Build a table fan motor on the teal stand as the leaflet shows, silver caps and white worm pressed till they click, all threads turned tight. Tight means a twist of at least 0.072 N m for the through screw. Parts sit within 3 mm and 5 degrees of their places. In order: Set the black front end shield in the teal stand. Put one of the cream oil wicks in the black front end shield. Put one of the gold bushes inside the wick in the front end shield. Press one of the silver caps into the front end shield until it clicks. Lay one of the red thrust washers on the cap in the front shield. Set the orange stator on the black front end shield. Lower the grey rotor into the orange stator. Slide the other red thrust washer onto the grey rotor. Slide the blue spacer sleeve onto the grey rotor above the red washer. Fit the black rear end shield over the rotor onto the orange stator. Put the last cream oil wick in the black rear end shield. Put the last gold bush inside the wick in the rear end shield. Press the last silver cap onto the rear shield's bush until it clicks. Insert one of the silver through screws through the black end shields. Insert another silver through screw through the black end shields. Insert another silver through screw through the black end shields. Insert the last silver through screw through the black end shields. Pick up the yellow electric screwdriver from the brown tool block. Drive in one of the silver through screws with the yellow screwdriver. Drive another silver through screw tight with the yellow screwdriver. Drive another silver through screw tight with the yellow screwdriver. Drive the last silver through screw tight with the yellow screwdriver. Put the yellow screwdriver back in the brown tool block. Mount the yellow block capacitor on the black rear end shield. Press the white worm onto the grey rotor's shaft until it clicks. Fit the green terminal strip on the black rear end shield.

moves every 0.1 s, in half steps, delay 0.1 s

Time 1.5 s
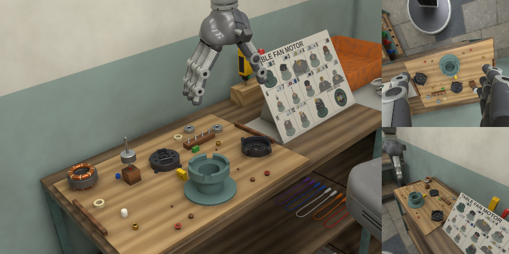C528 R512600488500600500407500464152t500408676i530590678m500590678r470590678e588497435

hold
B500500506
B500500521
B500500538
R497500496 B500500549
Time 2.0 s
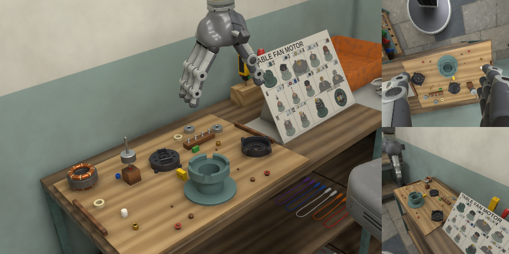C528 R508600484500600500408500460152t500408676i530590678m500590678r470590678e587497434

B500500549
B500500539
B500500520
B505500508
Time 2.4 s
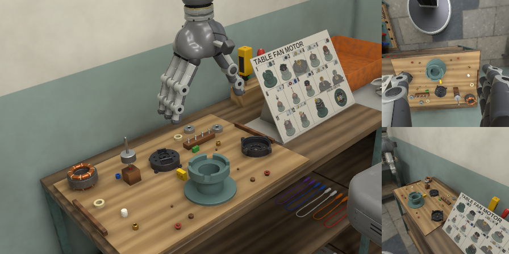C528 R497600469500600500414500448152t500408676i530590678m500590678r470590678e582497430

R502500504 B517500510
B532501521
B545501530
R496502502 B554502534
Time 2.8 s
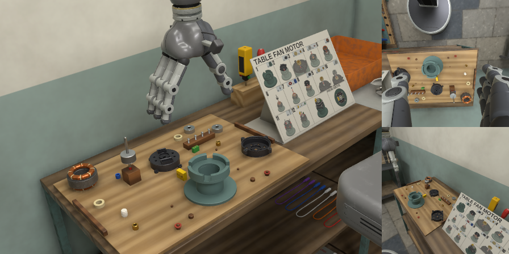C528 R489600472500600500417500444152t500408676i530590678m500590678r470590678e577497435

B557502538
B556502537
B550501532
B540501526
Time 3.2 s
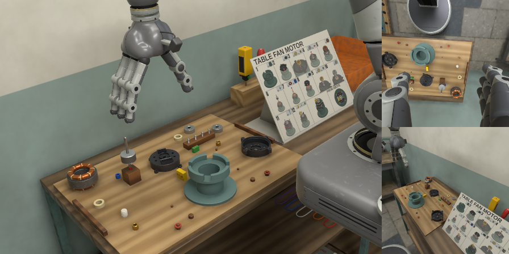C528 R467600478500600500424500436152t500408676i530590678m500590678r470590678e559497451

B527501519
B512500509
hold
R504498499
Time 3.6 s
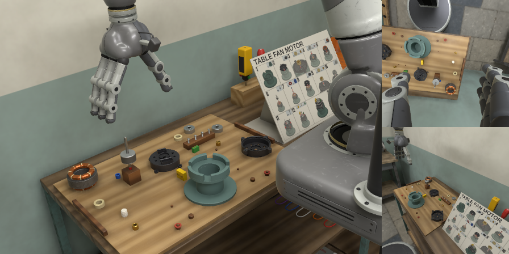C528 R458600480500600500427500432152t500408676i530590678m500590678r470590678e549497458

hold
hold
hold
hold
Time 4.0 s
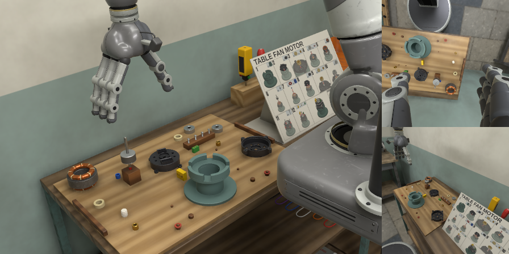C528 R459600480500600500427500432152t500408676i530590678m500590678r470590678e550497458

hold
hold
E499500
E484500
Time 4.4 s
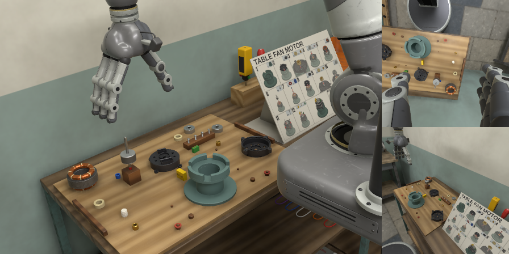C528 R459600480500600500427500432152t500408676i530590678m500590678r470590678e550497458

E458501
E431502
E420502
E431502
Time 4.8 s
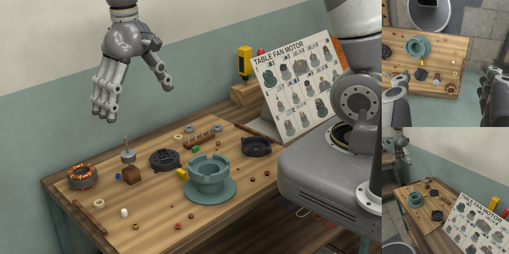C528 R459600480500600500427500432152t500408676i530590678m500590678r470590678e550497458

hold
hold
hold
hold
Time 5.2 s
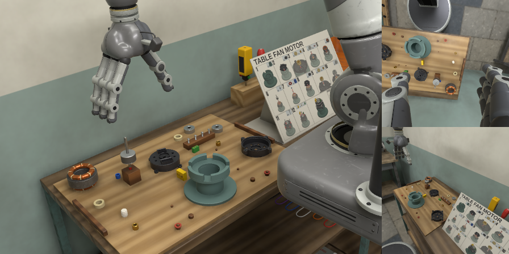C528 R459600480500600500427500432152t500408676i530590678m500590678r470590678e550497458

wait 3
R500502500
R500508500e500510500
R500520500e500522500
R500532500e500534500
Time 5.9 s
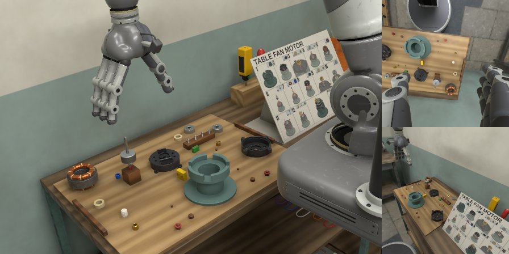C528 R459601480500600500427500432152t500408676i530590678m500590678r470590678e549498458

R500542500e500540500
R502552501e497542501
R500550500e497542501
R500544500e499542502
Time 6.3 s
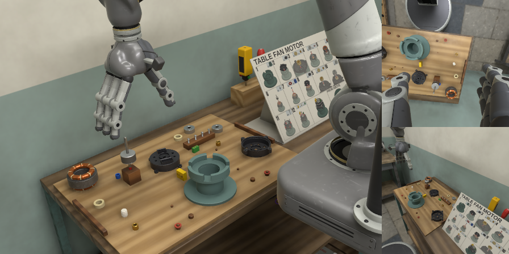C528 R459611480500600500427500432152t500408676i530590678m500590678r470590678e549506458

R500540500e500542500
R502540501e500540500
R500540500e500540500
R500540500e500540500
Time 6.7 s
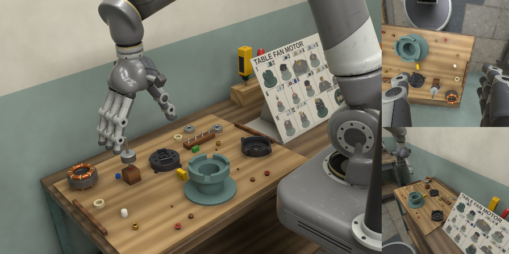C528 R459621480500600500427500432152t500408676i530590678m500590678r470590678e549515458

R500538500e501540498
R500536500e501540498
R500538500e500540500
R500538500e502540501
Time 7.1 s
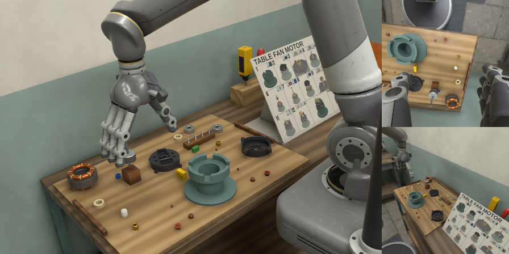C528 R459629480500600500427500432152t500408676i530590678m500590678r470590678e549524458

R500540500e500540500
R502540501e500540500
R502538501e500540500
R500532500e503540499
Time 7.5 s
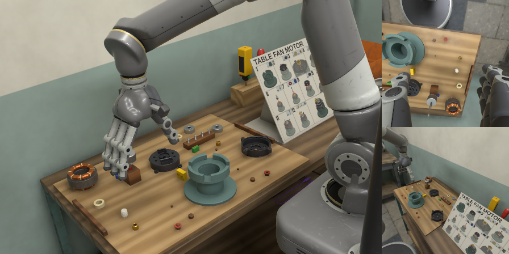C528 R459638480500600500427500432152t500408676i530590678m500590678r470590678e549533458

R500520500e504530497
hold
hold
hold
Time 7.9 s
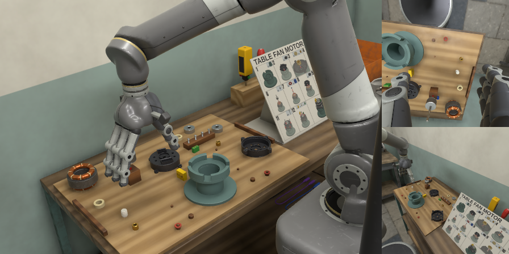C528 R459642480500600500427500432152t500408676i530590678m500590678r470590678e550539458

hold
hold
R511504510500504500500
R525508523500508500500t500504500i500496500m500496500r500496500
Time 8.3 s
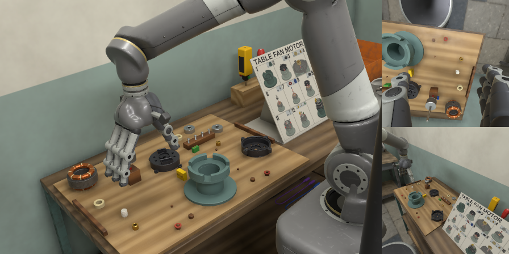C528 R459642480500600500426500432152t500408676i530590678m500590678r470590678e550539458

R547512545500512500500t500512500i500488500m500488500r500488500
R566518560500518500500i500489500m500489500r500489500
R581522572500522500500t500510499i500490499m500490499r500490499
R587524579500524500500t500508499i500490499m500490499r500490499
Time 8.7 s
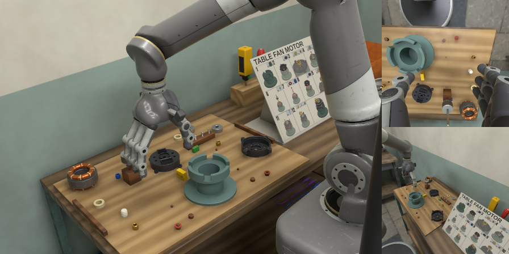C528 R471645491500600500419500441136t500419676i530578679m500578679r470578679e554538457

R588526581500524500500t500507500i500489500m500489500r500489500
R588526580500524500500t500506500i500495500m500495500r500495500
R588524580501524498500t500507500i500495500m500495500r500495500
R588524580501524498500t500508499i500496500m500496500r500496500
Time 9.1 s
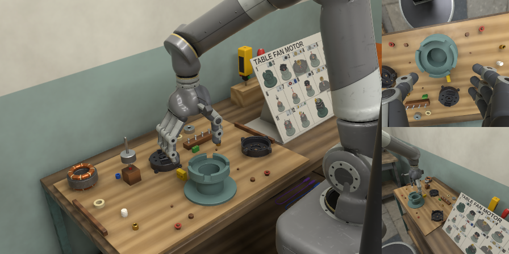C528 R490651508499600500410499457118t500427676i530568678m500568678r470568678e561536456

R586526581501524498500t500507501i500493500m500493500r500493500
R585526578501524498500t500499500i500498500m500498500r500498500
R586530576500524500500t500501500i500498500m500498500r500498500
R585534578502524501500t500518500i500491501m500491501r500491501
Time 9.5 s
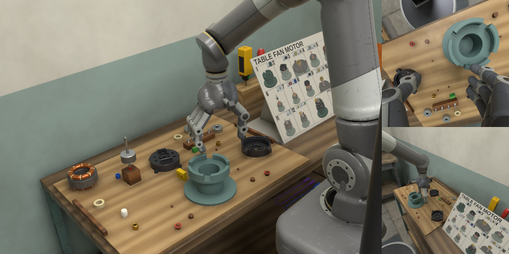C528 R509656526500600499403500474107t500432677i530563678m500563678r470563678e563536460

R585540578501524498500t500502499i500501500m500501500r500501500
R582546574501522498500
R576546569503520499500
R568538561503518499500
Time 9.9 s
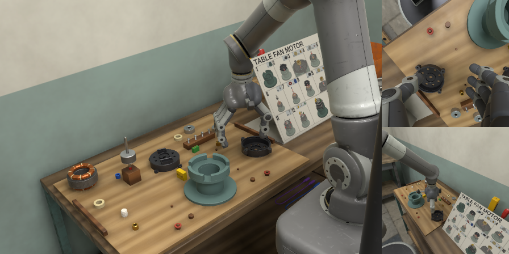C528 R528666543500600499400500492102t500436676i530562678m500562678r470562678e563539469

R547526545503514499500
R527516526501508498500i500501500m500501500r500501500
R511508510500504500500
R503502504
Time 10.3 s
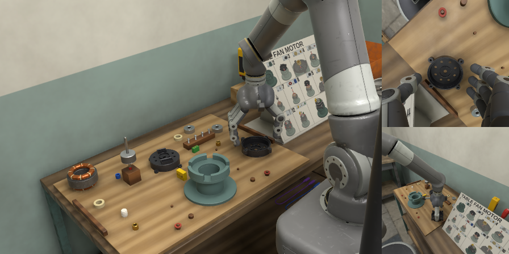C528 R537671551500600499400500501106t500434676i530564678m500564678r470564678e562541477

hold
hold
R498502499
R498506499
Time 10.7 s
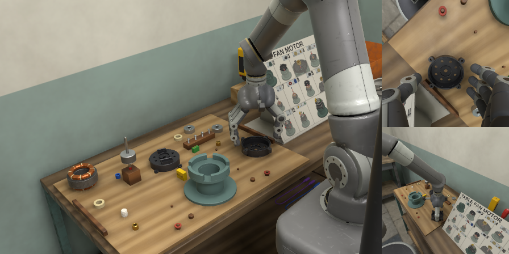C528 R537671551500600500400500501106t500434676i530564678m500564678r470564678e562542477

R497512496
R497518496503500499500
R496522498
R498522499
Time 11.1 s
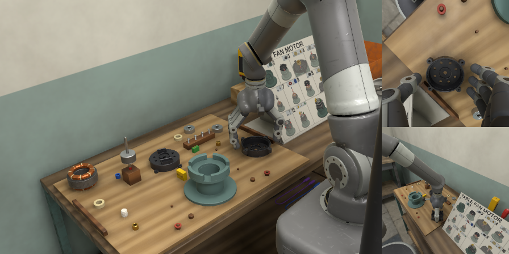C528 R536674551500600501400500501106t500434676i530564678m500564678r470564678e562542478

R500516500
R500508500
hold
R500502500
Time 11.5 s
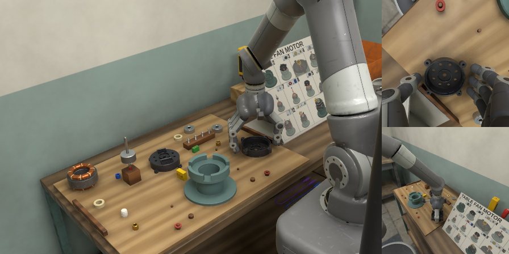C528 R536677551500600501400500501106t500434676i530564678m500564678r470564678e561543480

Rt500505500i500496500m500496500r500496500
Ri500495500m500495500r500495500
Rt500505500i500495500m500495500r500495500
Ri500495500m500495500r500495500
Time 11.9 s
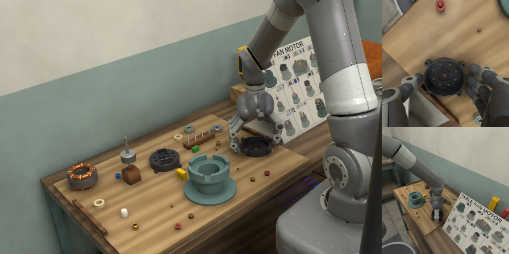C528 R536677551500600501400500501098t500438676i530559678m500560678r470560678e561543480

Ri500495500m500495500r500495500
Rt500502500i500495500m500495500r500495500
Rt500503500i500495500m500495500r500495500
Rt500499500i500495500m500500501r500495500
Ri500495500m500501500r500495500
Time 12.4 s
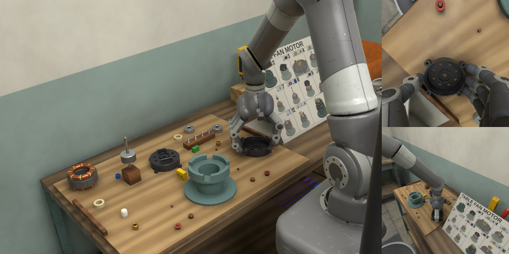C528 R536677551500600501400500501092t500439676i530553678m500555678r470553678e561543480

Ri500495500r500495500
Ri500495500r500495500
Rt500503500i500499500r500499500
Rt500510500i500498500m500497500r500498500
Rt500516500i500496500m500494500r500496500
Rt500518500i500493500m500492500r500493500
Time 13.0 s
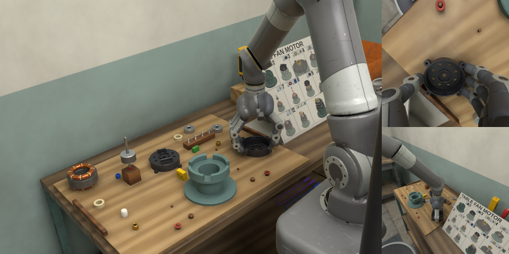C528 R536677551500600501400500501092t500440676i530549678m500555678r470549678e561543480

Ri500492499r500491499
Rt500516499i500490499m500491500r500490499
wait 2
R500492500
R500482500
R497468496500498500500
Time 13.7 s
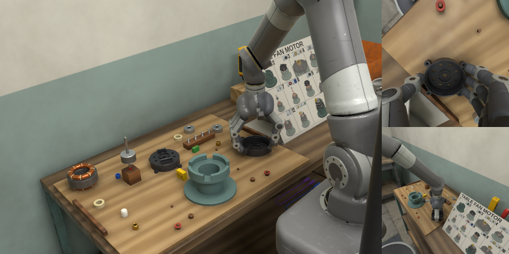C528 R536676551500600501400500501089t500442676i530549678m500555678r470549678e561543480

R492454489500496500500
R478444472500488500500
R464440454498482499500
R450440437498476499500
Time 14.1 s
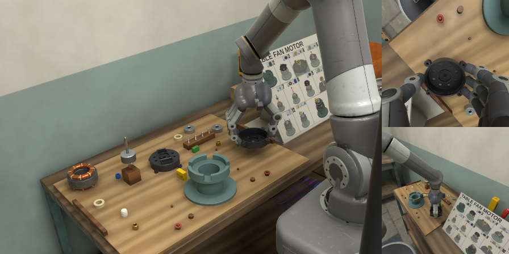C528 R533666547500600501400500494089t500442676i530549678m500555678r470549678e563540473

R440440425500470500500
R437444419500468500500
R438450417498468499500
R433462417498468499500
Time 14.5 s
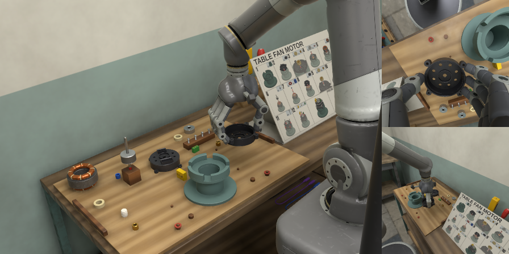C528 R520654530500600501404500473089t500442676i530549678m500555678r470549678e567536459

R430474414498466499500
R431488412498464499500
R434498415499466502500
R445508430499472502500
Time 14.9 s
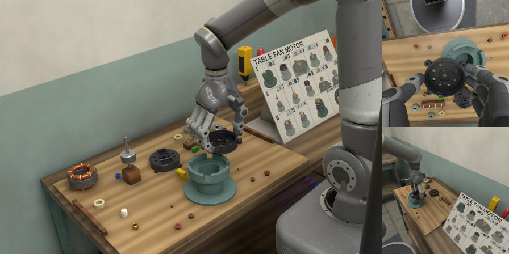C528 R505649511501600501414501448089t500442676i530549678m500555678r470549678e569535450

R459514447497480501500
R474516470497488501500
R490514489
R497508496
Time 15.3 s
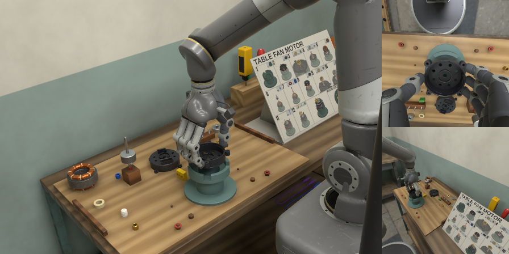C528 R497652501500600501422501437089t500442676i530549678m500555678r470549678e567535450

hold
hold
hold
R502500501
hold
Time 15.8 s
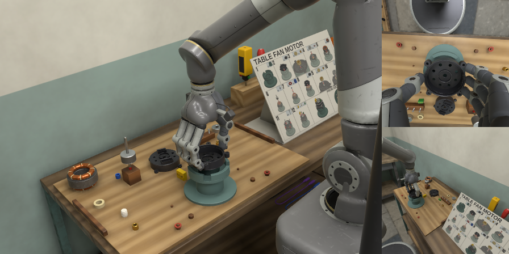C528 R497653501500600500422500438089t500442676i530549678m500555678r470549678e567535450

R502504501
R502506501
R502508501
R503510499
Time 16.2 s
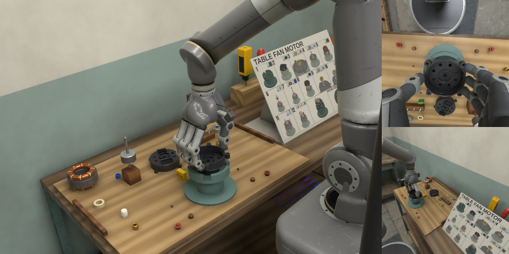C528 R497654501500600500422500438089t500442676i530549678m500555678r470549678e567535451

R503514499
R500516500
R500514500
R500510500t500512500i500493500m500494500r500492500
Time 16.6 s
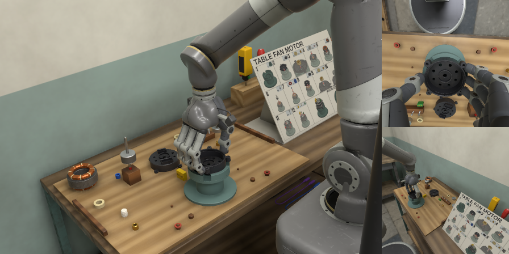C528 R498657501500600500422500438089t500442676i530549678m500555678r470549678e566535452

R500504500t500504500i500498500m500498500r500497500
Rt500499500i500501500m500501500r500501500
Rt500498500i500502500m500502500r500503500
Rt500498500i500504500m500504500r500504500
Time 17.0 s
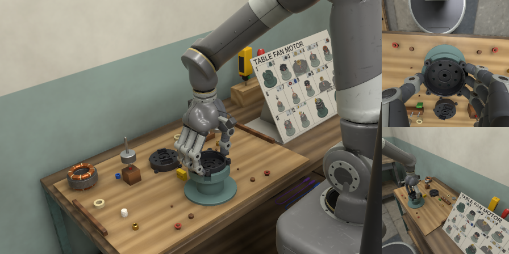C528 R498658501499600500422499438092t500440676i530550678m500555678r470549678e565535452

Rt500496500i500505500m500505500r500505500
Rt500493500i500512500m500510500r500512500
Rt500495500m500506500
Rt500498500m500502500
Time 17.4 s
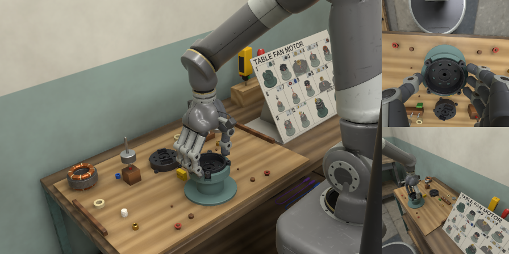C528 R498658501500600500422500438101t500436676i530556678m500561678r470556678e565535452

hold
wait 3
R500498500
R500494500
R500494500
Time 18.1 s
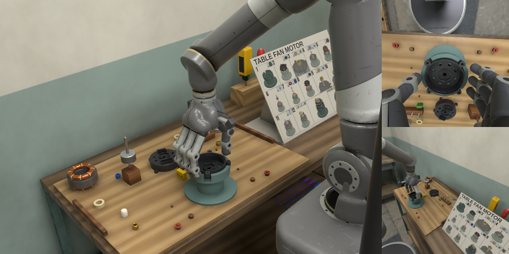C528 R498658501500600500422500438106t500434676i530563678m500564678r470563678e565535452

R500494500
hold
hold
hold
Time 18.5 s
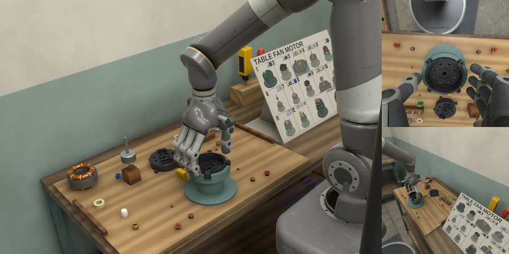C528 R498657501500600500422500438106t500434676i530563678m500564678r470563678e566535452

Rt500498500i500504500m500501500r500504500
Rt500491502i500520499m500508501r500516499
Rt500484502i500537494m500518501r500540492
Rt500481501i500548484m500523500r500544488
Rt500484500i500540480m500518499r500537484
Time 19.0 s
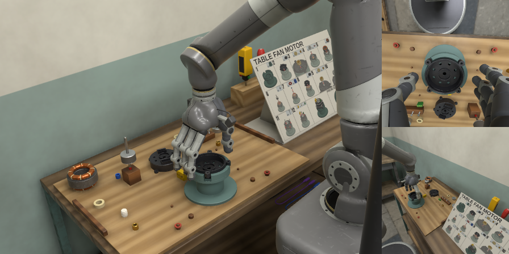C528 R498657501500600500422500438131t500423678i530592676m500577680r470592675e566535452

Rt500490499r500521487
Rt500493498i500510492r500512492
Rr500507494
Rr500504497
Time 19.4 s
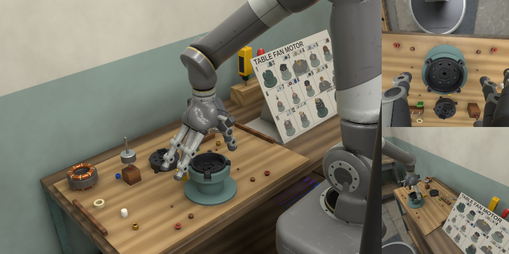C528 R498657501500600500422500438152t500410677i530623658m500591678r470622659e566535452

R498498504i500501499
R498494508500502500500r500501499
R495492520500506500500t500508500m500491500
R491490533500510500500t500512500m500487500
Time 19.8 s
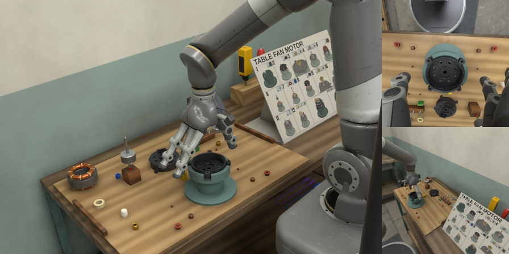C528 R497656503500600500421500439152t500408676i530624657m500591678r470624657e565535452

R486494544500514500500t500511499
R482498551500516500500t500509499m500491499
R482504556500516500500t500507500m500490500
R481510558500516500500t500507500m500489500
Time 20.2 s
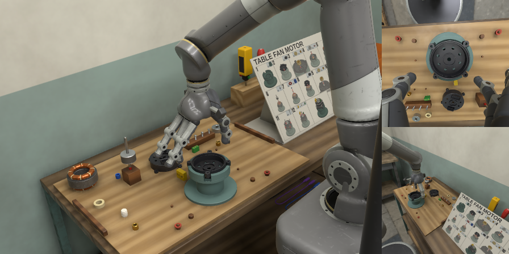C528 R494655513500600500415500447129t500422676i530625657m500575678r470625657e562536458

R481514558500518500500t500507500m500489500
R481514558502518501500t500507500m500489500
R481514558502516501500t500507500m500489500
R482514556502516501500t500508500m500489500
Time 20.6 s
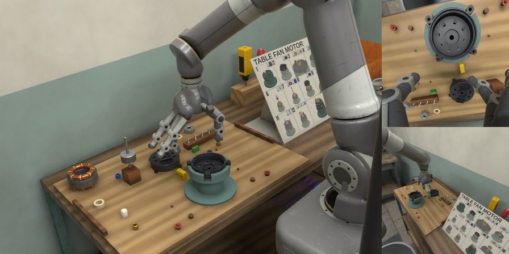C528 R490658525500600500409500459107t500430676i530625657m500561678r470625657e555540467

R482516556500516500500t500508500m500489500
R482516556500516500500t500509500m500488500
R481516558502516501500t500509500m500488500
R483516558502518501500t500509500m500488500
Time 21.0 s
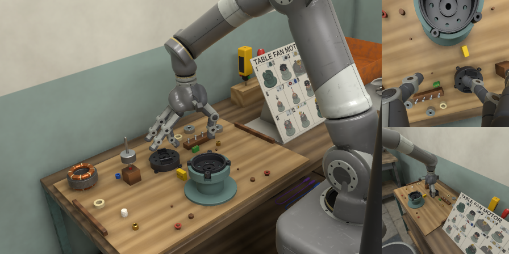C528 R486662538501600500404501471084t500439676i530625657m500547678r470625657e548544476

R481516558502518501500t500509500m500488500
R481514558502516501500t500509500m500495500
R482514556502516501500t500511500m500494500
R482516556501516503500t500512500
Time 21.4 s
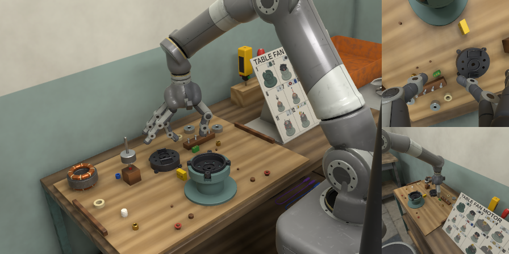C528 R482665551501600500401501484063t500449676i530625657m500536679r470625657e542551485

R481516558499516502500t500512500
R481516558500518500500
R482516556502518501500t500510497i500497503m500483495r500497503
R482518556502516501500t500504500i500501500m500499500r500501500
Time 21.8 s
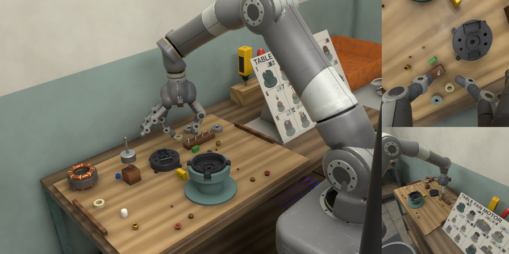C528 R478669563501600500400501497046t500461676i530625657m500531678r470624657e537559494

R483518554502514501500t500508499i500499501m500492498r500499501
R484520548502514501500t500501501i500501499m500508502r500501499
R487516536502512501500
R492510525500508500500r500504496
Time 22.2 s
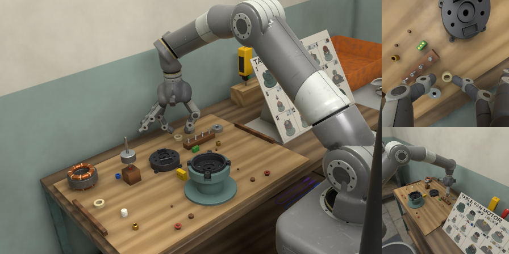C528 R474673574500600500400500509036t500467676i530622659m500527677r470622659e532568501

R496504514
Ri500503497
R500500500
hold
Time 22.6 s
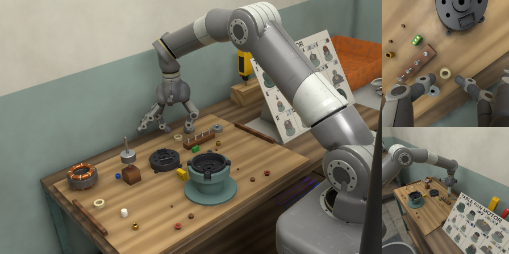C528 R473674577501600500401501511041t500466676i530622659m500531678r470622659e530571504

hold
R501504498
R499508497
R498514499502500501500
R498520499
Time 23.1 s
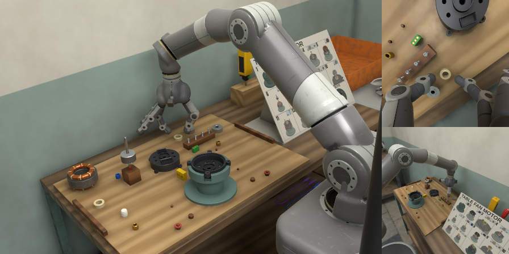C528 R473675577500600500401501511041t500466676i530622659m500531678r470622659e530571504

R501522498499502502500
R500520500
R500514500500500500500
R500508500
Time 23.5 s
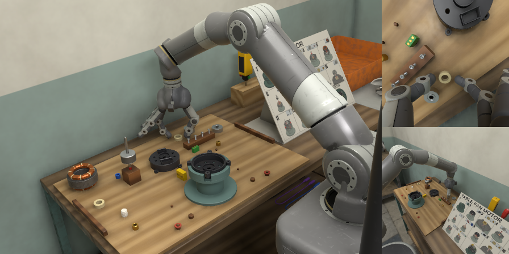C528 R473679577500600500401500512041t500466676i530622659m500531678r470622659e530573504

R500504500
Rt500504500i500503497m500496500r500503498
Rt500505500m500495500
Rm500495500
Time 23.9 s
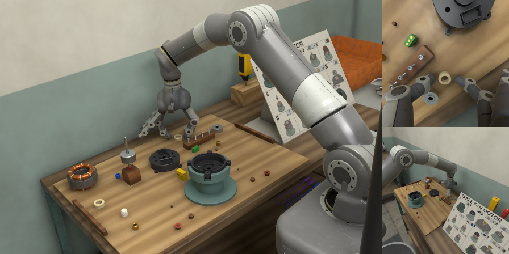C528 R473680577500600500401500512041t500467676i530622659m500531678r470623659e529573505

Rt500505500i500503497m500495500
Rt500505500m500495500
Rt500505500m500495500
Rt500506500m500495500
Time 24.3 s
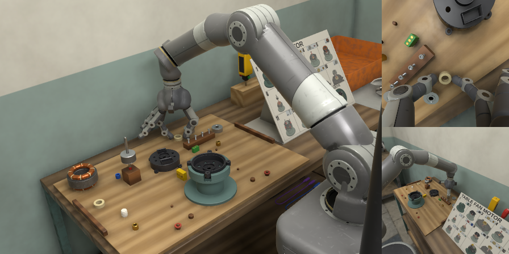C528 R473680577500600500401500512030t500471676i530621660m500524678r470624657e529573505

Rt500502500m500498500
Rt500503499i500503497m500495498r500499501
Rt500505498i500499501m500492497r500493506
Ri500496503
Rt500507498i500494504r500492506
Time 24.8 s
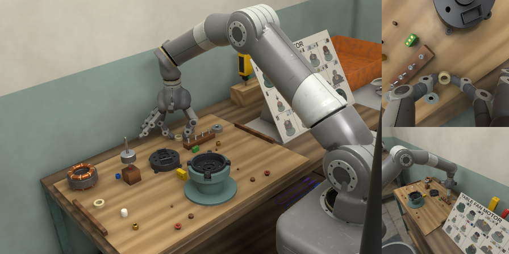C528 R473680577500600500401500512026t500472676i530620661m500521678r470623659e529573505

Ri500494504r500492506
Ri500492505r500492506
Ri500492505r500492505
Ri500492505r500492505
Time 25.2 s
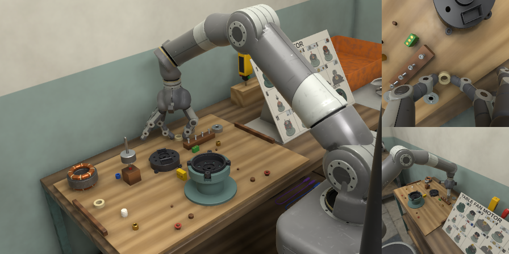C528 R473680577500600500401500512025t500473676i530612667m500521678r470613666e529573505

R498496499i500492505r500492505
R498488499i500493504r500493504
R501472498
R503456495
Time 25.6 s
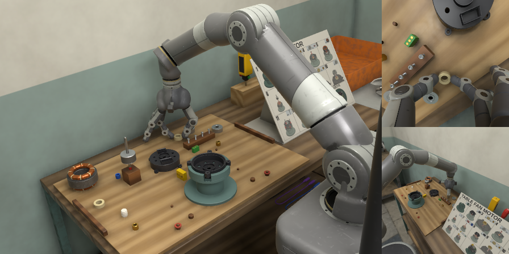C528 R473679577500600500401500512025t500473676i530602673m500521678r470603672e529573504

R509446477
R515446454
R524446427
R531450406
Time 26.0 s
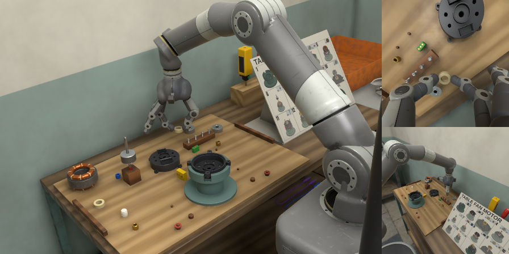C528 R475668572500600500401500512025t500473676i530600674m500521678r470601673e533565499

R534456396
R535460393
R537462389
R538464387
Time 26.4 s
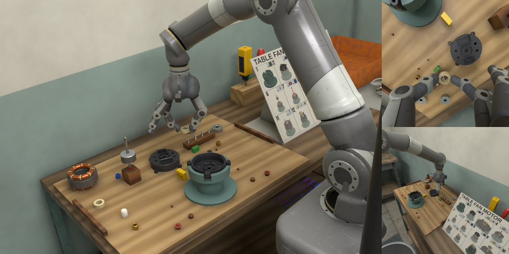C528 R482658550499600501401499512025t500473676i530600674m500521678r470601673e543549482

R537464389
R536466391
R535472388
R536480391
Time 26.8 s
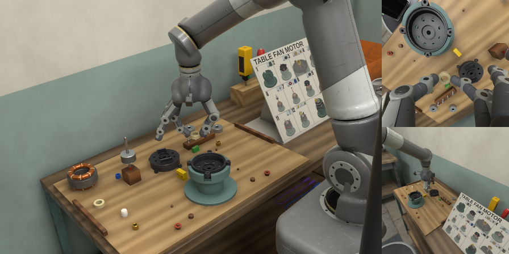C528 R490651526499600501401499512025t500473676i530600674m500521678r470601673e556539464

R531500406
R524518427
R513534455
R507542477
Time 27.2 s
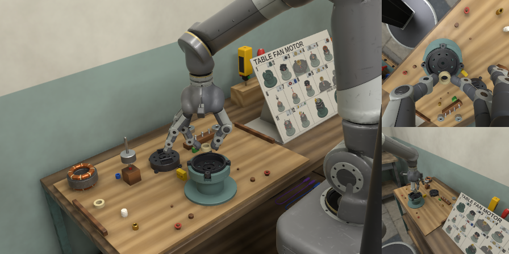C528 R497650505499600501401499512025t500473676i530600674m500521678r470601673e566535451

R503538493
R501524498
R500512500
hold
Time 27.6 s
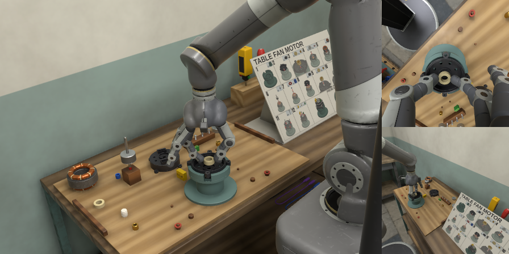C528 R498658502500600500401500512025t500473676i530600674m500521678r470601673e565535452

hold
hold
hold
R500502500
R500504500502500501500
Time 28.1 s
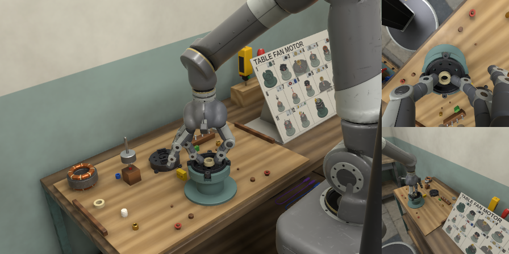C528 R498658502500600500401500512025t500473676i530600674m500521678r470601673e565535452

R498506499
R498508499501500498500
R500512500
R499510502
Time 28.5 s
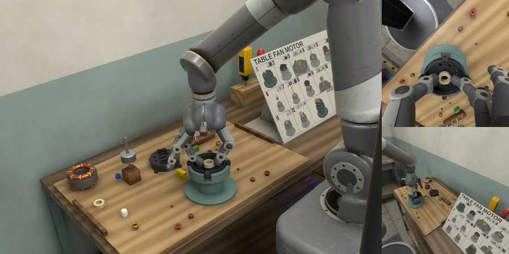C528 R497660502500600501401500512025t500473676i530600674m500521678r470601673e564535453

R500506500t500504499m500494499
Rt500501500m500498500
Rt500499500m500501500
Rt500498500m500502500
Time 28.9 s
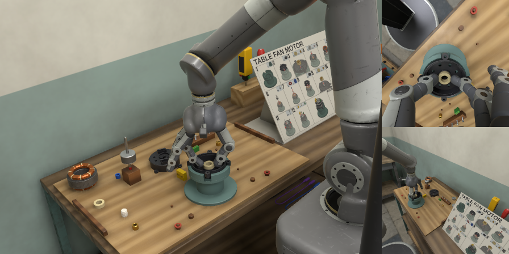C528 R497661502500600501401500512026t500473676i530600674m500522678r470601673e563536453

R500502500t500497500m500503500
Rm500503500
hold
Rt500500499m500504500
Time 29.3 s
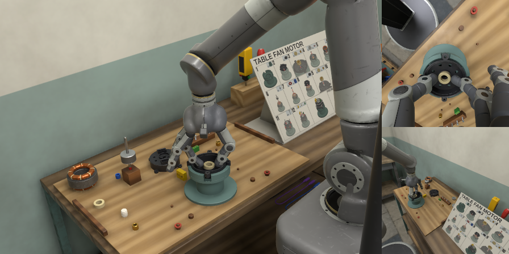C528 R497661502500600501401500512029t500470676i530600674m500523678r470601673e563536453

hold
Rm500505500
hold
Rm500505501
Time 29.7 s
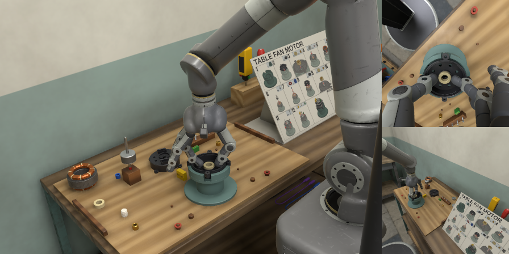C528 R497661502500600501401500512030t500470675i530600674m500524677r470601673e563536453

Rm500505501
Rt500500501m500506502
hold
R500500500
R500494500
R499482502m500506501
R499466502
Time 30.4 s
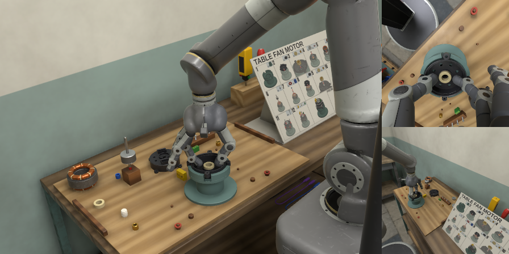C528 R498660502500600501401500512034t500471676i530600674m500528678r470601673e564535453

R498452499i500510494m500500499r500510494
R490446493500494500500i500516490m500498500r500516490
R479450483500488500500i500516489m500498500r500516489
R457464469500476500500i500514490r500513490
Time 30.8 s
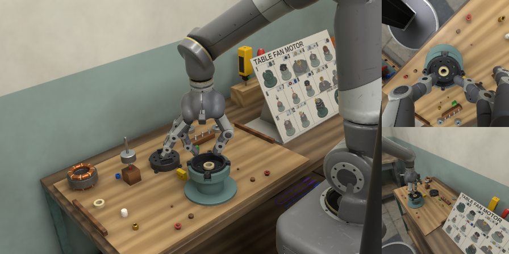C528 R496649501500600501400500509035t500471676i530612667m500529678r470612666e567535450

R438480453498462499500t500504500i500511491m500495500r500510492
R420502440498452499500t500505499i500506495m500493498r500506496
R410520433500446500500t500517494i500497502m500476491r500497502
R410534433500444500500t500506498i500501500m500492497r500499500
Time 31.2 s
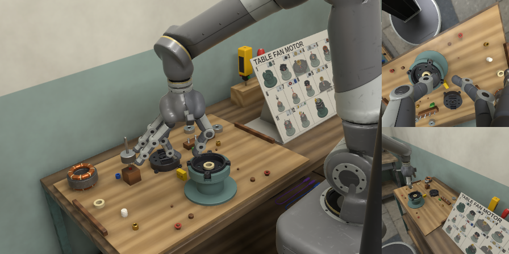C528 R481647490500600501402500478024t500474676i530623658m500522677r470625657e564535450

R414544435499446502500t500497501i500502498m500506503r500503497
R416552435499448502500m500512505r500503497
R415554437499450502500r500503497
R421556443499454502500r500503497
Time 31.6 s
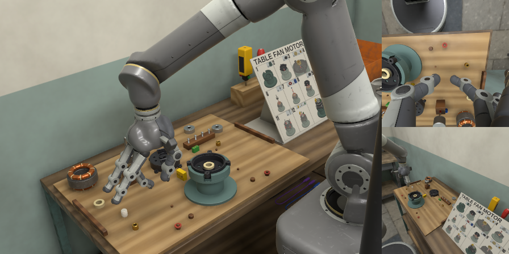C528 R462657475500600501419501441023t500476675i530624657m500522678r470618662e549539456

R433556450499458502500r500503497
R451554463499470502500
R470550479499482502500
R486536491r500506495
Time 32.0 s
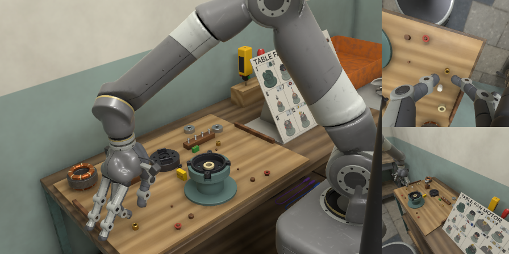C528 R449669465501600500438501421025t500474676i530625657m500523678r470616665e533546461

R496522498r500506495
hold
R502504501r500505496
Rr500505496
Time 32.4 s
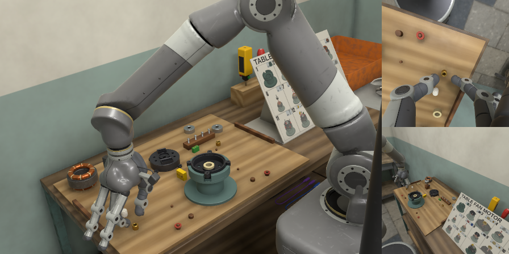C528 R448673465500600500440500420025t500474676i530625657m500523678r470618663e530548462

Rr500505496
Rr500504496
R502502501500498500500
R502508501r500503497
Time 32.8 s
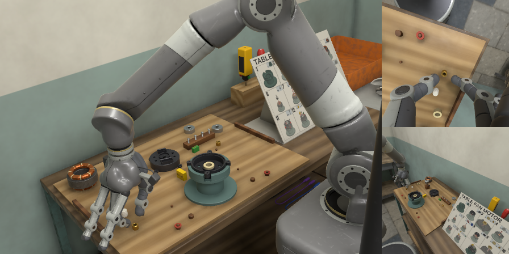C528 R448673465500600500440500420025t500474676i530625657m500523678r470622660e530548462

R501516503r500503497
R501520503
R502520501
R502518501
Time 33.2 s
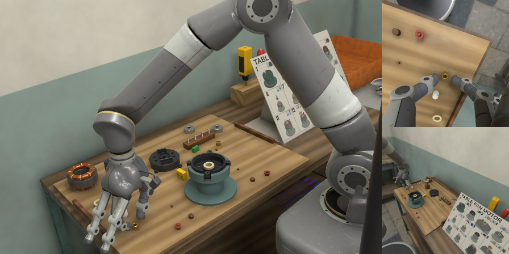C528 R448677465500600500441500420025t500474676i530625657m500523678r470621661e528549463

R500514500r500503497
R500510500
hold
Rr500503497
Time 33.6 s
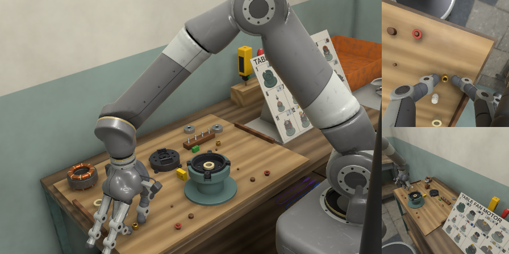C528 R448680465500600500440500420025t500474676i530625657m500523678r470619662e527550463

Rt500504500m500496500r500505495
Rm500495500r500506495
Rt500504500m500495500
Rt500504500m500495500
Rt500504500m500495500
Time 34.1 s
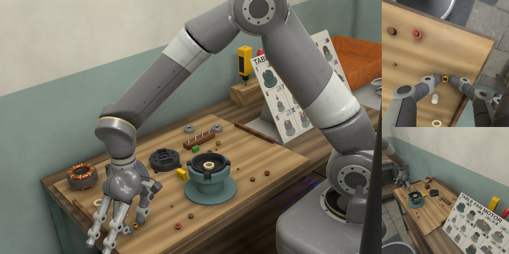C528 R448680465500600500441500420018t500478676i530625657m500519678r470622659e527550463

Rt500504500m500495500
Rt500499500m500499500
Rt500502499i500498502m500495498r500499500
Rt500504498i500495504m500493496r500495504
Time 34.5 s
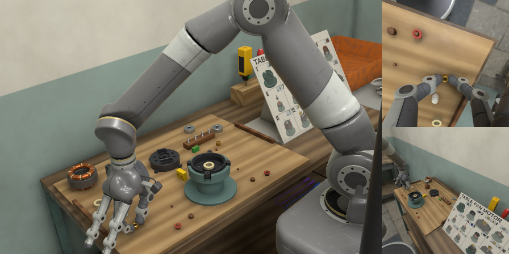C528 R448680465500600500441500420012t500480676i530625657m500516679r470624657e527550463

Ri500493506m500493497r500492506
Rt500505498i500492506r500494505
Ri500492506r500497502
Ri500492506r500499500
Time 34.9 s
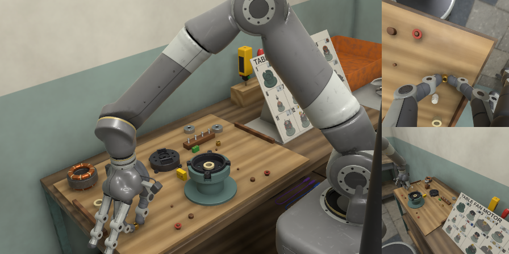C528 R448680465500600500441500420010t500480675i530618662m500514677r470612667e527550463

Rt500505499i500492505r500499500
R500494500i500492505r500495503
R502486501i500492505r500493504
R504472502r500493504
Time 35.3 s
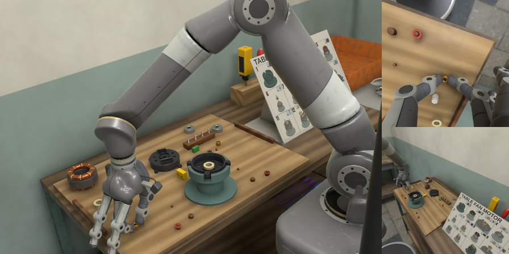C528 R448679465500600500441500420010t500481676i530608669m500514677r470610668e527550463

R508460506i500494503r500494503
R519452516r500495503
R538450527
R556446540
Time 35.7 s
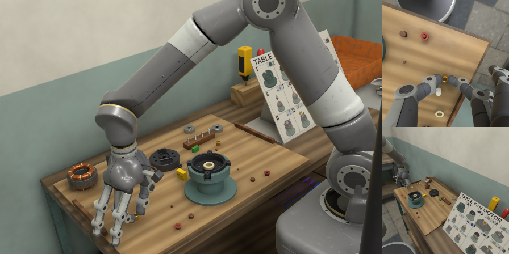C528 R450671467500600500441500420010t500481676i530600673m500514677r470602673e533547462

R573446552
R580446560
R584446562
R584448562
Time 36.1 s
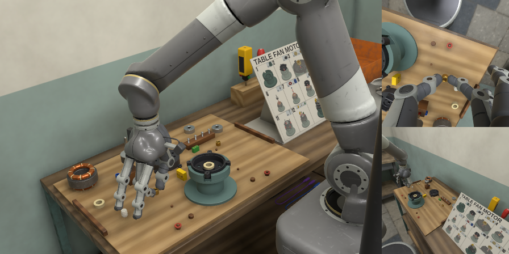C528 R465660478499600500441499420010t500481676i530599674m500514677r470600674e548540459

R584452562
R584462562
R582474561
R574494555
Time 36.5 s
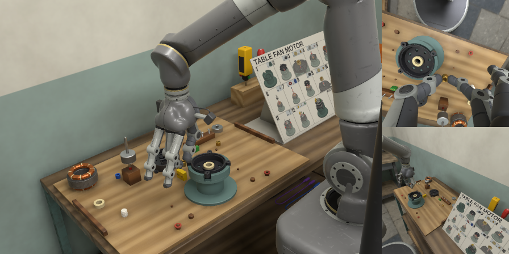C528 R483649491499600500441499419010t500481676i530599674m500514677r470600674e563535452

R560512546
R541528531
R521536517
R508532506
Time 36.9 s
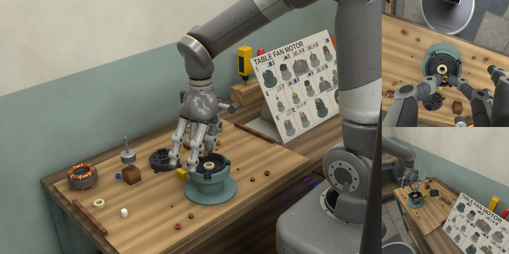C528 R497651501499600500441499420010t500481676i530599674m500514677r470600674e567535450

R501520503
R500508500
hold
hold
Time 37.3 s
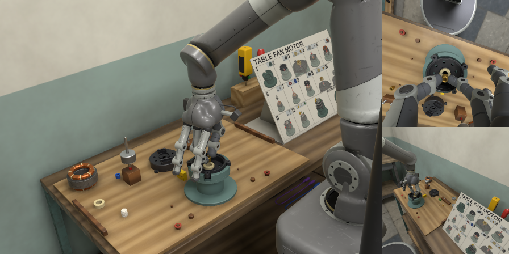C528 R498656502500600500440500420010t500481676i530599674m500514677r470600674e566535452

R500502500
R500502500503500499500
R501502498
R499504497504500497500
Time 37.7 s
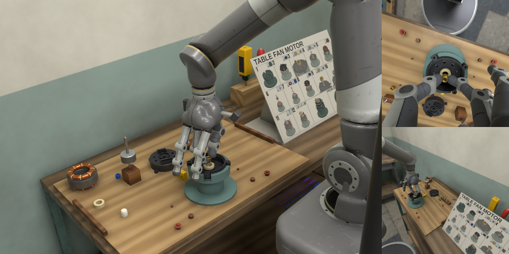C528 R498656502500600501441501420010t500481676i530599674m500514677r470600674e566535452

R500506500504500497500
R500508500503500499500
R500510500
R500510500
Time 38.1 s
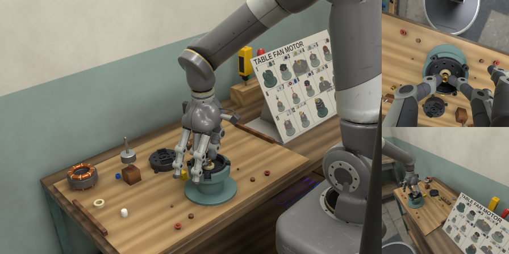C528 R498658501502600503440503420010t500481676i530599674m500514677r470600674e565535452

R500508500t500505498m500495499
R500504500t500504498m500496499
Rt500501500m500499500
Rt500499500m500501500
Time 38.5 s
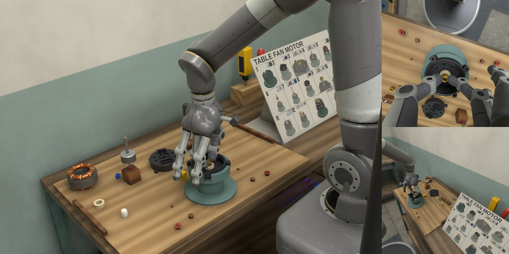C528 R497659501501600503440503420010t500481676i530599674m500514677r470600674e565535453

Rt500498500m500503500
Rt500497500m500504501
Rt500497500m500504501
Rt500498500m500504501
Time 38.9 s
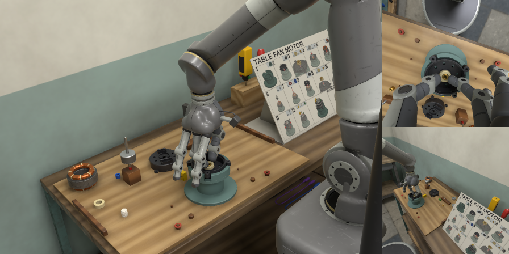C528 R497659501501600503440503420014t500478676i530599674m500516677r470600674e565535453

Rm500504501
Ri500508496m500504501r500508495
Ri500516490r500516490
Ri500518488r500516489
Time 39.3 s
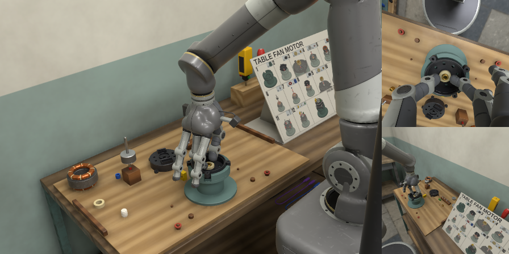C528 R497659501501600503440503420020t500477676i530604671m500520678r470604672e564535453

Ri500515489r500515489
Ri500510493r500510492
Ri500505497r500507495
R500492500i500503498
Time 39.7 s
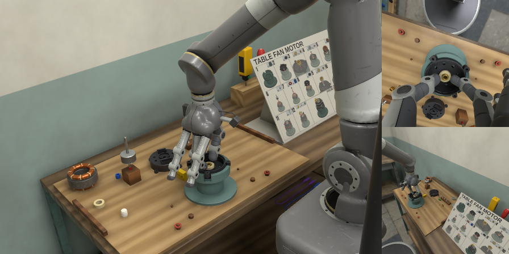C528 R497659501502600503440503420021t500477676i530623658m500521678r470622659e564535453

R500482500t500496500i500501499m500504500
R502466501t500488500m500512500r500501499
R501454503t500486500m500513500
R497450516i500503497
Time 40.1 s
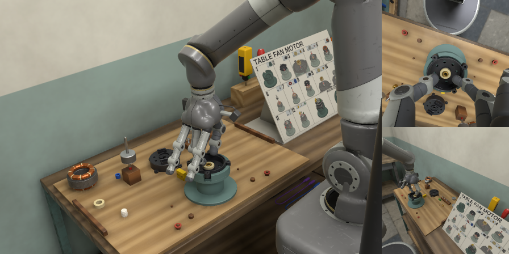C528 R498654502501600503440503420035t500470676i530622659m500528678r470624657e566535451

R494456537
R489474566500502500500t500498500
R485490588498504499500
R484506603498506499500
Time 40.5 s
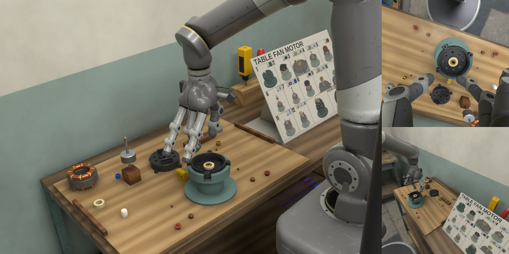C528 R496646512501600503440503420049t500463676i530622659m500535678r470625657e566535452

R483518609500506500500
R483526609501504503500
R482530609501504503500
R482530609502506501500
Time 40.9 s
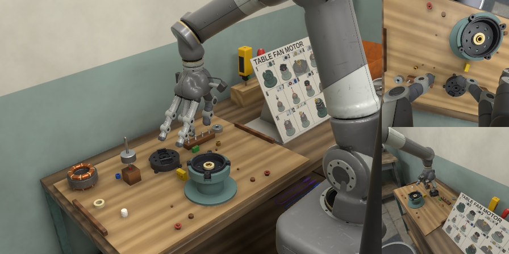C528 R492650536501600501437502423049t500463676i530622659m500535678r470625657e556540468

R482530609502504501500
R482532607501504503500
R483532609501504503500
R482532609501504503500
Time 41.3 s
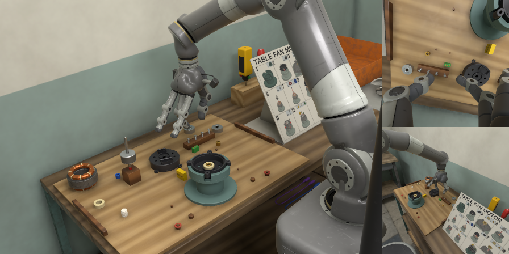C528 R488657559501600500434501425049t500463676i530622659m500535678r470625657e547549486

R482532609501504503500
R483536601502504501500
R486538586502504501500
R489540561
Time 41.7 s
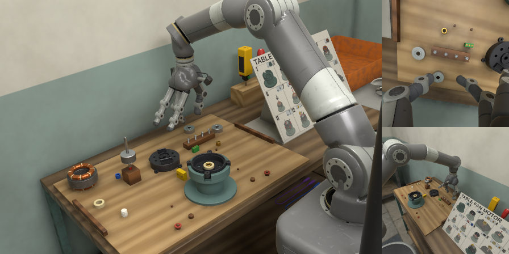C528 R485664582501600500432500427049t500463676i530622659m500535678r470625657e540565503

R493540539
R496532518
R497520505502502501500
R498508499
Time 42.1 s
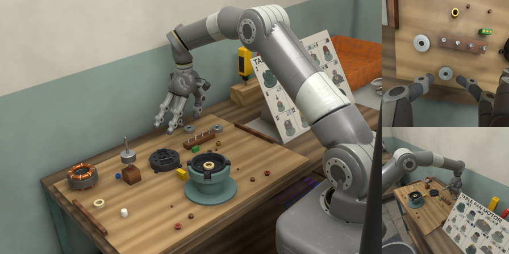C528 R483672589500600500431500428049t500463676i530622659m500535678r470625657e536575511

hold
hold
hold
R500504500
R498510499
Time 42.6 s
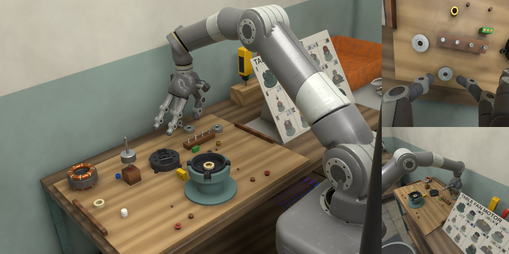C528 R483673589500600500430500428049t500463676i530622659m500535678r470625657e536575511

R498516499499498502500
R498520499
R500522500
R500522500
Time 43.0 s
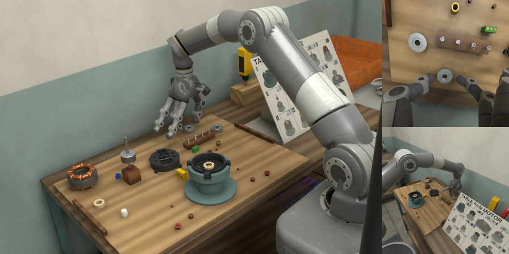C528 R483676589499600500431500428049t500463676i530622659m500535678r470625657e536576512

R500516500
R500510500
hold
hold
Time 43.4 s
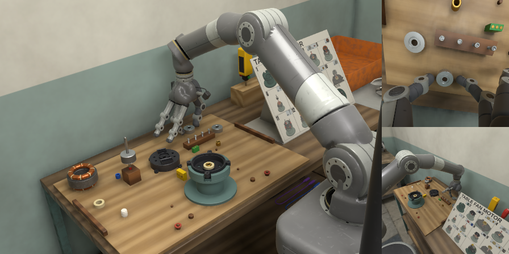C528 R483680589500600500431500428049t500463676i530622659m500535678r470625657e536577512

Rt500505500i500503497m500495500
Rm500494500
Rt500506500m500494500
Rt500505500i500503497m500494500
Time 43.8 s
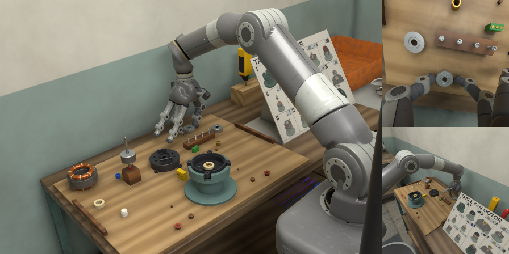C528 R483680589499600500431500428041t500466676i530622660m500531678r470625657e536577512

Rt500505500m500494500
Rt500501500m500499500
Rt500503499i500502498m500495498r500498502
Rt500506498i500498501m500490497r500493506
Ri500494505r500493506
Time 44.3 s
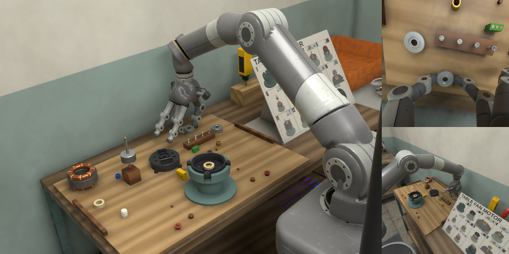C528 R483679589499600500431500428035t500469676i530621661m500528679r470625657e536577512

Rt500507498i500493505r500492506
Ri500495504r500492506
Ri500496503r500492506
Ri500494504r500492505
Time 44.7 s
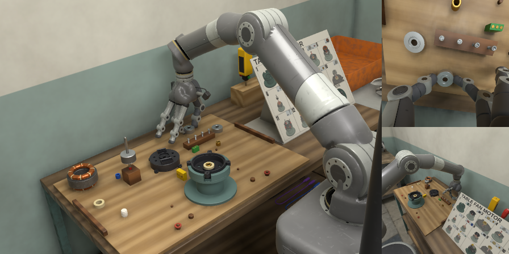C528 R483680589499600500431500428034t500470676i530612667m500527678r470615665e536577512

R501498498i500497502r500492505
R501492498r500492505
R501486498i500498501r500492505
R502474490r500493504
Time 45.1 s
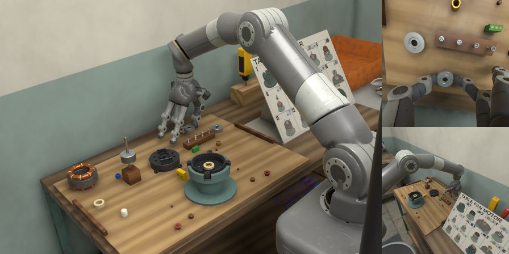C528 R483679589499600500431500428034t500470676i530608670m500527678r470605671e536577512

R505462476
R509452449i500497502
R513450422
R515452403
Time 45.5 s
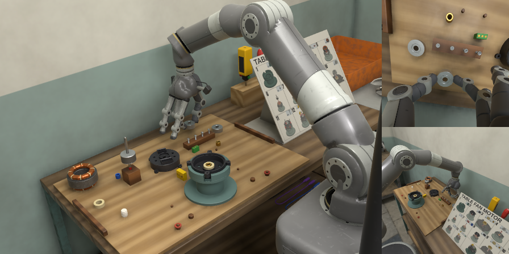C528 R484671583499600500431500428034t500470676i530605672m500527678r470599675e538569507

R517458395
R518462393i500501499r500498500
R518466393
R518468391i500500499r500498501
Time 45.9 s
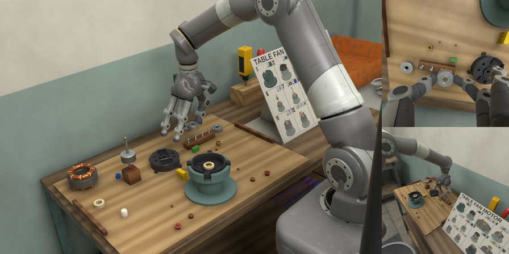C528 R487662561499600501431500428034t500470676i530603673m500527678r470598675e546553491

R518468391i500498501r500498501
R518468391i500496502
R517470391i500495503
R517472391
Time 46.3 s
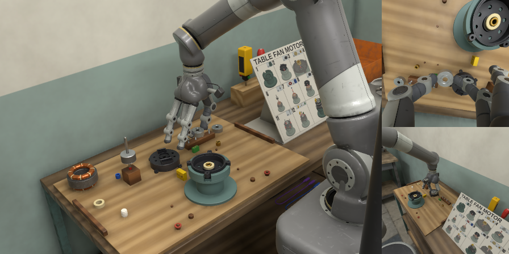C528 R492655537499600501431500428034t500470676i530602673m500527678r470595676e554542473

R517478391
R518488393
R516500401
R512514424
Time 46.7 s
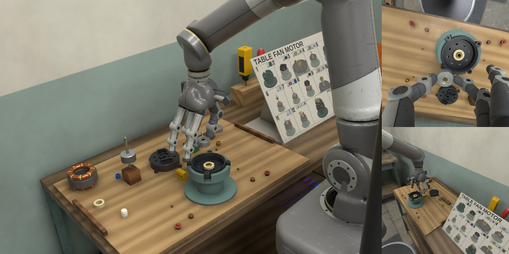C528 R495650514499600501431500428034t500470676i530598676m500527678r470595676e563536456

R507524452
R502524477
R501518494
R500510500
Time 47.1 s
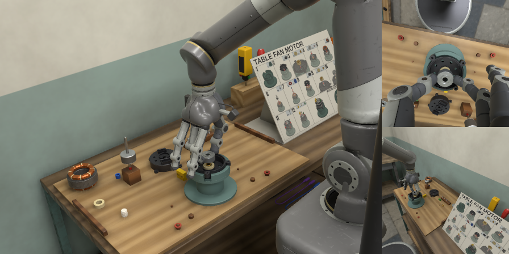C528 R497654502499600500431500428034t500470676i530598676m500527678r470595676e567535451

hold
hold
hold
R502502501
hold
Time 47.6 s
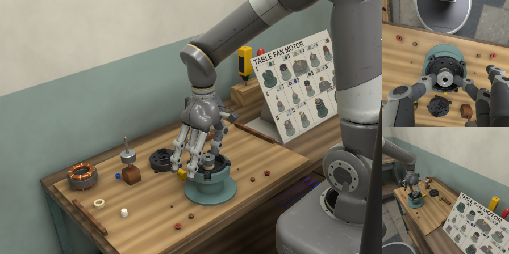C528 R497656502499600500431500428034t500470676i530598676m500527678r470595676e566535452

R502504501
R502506501
R502508501
R500510500
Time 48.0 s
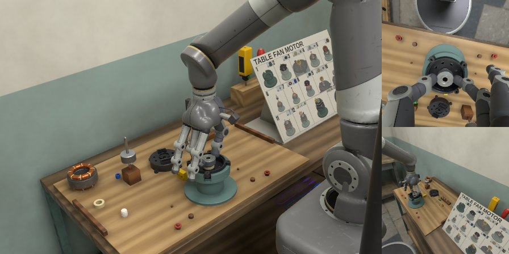C528 R498657502499600500431500428034t500470676i530598676m500527678r470595676e566535452

R500510500
R499510502
R499510502
R500508500t500505499i500500499m500493498
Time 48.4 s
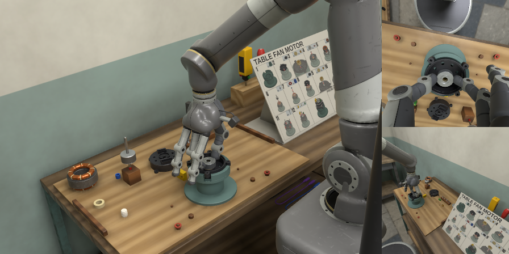C528 R498659502500600500431500428034t500470676i530598676m500527678r470595676e565535453

Rt500502500i500500499m500498500
Rt500499500i500501500m500501500
Rt500498500i500501500m500502500
Rt500496500m500503500
Rm500503500
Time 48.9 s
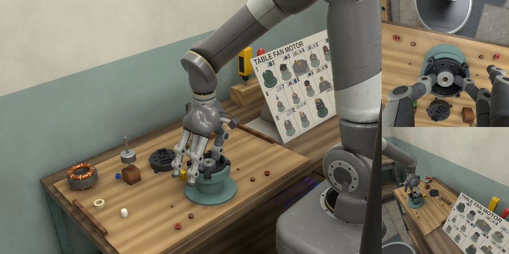C528 R498660502499600500431500428035t500469676i530598675m500528678r470595676e564535454

Rt500495500m500504500
Rt500495500
Rt500494500m500505500
Rt500494501
Rt500493501m500506501
hold
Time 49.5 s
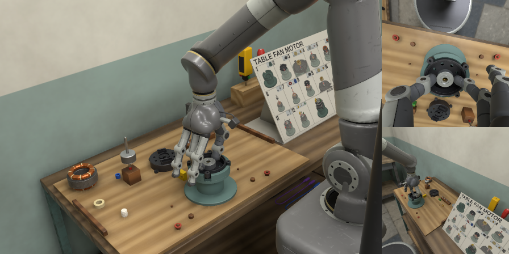C528 R498660502499600500431499428037t500468675i530598675m500529677r470595676e564535454

Rt500493502m500507502
Rt500492502m500508502
hold
R500500500t500491502m500509502
R500494500
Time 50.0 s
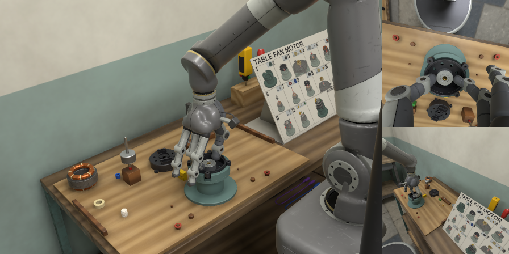C528 R497660502499600500431499428038t500467675i530598675m500529677r470595676e564535454

R502488501t500500501i500527481m500500501r500530481
R502484501501500498500t500511500m500489500
R500484500i500520485
R498488499t500513499m500488499
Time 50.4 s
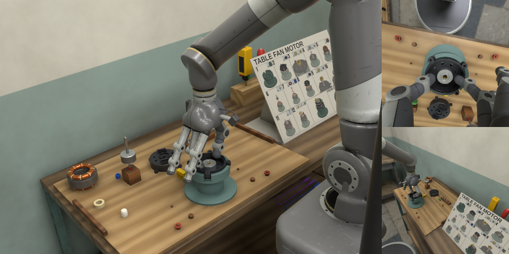C528 R498657502500600500431500428038t500467676i530618663m500529679r470618663e565535452

R500496500t500506500
R500506500t500505500
R500512500t500507498i500499501m500489496r500501499
R500518500t500521491i500495505m500468484r500498502
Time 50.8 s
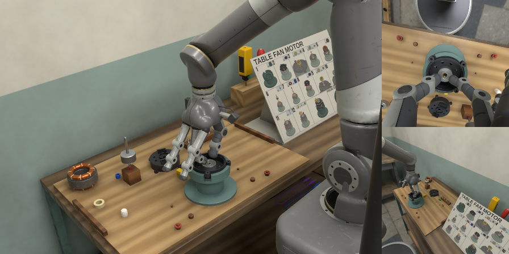C528 R498656502500600500431500428015t500479676i530624657m500517678r470623658e566535452

R500520500t500506498i500499501m500493498r500501499
R499522497t500497502i500501499m500512505r500503497
R498528495i500502498r500503497
R497528496t500496503i500505496m500513505r500503497
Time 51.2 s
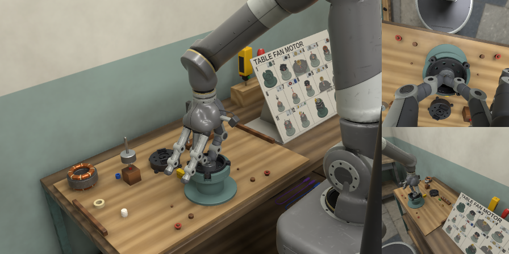C528 R498659502500600501431501428000t500485674i530621660m500505673r470622659e564535453

R497532496t500495503m500514506r500504496
Rt500494504i500503497m500516507r500504496
Rt500493505m500518508
Rt500492505m500520509r500504496
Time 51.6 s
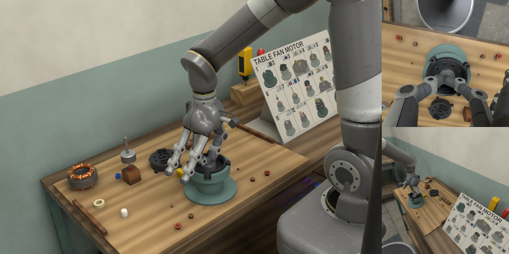C528 R498659502500600502431502428000t500485673i530625657m500507673r470622660e564535453

Rt500491505m500522509
Rt500490505m500524509
R496526494t500489506m500527510
R496516494t500488506m500529510
R498502495t500488506m500530510
R499490497t500485505m500534509
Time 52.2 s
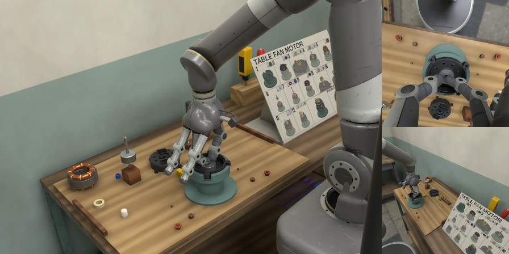C528 R498658502500600501431501428003t500483676i530625656m500510676r470622660e565535453

R497482496t500486502m500538507
R494482493t500498497m500535504
R498488499t500503496m500496497
Rt500505497m500485496
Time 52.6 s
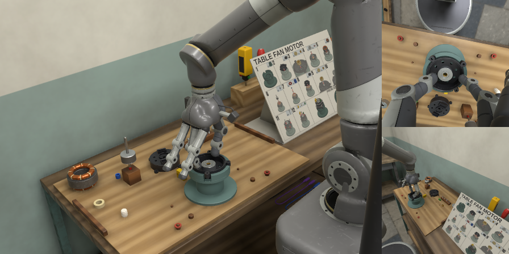C528 R498655502500600500431500428049t500471678i530625656m500543683r470622660e566535451

Rm500481496
hold
hold
Rt500491503m500507502
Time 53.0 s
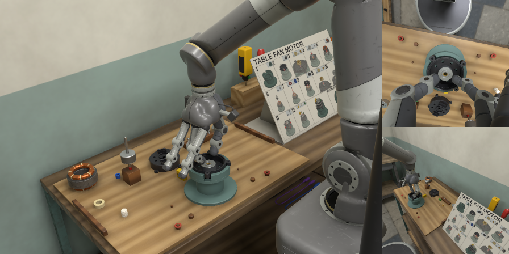C528 R498655502500600500431500428027t500474676i530625656m500524679r470622660e566535451

Rt500469507m500530506
Rt500448504m500552503
Rt500444497m500555497
Rm500537493
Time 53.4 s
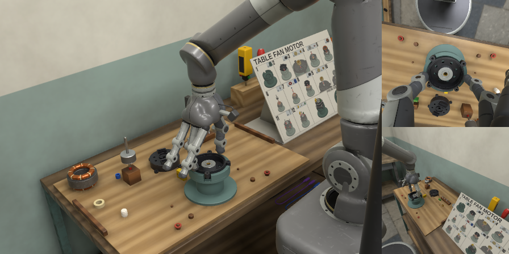C528 R498655502500600500431500428102t500438683i530625656m500564684r470622660e566535451

Rt500477493
Rt500490496
hold
Rt500498499m500501500
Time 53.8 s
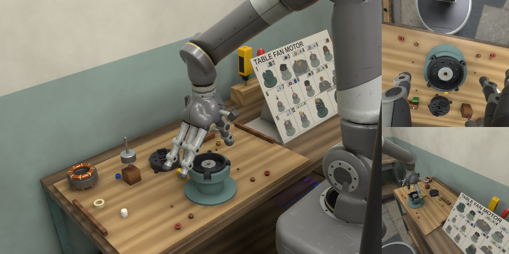C528 R498655502500600500431500428152t500409677i530625656m500590678r470622660e566535451

R499500497500504500500
R497500492500508500500t500504499m500495500r500503497
R492500485500512500500t500512500m500488500
R487500481500518500500t500512500m500488500
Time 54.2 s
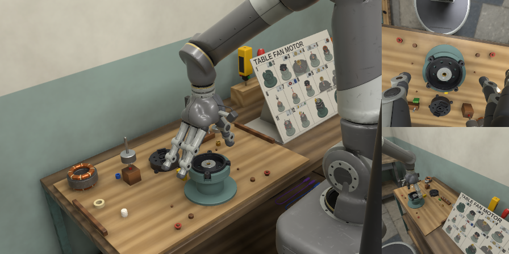C528 R497655501500600500428500431152t500411676i530625656m500587678r470621660e566535451

R486500478500524500500t500510500m500489500
R486500473500526500500t500508500m500489500
R484500473500526500500t500507500m500489500
R484500473500526500500t500506500m500489500
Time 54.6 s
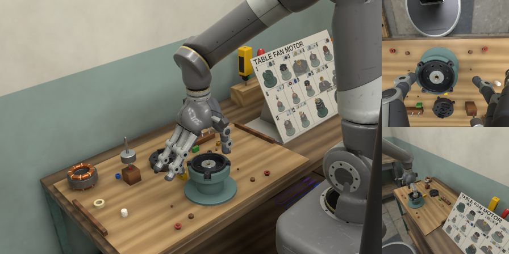C528 R494655495500600500417501445124t500424677i530625656m500571678r470621660e566535450

R484502473499524502500t500506499m500489500
R486502473499524502500t500507499m500489500
R486504473500526500500t500508500m500489500
R485508475500526500500t500509500m500488500
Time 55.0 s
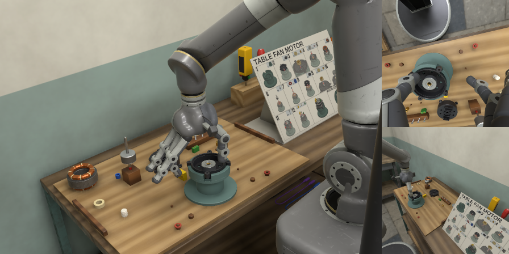C528 R491655489500600500407500462103t500431676i530625656m500557678r470621660e566535449

R485512475500524500500t500509500m500488496
R487514476500522500500t500509500m500488491
R486516478499520502500t500509500m500487484
R488516479499520502500t500509500m500489486
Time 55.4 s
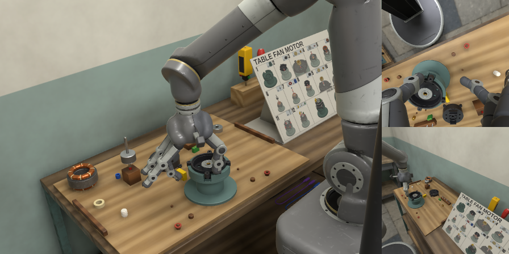C528 R487658484500600501402501480076t500441676i530625656m500541672r470621660e564535450

R488518479500520500500t500509499m500490491
R488520479500520500500t500511493m500490497
R488520479500520500500t500512488m500494499
R488520479499520502500t500512484m500495500
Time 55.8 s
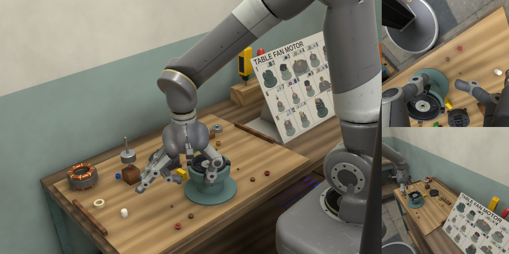C528 R485662479500600501400500496050t500454673i530625656m500527660r470621660e561536451

R488520479499520502500t500512487m500496500
R490520480500520500500t500509493
R490520480500520500500t500507498
R487518481500520500500t500505500
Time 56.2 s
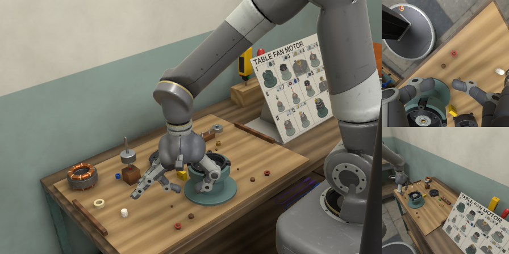C528 R482666475500600500401500512032t500468657i530625656m500523660r470621660e558536453

R487518481500520500500t500505501
R488520479499520502500t500504500i500499501m500498499
R490520480499520502500t500507498i500495505m500490496r500501499
R490520480500518500500t500501499i500499501m500498499r500504497
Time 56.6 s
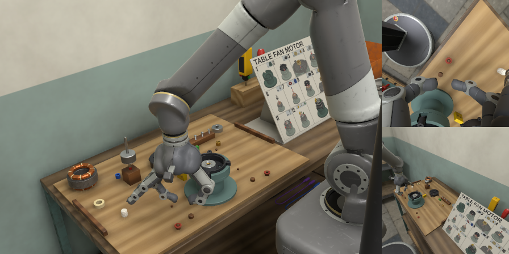C528 R479671470500600500404500527025t500473658i530625657m500521659r470621660e554537454

R488520479500520500500t500506498i500496503m500492497r500501499
R488520479500520500500t500500501i500502498m500506502r500504496
R489518481499518502500
R490514484499516502500m500506503
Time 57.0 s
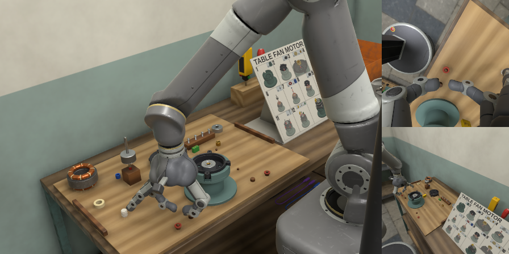C528 R477675465501600500409500541018t500477657i530622659m500518658r470623658e549539455

R494510488500512500500
R496506494500506500500
R499502497
hold
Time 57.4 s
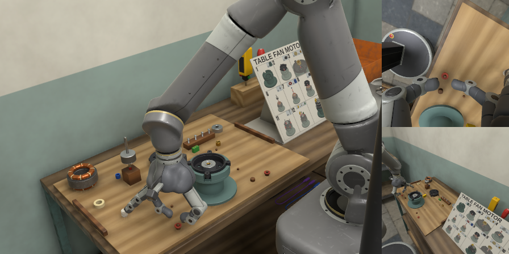C528 R475677463500600500412500548023t500476658i530624657m500522660r470625657e547540456

hold
hold
R500506500
R500514500
R500522500
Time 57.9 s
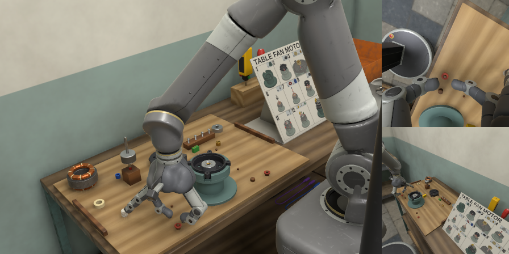C528 R476677463500600500412500548023t500476658i530624657m500522660r470625657e546540456

R500524500
R500520500
R500514500
hold
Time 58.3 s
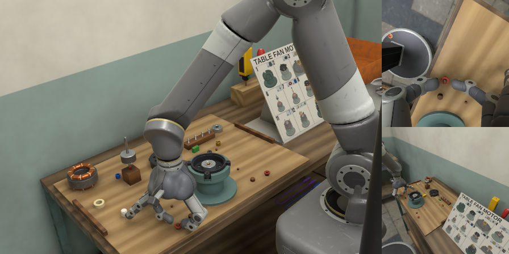C528 R476682463500600500412500548023t500476658i530624657m500522660r470625657e543541457

hold
hold
R500500500t500507500m500495500
hold
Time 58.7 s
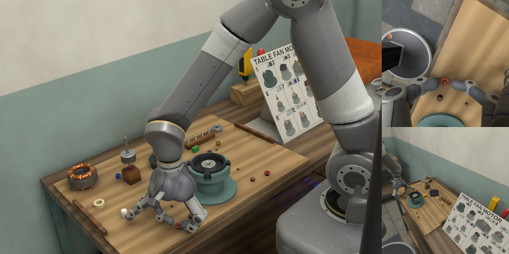C528 R475683463500600500412500548023t500476658i530624657m500522660r470625657e543541457

Rm500495500
Rt500503500m500495500
Rt500502500m500495500
Rt500503500m500495500
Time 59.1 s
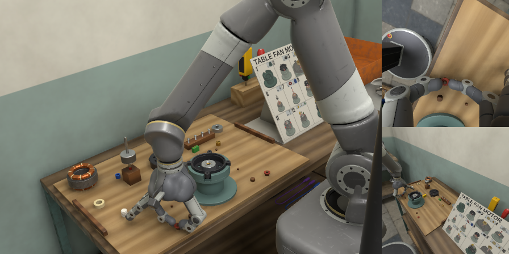C528 R475683463500600500412500548010t500482658i530624657m500516660r470625657e542541457

Rt500499499m500498499r500499501
Rt500501498i500494505m500496497r500494505
Ri500493506r500493506
Rt500503499i500492506m500495498r500492506
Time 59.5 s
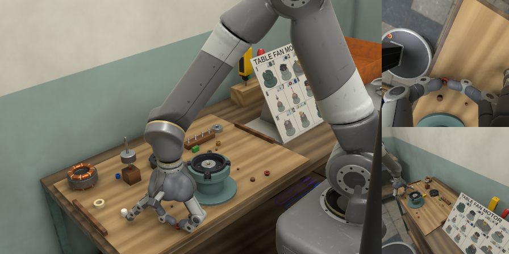C528 R475683463500600500412500548009t500482658i530621660m500514660r470621660e543541457

Ri500492506r500492506
Ri500492506r500492506
Ri500492505r500492505
R500498500i500492505r500492505
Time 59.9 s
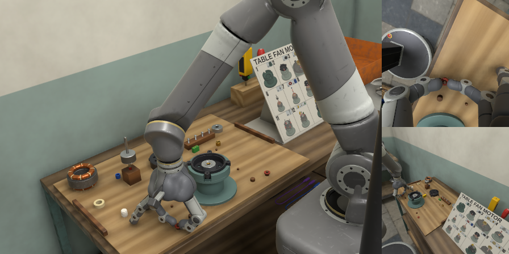C528 R475683463500600500412500548008t500482658i530612667m500514660r470612667e543541457

R500492500i500492505r500492505
R502482501i500492505r500493504
R502468501r500494503
R505456509
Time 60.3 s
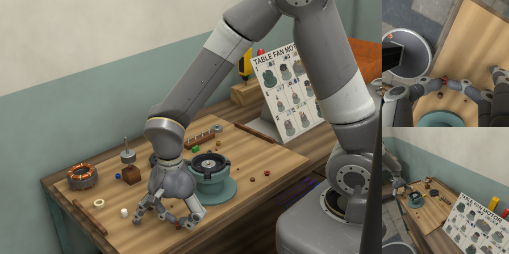C528 R476680463500600500412500548008t500482658i530602673m500514660r470603672e544541457

R510448520
R520442536
R530438554
R538436569
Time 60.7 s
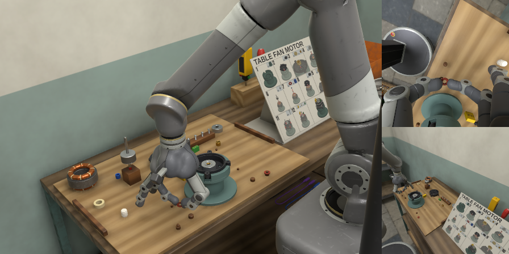C528 R479668469500600500412500548008t500482658i530601674m500514660r470600673e553538453

R544438579
R549446583
R548458585
R545476581
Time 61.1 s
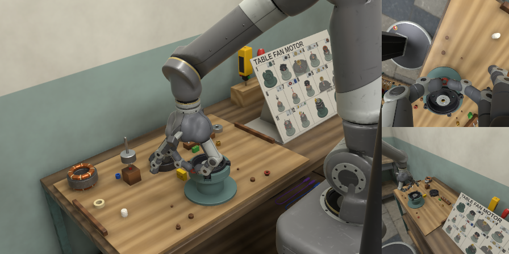C528 R489655486499600500412500548008t500482658i530601674m500514660r470600673e564535449

R541498573
R532516555
R519530535
R509532518
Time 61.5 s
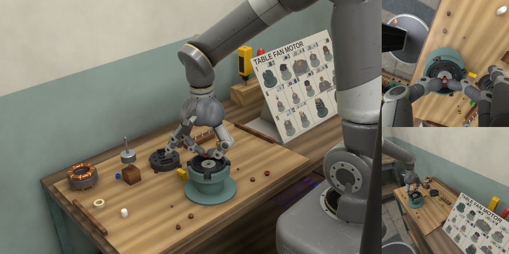C528 R497656501500600499412500548008t500482658i530601674m500514660r470600673e566535451

R504524506
R500512500
hold
R500502500
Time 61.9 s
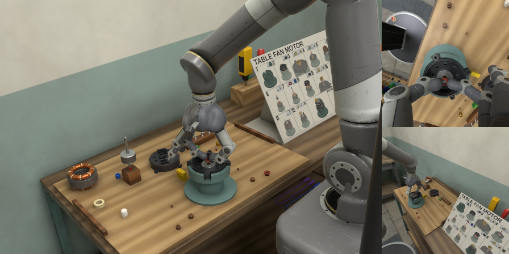C528 R497660502500600500412500548008t500482658i530601674m500514660r470600673e563536454

hold
R500500500
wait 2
R500502500
R499506497501500503500
R499508497
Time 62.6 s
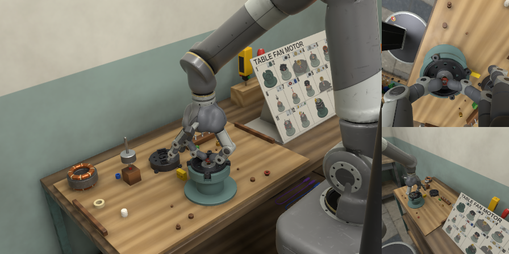C528 R497661502500600500412500548008t500482658i530601674m500514660r470600673e563536454

R501506498
R500506500
R500506500
Rt500502499m500498499
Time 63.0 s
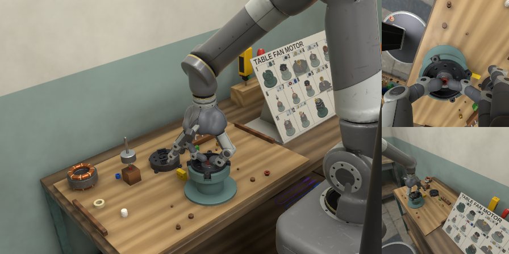C528 R497662502499600500412499548008t500482658i530601674m500514660r470600673e563536454

Rt500500501m500499500
Rt500498500m500502500
Rt500497500m500503500
Rt500495500m500505500
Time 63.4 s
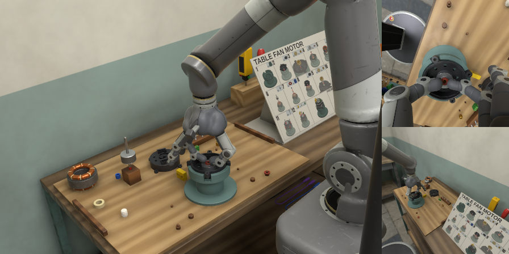C528 R497662502499600500412499548009t500482658i530601674m500514660r470600673e563536454

Rt500491501i500507496m500510500r500507496
Rt500491501i500515490m500510500r500514492
Rt500492501i500516490m500506500r500515491
Rt500494500i500515489m500501500r500513491
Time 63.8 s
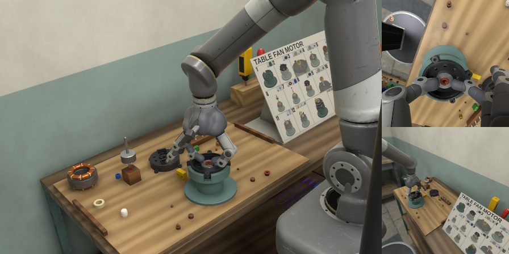C528 R497662502499600500412499548025t500475658i530607670m500523660r470607670e563536454

Ri500510492r500511492
R500498500r500508493
R502490501t500499501i500503497r500505496
R502480501t500500501i500502498
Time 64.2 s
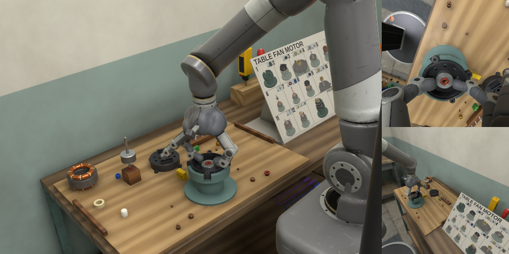C528 R497662502499600500412499548031t500470657i530623659m500524660r470622659e563536454

R500468500t500504500r500501499
R500468500
R500474500t500504500
R500484500r500504497
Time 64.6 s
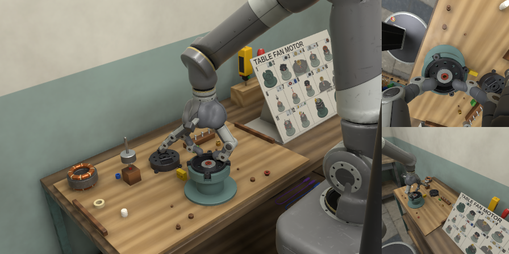C528 R497657502499600501412499548028t500472658i530624657m500524660r470622659e566535451

hold
Rr500502498
hold
hold
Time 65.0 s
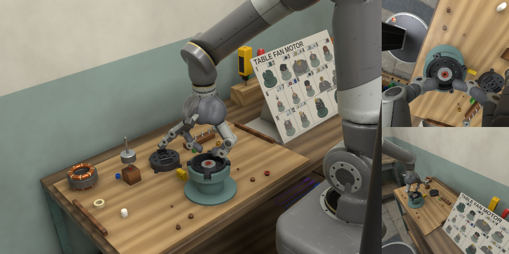C528 R497654502499600500412499548026t500474658i530624657m500524660r470625657e566535451

Rt500498502i500499501m500502502r500498501
Rt500484513i500491507m500516513r500491507
Rt500462520i500479515m500540520r500480514
Rt500446516i500471518m500551515r500472517
Rt500449505i500476514m500543505r500475514
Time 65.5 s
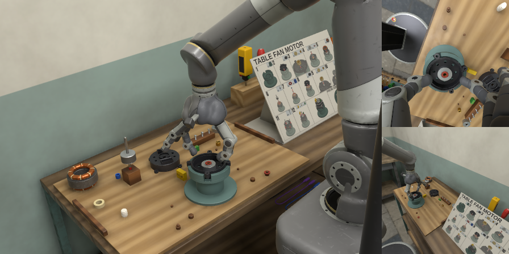C528 R497655502499600500412499548079t500450675i530610668m500552678r470610667e566535451

Rt500468498
Rt500484496m500514497r500494503
hold
Ri500499500
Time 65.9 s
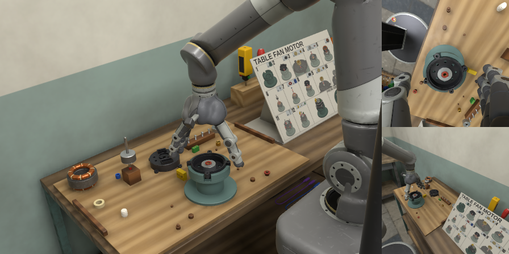C528 R497655502499600500412499548152t500409677i530591678m500588679r470591678e566535451

R493498501m500502500
R482492505
R461484508t500509500i500492500m500490500r500491500
R437474512t500513500i500488500m500488500r500488500
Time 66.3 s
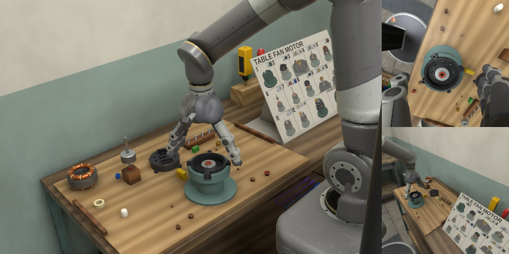C528 R495653502499600500412499548152t500407676i530590678m500590678r470590678e566535451

R415466515t500512500i500489500m500489500r500489500
R400460519t500509499i500490499m500489499r500489499
R393458520t500507500i500490500m500489500r500489500
R390462521t500506500i500489500m500489500r500489500
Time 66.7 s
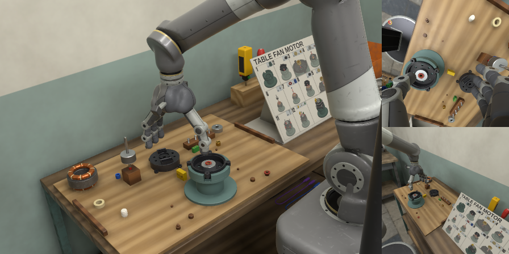C528 R475645506499600500412499548127t500422676i530574678m500573678r470573678e556537459

R390476521t500507500i500489500m500495500r500495500
R389494520t500507500i500496500m500495500r500495500
R389514520t500508500i500496500m500496500r500495500
R393532520t500502500m500498500r500498500
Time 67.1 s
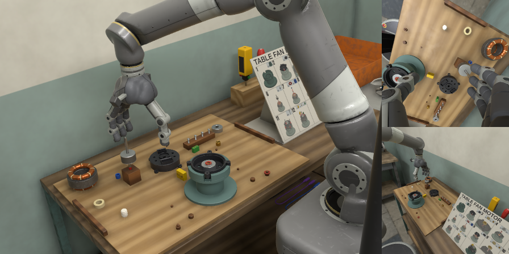C528 R451641510500600500412500548111t500430676i530564678m500565678r470565678e540545469

R398546520t500516501i500488500m500490500r500490500
R399552521t500503500i500499500m500498500r500498500
R398554520t500501499i500501500
R398554520t500498499i500505500r500503500
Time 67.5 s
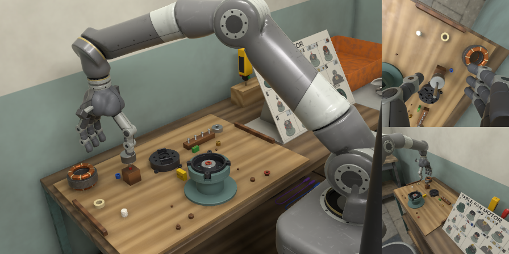C528 R428651515500600500412500548098t500438677i530558678m500559678r470559678e520560477

R407550518
R422542516
R436534514
R455524512
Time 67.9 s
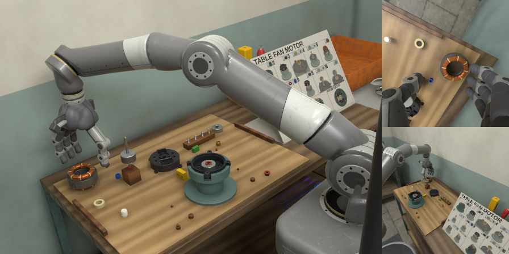C528 R409661518500600500412500548101t500437676i530561678m500561678r470561678e502582481

R471516506500500500500
R488506503
hold
hold
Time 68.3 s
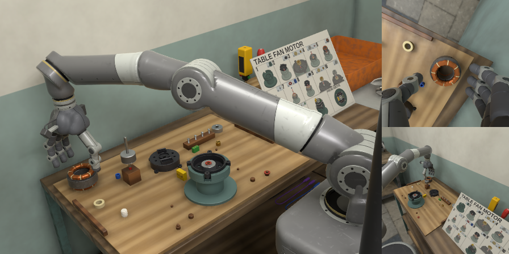C528 R403665519500600500412500548101t500437676i530562678m500561678r470561678e495596481

hold
R499504502
R499510502
R499518502
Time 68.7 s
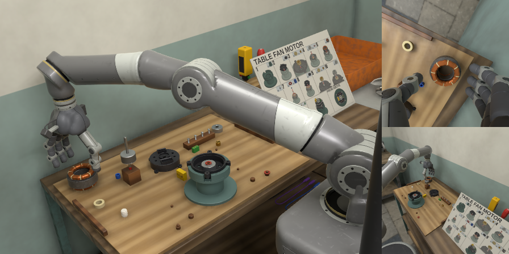C528 R403665519500600500412500548101t500437676i530562678m500561678r470561678e495595481

R499524502
R499528502
R500530500
R500528500
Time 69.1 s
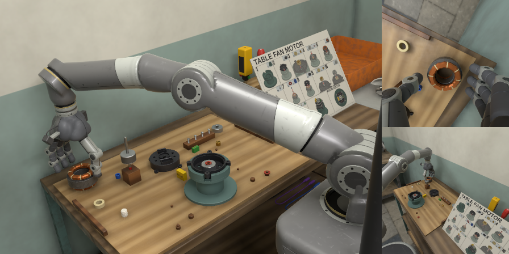C528 R403670520500600500412500548101t500437676i530562678m500561678r470561678e494597482

R500524500
R500518500
R500512500
hold
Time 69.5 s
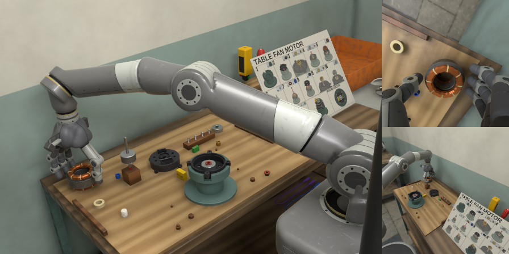C528 R403675520500600500412500548101t500437676i530562678m500561678r470561678e494597482

hold
hold
Rt500507500i500496500m500495500r500495500
hold
Rt500505500i500496500m500495500r500495500
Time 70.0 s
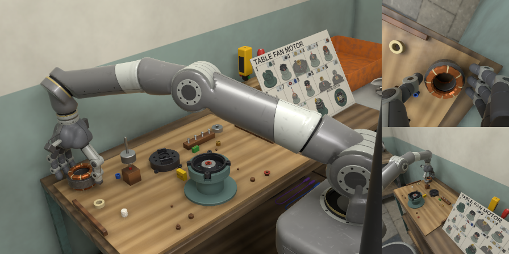C528 R403676519500600500412500548099t500438676i530561678m500560678r470560678e494597482

Ri500496500m500495500r500495500
Ri500496500m500495500r500495500
Rt500501500i500496500m500495500r500495500
Rt500503500i500495500m500495500r500495500
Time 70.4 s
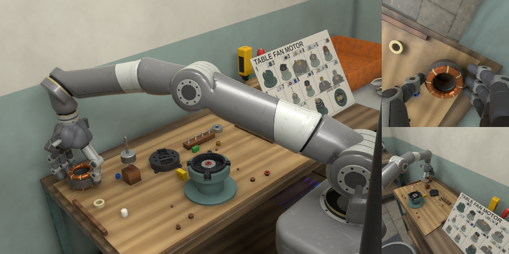C528 R403676519500600500412500548088t500442676i530556678m500553678r470554678e494597482

Rm500495500r500495500
Rt500499500i500495500m500501500r500495500
Rt500499500i500495500m500501500r500495500
Ri500495500r500495500
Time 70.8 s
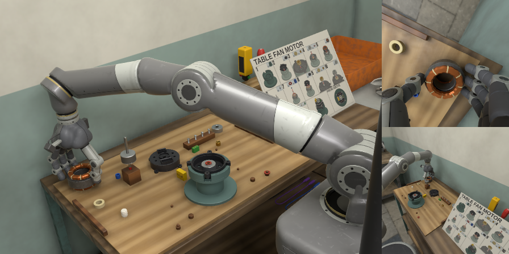C528 R403676520500600500412500548085t500443676i530551678m500552678r470548678e494597482

Ri500495500r500495500
Ri500495500r500495500
Ri500495500r500495500
Ri500495500r500501500
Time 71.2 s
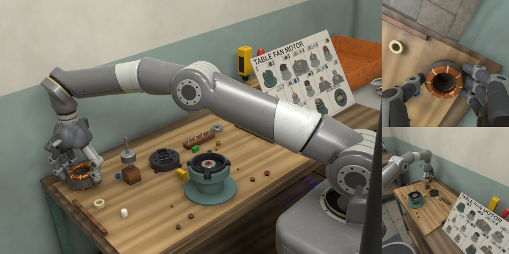C528 R403676520500600500412500548087t500442676i530545678m500552678r470543678e494597482

Ri500495500r500501500
Ri500499500r500499500
Rt500515499i500493499m500492500r500491499
Rt500531496i500485497m500484499r500484497
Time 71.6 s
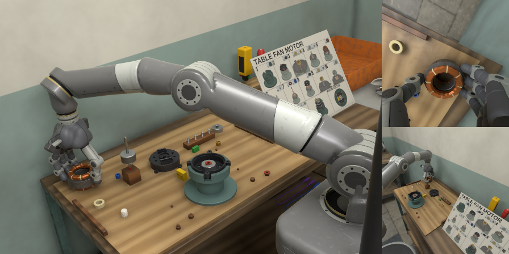C528 R403676520500600500412500548087t500442676i530541679m500552678r470542678e494598482

Rt500541491i500479495m500479497r500479495
hold
Rt500542490i500477494m500478496r500477495
Ri500477495
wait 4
R501498503
hold
hold
R502490501
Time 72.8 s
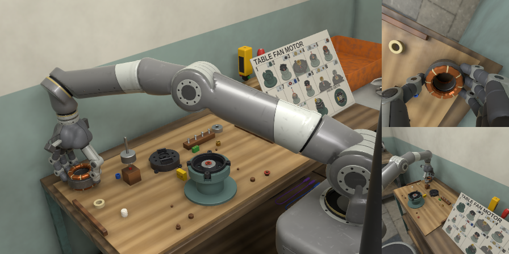C528 R403676520500600500412500548081t500445676i530540678m500550678r470540678e494598482

R502480501
R510456498502498501500
R520430496501496503500
R537402491499494502500
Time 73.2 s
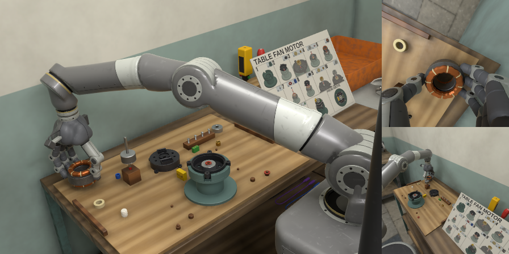C528 R404671520500600501412499547081t500445676i530540678m500550678r470540678e495595482

R552392489500494500500
R561388487500492500500
R569388484498490499500
R578396484499488497500
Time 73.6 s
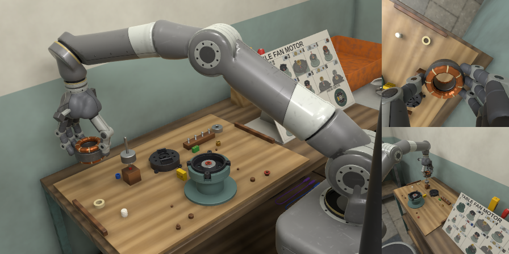C528 R415649518499600501409498542081t500445676i530540678m500550678r470540678e506576480

R586410481499486497500
R598434480499484497500
R610456479501482498500
R615482477498482499500
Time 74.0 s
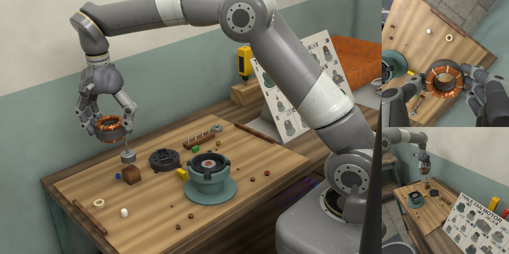C528 R435634514499600501405499532081t500445676i530540678m500550678r470540678e523556475

R614500474498482499500
R615516477499482497500
R617520478499484497500
R617522478499484497500
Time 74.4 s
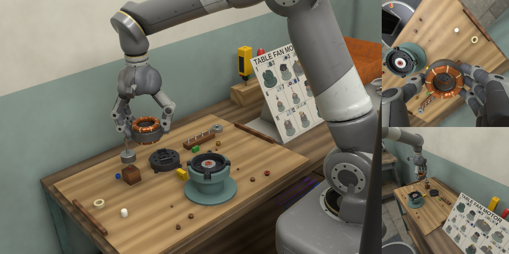C528 R460636509499600500402499518081t500445676i530540678m500550678r470540678e544543466

R615524477499482497500
R610526477499482497500
R607526480501484498500
R587526484501486498500
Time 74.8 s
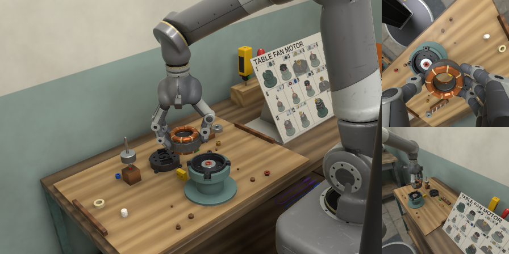C528 R485642504499600500400499505081t500445676i530540678m500550678r470540678e561536455

R566528487499490497500
R535524492
R514514498498498499500
R503502499
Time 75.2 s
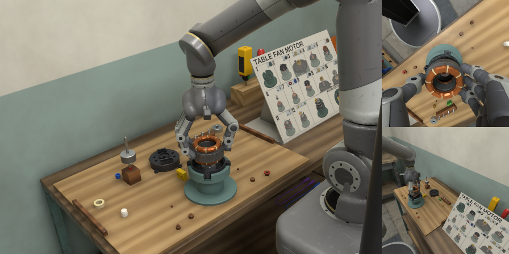C528 R497649502499600500400499498081t500445676i530540678m500550678r470540678e568535449

hold
R500494500
hold
hold
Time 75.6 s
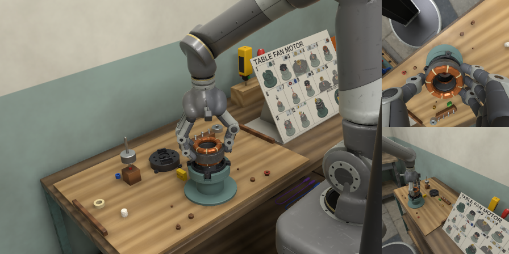C528 R497650502499600500400499498081t500445676i530540678m500550678r470540678e568535449

R500496500501500498500
R500498500
R498502499
R500504500
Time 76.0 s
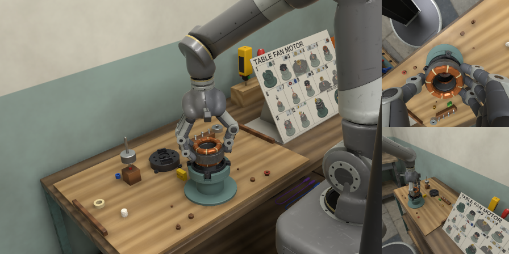C528 R497650502500600500400500498081t500445676i530540678m500550678r470540678e568535450

R500508500
R500510500
R501510498
R501510498
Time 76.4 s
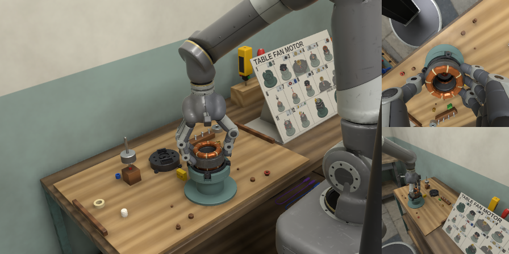C528 R497654502500600500400500498081t500445676i530540678m500550678r470540678e566535451

R500508500
R502510501t500532495i500483497m500483498r500483497
Rt500511499i500494499m500494499r500494499
Rt500499500i500501500m500501500r500501500
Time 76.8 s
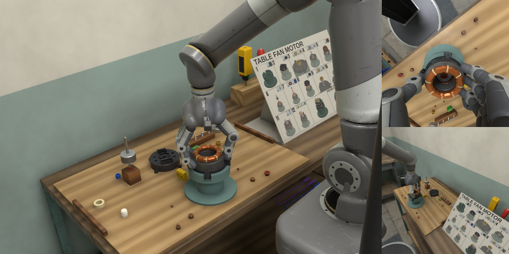C528 R497656502500600500400500498081t500445676i530540678m500550678r470540678e565535452

Rt500498500i500502500m500502500r500502500
Rt500497500i500503500m500503500r500503500
Rt500497500i500504500m500504500r500504500
Rt500488500i500521500m500512500r500521500
Rm500517500r500522500
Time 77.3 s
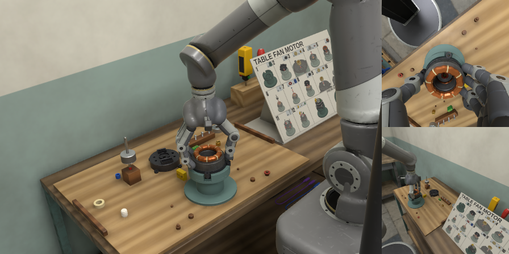C528 R497656502500600500400500498089t500441676i530545678m500554678r470545678e565535452

Rt500494500m500516499r500515499
Rt500499500m500503500r500505499
Rt500502500m500496500
R500498500
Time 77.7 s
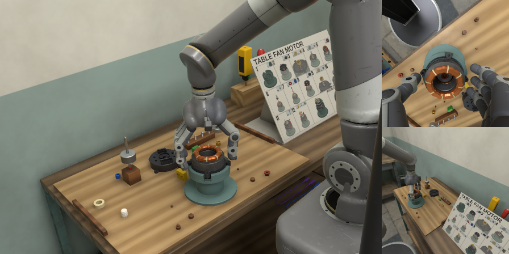C528 R497656502500600500400500498111t500433676i530563678m500568678r470564678e565535452

R500494500
R500494500
R500494500
hold
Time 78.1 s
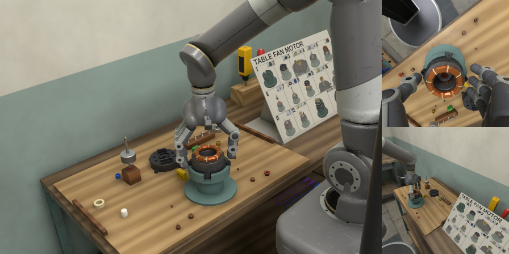C528 R497655502500600500400500498106t500435676i530564678m500564678r470564678e566535452

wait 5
R500502500
hold
hold
hold
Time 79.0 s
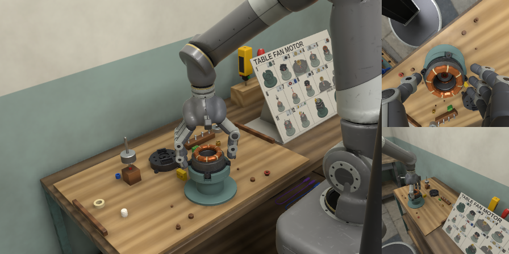C528 R497655502500600500400500498106t500435676i530564678m500564678r470564678e566535452

Rt500498501i500503500m500501501r500503500
Rt500491502i500519499m500507501r500513500
Rt500485503i500537494m500517502r500540492
Rt500478500i500548484m500522500r500548485
Rt500485500i500541480m500518499r500537485
Rt500489498r500520488
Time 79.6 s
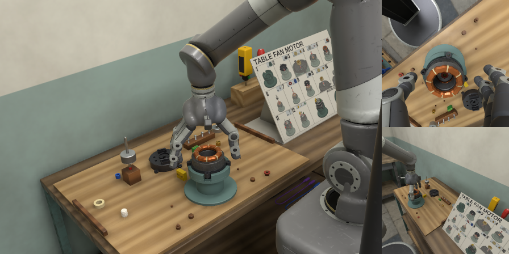C528 R497655502500600500400500498139t500419678i530601673m500582680r470601672e566535452

Rt500494498i500510492r500510493
Rr500507494
hold
R500494500
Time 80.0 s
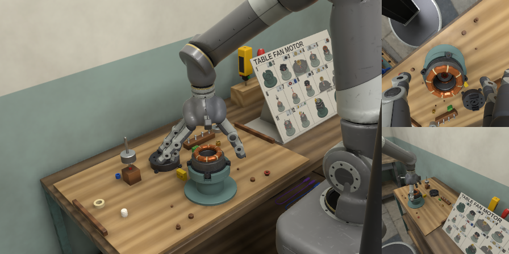C528 R497655502500600500400500498152t500409676i530624658m500591678r470623659e566535452

R500486500
R500474500t500508500m500491500
R497460501t500512500m500487500
R492456503t500511499
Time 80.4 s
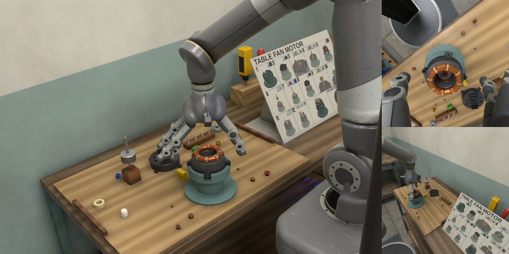C528 R497652502500600500400500498152t500410676i530624657m500588679r470624657e567535450

R485464504t500509499m500490499
R477474507t500508500m500490500
R469484510500500500500t500507500m500489500
R466492511t500507500m500489500
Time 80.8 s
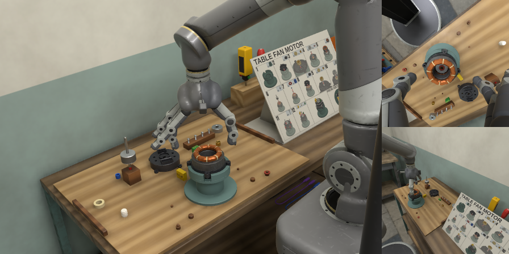C528 R494644503500600500400500498126t500423676i530624657m500572678r470624657e567535450

R468494511t500507500m500489500
R469494510501500503500t500507500m500489500
R467496509t500508500m500489500
R467498509t500508500m500489500
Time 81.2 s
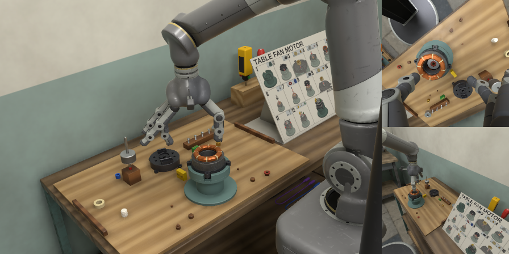C528 R487643505499600500400499498104t500431676i530624657m500559678r470624657e563536454

R466498511499500502500t500509500m500488496
R468498511t500509499m500488490
R468498511t500509500m500487484
R466500511t500509500m500489486
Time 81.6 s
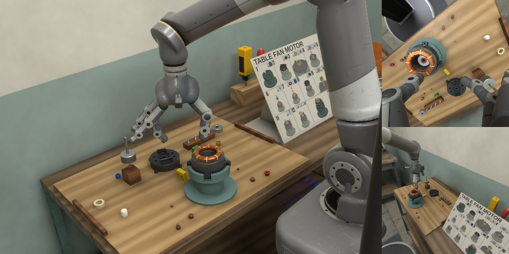C528 R479642507498600500400498498079t500441676i530624657m500543674r470624657e558537458

R467500509501500503500t500509499m500490492
R469500510t500511491m500490497
R469498510t500512487m500488499
R468500511t500512484m500495500
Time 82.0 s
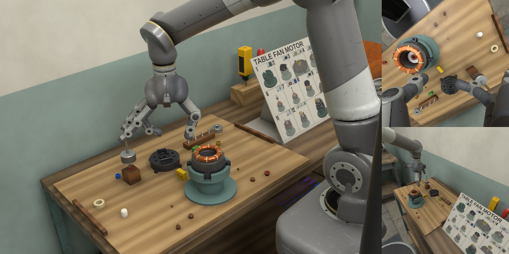C528 R472642509497600500400497498053t500452674i530624657m500529660r470624657e554539462

R466500511501500503500t500511489m500495500
R466498511t500509494m500497500
R468498511t500507498
R469500510499500502500t500505500
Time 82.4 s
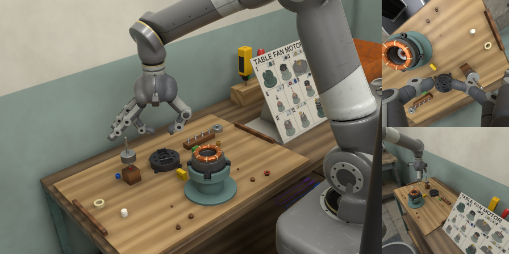C528 R465642512497600500400497498031t500467657i530624657m500521660r470624657e549541465

R469500510t500505501
R469498510t500506501
R466498511501500503500
R466500511t500501500
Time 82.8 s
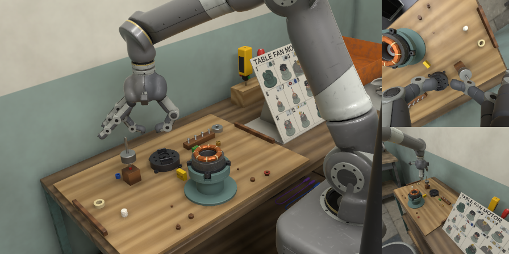C528 R458642514496600500400496498023t500473658i530624657m500520660r470624657e544544469

R469500510t500503498i500499501m500493497r500498502
R469500510t500503500i500500499m500499500r500501500
R468500511t500505498i500499501m500494497r500498502
R466500511501500503500t500501501i500502498m500503502r500501499
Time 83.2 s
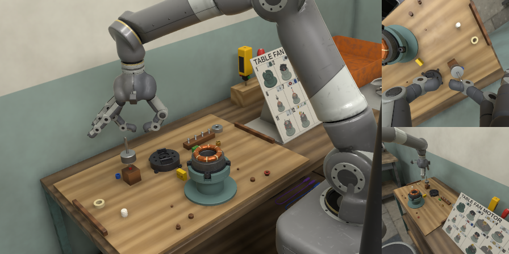C528 R450642516495600500400495498016t500477657i530623658m500516659r470624657e539547472

R466502511
R469504510499500502500i500503497m500504502
R473506509499500502500i500503497
R480504506
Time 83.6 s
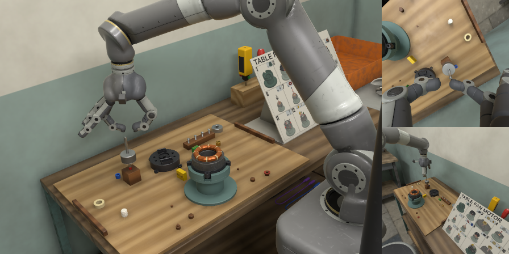C528 R443642518494600500400494498017t500478658i530623659m500519660r470625657e533551475

R487502505
R493502501
R497502501
hold
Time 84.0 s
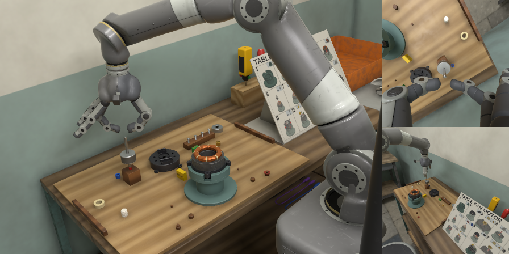C528 R440643519494600500400494498018t500478658i530622659m500519660r470625657e531553477

hold
R502502501
R502508501499500502500
R500516500
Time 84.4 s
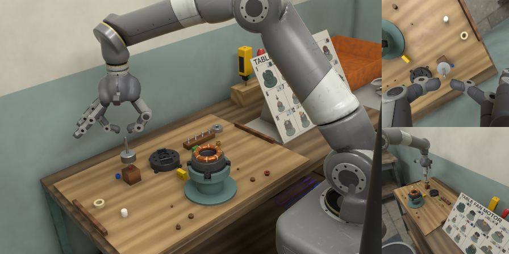C528 R440644520494600500400494498018t500478658i530622659m500519660r470625657e531552477

R500524500
R500528500
R501526498
R502524501501498503500
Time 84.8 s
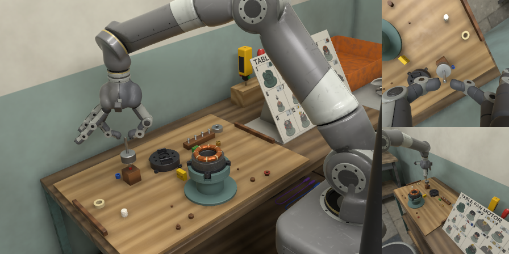C528 R440649519493600500400493498018t500478658i530622659m500519660r470625657e530553477

R502522501
R500516500500500500500
R500510500
hold
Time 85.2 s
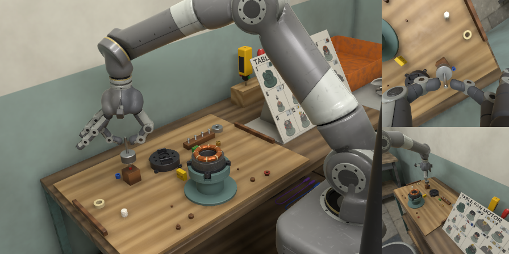C528 R440653519492600500400492498018t500478658i530622659m500519660r470625657e530554478

hold
R500500500t500505500i500502498m500496500
Rt500506500m500495500
Rm500495500
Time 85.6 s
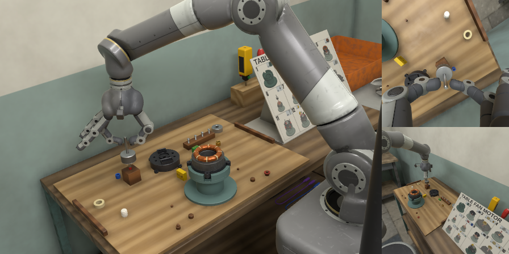C528 R440653520492600500400492498014t500480658i530622660m500518660r470625657e530554478

Rt500504500i500503497m500495500
Rt500503500m500495500
Rt500504500m500495500
Rt500503497i500503497m500493496r500498502
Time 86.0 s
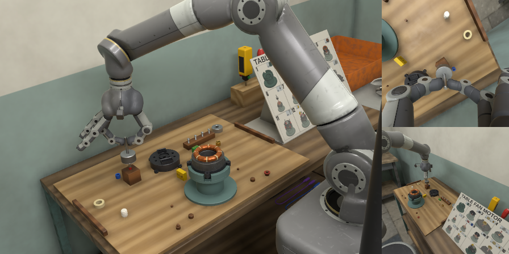C528 R440653519492600500400492498005t500484659i530621661m500513661r470625657e530554478

Rt500512491i500500499m500479485r500494505
Rt500520484i500497503m500468473r500493506
Rt500522483i500494504m500466471r500492506
Rt500523484i500494504m500465472r500492506
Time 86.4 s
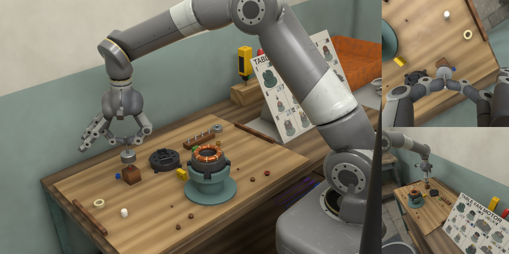C528 R440654520493600500400493498001t500486657i530617664m500511659r470619661e529554478

Ri500493505r500492506
Ri500492505r500492505
Ri500492505m500465471r500492505
Ri500493504r500492505
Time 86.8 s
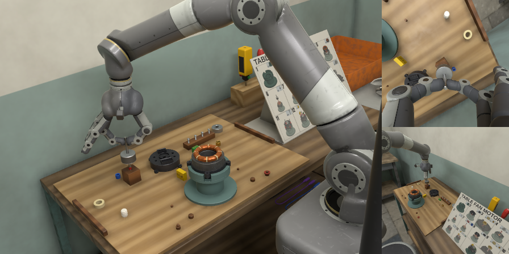C528 R440654520493600500400493498001t500486657i530607670m500511659r470609669e529554478

Ri500494503r500492505
Ri500495503r500492504
Ri500495502r500493503
R500496500
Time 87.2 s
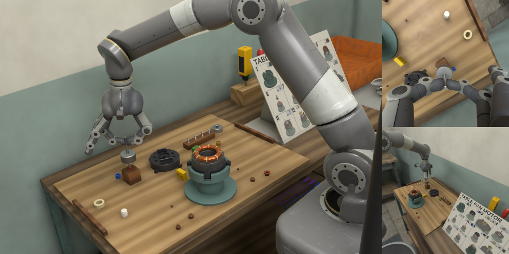C528 R440654520493600500400493498001t500486657i530600674m500511659r470599674e529554478

Ri500497501r500497502
Ri500497501r500498501
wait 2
R503490499
R503482499
R500468500
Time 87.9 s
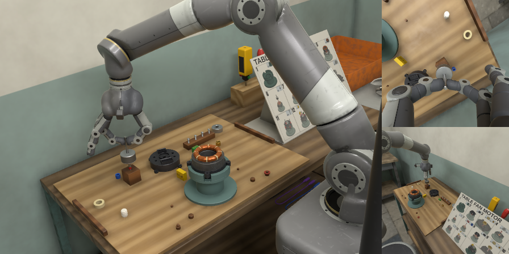C528 R440653519493600500400493498001t500486657i530595676m500511659r470595676e530554478

R500454500
R500444500
R503440499
R512442497
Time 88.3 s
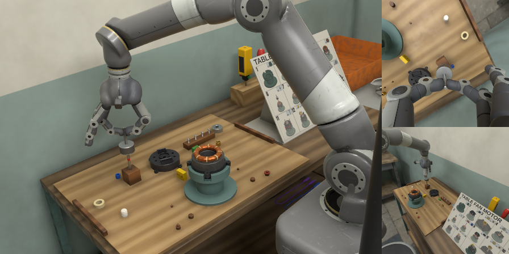C528 R440644519492600500400492498001t500486657i530595676m500511659r470595676e531552477

R528446491
R552444483
R576446476
R591446472
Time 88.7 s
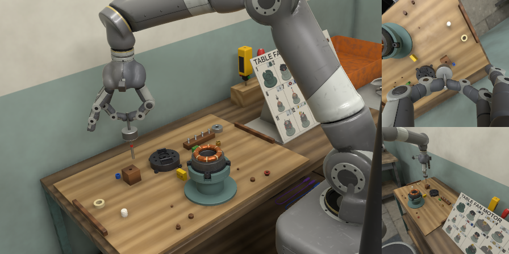C528 R446632518492600500400492498001t500486657i530595676m500511659r470595676e538547472

R599448469
R601450470
R601452468
R603454469
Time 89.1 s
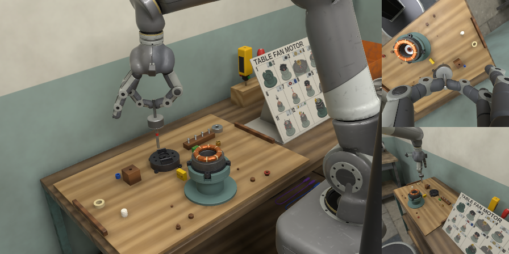C528 R467621511492600500400492498001t500486657i530595676m500511659r470595676e556538460

R606462468
R596480470
R583500475
R557524483
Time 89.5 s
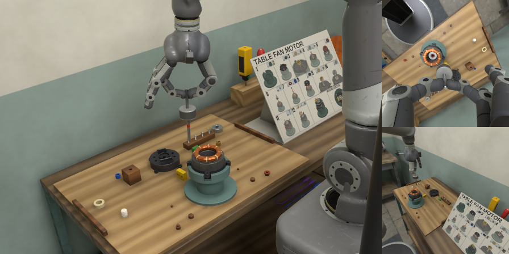C528 R489614505491600501400491498001t500486657i530595676m500511659r470595676e573534444

R533544491
R514554498
R504552500
R501538498
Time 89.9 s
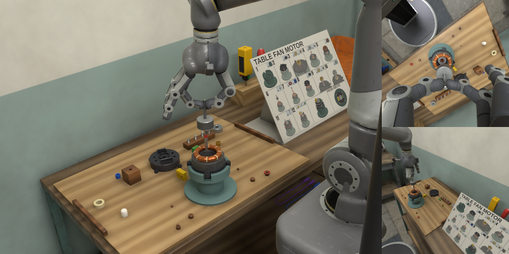C528 R497622502492600500400492498001t500486657i530595676m500511659r470595676e577534440

R500522500
R500510500
hold
hold
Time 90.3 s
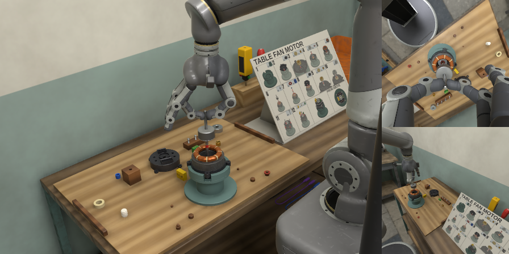C528 R497629502493600500400493498001t500486657i530595676m500511659r470595676e576534441

hold
hold
R500498500501500498500
R500502500
R500506500503500499500
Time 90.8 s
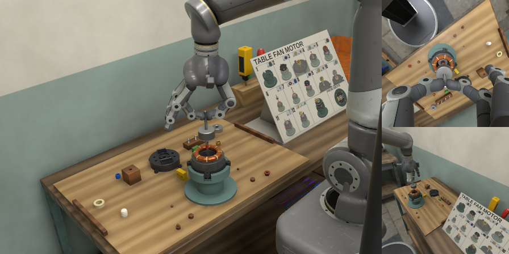C528 R497629502493600500400493498001t500486657i530595676m500511659r470595676e576534441

R500508500
R500508500
R500512500
R500512500
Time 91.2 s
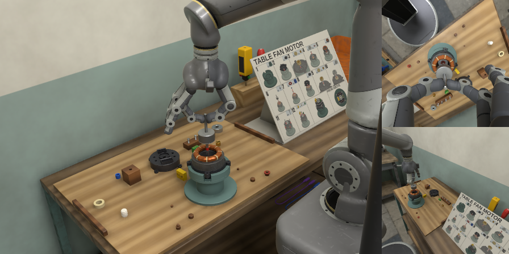C528 R497631502494600501400494498001t500486657i530595676m500511659r470595676e576534441

R500508500
R500504500
hold
hold
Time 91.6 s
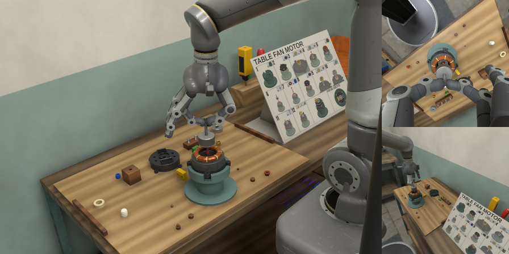C528 R497633502494600501400494498001t500486657i530595676m500511659r470595676e575534442

hold
hold
R500502500
R500506500
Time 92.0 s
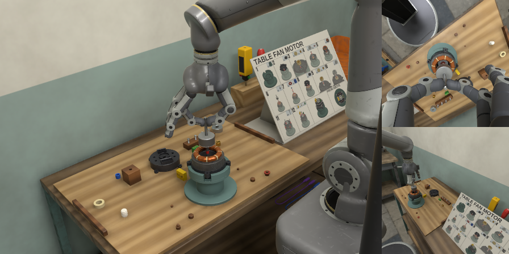C528 R497633502493600501400494498001t500486657i530595676m500511659r470595676e575534442

R500516500
R501524498
R501528498
R500528500
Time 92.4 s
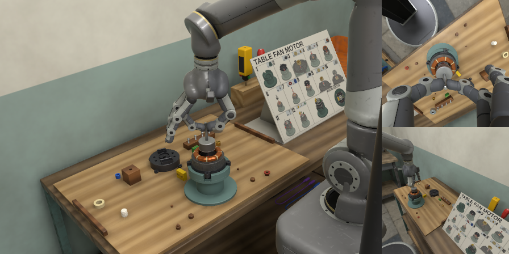C528 R497638502494600501400494498001t500486657i530595676m500511659r470595676e574534443

R502528501
R500528500500500500500
R500526500
R500524500
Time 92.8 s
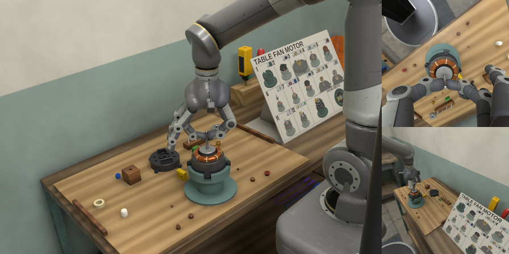C528 R497644502494600501400494498001t500486657i530595676m500511659r470595676e572534445

R502518501
R500512500t500517488m500471479
R500506500t500506496m500489494
Rt500499500m500500501
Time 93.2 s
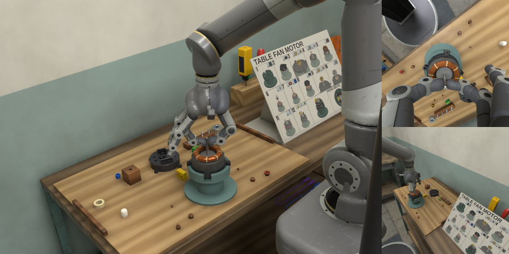C528 R497649502494600501400494498001t500486657i530595676m500511659r470595676e571534447

Rt500498500m500502500
Rt500497500m500503500
Rt500496499m500503499
Rt500490501i500514493m500509500r500514493
Rt500493500i500517491r500520489
Ri500516490r500520488
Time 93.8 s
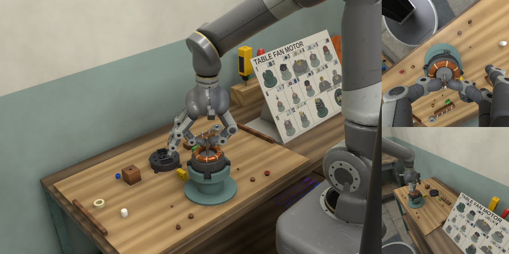C528 R497648502494600501400494498012t500480657i530598675m500516660r470598675e571534447

Rt500499500i500516489m500502500r500515489
Ri500513490r500510492
Ri500509493r500507494
Ri500503497
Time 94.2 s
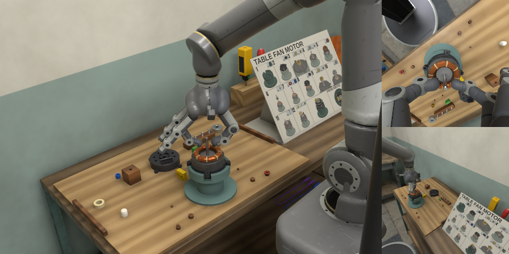C528 R497649502494600501400494498022t500476657i530621660m500522660r470620661e571534447

Ri500504496
hold
Ri500504496r500501499
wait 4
R500492500
R500482500t500499500m500501500
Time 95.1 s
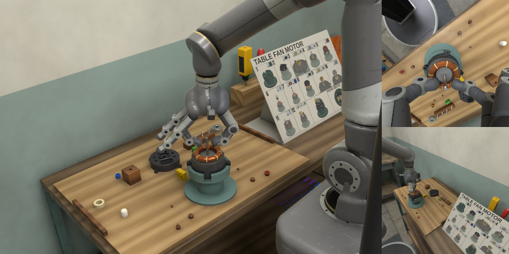C528 R497648502494600501400494498022t500476657i530621660m500522660r470625657e571534447

R506466501500504500500
R514456504498510499500
R531464510499528497500
R550486517499546497500
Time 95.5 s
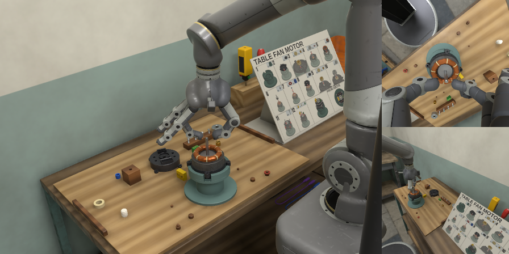C528 R499642502494600501400494501024t500476657i530621660m500523660r470625657e573534444

R568524521499560497500
R579554524497568496500
R579574524497568496500
R575582524499566497500
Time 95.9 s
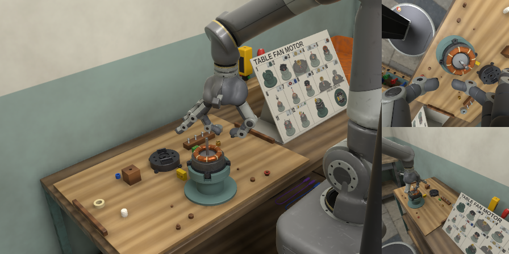C528 R513646507496600502410496543024t500475657i530621660m500523660r470625657e577534441

R574588522499566497500
R576588523497566496500
R571582523499562497500
R563574521498554499500
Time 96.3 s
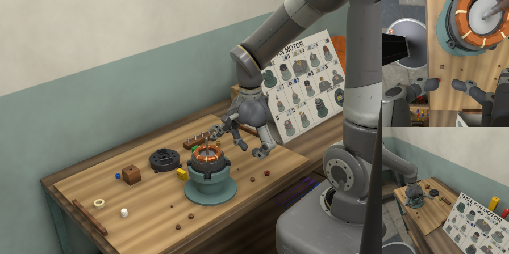C528 R529664512499600501443499582024t500475657i530621660m500523660r470625657e573534447

R545552513500538500500
R527530508501522498500
R512512503501510498500
R502504501
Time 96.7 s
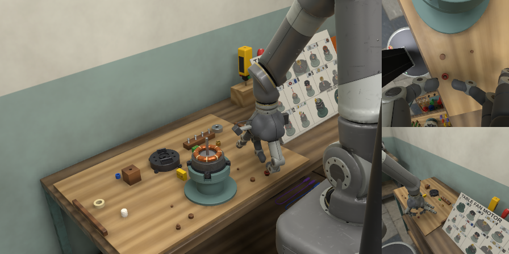C528 R540676515500600500470500596024t500475657i530621660m500523660r470625657e570535455

hold
hold
R500504500
R500512500
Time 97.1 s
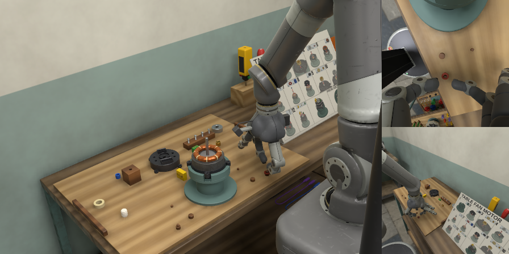C528 R540677515500600500472500596024t500475657i530621660m500523660r470625657e570535455

R500520500502500501500
R499524502
R500520500
R500514500
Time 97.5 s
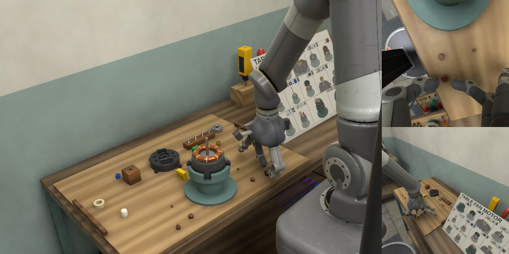C528 R540681515500600501472499596024t500475657i530621660m500523660r470625657e568536458

R500506500
hold
hold
Rt500505500i500503497m500495500
hold
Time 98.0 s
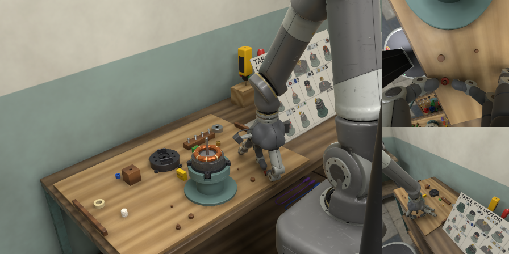C528 R540683515500600501472499596024t500475657i530621660m500523660r470625657e567536460

Rm500495500
Rt500503500i500504496m500495500
Rt500503500m500495500
Rt500503500m500495500
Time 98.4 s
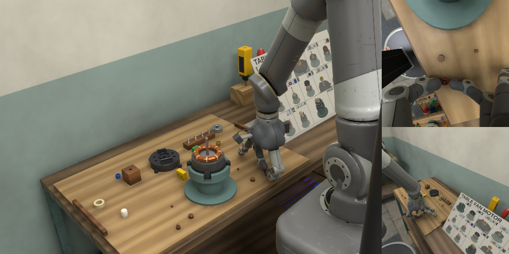C528 R540683515500600501472499596013t500480658i530620661m500517660r470625657e568536460

Rt500504500m500495500
Rt500500499m500499499
Rt500501498i500503498m500496497r500496503
Rt500502498i500498501m500495497r500493506
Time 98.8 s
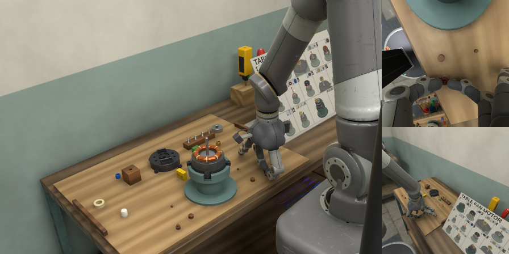C528 R540683515500600501472499596009t500481658i530620661m500514661r470624657e568536460

Rt500503498i500495504m500495497r500492506
Ri500492506m500495498r500492506
Ri500492506r500492506
Ri500493505r500492505
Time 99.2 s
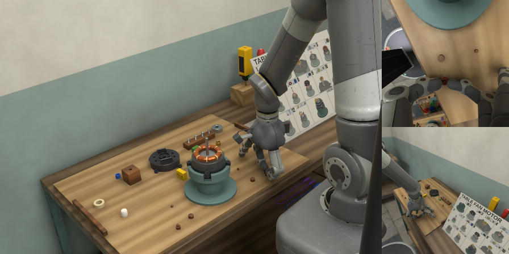C528 R540683515500600501472499596009t500481658i530614666m500513660r470615664e568536460

Ri500494504r500492505
R500496500i500495503r500492505
R500490500
R500478500i500497502r500494504
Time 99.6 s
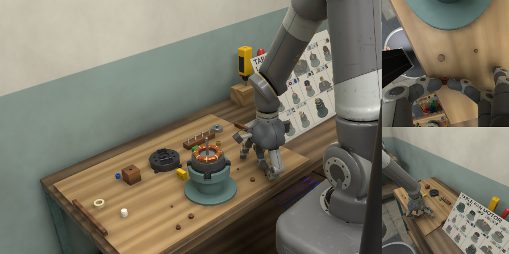C528 R540682515500600501472499596009t500481658i530607670m500513660r470605671e568536460

R498464499i500496502
R490450498
R475440492
R458430487i500497501r500499500
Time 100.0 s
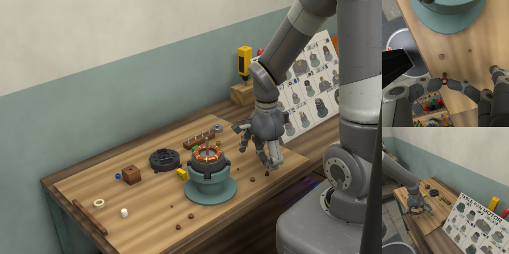C528 R538673515500600501472499596009t500481658i530603673m500513660r470601674e571535453

R438422482
R424418477
R419414475
R417414474
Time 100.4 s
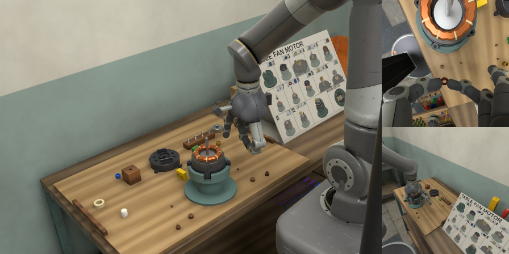C528 R524656511500600501472499596009t500481658i530600674m500513660r470600674e575534444

R415416473
R418428477
R422446478
R434474480497500501500
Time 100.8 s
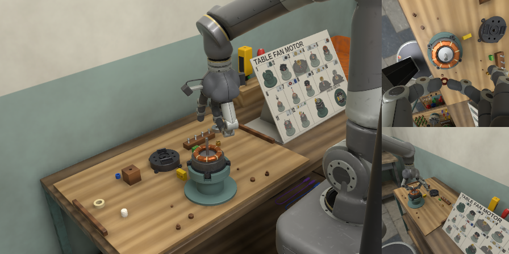C528 R506638505500600501472499596009t500481658i530600674m500513660r470600674e575534442

R453502487
R473520492
R490522498
R498516499
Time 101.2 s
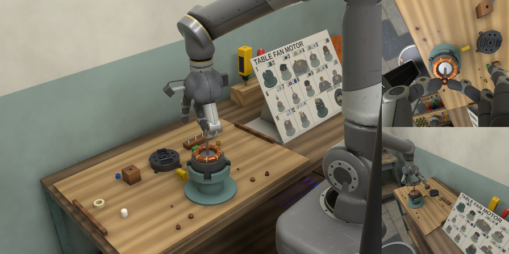C528 R497639502500600500472500596009t500481658i530600674m500513660r470600674e571534446

hold
hold
hold
R502500501
R501502503502500501500
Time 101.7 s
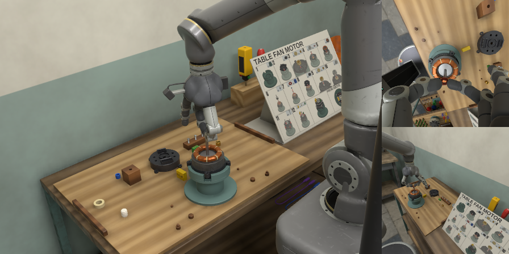C528 R497640502500600500472500596009t500481658i530600674m500513660r470600674e570534446

R499504502
R500506500
R500510500
R499516502
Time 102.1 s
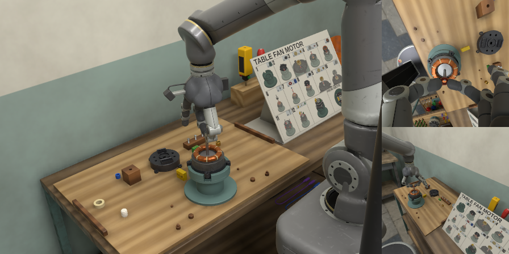C528 R497641502500600501472499596009t500481658i530600674m500513660r470600674e570534446

R500522500
R500526500
R500528500
R500528500502500501500
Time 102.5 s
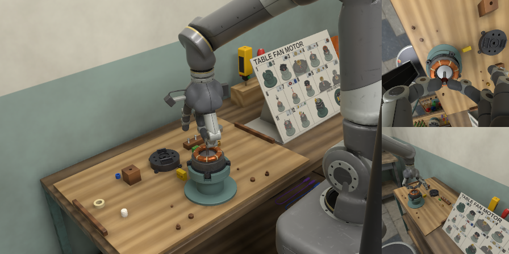C528 R497646502500600501472499596009t500481658i530600674m500513660r470600674e569534448

R500526500
R503524499
R500518500
R500510500t500502499m500496498
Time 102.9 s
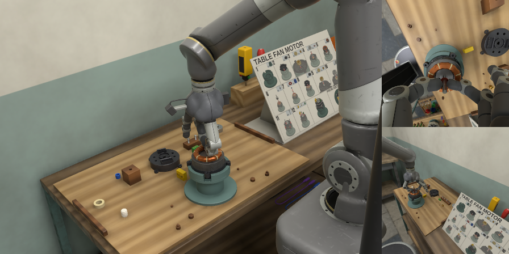C528 R498652502499600502472498596009t500481658i530600674m500513660r470600674e567535450

R500504500t500501500m500499500
Rt500499500m500501500
Rt500498500m500502500
Rt500496500m500504500
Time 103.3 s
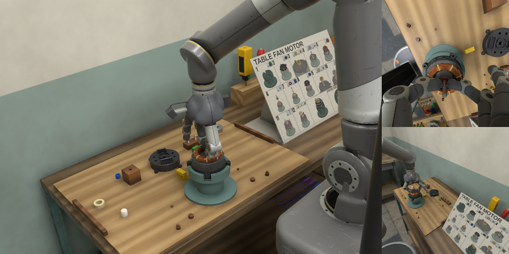C528 R497653503499600502472498596009t500481658i530600674m500514660r470600674e567535450

Rt500494500i500511494m500509500r500511494
Rt500496500i500518489m500507500r500516490
Rt500497500i500518488r500516489
Ri500513490m500502500r500514490
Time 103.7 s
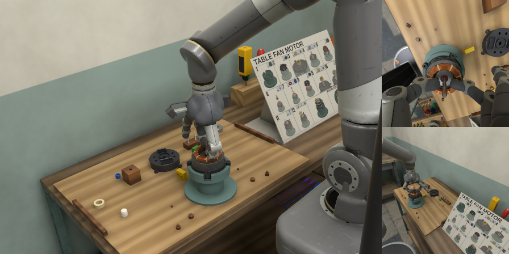C528 R497653503499600502472498596021t500477657i530610668m500521660r470609669e567535450

Rt500498501i500508494m500502500r500509493
Ri500505496r500506495
hold
Ri500501499r500505496
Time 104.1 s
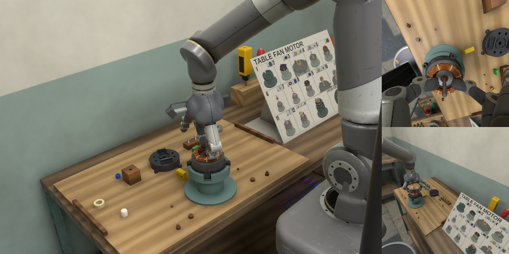C528 R497653503499600502472498596024t500475657i530624658m500522660r470621660e567535450

hold
Rr500503497
hold
R500494500
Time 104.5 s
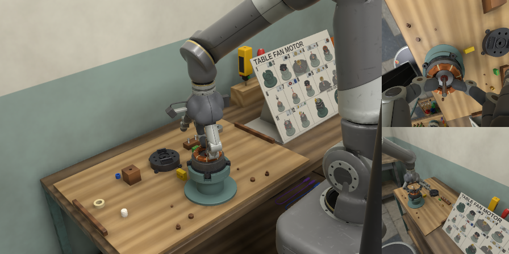C528 R497653503499600502472498596024t500475658i530625657m500523660r470625657e567535450

R500484500
R500464500
R499448502t500501500
R491446505500502500500
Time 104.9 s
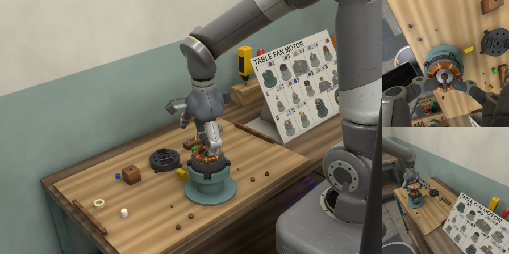C528 R497649502499600502472498596025t500475658i530625657m500523660r470625657e568535449

R477454507500506500500m500499500
R453478515498510499500
R432504523498514499500
R410530530498520499500
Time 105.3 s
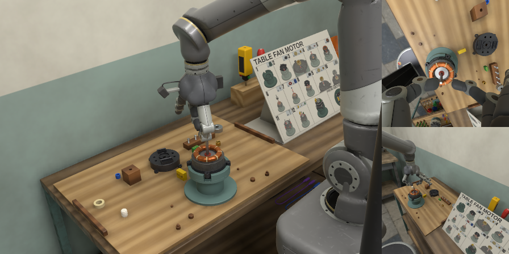C528 R492640504499600502476498597024t500475658i530625657m500522660r470625657e567535450

R400544532500522500500
R399550532500522500500
R399552532501522503500
R398554533501522503500e420550566
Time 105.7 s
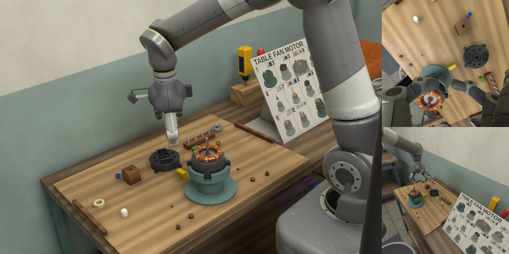C528 R471648511501600500491500600023t500475658i530625657m500522660r470625657e550540465

R398554533501522503500
R400554534501522503500
R400552532501522503500
R406552530501520503500
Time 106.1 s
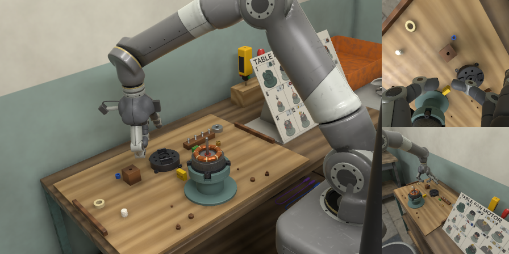C528 R449660518501600500508500600023t500475658i530625657m500522660r470625657e531553479

R417554529501518503500
R437554521501514503500
R460550514501510503500
R481536507
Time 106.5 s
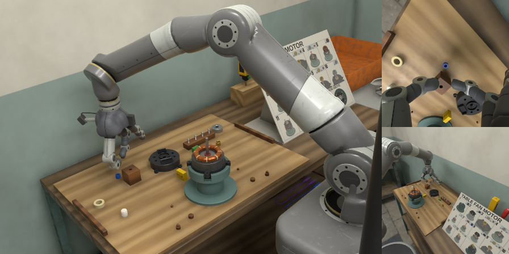C528 R431671524501600500522500598023t500475658i530625657m500522660r470625657e515569485

R495522502
R500510500
hold
hold
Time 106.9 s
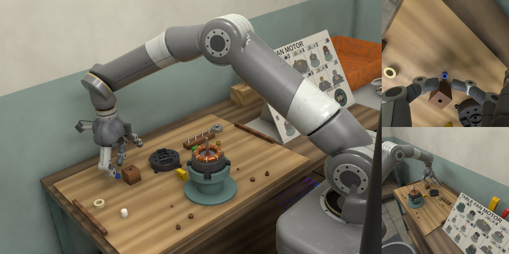C528 R429677524500600500524500597023t500475658i530625657m500522660r470625657e513572486

hold
R500502500
R500508500
R500518500
R497524501
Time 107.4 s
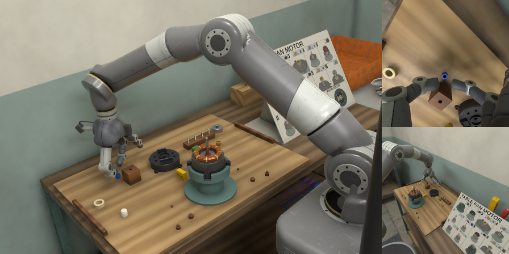C528 R429678525500600500524500597023t500475658i530625657m500522660r470625657e513572486

R497524501
R500522500
R501516498
R500510500
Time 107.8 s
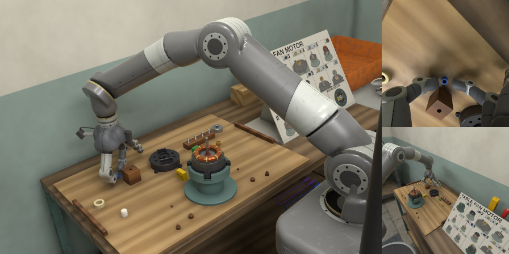C528 R429683525500600500524500597023t500475658i530625657m500522660r470625657e511574487

hold
hold
Rt500504500m500496500
Rt500505500m500495500
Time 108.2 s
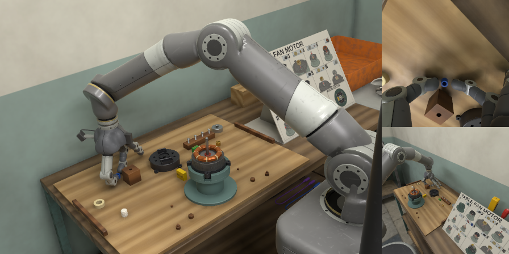C528 R429684525500600500524500597023t500476658i530625657m500522660r470625657e511575487

Rm500495500
Rt500504500m500495500
Rt500503500m500495500
Rt500499500m500499500
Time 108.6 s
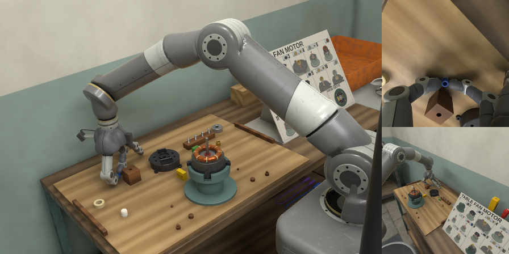C528 R429684525500600500524500597012t500480658i530625657m500516660r470625657e511575487

Rt500500498i500498502m500498498r500498502
Rt500502498i500493506m500496497r500493506
Rt500502498r500493506
Rt500503499i500492506m500496499r500492506
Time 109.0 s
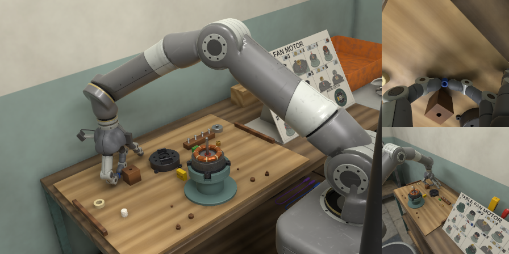C528 R429684525500600500524500597011t500480657i530621661m500515659r470621660e511575487

Ri500492506r500492506
Ri500492506r500492506
Rt500503499i500492505m500496498r500492505
Ri500492505r500492505
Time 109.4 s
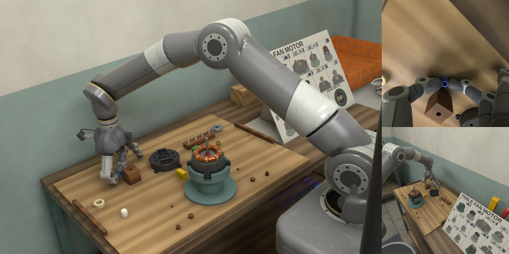C528 R429684525500600501524499597011t500481657i530614666m500515660r470614666e511575487

R501498498i500492505m500495498r500492505
R501492498i500492505r500492505
R501478498i500492505r500492505
R501464498
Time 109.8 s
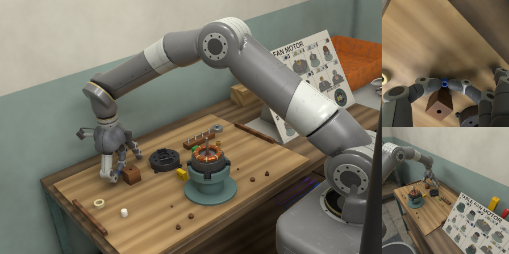C528 R429682525500600501524499597010t500481658i530606671m500514660r470606671e511574486

R508452497i500496502r500495502
R518448495
R538448489
R558450481
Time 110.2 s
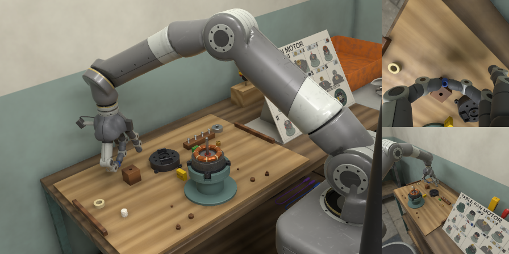C528 R431672524500600500524500597010t500481658i530601674m500514660r470600674e515569485

R576450474
R589450471
R596450470
R599450469
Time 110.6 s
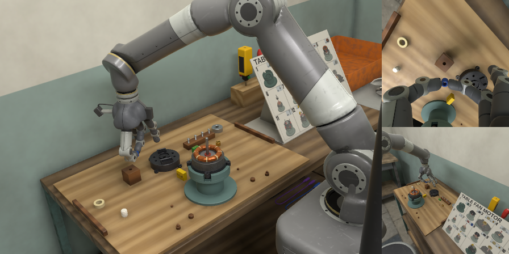C528 R449661518499600500524500597010t500481658i530600674m500514660r470600674e528555478

R597450469
R595450468
R594450470
R594452470
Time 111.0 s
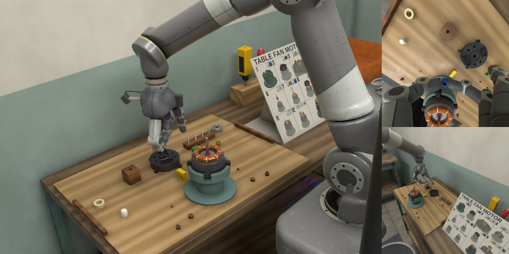C528 R470650511499600501524500597010t500481658i530600674m500514660r470600674e547542467

R594454470
R592458470
R579468473
R562482481
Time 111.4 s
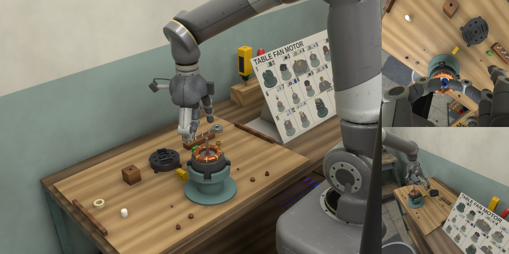C528 R490641505499600501524500597010t500481658i530600674m500514660r470600674e564535453

R538494489
R518502495
R505504498
hold
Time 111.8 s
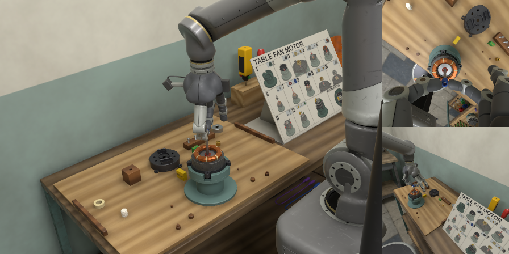C528 R497640502499600500524500597010t500481658i530600674m500514660r470600674e571534446

hold
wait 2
R500502500
R500504500497500501500
R499508502
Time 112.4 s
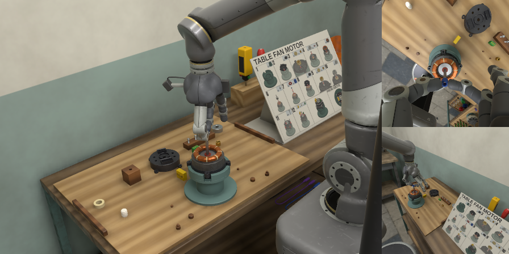C528 R497640502500600500524500597010t500481658i530600674m500514660r470600674e571534446

R499512502
R500518500
R501522498
R500526500
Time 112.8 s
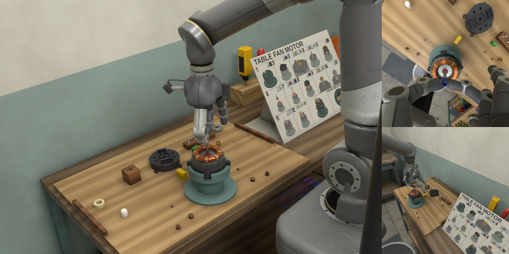C528 R497643502500600499524501597010t500481658i530600674m500514660r470600674e570535448

R500528500
R500530500
R500528500
R500526500
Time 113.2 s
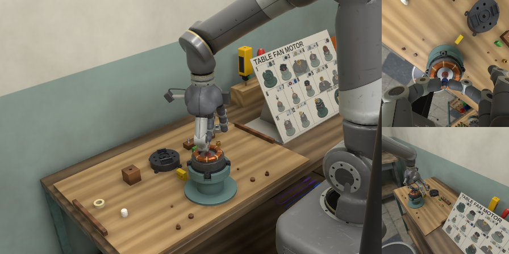C528 R497649502500600499524501597010t500481658i530600674m500514660r470600674e568535450

R500520500
R500512500t500502499m500497498
Rt500501500m500499500
Rt500499500m500501500
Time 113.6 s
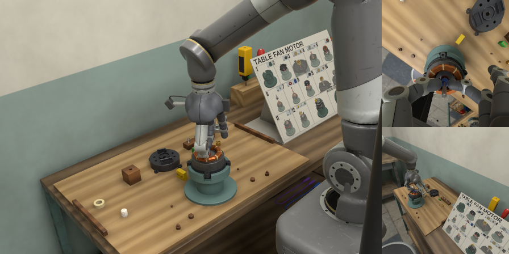C528 R497653502500600499524501597010t500481658i530600674m500515660r470600674e566535451

Rt500498500m500502500
Rt500496500m500503500
Rt500495500m500504500
Rt500497500i500506497m500504500r500506497
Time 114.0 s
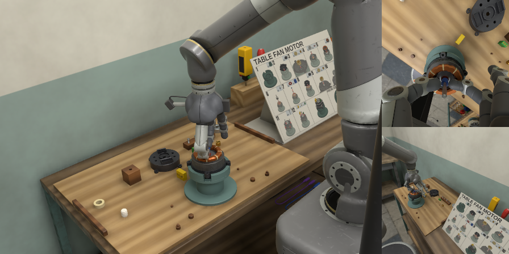C528 R497653502499600499524501597015t500479658i530600674m500517660r470600674e566535451

Ri500510494m500503500r500510494
Rr500509495
hold
Rm500501500
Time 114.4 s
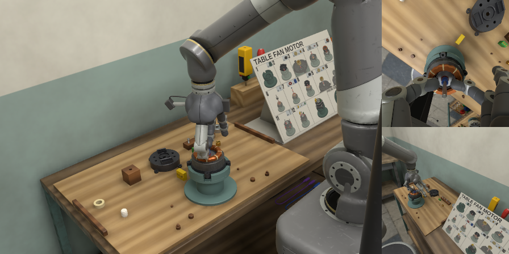C528 R497653502499600499524501597021t500476658i530609669m500520660r470608669e566535451

R502490501m500502500
R502478501
R500470500i500506496m500501500r500506496
R500470500i500510493r500510493
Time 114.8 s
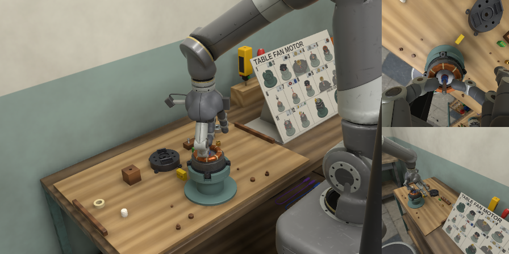C528 R497651502499600499524501597023t500476658i530610668m500522660r470610668e567535450

R500482500i500511492r500511492
Ri500508494r500508494
Rt500501500i500504496r500505496
Ri500502498
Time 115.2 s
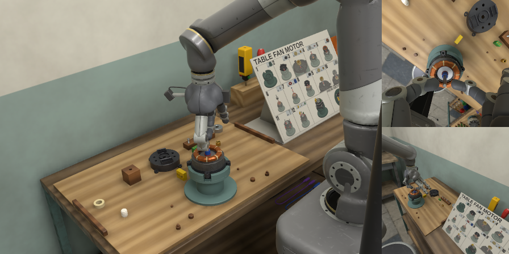C528 R498647502499600499524501597023t500476658i530622659m500522660r470622660e569535449

Rt500500501m500500501r500501499
Rt500492508i500499500m500508507r500496503
Rt500473518i500490507m500529518r500486510
Rt500449519i500477514m500546518r500475516
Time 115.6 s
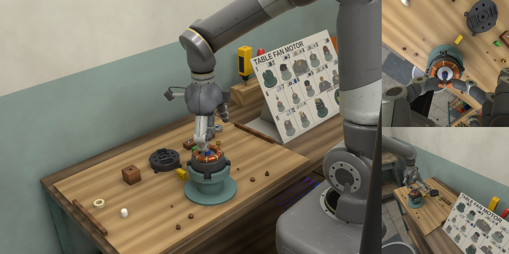C528 R497647502499600499524501597032t500472663i530618663m500527665r470621660e568535449

Rt500446511i500481511m500552510r500473516
Rt500461502i500489505r500481510
Rt500475496i500499500m500519498
Ri500504497m500510498
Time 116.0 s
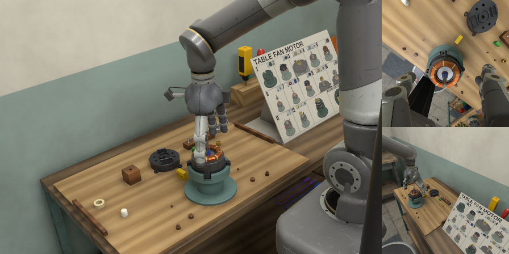C528 R497647502499600499524501597143t500416679i530590680m500583680r470593677e568535449

Rt500494498i500505496
R499500502500498500500i500506496
R491498509500496500500i500506496
R482496520500492500500i500506496
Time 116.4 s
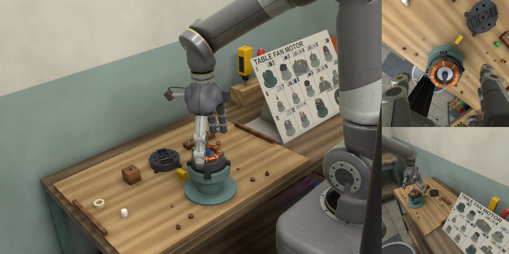C528 R497647503499600499523501597152t500407676i530589681m500591678r470591678e568535449

R467494537500486500500i500506496
R453494553500478500500t500504500i500497498m500496500r500495501
R442504566500474500500t500512500i500490498m500488500r500487501
R437516572502472501500i500490497r500488500
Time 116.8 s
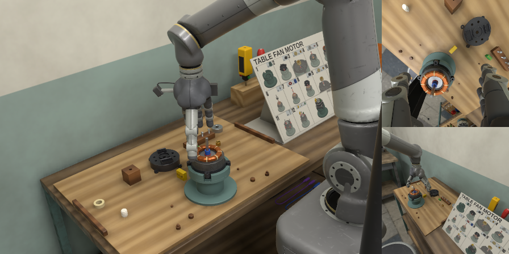C528 R489646512500600499510501600152t500410676i530586681m500587679r470588678e562536456

R437532572502470501500t500510499i500495497m500490499r500490499e442530574
R439546568502472501500t500508499i500492498m500490499r500490499e444536575
R440560565502474501500t500507500i500489500m500489500r500489500
R443566559504474502500t500507500i500488500m500490500r500495500
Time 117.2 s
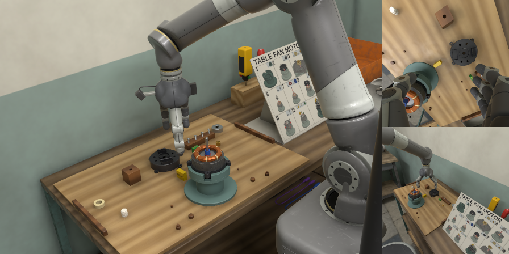C528 R475654528501600499488501599125t500423676i530573678m500572678r470572678e549543472

R450564554504478502500t500507500i500495500m500495500r500495500
R457554544503482504500t500507500i500496500m500497500r500496500
R470538530501486503500t500501500m500497500
R482522518502492501500t500516501i500488500m500488500r500489500
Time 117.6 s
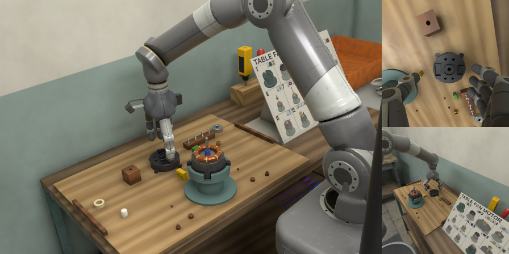C528 R465667538500600499473501596111t500431676i530565678m500565678r470565678e537553485

Rt500503500i500499500m500499500r500499500
R497502501t500515500i500494500m500494500r500493500
R500500500t500496499i500505500m500506500r500504500
hold
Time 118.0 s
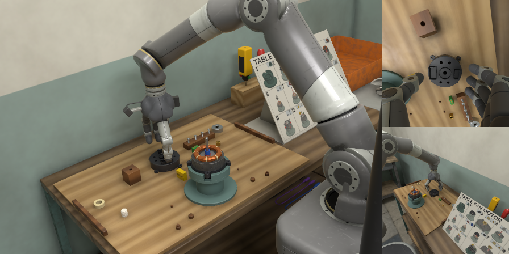C528 R463669540500600500470500596095t500440677i530559678m500558678r470559678e535556488

hold
hold
hold
hold
R500504500500498500500
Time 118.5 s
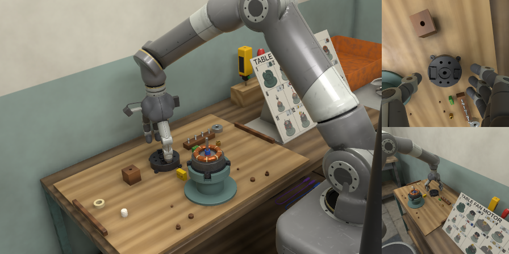C528 R463669540500600500471500596106t500434676i530563678m500564678r470563678e535556488

R500512500
R501524498
R501530498
R500532500
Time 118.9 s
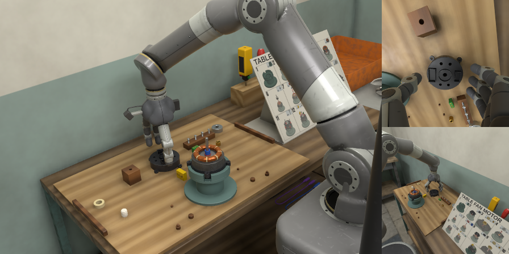C528 R463672540500600500470500595106t500434676i530563678m500564678r470563678e534556488

R500528500
R500522500
R500514500
R500506500
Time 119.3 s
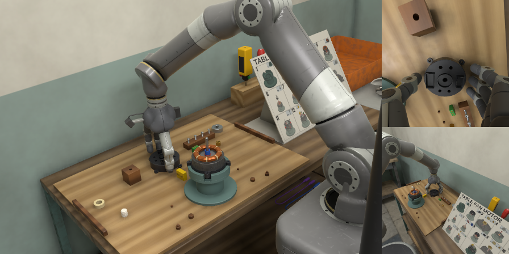C528 R463678540500600500470500595106t500434676i530563678m500564678r470563678e533558490

hold
hold
Rt500507500i500496500m500496500r500496500
Rt500508500r500495500
Rt500506500i500496500m500495500r500495500
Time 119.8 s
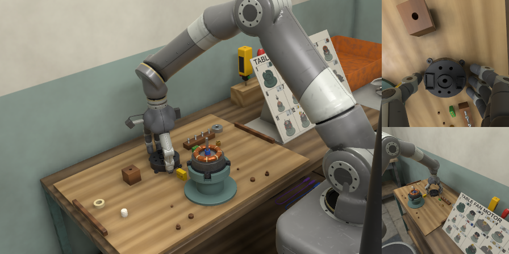C528 R463678540500600500470500595102t500437676i530562678m500562678r470562678e533559490

Rt500502500i500495500m500495500r500495500
Rt500495500m500495500r500495500
Ri500495500m500495500r500495500
Ri500495500m500495500r500495500
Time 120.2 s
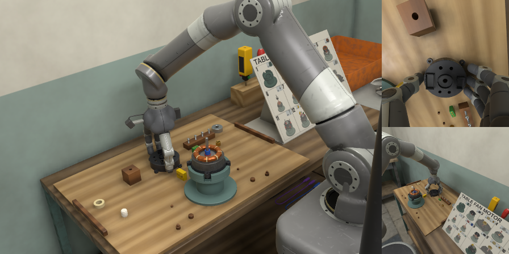C528 R463678540500600500470500595095t500438676i530557678m500557678r470556678e533559490

Ri500495500m500501500r500495500
Ri500495500m500502500r500495500
Ri500495500r500495500
Ri500495500r500495500
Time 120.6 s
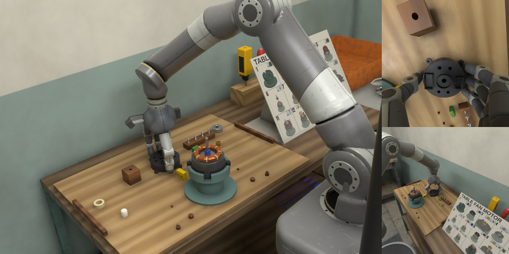C528 R463678540500600500470500595097t500436676i530551678m500556678r470550678e533559490

Ri500495500r500495500
Ri500495500r500495500
Ri500495500r500495500
Ri500495500r500499500
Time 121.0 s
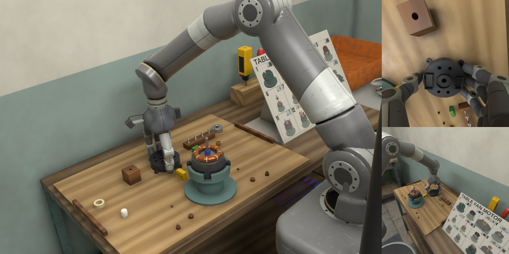C528 R463678540500600500470500595098t500436676i530545678m500557678r470545678e533559490

Ri500495500r500501500
Ri500495500
Rt500511500i500497499m500496500r500496499
Rt500519500i500494499m500492500r500491499
Rt500525498i500491498m500489499r500489498
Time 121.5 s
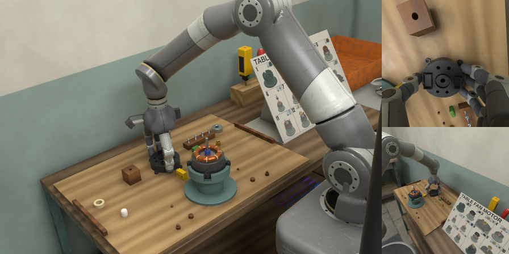C528 R463678540500600500470500595094t500438676i530542678m500555678r470543678e533559490

Ri500488498m500492500r500489499
Rt500522498i500485497m500491499r500487498
hold
Rr500486498
hold
R500498500
R500492500
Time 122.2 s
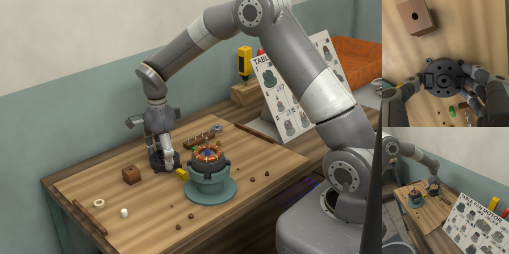C528 R463678540500600500470500595089t500440676i530542678m500553678r470543678e533559490

R501482498
R504464495499504502500
R511448490499510502500
R522428477500520500500
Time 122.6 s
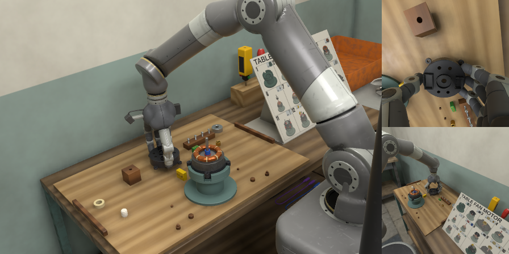C528 R464673539499600500472500596089t500440676i530542678m500553678r470543678e534557489

R533416463498532499500
R540408453498542499500
R548406450501546498500
R550408446499548497500
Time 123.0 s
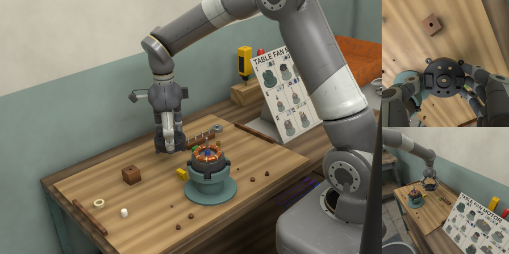C528 R471655531499600500498500600089t500440676i530542678m500553678r470543678e543547478

R550410442498550499500
R555418440498554499500
R560426434498560499500
R565446429498564499500
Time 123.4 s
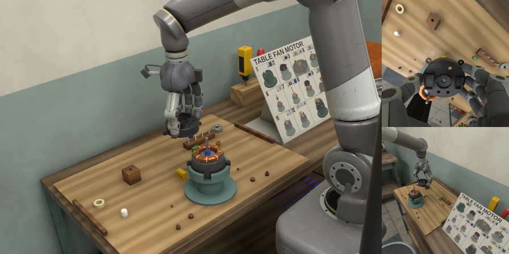C528 R483636518499600501537500593089t500440676i530542678m500553678r470543678e556538461

R566470427499566497500
R555498440499556497500
R540516457498540499500
R522522477496522498500
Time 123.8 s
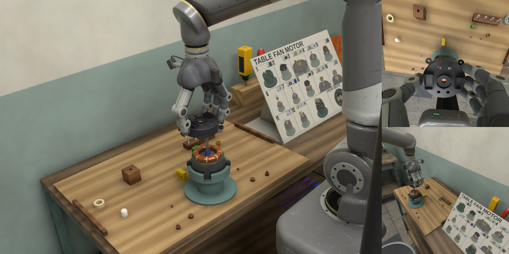C528 R496631504499600501573500568089t500440676i530542678m500553678r470543678e571534447

R509518491
R501510498
hold
R500500500500500500500
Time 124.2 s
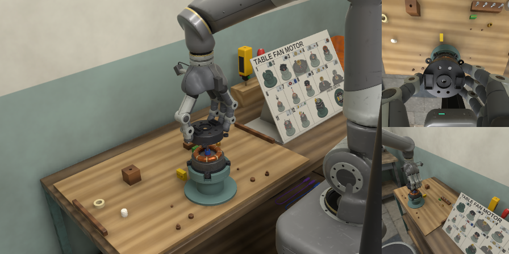C528 R498635502500600500577500564089t500440676i530542678m500553678r470543678e573534445

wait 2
R502500501
R502502501
R502506501501502498500
R503510499
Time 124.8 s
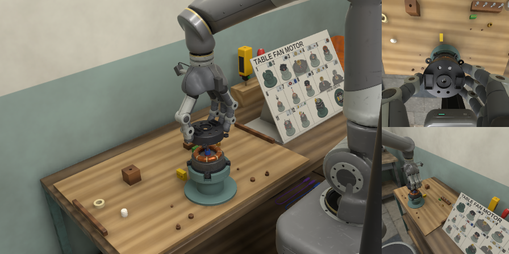C528 R498635502500600500577500564089t500440676i530542678m500553678r470543678e572534445

R503516499
R502520501
R501522503
R500524500
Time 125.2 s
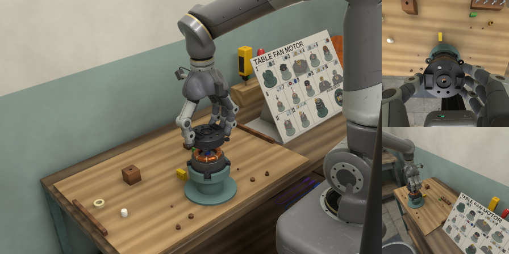C528 R498638502501600500578499563089t500440676i530542678m500553678r470543678e571534446

R500528500501500498500
R500532500
R500532500500500500500
R500530500
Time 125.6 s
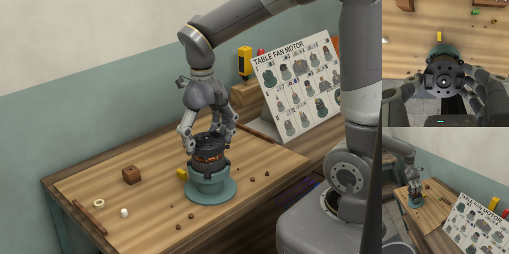C528 R498645502502600501578498563089t500440676i530542678m500553678r470543678e569535448

R502522501
R500512500
R501504498
hold
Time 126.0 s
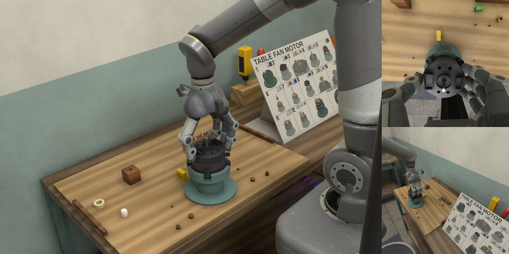C528 R498650503501600500578499563089t500440676i530542678m500553678r470543678e567535450

hold
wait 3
R500500500
R500502500498498499500
hold
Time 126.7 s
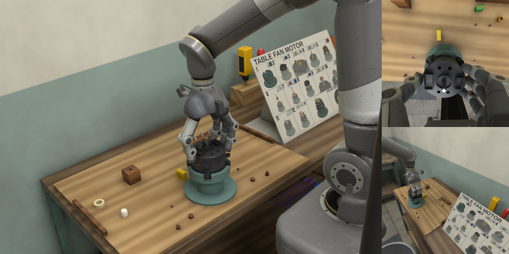C528 R498650502501600500578499563089t500440676i530542678m500553678r470543678e567535450

R501502503
R502502501t500517500i500490499m500493500r500490499
R500502500t500506500i500497500m500498500r500497500
Rt500499500i500501500m500501500r500501500
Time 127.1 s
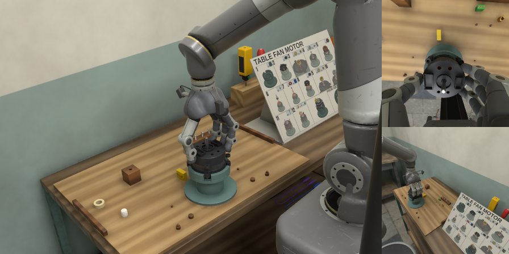C528 R498651502502600500577499563091t500439676i530543678m500553678r470543678e567535450

Rt500498500i500502500m500502500r500502500
Rt500497500i500503500m500503500r500503500
Rt500496500i500504500m500504500r500504500
Rt500489500i500520500m500510500r500520500
Rt500493500m500508500r500518500
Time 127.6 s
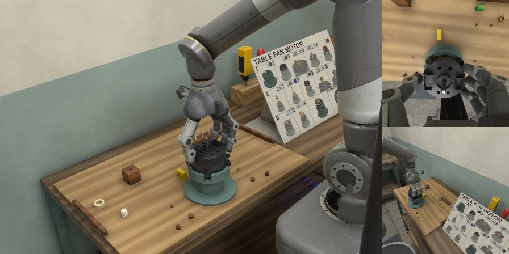C528 R498651502502600500577499563098t500435676i530547678m500557678r470548678e567535450

Rt500498500i500513500
Rt500503500
Rt500504500
hold
R500498500
R500488500
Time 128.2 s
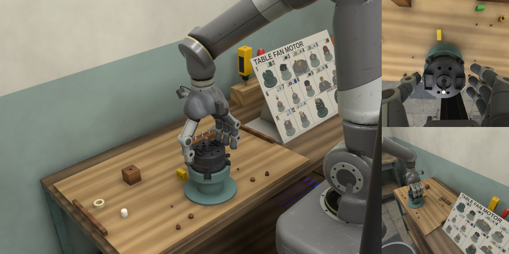C528 R498651502502600500577499563107t500433676i530564678m500564678r470564678e567535450

R500476500
R500470500
R500472500
R500484500
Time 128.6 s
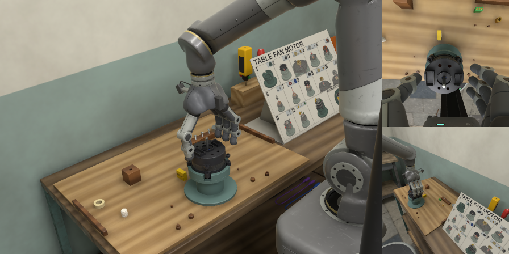C528 R498647502502600500577499563107t500434676i530564678m500564678r470564678e568535449

R500494500
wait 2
Ri500501500r500501500
Rt500496501i500510500m500504501r500509500
Rt500487503i500525497m500513502r500530496
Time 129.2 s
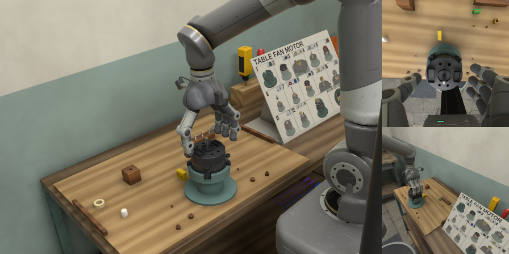C528 R498644502502600500577499563107t500434676i530564678m500564678r470564678e569535448

Rt500481502i500544489m500521501r500544489
Rt500480499i500544483m500520499r500542484
Ri500529485m500513498r500532482
Rt500492498i500514490
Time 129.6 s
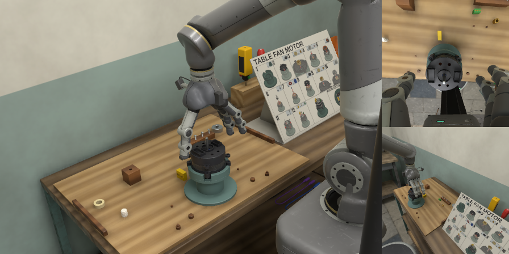C528 R498644502502600500577499563146t500416678i530607669m500585679r470607669e569535448

Ri500508494
hold
Ri500504497
R494500499500496500500
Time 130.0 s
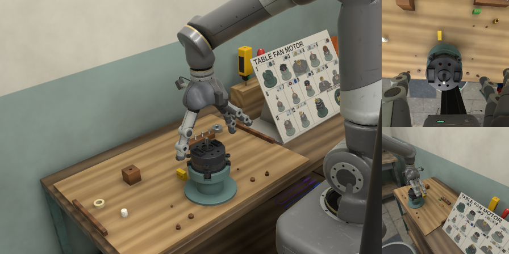C528 R498644502502600500577499563152t500408676i530623658m500590678r470624657e569535448

R485500499500492500500t500505500m500495500
R469502496500486500500t500512500m500488500
R457502493500478500500t500512500m500488500
R448504493500474500500t500510500m500489500
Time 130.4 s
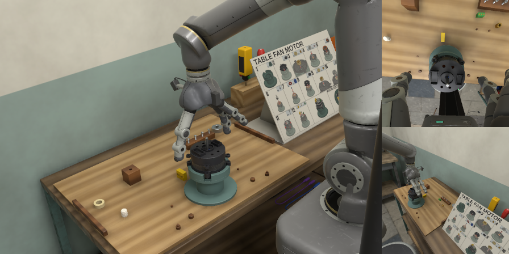C528 R495645502502600500573499568147t500413676i530625657m500584678r470624657e567535450

R444506493499474502500t500508500m500489500
R444512493499474502500t500507500m500489500
R444518491501474503500t500506500m500489500
R446522492502474501500t500506499m500489500
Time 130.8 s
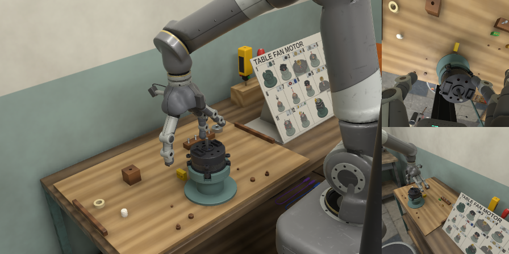C528 R483646500502600500558499581121t500425677i530625657m500569678r470624657e559536455

R448524493500474500500t500507499m500489500
R448524493499476502500t500508500m500488500
R450526494501476503500t500509500m500488500
R448526493501474503500t500509500m500488496
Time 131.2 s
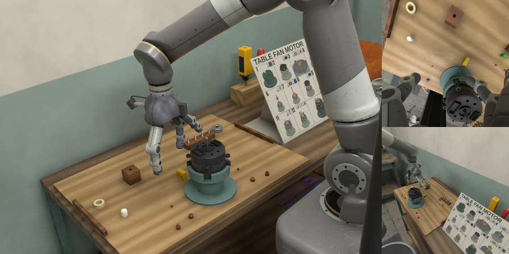C528 R471651499502600500541499591099t500432676i530625657m500555678r470624657e550539460

R446526492499474502500t500509500m500488490
R448526493499476502500t500509500m500487483e462522528
R448526493501476503500t500510500m500489487
R448526493502476501500t500509499m500491492
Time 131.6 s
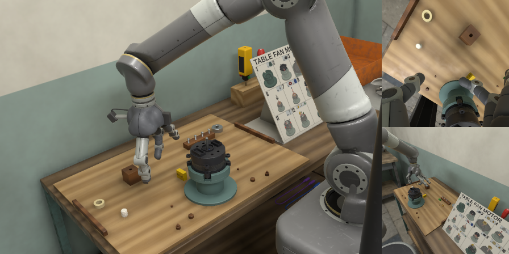C528 R459657497501600500522500597072t500442676i530625657m500538668r470624657e541544466

R446526492500474500500t500511493m500497498
R446526492499474502500t500512487m500497499
R450524494499476502500t500512484
R450524494501476503500t500512488
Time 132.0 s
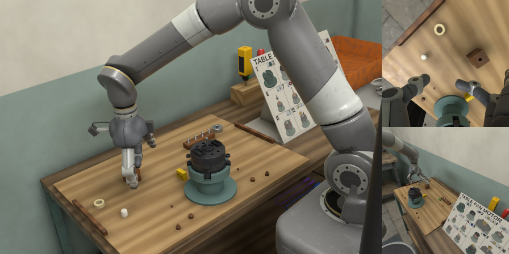C528 R447663495501600500503500600051t500456670i530625657m500530660r470624657e532550471

R448526493501476503500t500508495
R448526493499474502500t500502504i500497503m500489496r500497502
R448526493500474500500t500494505i500500499m500499500r500500499
R446526492502476501500t500499498m500502501r500501499
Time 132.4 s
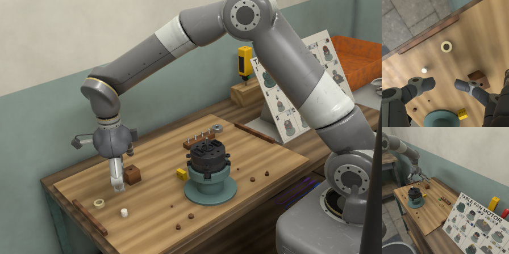C528 R436669494500600500484500599036t500467659i530624657m500527659r470624658e523557474

R449526491499476502500i500501499
R454524494499478502500t500503497
R458520495499480502500t500503499
R469514496501486503500i500504496
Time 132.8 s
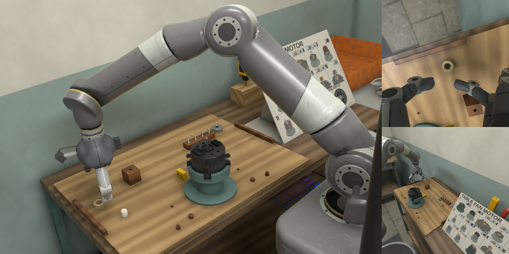C528 R425675492500600500466500594038t500466658i530622660m500528660r470625657e513565476

R483508499502492501500t500502500i500503497
R494502499
Ri500504497
hold
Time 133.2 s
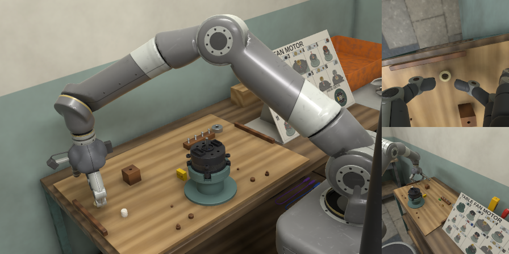C528 R420677492500600500459500591036t500469658i530622659m500528660r470625657e510569477

R502500501i500502498
hold
R502506501499498502500
R502510501
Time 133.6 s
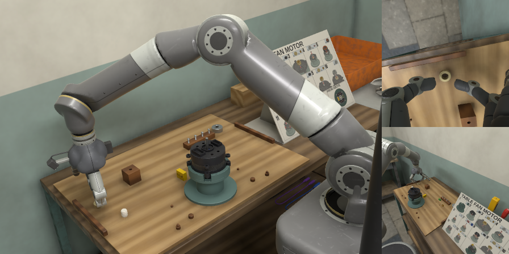C528 R420677492500600500459500591036t500469658i530625656m500528660r470625657e510569477

R502518501
R500526500
R499522502
R502512501
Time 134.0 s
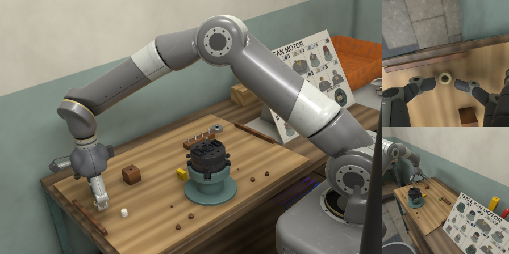C528 R420681492499600500458500591036t500469658i530625656m500528660r470625657e509570477

R502506501
hold
hold
Rt500505499m500496500
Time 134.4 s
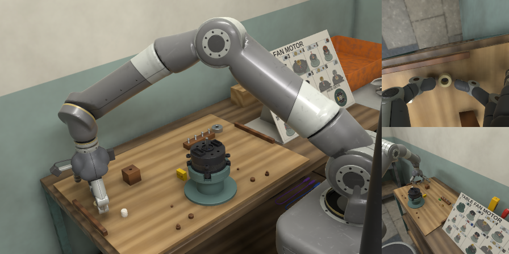C528 R420683492499600500458500591036t500469658i530625656m500528660r470625657e509571478

Rm500495500
Rt500505500m500495500
Rm500495500
Rt500503500m500495500
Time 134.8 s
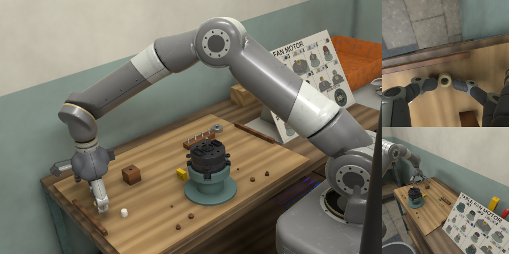C528 R420683492499600500458500591028t500473658i530625656m500524660r470625657e509571478

Rt500503500m500495500
Rt500504500m500495500
Rt500499500m500499500
Rt500501498i500497503m500496498r500497502
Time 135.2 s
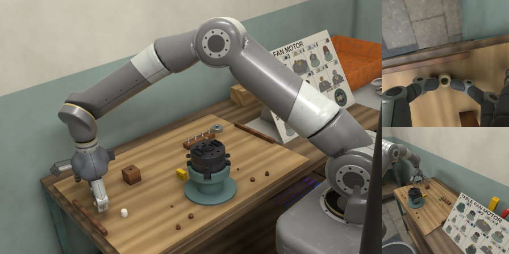C528 R420683492499600500458500591020t500476659i530625656m500519660r470625657e509571478

Rt500502498i500493506m500495497r500493506
Rt500504498i500493506r500492506
Ri500492506m500495498r500492506
Ri500492506r500492506
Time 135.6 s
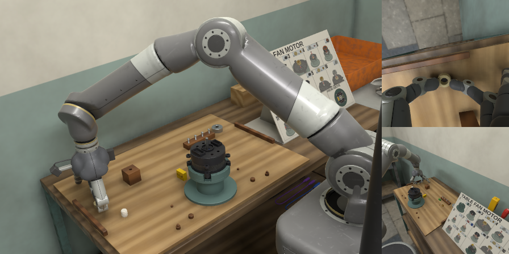C528 R420683492499600500458500591020t500475658i530620661m500518660r470619661e509571478

Ri500492506r500493505
Ri500492505r500492505
R500498500i500493505r500492505
R500492500i500494503r500493504
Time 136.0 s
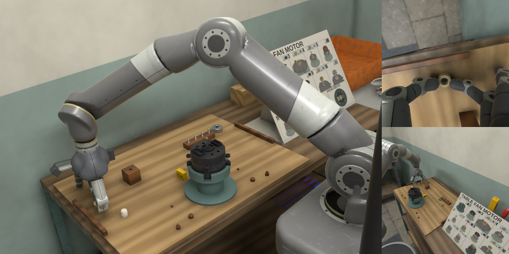C528 R420683492499600500458500591020t500475658i530610668m500519660r470609668e509571478

R500484500i500495503r500494504
R504472500
R511460501i500496502r500497502
R527450504
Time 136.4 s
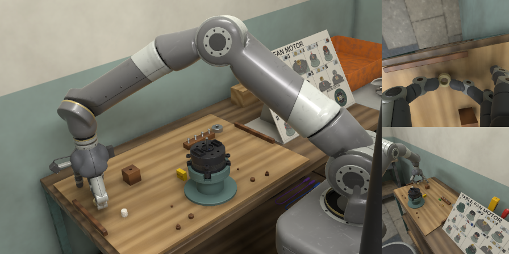C528 R420679492499600500458500591020t500475658i530604672m500519660r470602673e510569477

R548446507e547456503
R573442510
R591440513
R600438512
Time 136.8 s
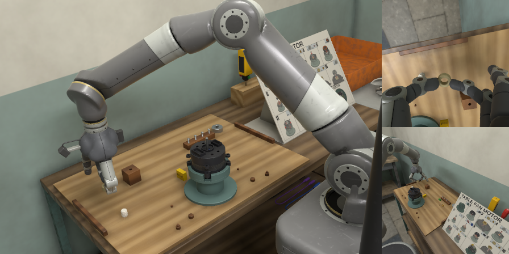C528 R430668494499600500458499591020t500475658i530600674m500519660r470601674e521559477

R602440513
R604440514
R604438514
R605438512
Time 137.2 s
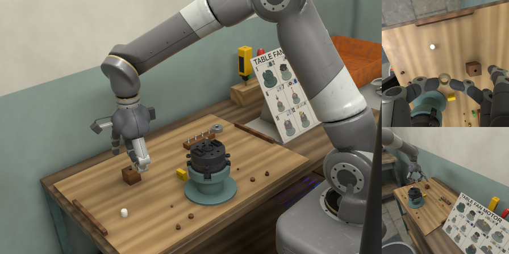C528 R453654496498600500458499591020t500475658i530600674m500519660r470600674e541545470

R604440514
R604440514
R602442513
R598452513
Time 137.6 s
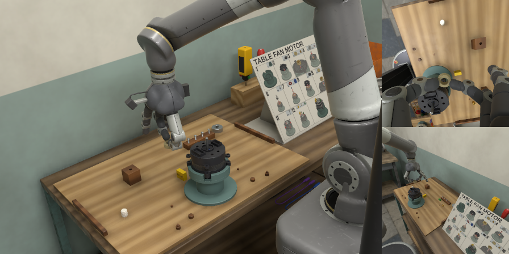C528 R475641499498600500458499591020t500475658i530600674m500519660r470600674e559537457

R590468512
R569496508
R546520506
R524538505
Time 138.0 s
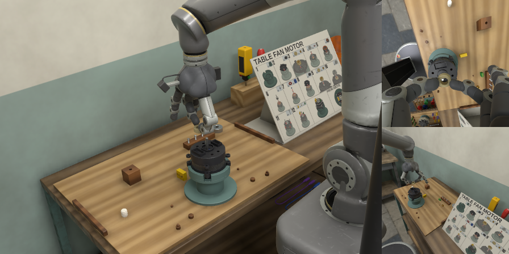C528 R495635502498600500458499591020t500475658i530600674m500519660r470600674e571534445

R508546502
R500538500
R499524502
R500510500
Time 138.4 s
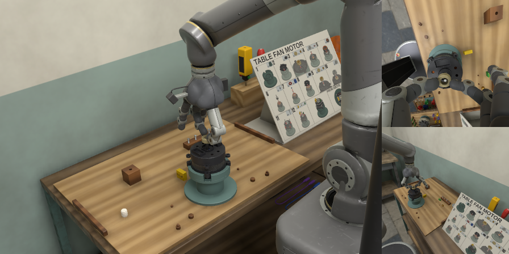C528 R498643502499600500458500591020t500475658i530600674m500519660r470600674e570535447

hold
R500500500
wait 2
R500502500
hold
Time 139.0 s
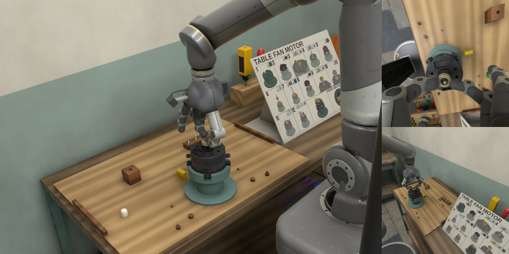C528 R498645502499600500458500591020t500475658i530600674m500519660r470600674e569535447

R500504500
R500508500
R500514500501500498500
R500516500
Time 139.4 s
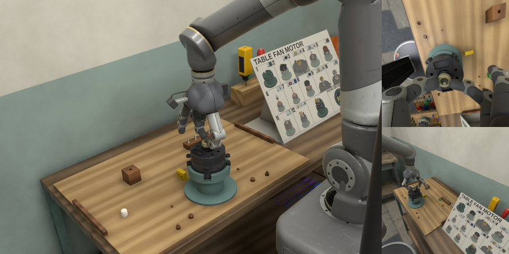C528 R498646502500600500458500591020t500475658i530600674m500519660r470600674e569535448

R500514500
R500508500t500502499m500496498
R500504500t500501500m500498500
Rt500499500m500501500
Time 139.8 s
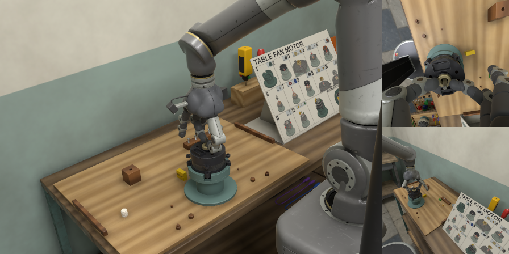C528 R498649502500600500458500591020t500475658i530600674m500519660r470600674e568535449

Rt500498500m500502500
Rt500496500m500504500
Rt500494500i500504498m500508500r500504498
Rt500496500i500514491m500507500r500514491
Ri500516490r500516490
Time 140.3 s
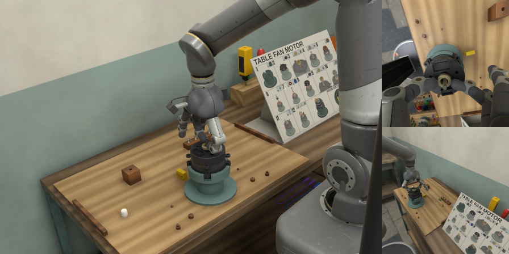C528 R498649502500600500458500591027t500472658i530601673m500523660r470601673e568535449

Ri500516489r500516489
Ri500511491r500511491
Ri500507494r500507494
Rt500501500i500505496
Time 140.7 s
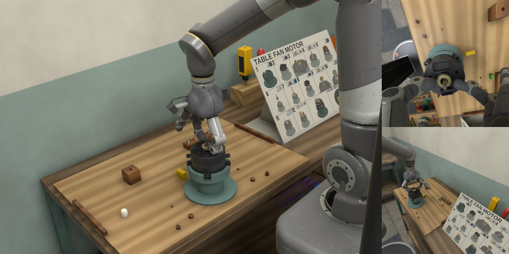C528 R498649502500600500458500591034t500470658i530620661m500527660r470620661e568535449

Rr500503498
hold
hold
R500492500
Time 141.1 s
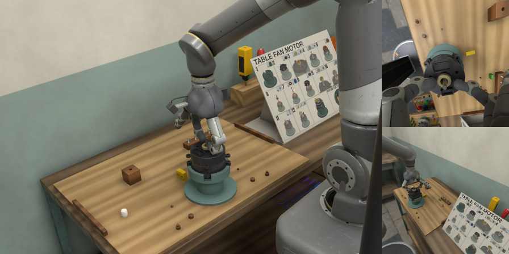C528 R498649502500600500458500591033t500470658i530625657m500527660r470625657e568535449

R501482503500498500500
R501470507500494500500
R502466514500486500500
R505476531500468500500
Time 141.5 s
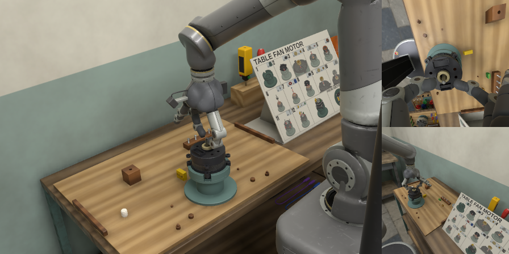C528 R498644503500600501455499589033t500471658i530625657m500527660r470625657e569535448

R508492548500450500500t500504500m500496500
R511516565498436499500t500505500m500495500
R510534576500426500500m500495500
R511546578500424500500t500501499m500496498
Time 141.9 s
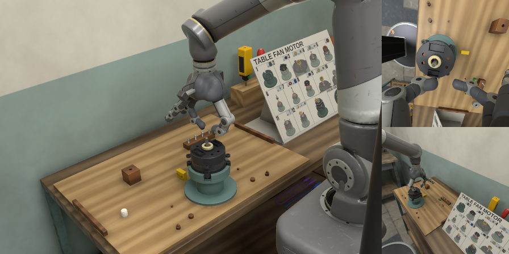C528 R500644515500600500423500564026t500474658i530625657m500524660r470625657e567535452

R512548577500424500500t500508496i500497503m500485493r500497503
R514552578503422499500t500500499i500499500m500497499r500499500
R514554578502420501500t500507497i500497502m500489496r500497502
R512554577502420501500t500498502i500502498m500507504r500502498
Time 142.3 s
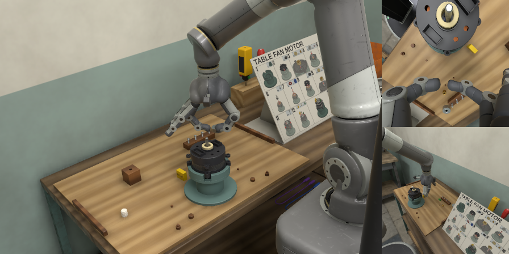C528 R502656532500600500400500509014t500478656i530622659m500515657r470622659e561538466

R513554579502420501500e493528576
R511554579502420501500e498534579
R513552579502422501500e500536575
R512548572503428499500e501536567
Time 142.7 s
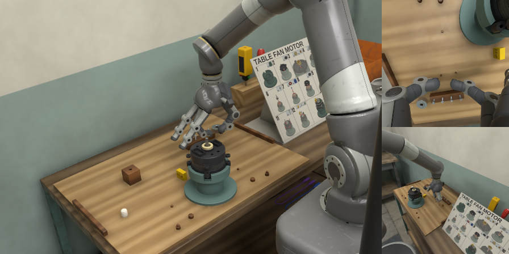C528 R505668550500600499413500450020t500477658i530624657m500520660r470625657e559545484

R508542562503438499500m500501500
R506530543502456501500
R503516526502474501500
R502506510502488501500
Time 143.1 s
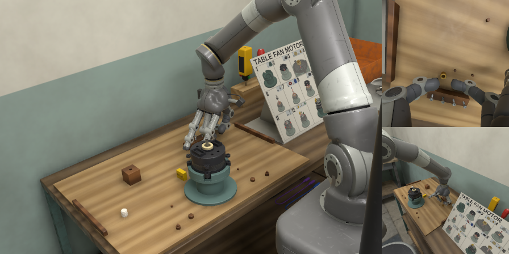C528 R507676562500600500440500420022t500476658i530624657m500521660r470625657e559553497

hold
hold
hold
R500506500
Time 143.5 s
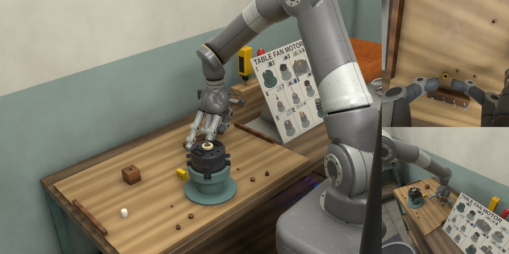C528 R507676562500600500443500418022t500476658i530624657m500522660r470625657e560553498

R500512500500502500500
R500520500
R501524498500502500500
R501522498
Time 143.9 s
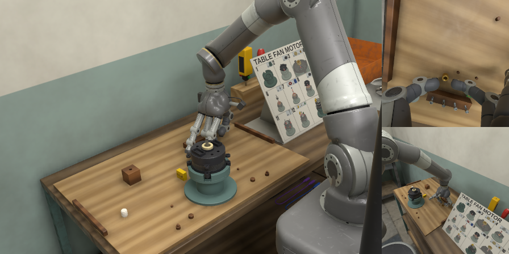C528 R507679562500600500442500418022t500476658i530624657m500522660r470625657e559554499

R500514500
hold
hold
Rt500505500m500496500
Rm500495500
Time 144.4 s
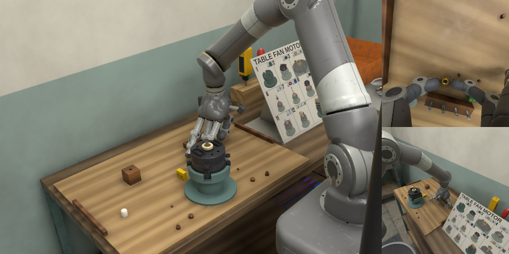C528 R507682562500600500442500419022t500476658i530624657m500522660r470625657e559555500

Rt500505500m500495500
Rt500504500m500495500
Rt500503500m500495500
Rt500503500m500495500
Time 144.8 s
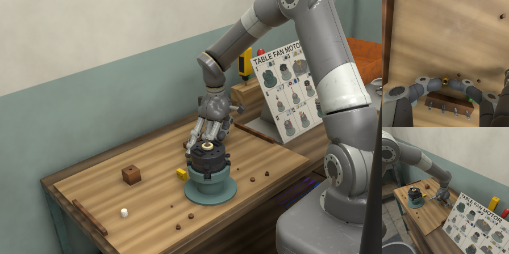C528 R507682562500600500442500419011t500481658i530624657m500516660r470625657e559555500

Rt500504500m500495500
Rt500500499i500499501m500498498r500499501
Rt500502497i500493506m500495496r500493506
hold
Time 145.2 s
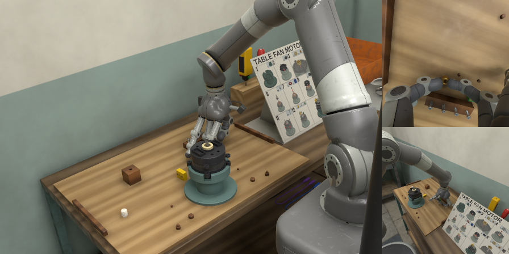C528 R507682562500600500442500419008t500483659i530624657m500514661r470625657e559555500

Rt500504498i500492506m500494498r500492506
Ri500492506r500492506
Ri500492506r500492506
Ri500492505m500494497r500492505
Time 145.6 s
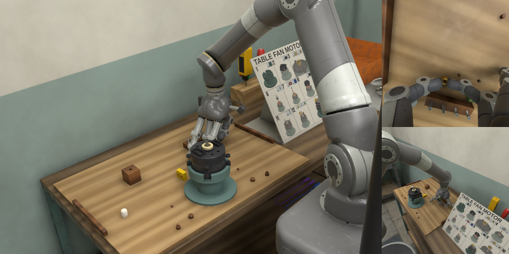C528 R507682562500600500442500419008t500482658i530615665m500513661r470615664e559555500

Ri500492505r500492505
Ri500493504r500492505
R500494500i500493504r500493504
R499486497
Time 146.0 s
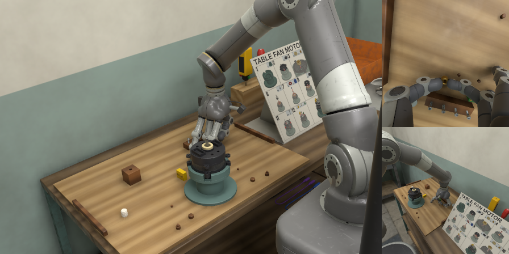C528 R507682562500600500442500419008t500482658i530605671m500513661r470605671e559555500

R497474492500504500500
R497460483500510500500
R495446464500522500500
R492438443500532500500
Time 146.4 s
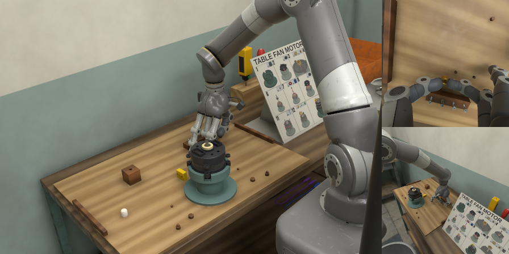C528 R506677560500600500439500421008t500482658i530601673m500513661r470601673e559552497

R490436429500540500500
R489436422500546500500
R488436419498548499500
R486436418498548499500
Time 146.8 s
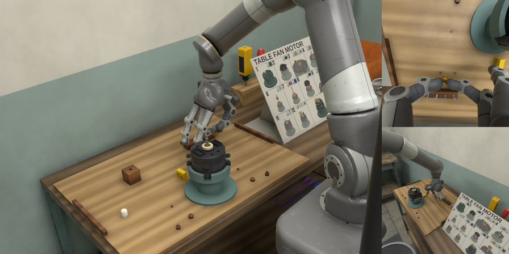C528 R504663546500600501418500442008t500482658i530601674m500513661r470601673e561543481

R485434415498550499500
R486432414498550499500
R487434412497552501500
R485438411497552501500
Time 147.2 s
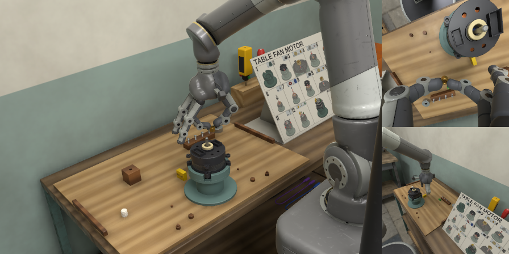C528 R501648527500600501403501477008t500482658i530601674m500513661r470601673e564537462

R486448414498550499500
R485460420498546499500
R489480435498538499500
R493498455498528499500
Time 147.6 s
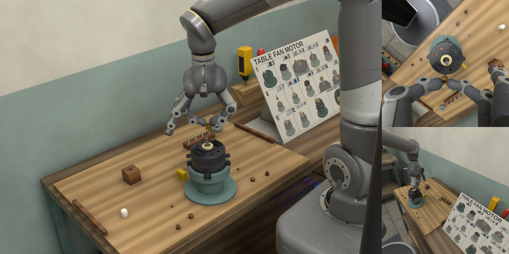C528 R498637508500600501401500515008t500482658i530601674m500513661r470601673e570535447

R496510476498514499500
R499514493497504501500
R500508500
R500502500
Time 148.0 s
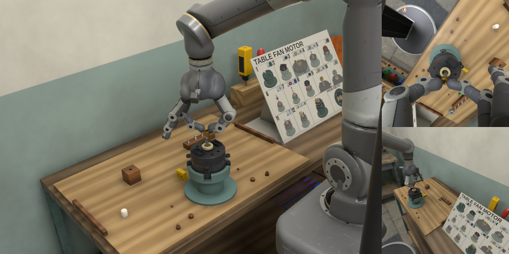C528 R497638502500600500404500528008t500482658i530601674m500513661r470601673e571534445

hold
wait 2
R499502502
R499504502
R499506502
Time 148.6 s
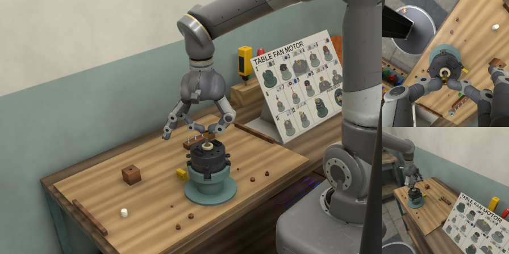C528 R497638502500600500404500528008t500482658i530601674m500513661r470601673e571534445

R502512501502500501500
R500518500
R500522500
R500526500
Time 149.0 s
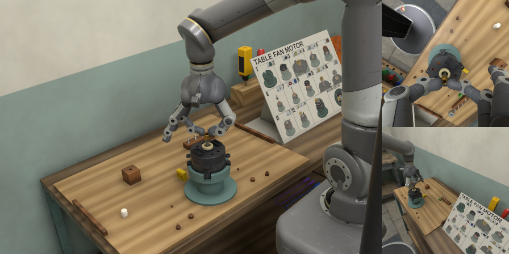C528 R497641502500600501404499528008t500482658i530601674m500513661r470601673e570535446

R500526500
R500524500
R500520500t500503499i500499500m500493496r500499500
R500512500t500502499m500495497
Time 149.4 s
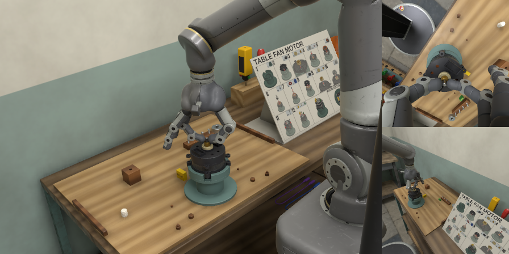C528 R497646502500600501404500528008t500482658i530601674m500513661r470601673e569535448

Rt500501499i500501500m500498499
R502502501t500499500i500501500m500501500r500501500
Rt500498500m500503500
Rt500496500m500504500
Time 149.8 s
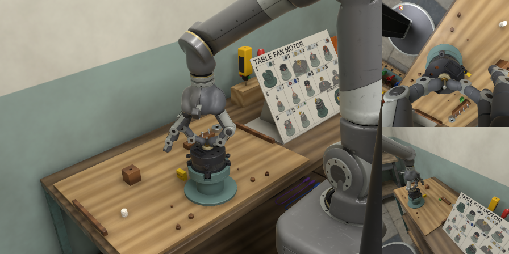C528 R497648502500600501404499528008t500482658i530601673m500513660r470600673e569535448

R500502500t500495501m500505501
Rt500493500i500511493m500508500r500511493
Ri500516490m500508500r500516490
Rt500495500i500516489r500518488
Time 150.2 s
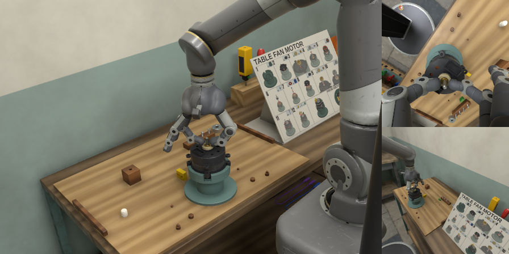C528 R497648502500600501404499528016t500478657i530603672m500518660r470603672e569535448

Ri500513490m500501500r500513491
Rt500499501i500509493m500498500r500508494
Rt500502501
Rt500503500i500502498r500502498
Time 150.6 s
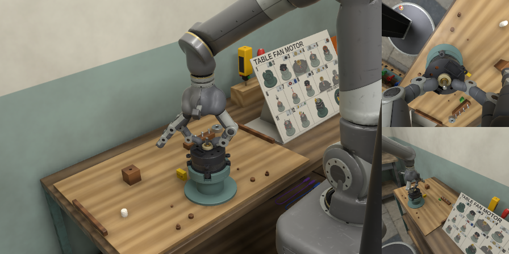C528 R497648502500600501404499528025t500474657i530622659m500522660r470622659e568535449

Rt500503500
Ri500501499
Ri500505496
R500498500t500501500
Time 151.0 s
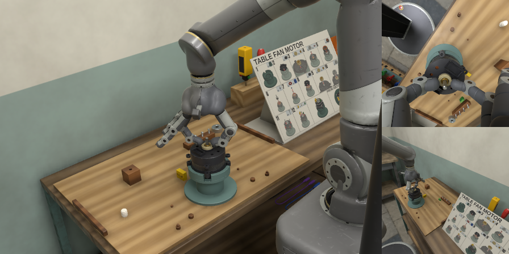C528 R497648502500600501404499528021t500476658i530621660m500521660r470624657e569535449

R500492500i500502498
R500486504t500496500m500505500
R504486520t500489500m500511500
R505490540
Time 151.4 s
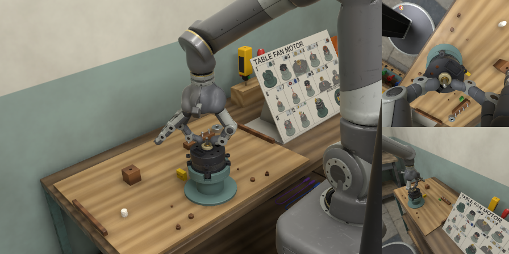C528 R497646502500600501404499528022t500476658i530625656m500522660r470624657e569535448

R508506568
R509520588
R512534601
R515540604
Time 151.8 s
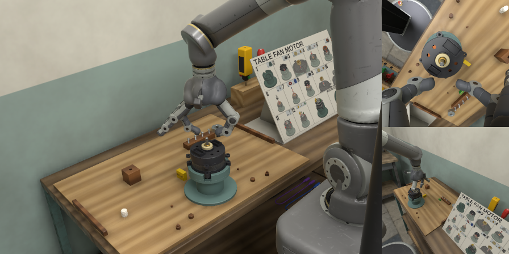C528 R499647516500600500404500528041t500467658i530625656m500531660r470624657e566536456

R513542604
R512542605
R512542605
R514542606
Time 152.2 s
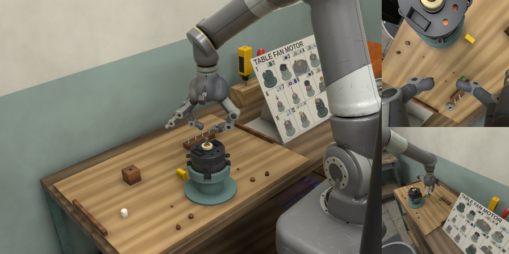C528 R502656539500600500404500528043t500466658i530625656m500532660r470624657e560541474

R512542605e488542585
R512542605
R512542605
R510540604
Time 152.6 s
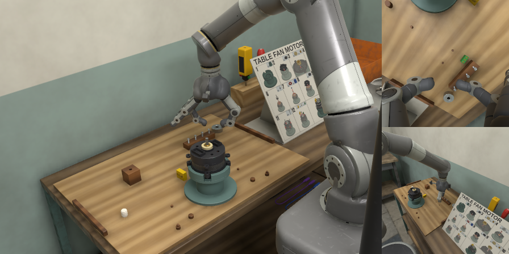C528 R504666562500600500404500528043t500466658i530625656m500532660r470624657e557550492

R512538596
R510532582
R506522558
R502512534503500499500
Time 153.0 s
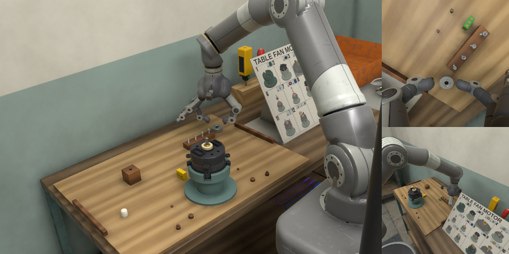C528 R507674583500600500404500528043t500466658i530625656m500532660r470624657e554562507

R501504516
R500500504
R498500499500500500500
hold
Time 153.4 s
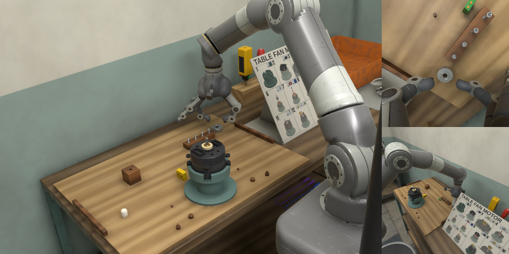C528 R507676588500600500404500528043t500466658i530625656m500532660r470624657e553566510

hold
R501504498
R501510498
R499520497499500502500
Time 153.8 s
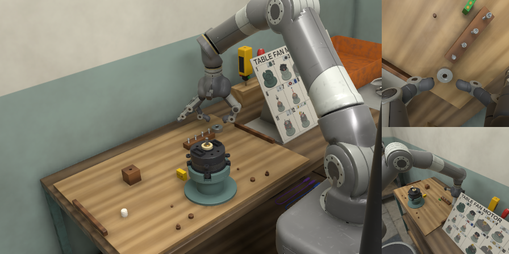C528 R507676588501600500404500528043t500466658i530625656m500532660r470624657e553566511

R499526497
R501522498
R500514500
R500506500
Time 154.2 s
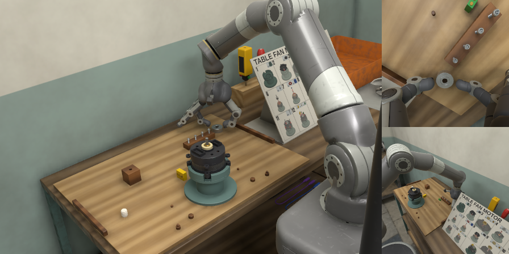C528 R507681587500600500404500528043t500466658i530625656m500532660r470624657e553567512

hold
hold
Rt500507500m500496500
Rm500495500
Rt500506500m500495500
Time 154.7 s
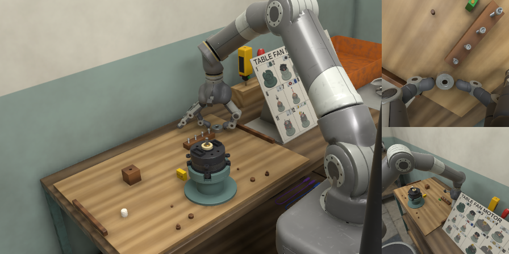C528 R507682587500600500404500528041t500467658i530625656m500531660r470624657e553567512

Rt500504500m500495500
Rm500495500
Rt500498500m500499500
Rt500500498i500497502m500497498r500498502
Rt500502498i500493506m500494497r500493506
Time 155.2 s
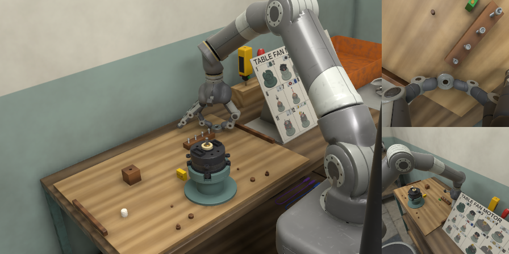C528 R507682587500600500404500528030t500472659i530625656m500526661r470624657e553567512

Rt500504499i500493506m500493498
Rt500504499i500492506m500494498r500492506
Ri500492506r500492506
Ri500492506r500492506
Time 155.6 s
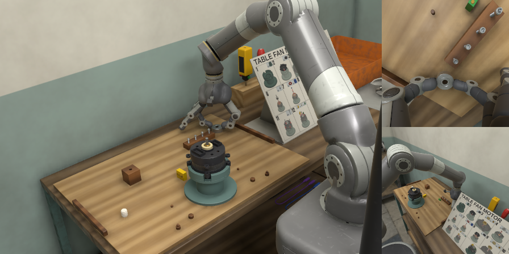C528 R507682587500600500404500528030t500471658i530617663m500525660r470617663e553567512

Ri500492505r500492505
Ri500492505r500492505
R500494500i500492505r500492505
R501486498i500492505r500492504
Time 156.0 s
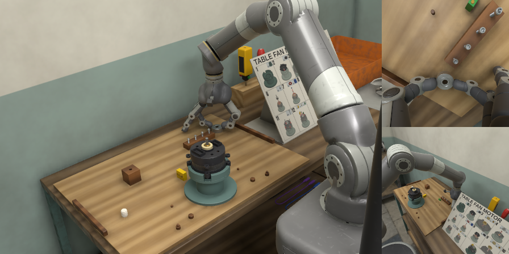C528 R507682587500600500404500528030t500471658i530607670m500525660r470607670e553567512

R500472491i500492504
R499462479
R494452457r500495502
R491444436i500497501
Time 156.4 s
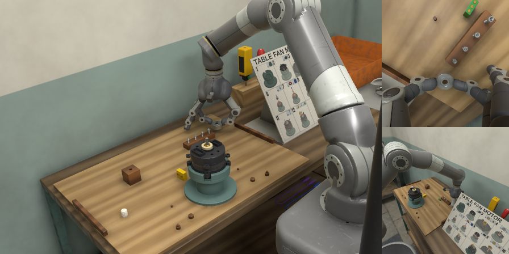C528 R507676585500600500404500528030t500471658i530597675m500525660r470599674e554564509

R489444415
R490448404
R490450400
R487450396
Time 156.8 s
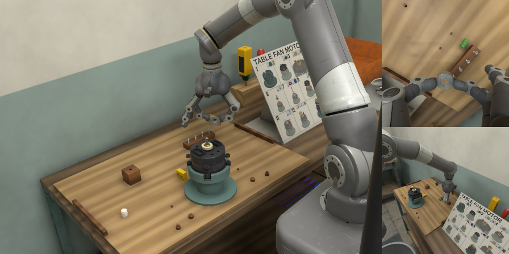C528 R505665568499600501404499528030t500471658i530595676m500525660r470595676e556552495

R488450395
R489450397
R489450397
R487450396
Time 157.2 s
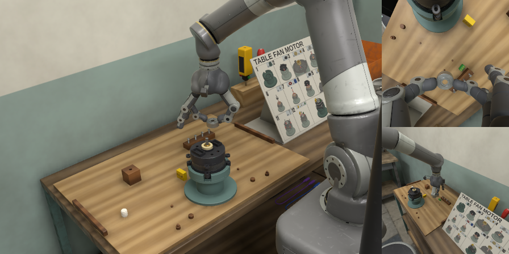C528 R503653545499600501404499528030t500471658i530595676m500525660r470595676e560542476

R487452396
R487452396
R489454397
R488460399
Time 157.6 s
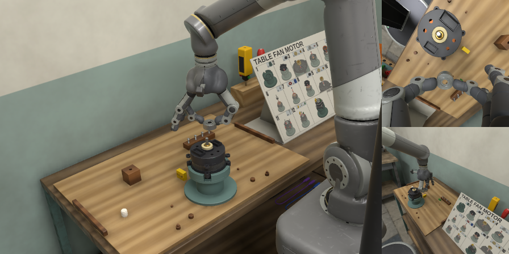C528 R500643523499600501404499528030t500471658i530595676m500525660r470595676e566536458

R489474415
R491490436
R494500462
R498506481
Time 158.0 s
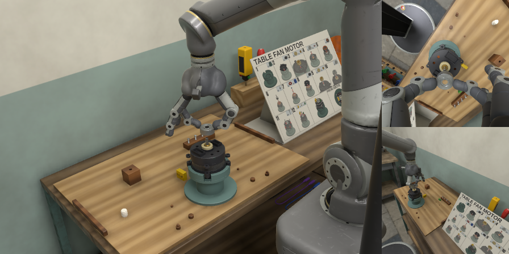C528 R498637504500600501404499528030t500471658i530595676m500525660r470595676e571534445

R499506493
hold
hold
hold
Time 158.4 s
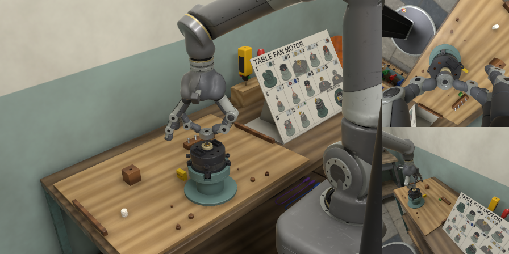C528 R498638502500600500404500528030t500471658i530595676m500525660r470595676e571534444

R499500502
hold
R499502502
R500506500
R500512500
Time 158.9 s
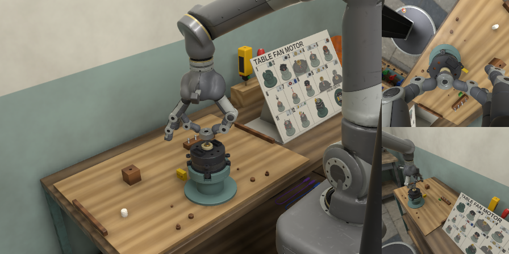C528 R497638502500600500404500528030t500471658i530595676m500525660r470595676e571534445

R500516500
R500520500
R500524500
R500526500
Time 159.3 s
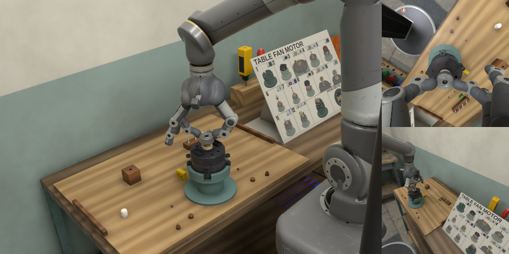C528 R497642502500600500404500528030t500471658i530595676m500525660r470595676e570534446

R500524500
R500518500
R500512500
hold
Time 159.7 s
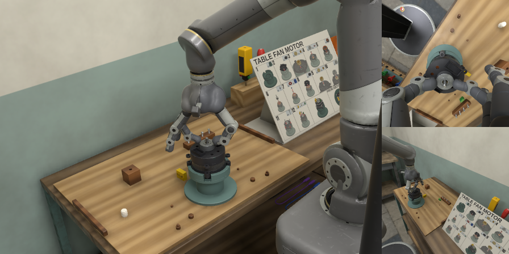C528 R497647502500600500404500528030t500471658i530595676m500525660r470595676e569535448

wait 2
R500502500t500506497i500503499m500490496r500503499
R500506500t500514493i500508496m500478488r500507497
R500512500t500523487i500507497m500465477
R500518500t500527484i500501499m500460472r500501499
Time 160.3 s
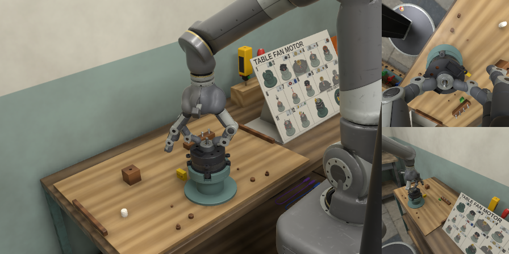C528 R497648502500600500404500528030t500472658i530599674m500525660r470599674e568535449

R500524500i500496502r500497501
R500530500i500495502r500496502
R499532502i500496502r500497502
R499534502r500497501
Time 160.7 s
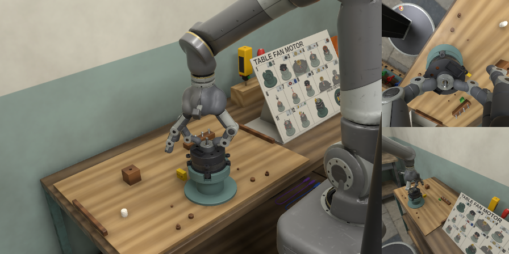C528 R497648502499600500404499528031t500472657i530597675m500526659r470597675e568535449

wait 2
R500528500t500526487i500499501m500461475r500499501
R500524500t500523490i500497501m500465480r500498501
R500514500t500520492i500495502m500469484r500496502
R500506500t500517494i500495502m500474488r500495502
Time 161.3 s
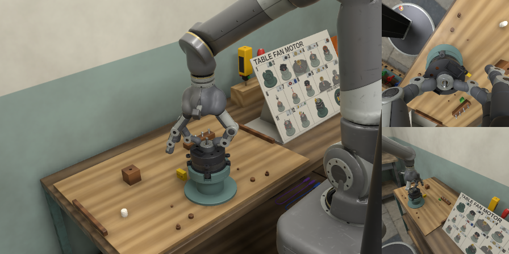C528 R497648502500600500404499528031t500471657i530594677m500525659r470594676e568535449

R500502500t500513495m500480491
R500498500t500511496i500500499m500484493r500499500
Rt500510496i500502499m500485493r500502499
Rt500509496i500503499m500486494r500503499
Rt500508497i500503499m500487495r500503499
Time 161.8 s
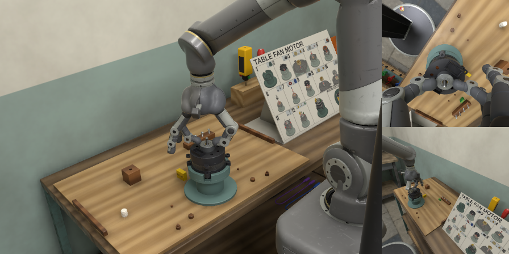C528 R497648502500600500404500528030t500472658i530591677m500525660r470591678e568535449

hold
Rm500488495r500502499
Rt500507497i500501500
Rm500489495
hold
R501500498
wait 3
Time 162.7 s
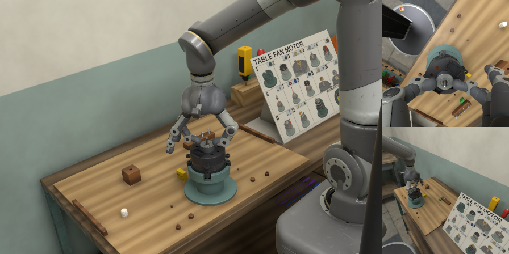C528 R497648502500600500404500528030t500471658i530594677m500525660r470594676e569535449

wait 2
Rt500503499m500494498
Rt500499500m500499500
Rt500498500m500502500
Rt500497500m500503500
Rt500496500m500505500
Rt500496500i500515492m500506500r500514493
Ri500522487r500520489
Ri500522486r500520488
Rt500499500i500516489r500516489
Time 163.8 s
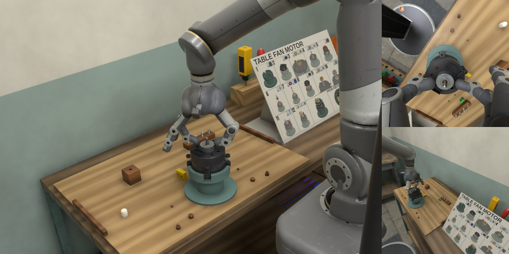C528 R497648502500600500404500528041t500467658i530607670m500531660r470606670e569535449

Ri500510492r500511491
hold
Rr500504497
hold
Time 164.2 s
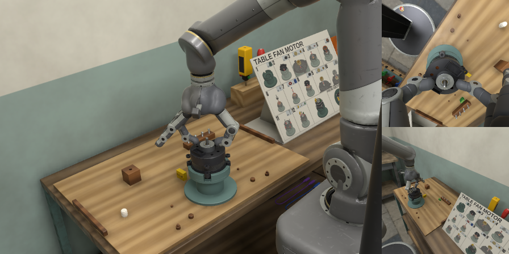C528 R497648502500600500404500528042t500466658i530623658m500532661r470622659e569535449

Ri500501499
hold
R501496498
R501488498
R499478502
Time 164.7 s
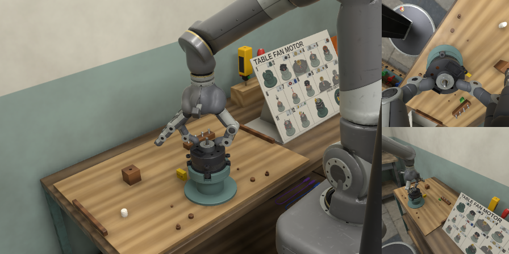C528 R497647501500600500404500528042t500466658i530624657m500532661r470625657e569535448

R498466510
R492468525503500499500
R487480547508500497500
R483502567511500496500t500509500m500491500
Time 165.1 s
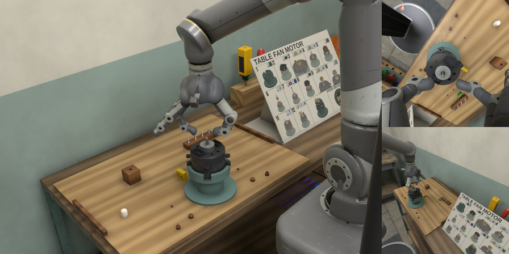C528 R496641505500600502404500528042t500466658i530624657m500532661r470625657e569535447

R478526583512500497500t500513500m500487500
R476544593512500497500t500512500m500487500
R475554594515500496500t500501499i500499501m500496498
R474558592515500496500t500508495i500495504m500484491r500496504
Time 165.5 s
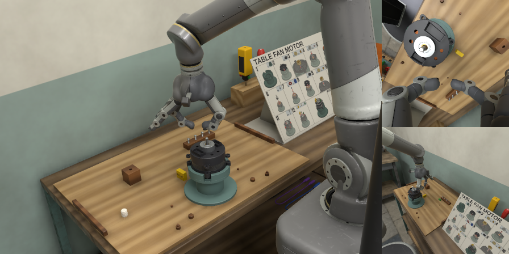C528 R492647524503599510404500528019t500477658i530624657m500520661r470625657e562537460

R476558588515500496500t500500499i500501500m500498500r500500499e461530572
R476560588517498497500t500501501r500501499
R477562591516498499500t500500501i500502499m500500502r500502499
R477558586514500498500t500510496i500495504m500485492r500495504
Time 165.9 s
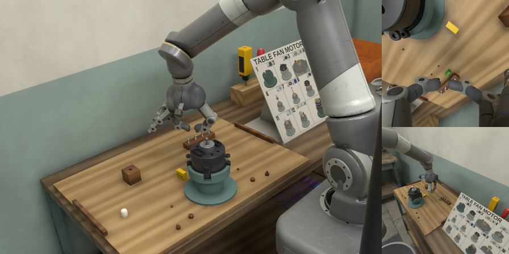C528 R486660544507598520404501528013t500479657i530624657m500516659r470624657e553544477

R479552576514500498500t500502501i500501500m500502501r500499500
R483540558512498499500r500502498
R489524537509498500500t500497502r500508493
R495512520r500505496
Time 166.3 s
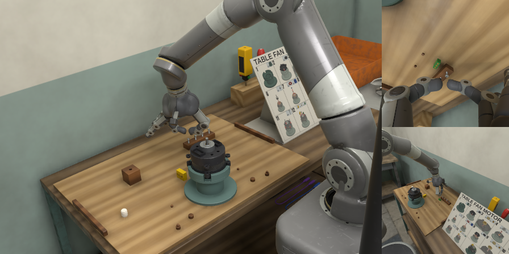C528 R482670559509596528404501528010t500482658i530624657m500515659r470620661e544552488

Rt500499500r500504496
R499500502r500501499
hold
hold
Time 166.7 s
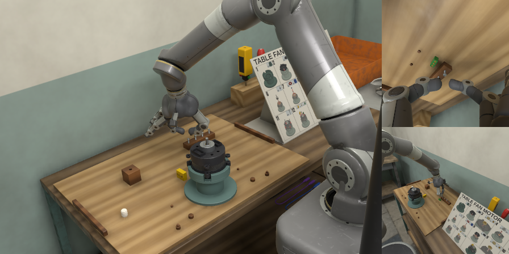C528 R482671561508595530404500527013t500481658i530625657m500517660r470625657e543553489

R500506500
R500514500500502500500
R500522500
R499524502
R502520501501500498500
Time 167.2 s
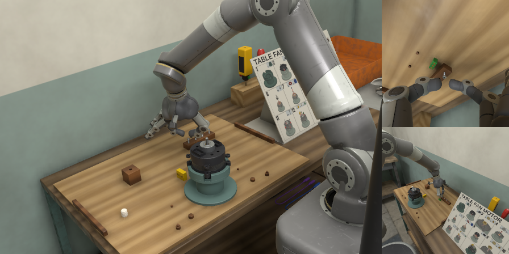C528 R482674561508595530404500528013t500481658i530625657m500517660r470625657e542554490

R500514500
R500506500
R500502500
hold
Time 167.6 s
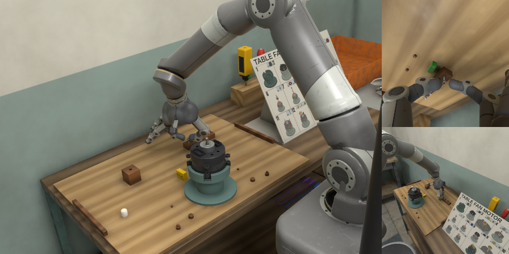C528 R482677561509595530404501528013t500481658i530625657m500517660r470625657e540555491

Rt500505500m500495500
hold
Rt500505500m500495500
Rt500504500m500495500
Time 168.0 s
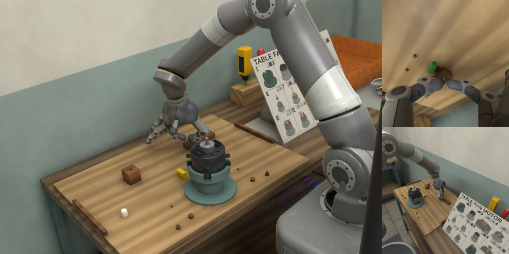C528 R482677561509595530404500528005t500484658i530625657m500513660r470625657e540555491

Rt500504500m500495500
Rt500504500m500495500
Rt500500499i500499501m500497498r500499501
Rt500502497i500495505m500494495r500496504
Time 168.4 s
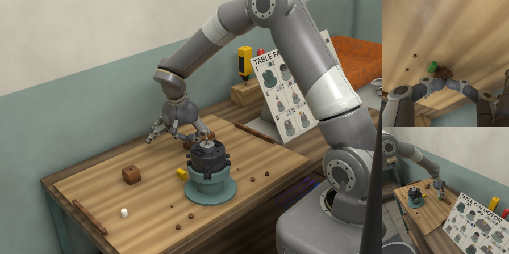C528 R482677561509595530404500528001t500487659i530625657m500511662r470625657e540555491

Rt500503496i500493506m500492494r500493506
Rt500504497i500493506r500491507
Rt500505497i500492506m500492496r500490507
Ri500492506r500494505e509500509
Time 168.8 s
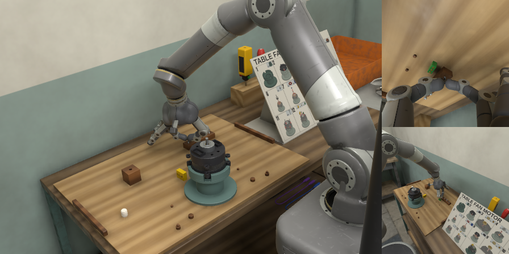C528 R482677561509595530404500528001t500485658i530618663m500510660r470613666e540555491

Ri500492506r500498501e519504520
Ri500492505e525506527
Ri500492505r500499501e526508528
Rr500495503e528510529
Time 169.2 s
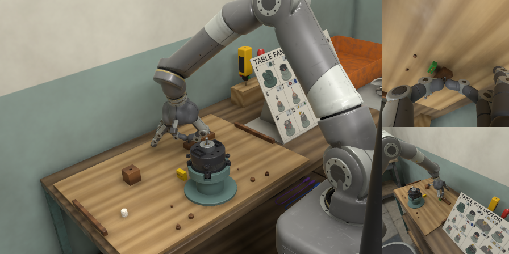C528 R482677561509595530404500528001t500485658i530607670m500510660r470608670e543556495

Ri500494503e528512529
Rr500498501e527512531
Ri500496502r500498501e527514531
Ri500496502r500497501e529516532
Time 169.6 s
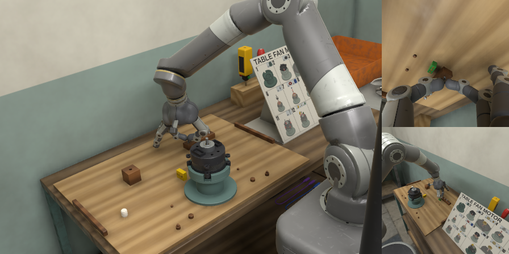C528 R482677561509595530404500528001t500485658i530600674m500510660r470604672e549559501

Re528520533
Ri500497501r500497501e528520533
Ri500498501r500496502e528524533
Ri500498501r500495502e528526533
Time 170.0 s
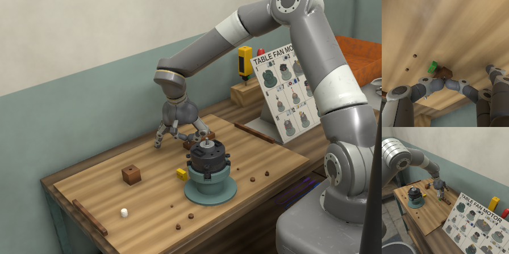C528 R482677561509595530404500528001t500485658i530596676m500510660r470600674e555563508

Re528528533
Re527530533
Re527534533
Re527536533
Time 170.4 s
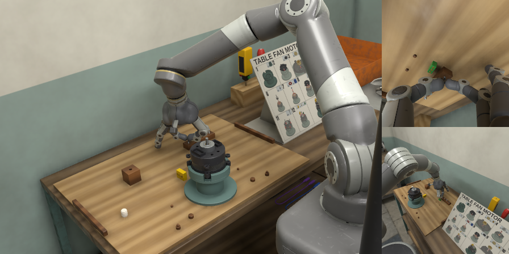C528 R482677561509595530404500528001t500485658i530595676m500510660r470595676e561569516

R502496501
R500490500e508506506
R498476499
R500464500
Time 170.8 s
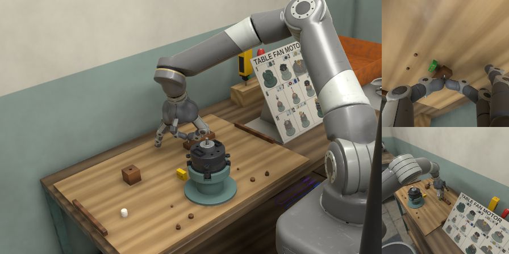C528 R482675561509595530404500528001t500485658i530595676m500510660r470595676e565574520

R504454497500498500500
R505448489500492500500
R513446473500480500500e534466474
R523444456500466500500e559466473
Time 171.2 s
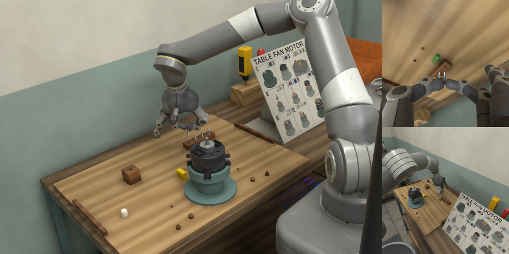C528 R482665560507595530403500523001t500485658i530595676m500510660r470595676e567569516

R534444439500454500500e579464469
R539444428498444499500e590464461
R540446421498438499500e593468453
R540446420498436499500e597480455
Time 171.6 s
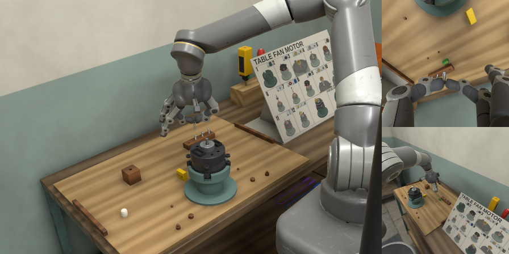C528 R490653546495595531401500486001t500485658i530595676m500510660r470595676e584560509

R541444418498436499500e599494463
R544444417498434499500e601512473
R546448413498432499500e602528482
R545454411498430499500e595542492
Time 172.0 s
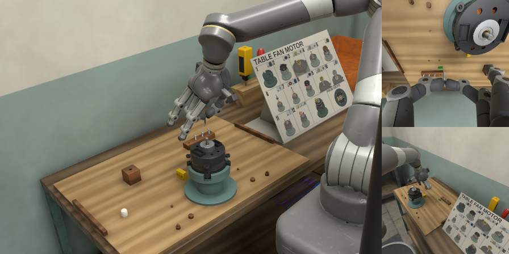C528 R499640527481595526420500440001t500485658i530595676m500510660r470595676e606559500

R545464411498428499500
R544478412496428498500
R540496421496436498500
R529518439498450499500
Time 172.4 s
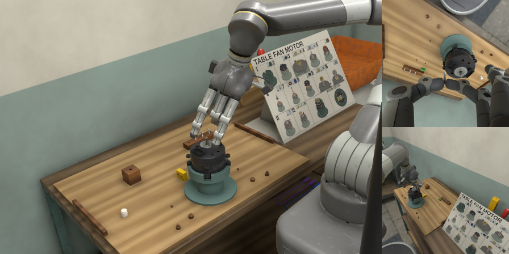C528 R508633508471595513462501408001t500485658i530595676m500510660r470595676e626569499

R520536458498466499500
R508544479498484499500
R502542492498494499500
R501532498
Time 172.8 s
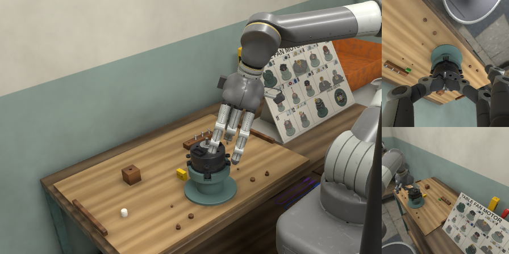C528 R512641500469595506482501402001t500485658i530595676m500510660r470595676e632577502

R500518500
R500506500
hold
hold
R500500500
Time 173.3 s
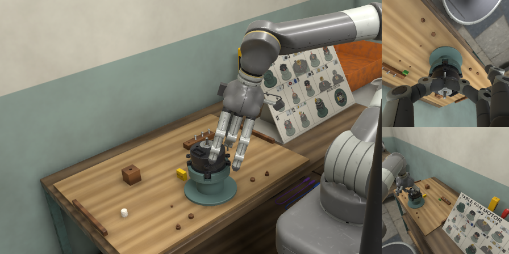C528 R512645500469595506483500401001t500485658i530595676m500510660r470595676e632578503

R497502501
R497506501
R499510502
R500512500
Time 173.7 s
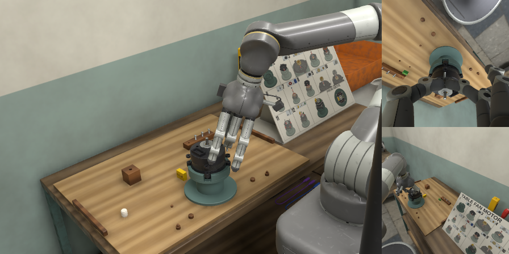C528 R511646500469595506483500401001t500485658i530595676m500510660r470595676e631578503

R500514500
R500516500
R501516498
R501518498
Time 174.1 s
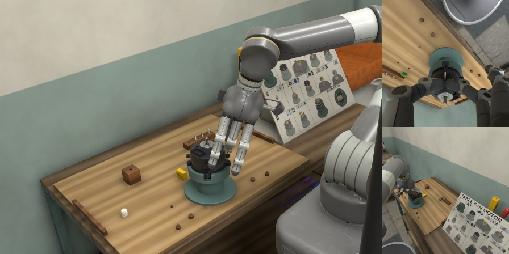C528 R511649500469595506483500401001t500485658i530595676m500510660r470595676e631579504

R500520500
R499516502
R500508500
R501504498
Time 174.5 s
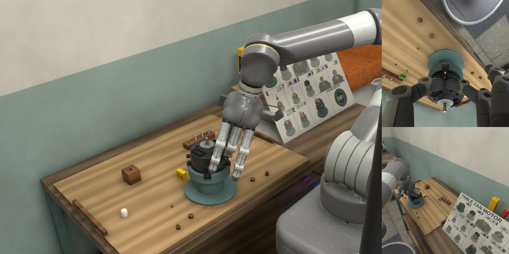C528 R512652500469595506483500401001t500485658i530595676m500510660r470595676e631580504

hold
hold
hold
R500500500501500498500
R497500501499500497500
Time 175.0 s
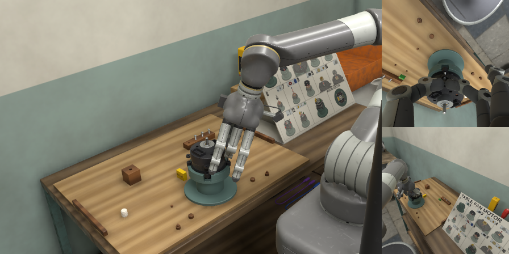C528 R512653500469595506483500401001t500485658i530595676m500510660r470595676e631580504

R497502501
R499504502499500497500
R500506500
R498508499
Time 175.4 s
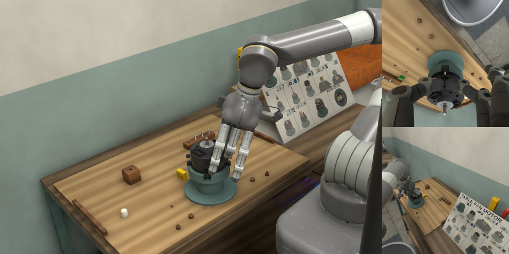C528 R511653500471596505483500401001t500485658i530595676m500510660r470595676e629579505

R500506500
Rt500504498m500494497
Rt500501499m500498499
R500504500t500499500m500501500
Rt500497500m500502500
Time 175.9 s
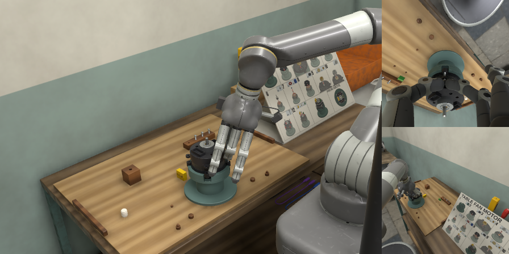C528 R511654500471596505483500401001t500485658i530595676m500510660r470595676e629579505

Rt500496500m500504500
Rt500495500m500505500
Rt500497500i500514492m500506500r500514493
R500500500i500520488r500520489
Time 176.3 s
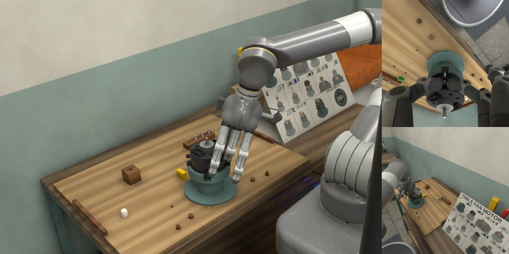C528 R511655500471596505483500401008t500482658i530595676m500513660r470595676e629579505

Ri500520487r500519488
Ri500515489r500514490
Ri500511492r500511492
Rr500507494
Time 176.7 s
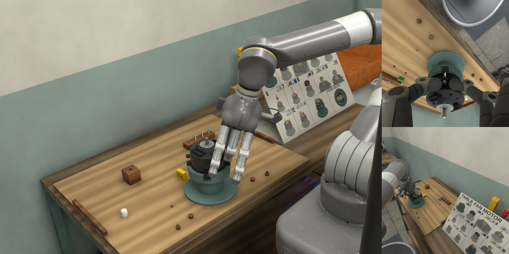C528 R511655500471596505483500401014t500480658i530617663m500518660r470617663e629579505

Ri500503497
Ri500501499r500503498
Rr500503497
Rr500503497
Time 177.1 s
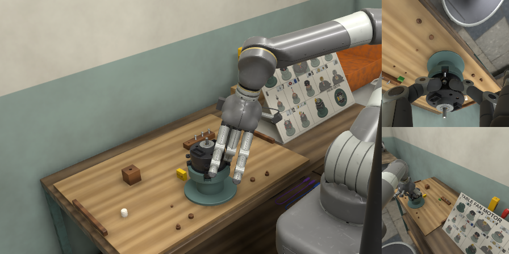C528 R511655500471596505483500401014t500480658i530624658m500518660r470622660e629579505

R500492500
R500482500
R500468500
R499454502500502500500
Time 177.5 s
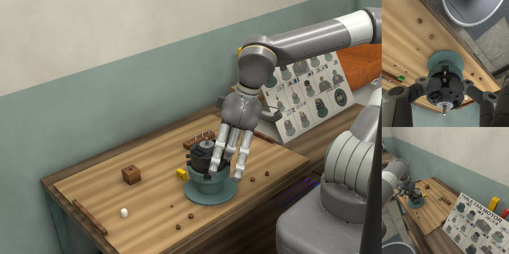C528 R511653500471596505483500401014t500480658i530625657m500518660r470624657e629578505

R497448512500510500500
R490448526500522500500
R482458547500540500500
R474472563500556500500e462456486
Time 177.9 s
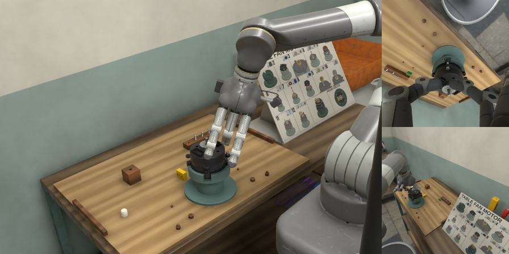C528 R510642503471596508475500403014t500480658i530625657m500518660r470624657e629574502

R469490578500570500500
R466504590502578501500
R466520590502578501500
R466534586502574501500
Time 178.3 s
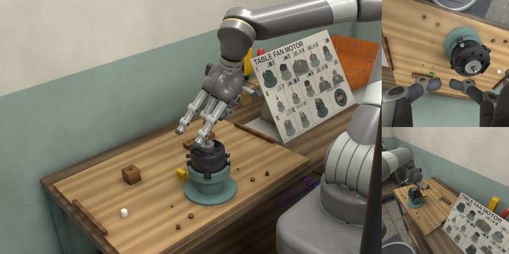C528 R504639520479596520431500428014t500480658i530625657m500518660r470624657e617563499

R468546582504570502500e409472514
R470552581504568502500e409490528
R470556581504568502500e411510542
R470558581504568502500e413528552
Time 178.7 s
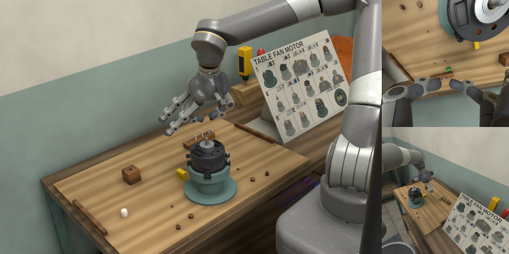C528 R497648538493596528403500475014t500480658i530625657m500518660r470624657e597557502

R468562580502568501500e412540555
R468564582502570501500e407550556
R471562575503562499500e417552549
R478556560503550499500e435550540
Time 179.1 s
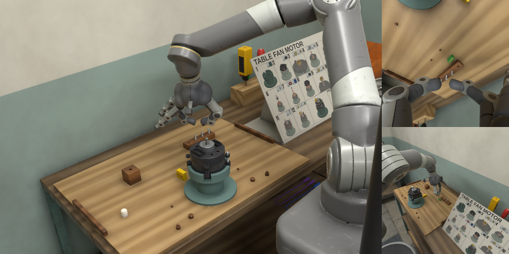C528 R491661556508595529404500528014t500480658i530625657m500518660r470624657e577565514

R486544538502532501500
R492530521502516501500
R497516507502506501500
hold
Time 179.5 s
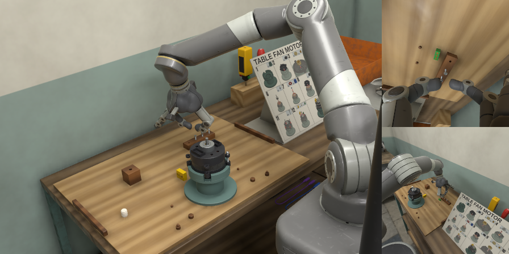C528 R488670566517595526415500553014t500480658i530625657m500518660r470624657e566573520

hold
hold
R500506500
R500514500
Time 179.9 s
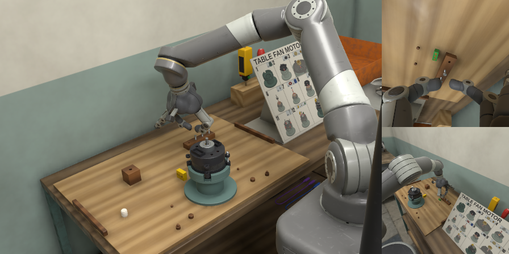C528 R488671566516595526416500554014t500480658i530625657m500518660r470624657e566574520

R500522500
R500524500
R500520500
R500514500
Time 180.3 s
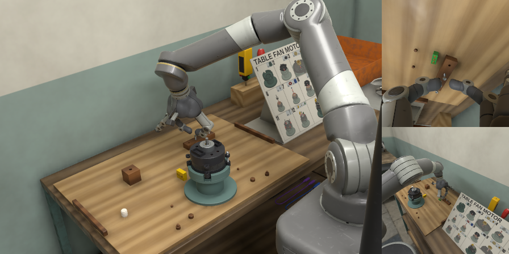C528 R488675566516595526415500553014t500480658i530625657m500518660r470624657e565575521

hold
R502502501
Rt500504500m500496500
Rt500505500m500495500
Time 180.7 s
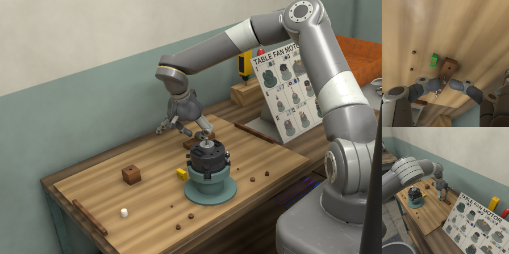C528 R488677566516595526415500553014t500480658i530625657m500518660r470624657e565576522

Rm500495500
Rt500504500m500495500
Rt500504500m500495500
Rt500504500m500495500
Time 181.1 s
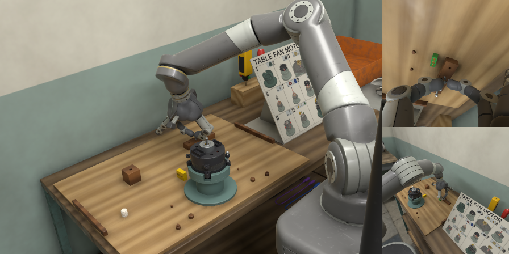C528 R488677566516595526415500553004t500485658i530625657m500512660r470624657e565576522

Rt500499500m500499500
Rt500501498i500498501m500496497r500499501
Rt500503497i500494505m500494495r500493506
Rt500504497i500493506m500492495
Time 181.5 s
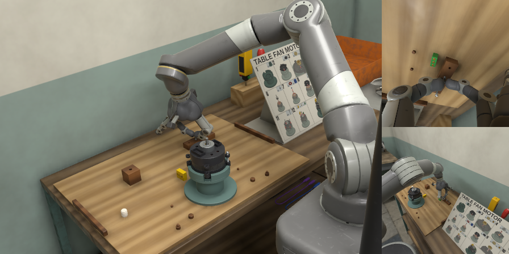C528 R488677566516595526415500553001t500486658i530624658m500510661r470624657e565576522

Ri500492506r500492506
R500498500t500505497i500492506r500492506
R500492500i500492506r500492506
R500484500i500492505r500492505
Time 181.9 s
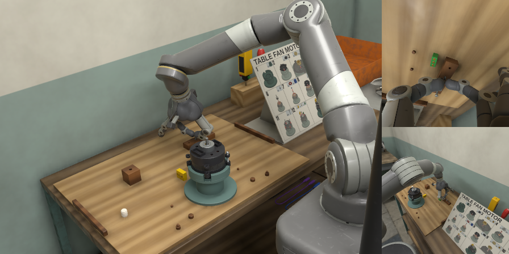C528 R488677566516595526415500553001t500486658i530615665m500510660r470615665e565576522

R500472500i500492505m500492496r500492505
R498460499i500492505r500492505e506486492
R499452493i500492505r500492505
R502448486500498500500i500492504r500493504
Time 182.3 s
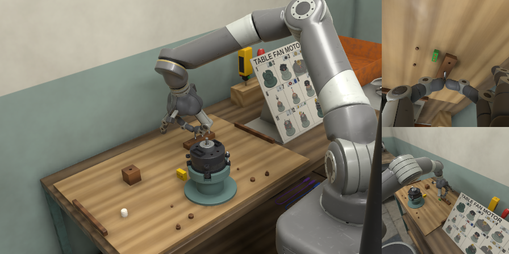C528 R488671566516595526415500553001t500486658i530605671m500510660r470605671e566574520

R504446464500494500500
R507444444500492500500
R508442426500490500500i500497501r500498501e526454459
R509442411498488499500e528454456
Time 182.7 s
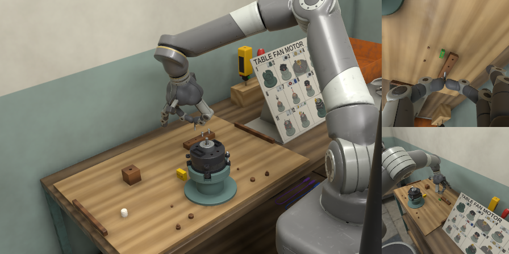C528 R488659559515595527413499550001t500485658i530597675m500510660r470599675e569565514

R510444405499486497500e527452448
R509442402501486498500e527454444
R509442402498488499500e527456444
R511442403498488499500e527460444
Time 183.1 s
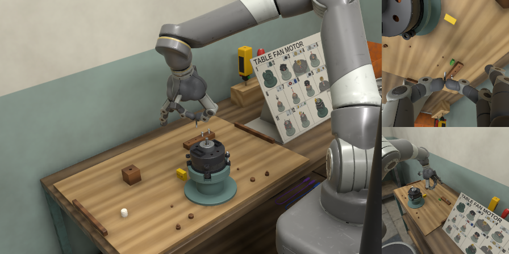C528 R490647539512595530409499541001t500485658i530595676m500510660r470597676e576555502

R511442401498486499500e528466445
R511444399498486499500e529472449
R509452398498486499500e526478459
R510462396496486498500e523486471
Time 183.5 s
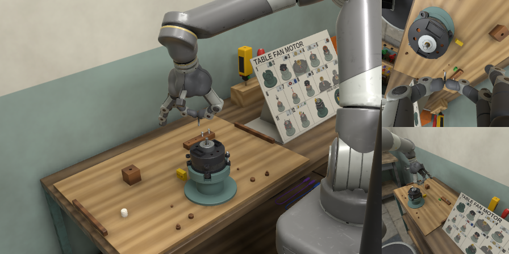C528 R493634517509595531405499531001t500485658i530595676m500510660r470597676e583547490

R510484401496486498500
R510508409498488499500
R508534428498490499500
R505550447498492499500
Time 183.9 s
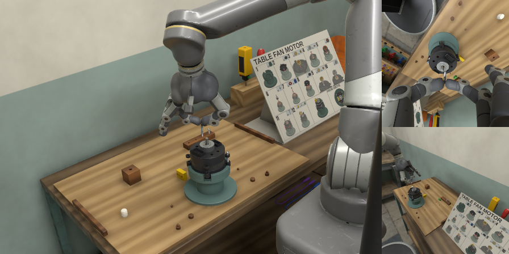C528 R495630496506595531402499521001t500485658i530595676m500510660r470597676e587545486

R501554470
R502552487
R501538498
R500522500
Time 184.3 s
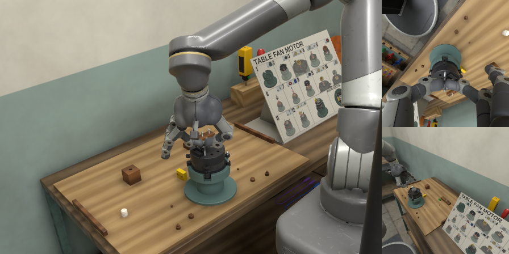C528 R495642488505595531402500517001t500485658i530595676m500510660r470597676e583545487

R500510500
hold
hold
hold
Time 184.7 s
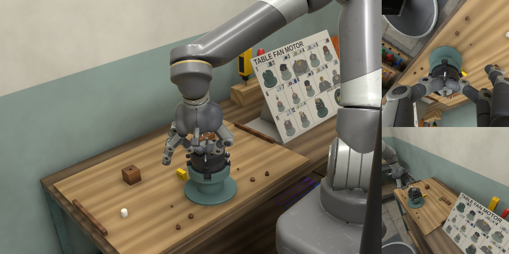C528 R495645488505595531401500517001t500485658i530595676m500510660r470597676e582545488

R500500500
R500502500499500497500
R500504500498500495500
R498506499498500495500
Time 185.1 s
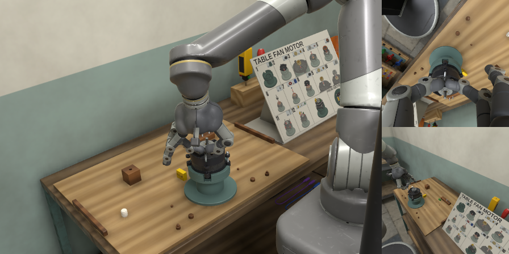C528 R496645488506595530402501517001t500485658i530595676m500510660r470597676e582545488

R500510500
R500512500499500497500
R500516500
R500518500
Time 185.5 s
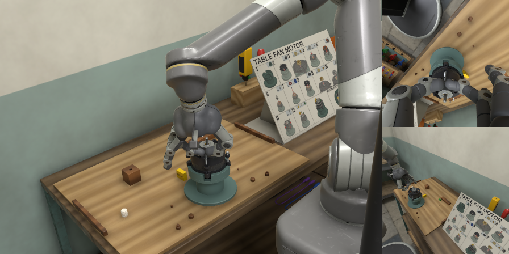C528 R495647488509595529402504517001t500485658i530595676m500510660r470597676e579545487

R502520501
R500520500
R500518500
R500512500
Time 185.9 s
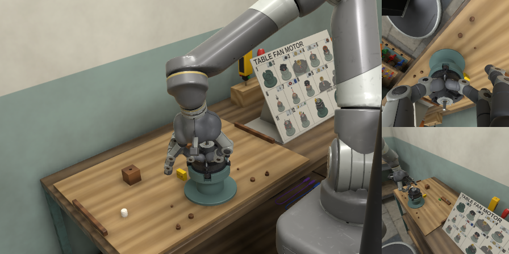C528 R495652488509595529402504517001t500485658i530595676m500510660r470597676e577545488

hold
R500500500
hold
hold
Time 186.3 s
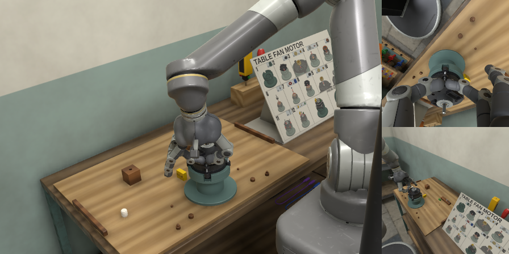C528 R495653488509595529402504517001t500485658i530595676m500510660r470597676e576545488

hold
R500502500500498500500
hold
R500504500500498500500
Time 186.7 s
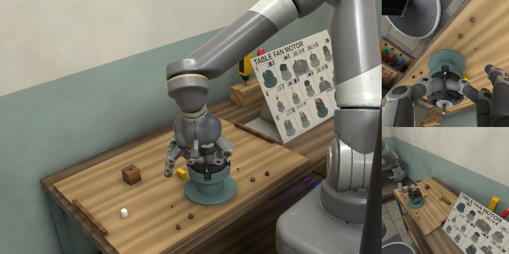C528 R495653488509595529401504516001t500485658i530595676m500510660r470597676e577545488

R502506501
R502508501
R500506500
Rt500504497m500494497
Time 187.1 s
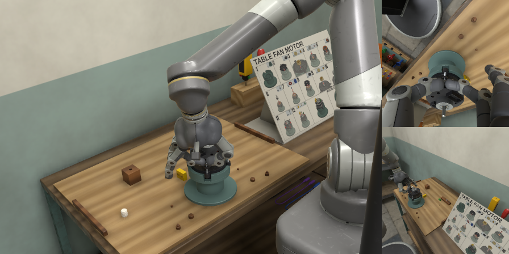C528 R496654488509595529401504516001t500485658i530595676m500510660r470597676e576546488

Rt500501499m500498499
Rt500499500m500501500
Rt500498500m500502500
R500502500t500496500m500504500
Rt500494500i500505497m500507500r500505497
Rt500497500i500516492r500515491
Ri500517491r500516490
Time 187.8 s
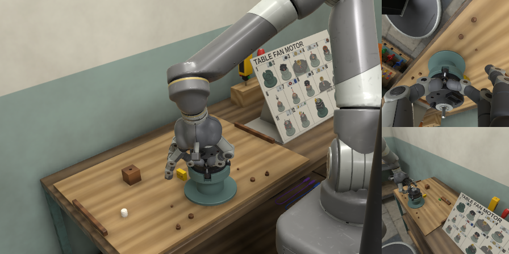C528 R496655488509595529401504516008t500482658i530596675m500514660r470598675e576546489

Ri500519488r500516489
Ri500514489r500514490
Ri500511491r500510492
Rr500506495
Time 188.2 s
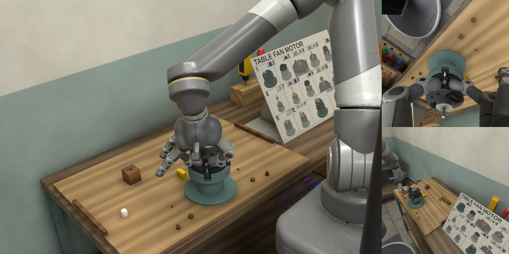C528 R496655488509595529401504516013t500480658i530618663m500517660r470618662e576546489

hold
hold
R500492500i500501499
R500480500
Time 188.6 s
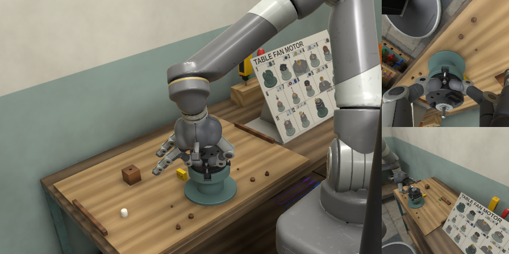C528 R496654488509595529401504516013t500480658i530624658m500517660r470624657e576546489

R500462500
R501448503
R501442516500506500500e522498495
R499444535500514500500
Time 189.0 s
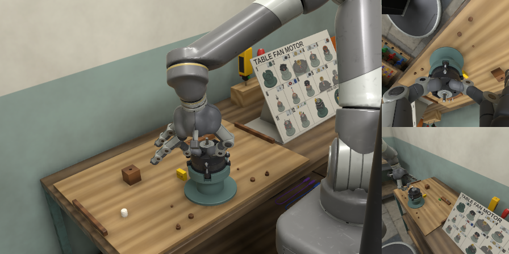C528 R495645489508595529401504516013t500480658i530625657m500517660r470624657e580545487

R496454564500524500500
R497468590502532501500
R497492605502536501500
R496514611502538501500e469510523
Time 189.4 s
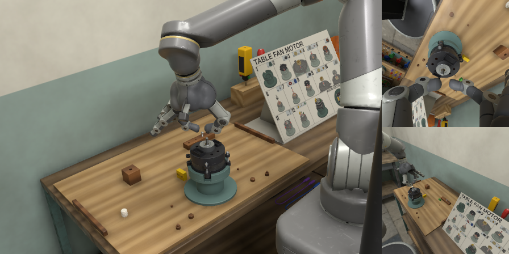C528 R495637504513595527407503535013t500480658i530625657m500517660r470624657e582544485

R495536613502540501500e465524545
R496550611504540502500e464536558
R497556609504538502500e465542565
R495558608504538502500e466548568
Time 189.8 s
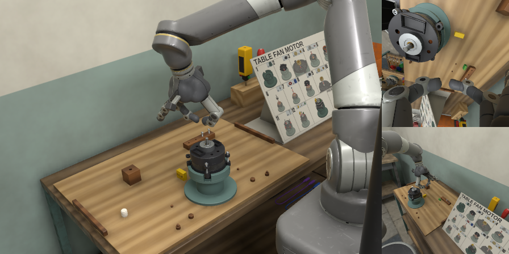C528 R494645528521595522422503562013t500480658i530625657m500517660r470624657e574549494

R495560608504536502500e466554566
R497562609504536502500e465560563
R496560607504536502500e465562559
R496558602504536502500e465562554
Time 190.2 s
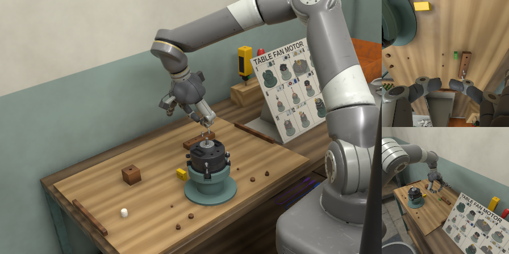C528 R494658552526595516443502582013t500480658i530625657m500517660r470624657e566561509

R496556587504530502500e467558546
R498552570504524502500e474552536
R497538543504514502500e483536523
R497524521502506501500e491520514
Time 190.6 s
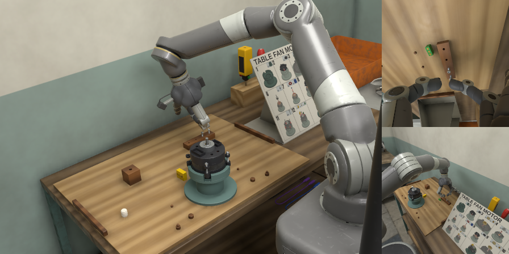C528 R494669570529595511462501592013t500480658i530625657m500517660r470624657e559574519

R499512506e497508505
R499504502502500501500e502502501
hold
hold
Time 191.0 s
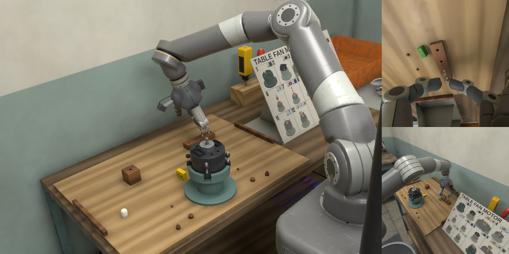C528 R493671572529595512463500593013t500480658i530625657m500517660r470624657e558577521

R501506498
R501512498
R500520500
R498526499
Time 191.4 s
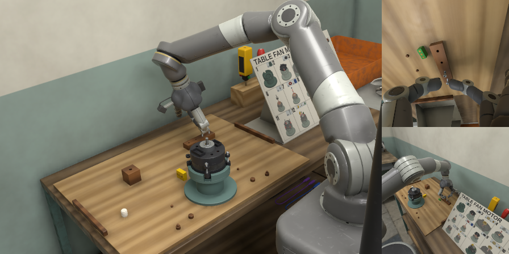C528 R493673571529595512463500593013t500480658i530625657m500517660r470624657e558577521

R498522499
R500514500
hold
hold
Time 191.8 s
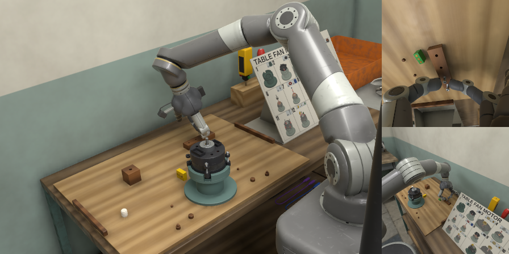C528 R493677571529595512463500593013t500480658i530625657m500517660r470624657e557579522

Rt500504500m500496500
Rt500505500m500495500
R500500500t500505500m500495500
Rt500504500m500495500
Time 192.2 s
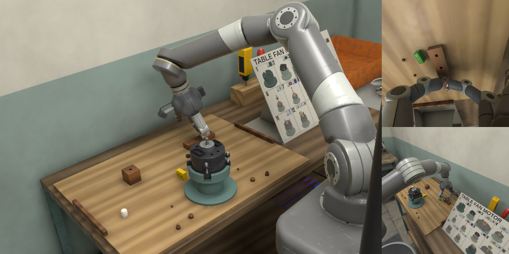C528 R493677571529595512463500593006t500484658i530625657m500514660r470624657e558579522

Rt500504500m500495500
Rt500504500m500495500
Rt500500499m500498499
Rt500501498i500497503m500495497r500497502
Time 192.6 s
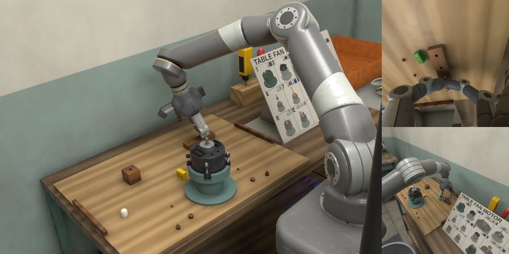C528 R493677571529595512463500593001t500487659i530625657m500511661r470624657e558579522

Rt500503497i500493506m500493495r500493506
Rt500504497i500493506m500493495r500492506
Rt500505497i500492506m500492495r500492506
R500498500i500492506r500492506
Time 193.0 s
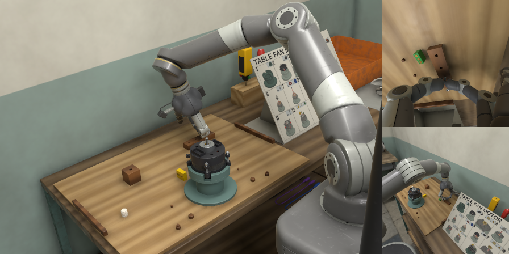C528 R493677571529595512463500593001t500486658i530618662m500510660r470617663e558579522

R500492500i500492506r500492505
R500484500i500492505r500492505
R500470500i500492505r500492505
R499456497i500492505r500492505
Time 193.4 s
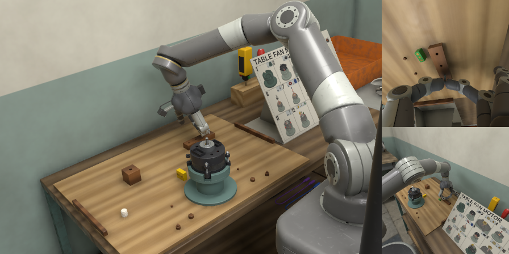C528 R493675571529595512463500593001t500486658i530608670m500510660r470607670e558578522

R498448490i500492505r500492505e504478486
R496446480500504500500r500492504e503476484
R494446457500508500500e503468475
R490444429498512499500e502460468
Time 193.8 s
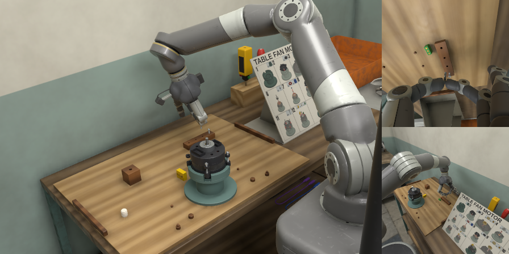C528 R493663568529595511465499594001t500486658i530600675m500510660r470597675e558573518

R487442407498516499500e503456461
R484444395501518498500e502456459
R484444388501520498500
R483444386498520499500
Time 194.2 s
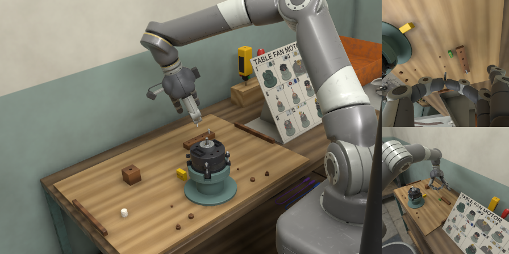C528 R489651547530595509476499597001t500486658i530599675m500510660r470596676e559564510

R483444388497520501500
R483446388498520499500e497468459
R483452388498520499500
R483462392498518499500
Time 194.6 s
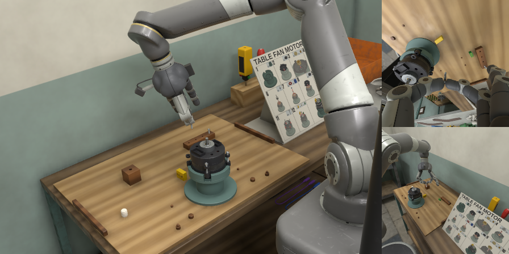C528 R486639522531595504491499600001t500486658i530599675m500510660r470596676e559555500

R487484410498516499500
R490508433498512499500
R494532462e494510513
R495544482497504501500
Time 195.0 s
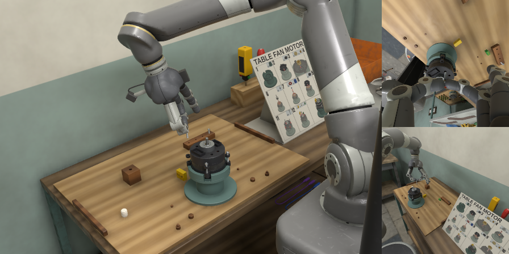C528 R483637505531595501501499600001t500486658i530599675m500510660r470596676e558550493

R500538496
R500524500
R500512500
R500504500
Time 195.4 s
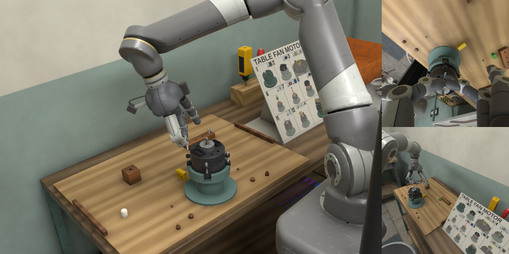C528 R483644503531595499503500600001t500486658i530599675m500510660r470596676e557553497

hold
hold
R500500500498500499500
R500502500
R499504502496500500500
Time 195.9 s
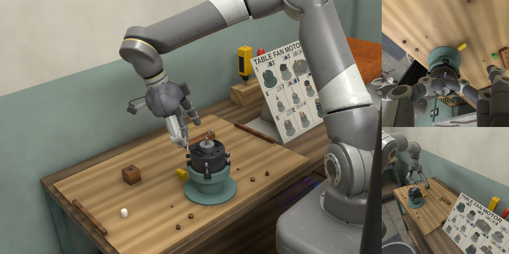C528 R483644503531595499503500600001t500486658i530599675m500510660r470596676e557554497

R500506500493500501500
R502510501
R502512501497500501500
R500516500
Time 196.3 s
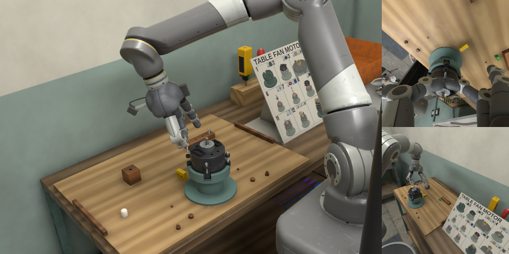C528 R483646503531595496503504600001t500486658i530599675m500510660r470596676e557555499

R499518502
R500520500
R501520498
R500518500
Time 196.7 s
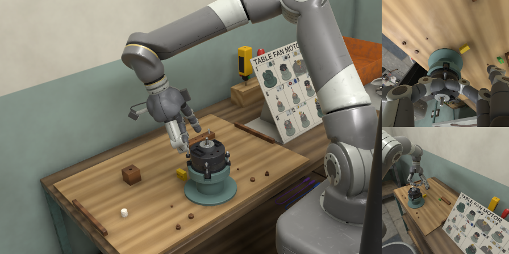C528 R483650503531595495503504600001t500486658i530599675m500510660r470596676e556556501

R499512502
R500506500
hold
hold
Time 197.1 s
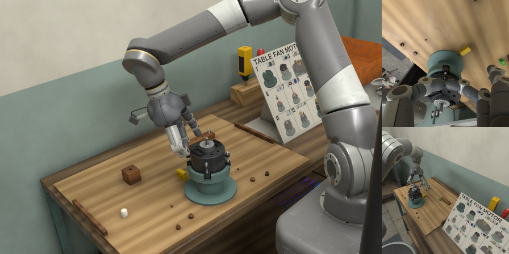C528 R483653503531595495503504600001t500486658i530599675m500510660r470596676e556557502

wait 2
R502500501500498500500e501504507
R502502501
R502504501498498499500
R500506500
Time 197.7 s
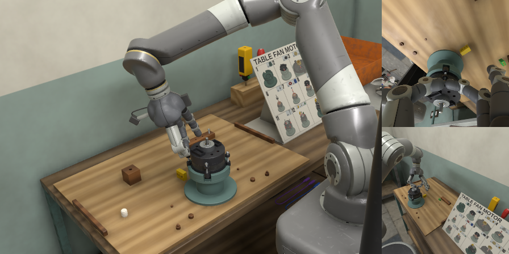C528 R483653504531595495502504600001t500486658i530599675m500510660r470596676e556557503

R500508500
R500506500
R500504500t500504497m500494497r500499500
Rt500501499m500498499
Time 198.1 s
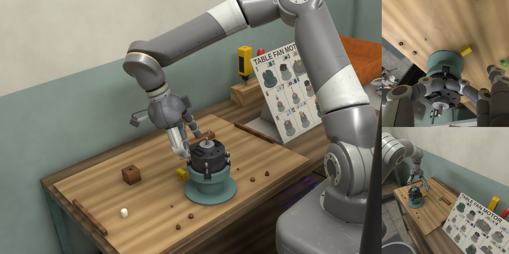C528 R483654504531595495501505600001t500486658i530599675m500510660r470596676e556558503

Rt500499500m500501500r500501500
Rt500498500m500502500r500501500
Rt500496500m500504500
Rt500494500i500505497m500507500r500505497
Rt500496500i500514491r500516491
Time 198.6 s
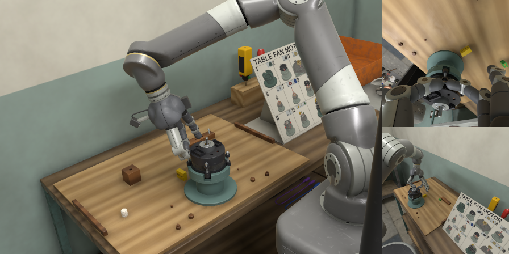C528 R483655504531595495501505600006t500483658i530599675m500513660r470596676e556558503

Ri500519487r500517490
Ri500515489r500516489
Ri500512491r500514490
Ri500508494r500511492
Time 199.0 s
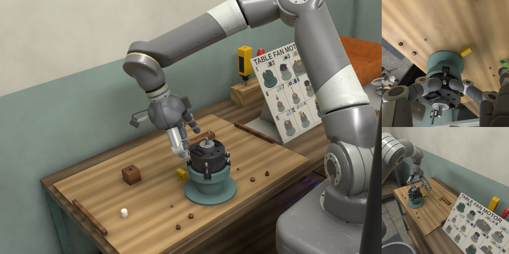C528 R483655504531595495501505600014t500480658i530618662m500517660r470615664e556558503

Rr500506495
Rr500502498
hold
Ri500500499
R500498500
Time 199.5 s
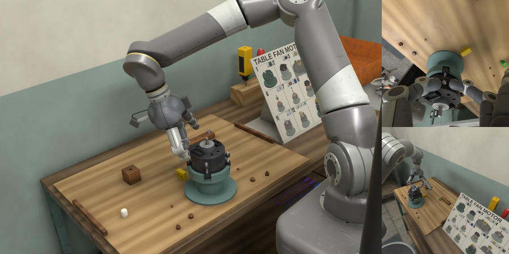C528 R483655504531595495501505600014t500480658i530624657m500517660r470624657e556558503

R500490500i500502498
R500480500
R500464500
R503452504
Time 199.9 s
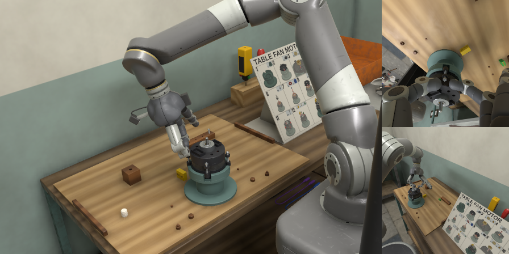C528 R483651504531595495501505600014t500480658i530622659m500517660r470624657e556557502

R506452520502502501500
R510462545502506501500e513494495
R517482572501512498500e512508512
R520504594501514498500e509518524
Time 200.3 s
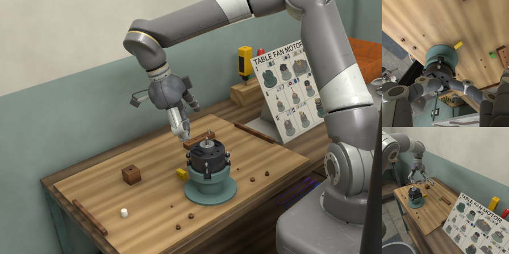C528 R485642510530595495504504600014t500480658i530623659m500517660r470624657e559554499

R523524606503514499500e506524534
R525536610503516499500e505532540
R526544612503516499500e502538543
R525550611503516499500e499542544
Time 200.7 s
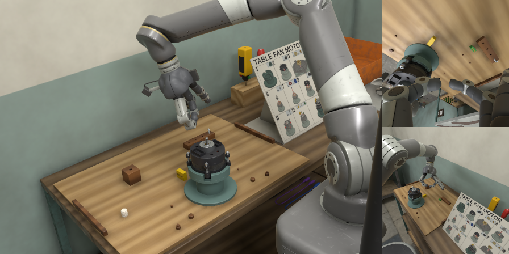C528 R490648534530595492517503599014t500480658i530623659m500517660r470624657e560559506

R522550608504516500500e497544543
R523550606504516500500e494548541
R524550607504514500500e492552540
R524552604504514500500
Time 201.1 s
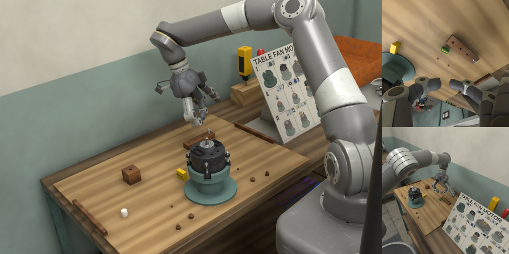C528 R495659557530595489529502596014t500480658i530623658m500518660r470624657e559570516

R520550589504514502500
R514544569504510502500
R507530541
R501520521503502499500
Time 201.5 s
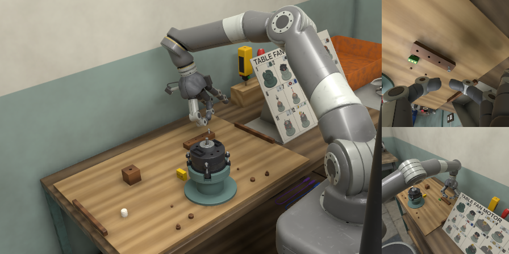C528 R500669575528595488537501593014t500480658i530623658m500518660r470624657e556581523

hold
R499502502
hold
hold
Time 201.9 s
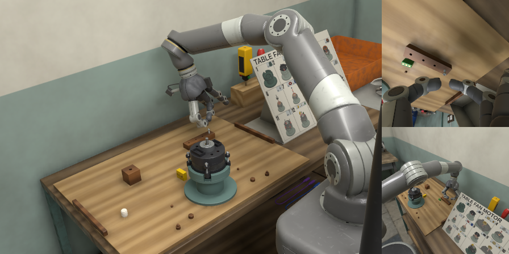C528 R500671577529595488538500593014t500480658i530623658m500518660r470624657e555584525

R500506500
R501514498
R501522498
R498524499
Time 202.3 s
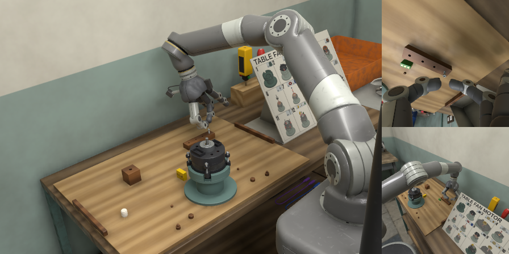C528 R500673577529595489538500593014t500480658i530623658m500518660r470624657e555584525

R500520500
R500514500
hold
hold
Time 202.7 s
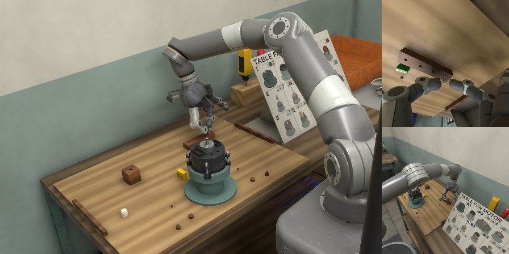C528 R500677577529595489538500593014t500480658i530623658m500518660r470624657e555586526

Rt500505500i500502498m500496500
R500500500m500495500
Rt500505500m500495500
Rt500504500i500502498m500495500
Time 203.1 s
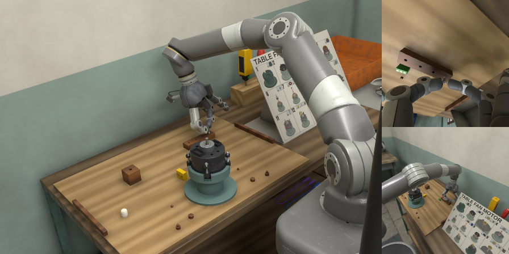C528 R499677577529595489538500593007t500483658i530623659m500514660r470624657e555586526

Rt500504500m500495500
Rt500504500m500495500
Rt500500499m500499499
Rt500501498i500502498m500496497r500498501
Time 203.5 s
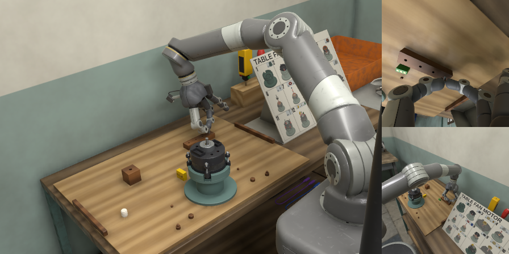C528 R499677577529595489538500593001t500486659i530622660m500511661r470624657e555586526

Rt500503497i500498501m500493495r500493506
Rt500504497i500494505m500492495r500492506
Ri500493506r500492506
R500498500t500505497i500494504r500492506
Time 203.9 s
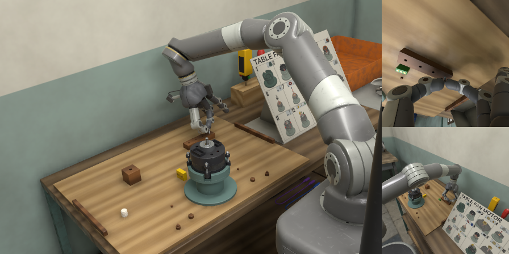C528 R499677577529595489538500593001t500486658i530615665m500510660r470617663e555586526

R500494500i500495503r500492505
R500486500i500495503r500492505
R500472500i500493504r500492505e506492496
R501460498i500492505r500492505
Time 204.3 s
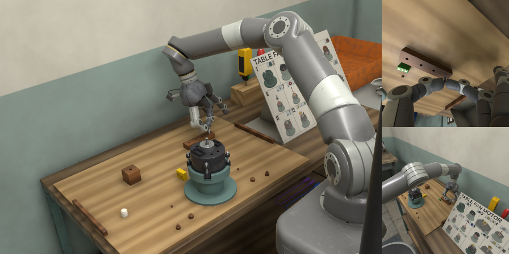C528 R499675577529595489538500593001t500486658i530608670m500510660r470608669e555585525

R502452492500506500500i500493504r500492504
R500448478499512502500i500495503r500491504
R499444455500524500500
R500444434500538500500
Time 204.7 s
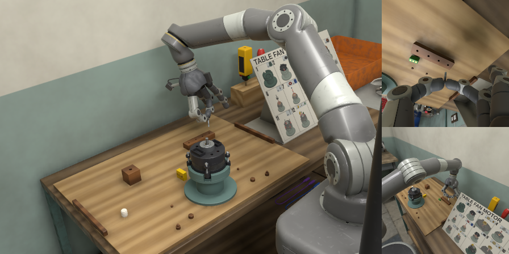C528 R499664573527595487544500590001t500486658i530600674m500510660r470597674e556580523

R500446416500548500500e538452472
R501448405498554499500e546452469
R502448399497558501500
R501446396497560501500
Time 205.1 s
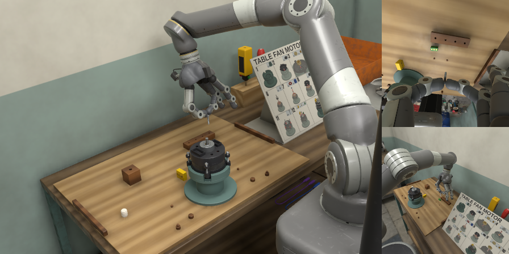C528 R499652554521595479574499568001t500486658i530599675m500510660r470595675e564569516

R501446396498558499500
R500448398498558499500e543442437
R499450400497558501500
R501456405497554501500
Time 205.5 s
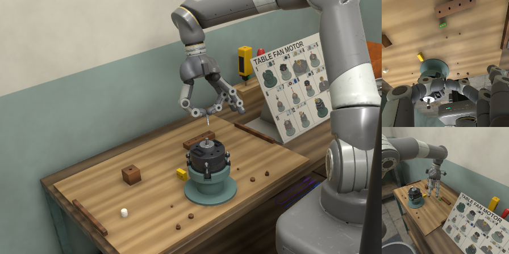C528 R499641532509596472596499529001t500486658i530599675m500510660r470595675e574556503

R501478423497544501500
R500504445497532501500
R500526471497518501500e510492485
R501538489e506504510
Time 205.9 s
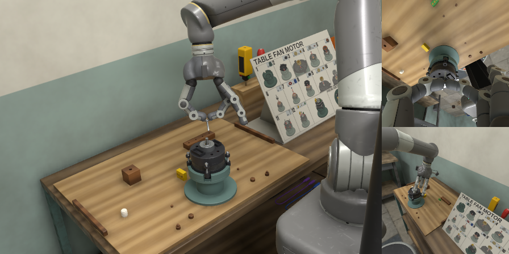C528 R499638517500595470600500500001t500486658i530599675m500510660r470595675e579545487

R499534497500502500500e502508514
R499522497
R501510498500500500500
hold
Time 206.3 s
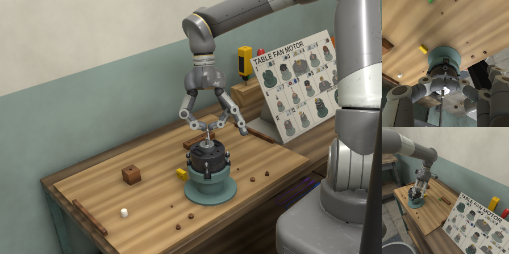C528 R499644516500595470600500498001t500486658i530599675m500510660r470595675e580546489

hold
hold
R500500500499500502500
R499502502
R499504502498500504500
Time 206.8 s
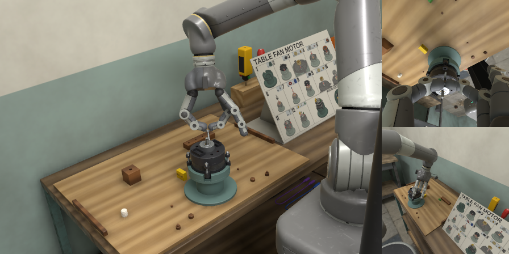C528 R499645516499595469600500498001t500486658i530599675m500510660r470595675e580546489

R499506502499500506500
R500510500
R500512500499500502500
R498516499
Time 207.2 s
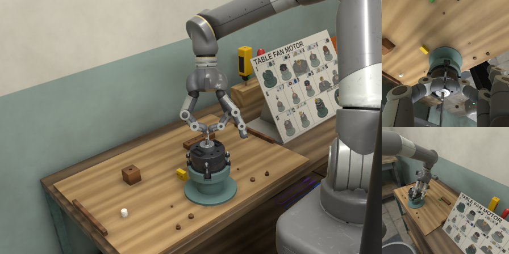C528 R499646516496595469600503498001t500486658i530599675m500510660r470595675e581547490

R500518500
R502520501
R502522501
R500518500
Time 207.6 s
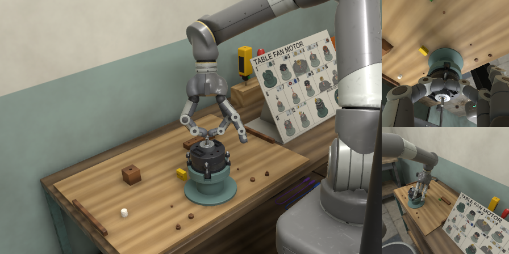C528 R499650516496595468600503498001t500486658i530599675m500510660r470595675e581548492

R500510500
hold
hold
R500500500
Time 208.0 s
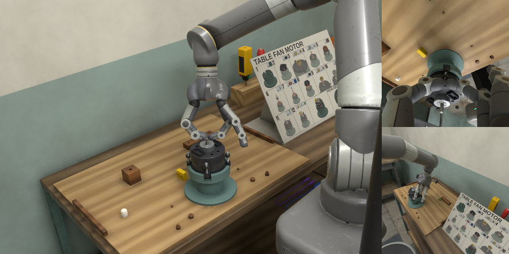C528 R499653516496595468600503498001t500486658i530599675m500510660r470595675e581549493

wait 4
R500502500501498498500
R501506498
R499508497
R500506500
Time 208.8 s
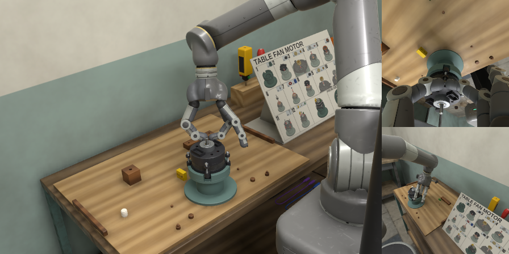C528 R499653516497595469600503499001t500486658i530599675m500510660r470595675e580549493

R500504500
R500504500t500504498m500494497r500499501
Rt500501499m500498499r500500501
Rt500499500m500501500r500500499
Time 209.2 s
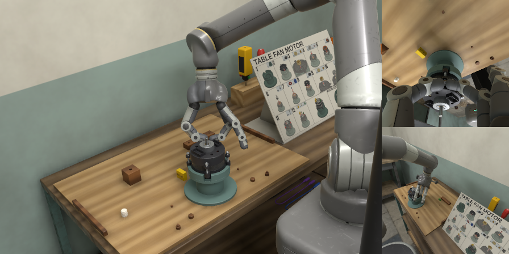C528 R499654516497595469600503499001t500486658i530599675m500511660r470595676e580549494

Rt500497500m500502500r500500499
Rt500496500m500504500
Rt500495500i500502499m500506500r500503499
Ri500513492m500505500r500512494
Ri500514491r500520489
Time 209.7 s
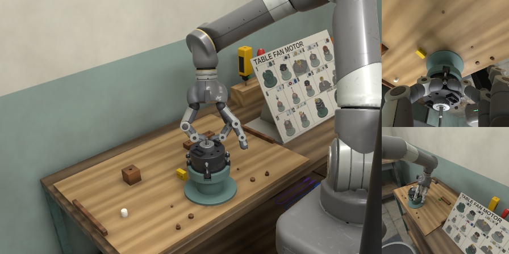C528 R499655516497595469600503499008t500482658i530600675m500514660r470596675e580549494

Ri500514491r500517490
Ri500513490r500516489
Ri500511491
Rr500508494
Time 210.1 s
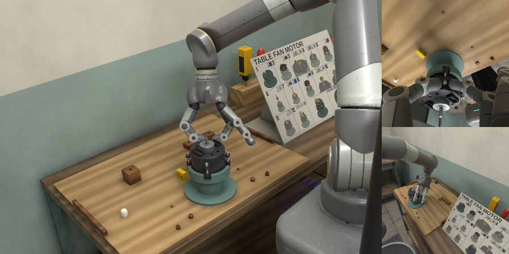C528 R499655516497595469600503499013t500481658i530617664m500517660r470617663e580549494

hold
Ri500502498
hold
hold
R500496500e503496504
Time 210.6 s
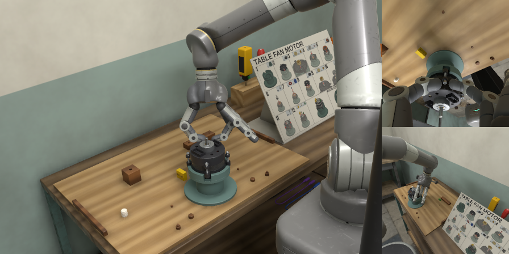C528 R499655516497595469600503499013t500480658i530624657m500517660r470625657e580549494

R500486500e503488504
R500476500e502476501
R500468500e500468500
R500460500e501460498
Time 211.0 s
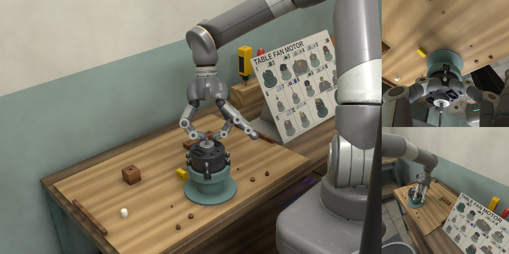C528 R499652516497595469600503499014t500480658i530625657m500517660r470625657e581546494

R500452500e500456496
R500450500e500456496
R500454500e502458496
R500460500e500460500
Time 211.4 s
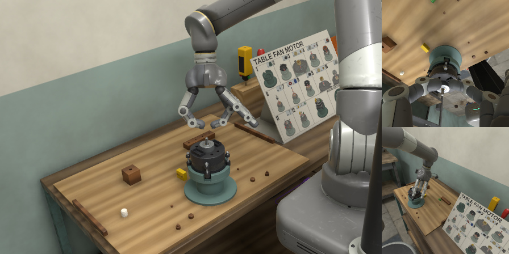C528 R499642516497595469600503499014t500480658i530625657m500517660r470625657e580537493

R500462500e499460502
R500460500e500460500
R500462500e502460501
R500460500e502460501
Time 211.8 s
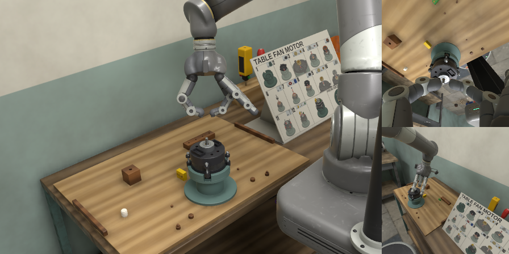C528 R499633516497595469600503499014t500480658i530625657m500517660r470625657e580528493

R500458500e501458498
R500458500e501458498
R501458498e500460500
R500462500e502460501
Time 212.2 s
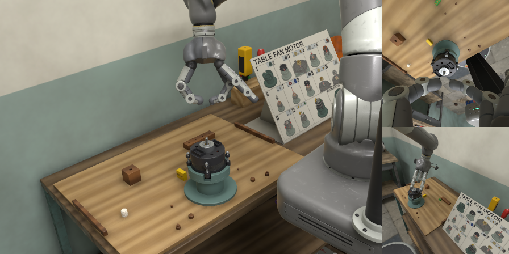C528 R499623516497595469600503499014t500480658i530625657m500517660r470625657e580519493

R500460500e500460500
R500462500e500460500
R500462500e500460500
R500462500e502460501
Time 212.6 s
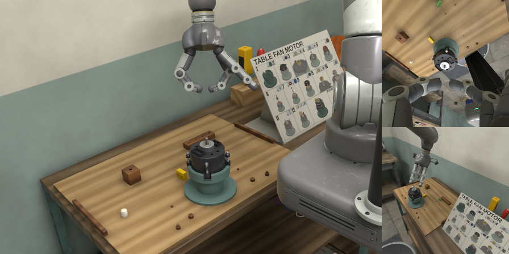C528 R499615516497595469600503499014t500480658i530625657m500517660r470625657e581510493

R500458500e500460500
R500460500e500460500
R500460500e500460500
R500460500e500460500
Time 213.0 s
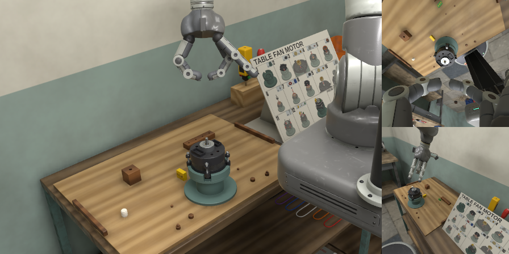C528 R499606516497595469600503499014t500480658i530625657m500517660r470625657e580501493

R500460500e500460500
R500464500e501460503
R500472500e501462507
R500480500e501474507
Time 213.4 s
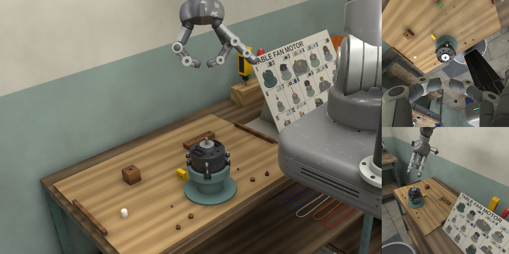C528 R499597516497595469600503499014t500480658i530625657m500517660r470625657e580493493

R500490500
hold
hold
hold
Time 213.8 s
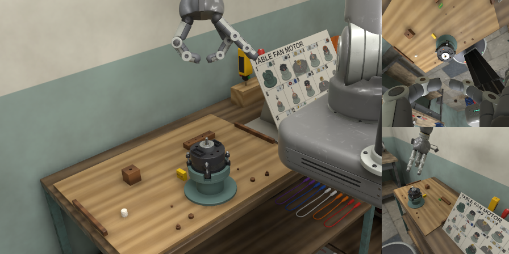C528 R499595516497595469600503499014t500480658i530625657m500517660r470625657e581489494

hold
Rt500495505i500497502m500505504r500497502
Rt500477517i500488509m500523516r500488509
Rt500452521i500477516m500550520r500477515
Rt500441513i500472517m500557513r500473516
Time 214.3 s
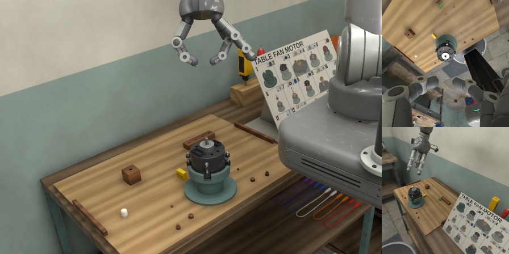C528 R499595516497595469600503499041t500468670i530617663m500532672r470616663e581489494

Rt500453503i500478512m500547501r500478512
Rt500471497m500525497
Rt500484496m500512497
Ri500498501
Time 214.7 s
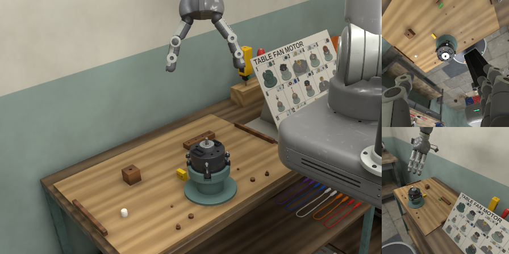C528 R499595516497595469600503499151t500413678i530592677m500588679r470592678e581489494

hold
R503502508500492500500
R507504523500482500500t500501500i500498500m500498500r500498500
R512508545500464500500t500510500i500489500m500490500r500490500
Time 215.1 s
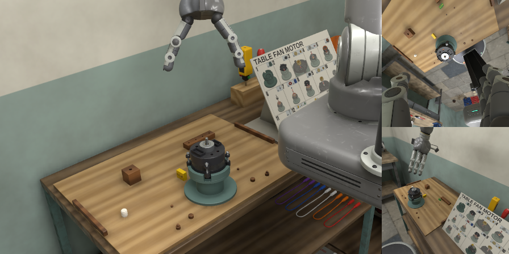C528 R499595517498595469600503503152t500407676i530591678m500590678r470591678e580490495

R517512566498446499500t500512500i500488500m500488500r500488500
R522518584499430497500t500510500i500489500m500489500r500489500e477552567
R525520596499422497500t500508500i500489500m500489500r500490500e471552561
R528520600499418497500t500507500i500488500m500489500r500489500e465546550
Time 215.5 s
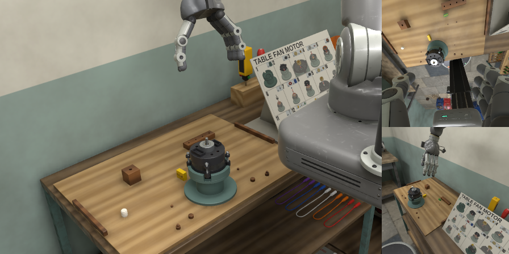C528 R504598533513595470589503546133t500420676i530576678m500576678r470576679e577498506

R528520600499416497500t500506500i500489500m500489500r500490500e462538537
R529520598500416496500t500507499i500489500m500489500r500490500e466532526
R529518598502416496500t500507499i500488500m500489500r500489500e474526518
R529518598502416496500t500508499i500488500m500489500r500489500e482518514
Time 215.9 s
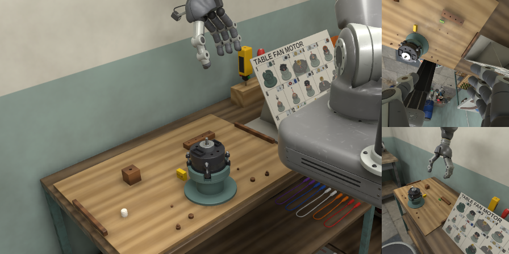C528 R511603555529594482545503589111t500428676i530562678m500562678r470563679e570507515

R530518596502418496500t500509500i500488500m500489500r500489500e492514512
R531520597504418497500t500510500i500488500m500488500r500489500e505510509
R531520597504416497500t500510500i500489500m500488500r500489500e516508508
R533518598504416497500t500511500i500495500m500495500r500490500e527508508
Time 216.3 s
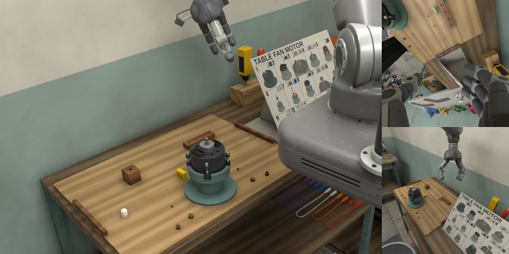C528 R517607577536593504484502599087t500438676i530547678m500548678r470550678e568511519

R534518600504416500500t500511500i500496500m500495500r500495500e539508507
R533518598504416500500t500510500r500497500e549508508
R534518596504418500500i500499500m500499500e557514511
R533518598504418500500t500512499i500492499m500492499r500492499e563520512
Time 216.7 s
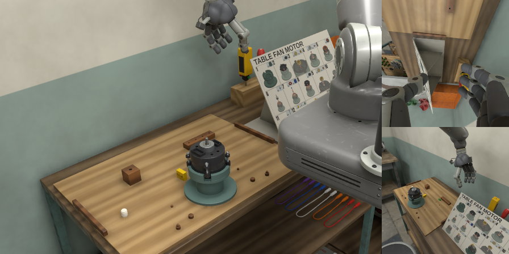C528 R524611599527593525428502570069t500450676i530542678m500542678r470543679e576514521

R535518599504416500500t500504500i500499500m500499500r500499500e569528513
R534518596505420503500t500506499i500498499m500497499r500497499e572538516
R530516590505426503500t500501500i500503500m500503500r500503500e567546518
R529514583504430502500e559554519
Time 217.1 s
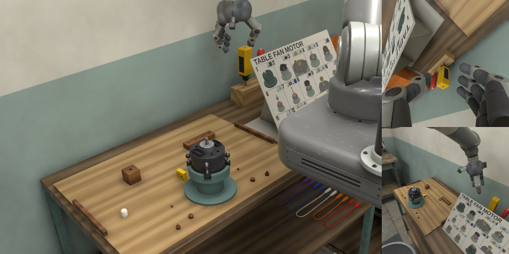C528 R531616620508592538401501517059t500457676i530539678m500539678r470539678e589520525

R527512575503438504500
R524512571505444504500
R521510568505446503500e531572524
R521510563504450502500e517574524
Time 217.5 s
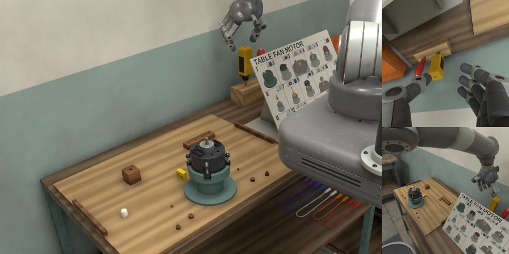C528 R536619636489592538404501471061t500457676i530541678m500541678r470541678e598533529

R521510559501454503500e495568524
R516508550502458501500e484560519
R512508539504468502500e479546517
R508504526504480502500e481528511
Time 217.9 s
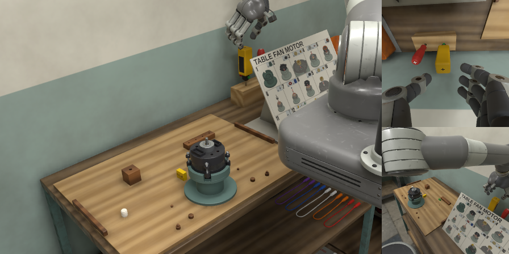C528 R540621648475591533419499441061t500457676i530541678m500541678r470541678e598548535

Re493512506
R499498502501498498500
hold
R498500499
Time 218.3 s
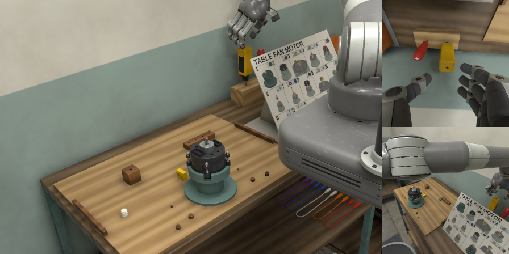C528 R541621650473591532423500436061t500457676i530541678m500541678r470541678e595552536

hold
hold
R501504498
R499510497502500501500
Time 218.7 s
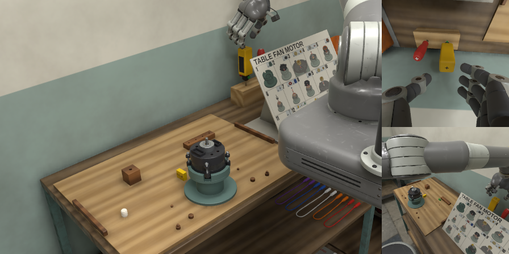C528 R541621650474591532423500436061t500457676i530541678m500541678r470541678e595552536

R500520496
R499530493
R500538496499502502500
R499540497
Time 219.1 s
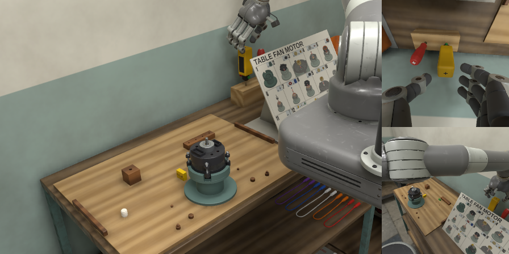C528 R540627649473591533423500436061t500457676i530541678m500541678r470541678e597553536

R500540500
R500538500
R500530500
R500518500
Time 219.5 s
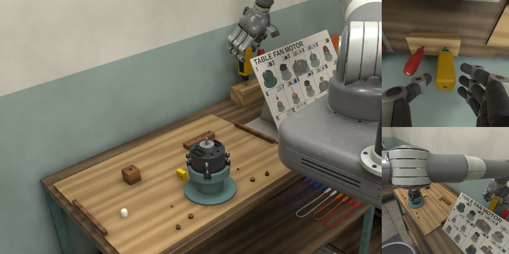C528 R540635649473591532423499437061t500457676i530541678m500541678r470541678e598558536

R501508498
hold
hold
Rt500503500i500497500m500497500r500497500
Rt500505500i500495500m500495500r500495500
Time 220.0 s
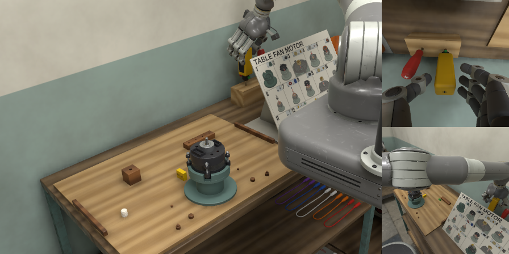C528 R541637649473591533423500437061t500457676i530541678m500541678r470541678e598559537

Rr500495500
Rt500505500i500495500m500495500r500495500
Rt500505500i500495500m500495500r500495500
Rt500505500i500495500m500495500r500495500
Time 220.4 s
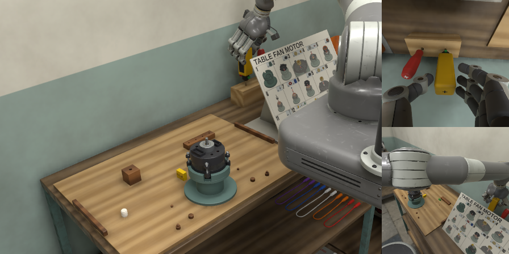C528 R541637649473591533423500437050t500462676i530535678m500536678r470536678e598559537

Rt500505500i500495500m500495500r500495500
Rt500505500i500496500m500495500r500495500
Rt500505500i500496500m500495500r500495500
Rt500499500i500496500m500499500r500495500
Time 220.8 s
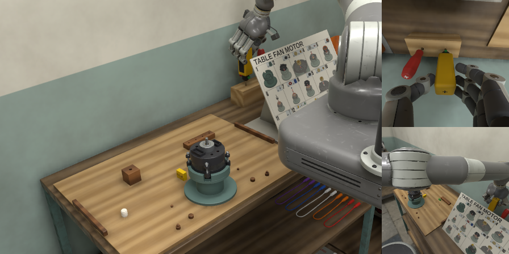C528 R541637649473591533423500437040t500467676i530530678m500530678r470530678e598559537

Rt500499500i500496500m500501500r500495500
Ri500496500r500495500
Ri500496500r500495500
Ri500496500r500499500
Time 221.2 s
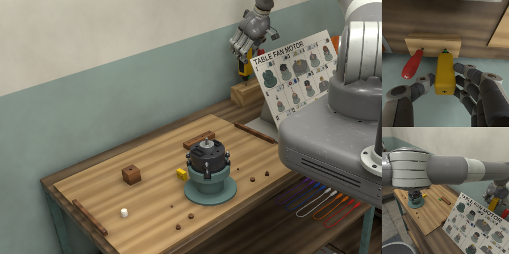C528 R541637649473591533423500437041t500466676i530525678m500531678r470524678e598559537

Ri500496500r500501500
Ri500499500
Rt500515496i500494498m500492498r500491498
Rt500529490i500487495m500485496r500484495
Rt500527490i500486495
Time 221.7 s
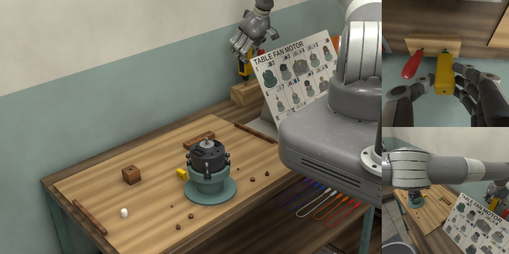C528 R541637649473591532423500437039t500467676i530523678m500529678r470524678e598559537

Rt500529488i500484494m500485495r500484494
Rt500530488m500484495r500483494
Ri500483494
Rt500531487m500483495r500483494
Rt500532486i500482493r500482493
R500492500t500533486m500482494
R500484500t500533485i500481493r500481493
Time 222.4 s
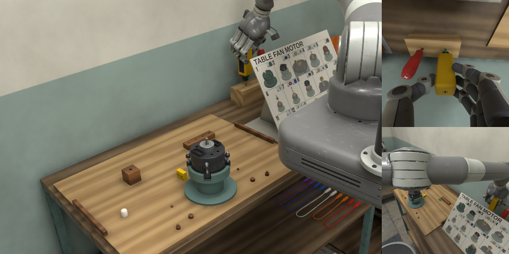C528 R541637649473591532423499437035t500470675i530522678m500528678r470522678e598559537

R500468500t500535484i500479492m500480494r500480492
R500454500t500539481i500477491m500478493r500478491
R500442500e504480495
R500440500e502478496
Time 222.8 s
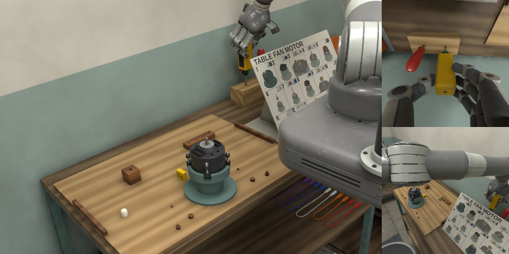C528 R540630649473591532423499437035t500470675i530522678m500528678r470522678e598556536

R502440501m500477492r500478491
R498438499
R498440495
R497442488
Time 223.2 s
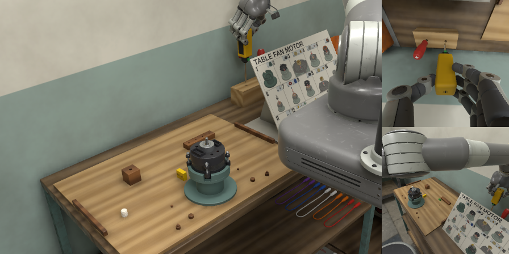C528 R540617649473591532423499437035t500470675i530522678m500529677r470521677e597550535

R491442467502504501500
R482440440500508500500
R475440417500512500500e549428457
R470442404500514500500
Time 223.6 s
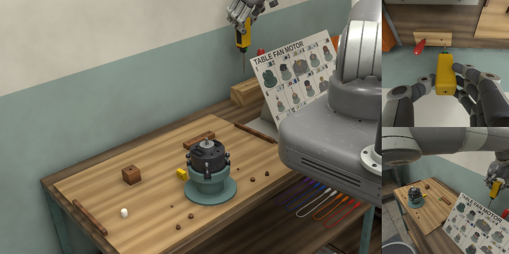C528 R538605640474590534420500440035t500470675i530522678m500529677r470521677e602539531

R468444399500514500500
R467444398497514501500
R467444393497516501500e515428445
R467446393497516501500
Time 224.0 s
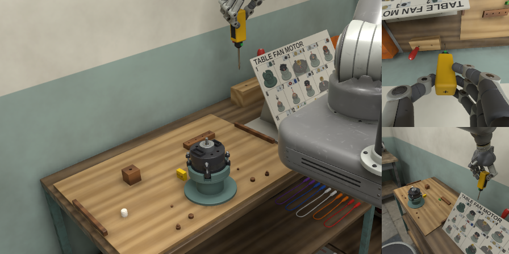C528 R531593618478590537414500450035t500470675i530522678m500529677r470521677e610521519

R467456393497516501500
R465466392500514500500
R464480390500516500500e493444446
R463490387497516501500
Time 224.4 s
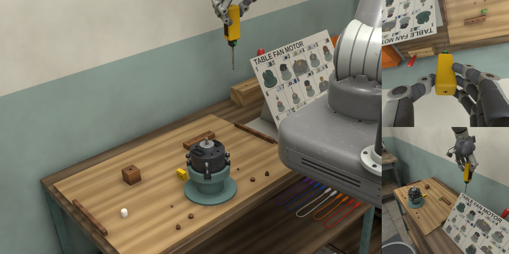C528 R523584594483590540408500461035t500470675i530522678m500529677r470521677e610505505

R464498385497516501500
R465504388497516501500
R465506388497516501500i500476490r500479492e475460455
R464504390498516499500e471464458
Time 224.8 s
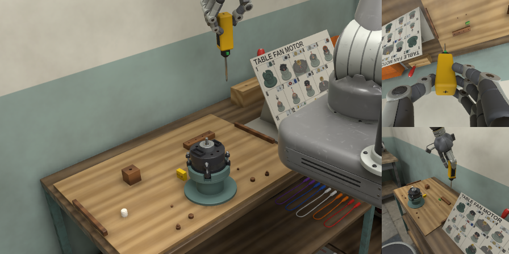C528 R516585569487590542404499473035t500470675i530522678m500529677r470521677e606494493

R465504388500516500500e465466457
R462504384499516502500
R464504385497518501500
R465504388498518499500
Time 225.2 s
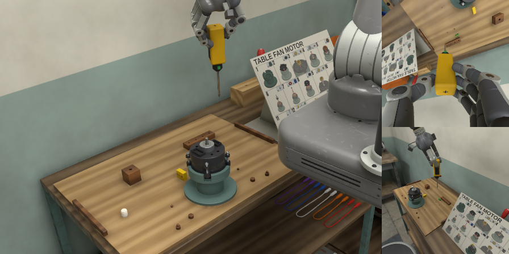C528 R508586544492590543401499485035t500470675i530522678m500529677r470521677e599486483

R463506392500516500500
R464510394499514502500
R471520413497512501500
R481532438497510501500
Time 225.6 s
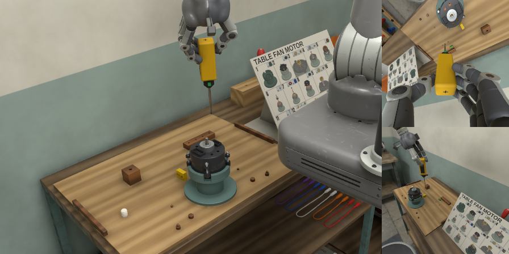C528 R501589520498590544400499497035t500470675i530522678m500529677r470521677e589480474

R487542467
R493548486
R497538496
R500522500
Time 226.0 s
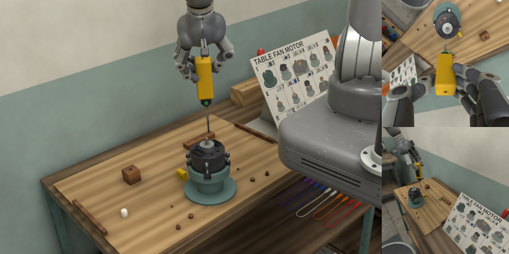C528 R498599514499590543400499501035t500470675i530522678m500529677r470521677e579478470

R500508500500500500500
R500502500
hold
R500498500
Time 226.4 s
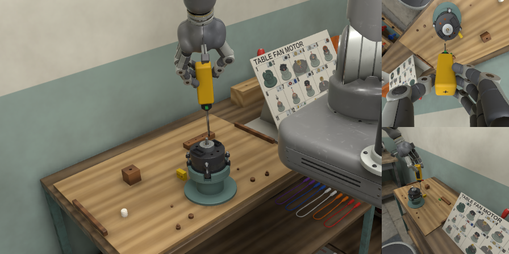C528 R498601514499590543400499501035t500470675i530522678m500529677r470521677e576478471

hold
hold
hold
R500500500497500501500
R502502501
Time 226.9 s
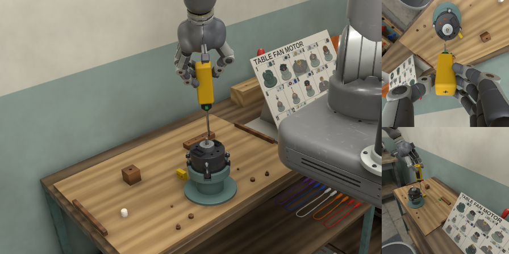C528 R498601514499590543400499501035t500470675i530522678m500529677r470521677e577478471

R502502501499500502500
R502502501498500504500
R500504500
R502508501497500501500
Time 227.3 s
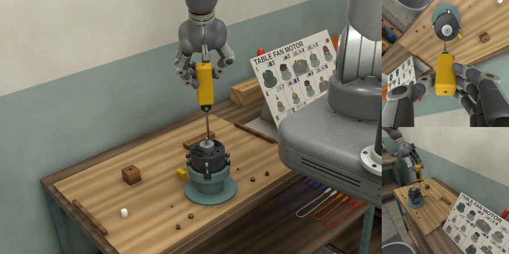C528 R499602514498591542400497501035t500470675i530522678m500529677r470521677e578479472

R500512500
R501514498
R501514498
R500512500t500538483i500475489r500480492
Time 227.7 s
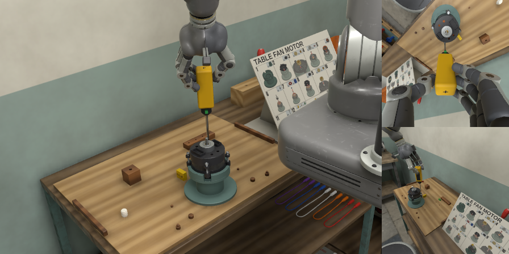C528 R499604514497591541400497501035t500470675i530522678m500529677r470521677e577479474

R500510500
R502512501
hold
Rt500539481i500478492m500478493r500479492
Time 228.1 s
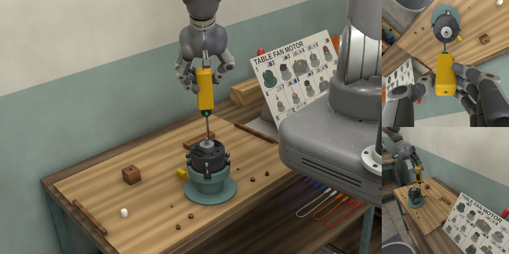C528 R498605514497591541400497501035t500471674i530522677m500529677r470521677e576479475

hold
hold
hold
hold
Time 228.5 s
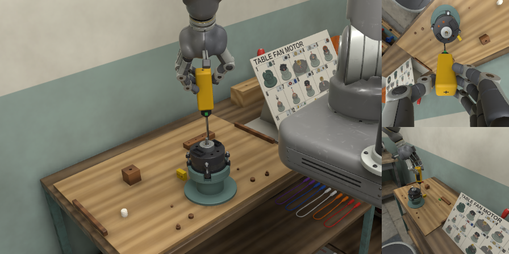C528 R498605514497591541400496501035t500471674i530523678m500529677r470521678e576480475

hold
hold
hold
hold
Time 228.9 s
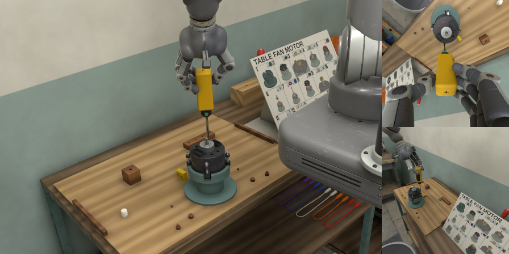C528 R498605514497591541400496501035t500471674i530523678m500529677r470521678e576480475

hold
hold
hold
hold
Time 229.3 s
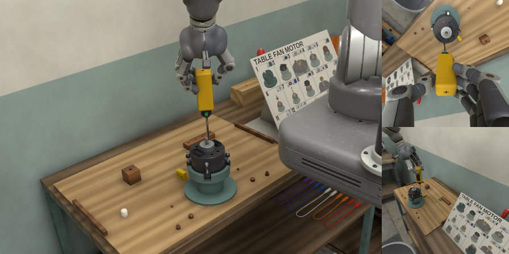C528 R498606514497591541400496501035t500471674i530523678m500529678r470521678e576480475

hold
hold
hold
hold
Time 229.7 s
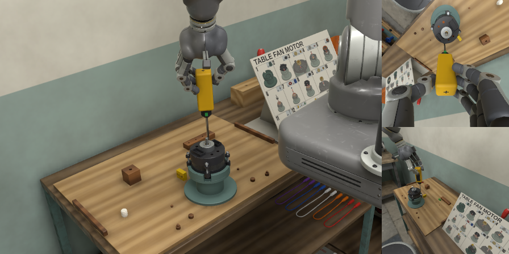C528 R498606514497591541400496501035t500471674i530523678m500529678r470521678e576480475

hold
hold
hold
hold
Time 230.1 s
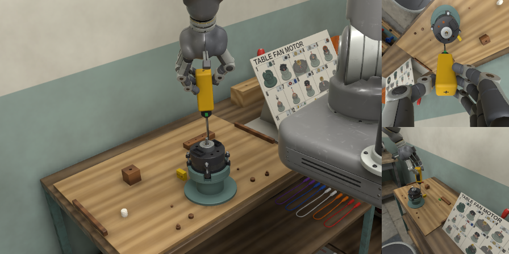C528 R498606514497591541400496501035t500471674i530523678m500529678r470521678e576480475

hold
R502500501
R502496501
R502490501
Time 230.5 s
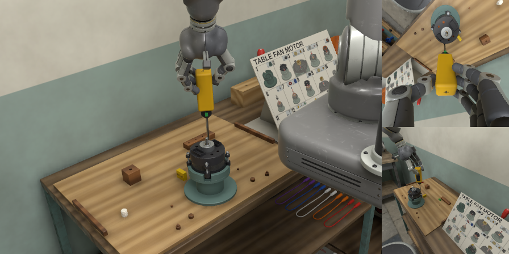C528 R499606514497591540400496501035t500471674i530523678m500529678r470521678e576480475

R500486500
hold
hold
Rt500538482i500477490m500477492r500478491
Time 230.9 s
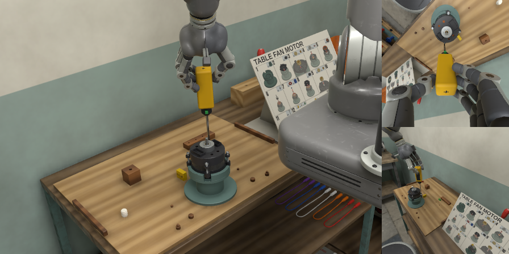C528 R499604514497591541400496501035t500471674i530523678m500529678r470521678e577479474

hold
R503496499
R501492498
R500486500
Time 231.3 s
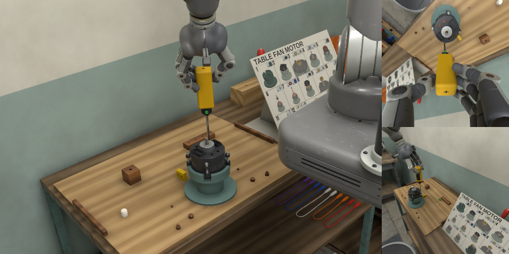C528 R499604514497591541400497501035t500471674i530523678m500529678r470521678e577479473

R500472500e516498494
R501460498e524498491
R501448494e531500490
R499444484e536502495
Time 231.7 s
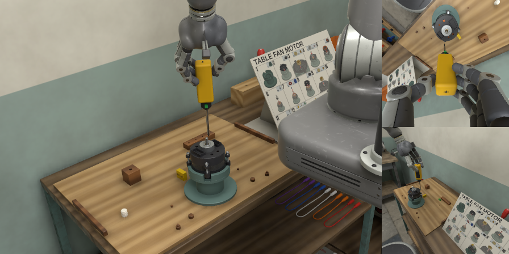C528 R499598514497591541400497501035t500471674i530523678m500529678r470521678e580478472

R497448463e533504500
R494456442
R492476423501498498500
R492500414
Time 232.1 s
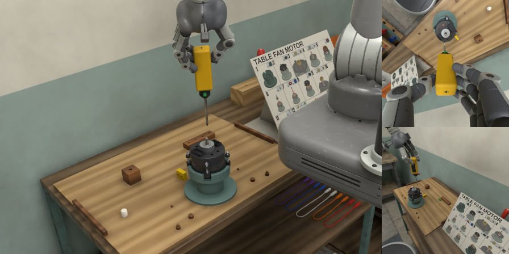C528 R498587506497591541400496501035t500471674i530523678m500529678r470521678e588479471

R493526421
R494546437
R497552461
R498548481499498502500
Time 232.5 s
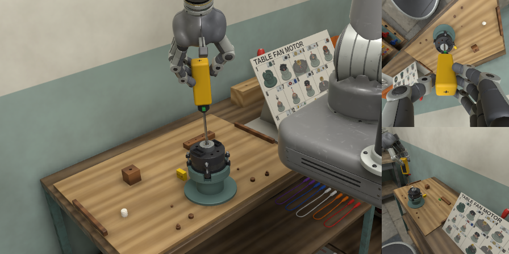C528 R497592490497591541400497500035t500471674i530523678m500529678r470521678e582477467

R501534494
R501520498e484496477
hold
R500500500
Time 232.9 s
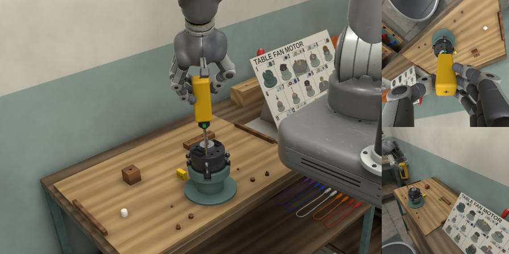C528 R496600487497591541400497499035t500471674i530523678m500529678r470521678e576476460

hold
hold
R500500500
R501504498
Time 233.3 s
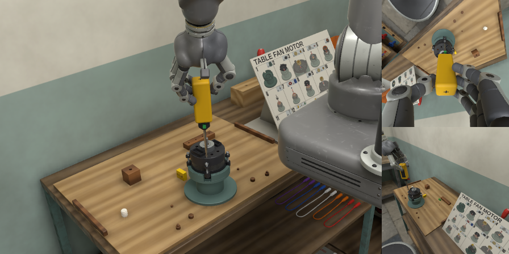C528 R496601487496591541400496499035t500471674i530523678m500529678r470521678e576476460

R502508501497500501500
R502510501
R502514501499500502500
R500516500
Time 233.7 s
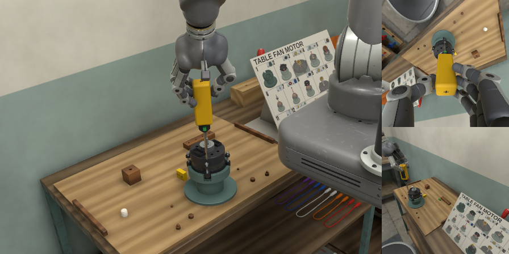C528 R497602488496592540400496499035t500471674i530523678m500529678r470521678e575476459

R501514498
R500512500
R502512501
R502512501
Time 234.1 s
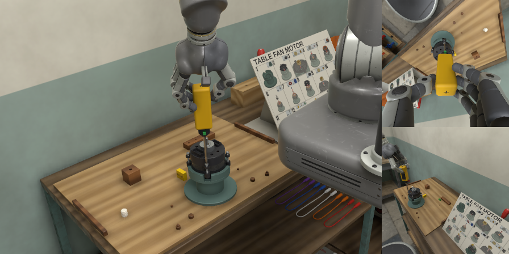C528 R496605487495591540400495499035t500471674i530523678m500529677r470521678e572475455

R502514501
hold
hold
hold
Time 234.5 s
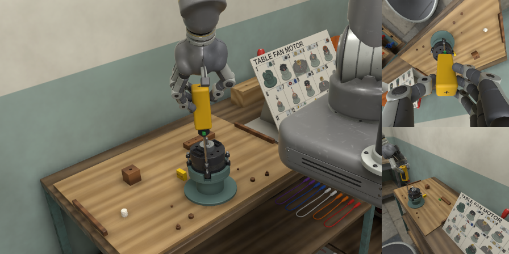C528 R496605487495591540400495499035t500472674i530523678m500530677r470521678e571475454

hold
hold
hold
hold
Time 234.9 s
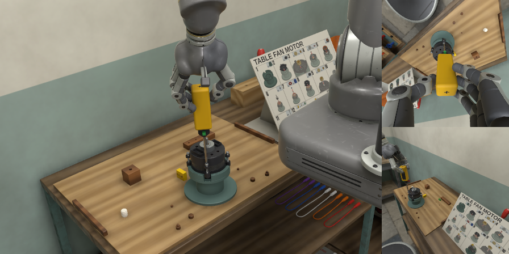C528 R496605487495591540400495499035t500472674i530523678m500530677r470521678e571475454

R505512503
hold
hold
R504512500
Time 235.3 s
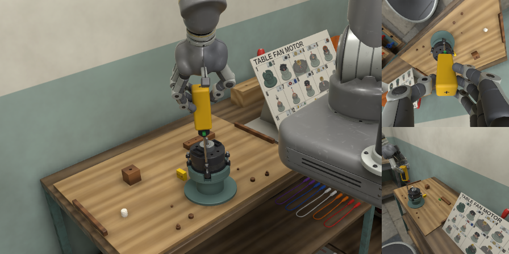C528 R496605487495592540400495499035t500472674i530523678m500530677r470521678e571475454

R504512502
hold
hold
R504512502
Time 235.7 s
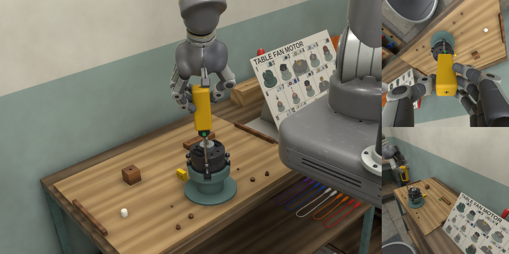C528 R496606487495592540400495499035t500472674i530523678m500530677r470521678e571475453

hold
hold
hold
hold
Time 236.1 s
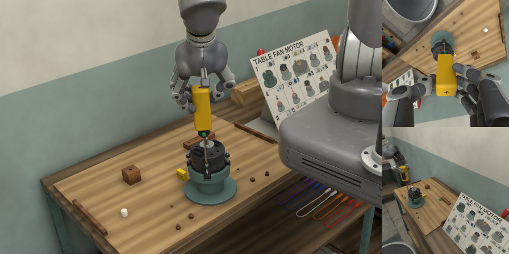C528 R496606487495592540400495499035t500472674i530523678m500530677r470521678e570475452

hold
hold
R505512503
hold
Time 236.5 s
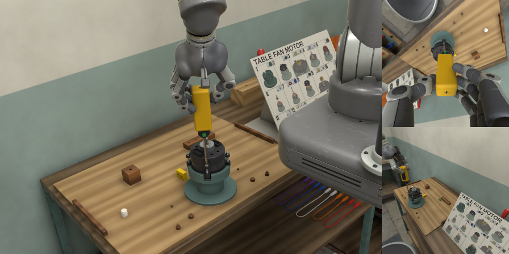C528 R496606487495592540400495499035t500472674i530523678m500530677r470521678e570475452

hold
hold
hold
hold
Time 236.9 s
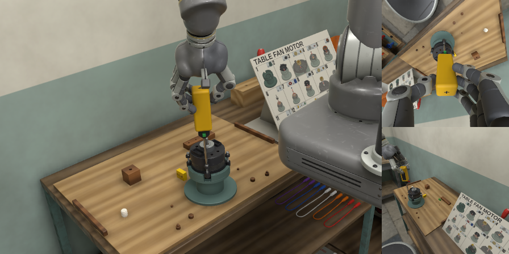C528 R496606487495592540400495499035t500472674i530523678m500530677r470521678e570475452

R504512500
Ri500478492m500477493
hold
hold
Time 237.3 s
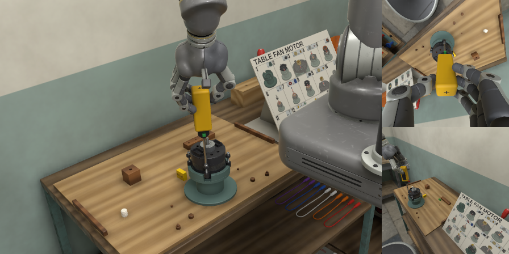C528 R496606487495592540400495498035t500472674i530523677m500530677r470520677e570475452

hold
R506510501500498500500
R508510502500492500500
R509508504500486500500
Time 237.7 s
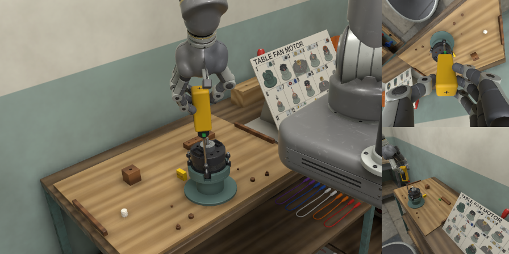C528 R496606487494592540400495495035t500472674i530523678m500530677r470520677e571475453

R507506503500480500500
R504498502500486500500
R504492502501494498500
R501488503503498499500
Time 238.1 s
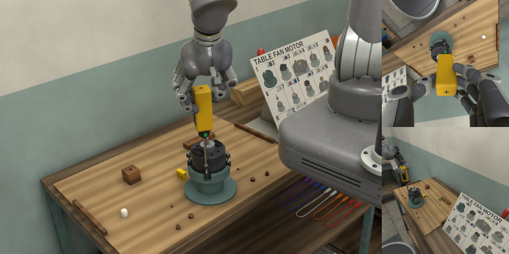C528 R497606487489592538401495484035t500472674i530523678m500530677r470520677e577476463

R500488500
hold
R500496500
hold
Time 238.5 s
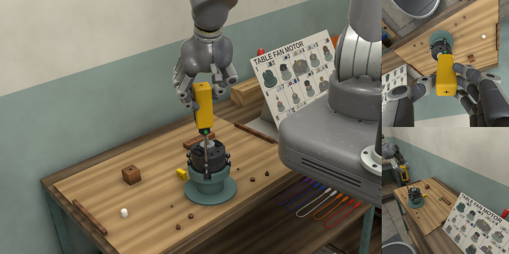C528 R497604488489592539401495484035t500472674i530523678m500530677r470520677e579477465

hold
R500492500
R500484500
R500472500
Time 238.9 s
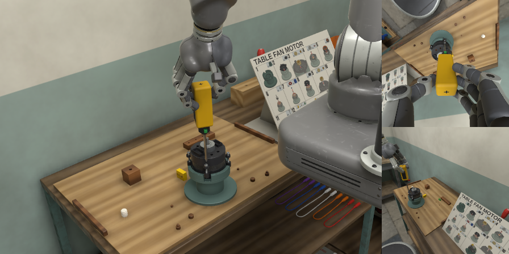C528 R497603487489592539401495484035t500472674i530523678m500530677r470520677e580477466

R502460505
R503452517500504500500
R503450535500506500500e534510516
R504458562500510500500
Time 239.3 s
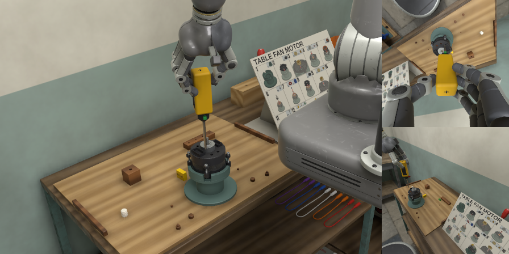C528 R497594490490592539401495485035t500472674i530523678m500530677r470520677e587479472

R505472582501514498500
R505498587501516498500
R504524580502514501500
R504542557502508501500
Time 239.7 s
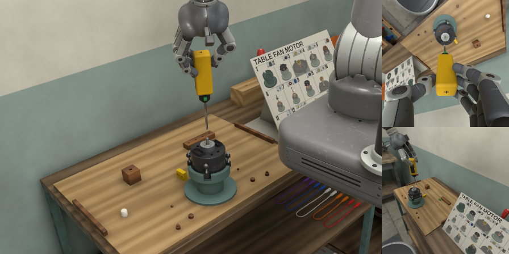C528 R498591508494592539400496496035t500472674i530523678m500530677r470520677e589480473

R502546532502504501500
R500536513502502501500
R499522502
R501510498
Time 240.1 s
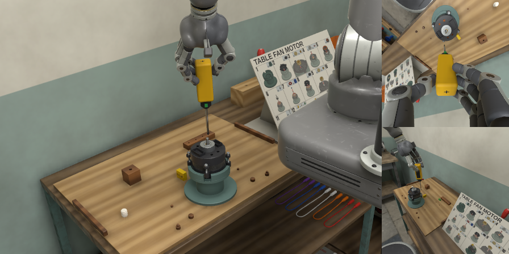C528 R499600514496592540400496499035t500472674i530523678m500530677r470520677e581478471

hold
hold
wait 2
R501500498
R503502499
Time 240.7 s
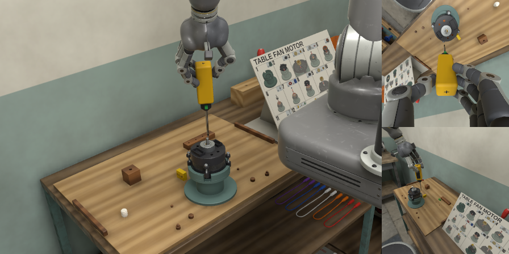C528 R499601514495592540400496499035t500472674i530523678m500530677r470520677e580478471

R504502500497500501500
R504502500
R504502500497500501500
R504504497
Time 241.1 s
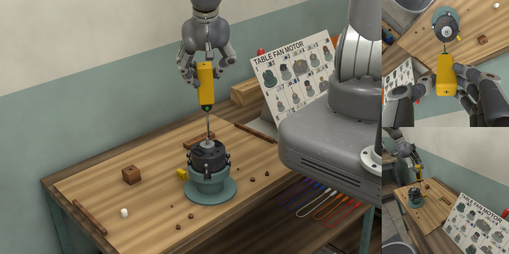C528 R500602514495592539400495499035t500472674i530523678m500530677r470520677e581479472

R504508497
R503512499
R500516500
R498516499
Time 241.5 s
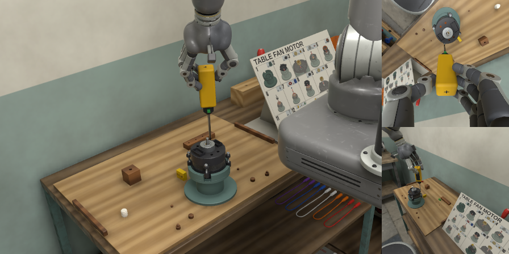C528 R500604514495592538400495499035t500472674i530523678m500530677r470520677e580479472

R498514499
R500510500
R502512501
hold
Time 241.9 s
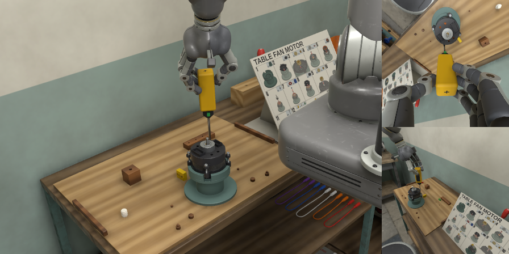C528 R500606514495592538400495499035t500472674i530523678m500530677r470520677e578479473

hold
hold
hold
hold
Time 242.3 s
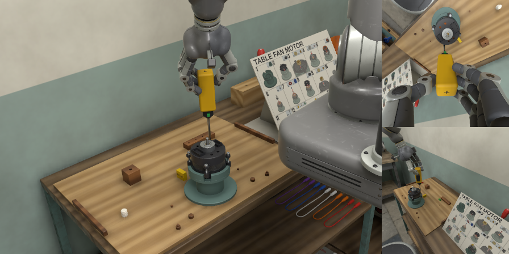C528 R500606514495592538400495498035t500472674i530523678m500530677r470520677e578479473

hold
R504512500
hold
hold
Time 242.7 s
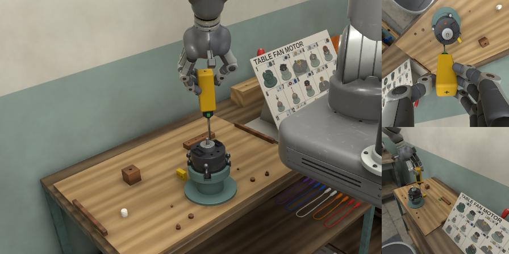C528 R500606514494592538400495497035t500472674i530523678m500530677r470520677e578479474

hold
hold
hold
hold
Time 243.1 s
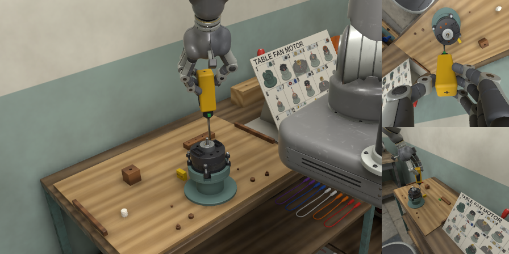C528 R500606514494592538400495496035t500472674i530522677m500530677r470518677e578479474

R504510502500502500500
R504510502500494500500
R505508503499488502500
R505504503500484500500
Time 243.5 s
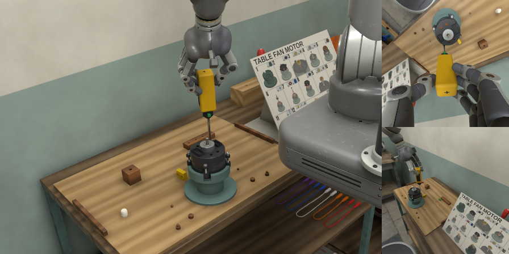C528 R500606514493592537400495492035t500472674i530523677m500530677r470518677e579479474

R505498503502488501500
R501492503502494501500
R500488500
R500486500
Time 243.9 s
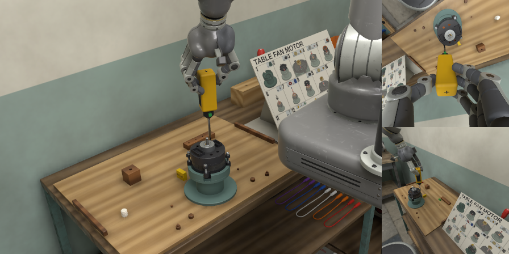C528 R500606514489593536402495483035t500472674i530523678m500530677r470518677e584480474

hold
hold
hold
R500492500
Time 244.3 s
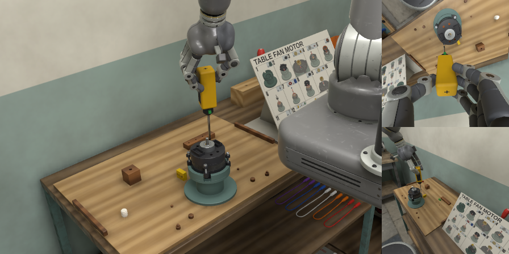C528 R500604514489592537402495483035t500472674i530523678m500530677r470517676e585480474

R500484500
R500470500
R500456500i500477491m500476493r500483493
R495448496500502500500
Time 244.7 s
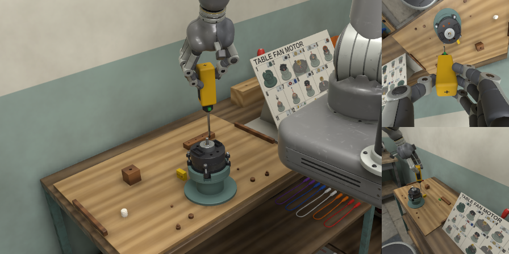C528 R500601514489592537402495483035t500472674i530523678m500530677r470517676e587480474

R487450490500504500500
R467460476500510500500
R453476464500514500500
R457492469501512498500
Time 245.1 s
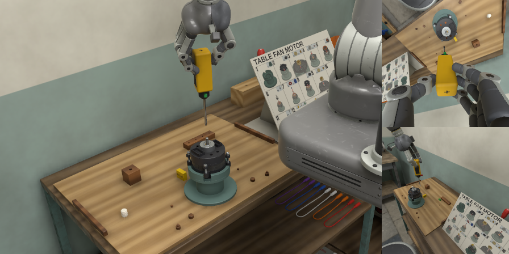C528 R497591511490592537401494487035t500472674i530523678m500530677r470517676e590480473

R470506479500508500500e447486462
R480512486500506500500e453488455
R482512487500506500500e453490453
R477510483500506500500e456492457
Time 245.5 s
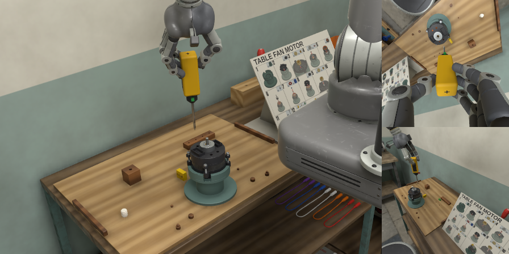C528 R490591506494592538400495495035t500472674i530523678m500530677r470517676e577476464

R480512486499504502500e467496476
R488518492499502502500e480502506
R495524497499502502500
R493528497
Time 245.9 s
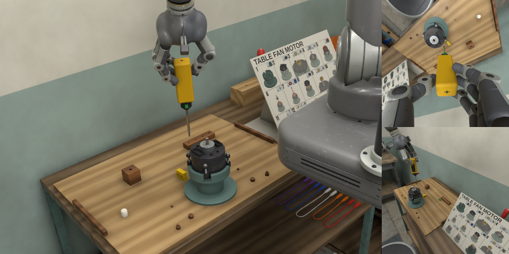C528 R486595503495592538400495498035t500472674i530523678m500530677r470517676e570476459

R493526497
R497520496
R501510498
hold
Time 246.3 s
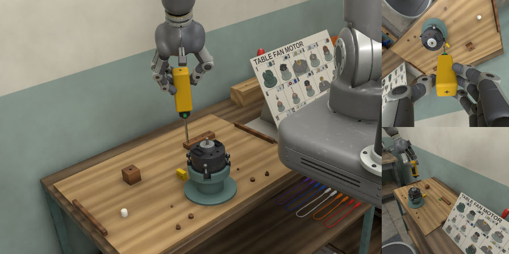C528 R485601503495593538400495499035t500472674i530523678m500530677r470517676e567478467

hold
R500498500
hold
R502502501498502499500
R502504501496502500500
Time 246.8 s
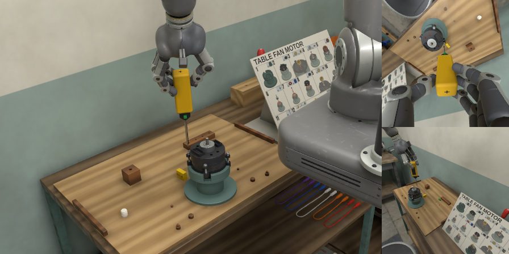C528 R485601503494592538400495499035t500472674i530523678m500530677r470517676e567478467

R499504502
R499506502497500501500
R500510500
R502514501
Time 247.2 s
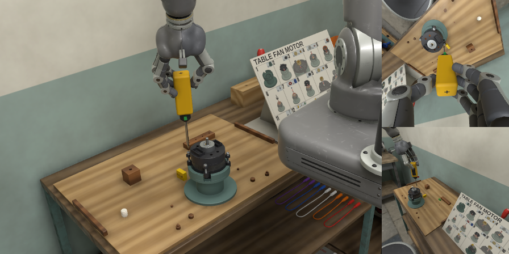C528 R485602503495593535400495500035t500472674i530523678m500530677r470517676e567478470

R503514499
R501514498
R500512500
R502514501
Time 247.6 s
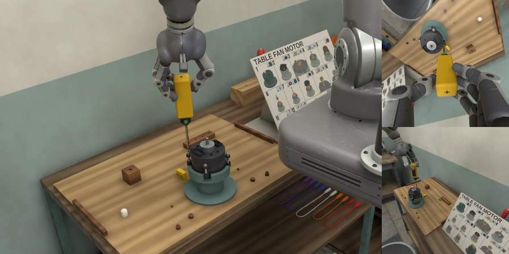C528 R485605503494593535400494499035t500472674i530523678m500530677r470518676e566479472

hold
R504514502
hold
R503516504
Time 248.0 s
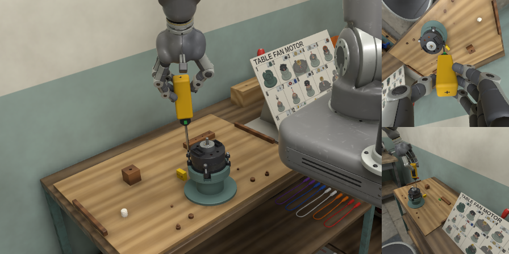C528 R485605502494593535400494499035t500472673i530523678m500530677r470518676e566479472

hold
hold
hold
hold
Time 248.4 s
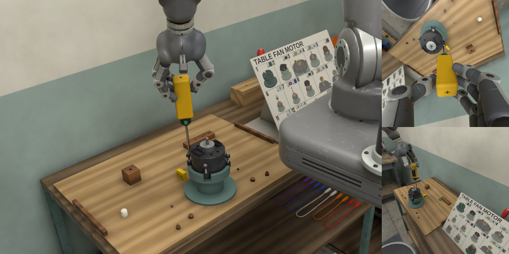C528 R485605503494593535400494499035t500472673i530523678m500531677r470518676e566479472

hold
hold
hold
hold
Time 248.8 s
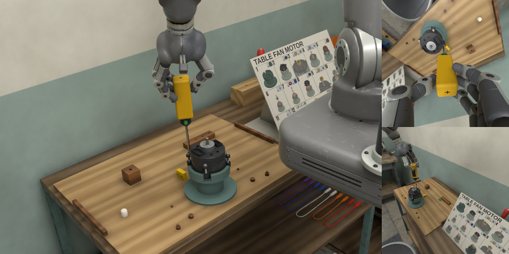C528 R485605503494593535400494499035t500472673i530523678m500531677r470518676e566479472

R505514503
hold
R502514501
hold
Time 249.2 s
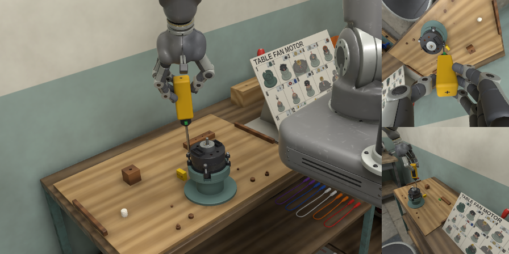C528 R485605503494593535400494499035t500472673i530523678m500531677r470518676e566479472

hold
R505514503
hold
hold
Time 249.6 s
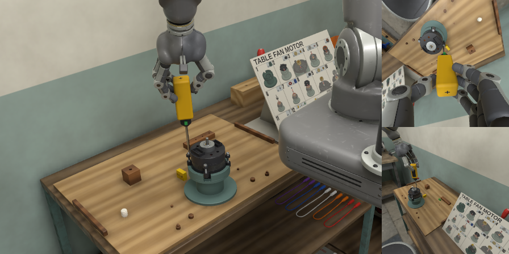C528 R485606503494593535400494499035t500472673i530523678m500531677r470518676e566479473

hold
hold
R502514501
hold
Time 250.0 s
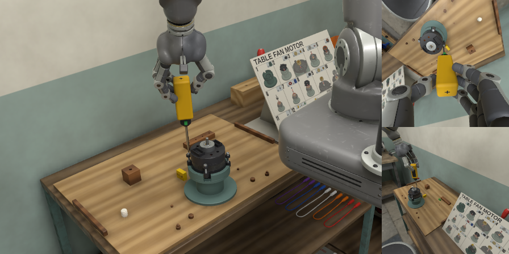C528 R485606503494593535400494499035t500472673i530523678m500531677r470518676e566479473

hold
hold
hold
hold
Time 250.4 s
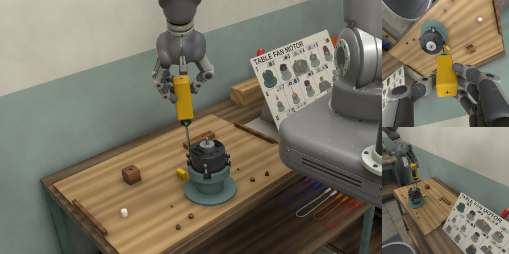C528 R485606503495593535400494499035t500472673i530523678m500531677r470518676e565480473

hold
hold
hold
hold
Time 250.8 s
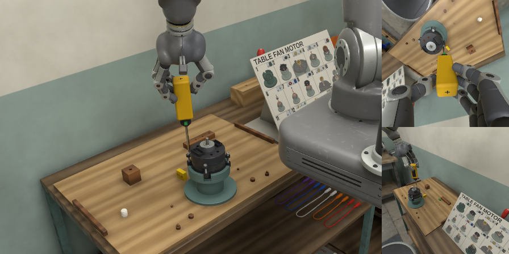C528 R485606503494593535400494499035t500472673i530523678m500531677r470518676e565480473

hold
hold
hold
R503516504
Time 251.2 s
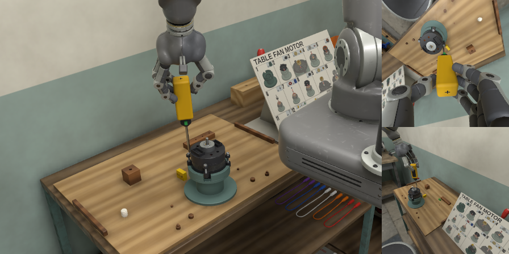C528 R485606503495593535400494499035t500472673i530523678m500531677r470518676e565480473

hold
hold
hold
hold
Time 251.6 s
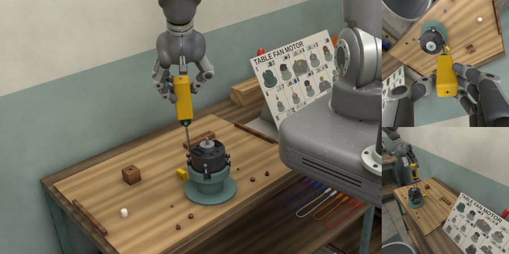C528 R485606503494593535400494499035t500472673i530523678m500531677r470518676e565480473

hold
hold
hold
hold
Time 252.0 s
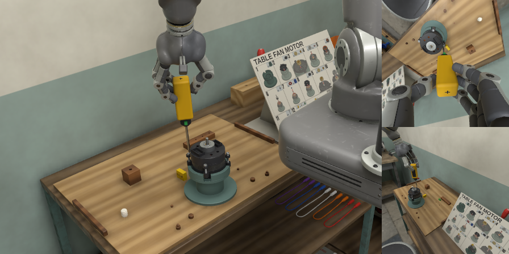C528 R485606503494593535400494499035t500472673i530523678m500531677r470518676e565480473

hold
R504508502
R504502502
R501494503
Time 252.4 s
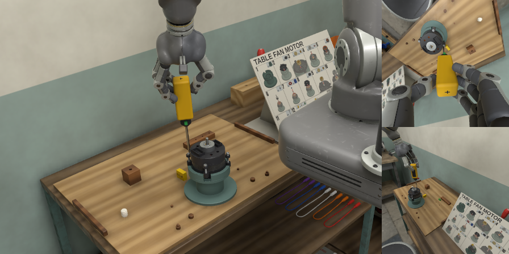C528 R485606503495593535400495499035t500472673i530523678m500531677r470518676e565479473

R502488501e508498497
Re507498499
hold
R500498500
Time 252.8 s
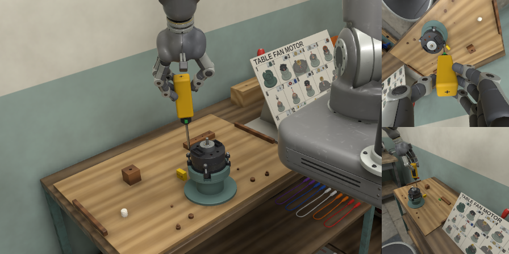C528 R485604503495594535400494500035t500472673i530523678m500531677r470518676e567479472

hold
R500496500
R500492500
R500486500
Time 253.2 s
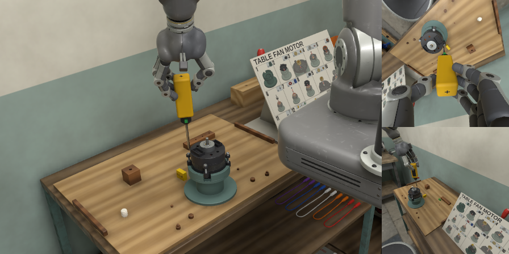C528 R485604503495594535400494500035t500472673i530523678m500531677r470518676e567479472

R500480500
R501478498
R501484498
hold
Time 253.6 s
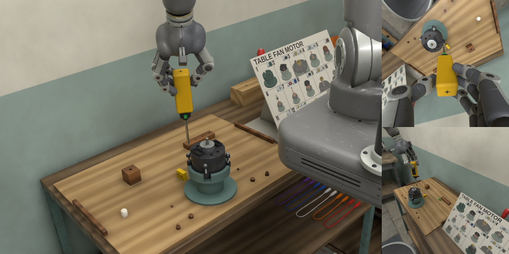C528 R485600503495593535400494500035t500472673i530523678m500531677r470518676e568478468

R500502500
R500506500500498500500
R500504500
hold
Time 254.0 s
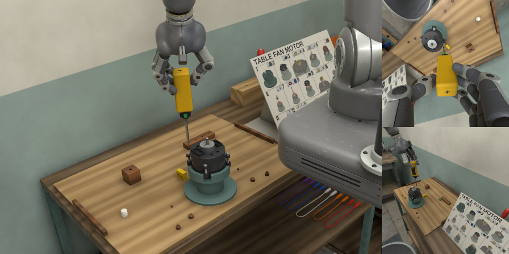C528 R485601503494594535400494499035t500472673i530523678m500531677r470518676e568478468

hold
R500500500
hold
R501502498499500502500
R501504498
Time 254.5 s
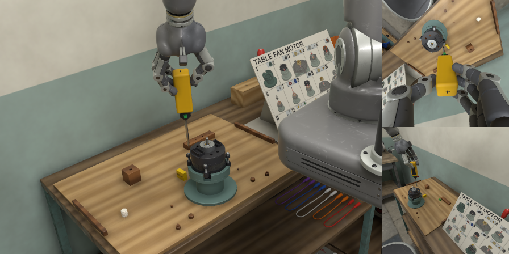C528 R485601503494593535400494499035t500472673i530523678m500531677r470518676e568478469

R503506499497500501500
R503510499497500501500
R500514500
R500516500
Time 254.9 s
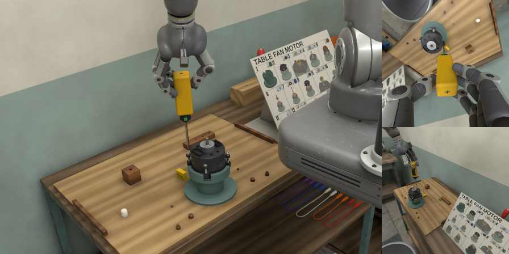C528 R485603503493594534400493499035t500472673i530523678m500531677r470518676e568478470

R500516500
R500514500
R500510500
R503508499
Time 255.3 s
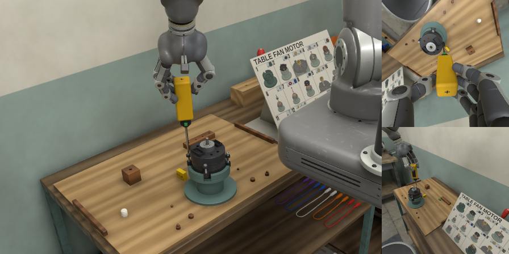C528 R485606503493594534400493499035t500472673i530523678m500531677r470518676e567479473

hold
R502508501
hold
R502508501
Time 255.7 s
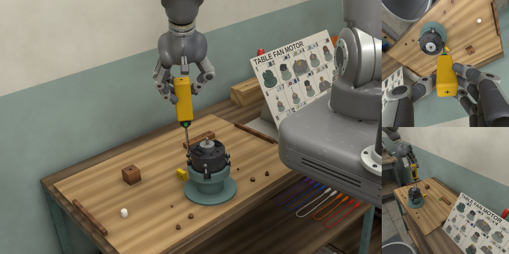C528 R485606503493594534400493498035t500472673i530523678m500531677r470518676e566479473

hold
hold
hold
hold
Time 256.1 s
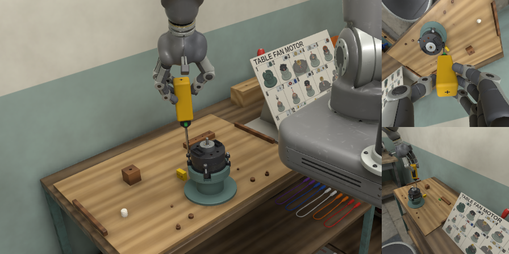C528 R485607503493594534400493498035t500472673i530523678m500531677r470518676e566480473

hold
hold
R504510500
hold
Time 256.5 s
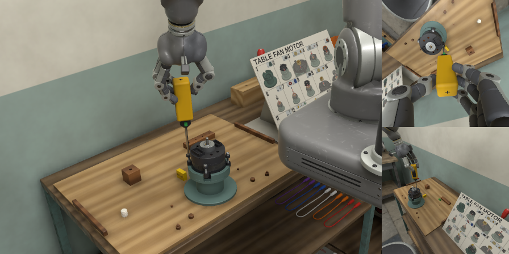C528 R485607503493594534400493497035t500472673i530522678m500531677r470518676e566480473

hold
hold
hold
hold
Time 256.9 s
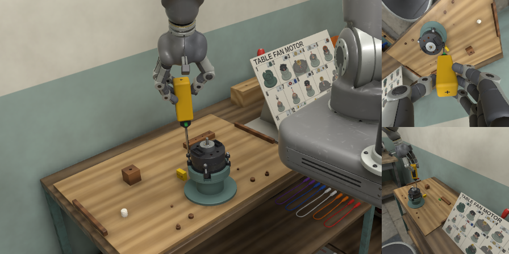C528 R485607503493594534400493497035t500472673i530523678m500531677r470517676e566480473

hold
R502512501
hold
hold
hold
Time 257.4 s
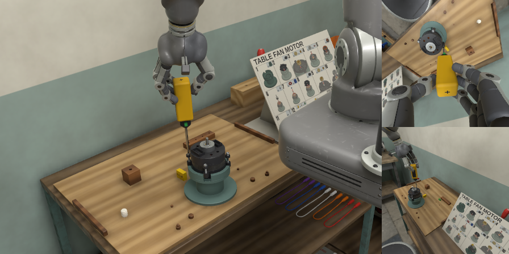C528 R485607502493594534400493497035t500472673i530523678m500531677r470517676e566480473

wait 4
R504512502499498502500
R504510502499492502500
R504508502500484500500
R503506504500480500500
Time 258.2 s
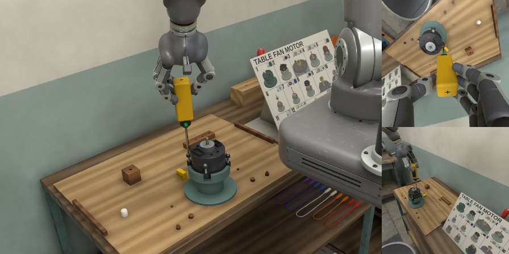C528 R485607502491594534400493494035t500473673i530523678m500531677r470517676e567479472

R503498504498486499500
R502492501
R500488500500498500500
R501488498
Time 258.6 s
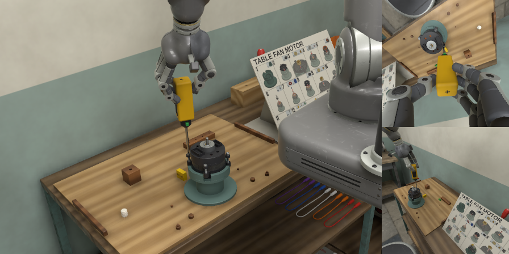C528 R485606503488594532402493484035t500472673i530523678m500531677r470517676e570479471

R501492498
hold
R499498502
hold
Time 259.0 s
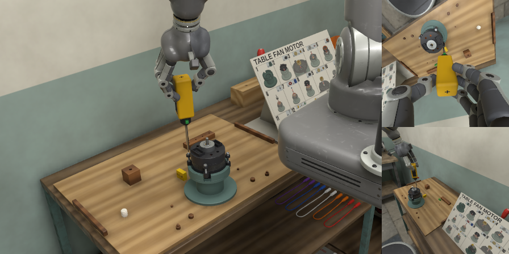C528 R485605503488594532402493483035t500472673i530523678m500531677r470517676e570478470

hold
R500492500e507500499
R500484500e511498492
R503468499e516492476
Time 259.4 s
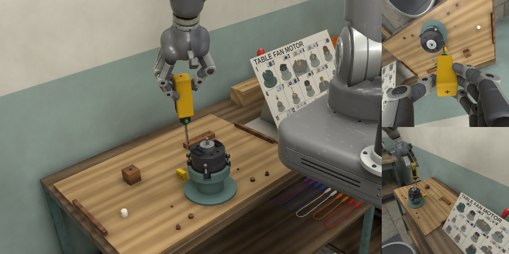C528 R485604503488594532402493483035t500472673i530523678m500531677r470517676e571478470

R505458498e521490470
R514462498500502500500e529496485
R521470497500504500500e541504511
R526472497500504500500e550510530
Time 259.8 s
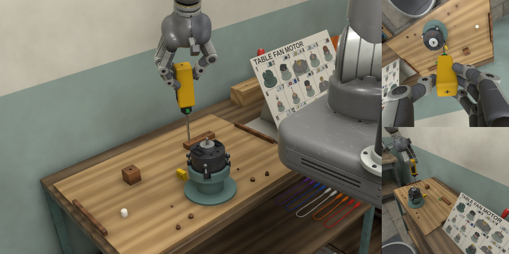C528 R487596502488594532401493484035t500472673i530523678m500531677r470517676e576477465

R541472493500506500500e566520551
R563476488500512500500e585526554
R578490489500514500500e587532546
R583512489500514500500e575528529
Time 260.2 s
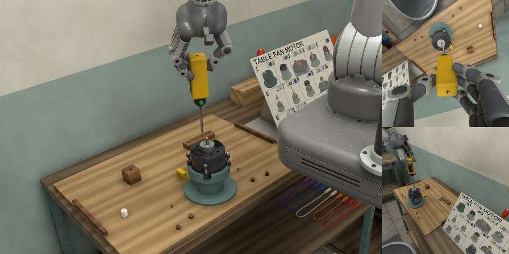C528 R498590501490594533401492491035t500472673i530523678m500531677r470517676e591481475

R568532488501512498500e548518512
R545544490499508497500e513504500
R523542493e493498497
R508530497500502500500
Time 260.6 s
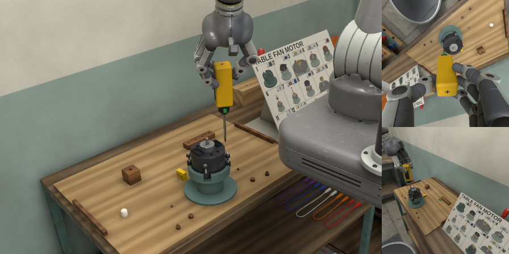C528 R511598499493594534400493498035t500472673i530523678m500531677r470517676e602485478

R503516499
hold
hold
hold
R500500500
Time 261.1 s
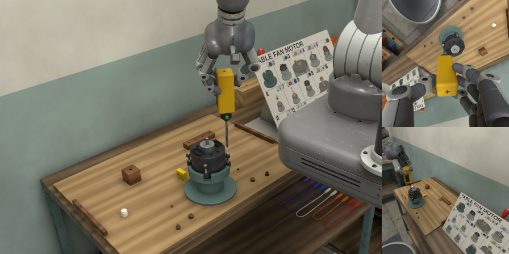C528 R511601499493594534400493499035t500472673i530523678m500531677r470517676e600484478

R500502500498500499500
R500506500
R499510502
R499512502
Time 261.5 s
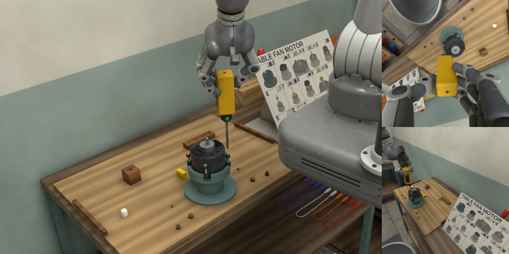C528 R511602499493594533400493499035t500472673i530523678m500531677r470517676e600484478

R500514500
R503514499
R503512499
R503514499498500499500
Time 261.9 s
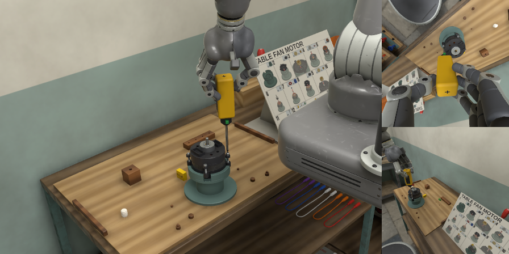C528 R511605499493594533400493499035t500472673i530523678m500531677r470517676e597483477

R502516501
hold
hold
R504516502
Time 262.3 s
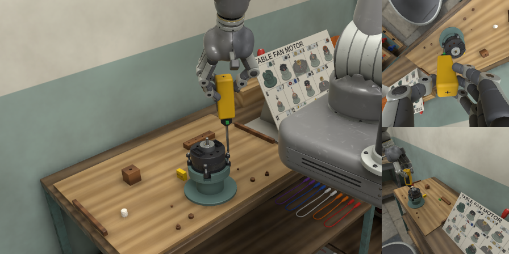C528 R511605499493594533400493498035t500473673i530523678m500531677r470517676e596483478

hold
hold
hold
R502516501
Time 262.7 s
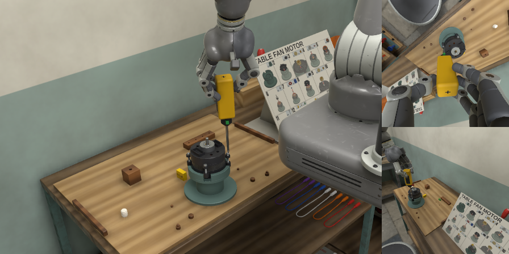C528 R511605499493594533400493498035t500473673i530523678m500531677r470517676e597483478

hold
R505516503
hold
hold
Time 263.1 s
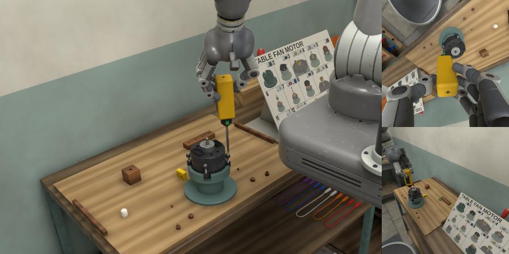C528 R511605499493594533400493498035t500473673i530523678m500531677r470517676e596483478

hold
hold
hold
R502516501
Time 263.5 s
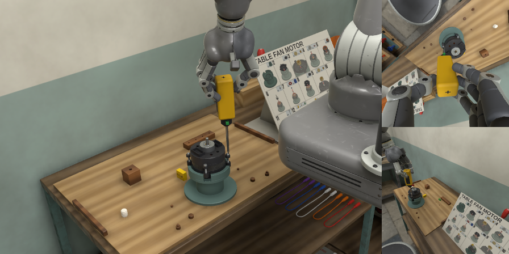C528 R511605499493594533400493499035t500473673i530523678m500531677r470517676e596483478

hold
hold
hold
hold
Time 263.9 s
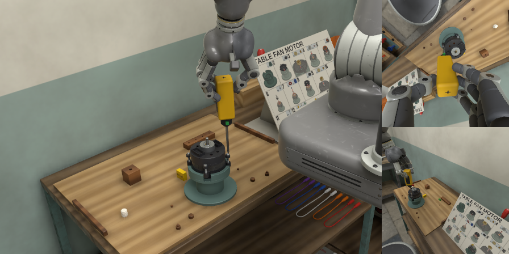C528 R511606499493594533400493499035t500473673i530523678m500531677r470517676e596483478

hold
hold
hold
hold
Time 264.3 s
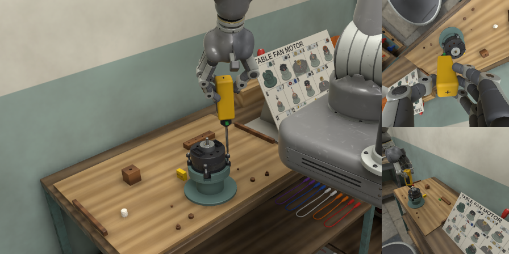C528 R511606499493594533400493499035t500473673i530523678m500531677r470517676e596483478

hold
R504516500
hold
hold
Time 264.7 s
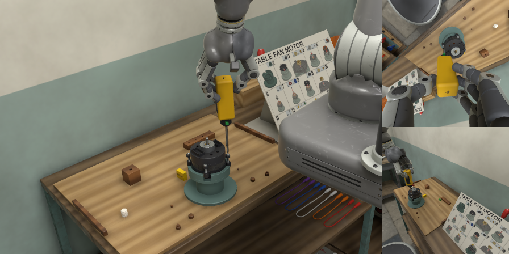C528 R511606499493594533400493498035t500473673i530523678m500531677r470517676e596483477

hold
hold
R504516502
hold
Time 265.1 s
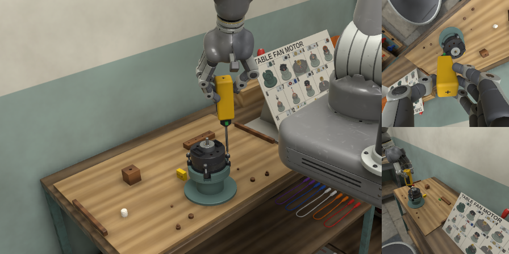C528 R511606499493594533400493498035t500473673i530523678m500531677r470517676e596483477

hold
hold
hold
hold
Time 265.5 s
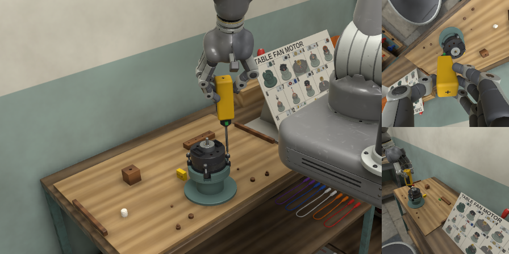C528 R511606499493594533400493498035t500473673i530523678m500531677r470517676e595483477

hold
hold
hold
hold
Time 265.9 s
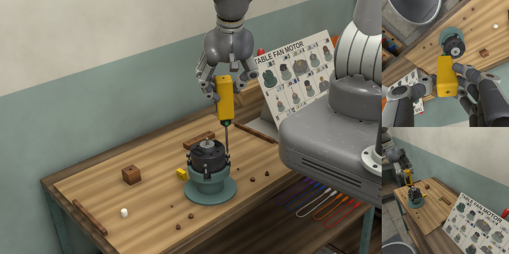C528 R511606499493594533400493498035t500473673i530523678m500531677r470517676e595483477

hold
hold
hold
hold
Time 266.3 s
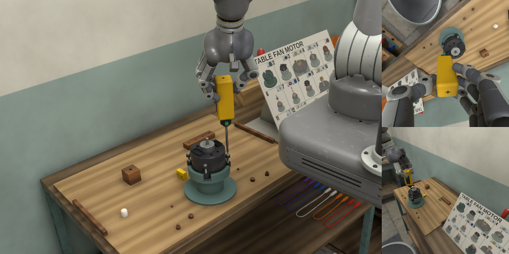C528 R511606499493594533400493498035t500473673i530523678m500531677r470517676e595483477

hold
hold
R504510502
R506502501
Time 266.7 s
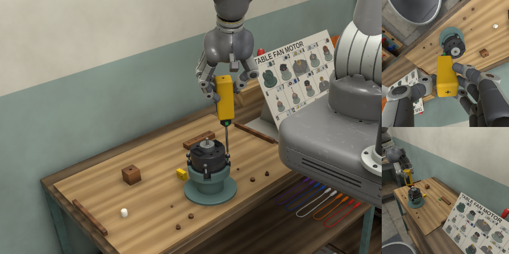C528 R511606499493594533400493499035t500473673i530523678m500531677r470517676e595483477

R504496500
R502488501
R500488500
hold
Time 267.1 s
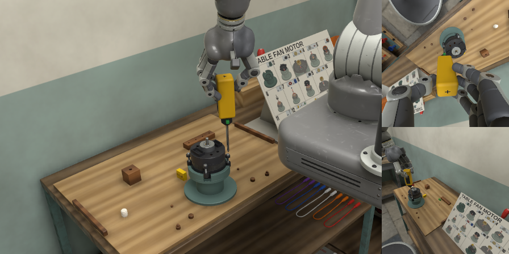C528 R511604499493594532400493499035t500473673i530523678m500531678r470517676e598483478

hold
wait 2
R501492498
R500484500
R500478500
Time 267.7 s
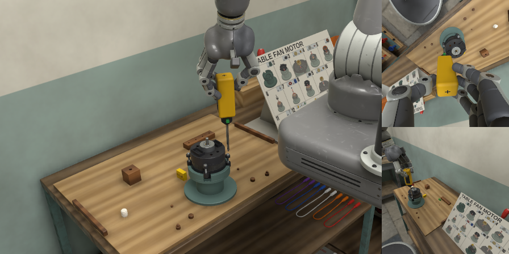C528 R511604499493594532400493499035t500473673i530523678m500531678r470517676e598484478

R500474500
hold
hold
R498506499
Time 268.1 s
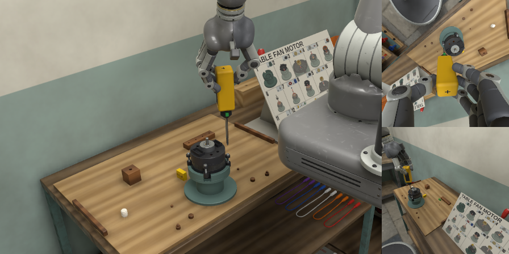C528 R512599499493594532400493499035t500473673i530523678m500531678r470517676e602485479

R498508499
R501506498500498500500
hold
hold
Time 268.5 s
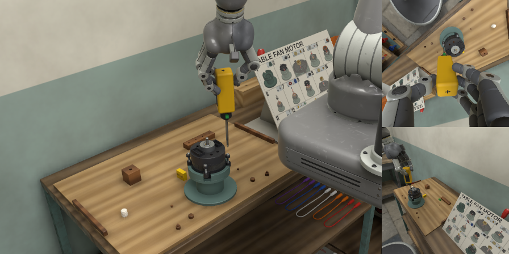C528 R511601499493594532400493498035t500473673i530523678m500531678r470517676e601484479

hold
R500500500
R500502500499500502500
R500506500
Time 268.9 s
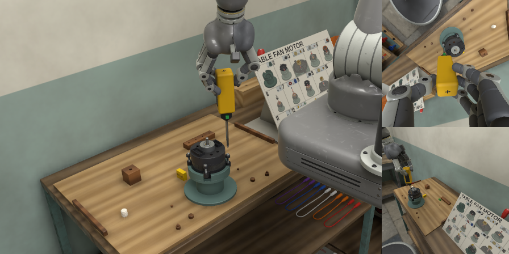C528 R511601499493594532400493498035t500473673i530523678m500531678r470517676e601485479

R502508501499500502500
R501512498
R501516498
R500518500
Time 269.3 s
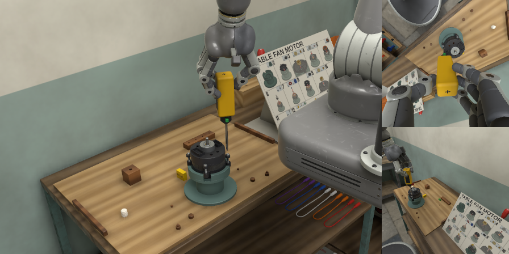C528 R511604499492594532400492498035t500473673i530523678m500531678r470517676e600485479

R500516500
R500510500
R500506500
R499508502
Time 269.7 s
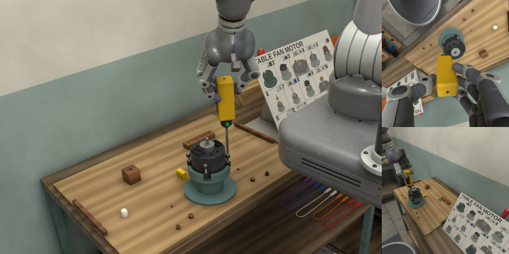C528 R511606499492594532400492498035t500473673i530523678m500531677r470517676e597484479

hold
hold
hold
hold
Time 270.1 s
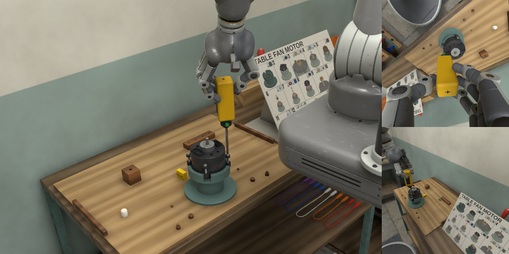C528 R511606499492595532400492498035t500473673i530523678m500531678r470517676e597483479

hold
hold
R502508501
hold
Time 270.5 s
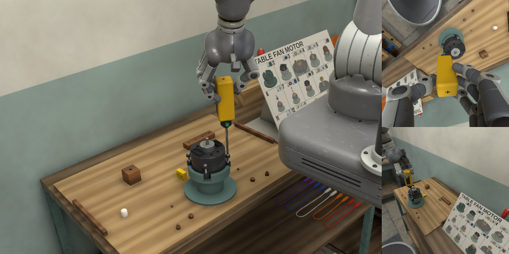C528 R511606499492595532400492497035t500473673i530523678m500531678r470517676e597484479

hold
hold
R501508498
hold
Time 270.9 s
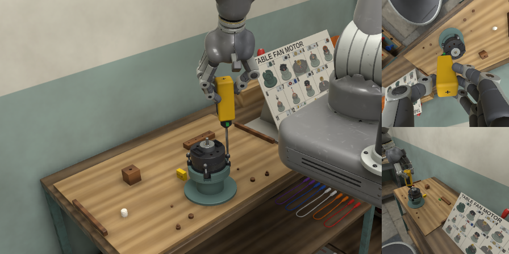C528 R511606499491595531400492496035t500473673i530522678m500531677r470517676e597484479

hold
hold
R500510500
hold
Ri500478492r500483493
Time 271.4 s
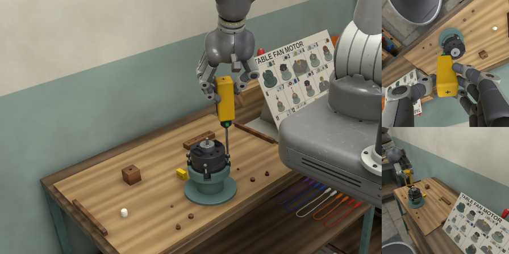C528 R511606499491594532400492496035t500473673i530522678m500531677r470517676e597484479

hold
hold
hold
hold
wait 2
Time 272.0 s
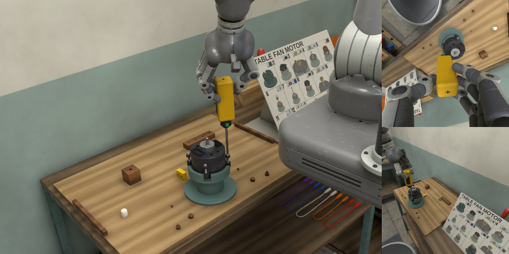C528 R511606499492594532400492496035t500473673i530523678m500531677r470517676e597483479

hold
hold
R499510502498496499500e489496495
R497508501499488497500e490498498
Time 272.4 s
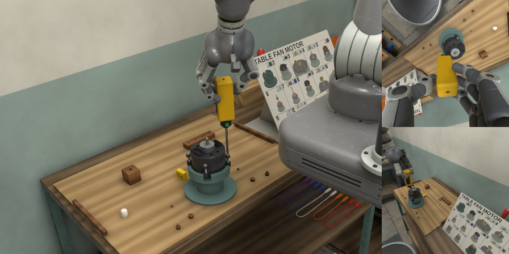C528 R511606499492595532400493496035t500473673i530523678m500531677r470517676e597483479

R496504500500484496500e498502504
R496498500502484496500
R497492501
R499488502500498500500
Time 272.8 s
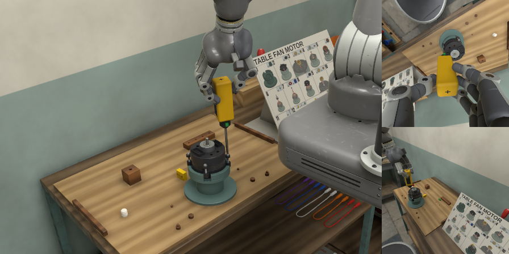C528 R510606499491595531401496485035t500473673i530523678m500531678r470517676e597484479

hold
hold
hold
hold
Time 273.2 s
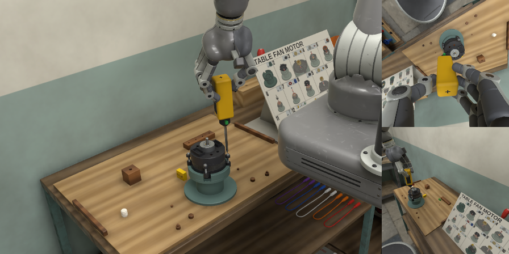C528 R510605499491595530401496485035t500473673i530523678m500531678r470517676e598484480

R501492498
R501482498
R500468500
R499458502
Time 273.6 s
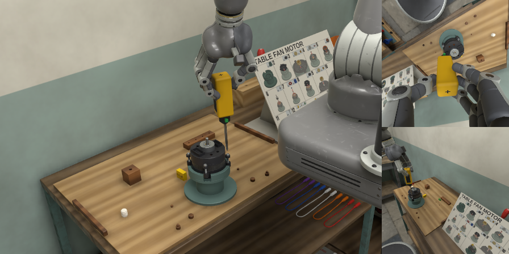C528 R510602499491595531401495485035t500473673i530523678m500531678r470517676e599485480

R503452508
R506450520500498500500
R510454545500496500500
R514460569500494500500
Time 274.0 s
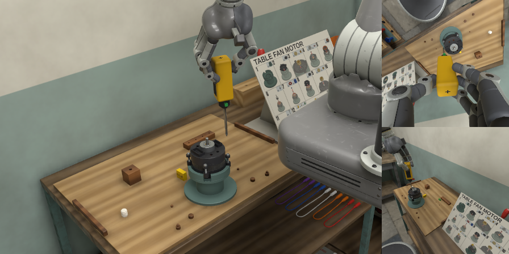C528 R510592502490595530401495484035t500473673i530523678m500531678r470517676e607488481

R518464593500492500500
R524466609500490500500
R526468614502490501500
R525468616502490501500
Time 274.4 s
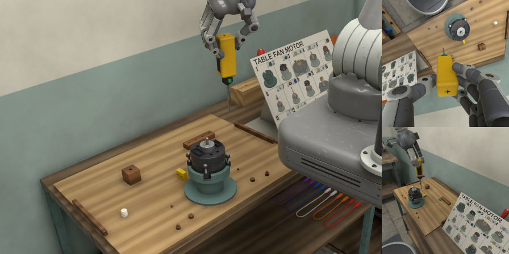C528 R515584523488595529403495477035t500473673i530523678m500531678r470517676e616492484

R525466616502490501500
R523466615502490501500
R524468613502490501500
R524468613503490499500
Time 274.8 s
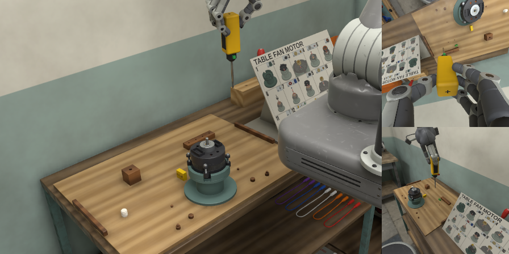C528 R520578549485595528405494469035t500473673i530523678m500531678r470517676e620497488

R524466613502490501500
R523466615502490501500
R525468616502490501500
R524472613502490501500e480530550
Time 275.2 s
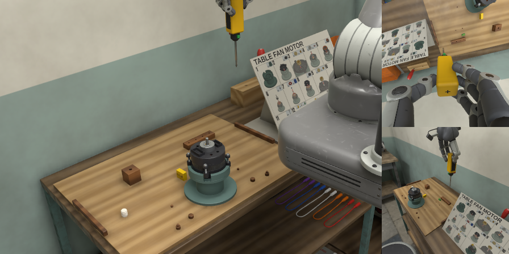C528 R526571574482595526408493462035t500473673i530523678m500531678r470517676e618501496

R522484612502490501500e481536555
R523498610502490501500e476540555
R523520606503490499500e476544555
R520540598503490499500e478552556
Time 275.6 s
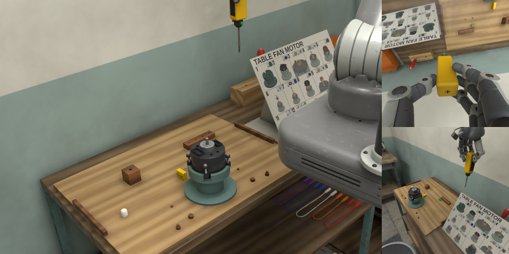C528 R531569599480595524411493454035t500473673i530523678m500531678r470517676e613509508

R518560593504492502500
R517574590504494502500
R517578586502492501500
R515578585502492501500
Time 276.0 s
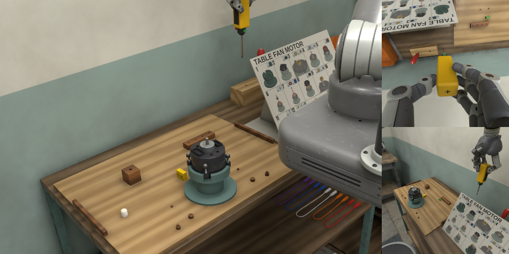C528 R535584619478595523414492449035t500473673i530523678m500531678r470517676e607522520

R516578583502494501500
R517578581502494501500
R515574576502494501500e447580541
R511568570504494502500
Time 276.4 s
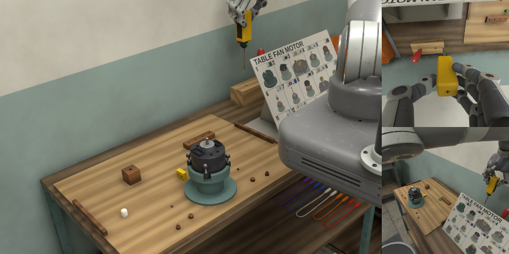C528 R539601637476595521418491444035t500473673i530523678m500531678r470517676e597537531

R509564555503494499500
R508560544503496499500
R503546526
R499528511
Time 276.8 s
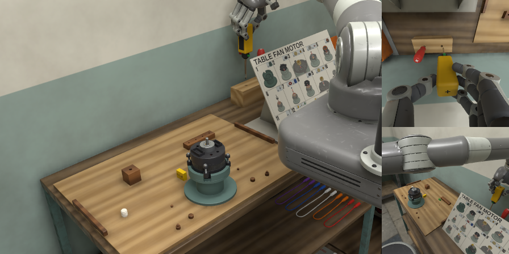C528 R541616649475595520420491441035t500473673i530523678m500531678r470517676e583553538

R499508502
hold
hold
R500498500
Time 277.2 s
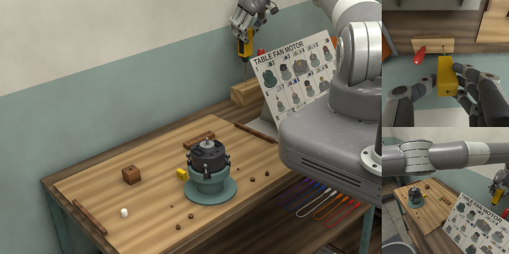C528 R541619649475595521420492441035t500473673i530523678m500531678r470517676e581556539

hold
hold
R500498500
R500500500498500499500
R500504500
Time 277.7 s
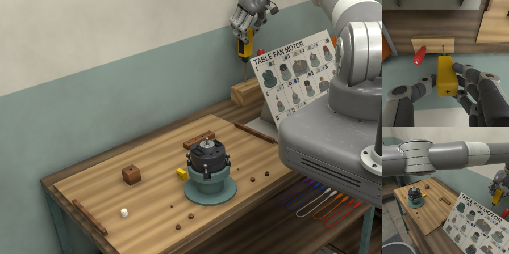C528 R541619650475594521420492441035t500473673i530523678m500531678r470517676e581556539

R499508502498500499500
R502510501
R500512500
R501516498
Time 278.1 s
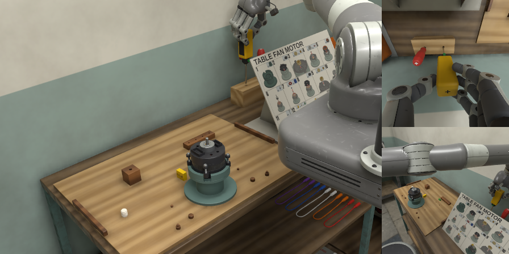C528 R542621650476595520420492441035t500473673i530523678m500531678r470517676e577559539

R500524500
R500530500i500477491r500484494
R498534499
R501536498
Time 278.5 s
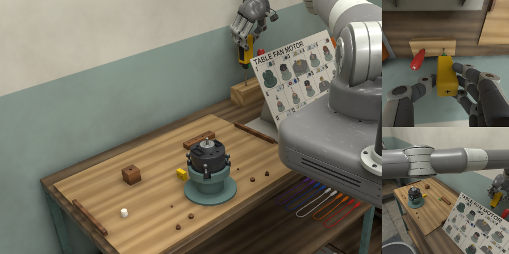C528 R542626650476595520420492441035t500473673i530523678m500531678r470517676e578561539

R501536498
R502534501
R500526500
R500516500
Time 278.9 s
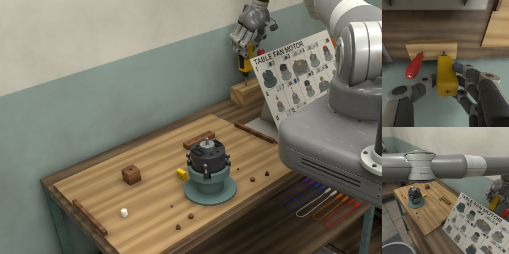C528 R542635650476595520420492441035t500473673i530523678m500531678r470517676e579565540

R501506498
hold
hold
hold
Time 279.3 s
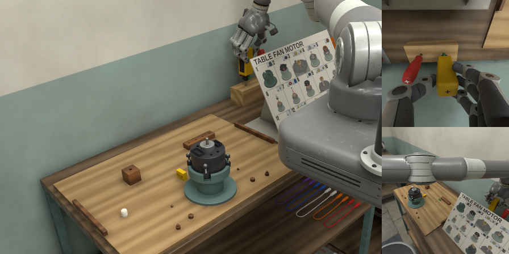C528 R542638650476595520420492441035t500473673i530523678m500531678r470517676e580566540

R500498500t500533485i500479492m500478494r500485495
Rt500516495i500490497m500490498r500493498
Rt500499500i500501500m500500501r500501500
Rt500498500i500502500m500502500r500501500
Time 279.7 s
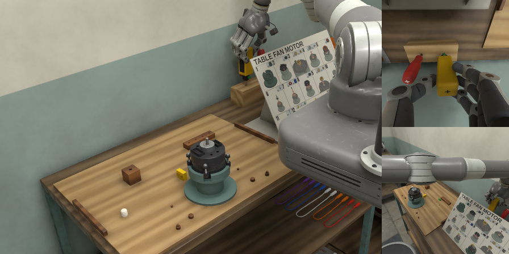C528 R542638650476595520420492441036t500472674i530523679m500531678r470517677e580566540

Rt500498500i500503500m500503500r500503500
Rt500497500i500504500m500503500r500504500
Rt500489501i500515500m500509500r500517501
Rt500486502i500520499m500511500r500526501
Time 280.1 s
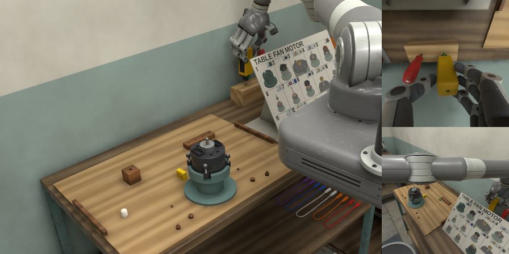C528 R542637650476595520420492441043t500468674i530528679m500535678r470521677e580566540

Rt500490502i500517499r500524500
Rt500495501i500506499m500502500r500510500
Ri500499500m500498500r500501500
R500492500t500499500i500497500r500497500
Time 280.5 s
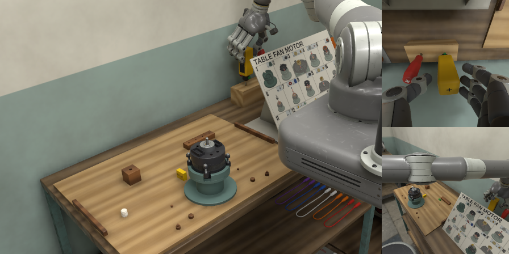C528 R542637650476595520420492441063t500457676i530545678m500544678r470545678e580566540

R500480500i500497500
R498474499
R499474497
R500482500
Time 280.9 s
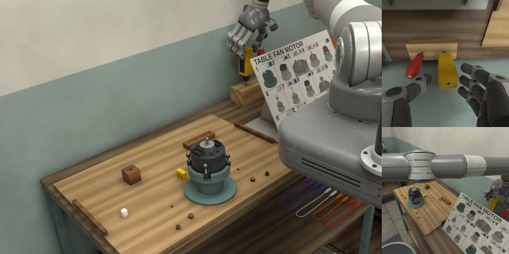C528 R541633650476595520420492441062t500457676i530542678m500542678r470542678e579564540

R502490501
hold
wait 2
Rt500495502i500507502m500503501r500507502
Rt500481505i500529502m500517504r500531502
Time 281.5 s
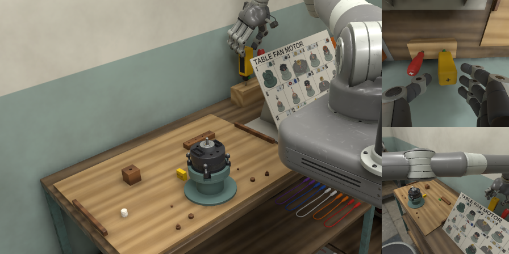C528 R542631650476595520420492441062t500457676i530542678m500542678r470542678e579563539

Rt500468504i500557495m500534503r500560493
Rt500460499i500569479m500541498r500562484
Rt500471497i500550478m500530496r500542483
Rt500483496i500522487m500516496r500520488
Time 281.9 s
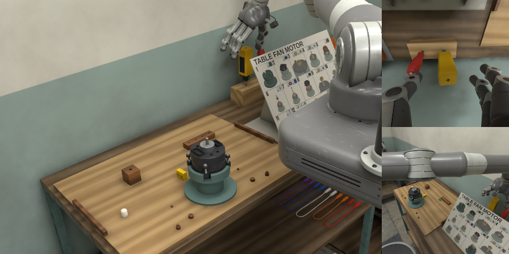C528 R542631650476595520420492441124t500428681i530597674m500575682r470598674e579563539

Rt500490497i500510493r500513491
Rt500493498i500505496r500510492
Rr500506495
R500494500
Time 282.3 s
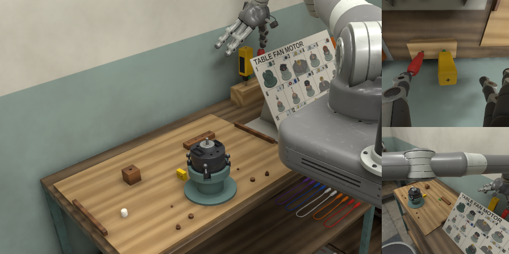C528 R542631650476595520420492441152t500409676i530623658m500590678r470622659e579563539

R498486499t500501500m500498500
R495474491500506500500t500510500m500490500
R492464480498512499500t500512500m500488500e544464492
R486462469498520499500t500510499m500489500e556458489
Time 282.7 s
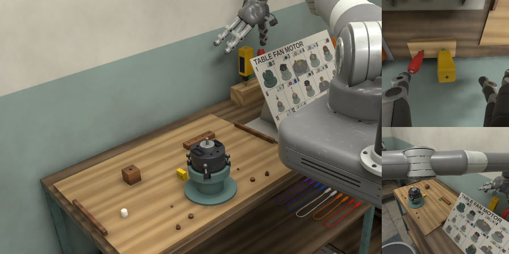C528 R541628649476595520419492442152t500411677i530625657m500586678r470624657e581560539

R478470458498528499500t500508499m500489500
R475476450499532497500t500507500m500489500
R471476440496538498500t500507500m500489500
R466476431496544498500t500507500m500489500
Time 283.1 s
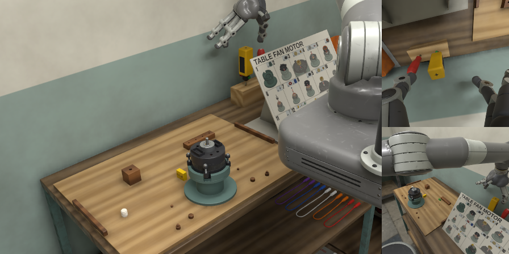C528 R537622641482595524409493460124t500423676i530625657m500571678r470624657e593549536

R463476425496550498500t500507500m500489500
R460476421496552500500t500508500m500489500e501442479
R459474419494554499500t500508500m500489500e490448480
R459476419494556499500t500509499m500488498e477450483
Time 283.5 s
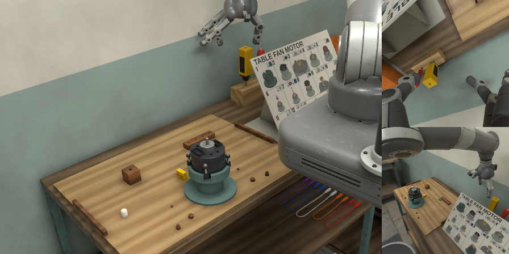C528 R529616625492596527400493495102t500431677i530625657m500557678r470624657e597535531

R456482419494556499500t500509499m500488493e470454484
R457488418494556499500t500509499m500488487e468462487
R459500419496556500500t500510500m500488485e467472491
R460512421495554502500t500510500m500489489e468482493
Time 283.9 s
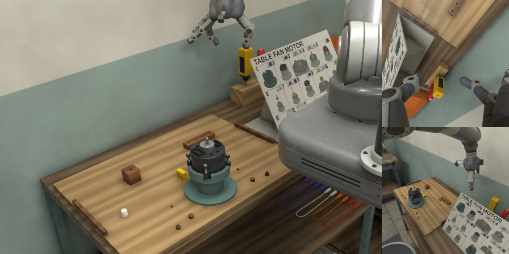C528 R521612607504597524407494537076t500441676i530625657m500540671r470624657e591525527

R459528423495554502500t500511495m500490495e467494500
R462538427495552502500t500512489m500491498e468504507
R462548427495550502500t500512485m500494499e471510510
R464550427495550502500t500513487m500495500e472516511
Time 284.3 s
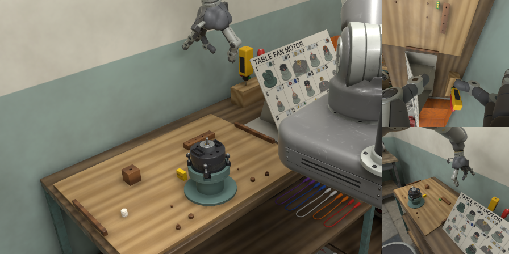C528 R512618590512598518431495572049t500455671i530625657m500527660r470624657e584523526

R465552428496550503500t500510492m500495500e472520511
R465552428496548503500t500507496e474522512
R465552428496548503500t500505499e475526515
R463552429496550503500t500505501e478528514
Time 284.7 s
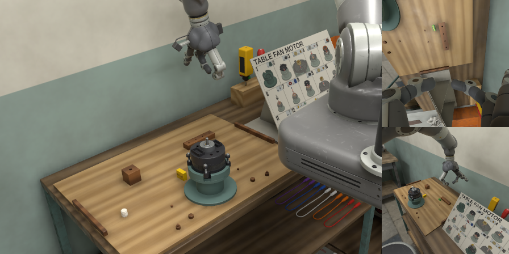C528 R504629574516598511462496593029t500469657i530625657m500521660r470624657e578527529

R463552429497550505500t500507501e480530515
R464552427497550505500e482532514
R465550428498550504500t500500499m500499500e482534514
R465552428498550504500t500503498i500498501m500493497r500497503e482536514
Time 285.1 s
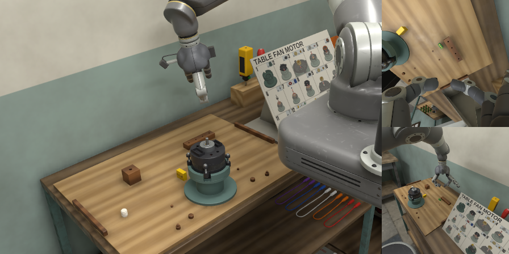C528 R496641558515599503500497600022t500475658i530625657m500520660r470624657e573533532

R465552428500550504500t500502500i500500499m500501500r500501500e485536513
R466552426500550504500t500504499i500499501m500495498r500498502e485540513
R466550426499550506500t500501501i500502498m500503502r500501499
R465552428499548506500
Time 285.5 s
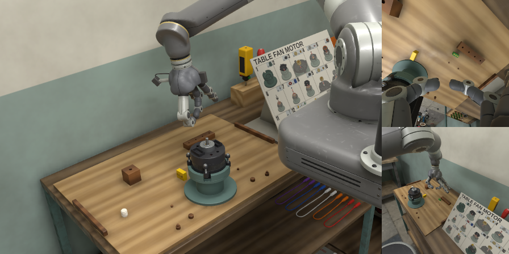C528 R489652541513599497538498593017t500477657i530624657m500518659r470624658e569541535

R467552429500548504500i500501499
R466552431501548503500m500502500r500502498e476546509
R471550440503542504500e479548508
R478548454500532504500
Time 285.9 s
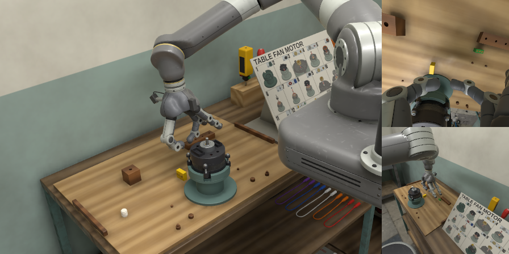C528 R481664526508599494568499573019t500477658i530625656m500520660r470623658e563550537

R488538470500520504500
R495526487501510503500
R498514495
R500506500500500500500
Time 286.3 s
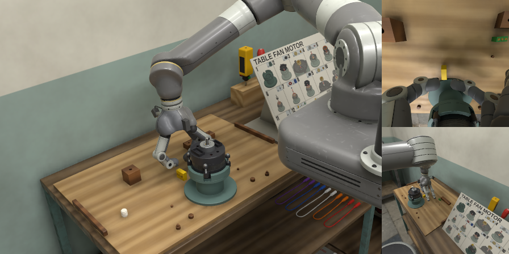C528 R478672518505600493580500560020t500477658i530625656m500520660r470623659e561557538

hold
hold
hold
R498504499500496500500
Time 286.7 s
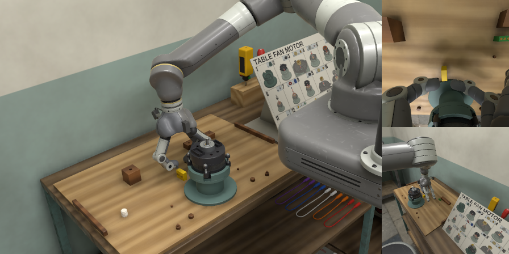C528 R478673518505600493580500560020t500477658i530625656m500520660r470623659e560558538

R498510499500490500500
R498520499500486500500
R498526499500488500500
R499522497500492500500
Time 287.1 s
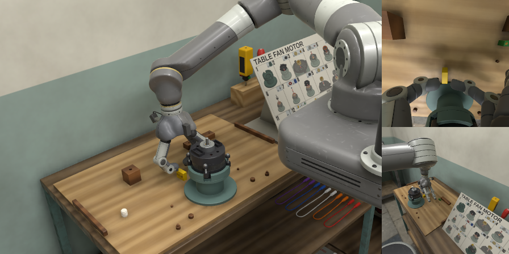C528 R477676518506600493575500566020t500477658i530625656m500520660r470623659e559559537

R500514500
hold
hold
Rt500505500m500496500r500502498
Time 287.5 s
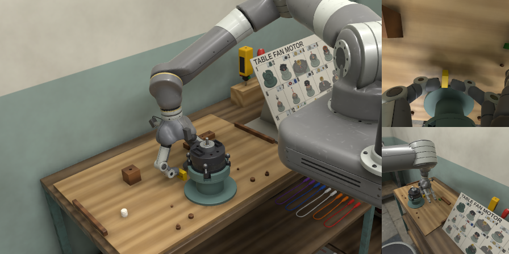C528 R477679518506600494574500568020t500477658i530625656m500520660r470623659e558561537

Rt500506500m500495500
Rm500495500
Rt500504500m500495500
Rt500503500m500495500
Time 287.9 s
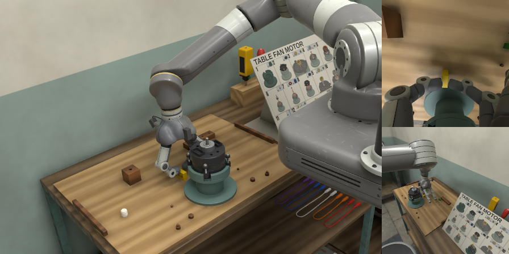C528 R477679518506600494574500568010t500482658i530625656m500516660r470622660e558561537

Rt500503500m500495500
Rt500499499m500499499
Rt500501498i500497503m500497498r500501499
Rt500503497i500493506m500494496r500497503
Ri500493506m500495497r500493506
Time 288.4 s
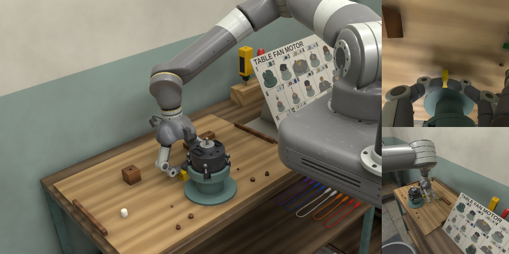C528 R477679518506600494574500568007t500483658i530625657m500513660r470622660e558561537

Rt500504498i500492506m500494497r500491507
Ri500492506r500492506
Ri500492506r500494504
Ri500492505r500495503
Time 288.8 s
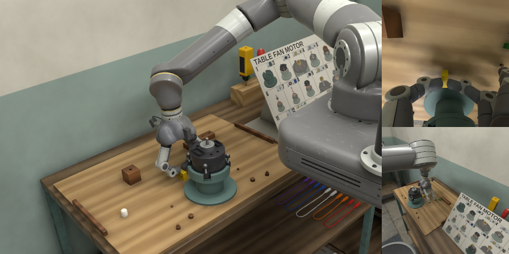C528 R477679518506600494574500568006t500483658i530615665m500513660r470613667e558561537

R500494500i500492505r500495503
R500486500i500492505r500494504
R493476501i500492505r500494504
R482472500e496492498
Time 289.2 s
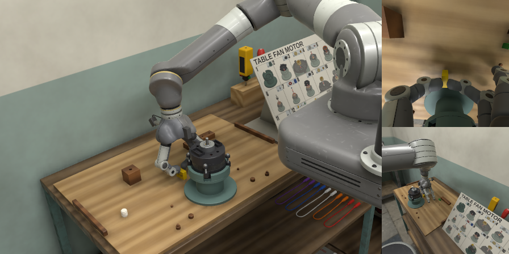C528 R477677518506600494574500568006t500483658i530605671m500513660r470606671e558560537

R463478504i500496502r500499500
R450488507
R446500506
R454510504i500498501r500497501
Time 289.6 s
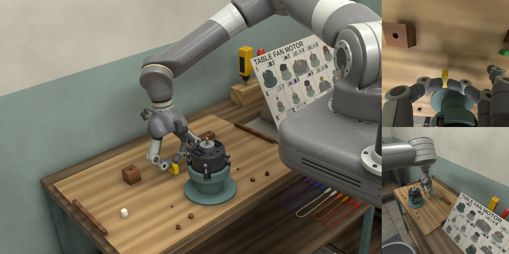C528 R470673519506600494574500567006t500483658i530599675m500513660r470602673e553559536

R471514504r500495502
R488512503
R497508501r500495502
hold
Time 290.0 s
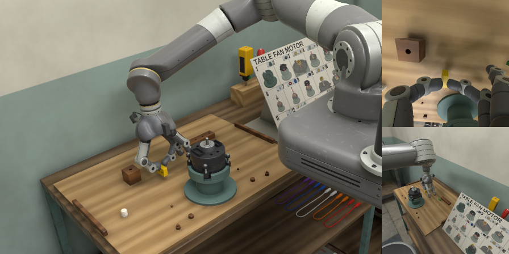C528 R463675520506600493574500568006t500483658i530597676m500513660r470598675e546562535

hold
hold
R500500500
R500502500
R500506500
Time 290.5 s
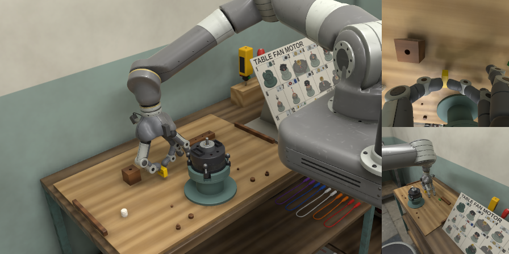C528 R463676520506600494574500568006t500483658i530597676m500513660r470595676e546562535

R500510500
R500512500
R500510500
R500506500
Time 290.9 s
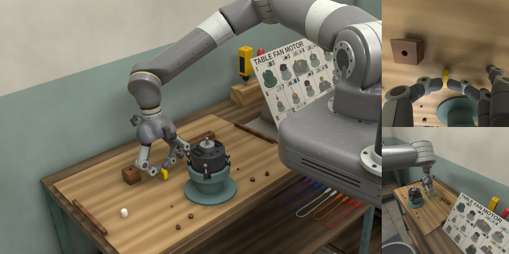C528 R463678520506600494574500568006t500483658i530597676m500513660r470595676e546563535

R500504500t500503499m500496498
Rt500501499m500499499
Rt500499500m500501500
Rt500497500m500502500
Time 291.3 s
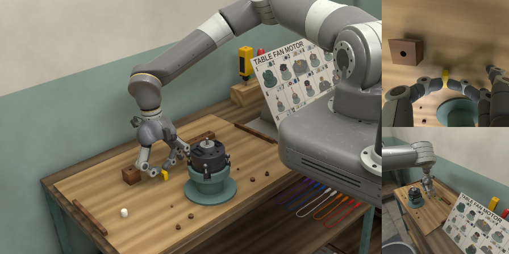C528 R463679520506600494574500568007t500483658i530597676m500513660r470595676e546564535

Rt500496500m500504500
Rt500496500i500511494m500506500r500512494
Ri500516490r500520489
Ri500520487r500520488
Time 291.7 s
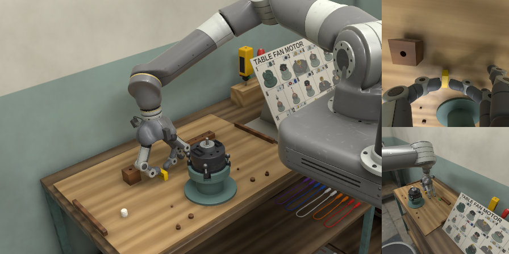C528 R463679520506600494574500568015t500479658i530603673m500518660r470602673e546564535

Ri500515489r500516489
Ri500511491r500511492
Rr500507494
Ri500504496
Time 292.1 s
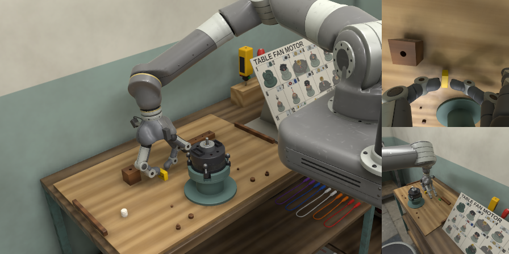C528 R463679520506600494574500568018t500478658i530621660m500520660r470622659e546564535

Rr500503497
hold
R500496500500496500500
R500492500500490500500i500501500r500504496
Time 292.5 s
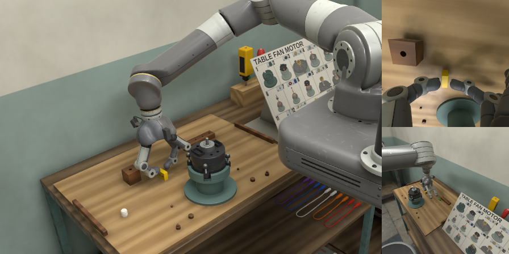C528 R463679520506600494574500568018t500478658i530624657m500520660r470622660e546564535

R500490500502478501500e500498500
R501490498501464503500t500496500m500504500e498492499
R499490497501448503500t500491500m500509500e499482497
R498490499501436503500r500503497e497480496
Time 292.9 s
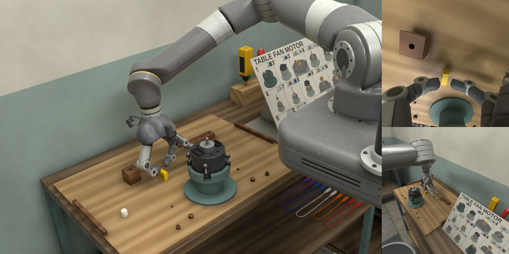C528 R463677520506600496557500582022t500476658i530625657m500522660r470622659e546562535

R500492500501430503500e499484497
R500492500501430503500r500503497e499484497
R501494498500430504500r500505496e501484498
R498494499500428504500
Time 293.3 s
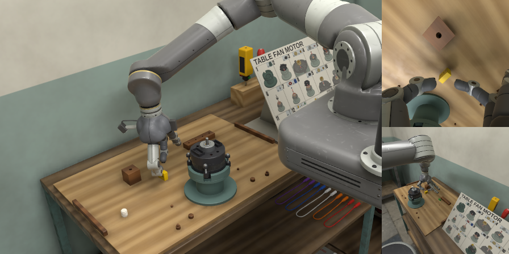C528 R463675520505600499508500600035t500470658i530625657m500528660r470621660e545558534

R500494500498428504500r500503497e503488499
R501494498498428504500
R500494500498436504500
R500494500499446502500e506494501
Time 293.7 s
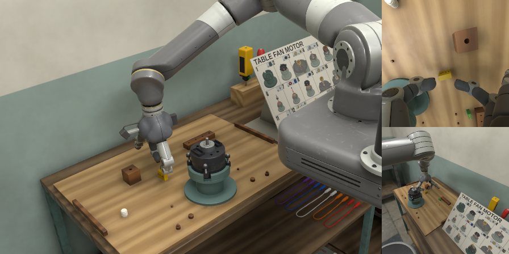C528 R463674520501600500454500589036t500469658i530625657m500528660r470625657e546555534

R500496500499462502500
R500498500499478502500
R500498500500490500500
hold
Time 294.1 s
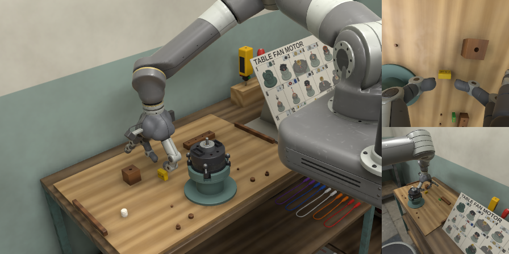C528 R463673520500600500433500575036t500469658i530625657m500528660r470625657e547554534

R500500500
hold
hold
R500506500
R502512501
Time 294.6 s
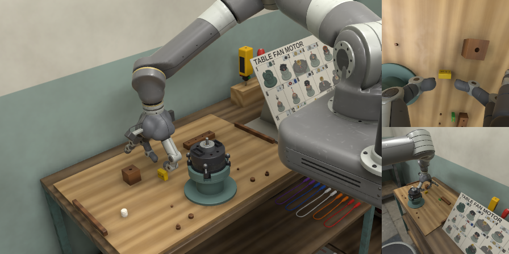C528 R463673520500600500433500574036t500469658i530625657m500528660r470625657e547554534

R502520501499498502500
R502526501
R502522501
R500514500
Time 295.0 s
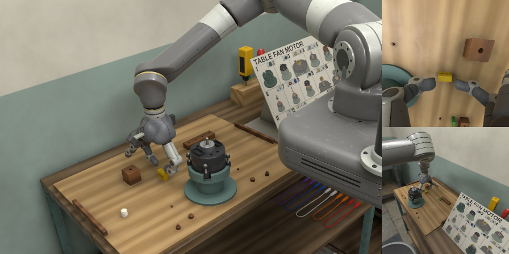C528 R463677520500600500432500574036t500469658i530625657m500528660r470625657e547556534

hold
R500502500
R500500500t500505500m500496500
Rm500495500
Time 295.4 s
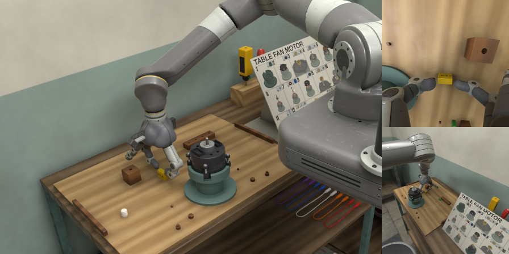C528 R463679520500600500432500574036t500469658i530625657m500528660r470625657e546557534

Rt500505500m500495500
Rm500495500
Rt500502500m500495500
Rt500499500m500499500
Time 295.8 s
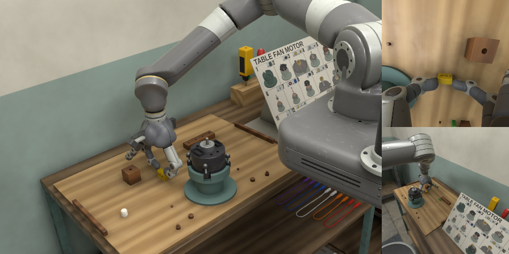C528 R463679520500600500432500574025t500474658i530625657m500523660r470625657e546557534

Rt500500499i500499501m500498499r500498502
Rt500501498i500496504m500496497r500493506
Ri500493506m500496498r500493506
Rt500503499i500492507m500495499r500492506
Rt500504499i500492506m500495499r500492506
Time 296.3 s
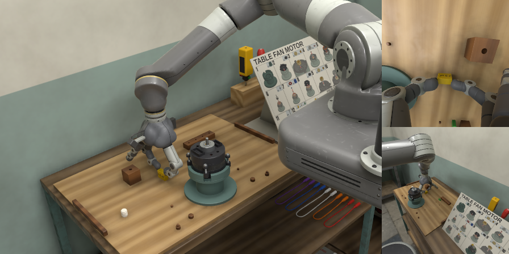C528 R463679520500600500432500574024t500473657i530621660m500521659r470620661e546557534

Ri500492506r500492506
Ri500492506m500494498r500492505
R500500500i500492505r500492505
R500494500i500495503r500492505
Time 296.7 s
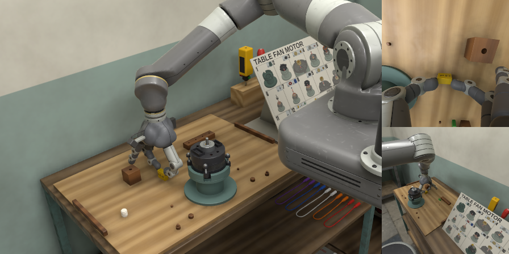C528 R463679520499600500432500574024t500474658i530611668m500521660r470610668e546557534

R500486500r500492505
R500472500i500496502r500492504e506490501
R501462498
R506450496i500495503
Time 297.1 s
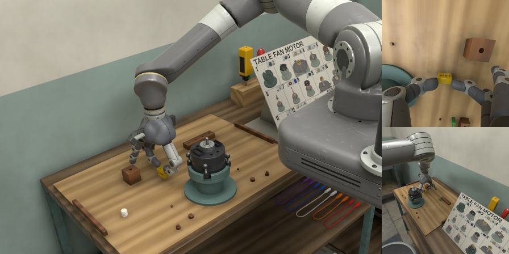C528 R463676520499600500432500574024t500473658i530605671m500521660r470600674e547556534

R511438492500502500500i500495502r500497501
R521428483
R534422474498504499500e538446494
R546418464498506499500i500496502e550442493
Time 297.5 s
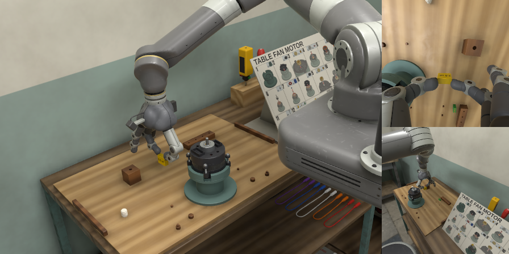C528 R465663518499600500433499574024t500473658i530599675m500521660r470595676e552546533

R554416457501508498500e556436489
R560422453499508497500e555440486
R562436450498508499500e556448485
R562452450498508499500e552458485
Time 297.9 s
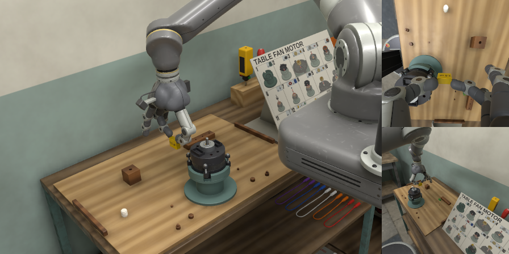C528 R477644509499600500437499578024t500473658i530595676m500521660r470595676e564532531

R561470451499508497500e545470488
R547492462e529484494
R529510476498502499500
R514518489498502499500
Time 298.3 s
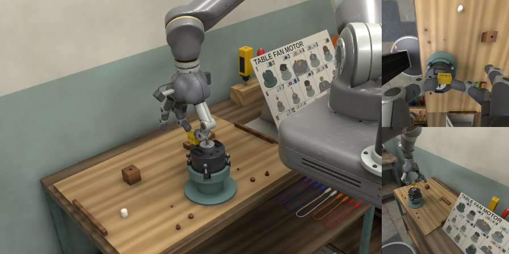C528 R489637499499600501441499581024t500473658i530595677m500521660r470595676e574525528

R504518497
R500510500
R500504500498500499500
hold
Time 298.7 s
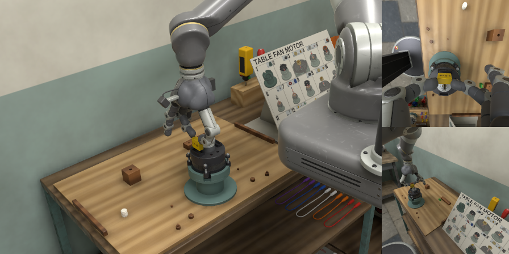C528 R491641498500600500442500581024t500473658i530595677m500521660r470595676e574526529

hold
hold
R498500499502500501500
R498504499503498499500
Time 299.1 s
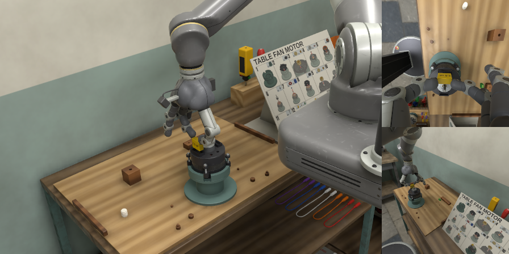C528 R491641497500600499442500581024t500473658i530595677m500521660r470595676e574526529

R500506500503498499500
R499508502
R500510500
R500510500
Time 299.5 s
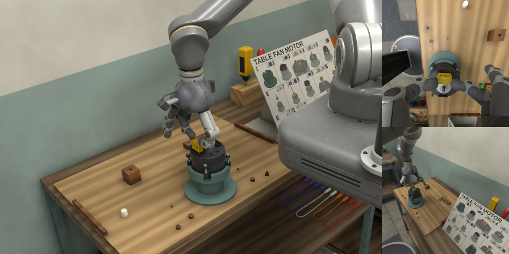C528 R491642498500600501441499581024t500473658i530595677m500521660r470595676e572526529

R500510500
R500510500
R500506500t500503499m500496498
R500502500t500501500m500499500
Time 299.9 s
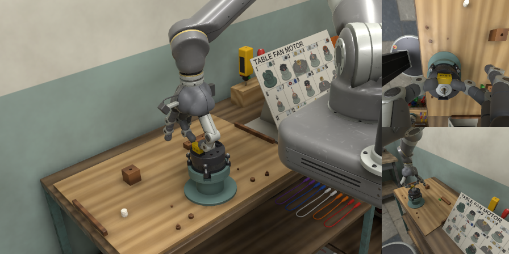C528 R491645498500600501441499581024t500473658i530595677m500521660r470595676e571528529

Rt500499500m500501500
Rt500498500m500502500
Rt500496500m500504500
Rt500496500i500509496m500506500r500508496
R500500500t500498500i500517491r500516491
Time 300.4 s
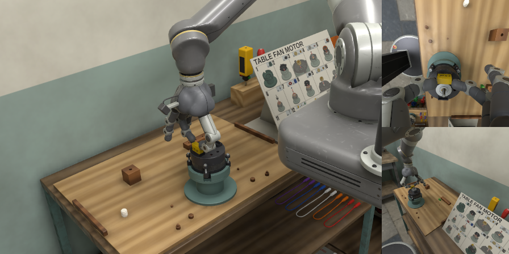C528 R491645498500600501441499581029t500471658i530595676m500523660r470595676e571528529

Ri500517490r500517490
Ri500514491r500516490
Ri500512491r500512492
Ri500510491r500510492
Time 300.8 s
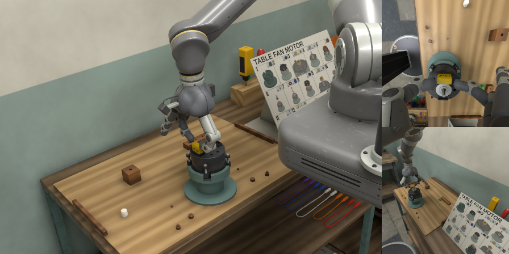C528 R491645498500600501441499581034t500470658i530615665m500527660r470616664e571528529

Ri500507494r500507494
Ri500505496
Rt500501500
hold
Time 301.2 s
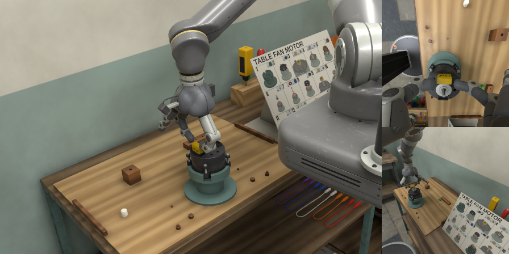C528 R491645498500600501441499581034t500470658i530625657m500527660r470624657e571528529

hold
R500494500
R498484499
R495474497i500501499
R486470496
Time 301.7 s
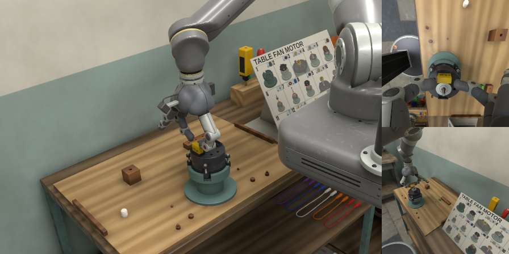C528 R491643498500600501441499581033t500470658i530624658m500527660r470624657e572527529

R466480488e472500498
R445498481t500504500m500496500e445514503
R428526475t500505500m500495500e419530503
R416546471m500495500e403544503
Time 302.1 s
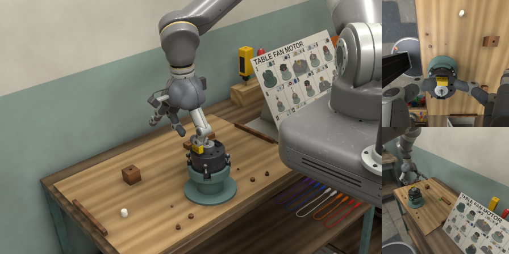C528 R484639495500600501441499581032t500471658i530623658m500527660r470624657e566526528

R413558468t500503500m500496500e399554498
R415564469t500503500e401558493
R416566471t500504497i500500499m500491496r500498502e407560487
R416566471t500502500i500502498m500499500r500501500e412558480
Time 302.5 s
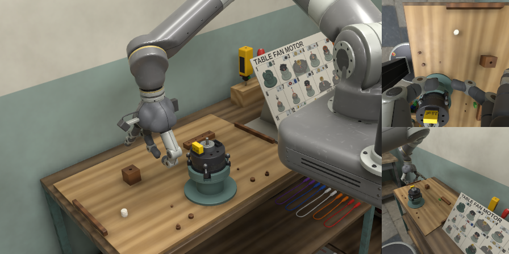C528 R465651488501600501441500581022t500476658i530623658m500521660r470624657e543538528

R416568471t500504498i500501499m500493497r500498502e416562476
R421566471t500500501i500503497m500504502r500501499e423562472
R432560474i500505496
R449548482
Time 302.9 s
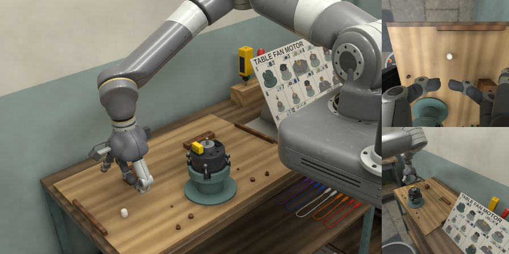C528 R447666482501600501441500581014t500479657i530621660m500516658r470622659e524551522

R469534492i500503497
R484520497
R496510498499500502500
R500502500
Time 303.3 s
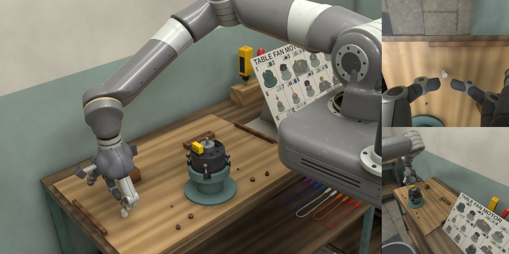C528 R439674479501600501441500581019t500478658i530624657m500521660r470623659e516558518

hold
hold
R500506500
R503512499
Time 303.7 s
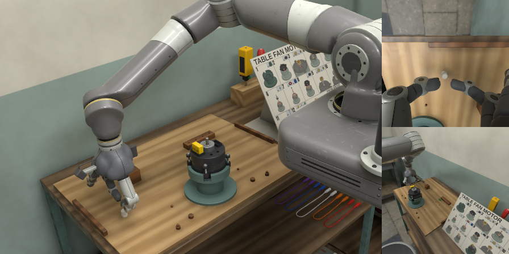C528 R439675479500600500441500581019t500478658i530624657m500521660r470623659e516558518

R503520499499500502500
R502524501
R502522501
R500514500
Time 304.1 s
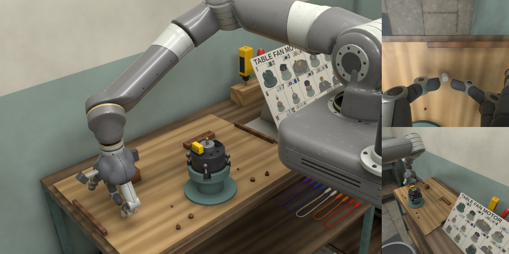C528 R439679479500600500441500581019t500478658i530624657m500521660r470623659e516561518

hold
hold
Rt500505500m500496500r500502498
Rm500495500
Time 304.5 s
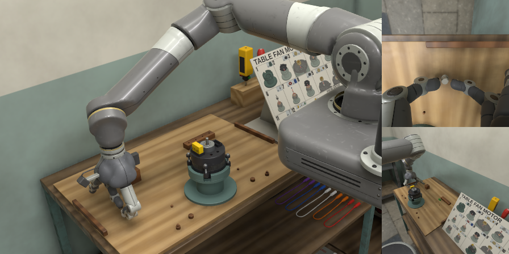C528 R439681479500600500441500581019t500478658i530624657m500521660r470623659e516562518

Rt500505500m500495500
Rt500504500m500495500
Rt500503500m500495500
Rt500503500m500495500
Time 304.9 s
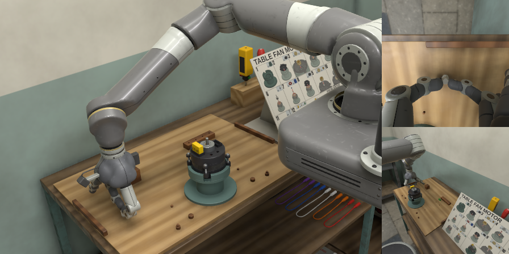C528 R439681479499600500441500581008t500483658i530624657m500515660r470622660e516562518

Rt500500499i500499501m500497498
Rt500502498i500494505m500495497r500499500
Rt500503497i500493506m500495496r500494505
Rt500504497i500492506m500494497r500492506
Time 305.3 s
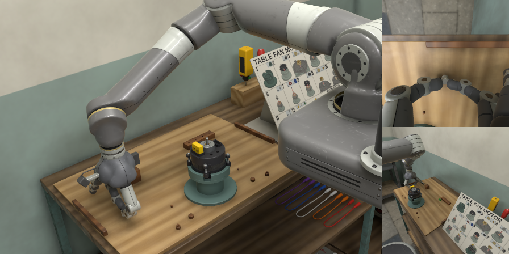C528 R439681479499600500441500581006t500483658i530621660m500513660r470619662e516562518

Ri500492506r500494505
Ri500492506r500496503
Ri500492505r500498501
Rt500504498i500492505r500498501
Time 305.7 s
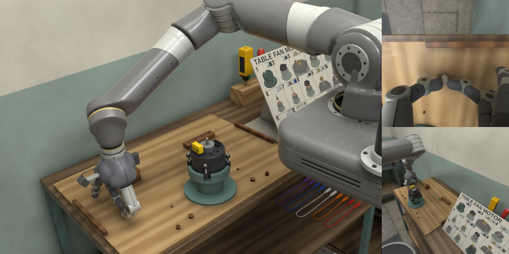C528 R439681479499600500441500581006t500483658i530612667m500513660r470610669e516562518

R500494500i500492505
R502486501i500492505r500496502e506498505
R508470502i500492504r500495503
R519454507r500494503
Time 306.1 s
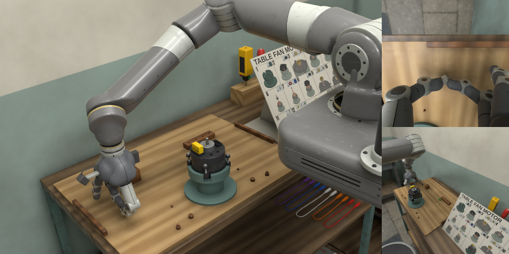C528 R440679479499600500441500581006t500483658i530602673m500513660r470606671e517561519

R541440517i500496502r500495503
R560430524i500497501r500496502
R573426528i500497501r500496502e576442532
R583426531
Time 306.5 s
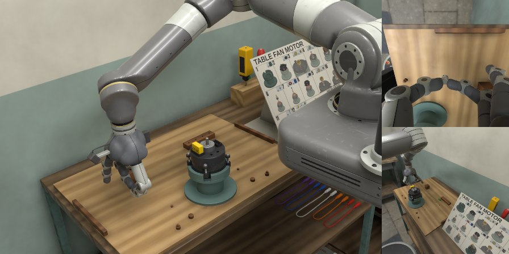C528 R449665483499600500441499581006t500483658i530596676m500513660r470600674e525551523

R584428533
R584426533r500498501
R585426531e598438509
R587428532e602446504
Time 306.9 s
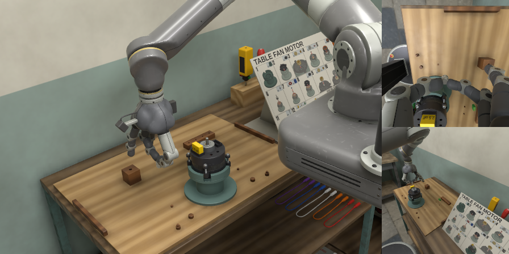C528 R468648490498600500441499581006t500483658i530594676m500513660r470598675e546536528

R589434536e607450498
R593442538e609452490
R587458532e599462487
R575476529e581478488
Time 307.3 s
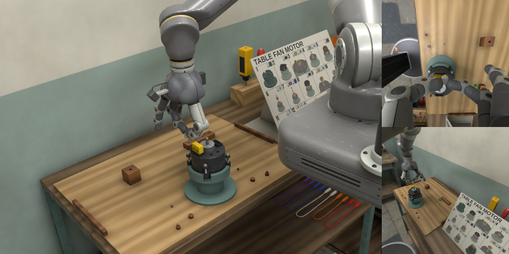C528 R487635498498600501441499581006t500483658i530594676m500513660r470597676e570525528

R550490520
R530498512
hold
R502502501
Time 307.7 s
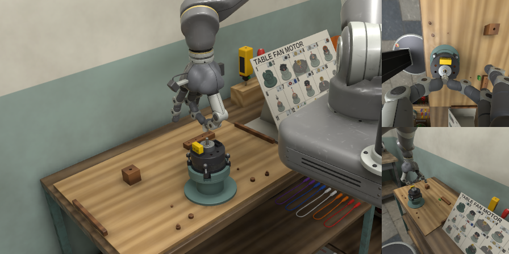C528 R497633502499600500441499581006t500483658i530594676m500513660r470597676e584521526

hold
R500500500501500498500
hold
R500500500
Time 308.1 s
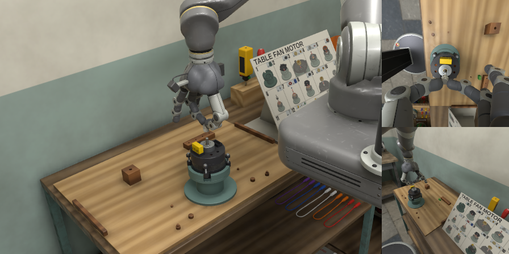C528 R497633502500600500441500581006t500483658i530594676m500513660r470597676e583521525

R499502502498500499500
R501504503
R501508503497500501500
R502512501496500500500
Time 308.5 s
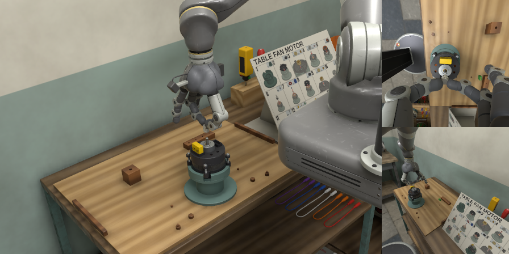C528 R497634502500600499441501581006t500483658i530594676m500513660r470597676e583521526

R500516500
R500520500
R500518500
R500514500
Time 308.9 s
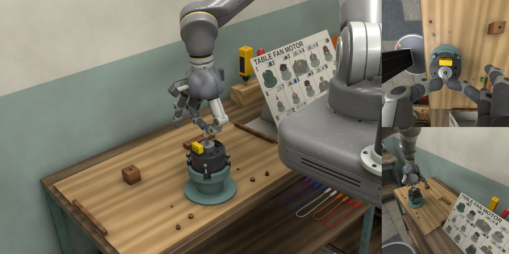C528 R497637502500600497441502581006t500483658i530594676m500513660r470597676e583524527

R500510500
R500508500
R500508500
R500510500
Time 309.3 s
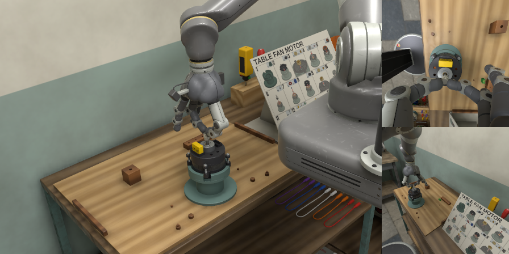C528 R497640502500600498441502581006t500483658i530594676m500513660r470597676e582525528

R498512499
R498510499
R500506500
Re503508504
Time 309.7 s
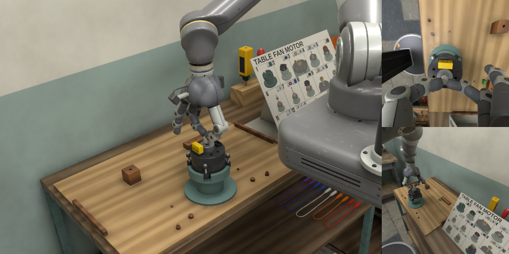C528 R497642502500600498441502581006t500483658i530594676m500513660r470597676e581526528

R501500498
hold
Rt500507496i500503499m500491495r500501499
R500504500t500514491i500508496m500479487r500505497
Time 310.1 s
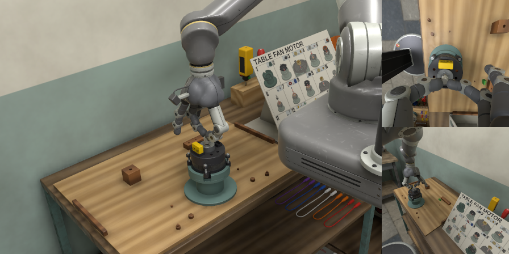C528 R497642502500600498441502581006t500483658i530594676m500513660r470597676e581527529

R500508500t500522484i500507497m500467475
R500514500t500526481i500502499m500463469r500501499
R500522500t500524483i500497501m500464472r500497501
R500528500t500521487i500496502m500467475
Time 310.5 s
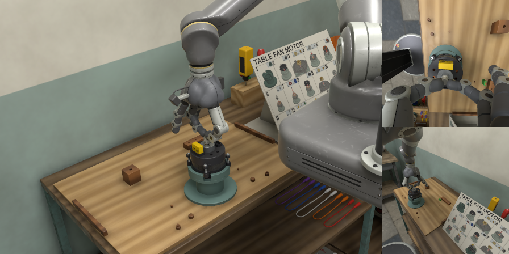C528 R497642502500600498441502581004t500485656i530601673m500512659r470600674e581527529

R500532500t500516492i500499501m500471479r500499501
R503532499t500512496i500501500m500475484r500501500
R503534499t500509498i500503498m500477487r500503499
R503534499t500507500i500504498m500480490r500504498
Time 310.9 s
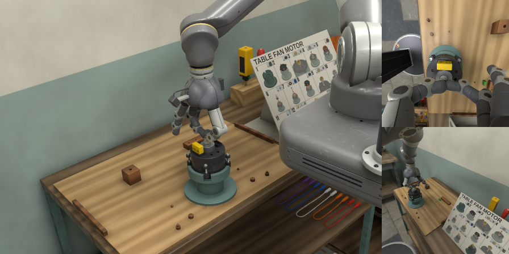C528 R497643502500600498441502581000t500491651i530599675m500510657r470599674e580527529

Rt500505501i500506497m500483493r500505497
Rt500503502i500506497m500487495r500506496
Rt500501503i500506496m500490497r500507496
Rt500499505i500506496m500494500r500507496
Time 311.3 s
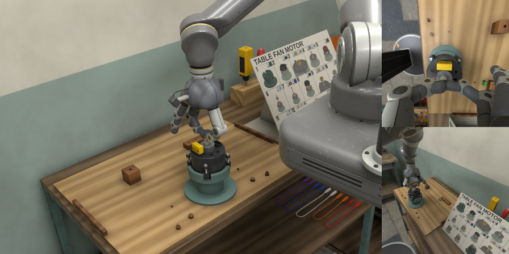C528 R497644502500600497441502581000t500491650i530605671m500509656r470605671e580528529

R503524499t500497506i500506496m500497502r500506496
R503514499i500506496r500505497
R504508497t500494507i500506496m500501503r500506496
R504502497t500489506i500510493m500508503r500509493
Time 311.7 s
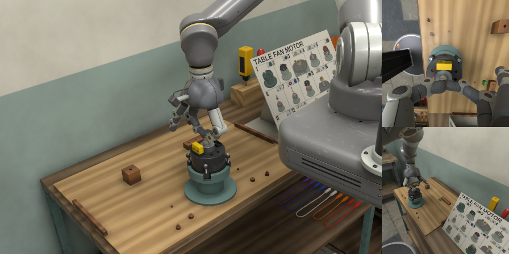C528 R497643502500600497441502581000t500490651i530613666m500509657r470613666e580527529

R504500497t500486506i500511492m500513503r500510492
R503498499t500486506r500508493
R503492499t500487505i500503497m500507501
R503488499t500489504i500502498r500502498e507498499
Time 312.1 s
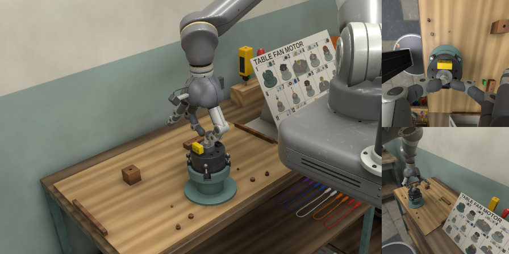C528 R497642502500600497441502581018t500479656i530623659m500521660r470623658e580526529

R500484500t500496502i500503497
R500484500t500501500
hold
hold
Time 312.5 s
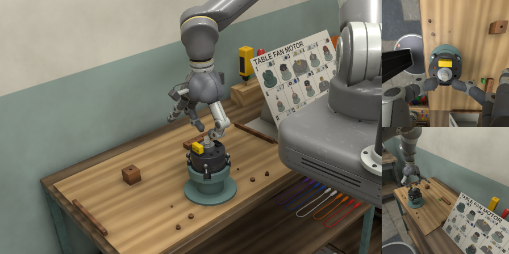C528 R497639502500600498441502581026t500473658i530622659m500523660r470624657e582525528

R500500500
Rt500501500
R499500502
R498500510500492500500
R496500522500480500500t500498500m500502500
R493510543500462500500
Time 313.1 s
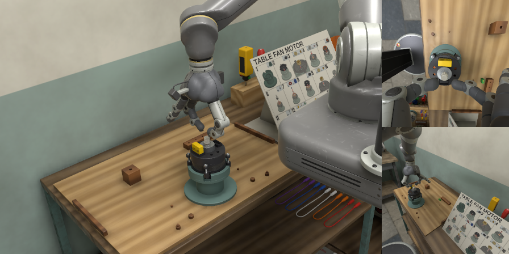C528 R497639503500600498439502579024t500475658i530622659m500523660r470624657e582525528

R488522563500446500500e495520511
R485540577502434501500e490532517
R485556584502426501500e482538518
R484564585502424501500e479546521
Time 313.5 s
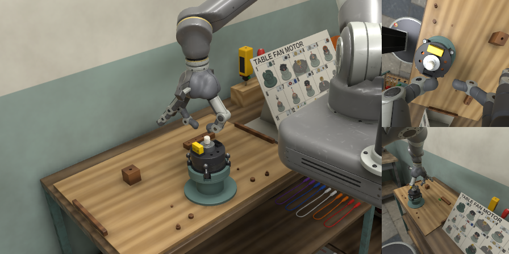C528 R495644516501600498414502551028t500473658i530622659m500524660r470624657e581529530

R483570587502424501500e477548520
R485572588504424502500e475550519
R486572586503424504500e478554518
R485568584501426503500e479554517
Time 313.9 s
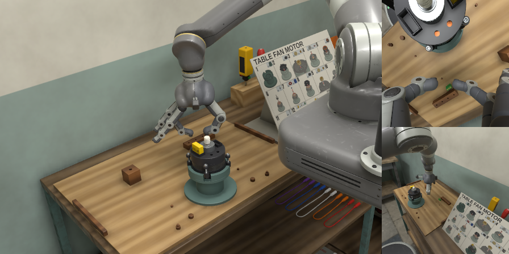C528 R491659535501600499400501495028t500473658i530622659m500524660r470624657e576540535

R485564577502430501500e478554514
R487552565504442502500
R490536544504460502500
R495518524502478501500
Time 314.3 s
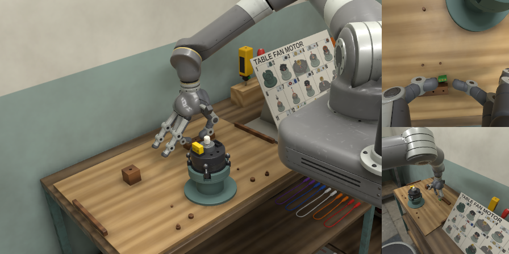C528 R488673551501600499416500446028t500473658i530622659m500524660r470624657e571551538

R498506508502492501500
R499500502
hold
hold
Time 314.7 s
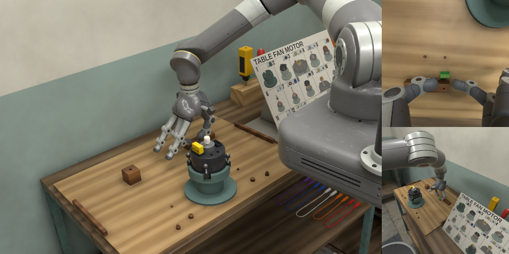C528 R488675555500600500421500438028t500473658i530622659m500524660r470624657e569553538

R500506500499496502500
R500512500499490502500
R501520498500488500500
R501526498500488500500
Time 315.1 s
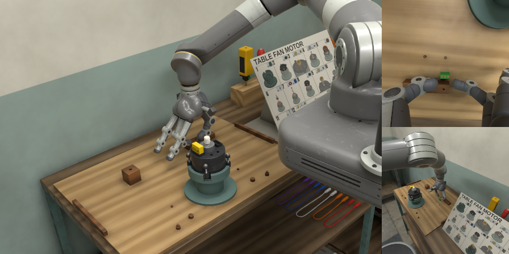C528 R488677555500600500424500435028t500473658i530622659m500524660r470624657e570554538

R500522500
R500514500
R500506500
hold
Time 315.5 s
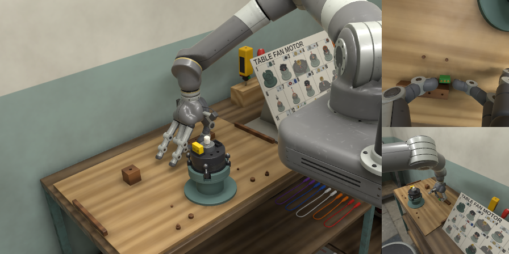C528 R488681554500600500427500431028t500473658i530622659m500524660r470624657e568557538

hold
Rt500506500i500503497m500495500
hold
Rm500495500
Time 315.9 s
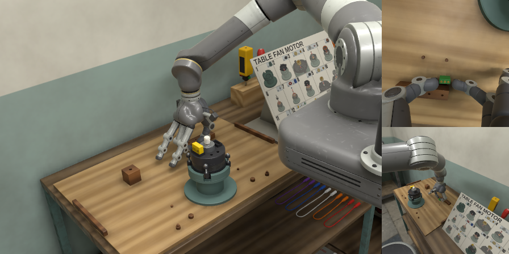C528 R488681554500600500427500432023t500476658i530622660m500522660r470624657e568557538

Rt500504500i500503497m500495500
Rm500495500
Rt500499499m500498499
Rt500501498i500501499m500496497r500496504
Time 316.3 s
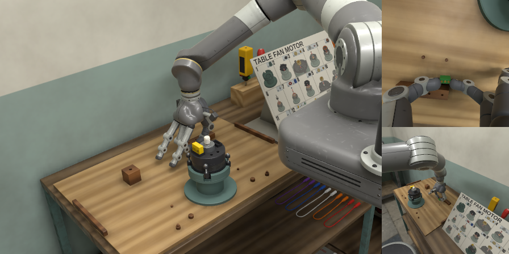C528 R488681554500600500427500432016t500479659i530621660m500519661r470624657e568557538

Ri500497502m500496497r500493506
Rt500504498i500495504m500494498r500493506
Ri500494504r500492506
Ri500496503r500492506
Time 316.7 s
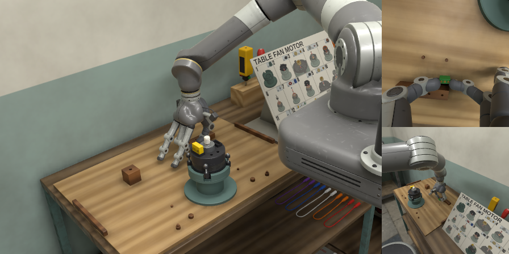C528 R488681554500600500427500432016t500478658i530614666m500518660r470618663e568557538

Ri500498502r500492506
Rr500492505
R500498500i500499500r500492505
R500492500i500498501r500492505
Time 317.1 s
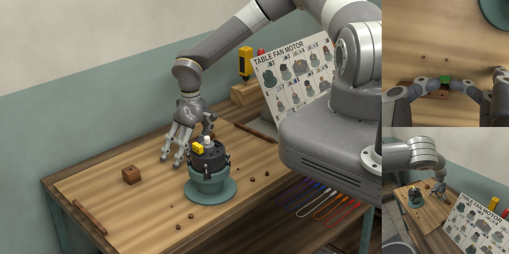C528 R488681554500600500427500432016t500478658i530609670m500518660r470608670e568557538

R502480496500502500500i500496503r500492505
R504466491500508500500i500494503r500494503e514482498
R509452477500524500500i500497502r500497501
R513442459500542500500
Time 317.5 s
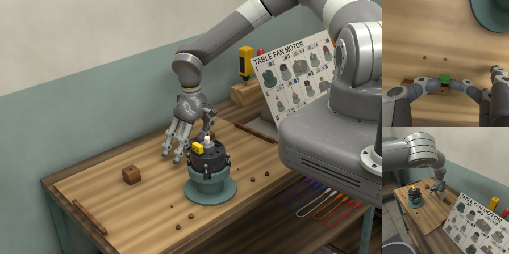C528 R488676553500600500424500436016t500478658i530603673m500518660r470599675e570554538

R518436444500554500500i500498501m500494497r500497501
R523438433500564500500i500499500r500496502e531448486
R525438430498570499500e534452485
R525438430498572499500i500499500e528452482
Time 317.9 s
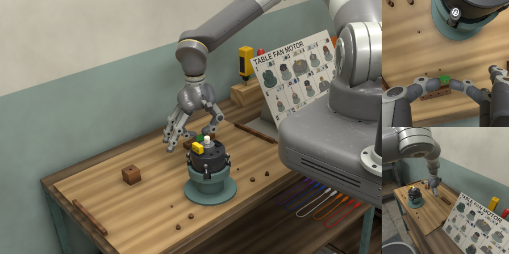C528 R492662540499600501403499474016t500478658i530602673m500518660r470596676e576542535

R524436427498574499500i500496502r500499500e529452481
R523436424498576499500e530452479
R525438423498576499500i500496502e529454476
R525442423498576499500e525458476
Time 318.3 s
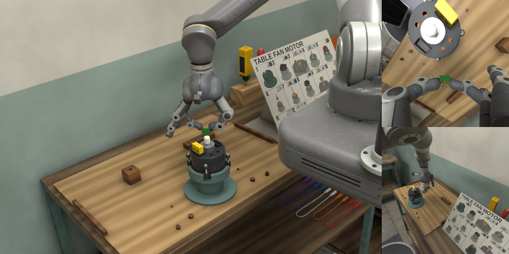C528 R498648524499600501405499530016t500478658i530599675m500518660r470594676e583531531

R523454429498572499500e523466480
R520470439498562499500e513478486
R515490454498548499500i500498501
R509510471497532501500
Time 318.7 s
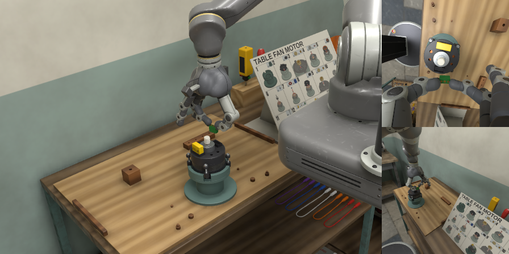C528 R503639509500600501431499573016t500478658i530597676m500518660r470594676e588523526

R504520482497518501500
R503520493
R500514500
R499506502
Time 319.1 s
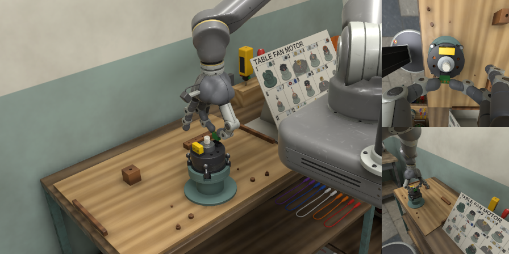C528 R504643506500600500440500580016t500478658i530596676m500518660r470594676e587524527

R500502500
hold
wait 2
R499502502
R499504502500502500500
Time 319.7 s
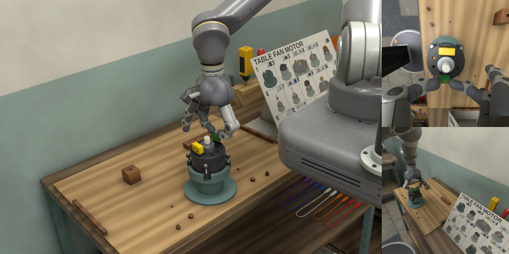C528 R504643506500600500440500580016t500478658i530596676m500518660r470594676e587525527

R501506503
R502508501
R500510500
R500512500
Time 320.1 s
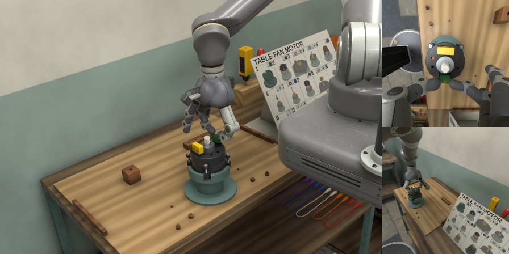C528 R504645507500600500441500581016t500478658i530596676m500518660r470594676e587526528

R500512500
R500510500
R500506500t500503499m500495498
Rt500501499m500498499
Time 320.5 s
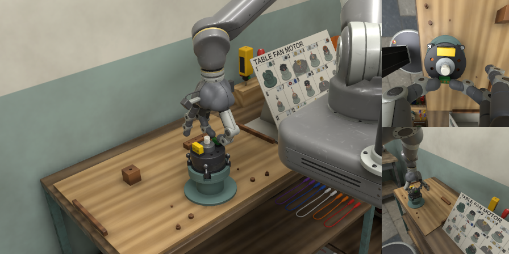C528 R504647507500600500441500581016t500478658i530596676m500517660r470594676e586527529

Rt500499500m500501500
Rt500498500m500503500
Rt500496500m500504500
Rt500495500m500505500
Rt500498500i500512493m500504500r500513494
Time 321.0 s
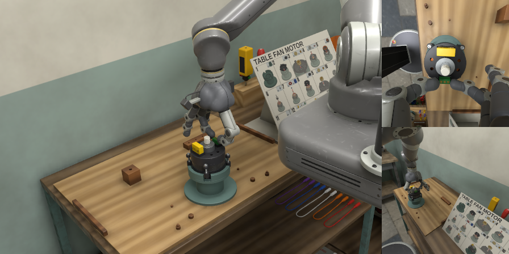C528 R504647507500600500441500581022t500475658i530596676m500520660r470594676e586527529

Ri500517490r500520489
Ri500516490r500519489
Ri500516489r500515490
Ri500513490r500511491
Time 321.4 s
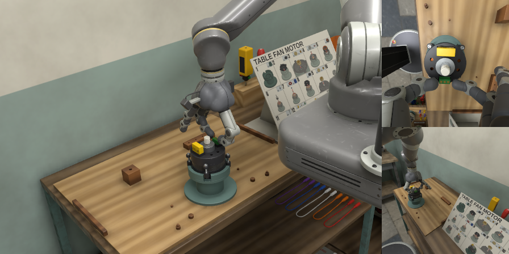C528 R504647507500600500441500581026t500474658i530612667m500524660r470615665e586527529

Rr500506495
Ri500505496r500505496
Rr500505496
R500498500
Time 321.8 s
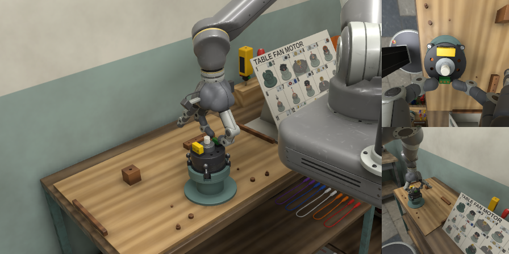C528 R504647507500600500441500581026t500474658i530624657m500524660r470622660e586527529

R500494500t500496500m500504500
R501490498t500489501m500513502
R499488497t500486508m500520515
R496490498t500474518m500520516
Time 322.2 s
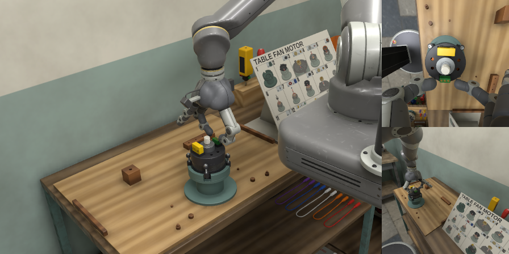C528 R504646506500600500441500581040t500468659i530625657m500532662r470624657e586526528

R495494497t500474515m500526512
R494498495t500477509m500519505
R492500494
R492500494e496508505
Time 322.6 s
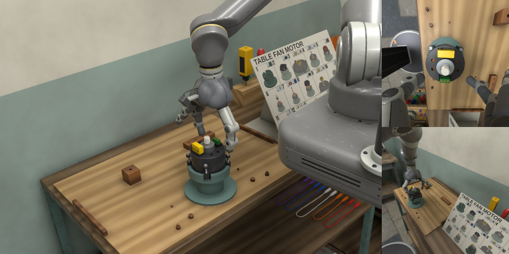C528 R503645506500600500441500581099t500438677i530625657m500560678r470624657e585525528

R494500495t500498499
R494500495
R492500494
R492500494
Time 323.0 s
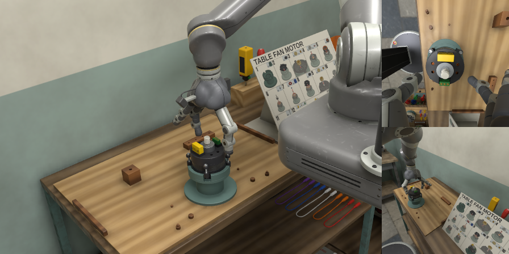C528 R501645505500600500441500581104t500435676i530625657m500562678r470624657e584526528

R494500495
R494500495
R494500495
R492500494
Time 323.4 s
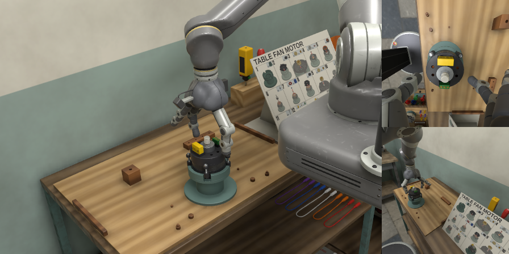C528 R499645503500600500441500581104t500435676i530625657m500562678r470624657e582527529

R492500494
R494500495
R494500495
hold
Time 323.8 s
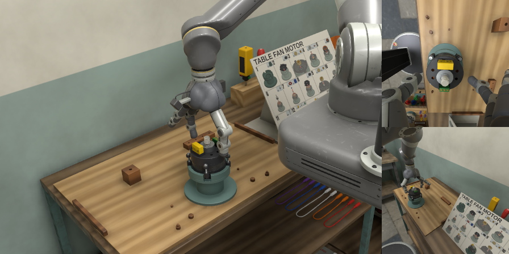C528 R498645502500600500441500581104t500435676i530625657m500562678r470624657e580527529

R497500496500498500500
hold
hold
hold
R500504500
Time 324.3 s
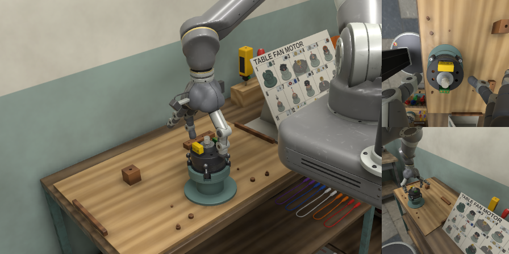C528 R497645501500600500440500580104t500435676i530625657m500562678r470624657e579527529

R500512500
R500520500
R499524502
R500520500
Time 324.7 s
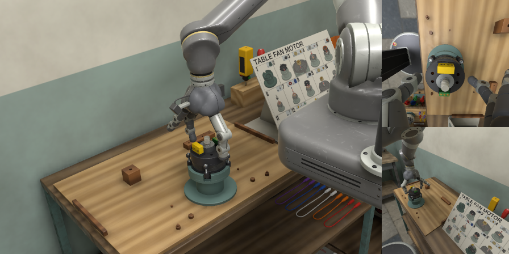C528 R497648502500600500440500580104t500435676i530625657m500562678r470624657e578528530

R500514500
hold
R500502500
Rt500505500m500496500
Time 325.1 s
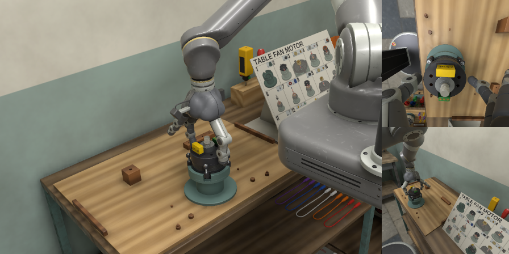C528 R497651502500600500440500580104t500435676i530625657m500562678r470624657e577530530

Rt500506500
Rm500496500
Rm500495500
hold
Rt500497500m500495500
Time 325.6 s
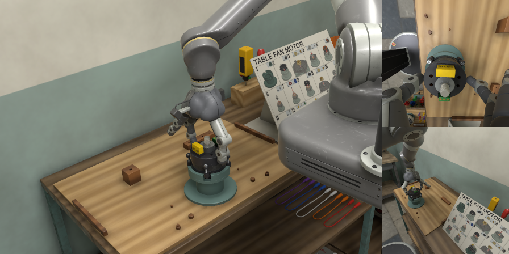C528 R497651502500600500440500580095t500439676i530625657m500558678r470624657e577530530

Rt500498500m500499500
Rt500515499i500498502m500475497r500498502
Rt500534496i500495505m500451488r500494505
Rt500546490i500491507m500435476r500493506
Rt500545491i500492507r500492506
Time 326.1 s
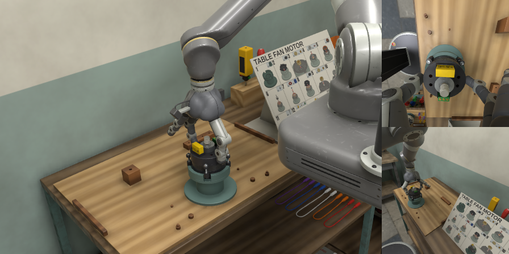C528 R497651502500600500440500580088t500441676i530622659m500553678r470622659e576530530

Rt500547489i500492506m500433474r500492506
Ri500492506r500492506
Ri500492505r500492505
R502496501i500493505r500492505
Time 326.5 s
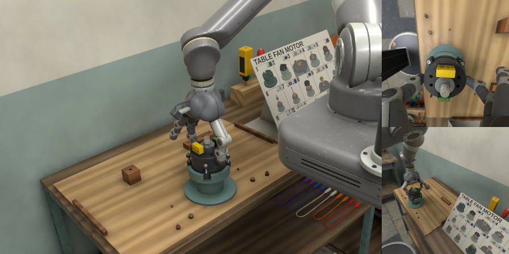C528 R497651501500600500440500580087t500443676i530612667m500553678r470612667e576530531

Ri500494504r500492505
Rr500492504
Ri500501499
Ri500501499r500496502
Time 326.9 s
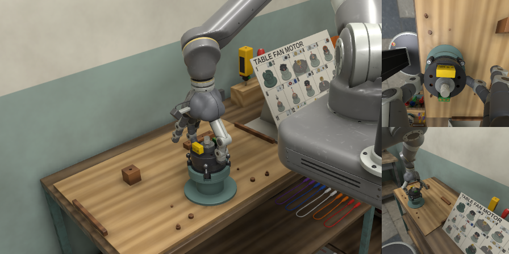C528 R497651502500600500440500580087t500443675i530604673m500553678r470602673e577530530

Ri500500499r500495502
Ri500497501
Ri500495502
Ri500494503
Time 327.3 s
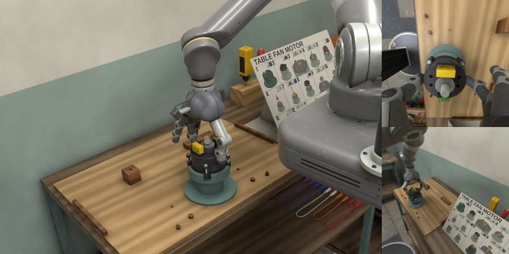C528 R497651502500600500440500580087t500443675i530603672m500553678r470596676e577530530

Ri500493503
hold
hold
R502494501
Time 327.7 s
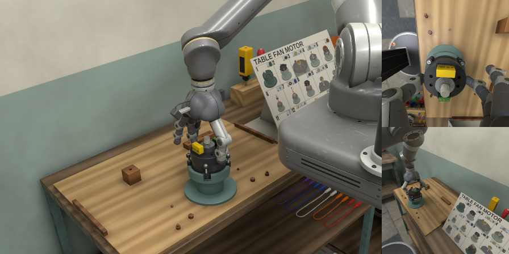C528 R497651502500600500440500580087t500443676i530596675m500553678r470595676e577530530

hold
R502492501498498499500e504502502
R502492501498496499500e504502502
R502492501e503498499
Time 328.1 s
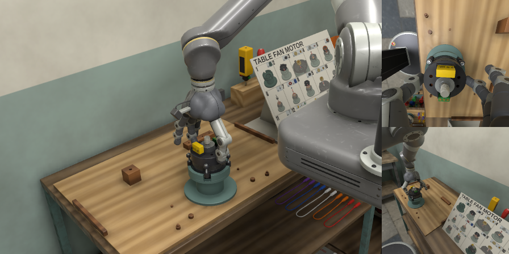C528 R497651502500600500439500579087t500442676i530595676m500553678r470595676e577530531

R502490501501498498500e501498498
Re501496498
R502492501498498499500
hold
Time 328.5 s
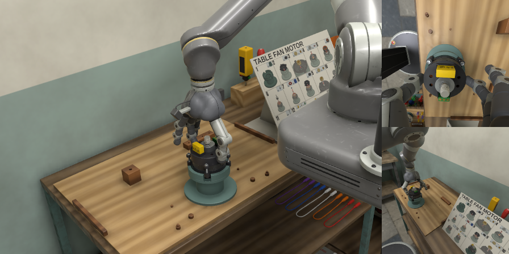C528 R497651502500600500438500579087t500442676i530595676m500553678r470595676e577531531

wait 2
Rt500536494m500447485
Rt500512499m500481498
Rt500499500m500501500
Rt500498500m500502500
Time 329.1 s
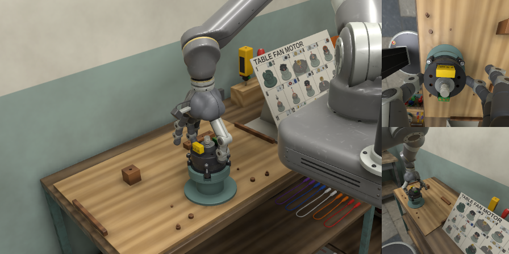C528 R497651502500600500438500579088t500442676i530595676m500553678r470595676e577531531

Rt500497500m500502500
Rt500497500m500502500
Rm500502500
hold
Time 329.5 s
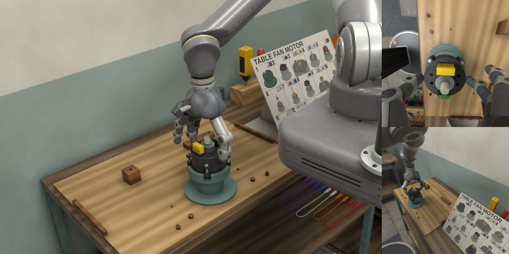C528 R498650502500600500438500578095t500439676i530595676m500557678r470595676e578530531

Rt500498500i500513493m500506500r500513493
R500502500t500499500i500520489r500517491
Rt500499500i500520488r500517490
Rt500498500i500516489r500515490
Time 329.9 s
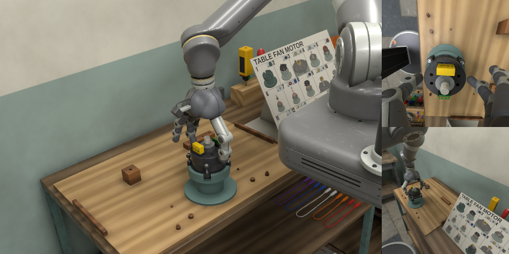C528 R498650502500600500438500578101t500437676i530607670m500561678r470605671e577530531

R500498500i500510492r500513490
R500490500i500506495r500509492
R500476500i500502498r500505495
R500458500i500504496
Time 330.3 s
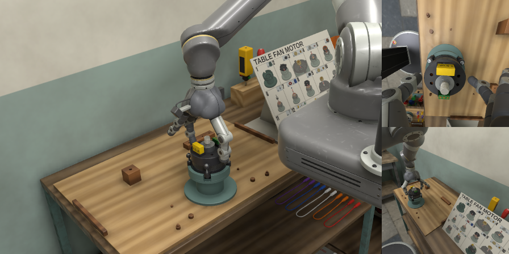C528 R497649502500600500438501578105t500435676i530621660m500563678r470622659e578530531

R499442497r500502499
R491432491i500504496e511466481
R484428483i500503497e504470482
R474430476e491470482
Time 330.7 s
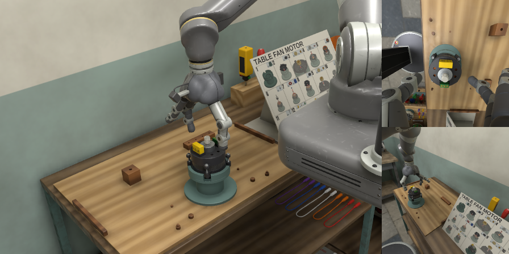C528 R497637501500600500438500578104t500435676i530622660m500563678r470625656e581523527

R468436474e482472482
R473450478e482480487
R483468485i500503497e488490492
R492486494
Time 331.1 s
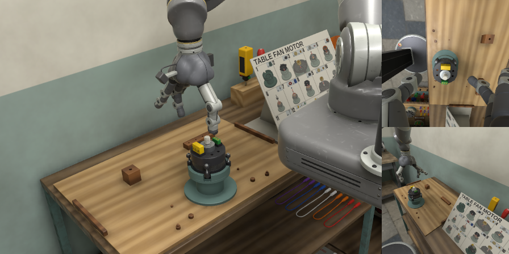C528 R491623496500600500438500578104t500435676i530621660m500563678r470625657e578517523

hold
R500500500i500503497
hold
Ri500503497
Ri500503497
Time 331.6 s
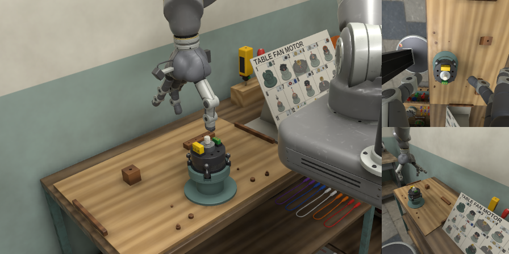C528 R490622495500600500438500578104t500435676i530619662m500563678r470625657e578516523

Ri500503497
Ri500503497
hold
Ri500505496
hold
Ri500506495
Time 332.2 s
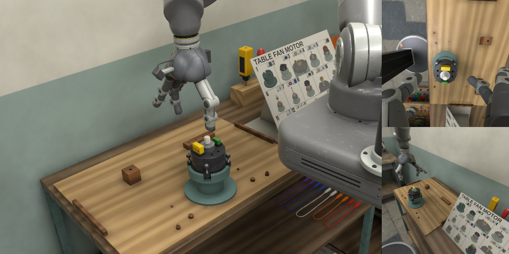C528 R490622495500600500438500578104t500435676i530617663m500563678r470625657e578516523

Ri500505496
Ri500505496
hold
hold
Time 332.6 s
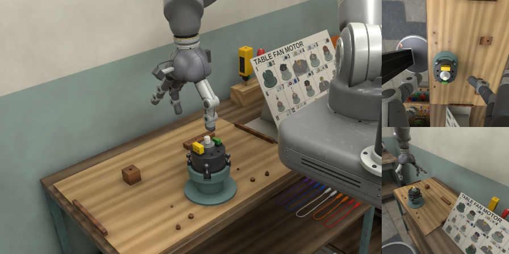C528 R490622495500600500438500578104t500435676i530623658m500563678r470625657e578516523

Ri500502498
done
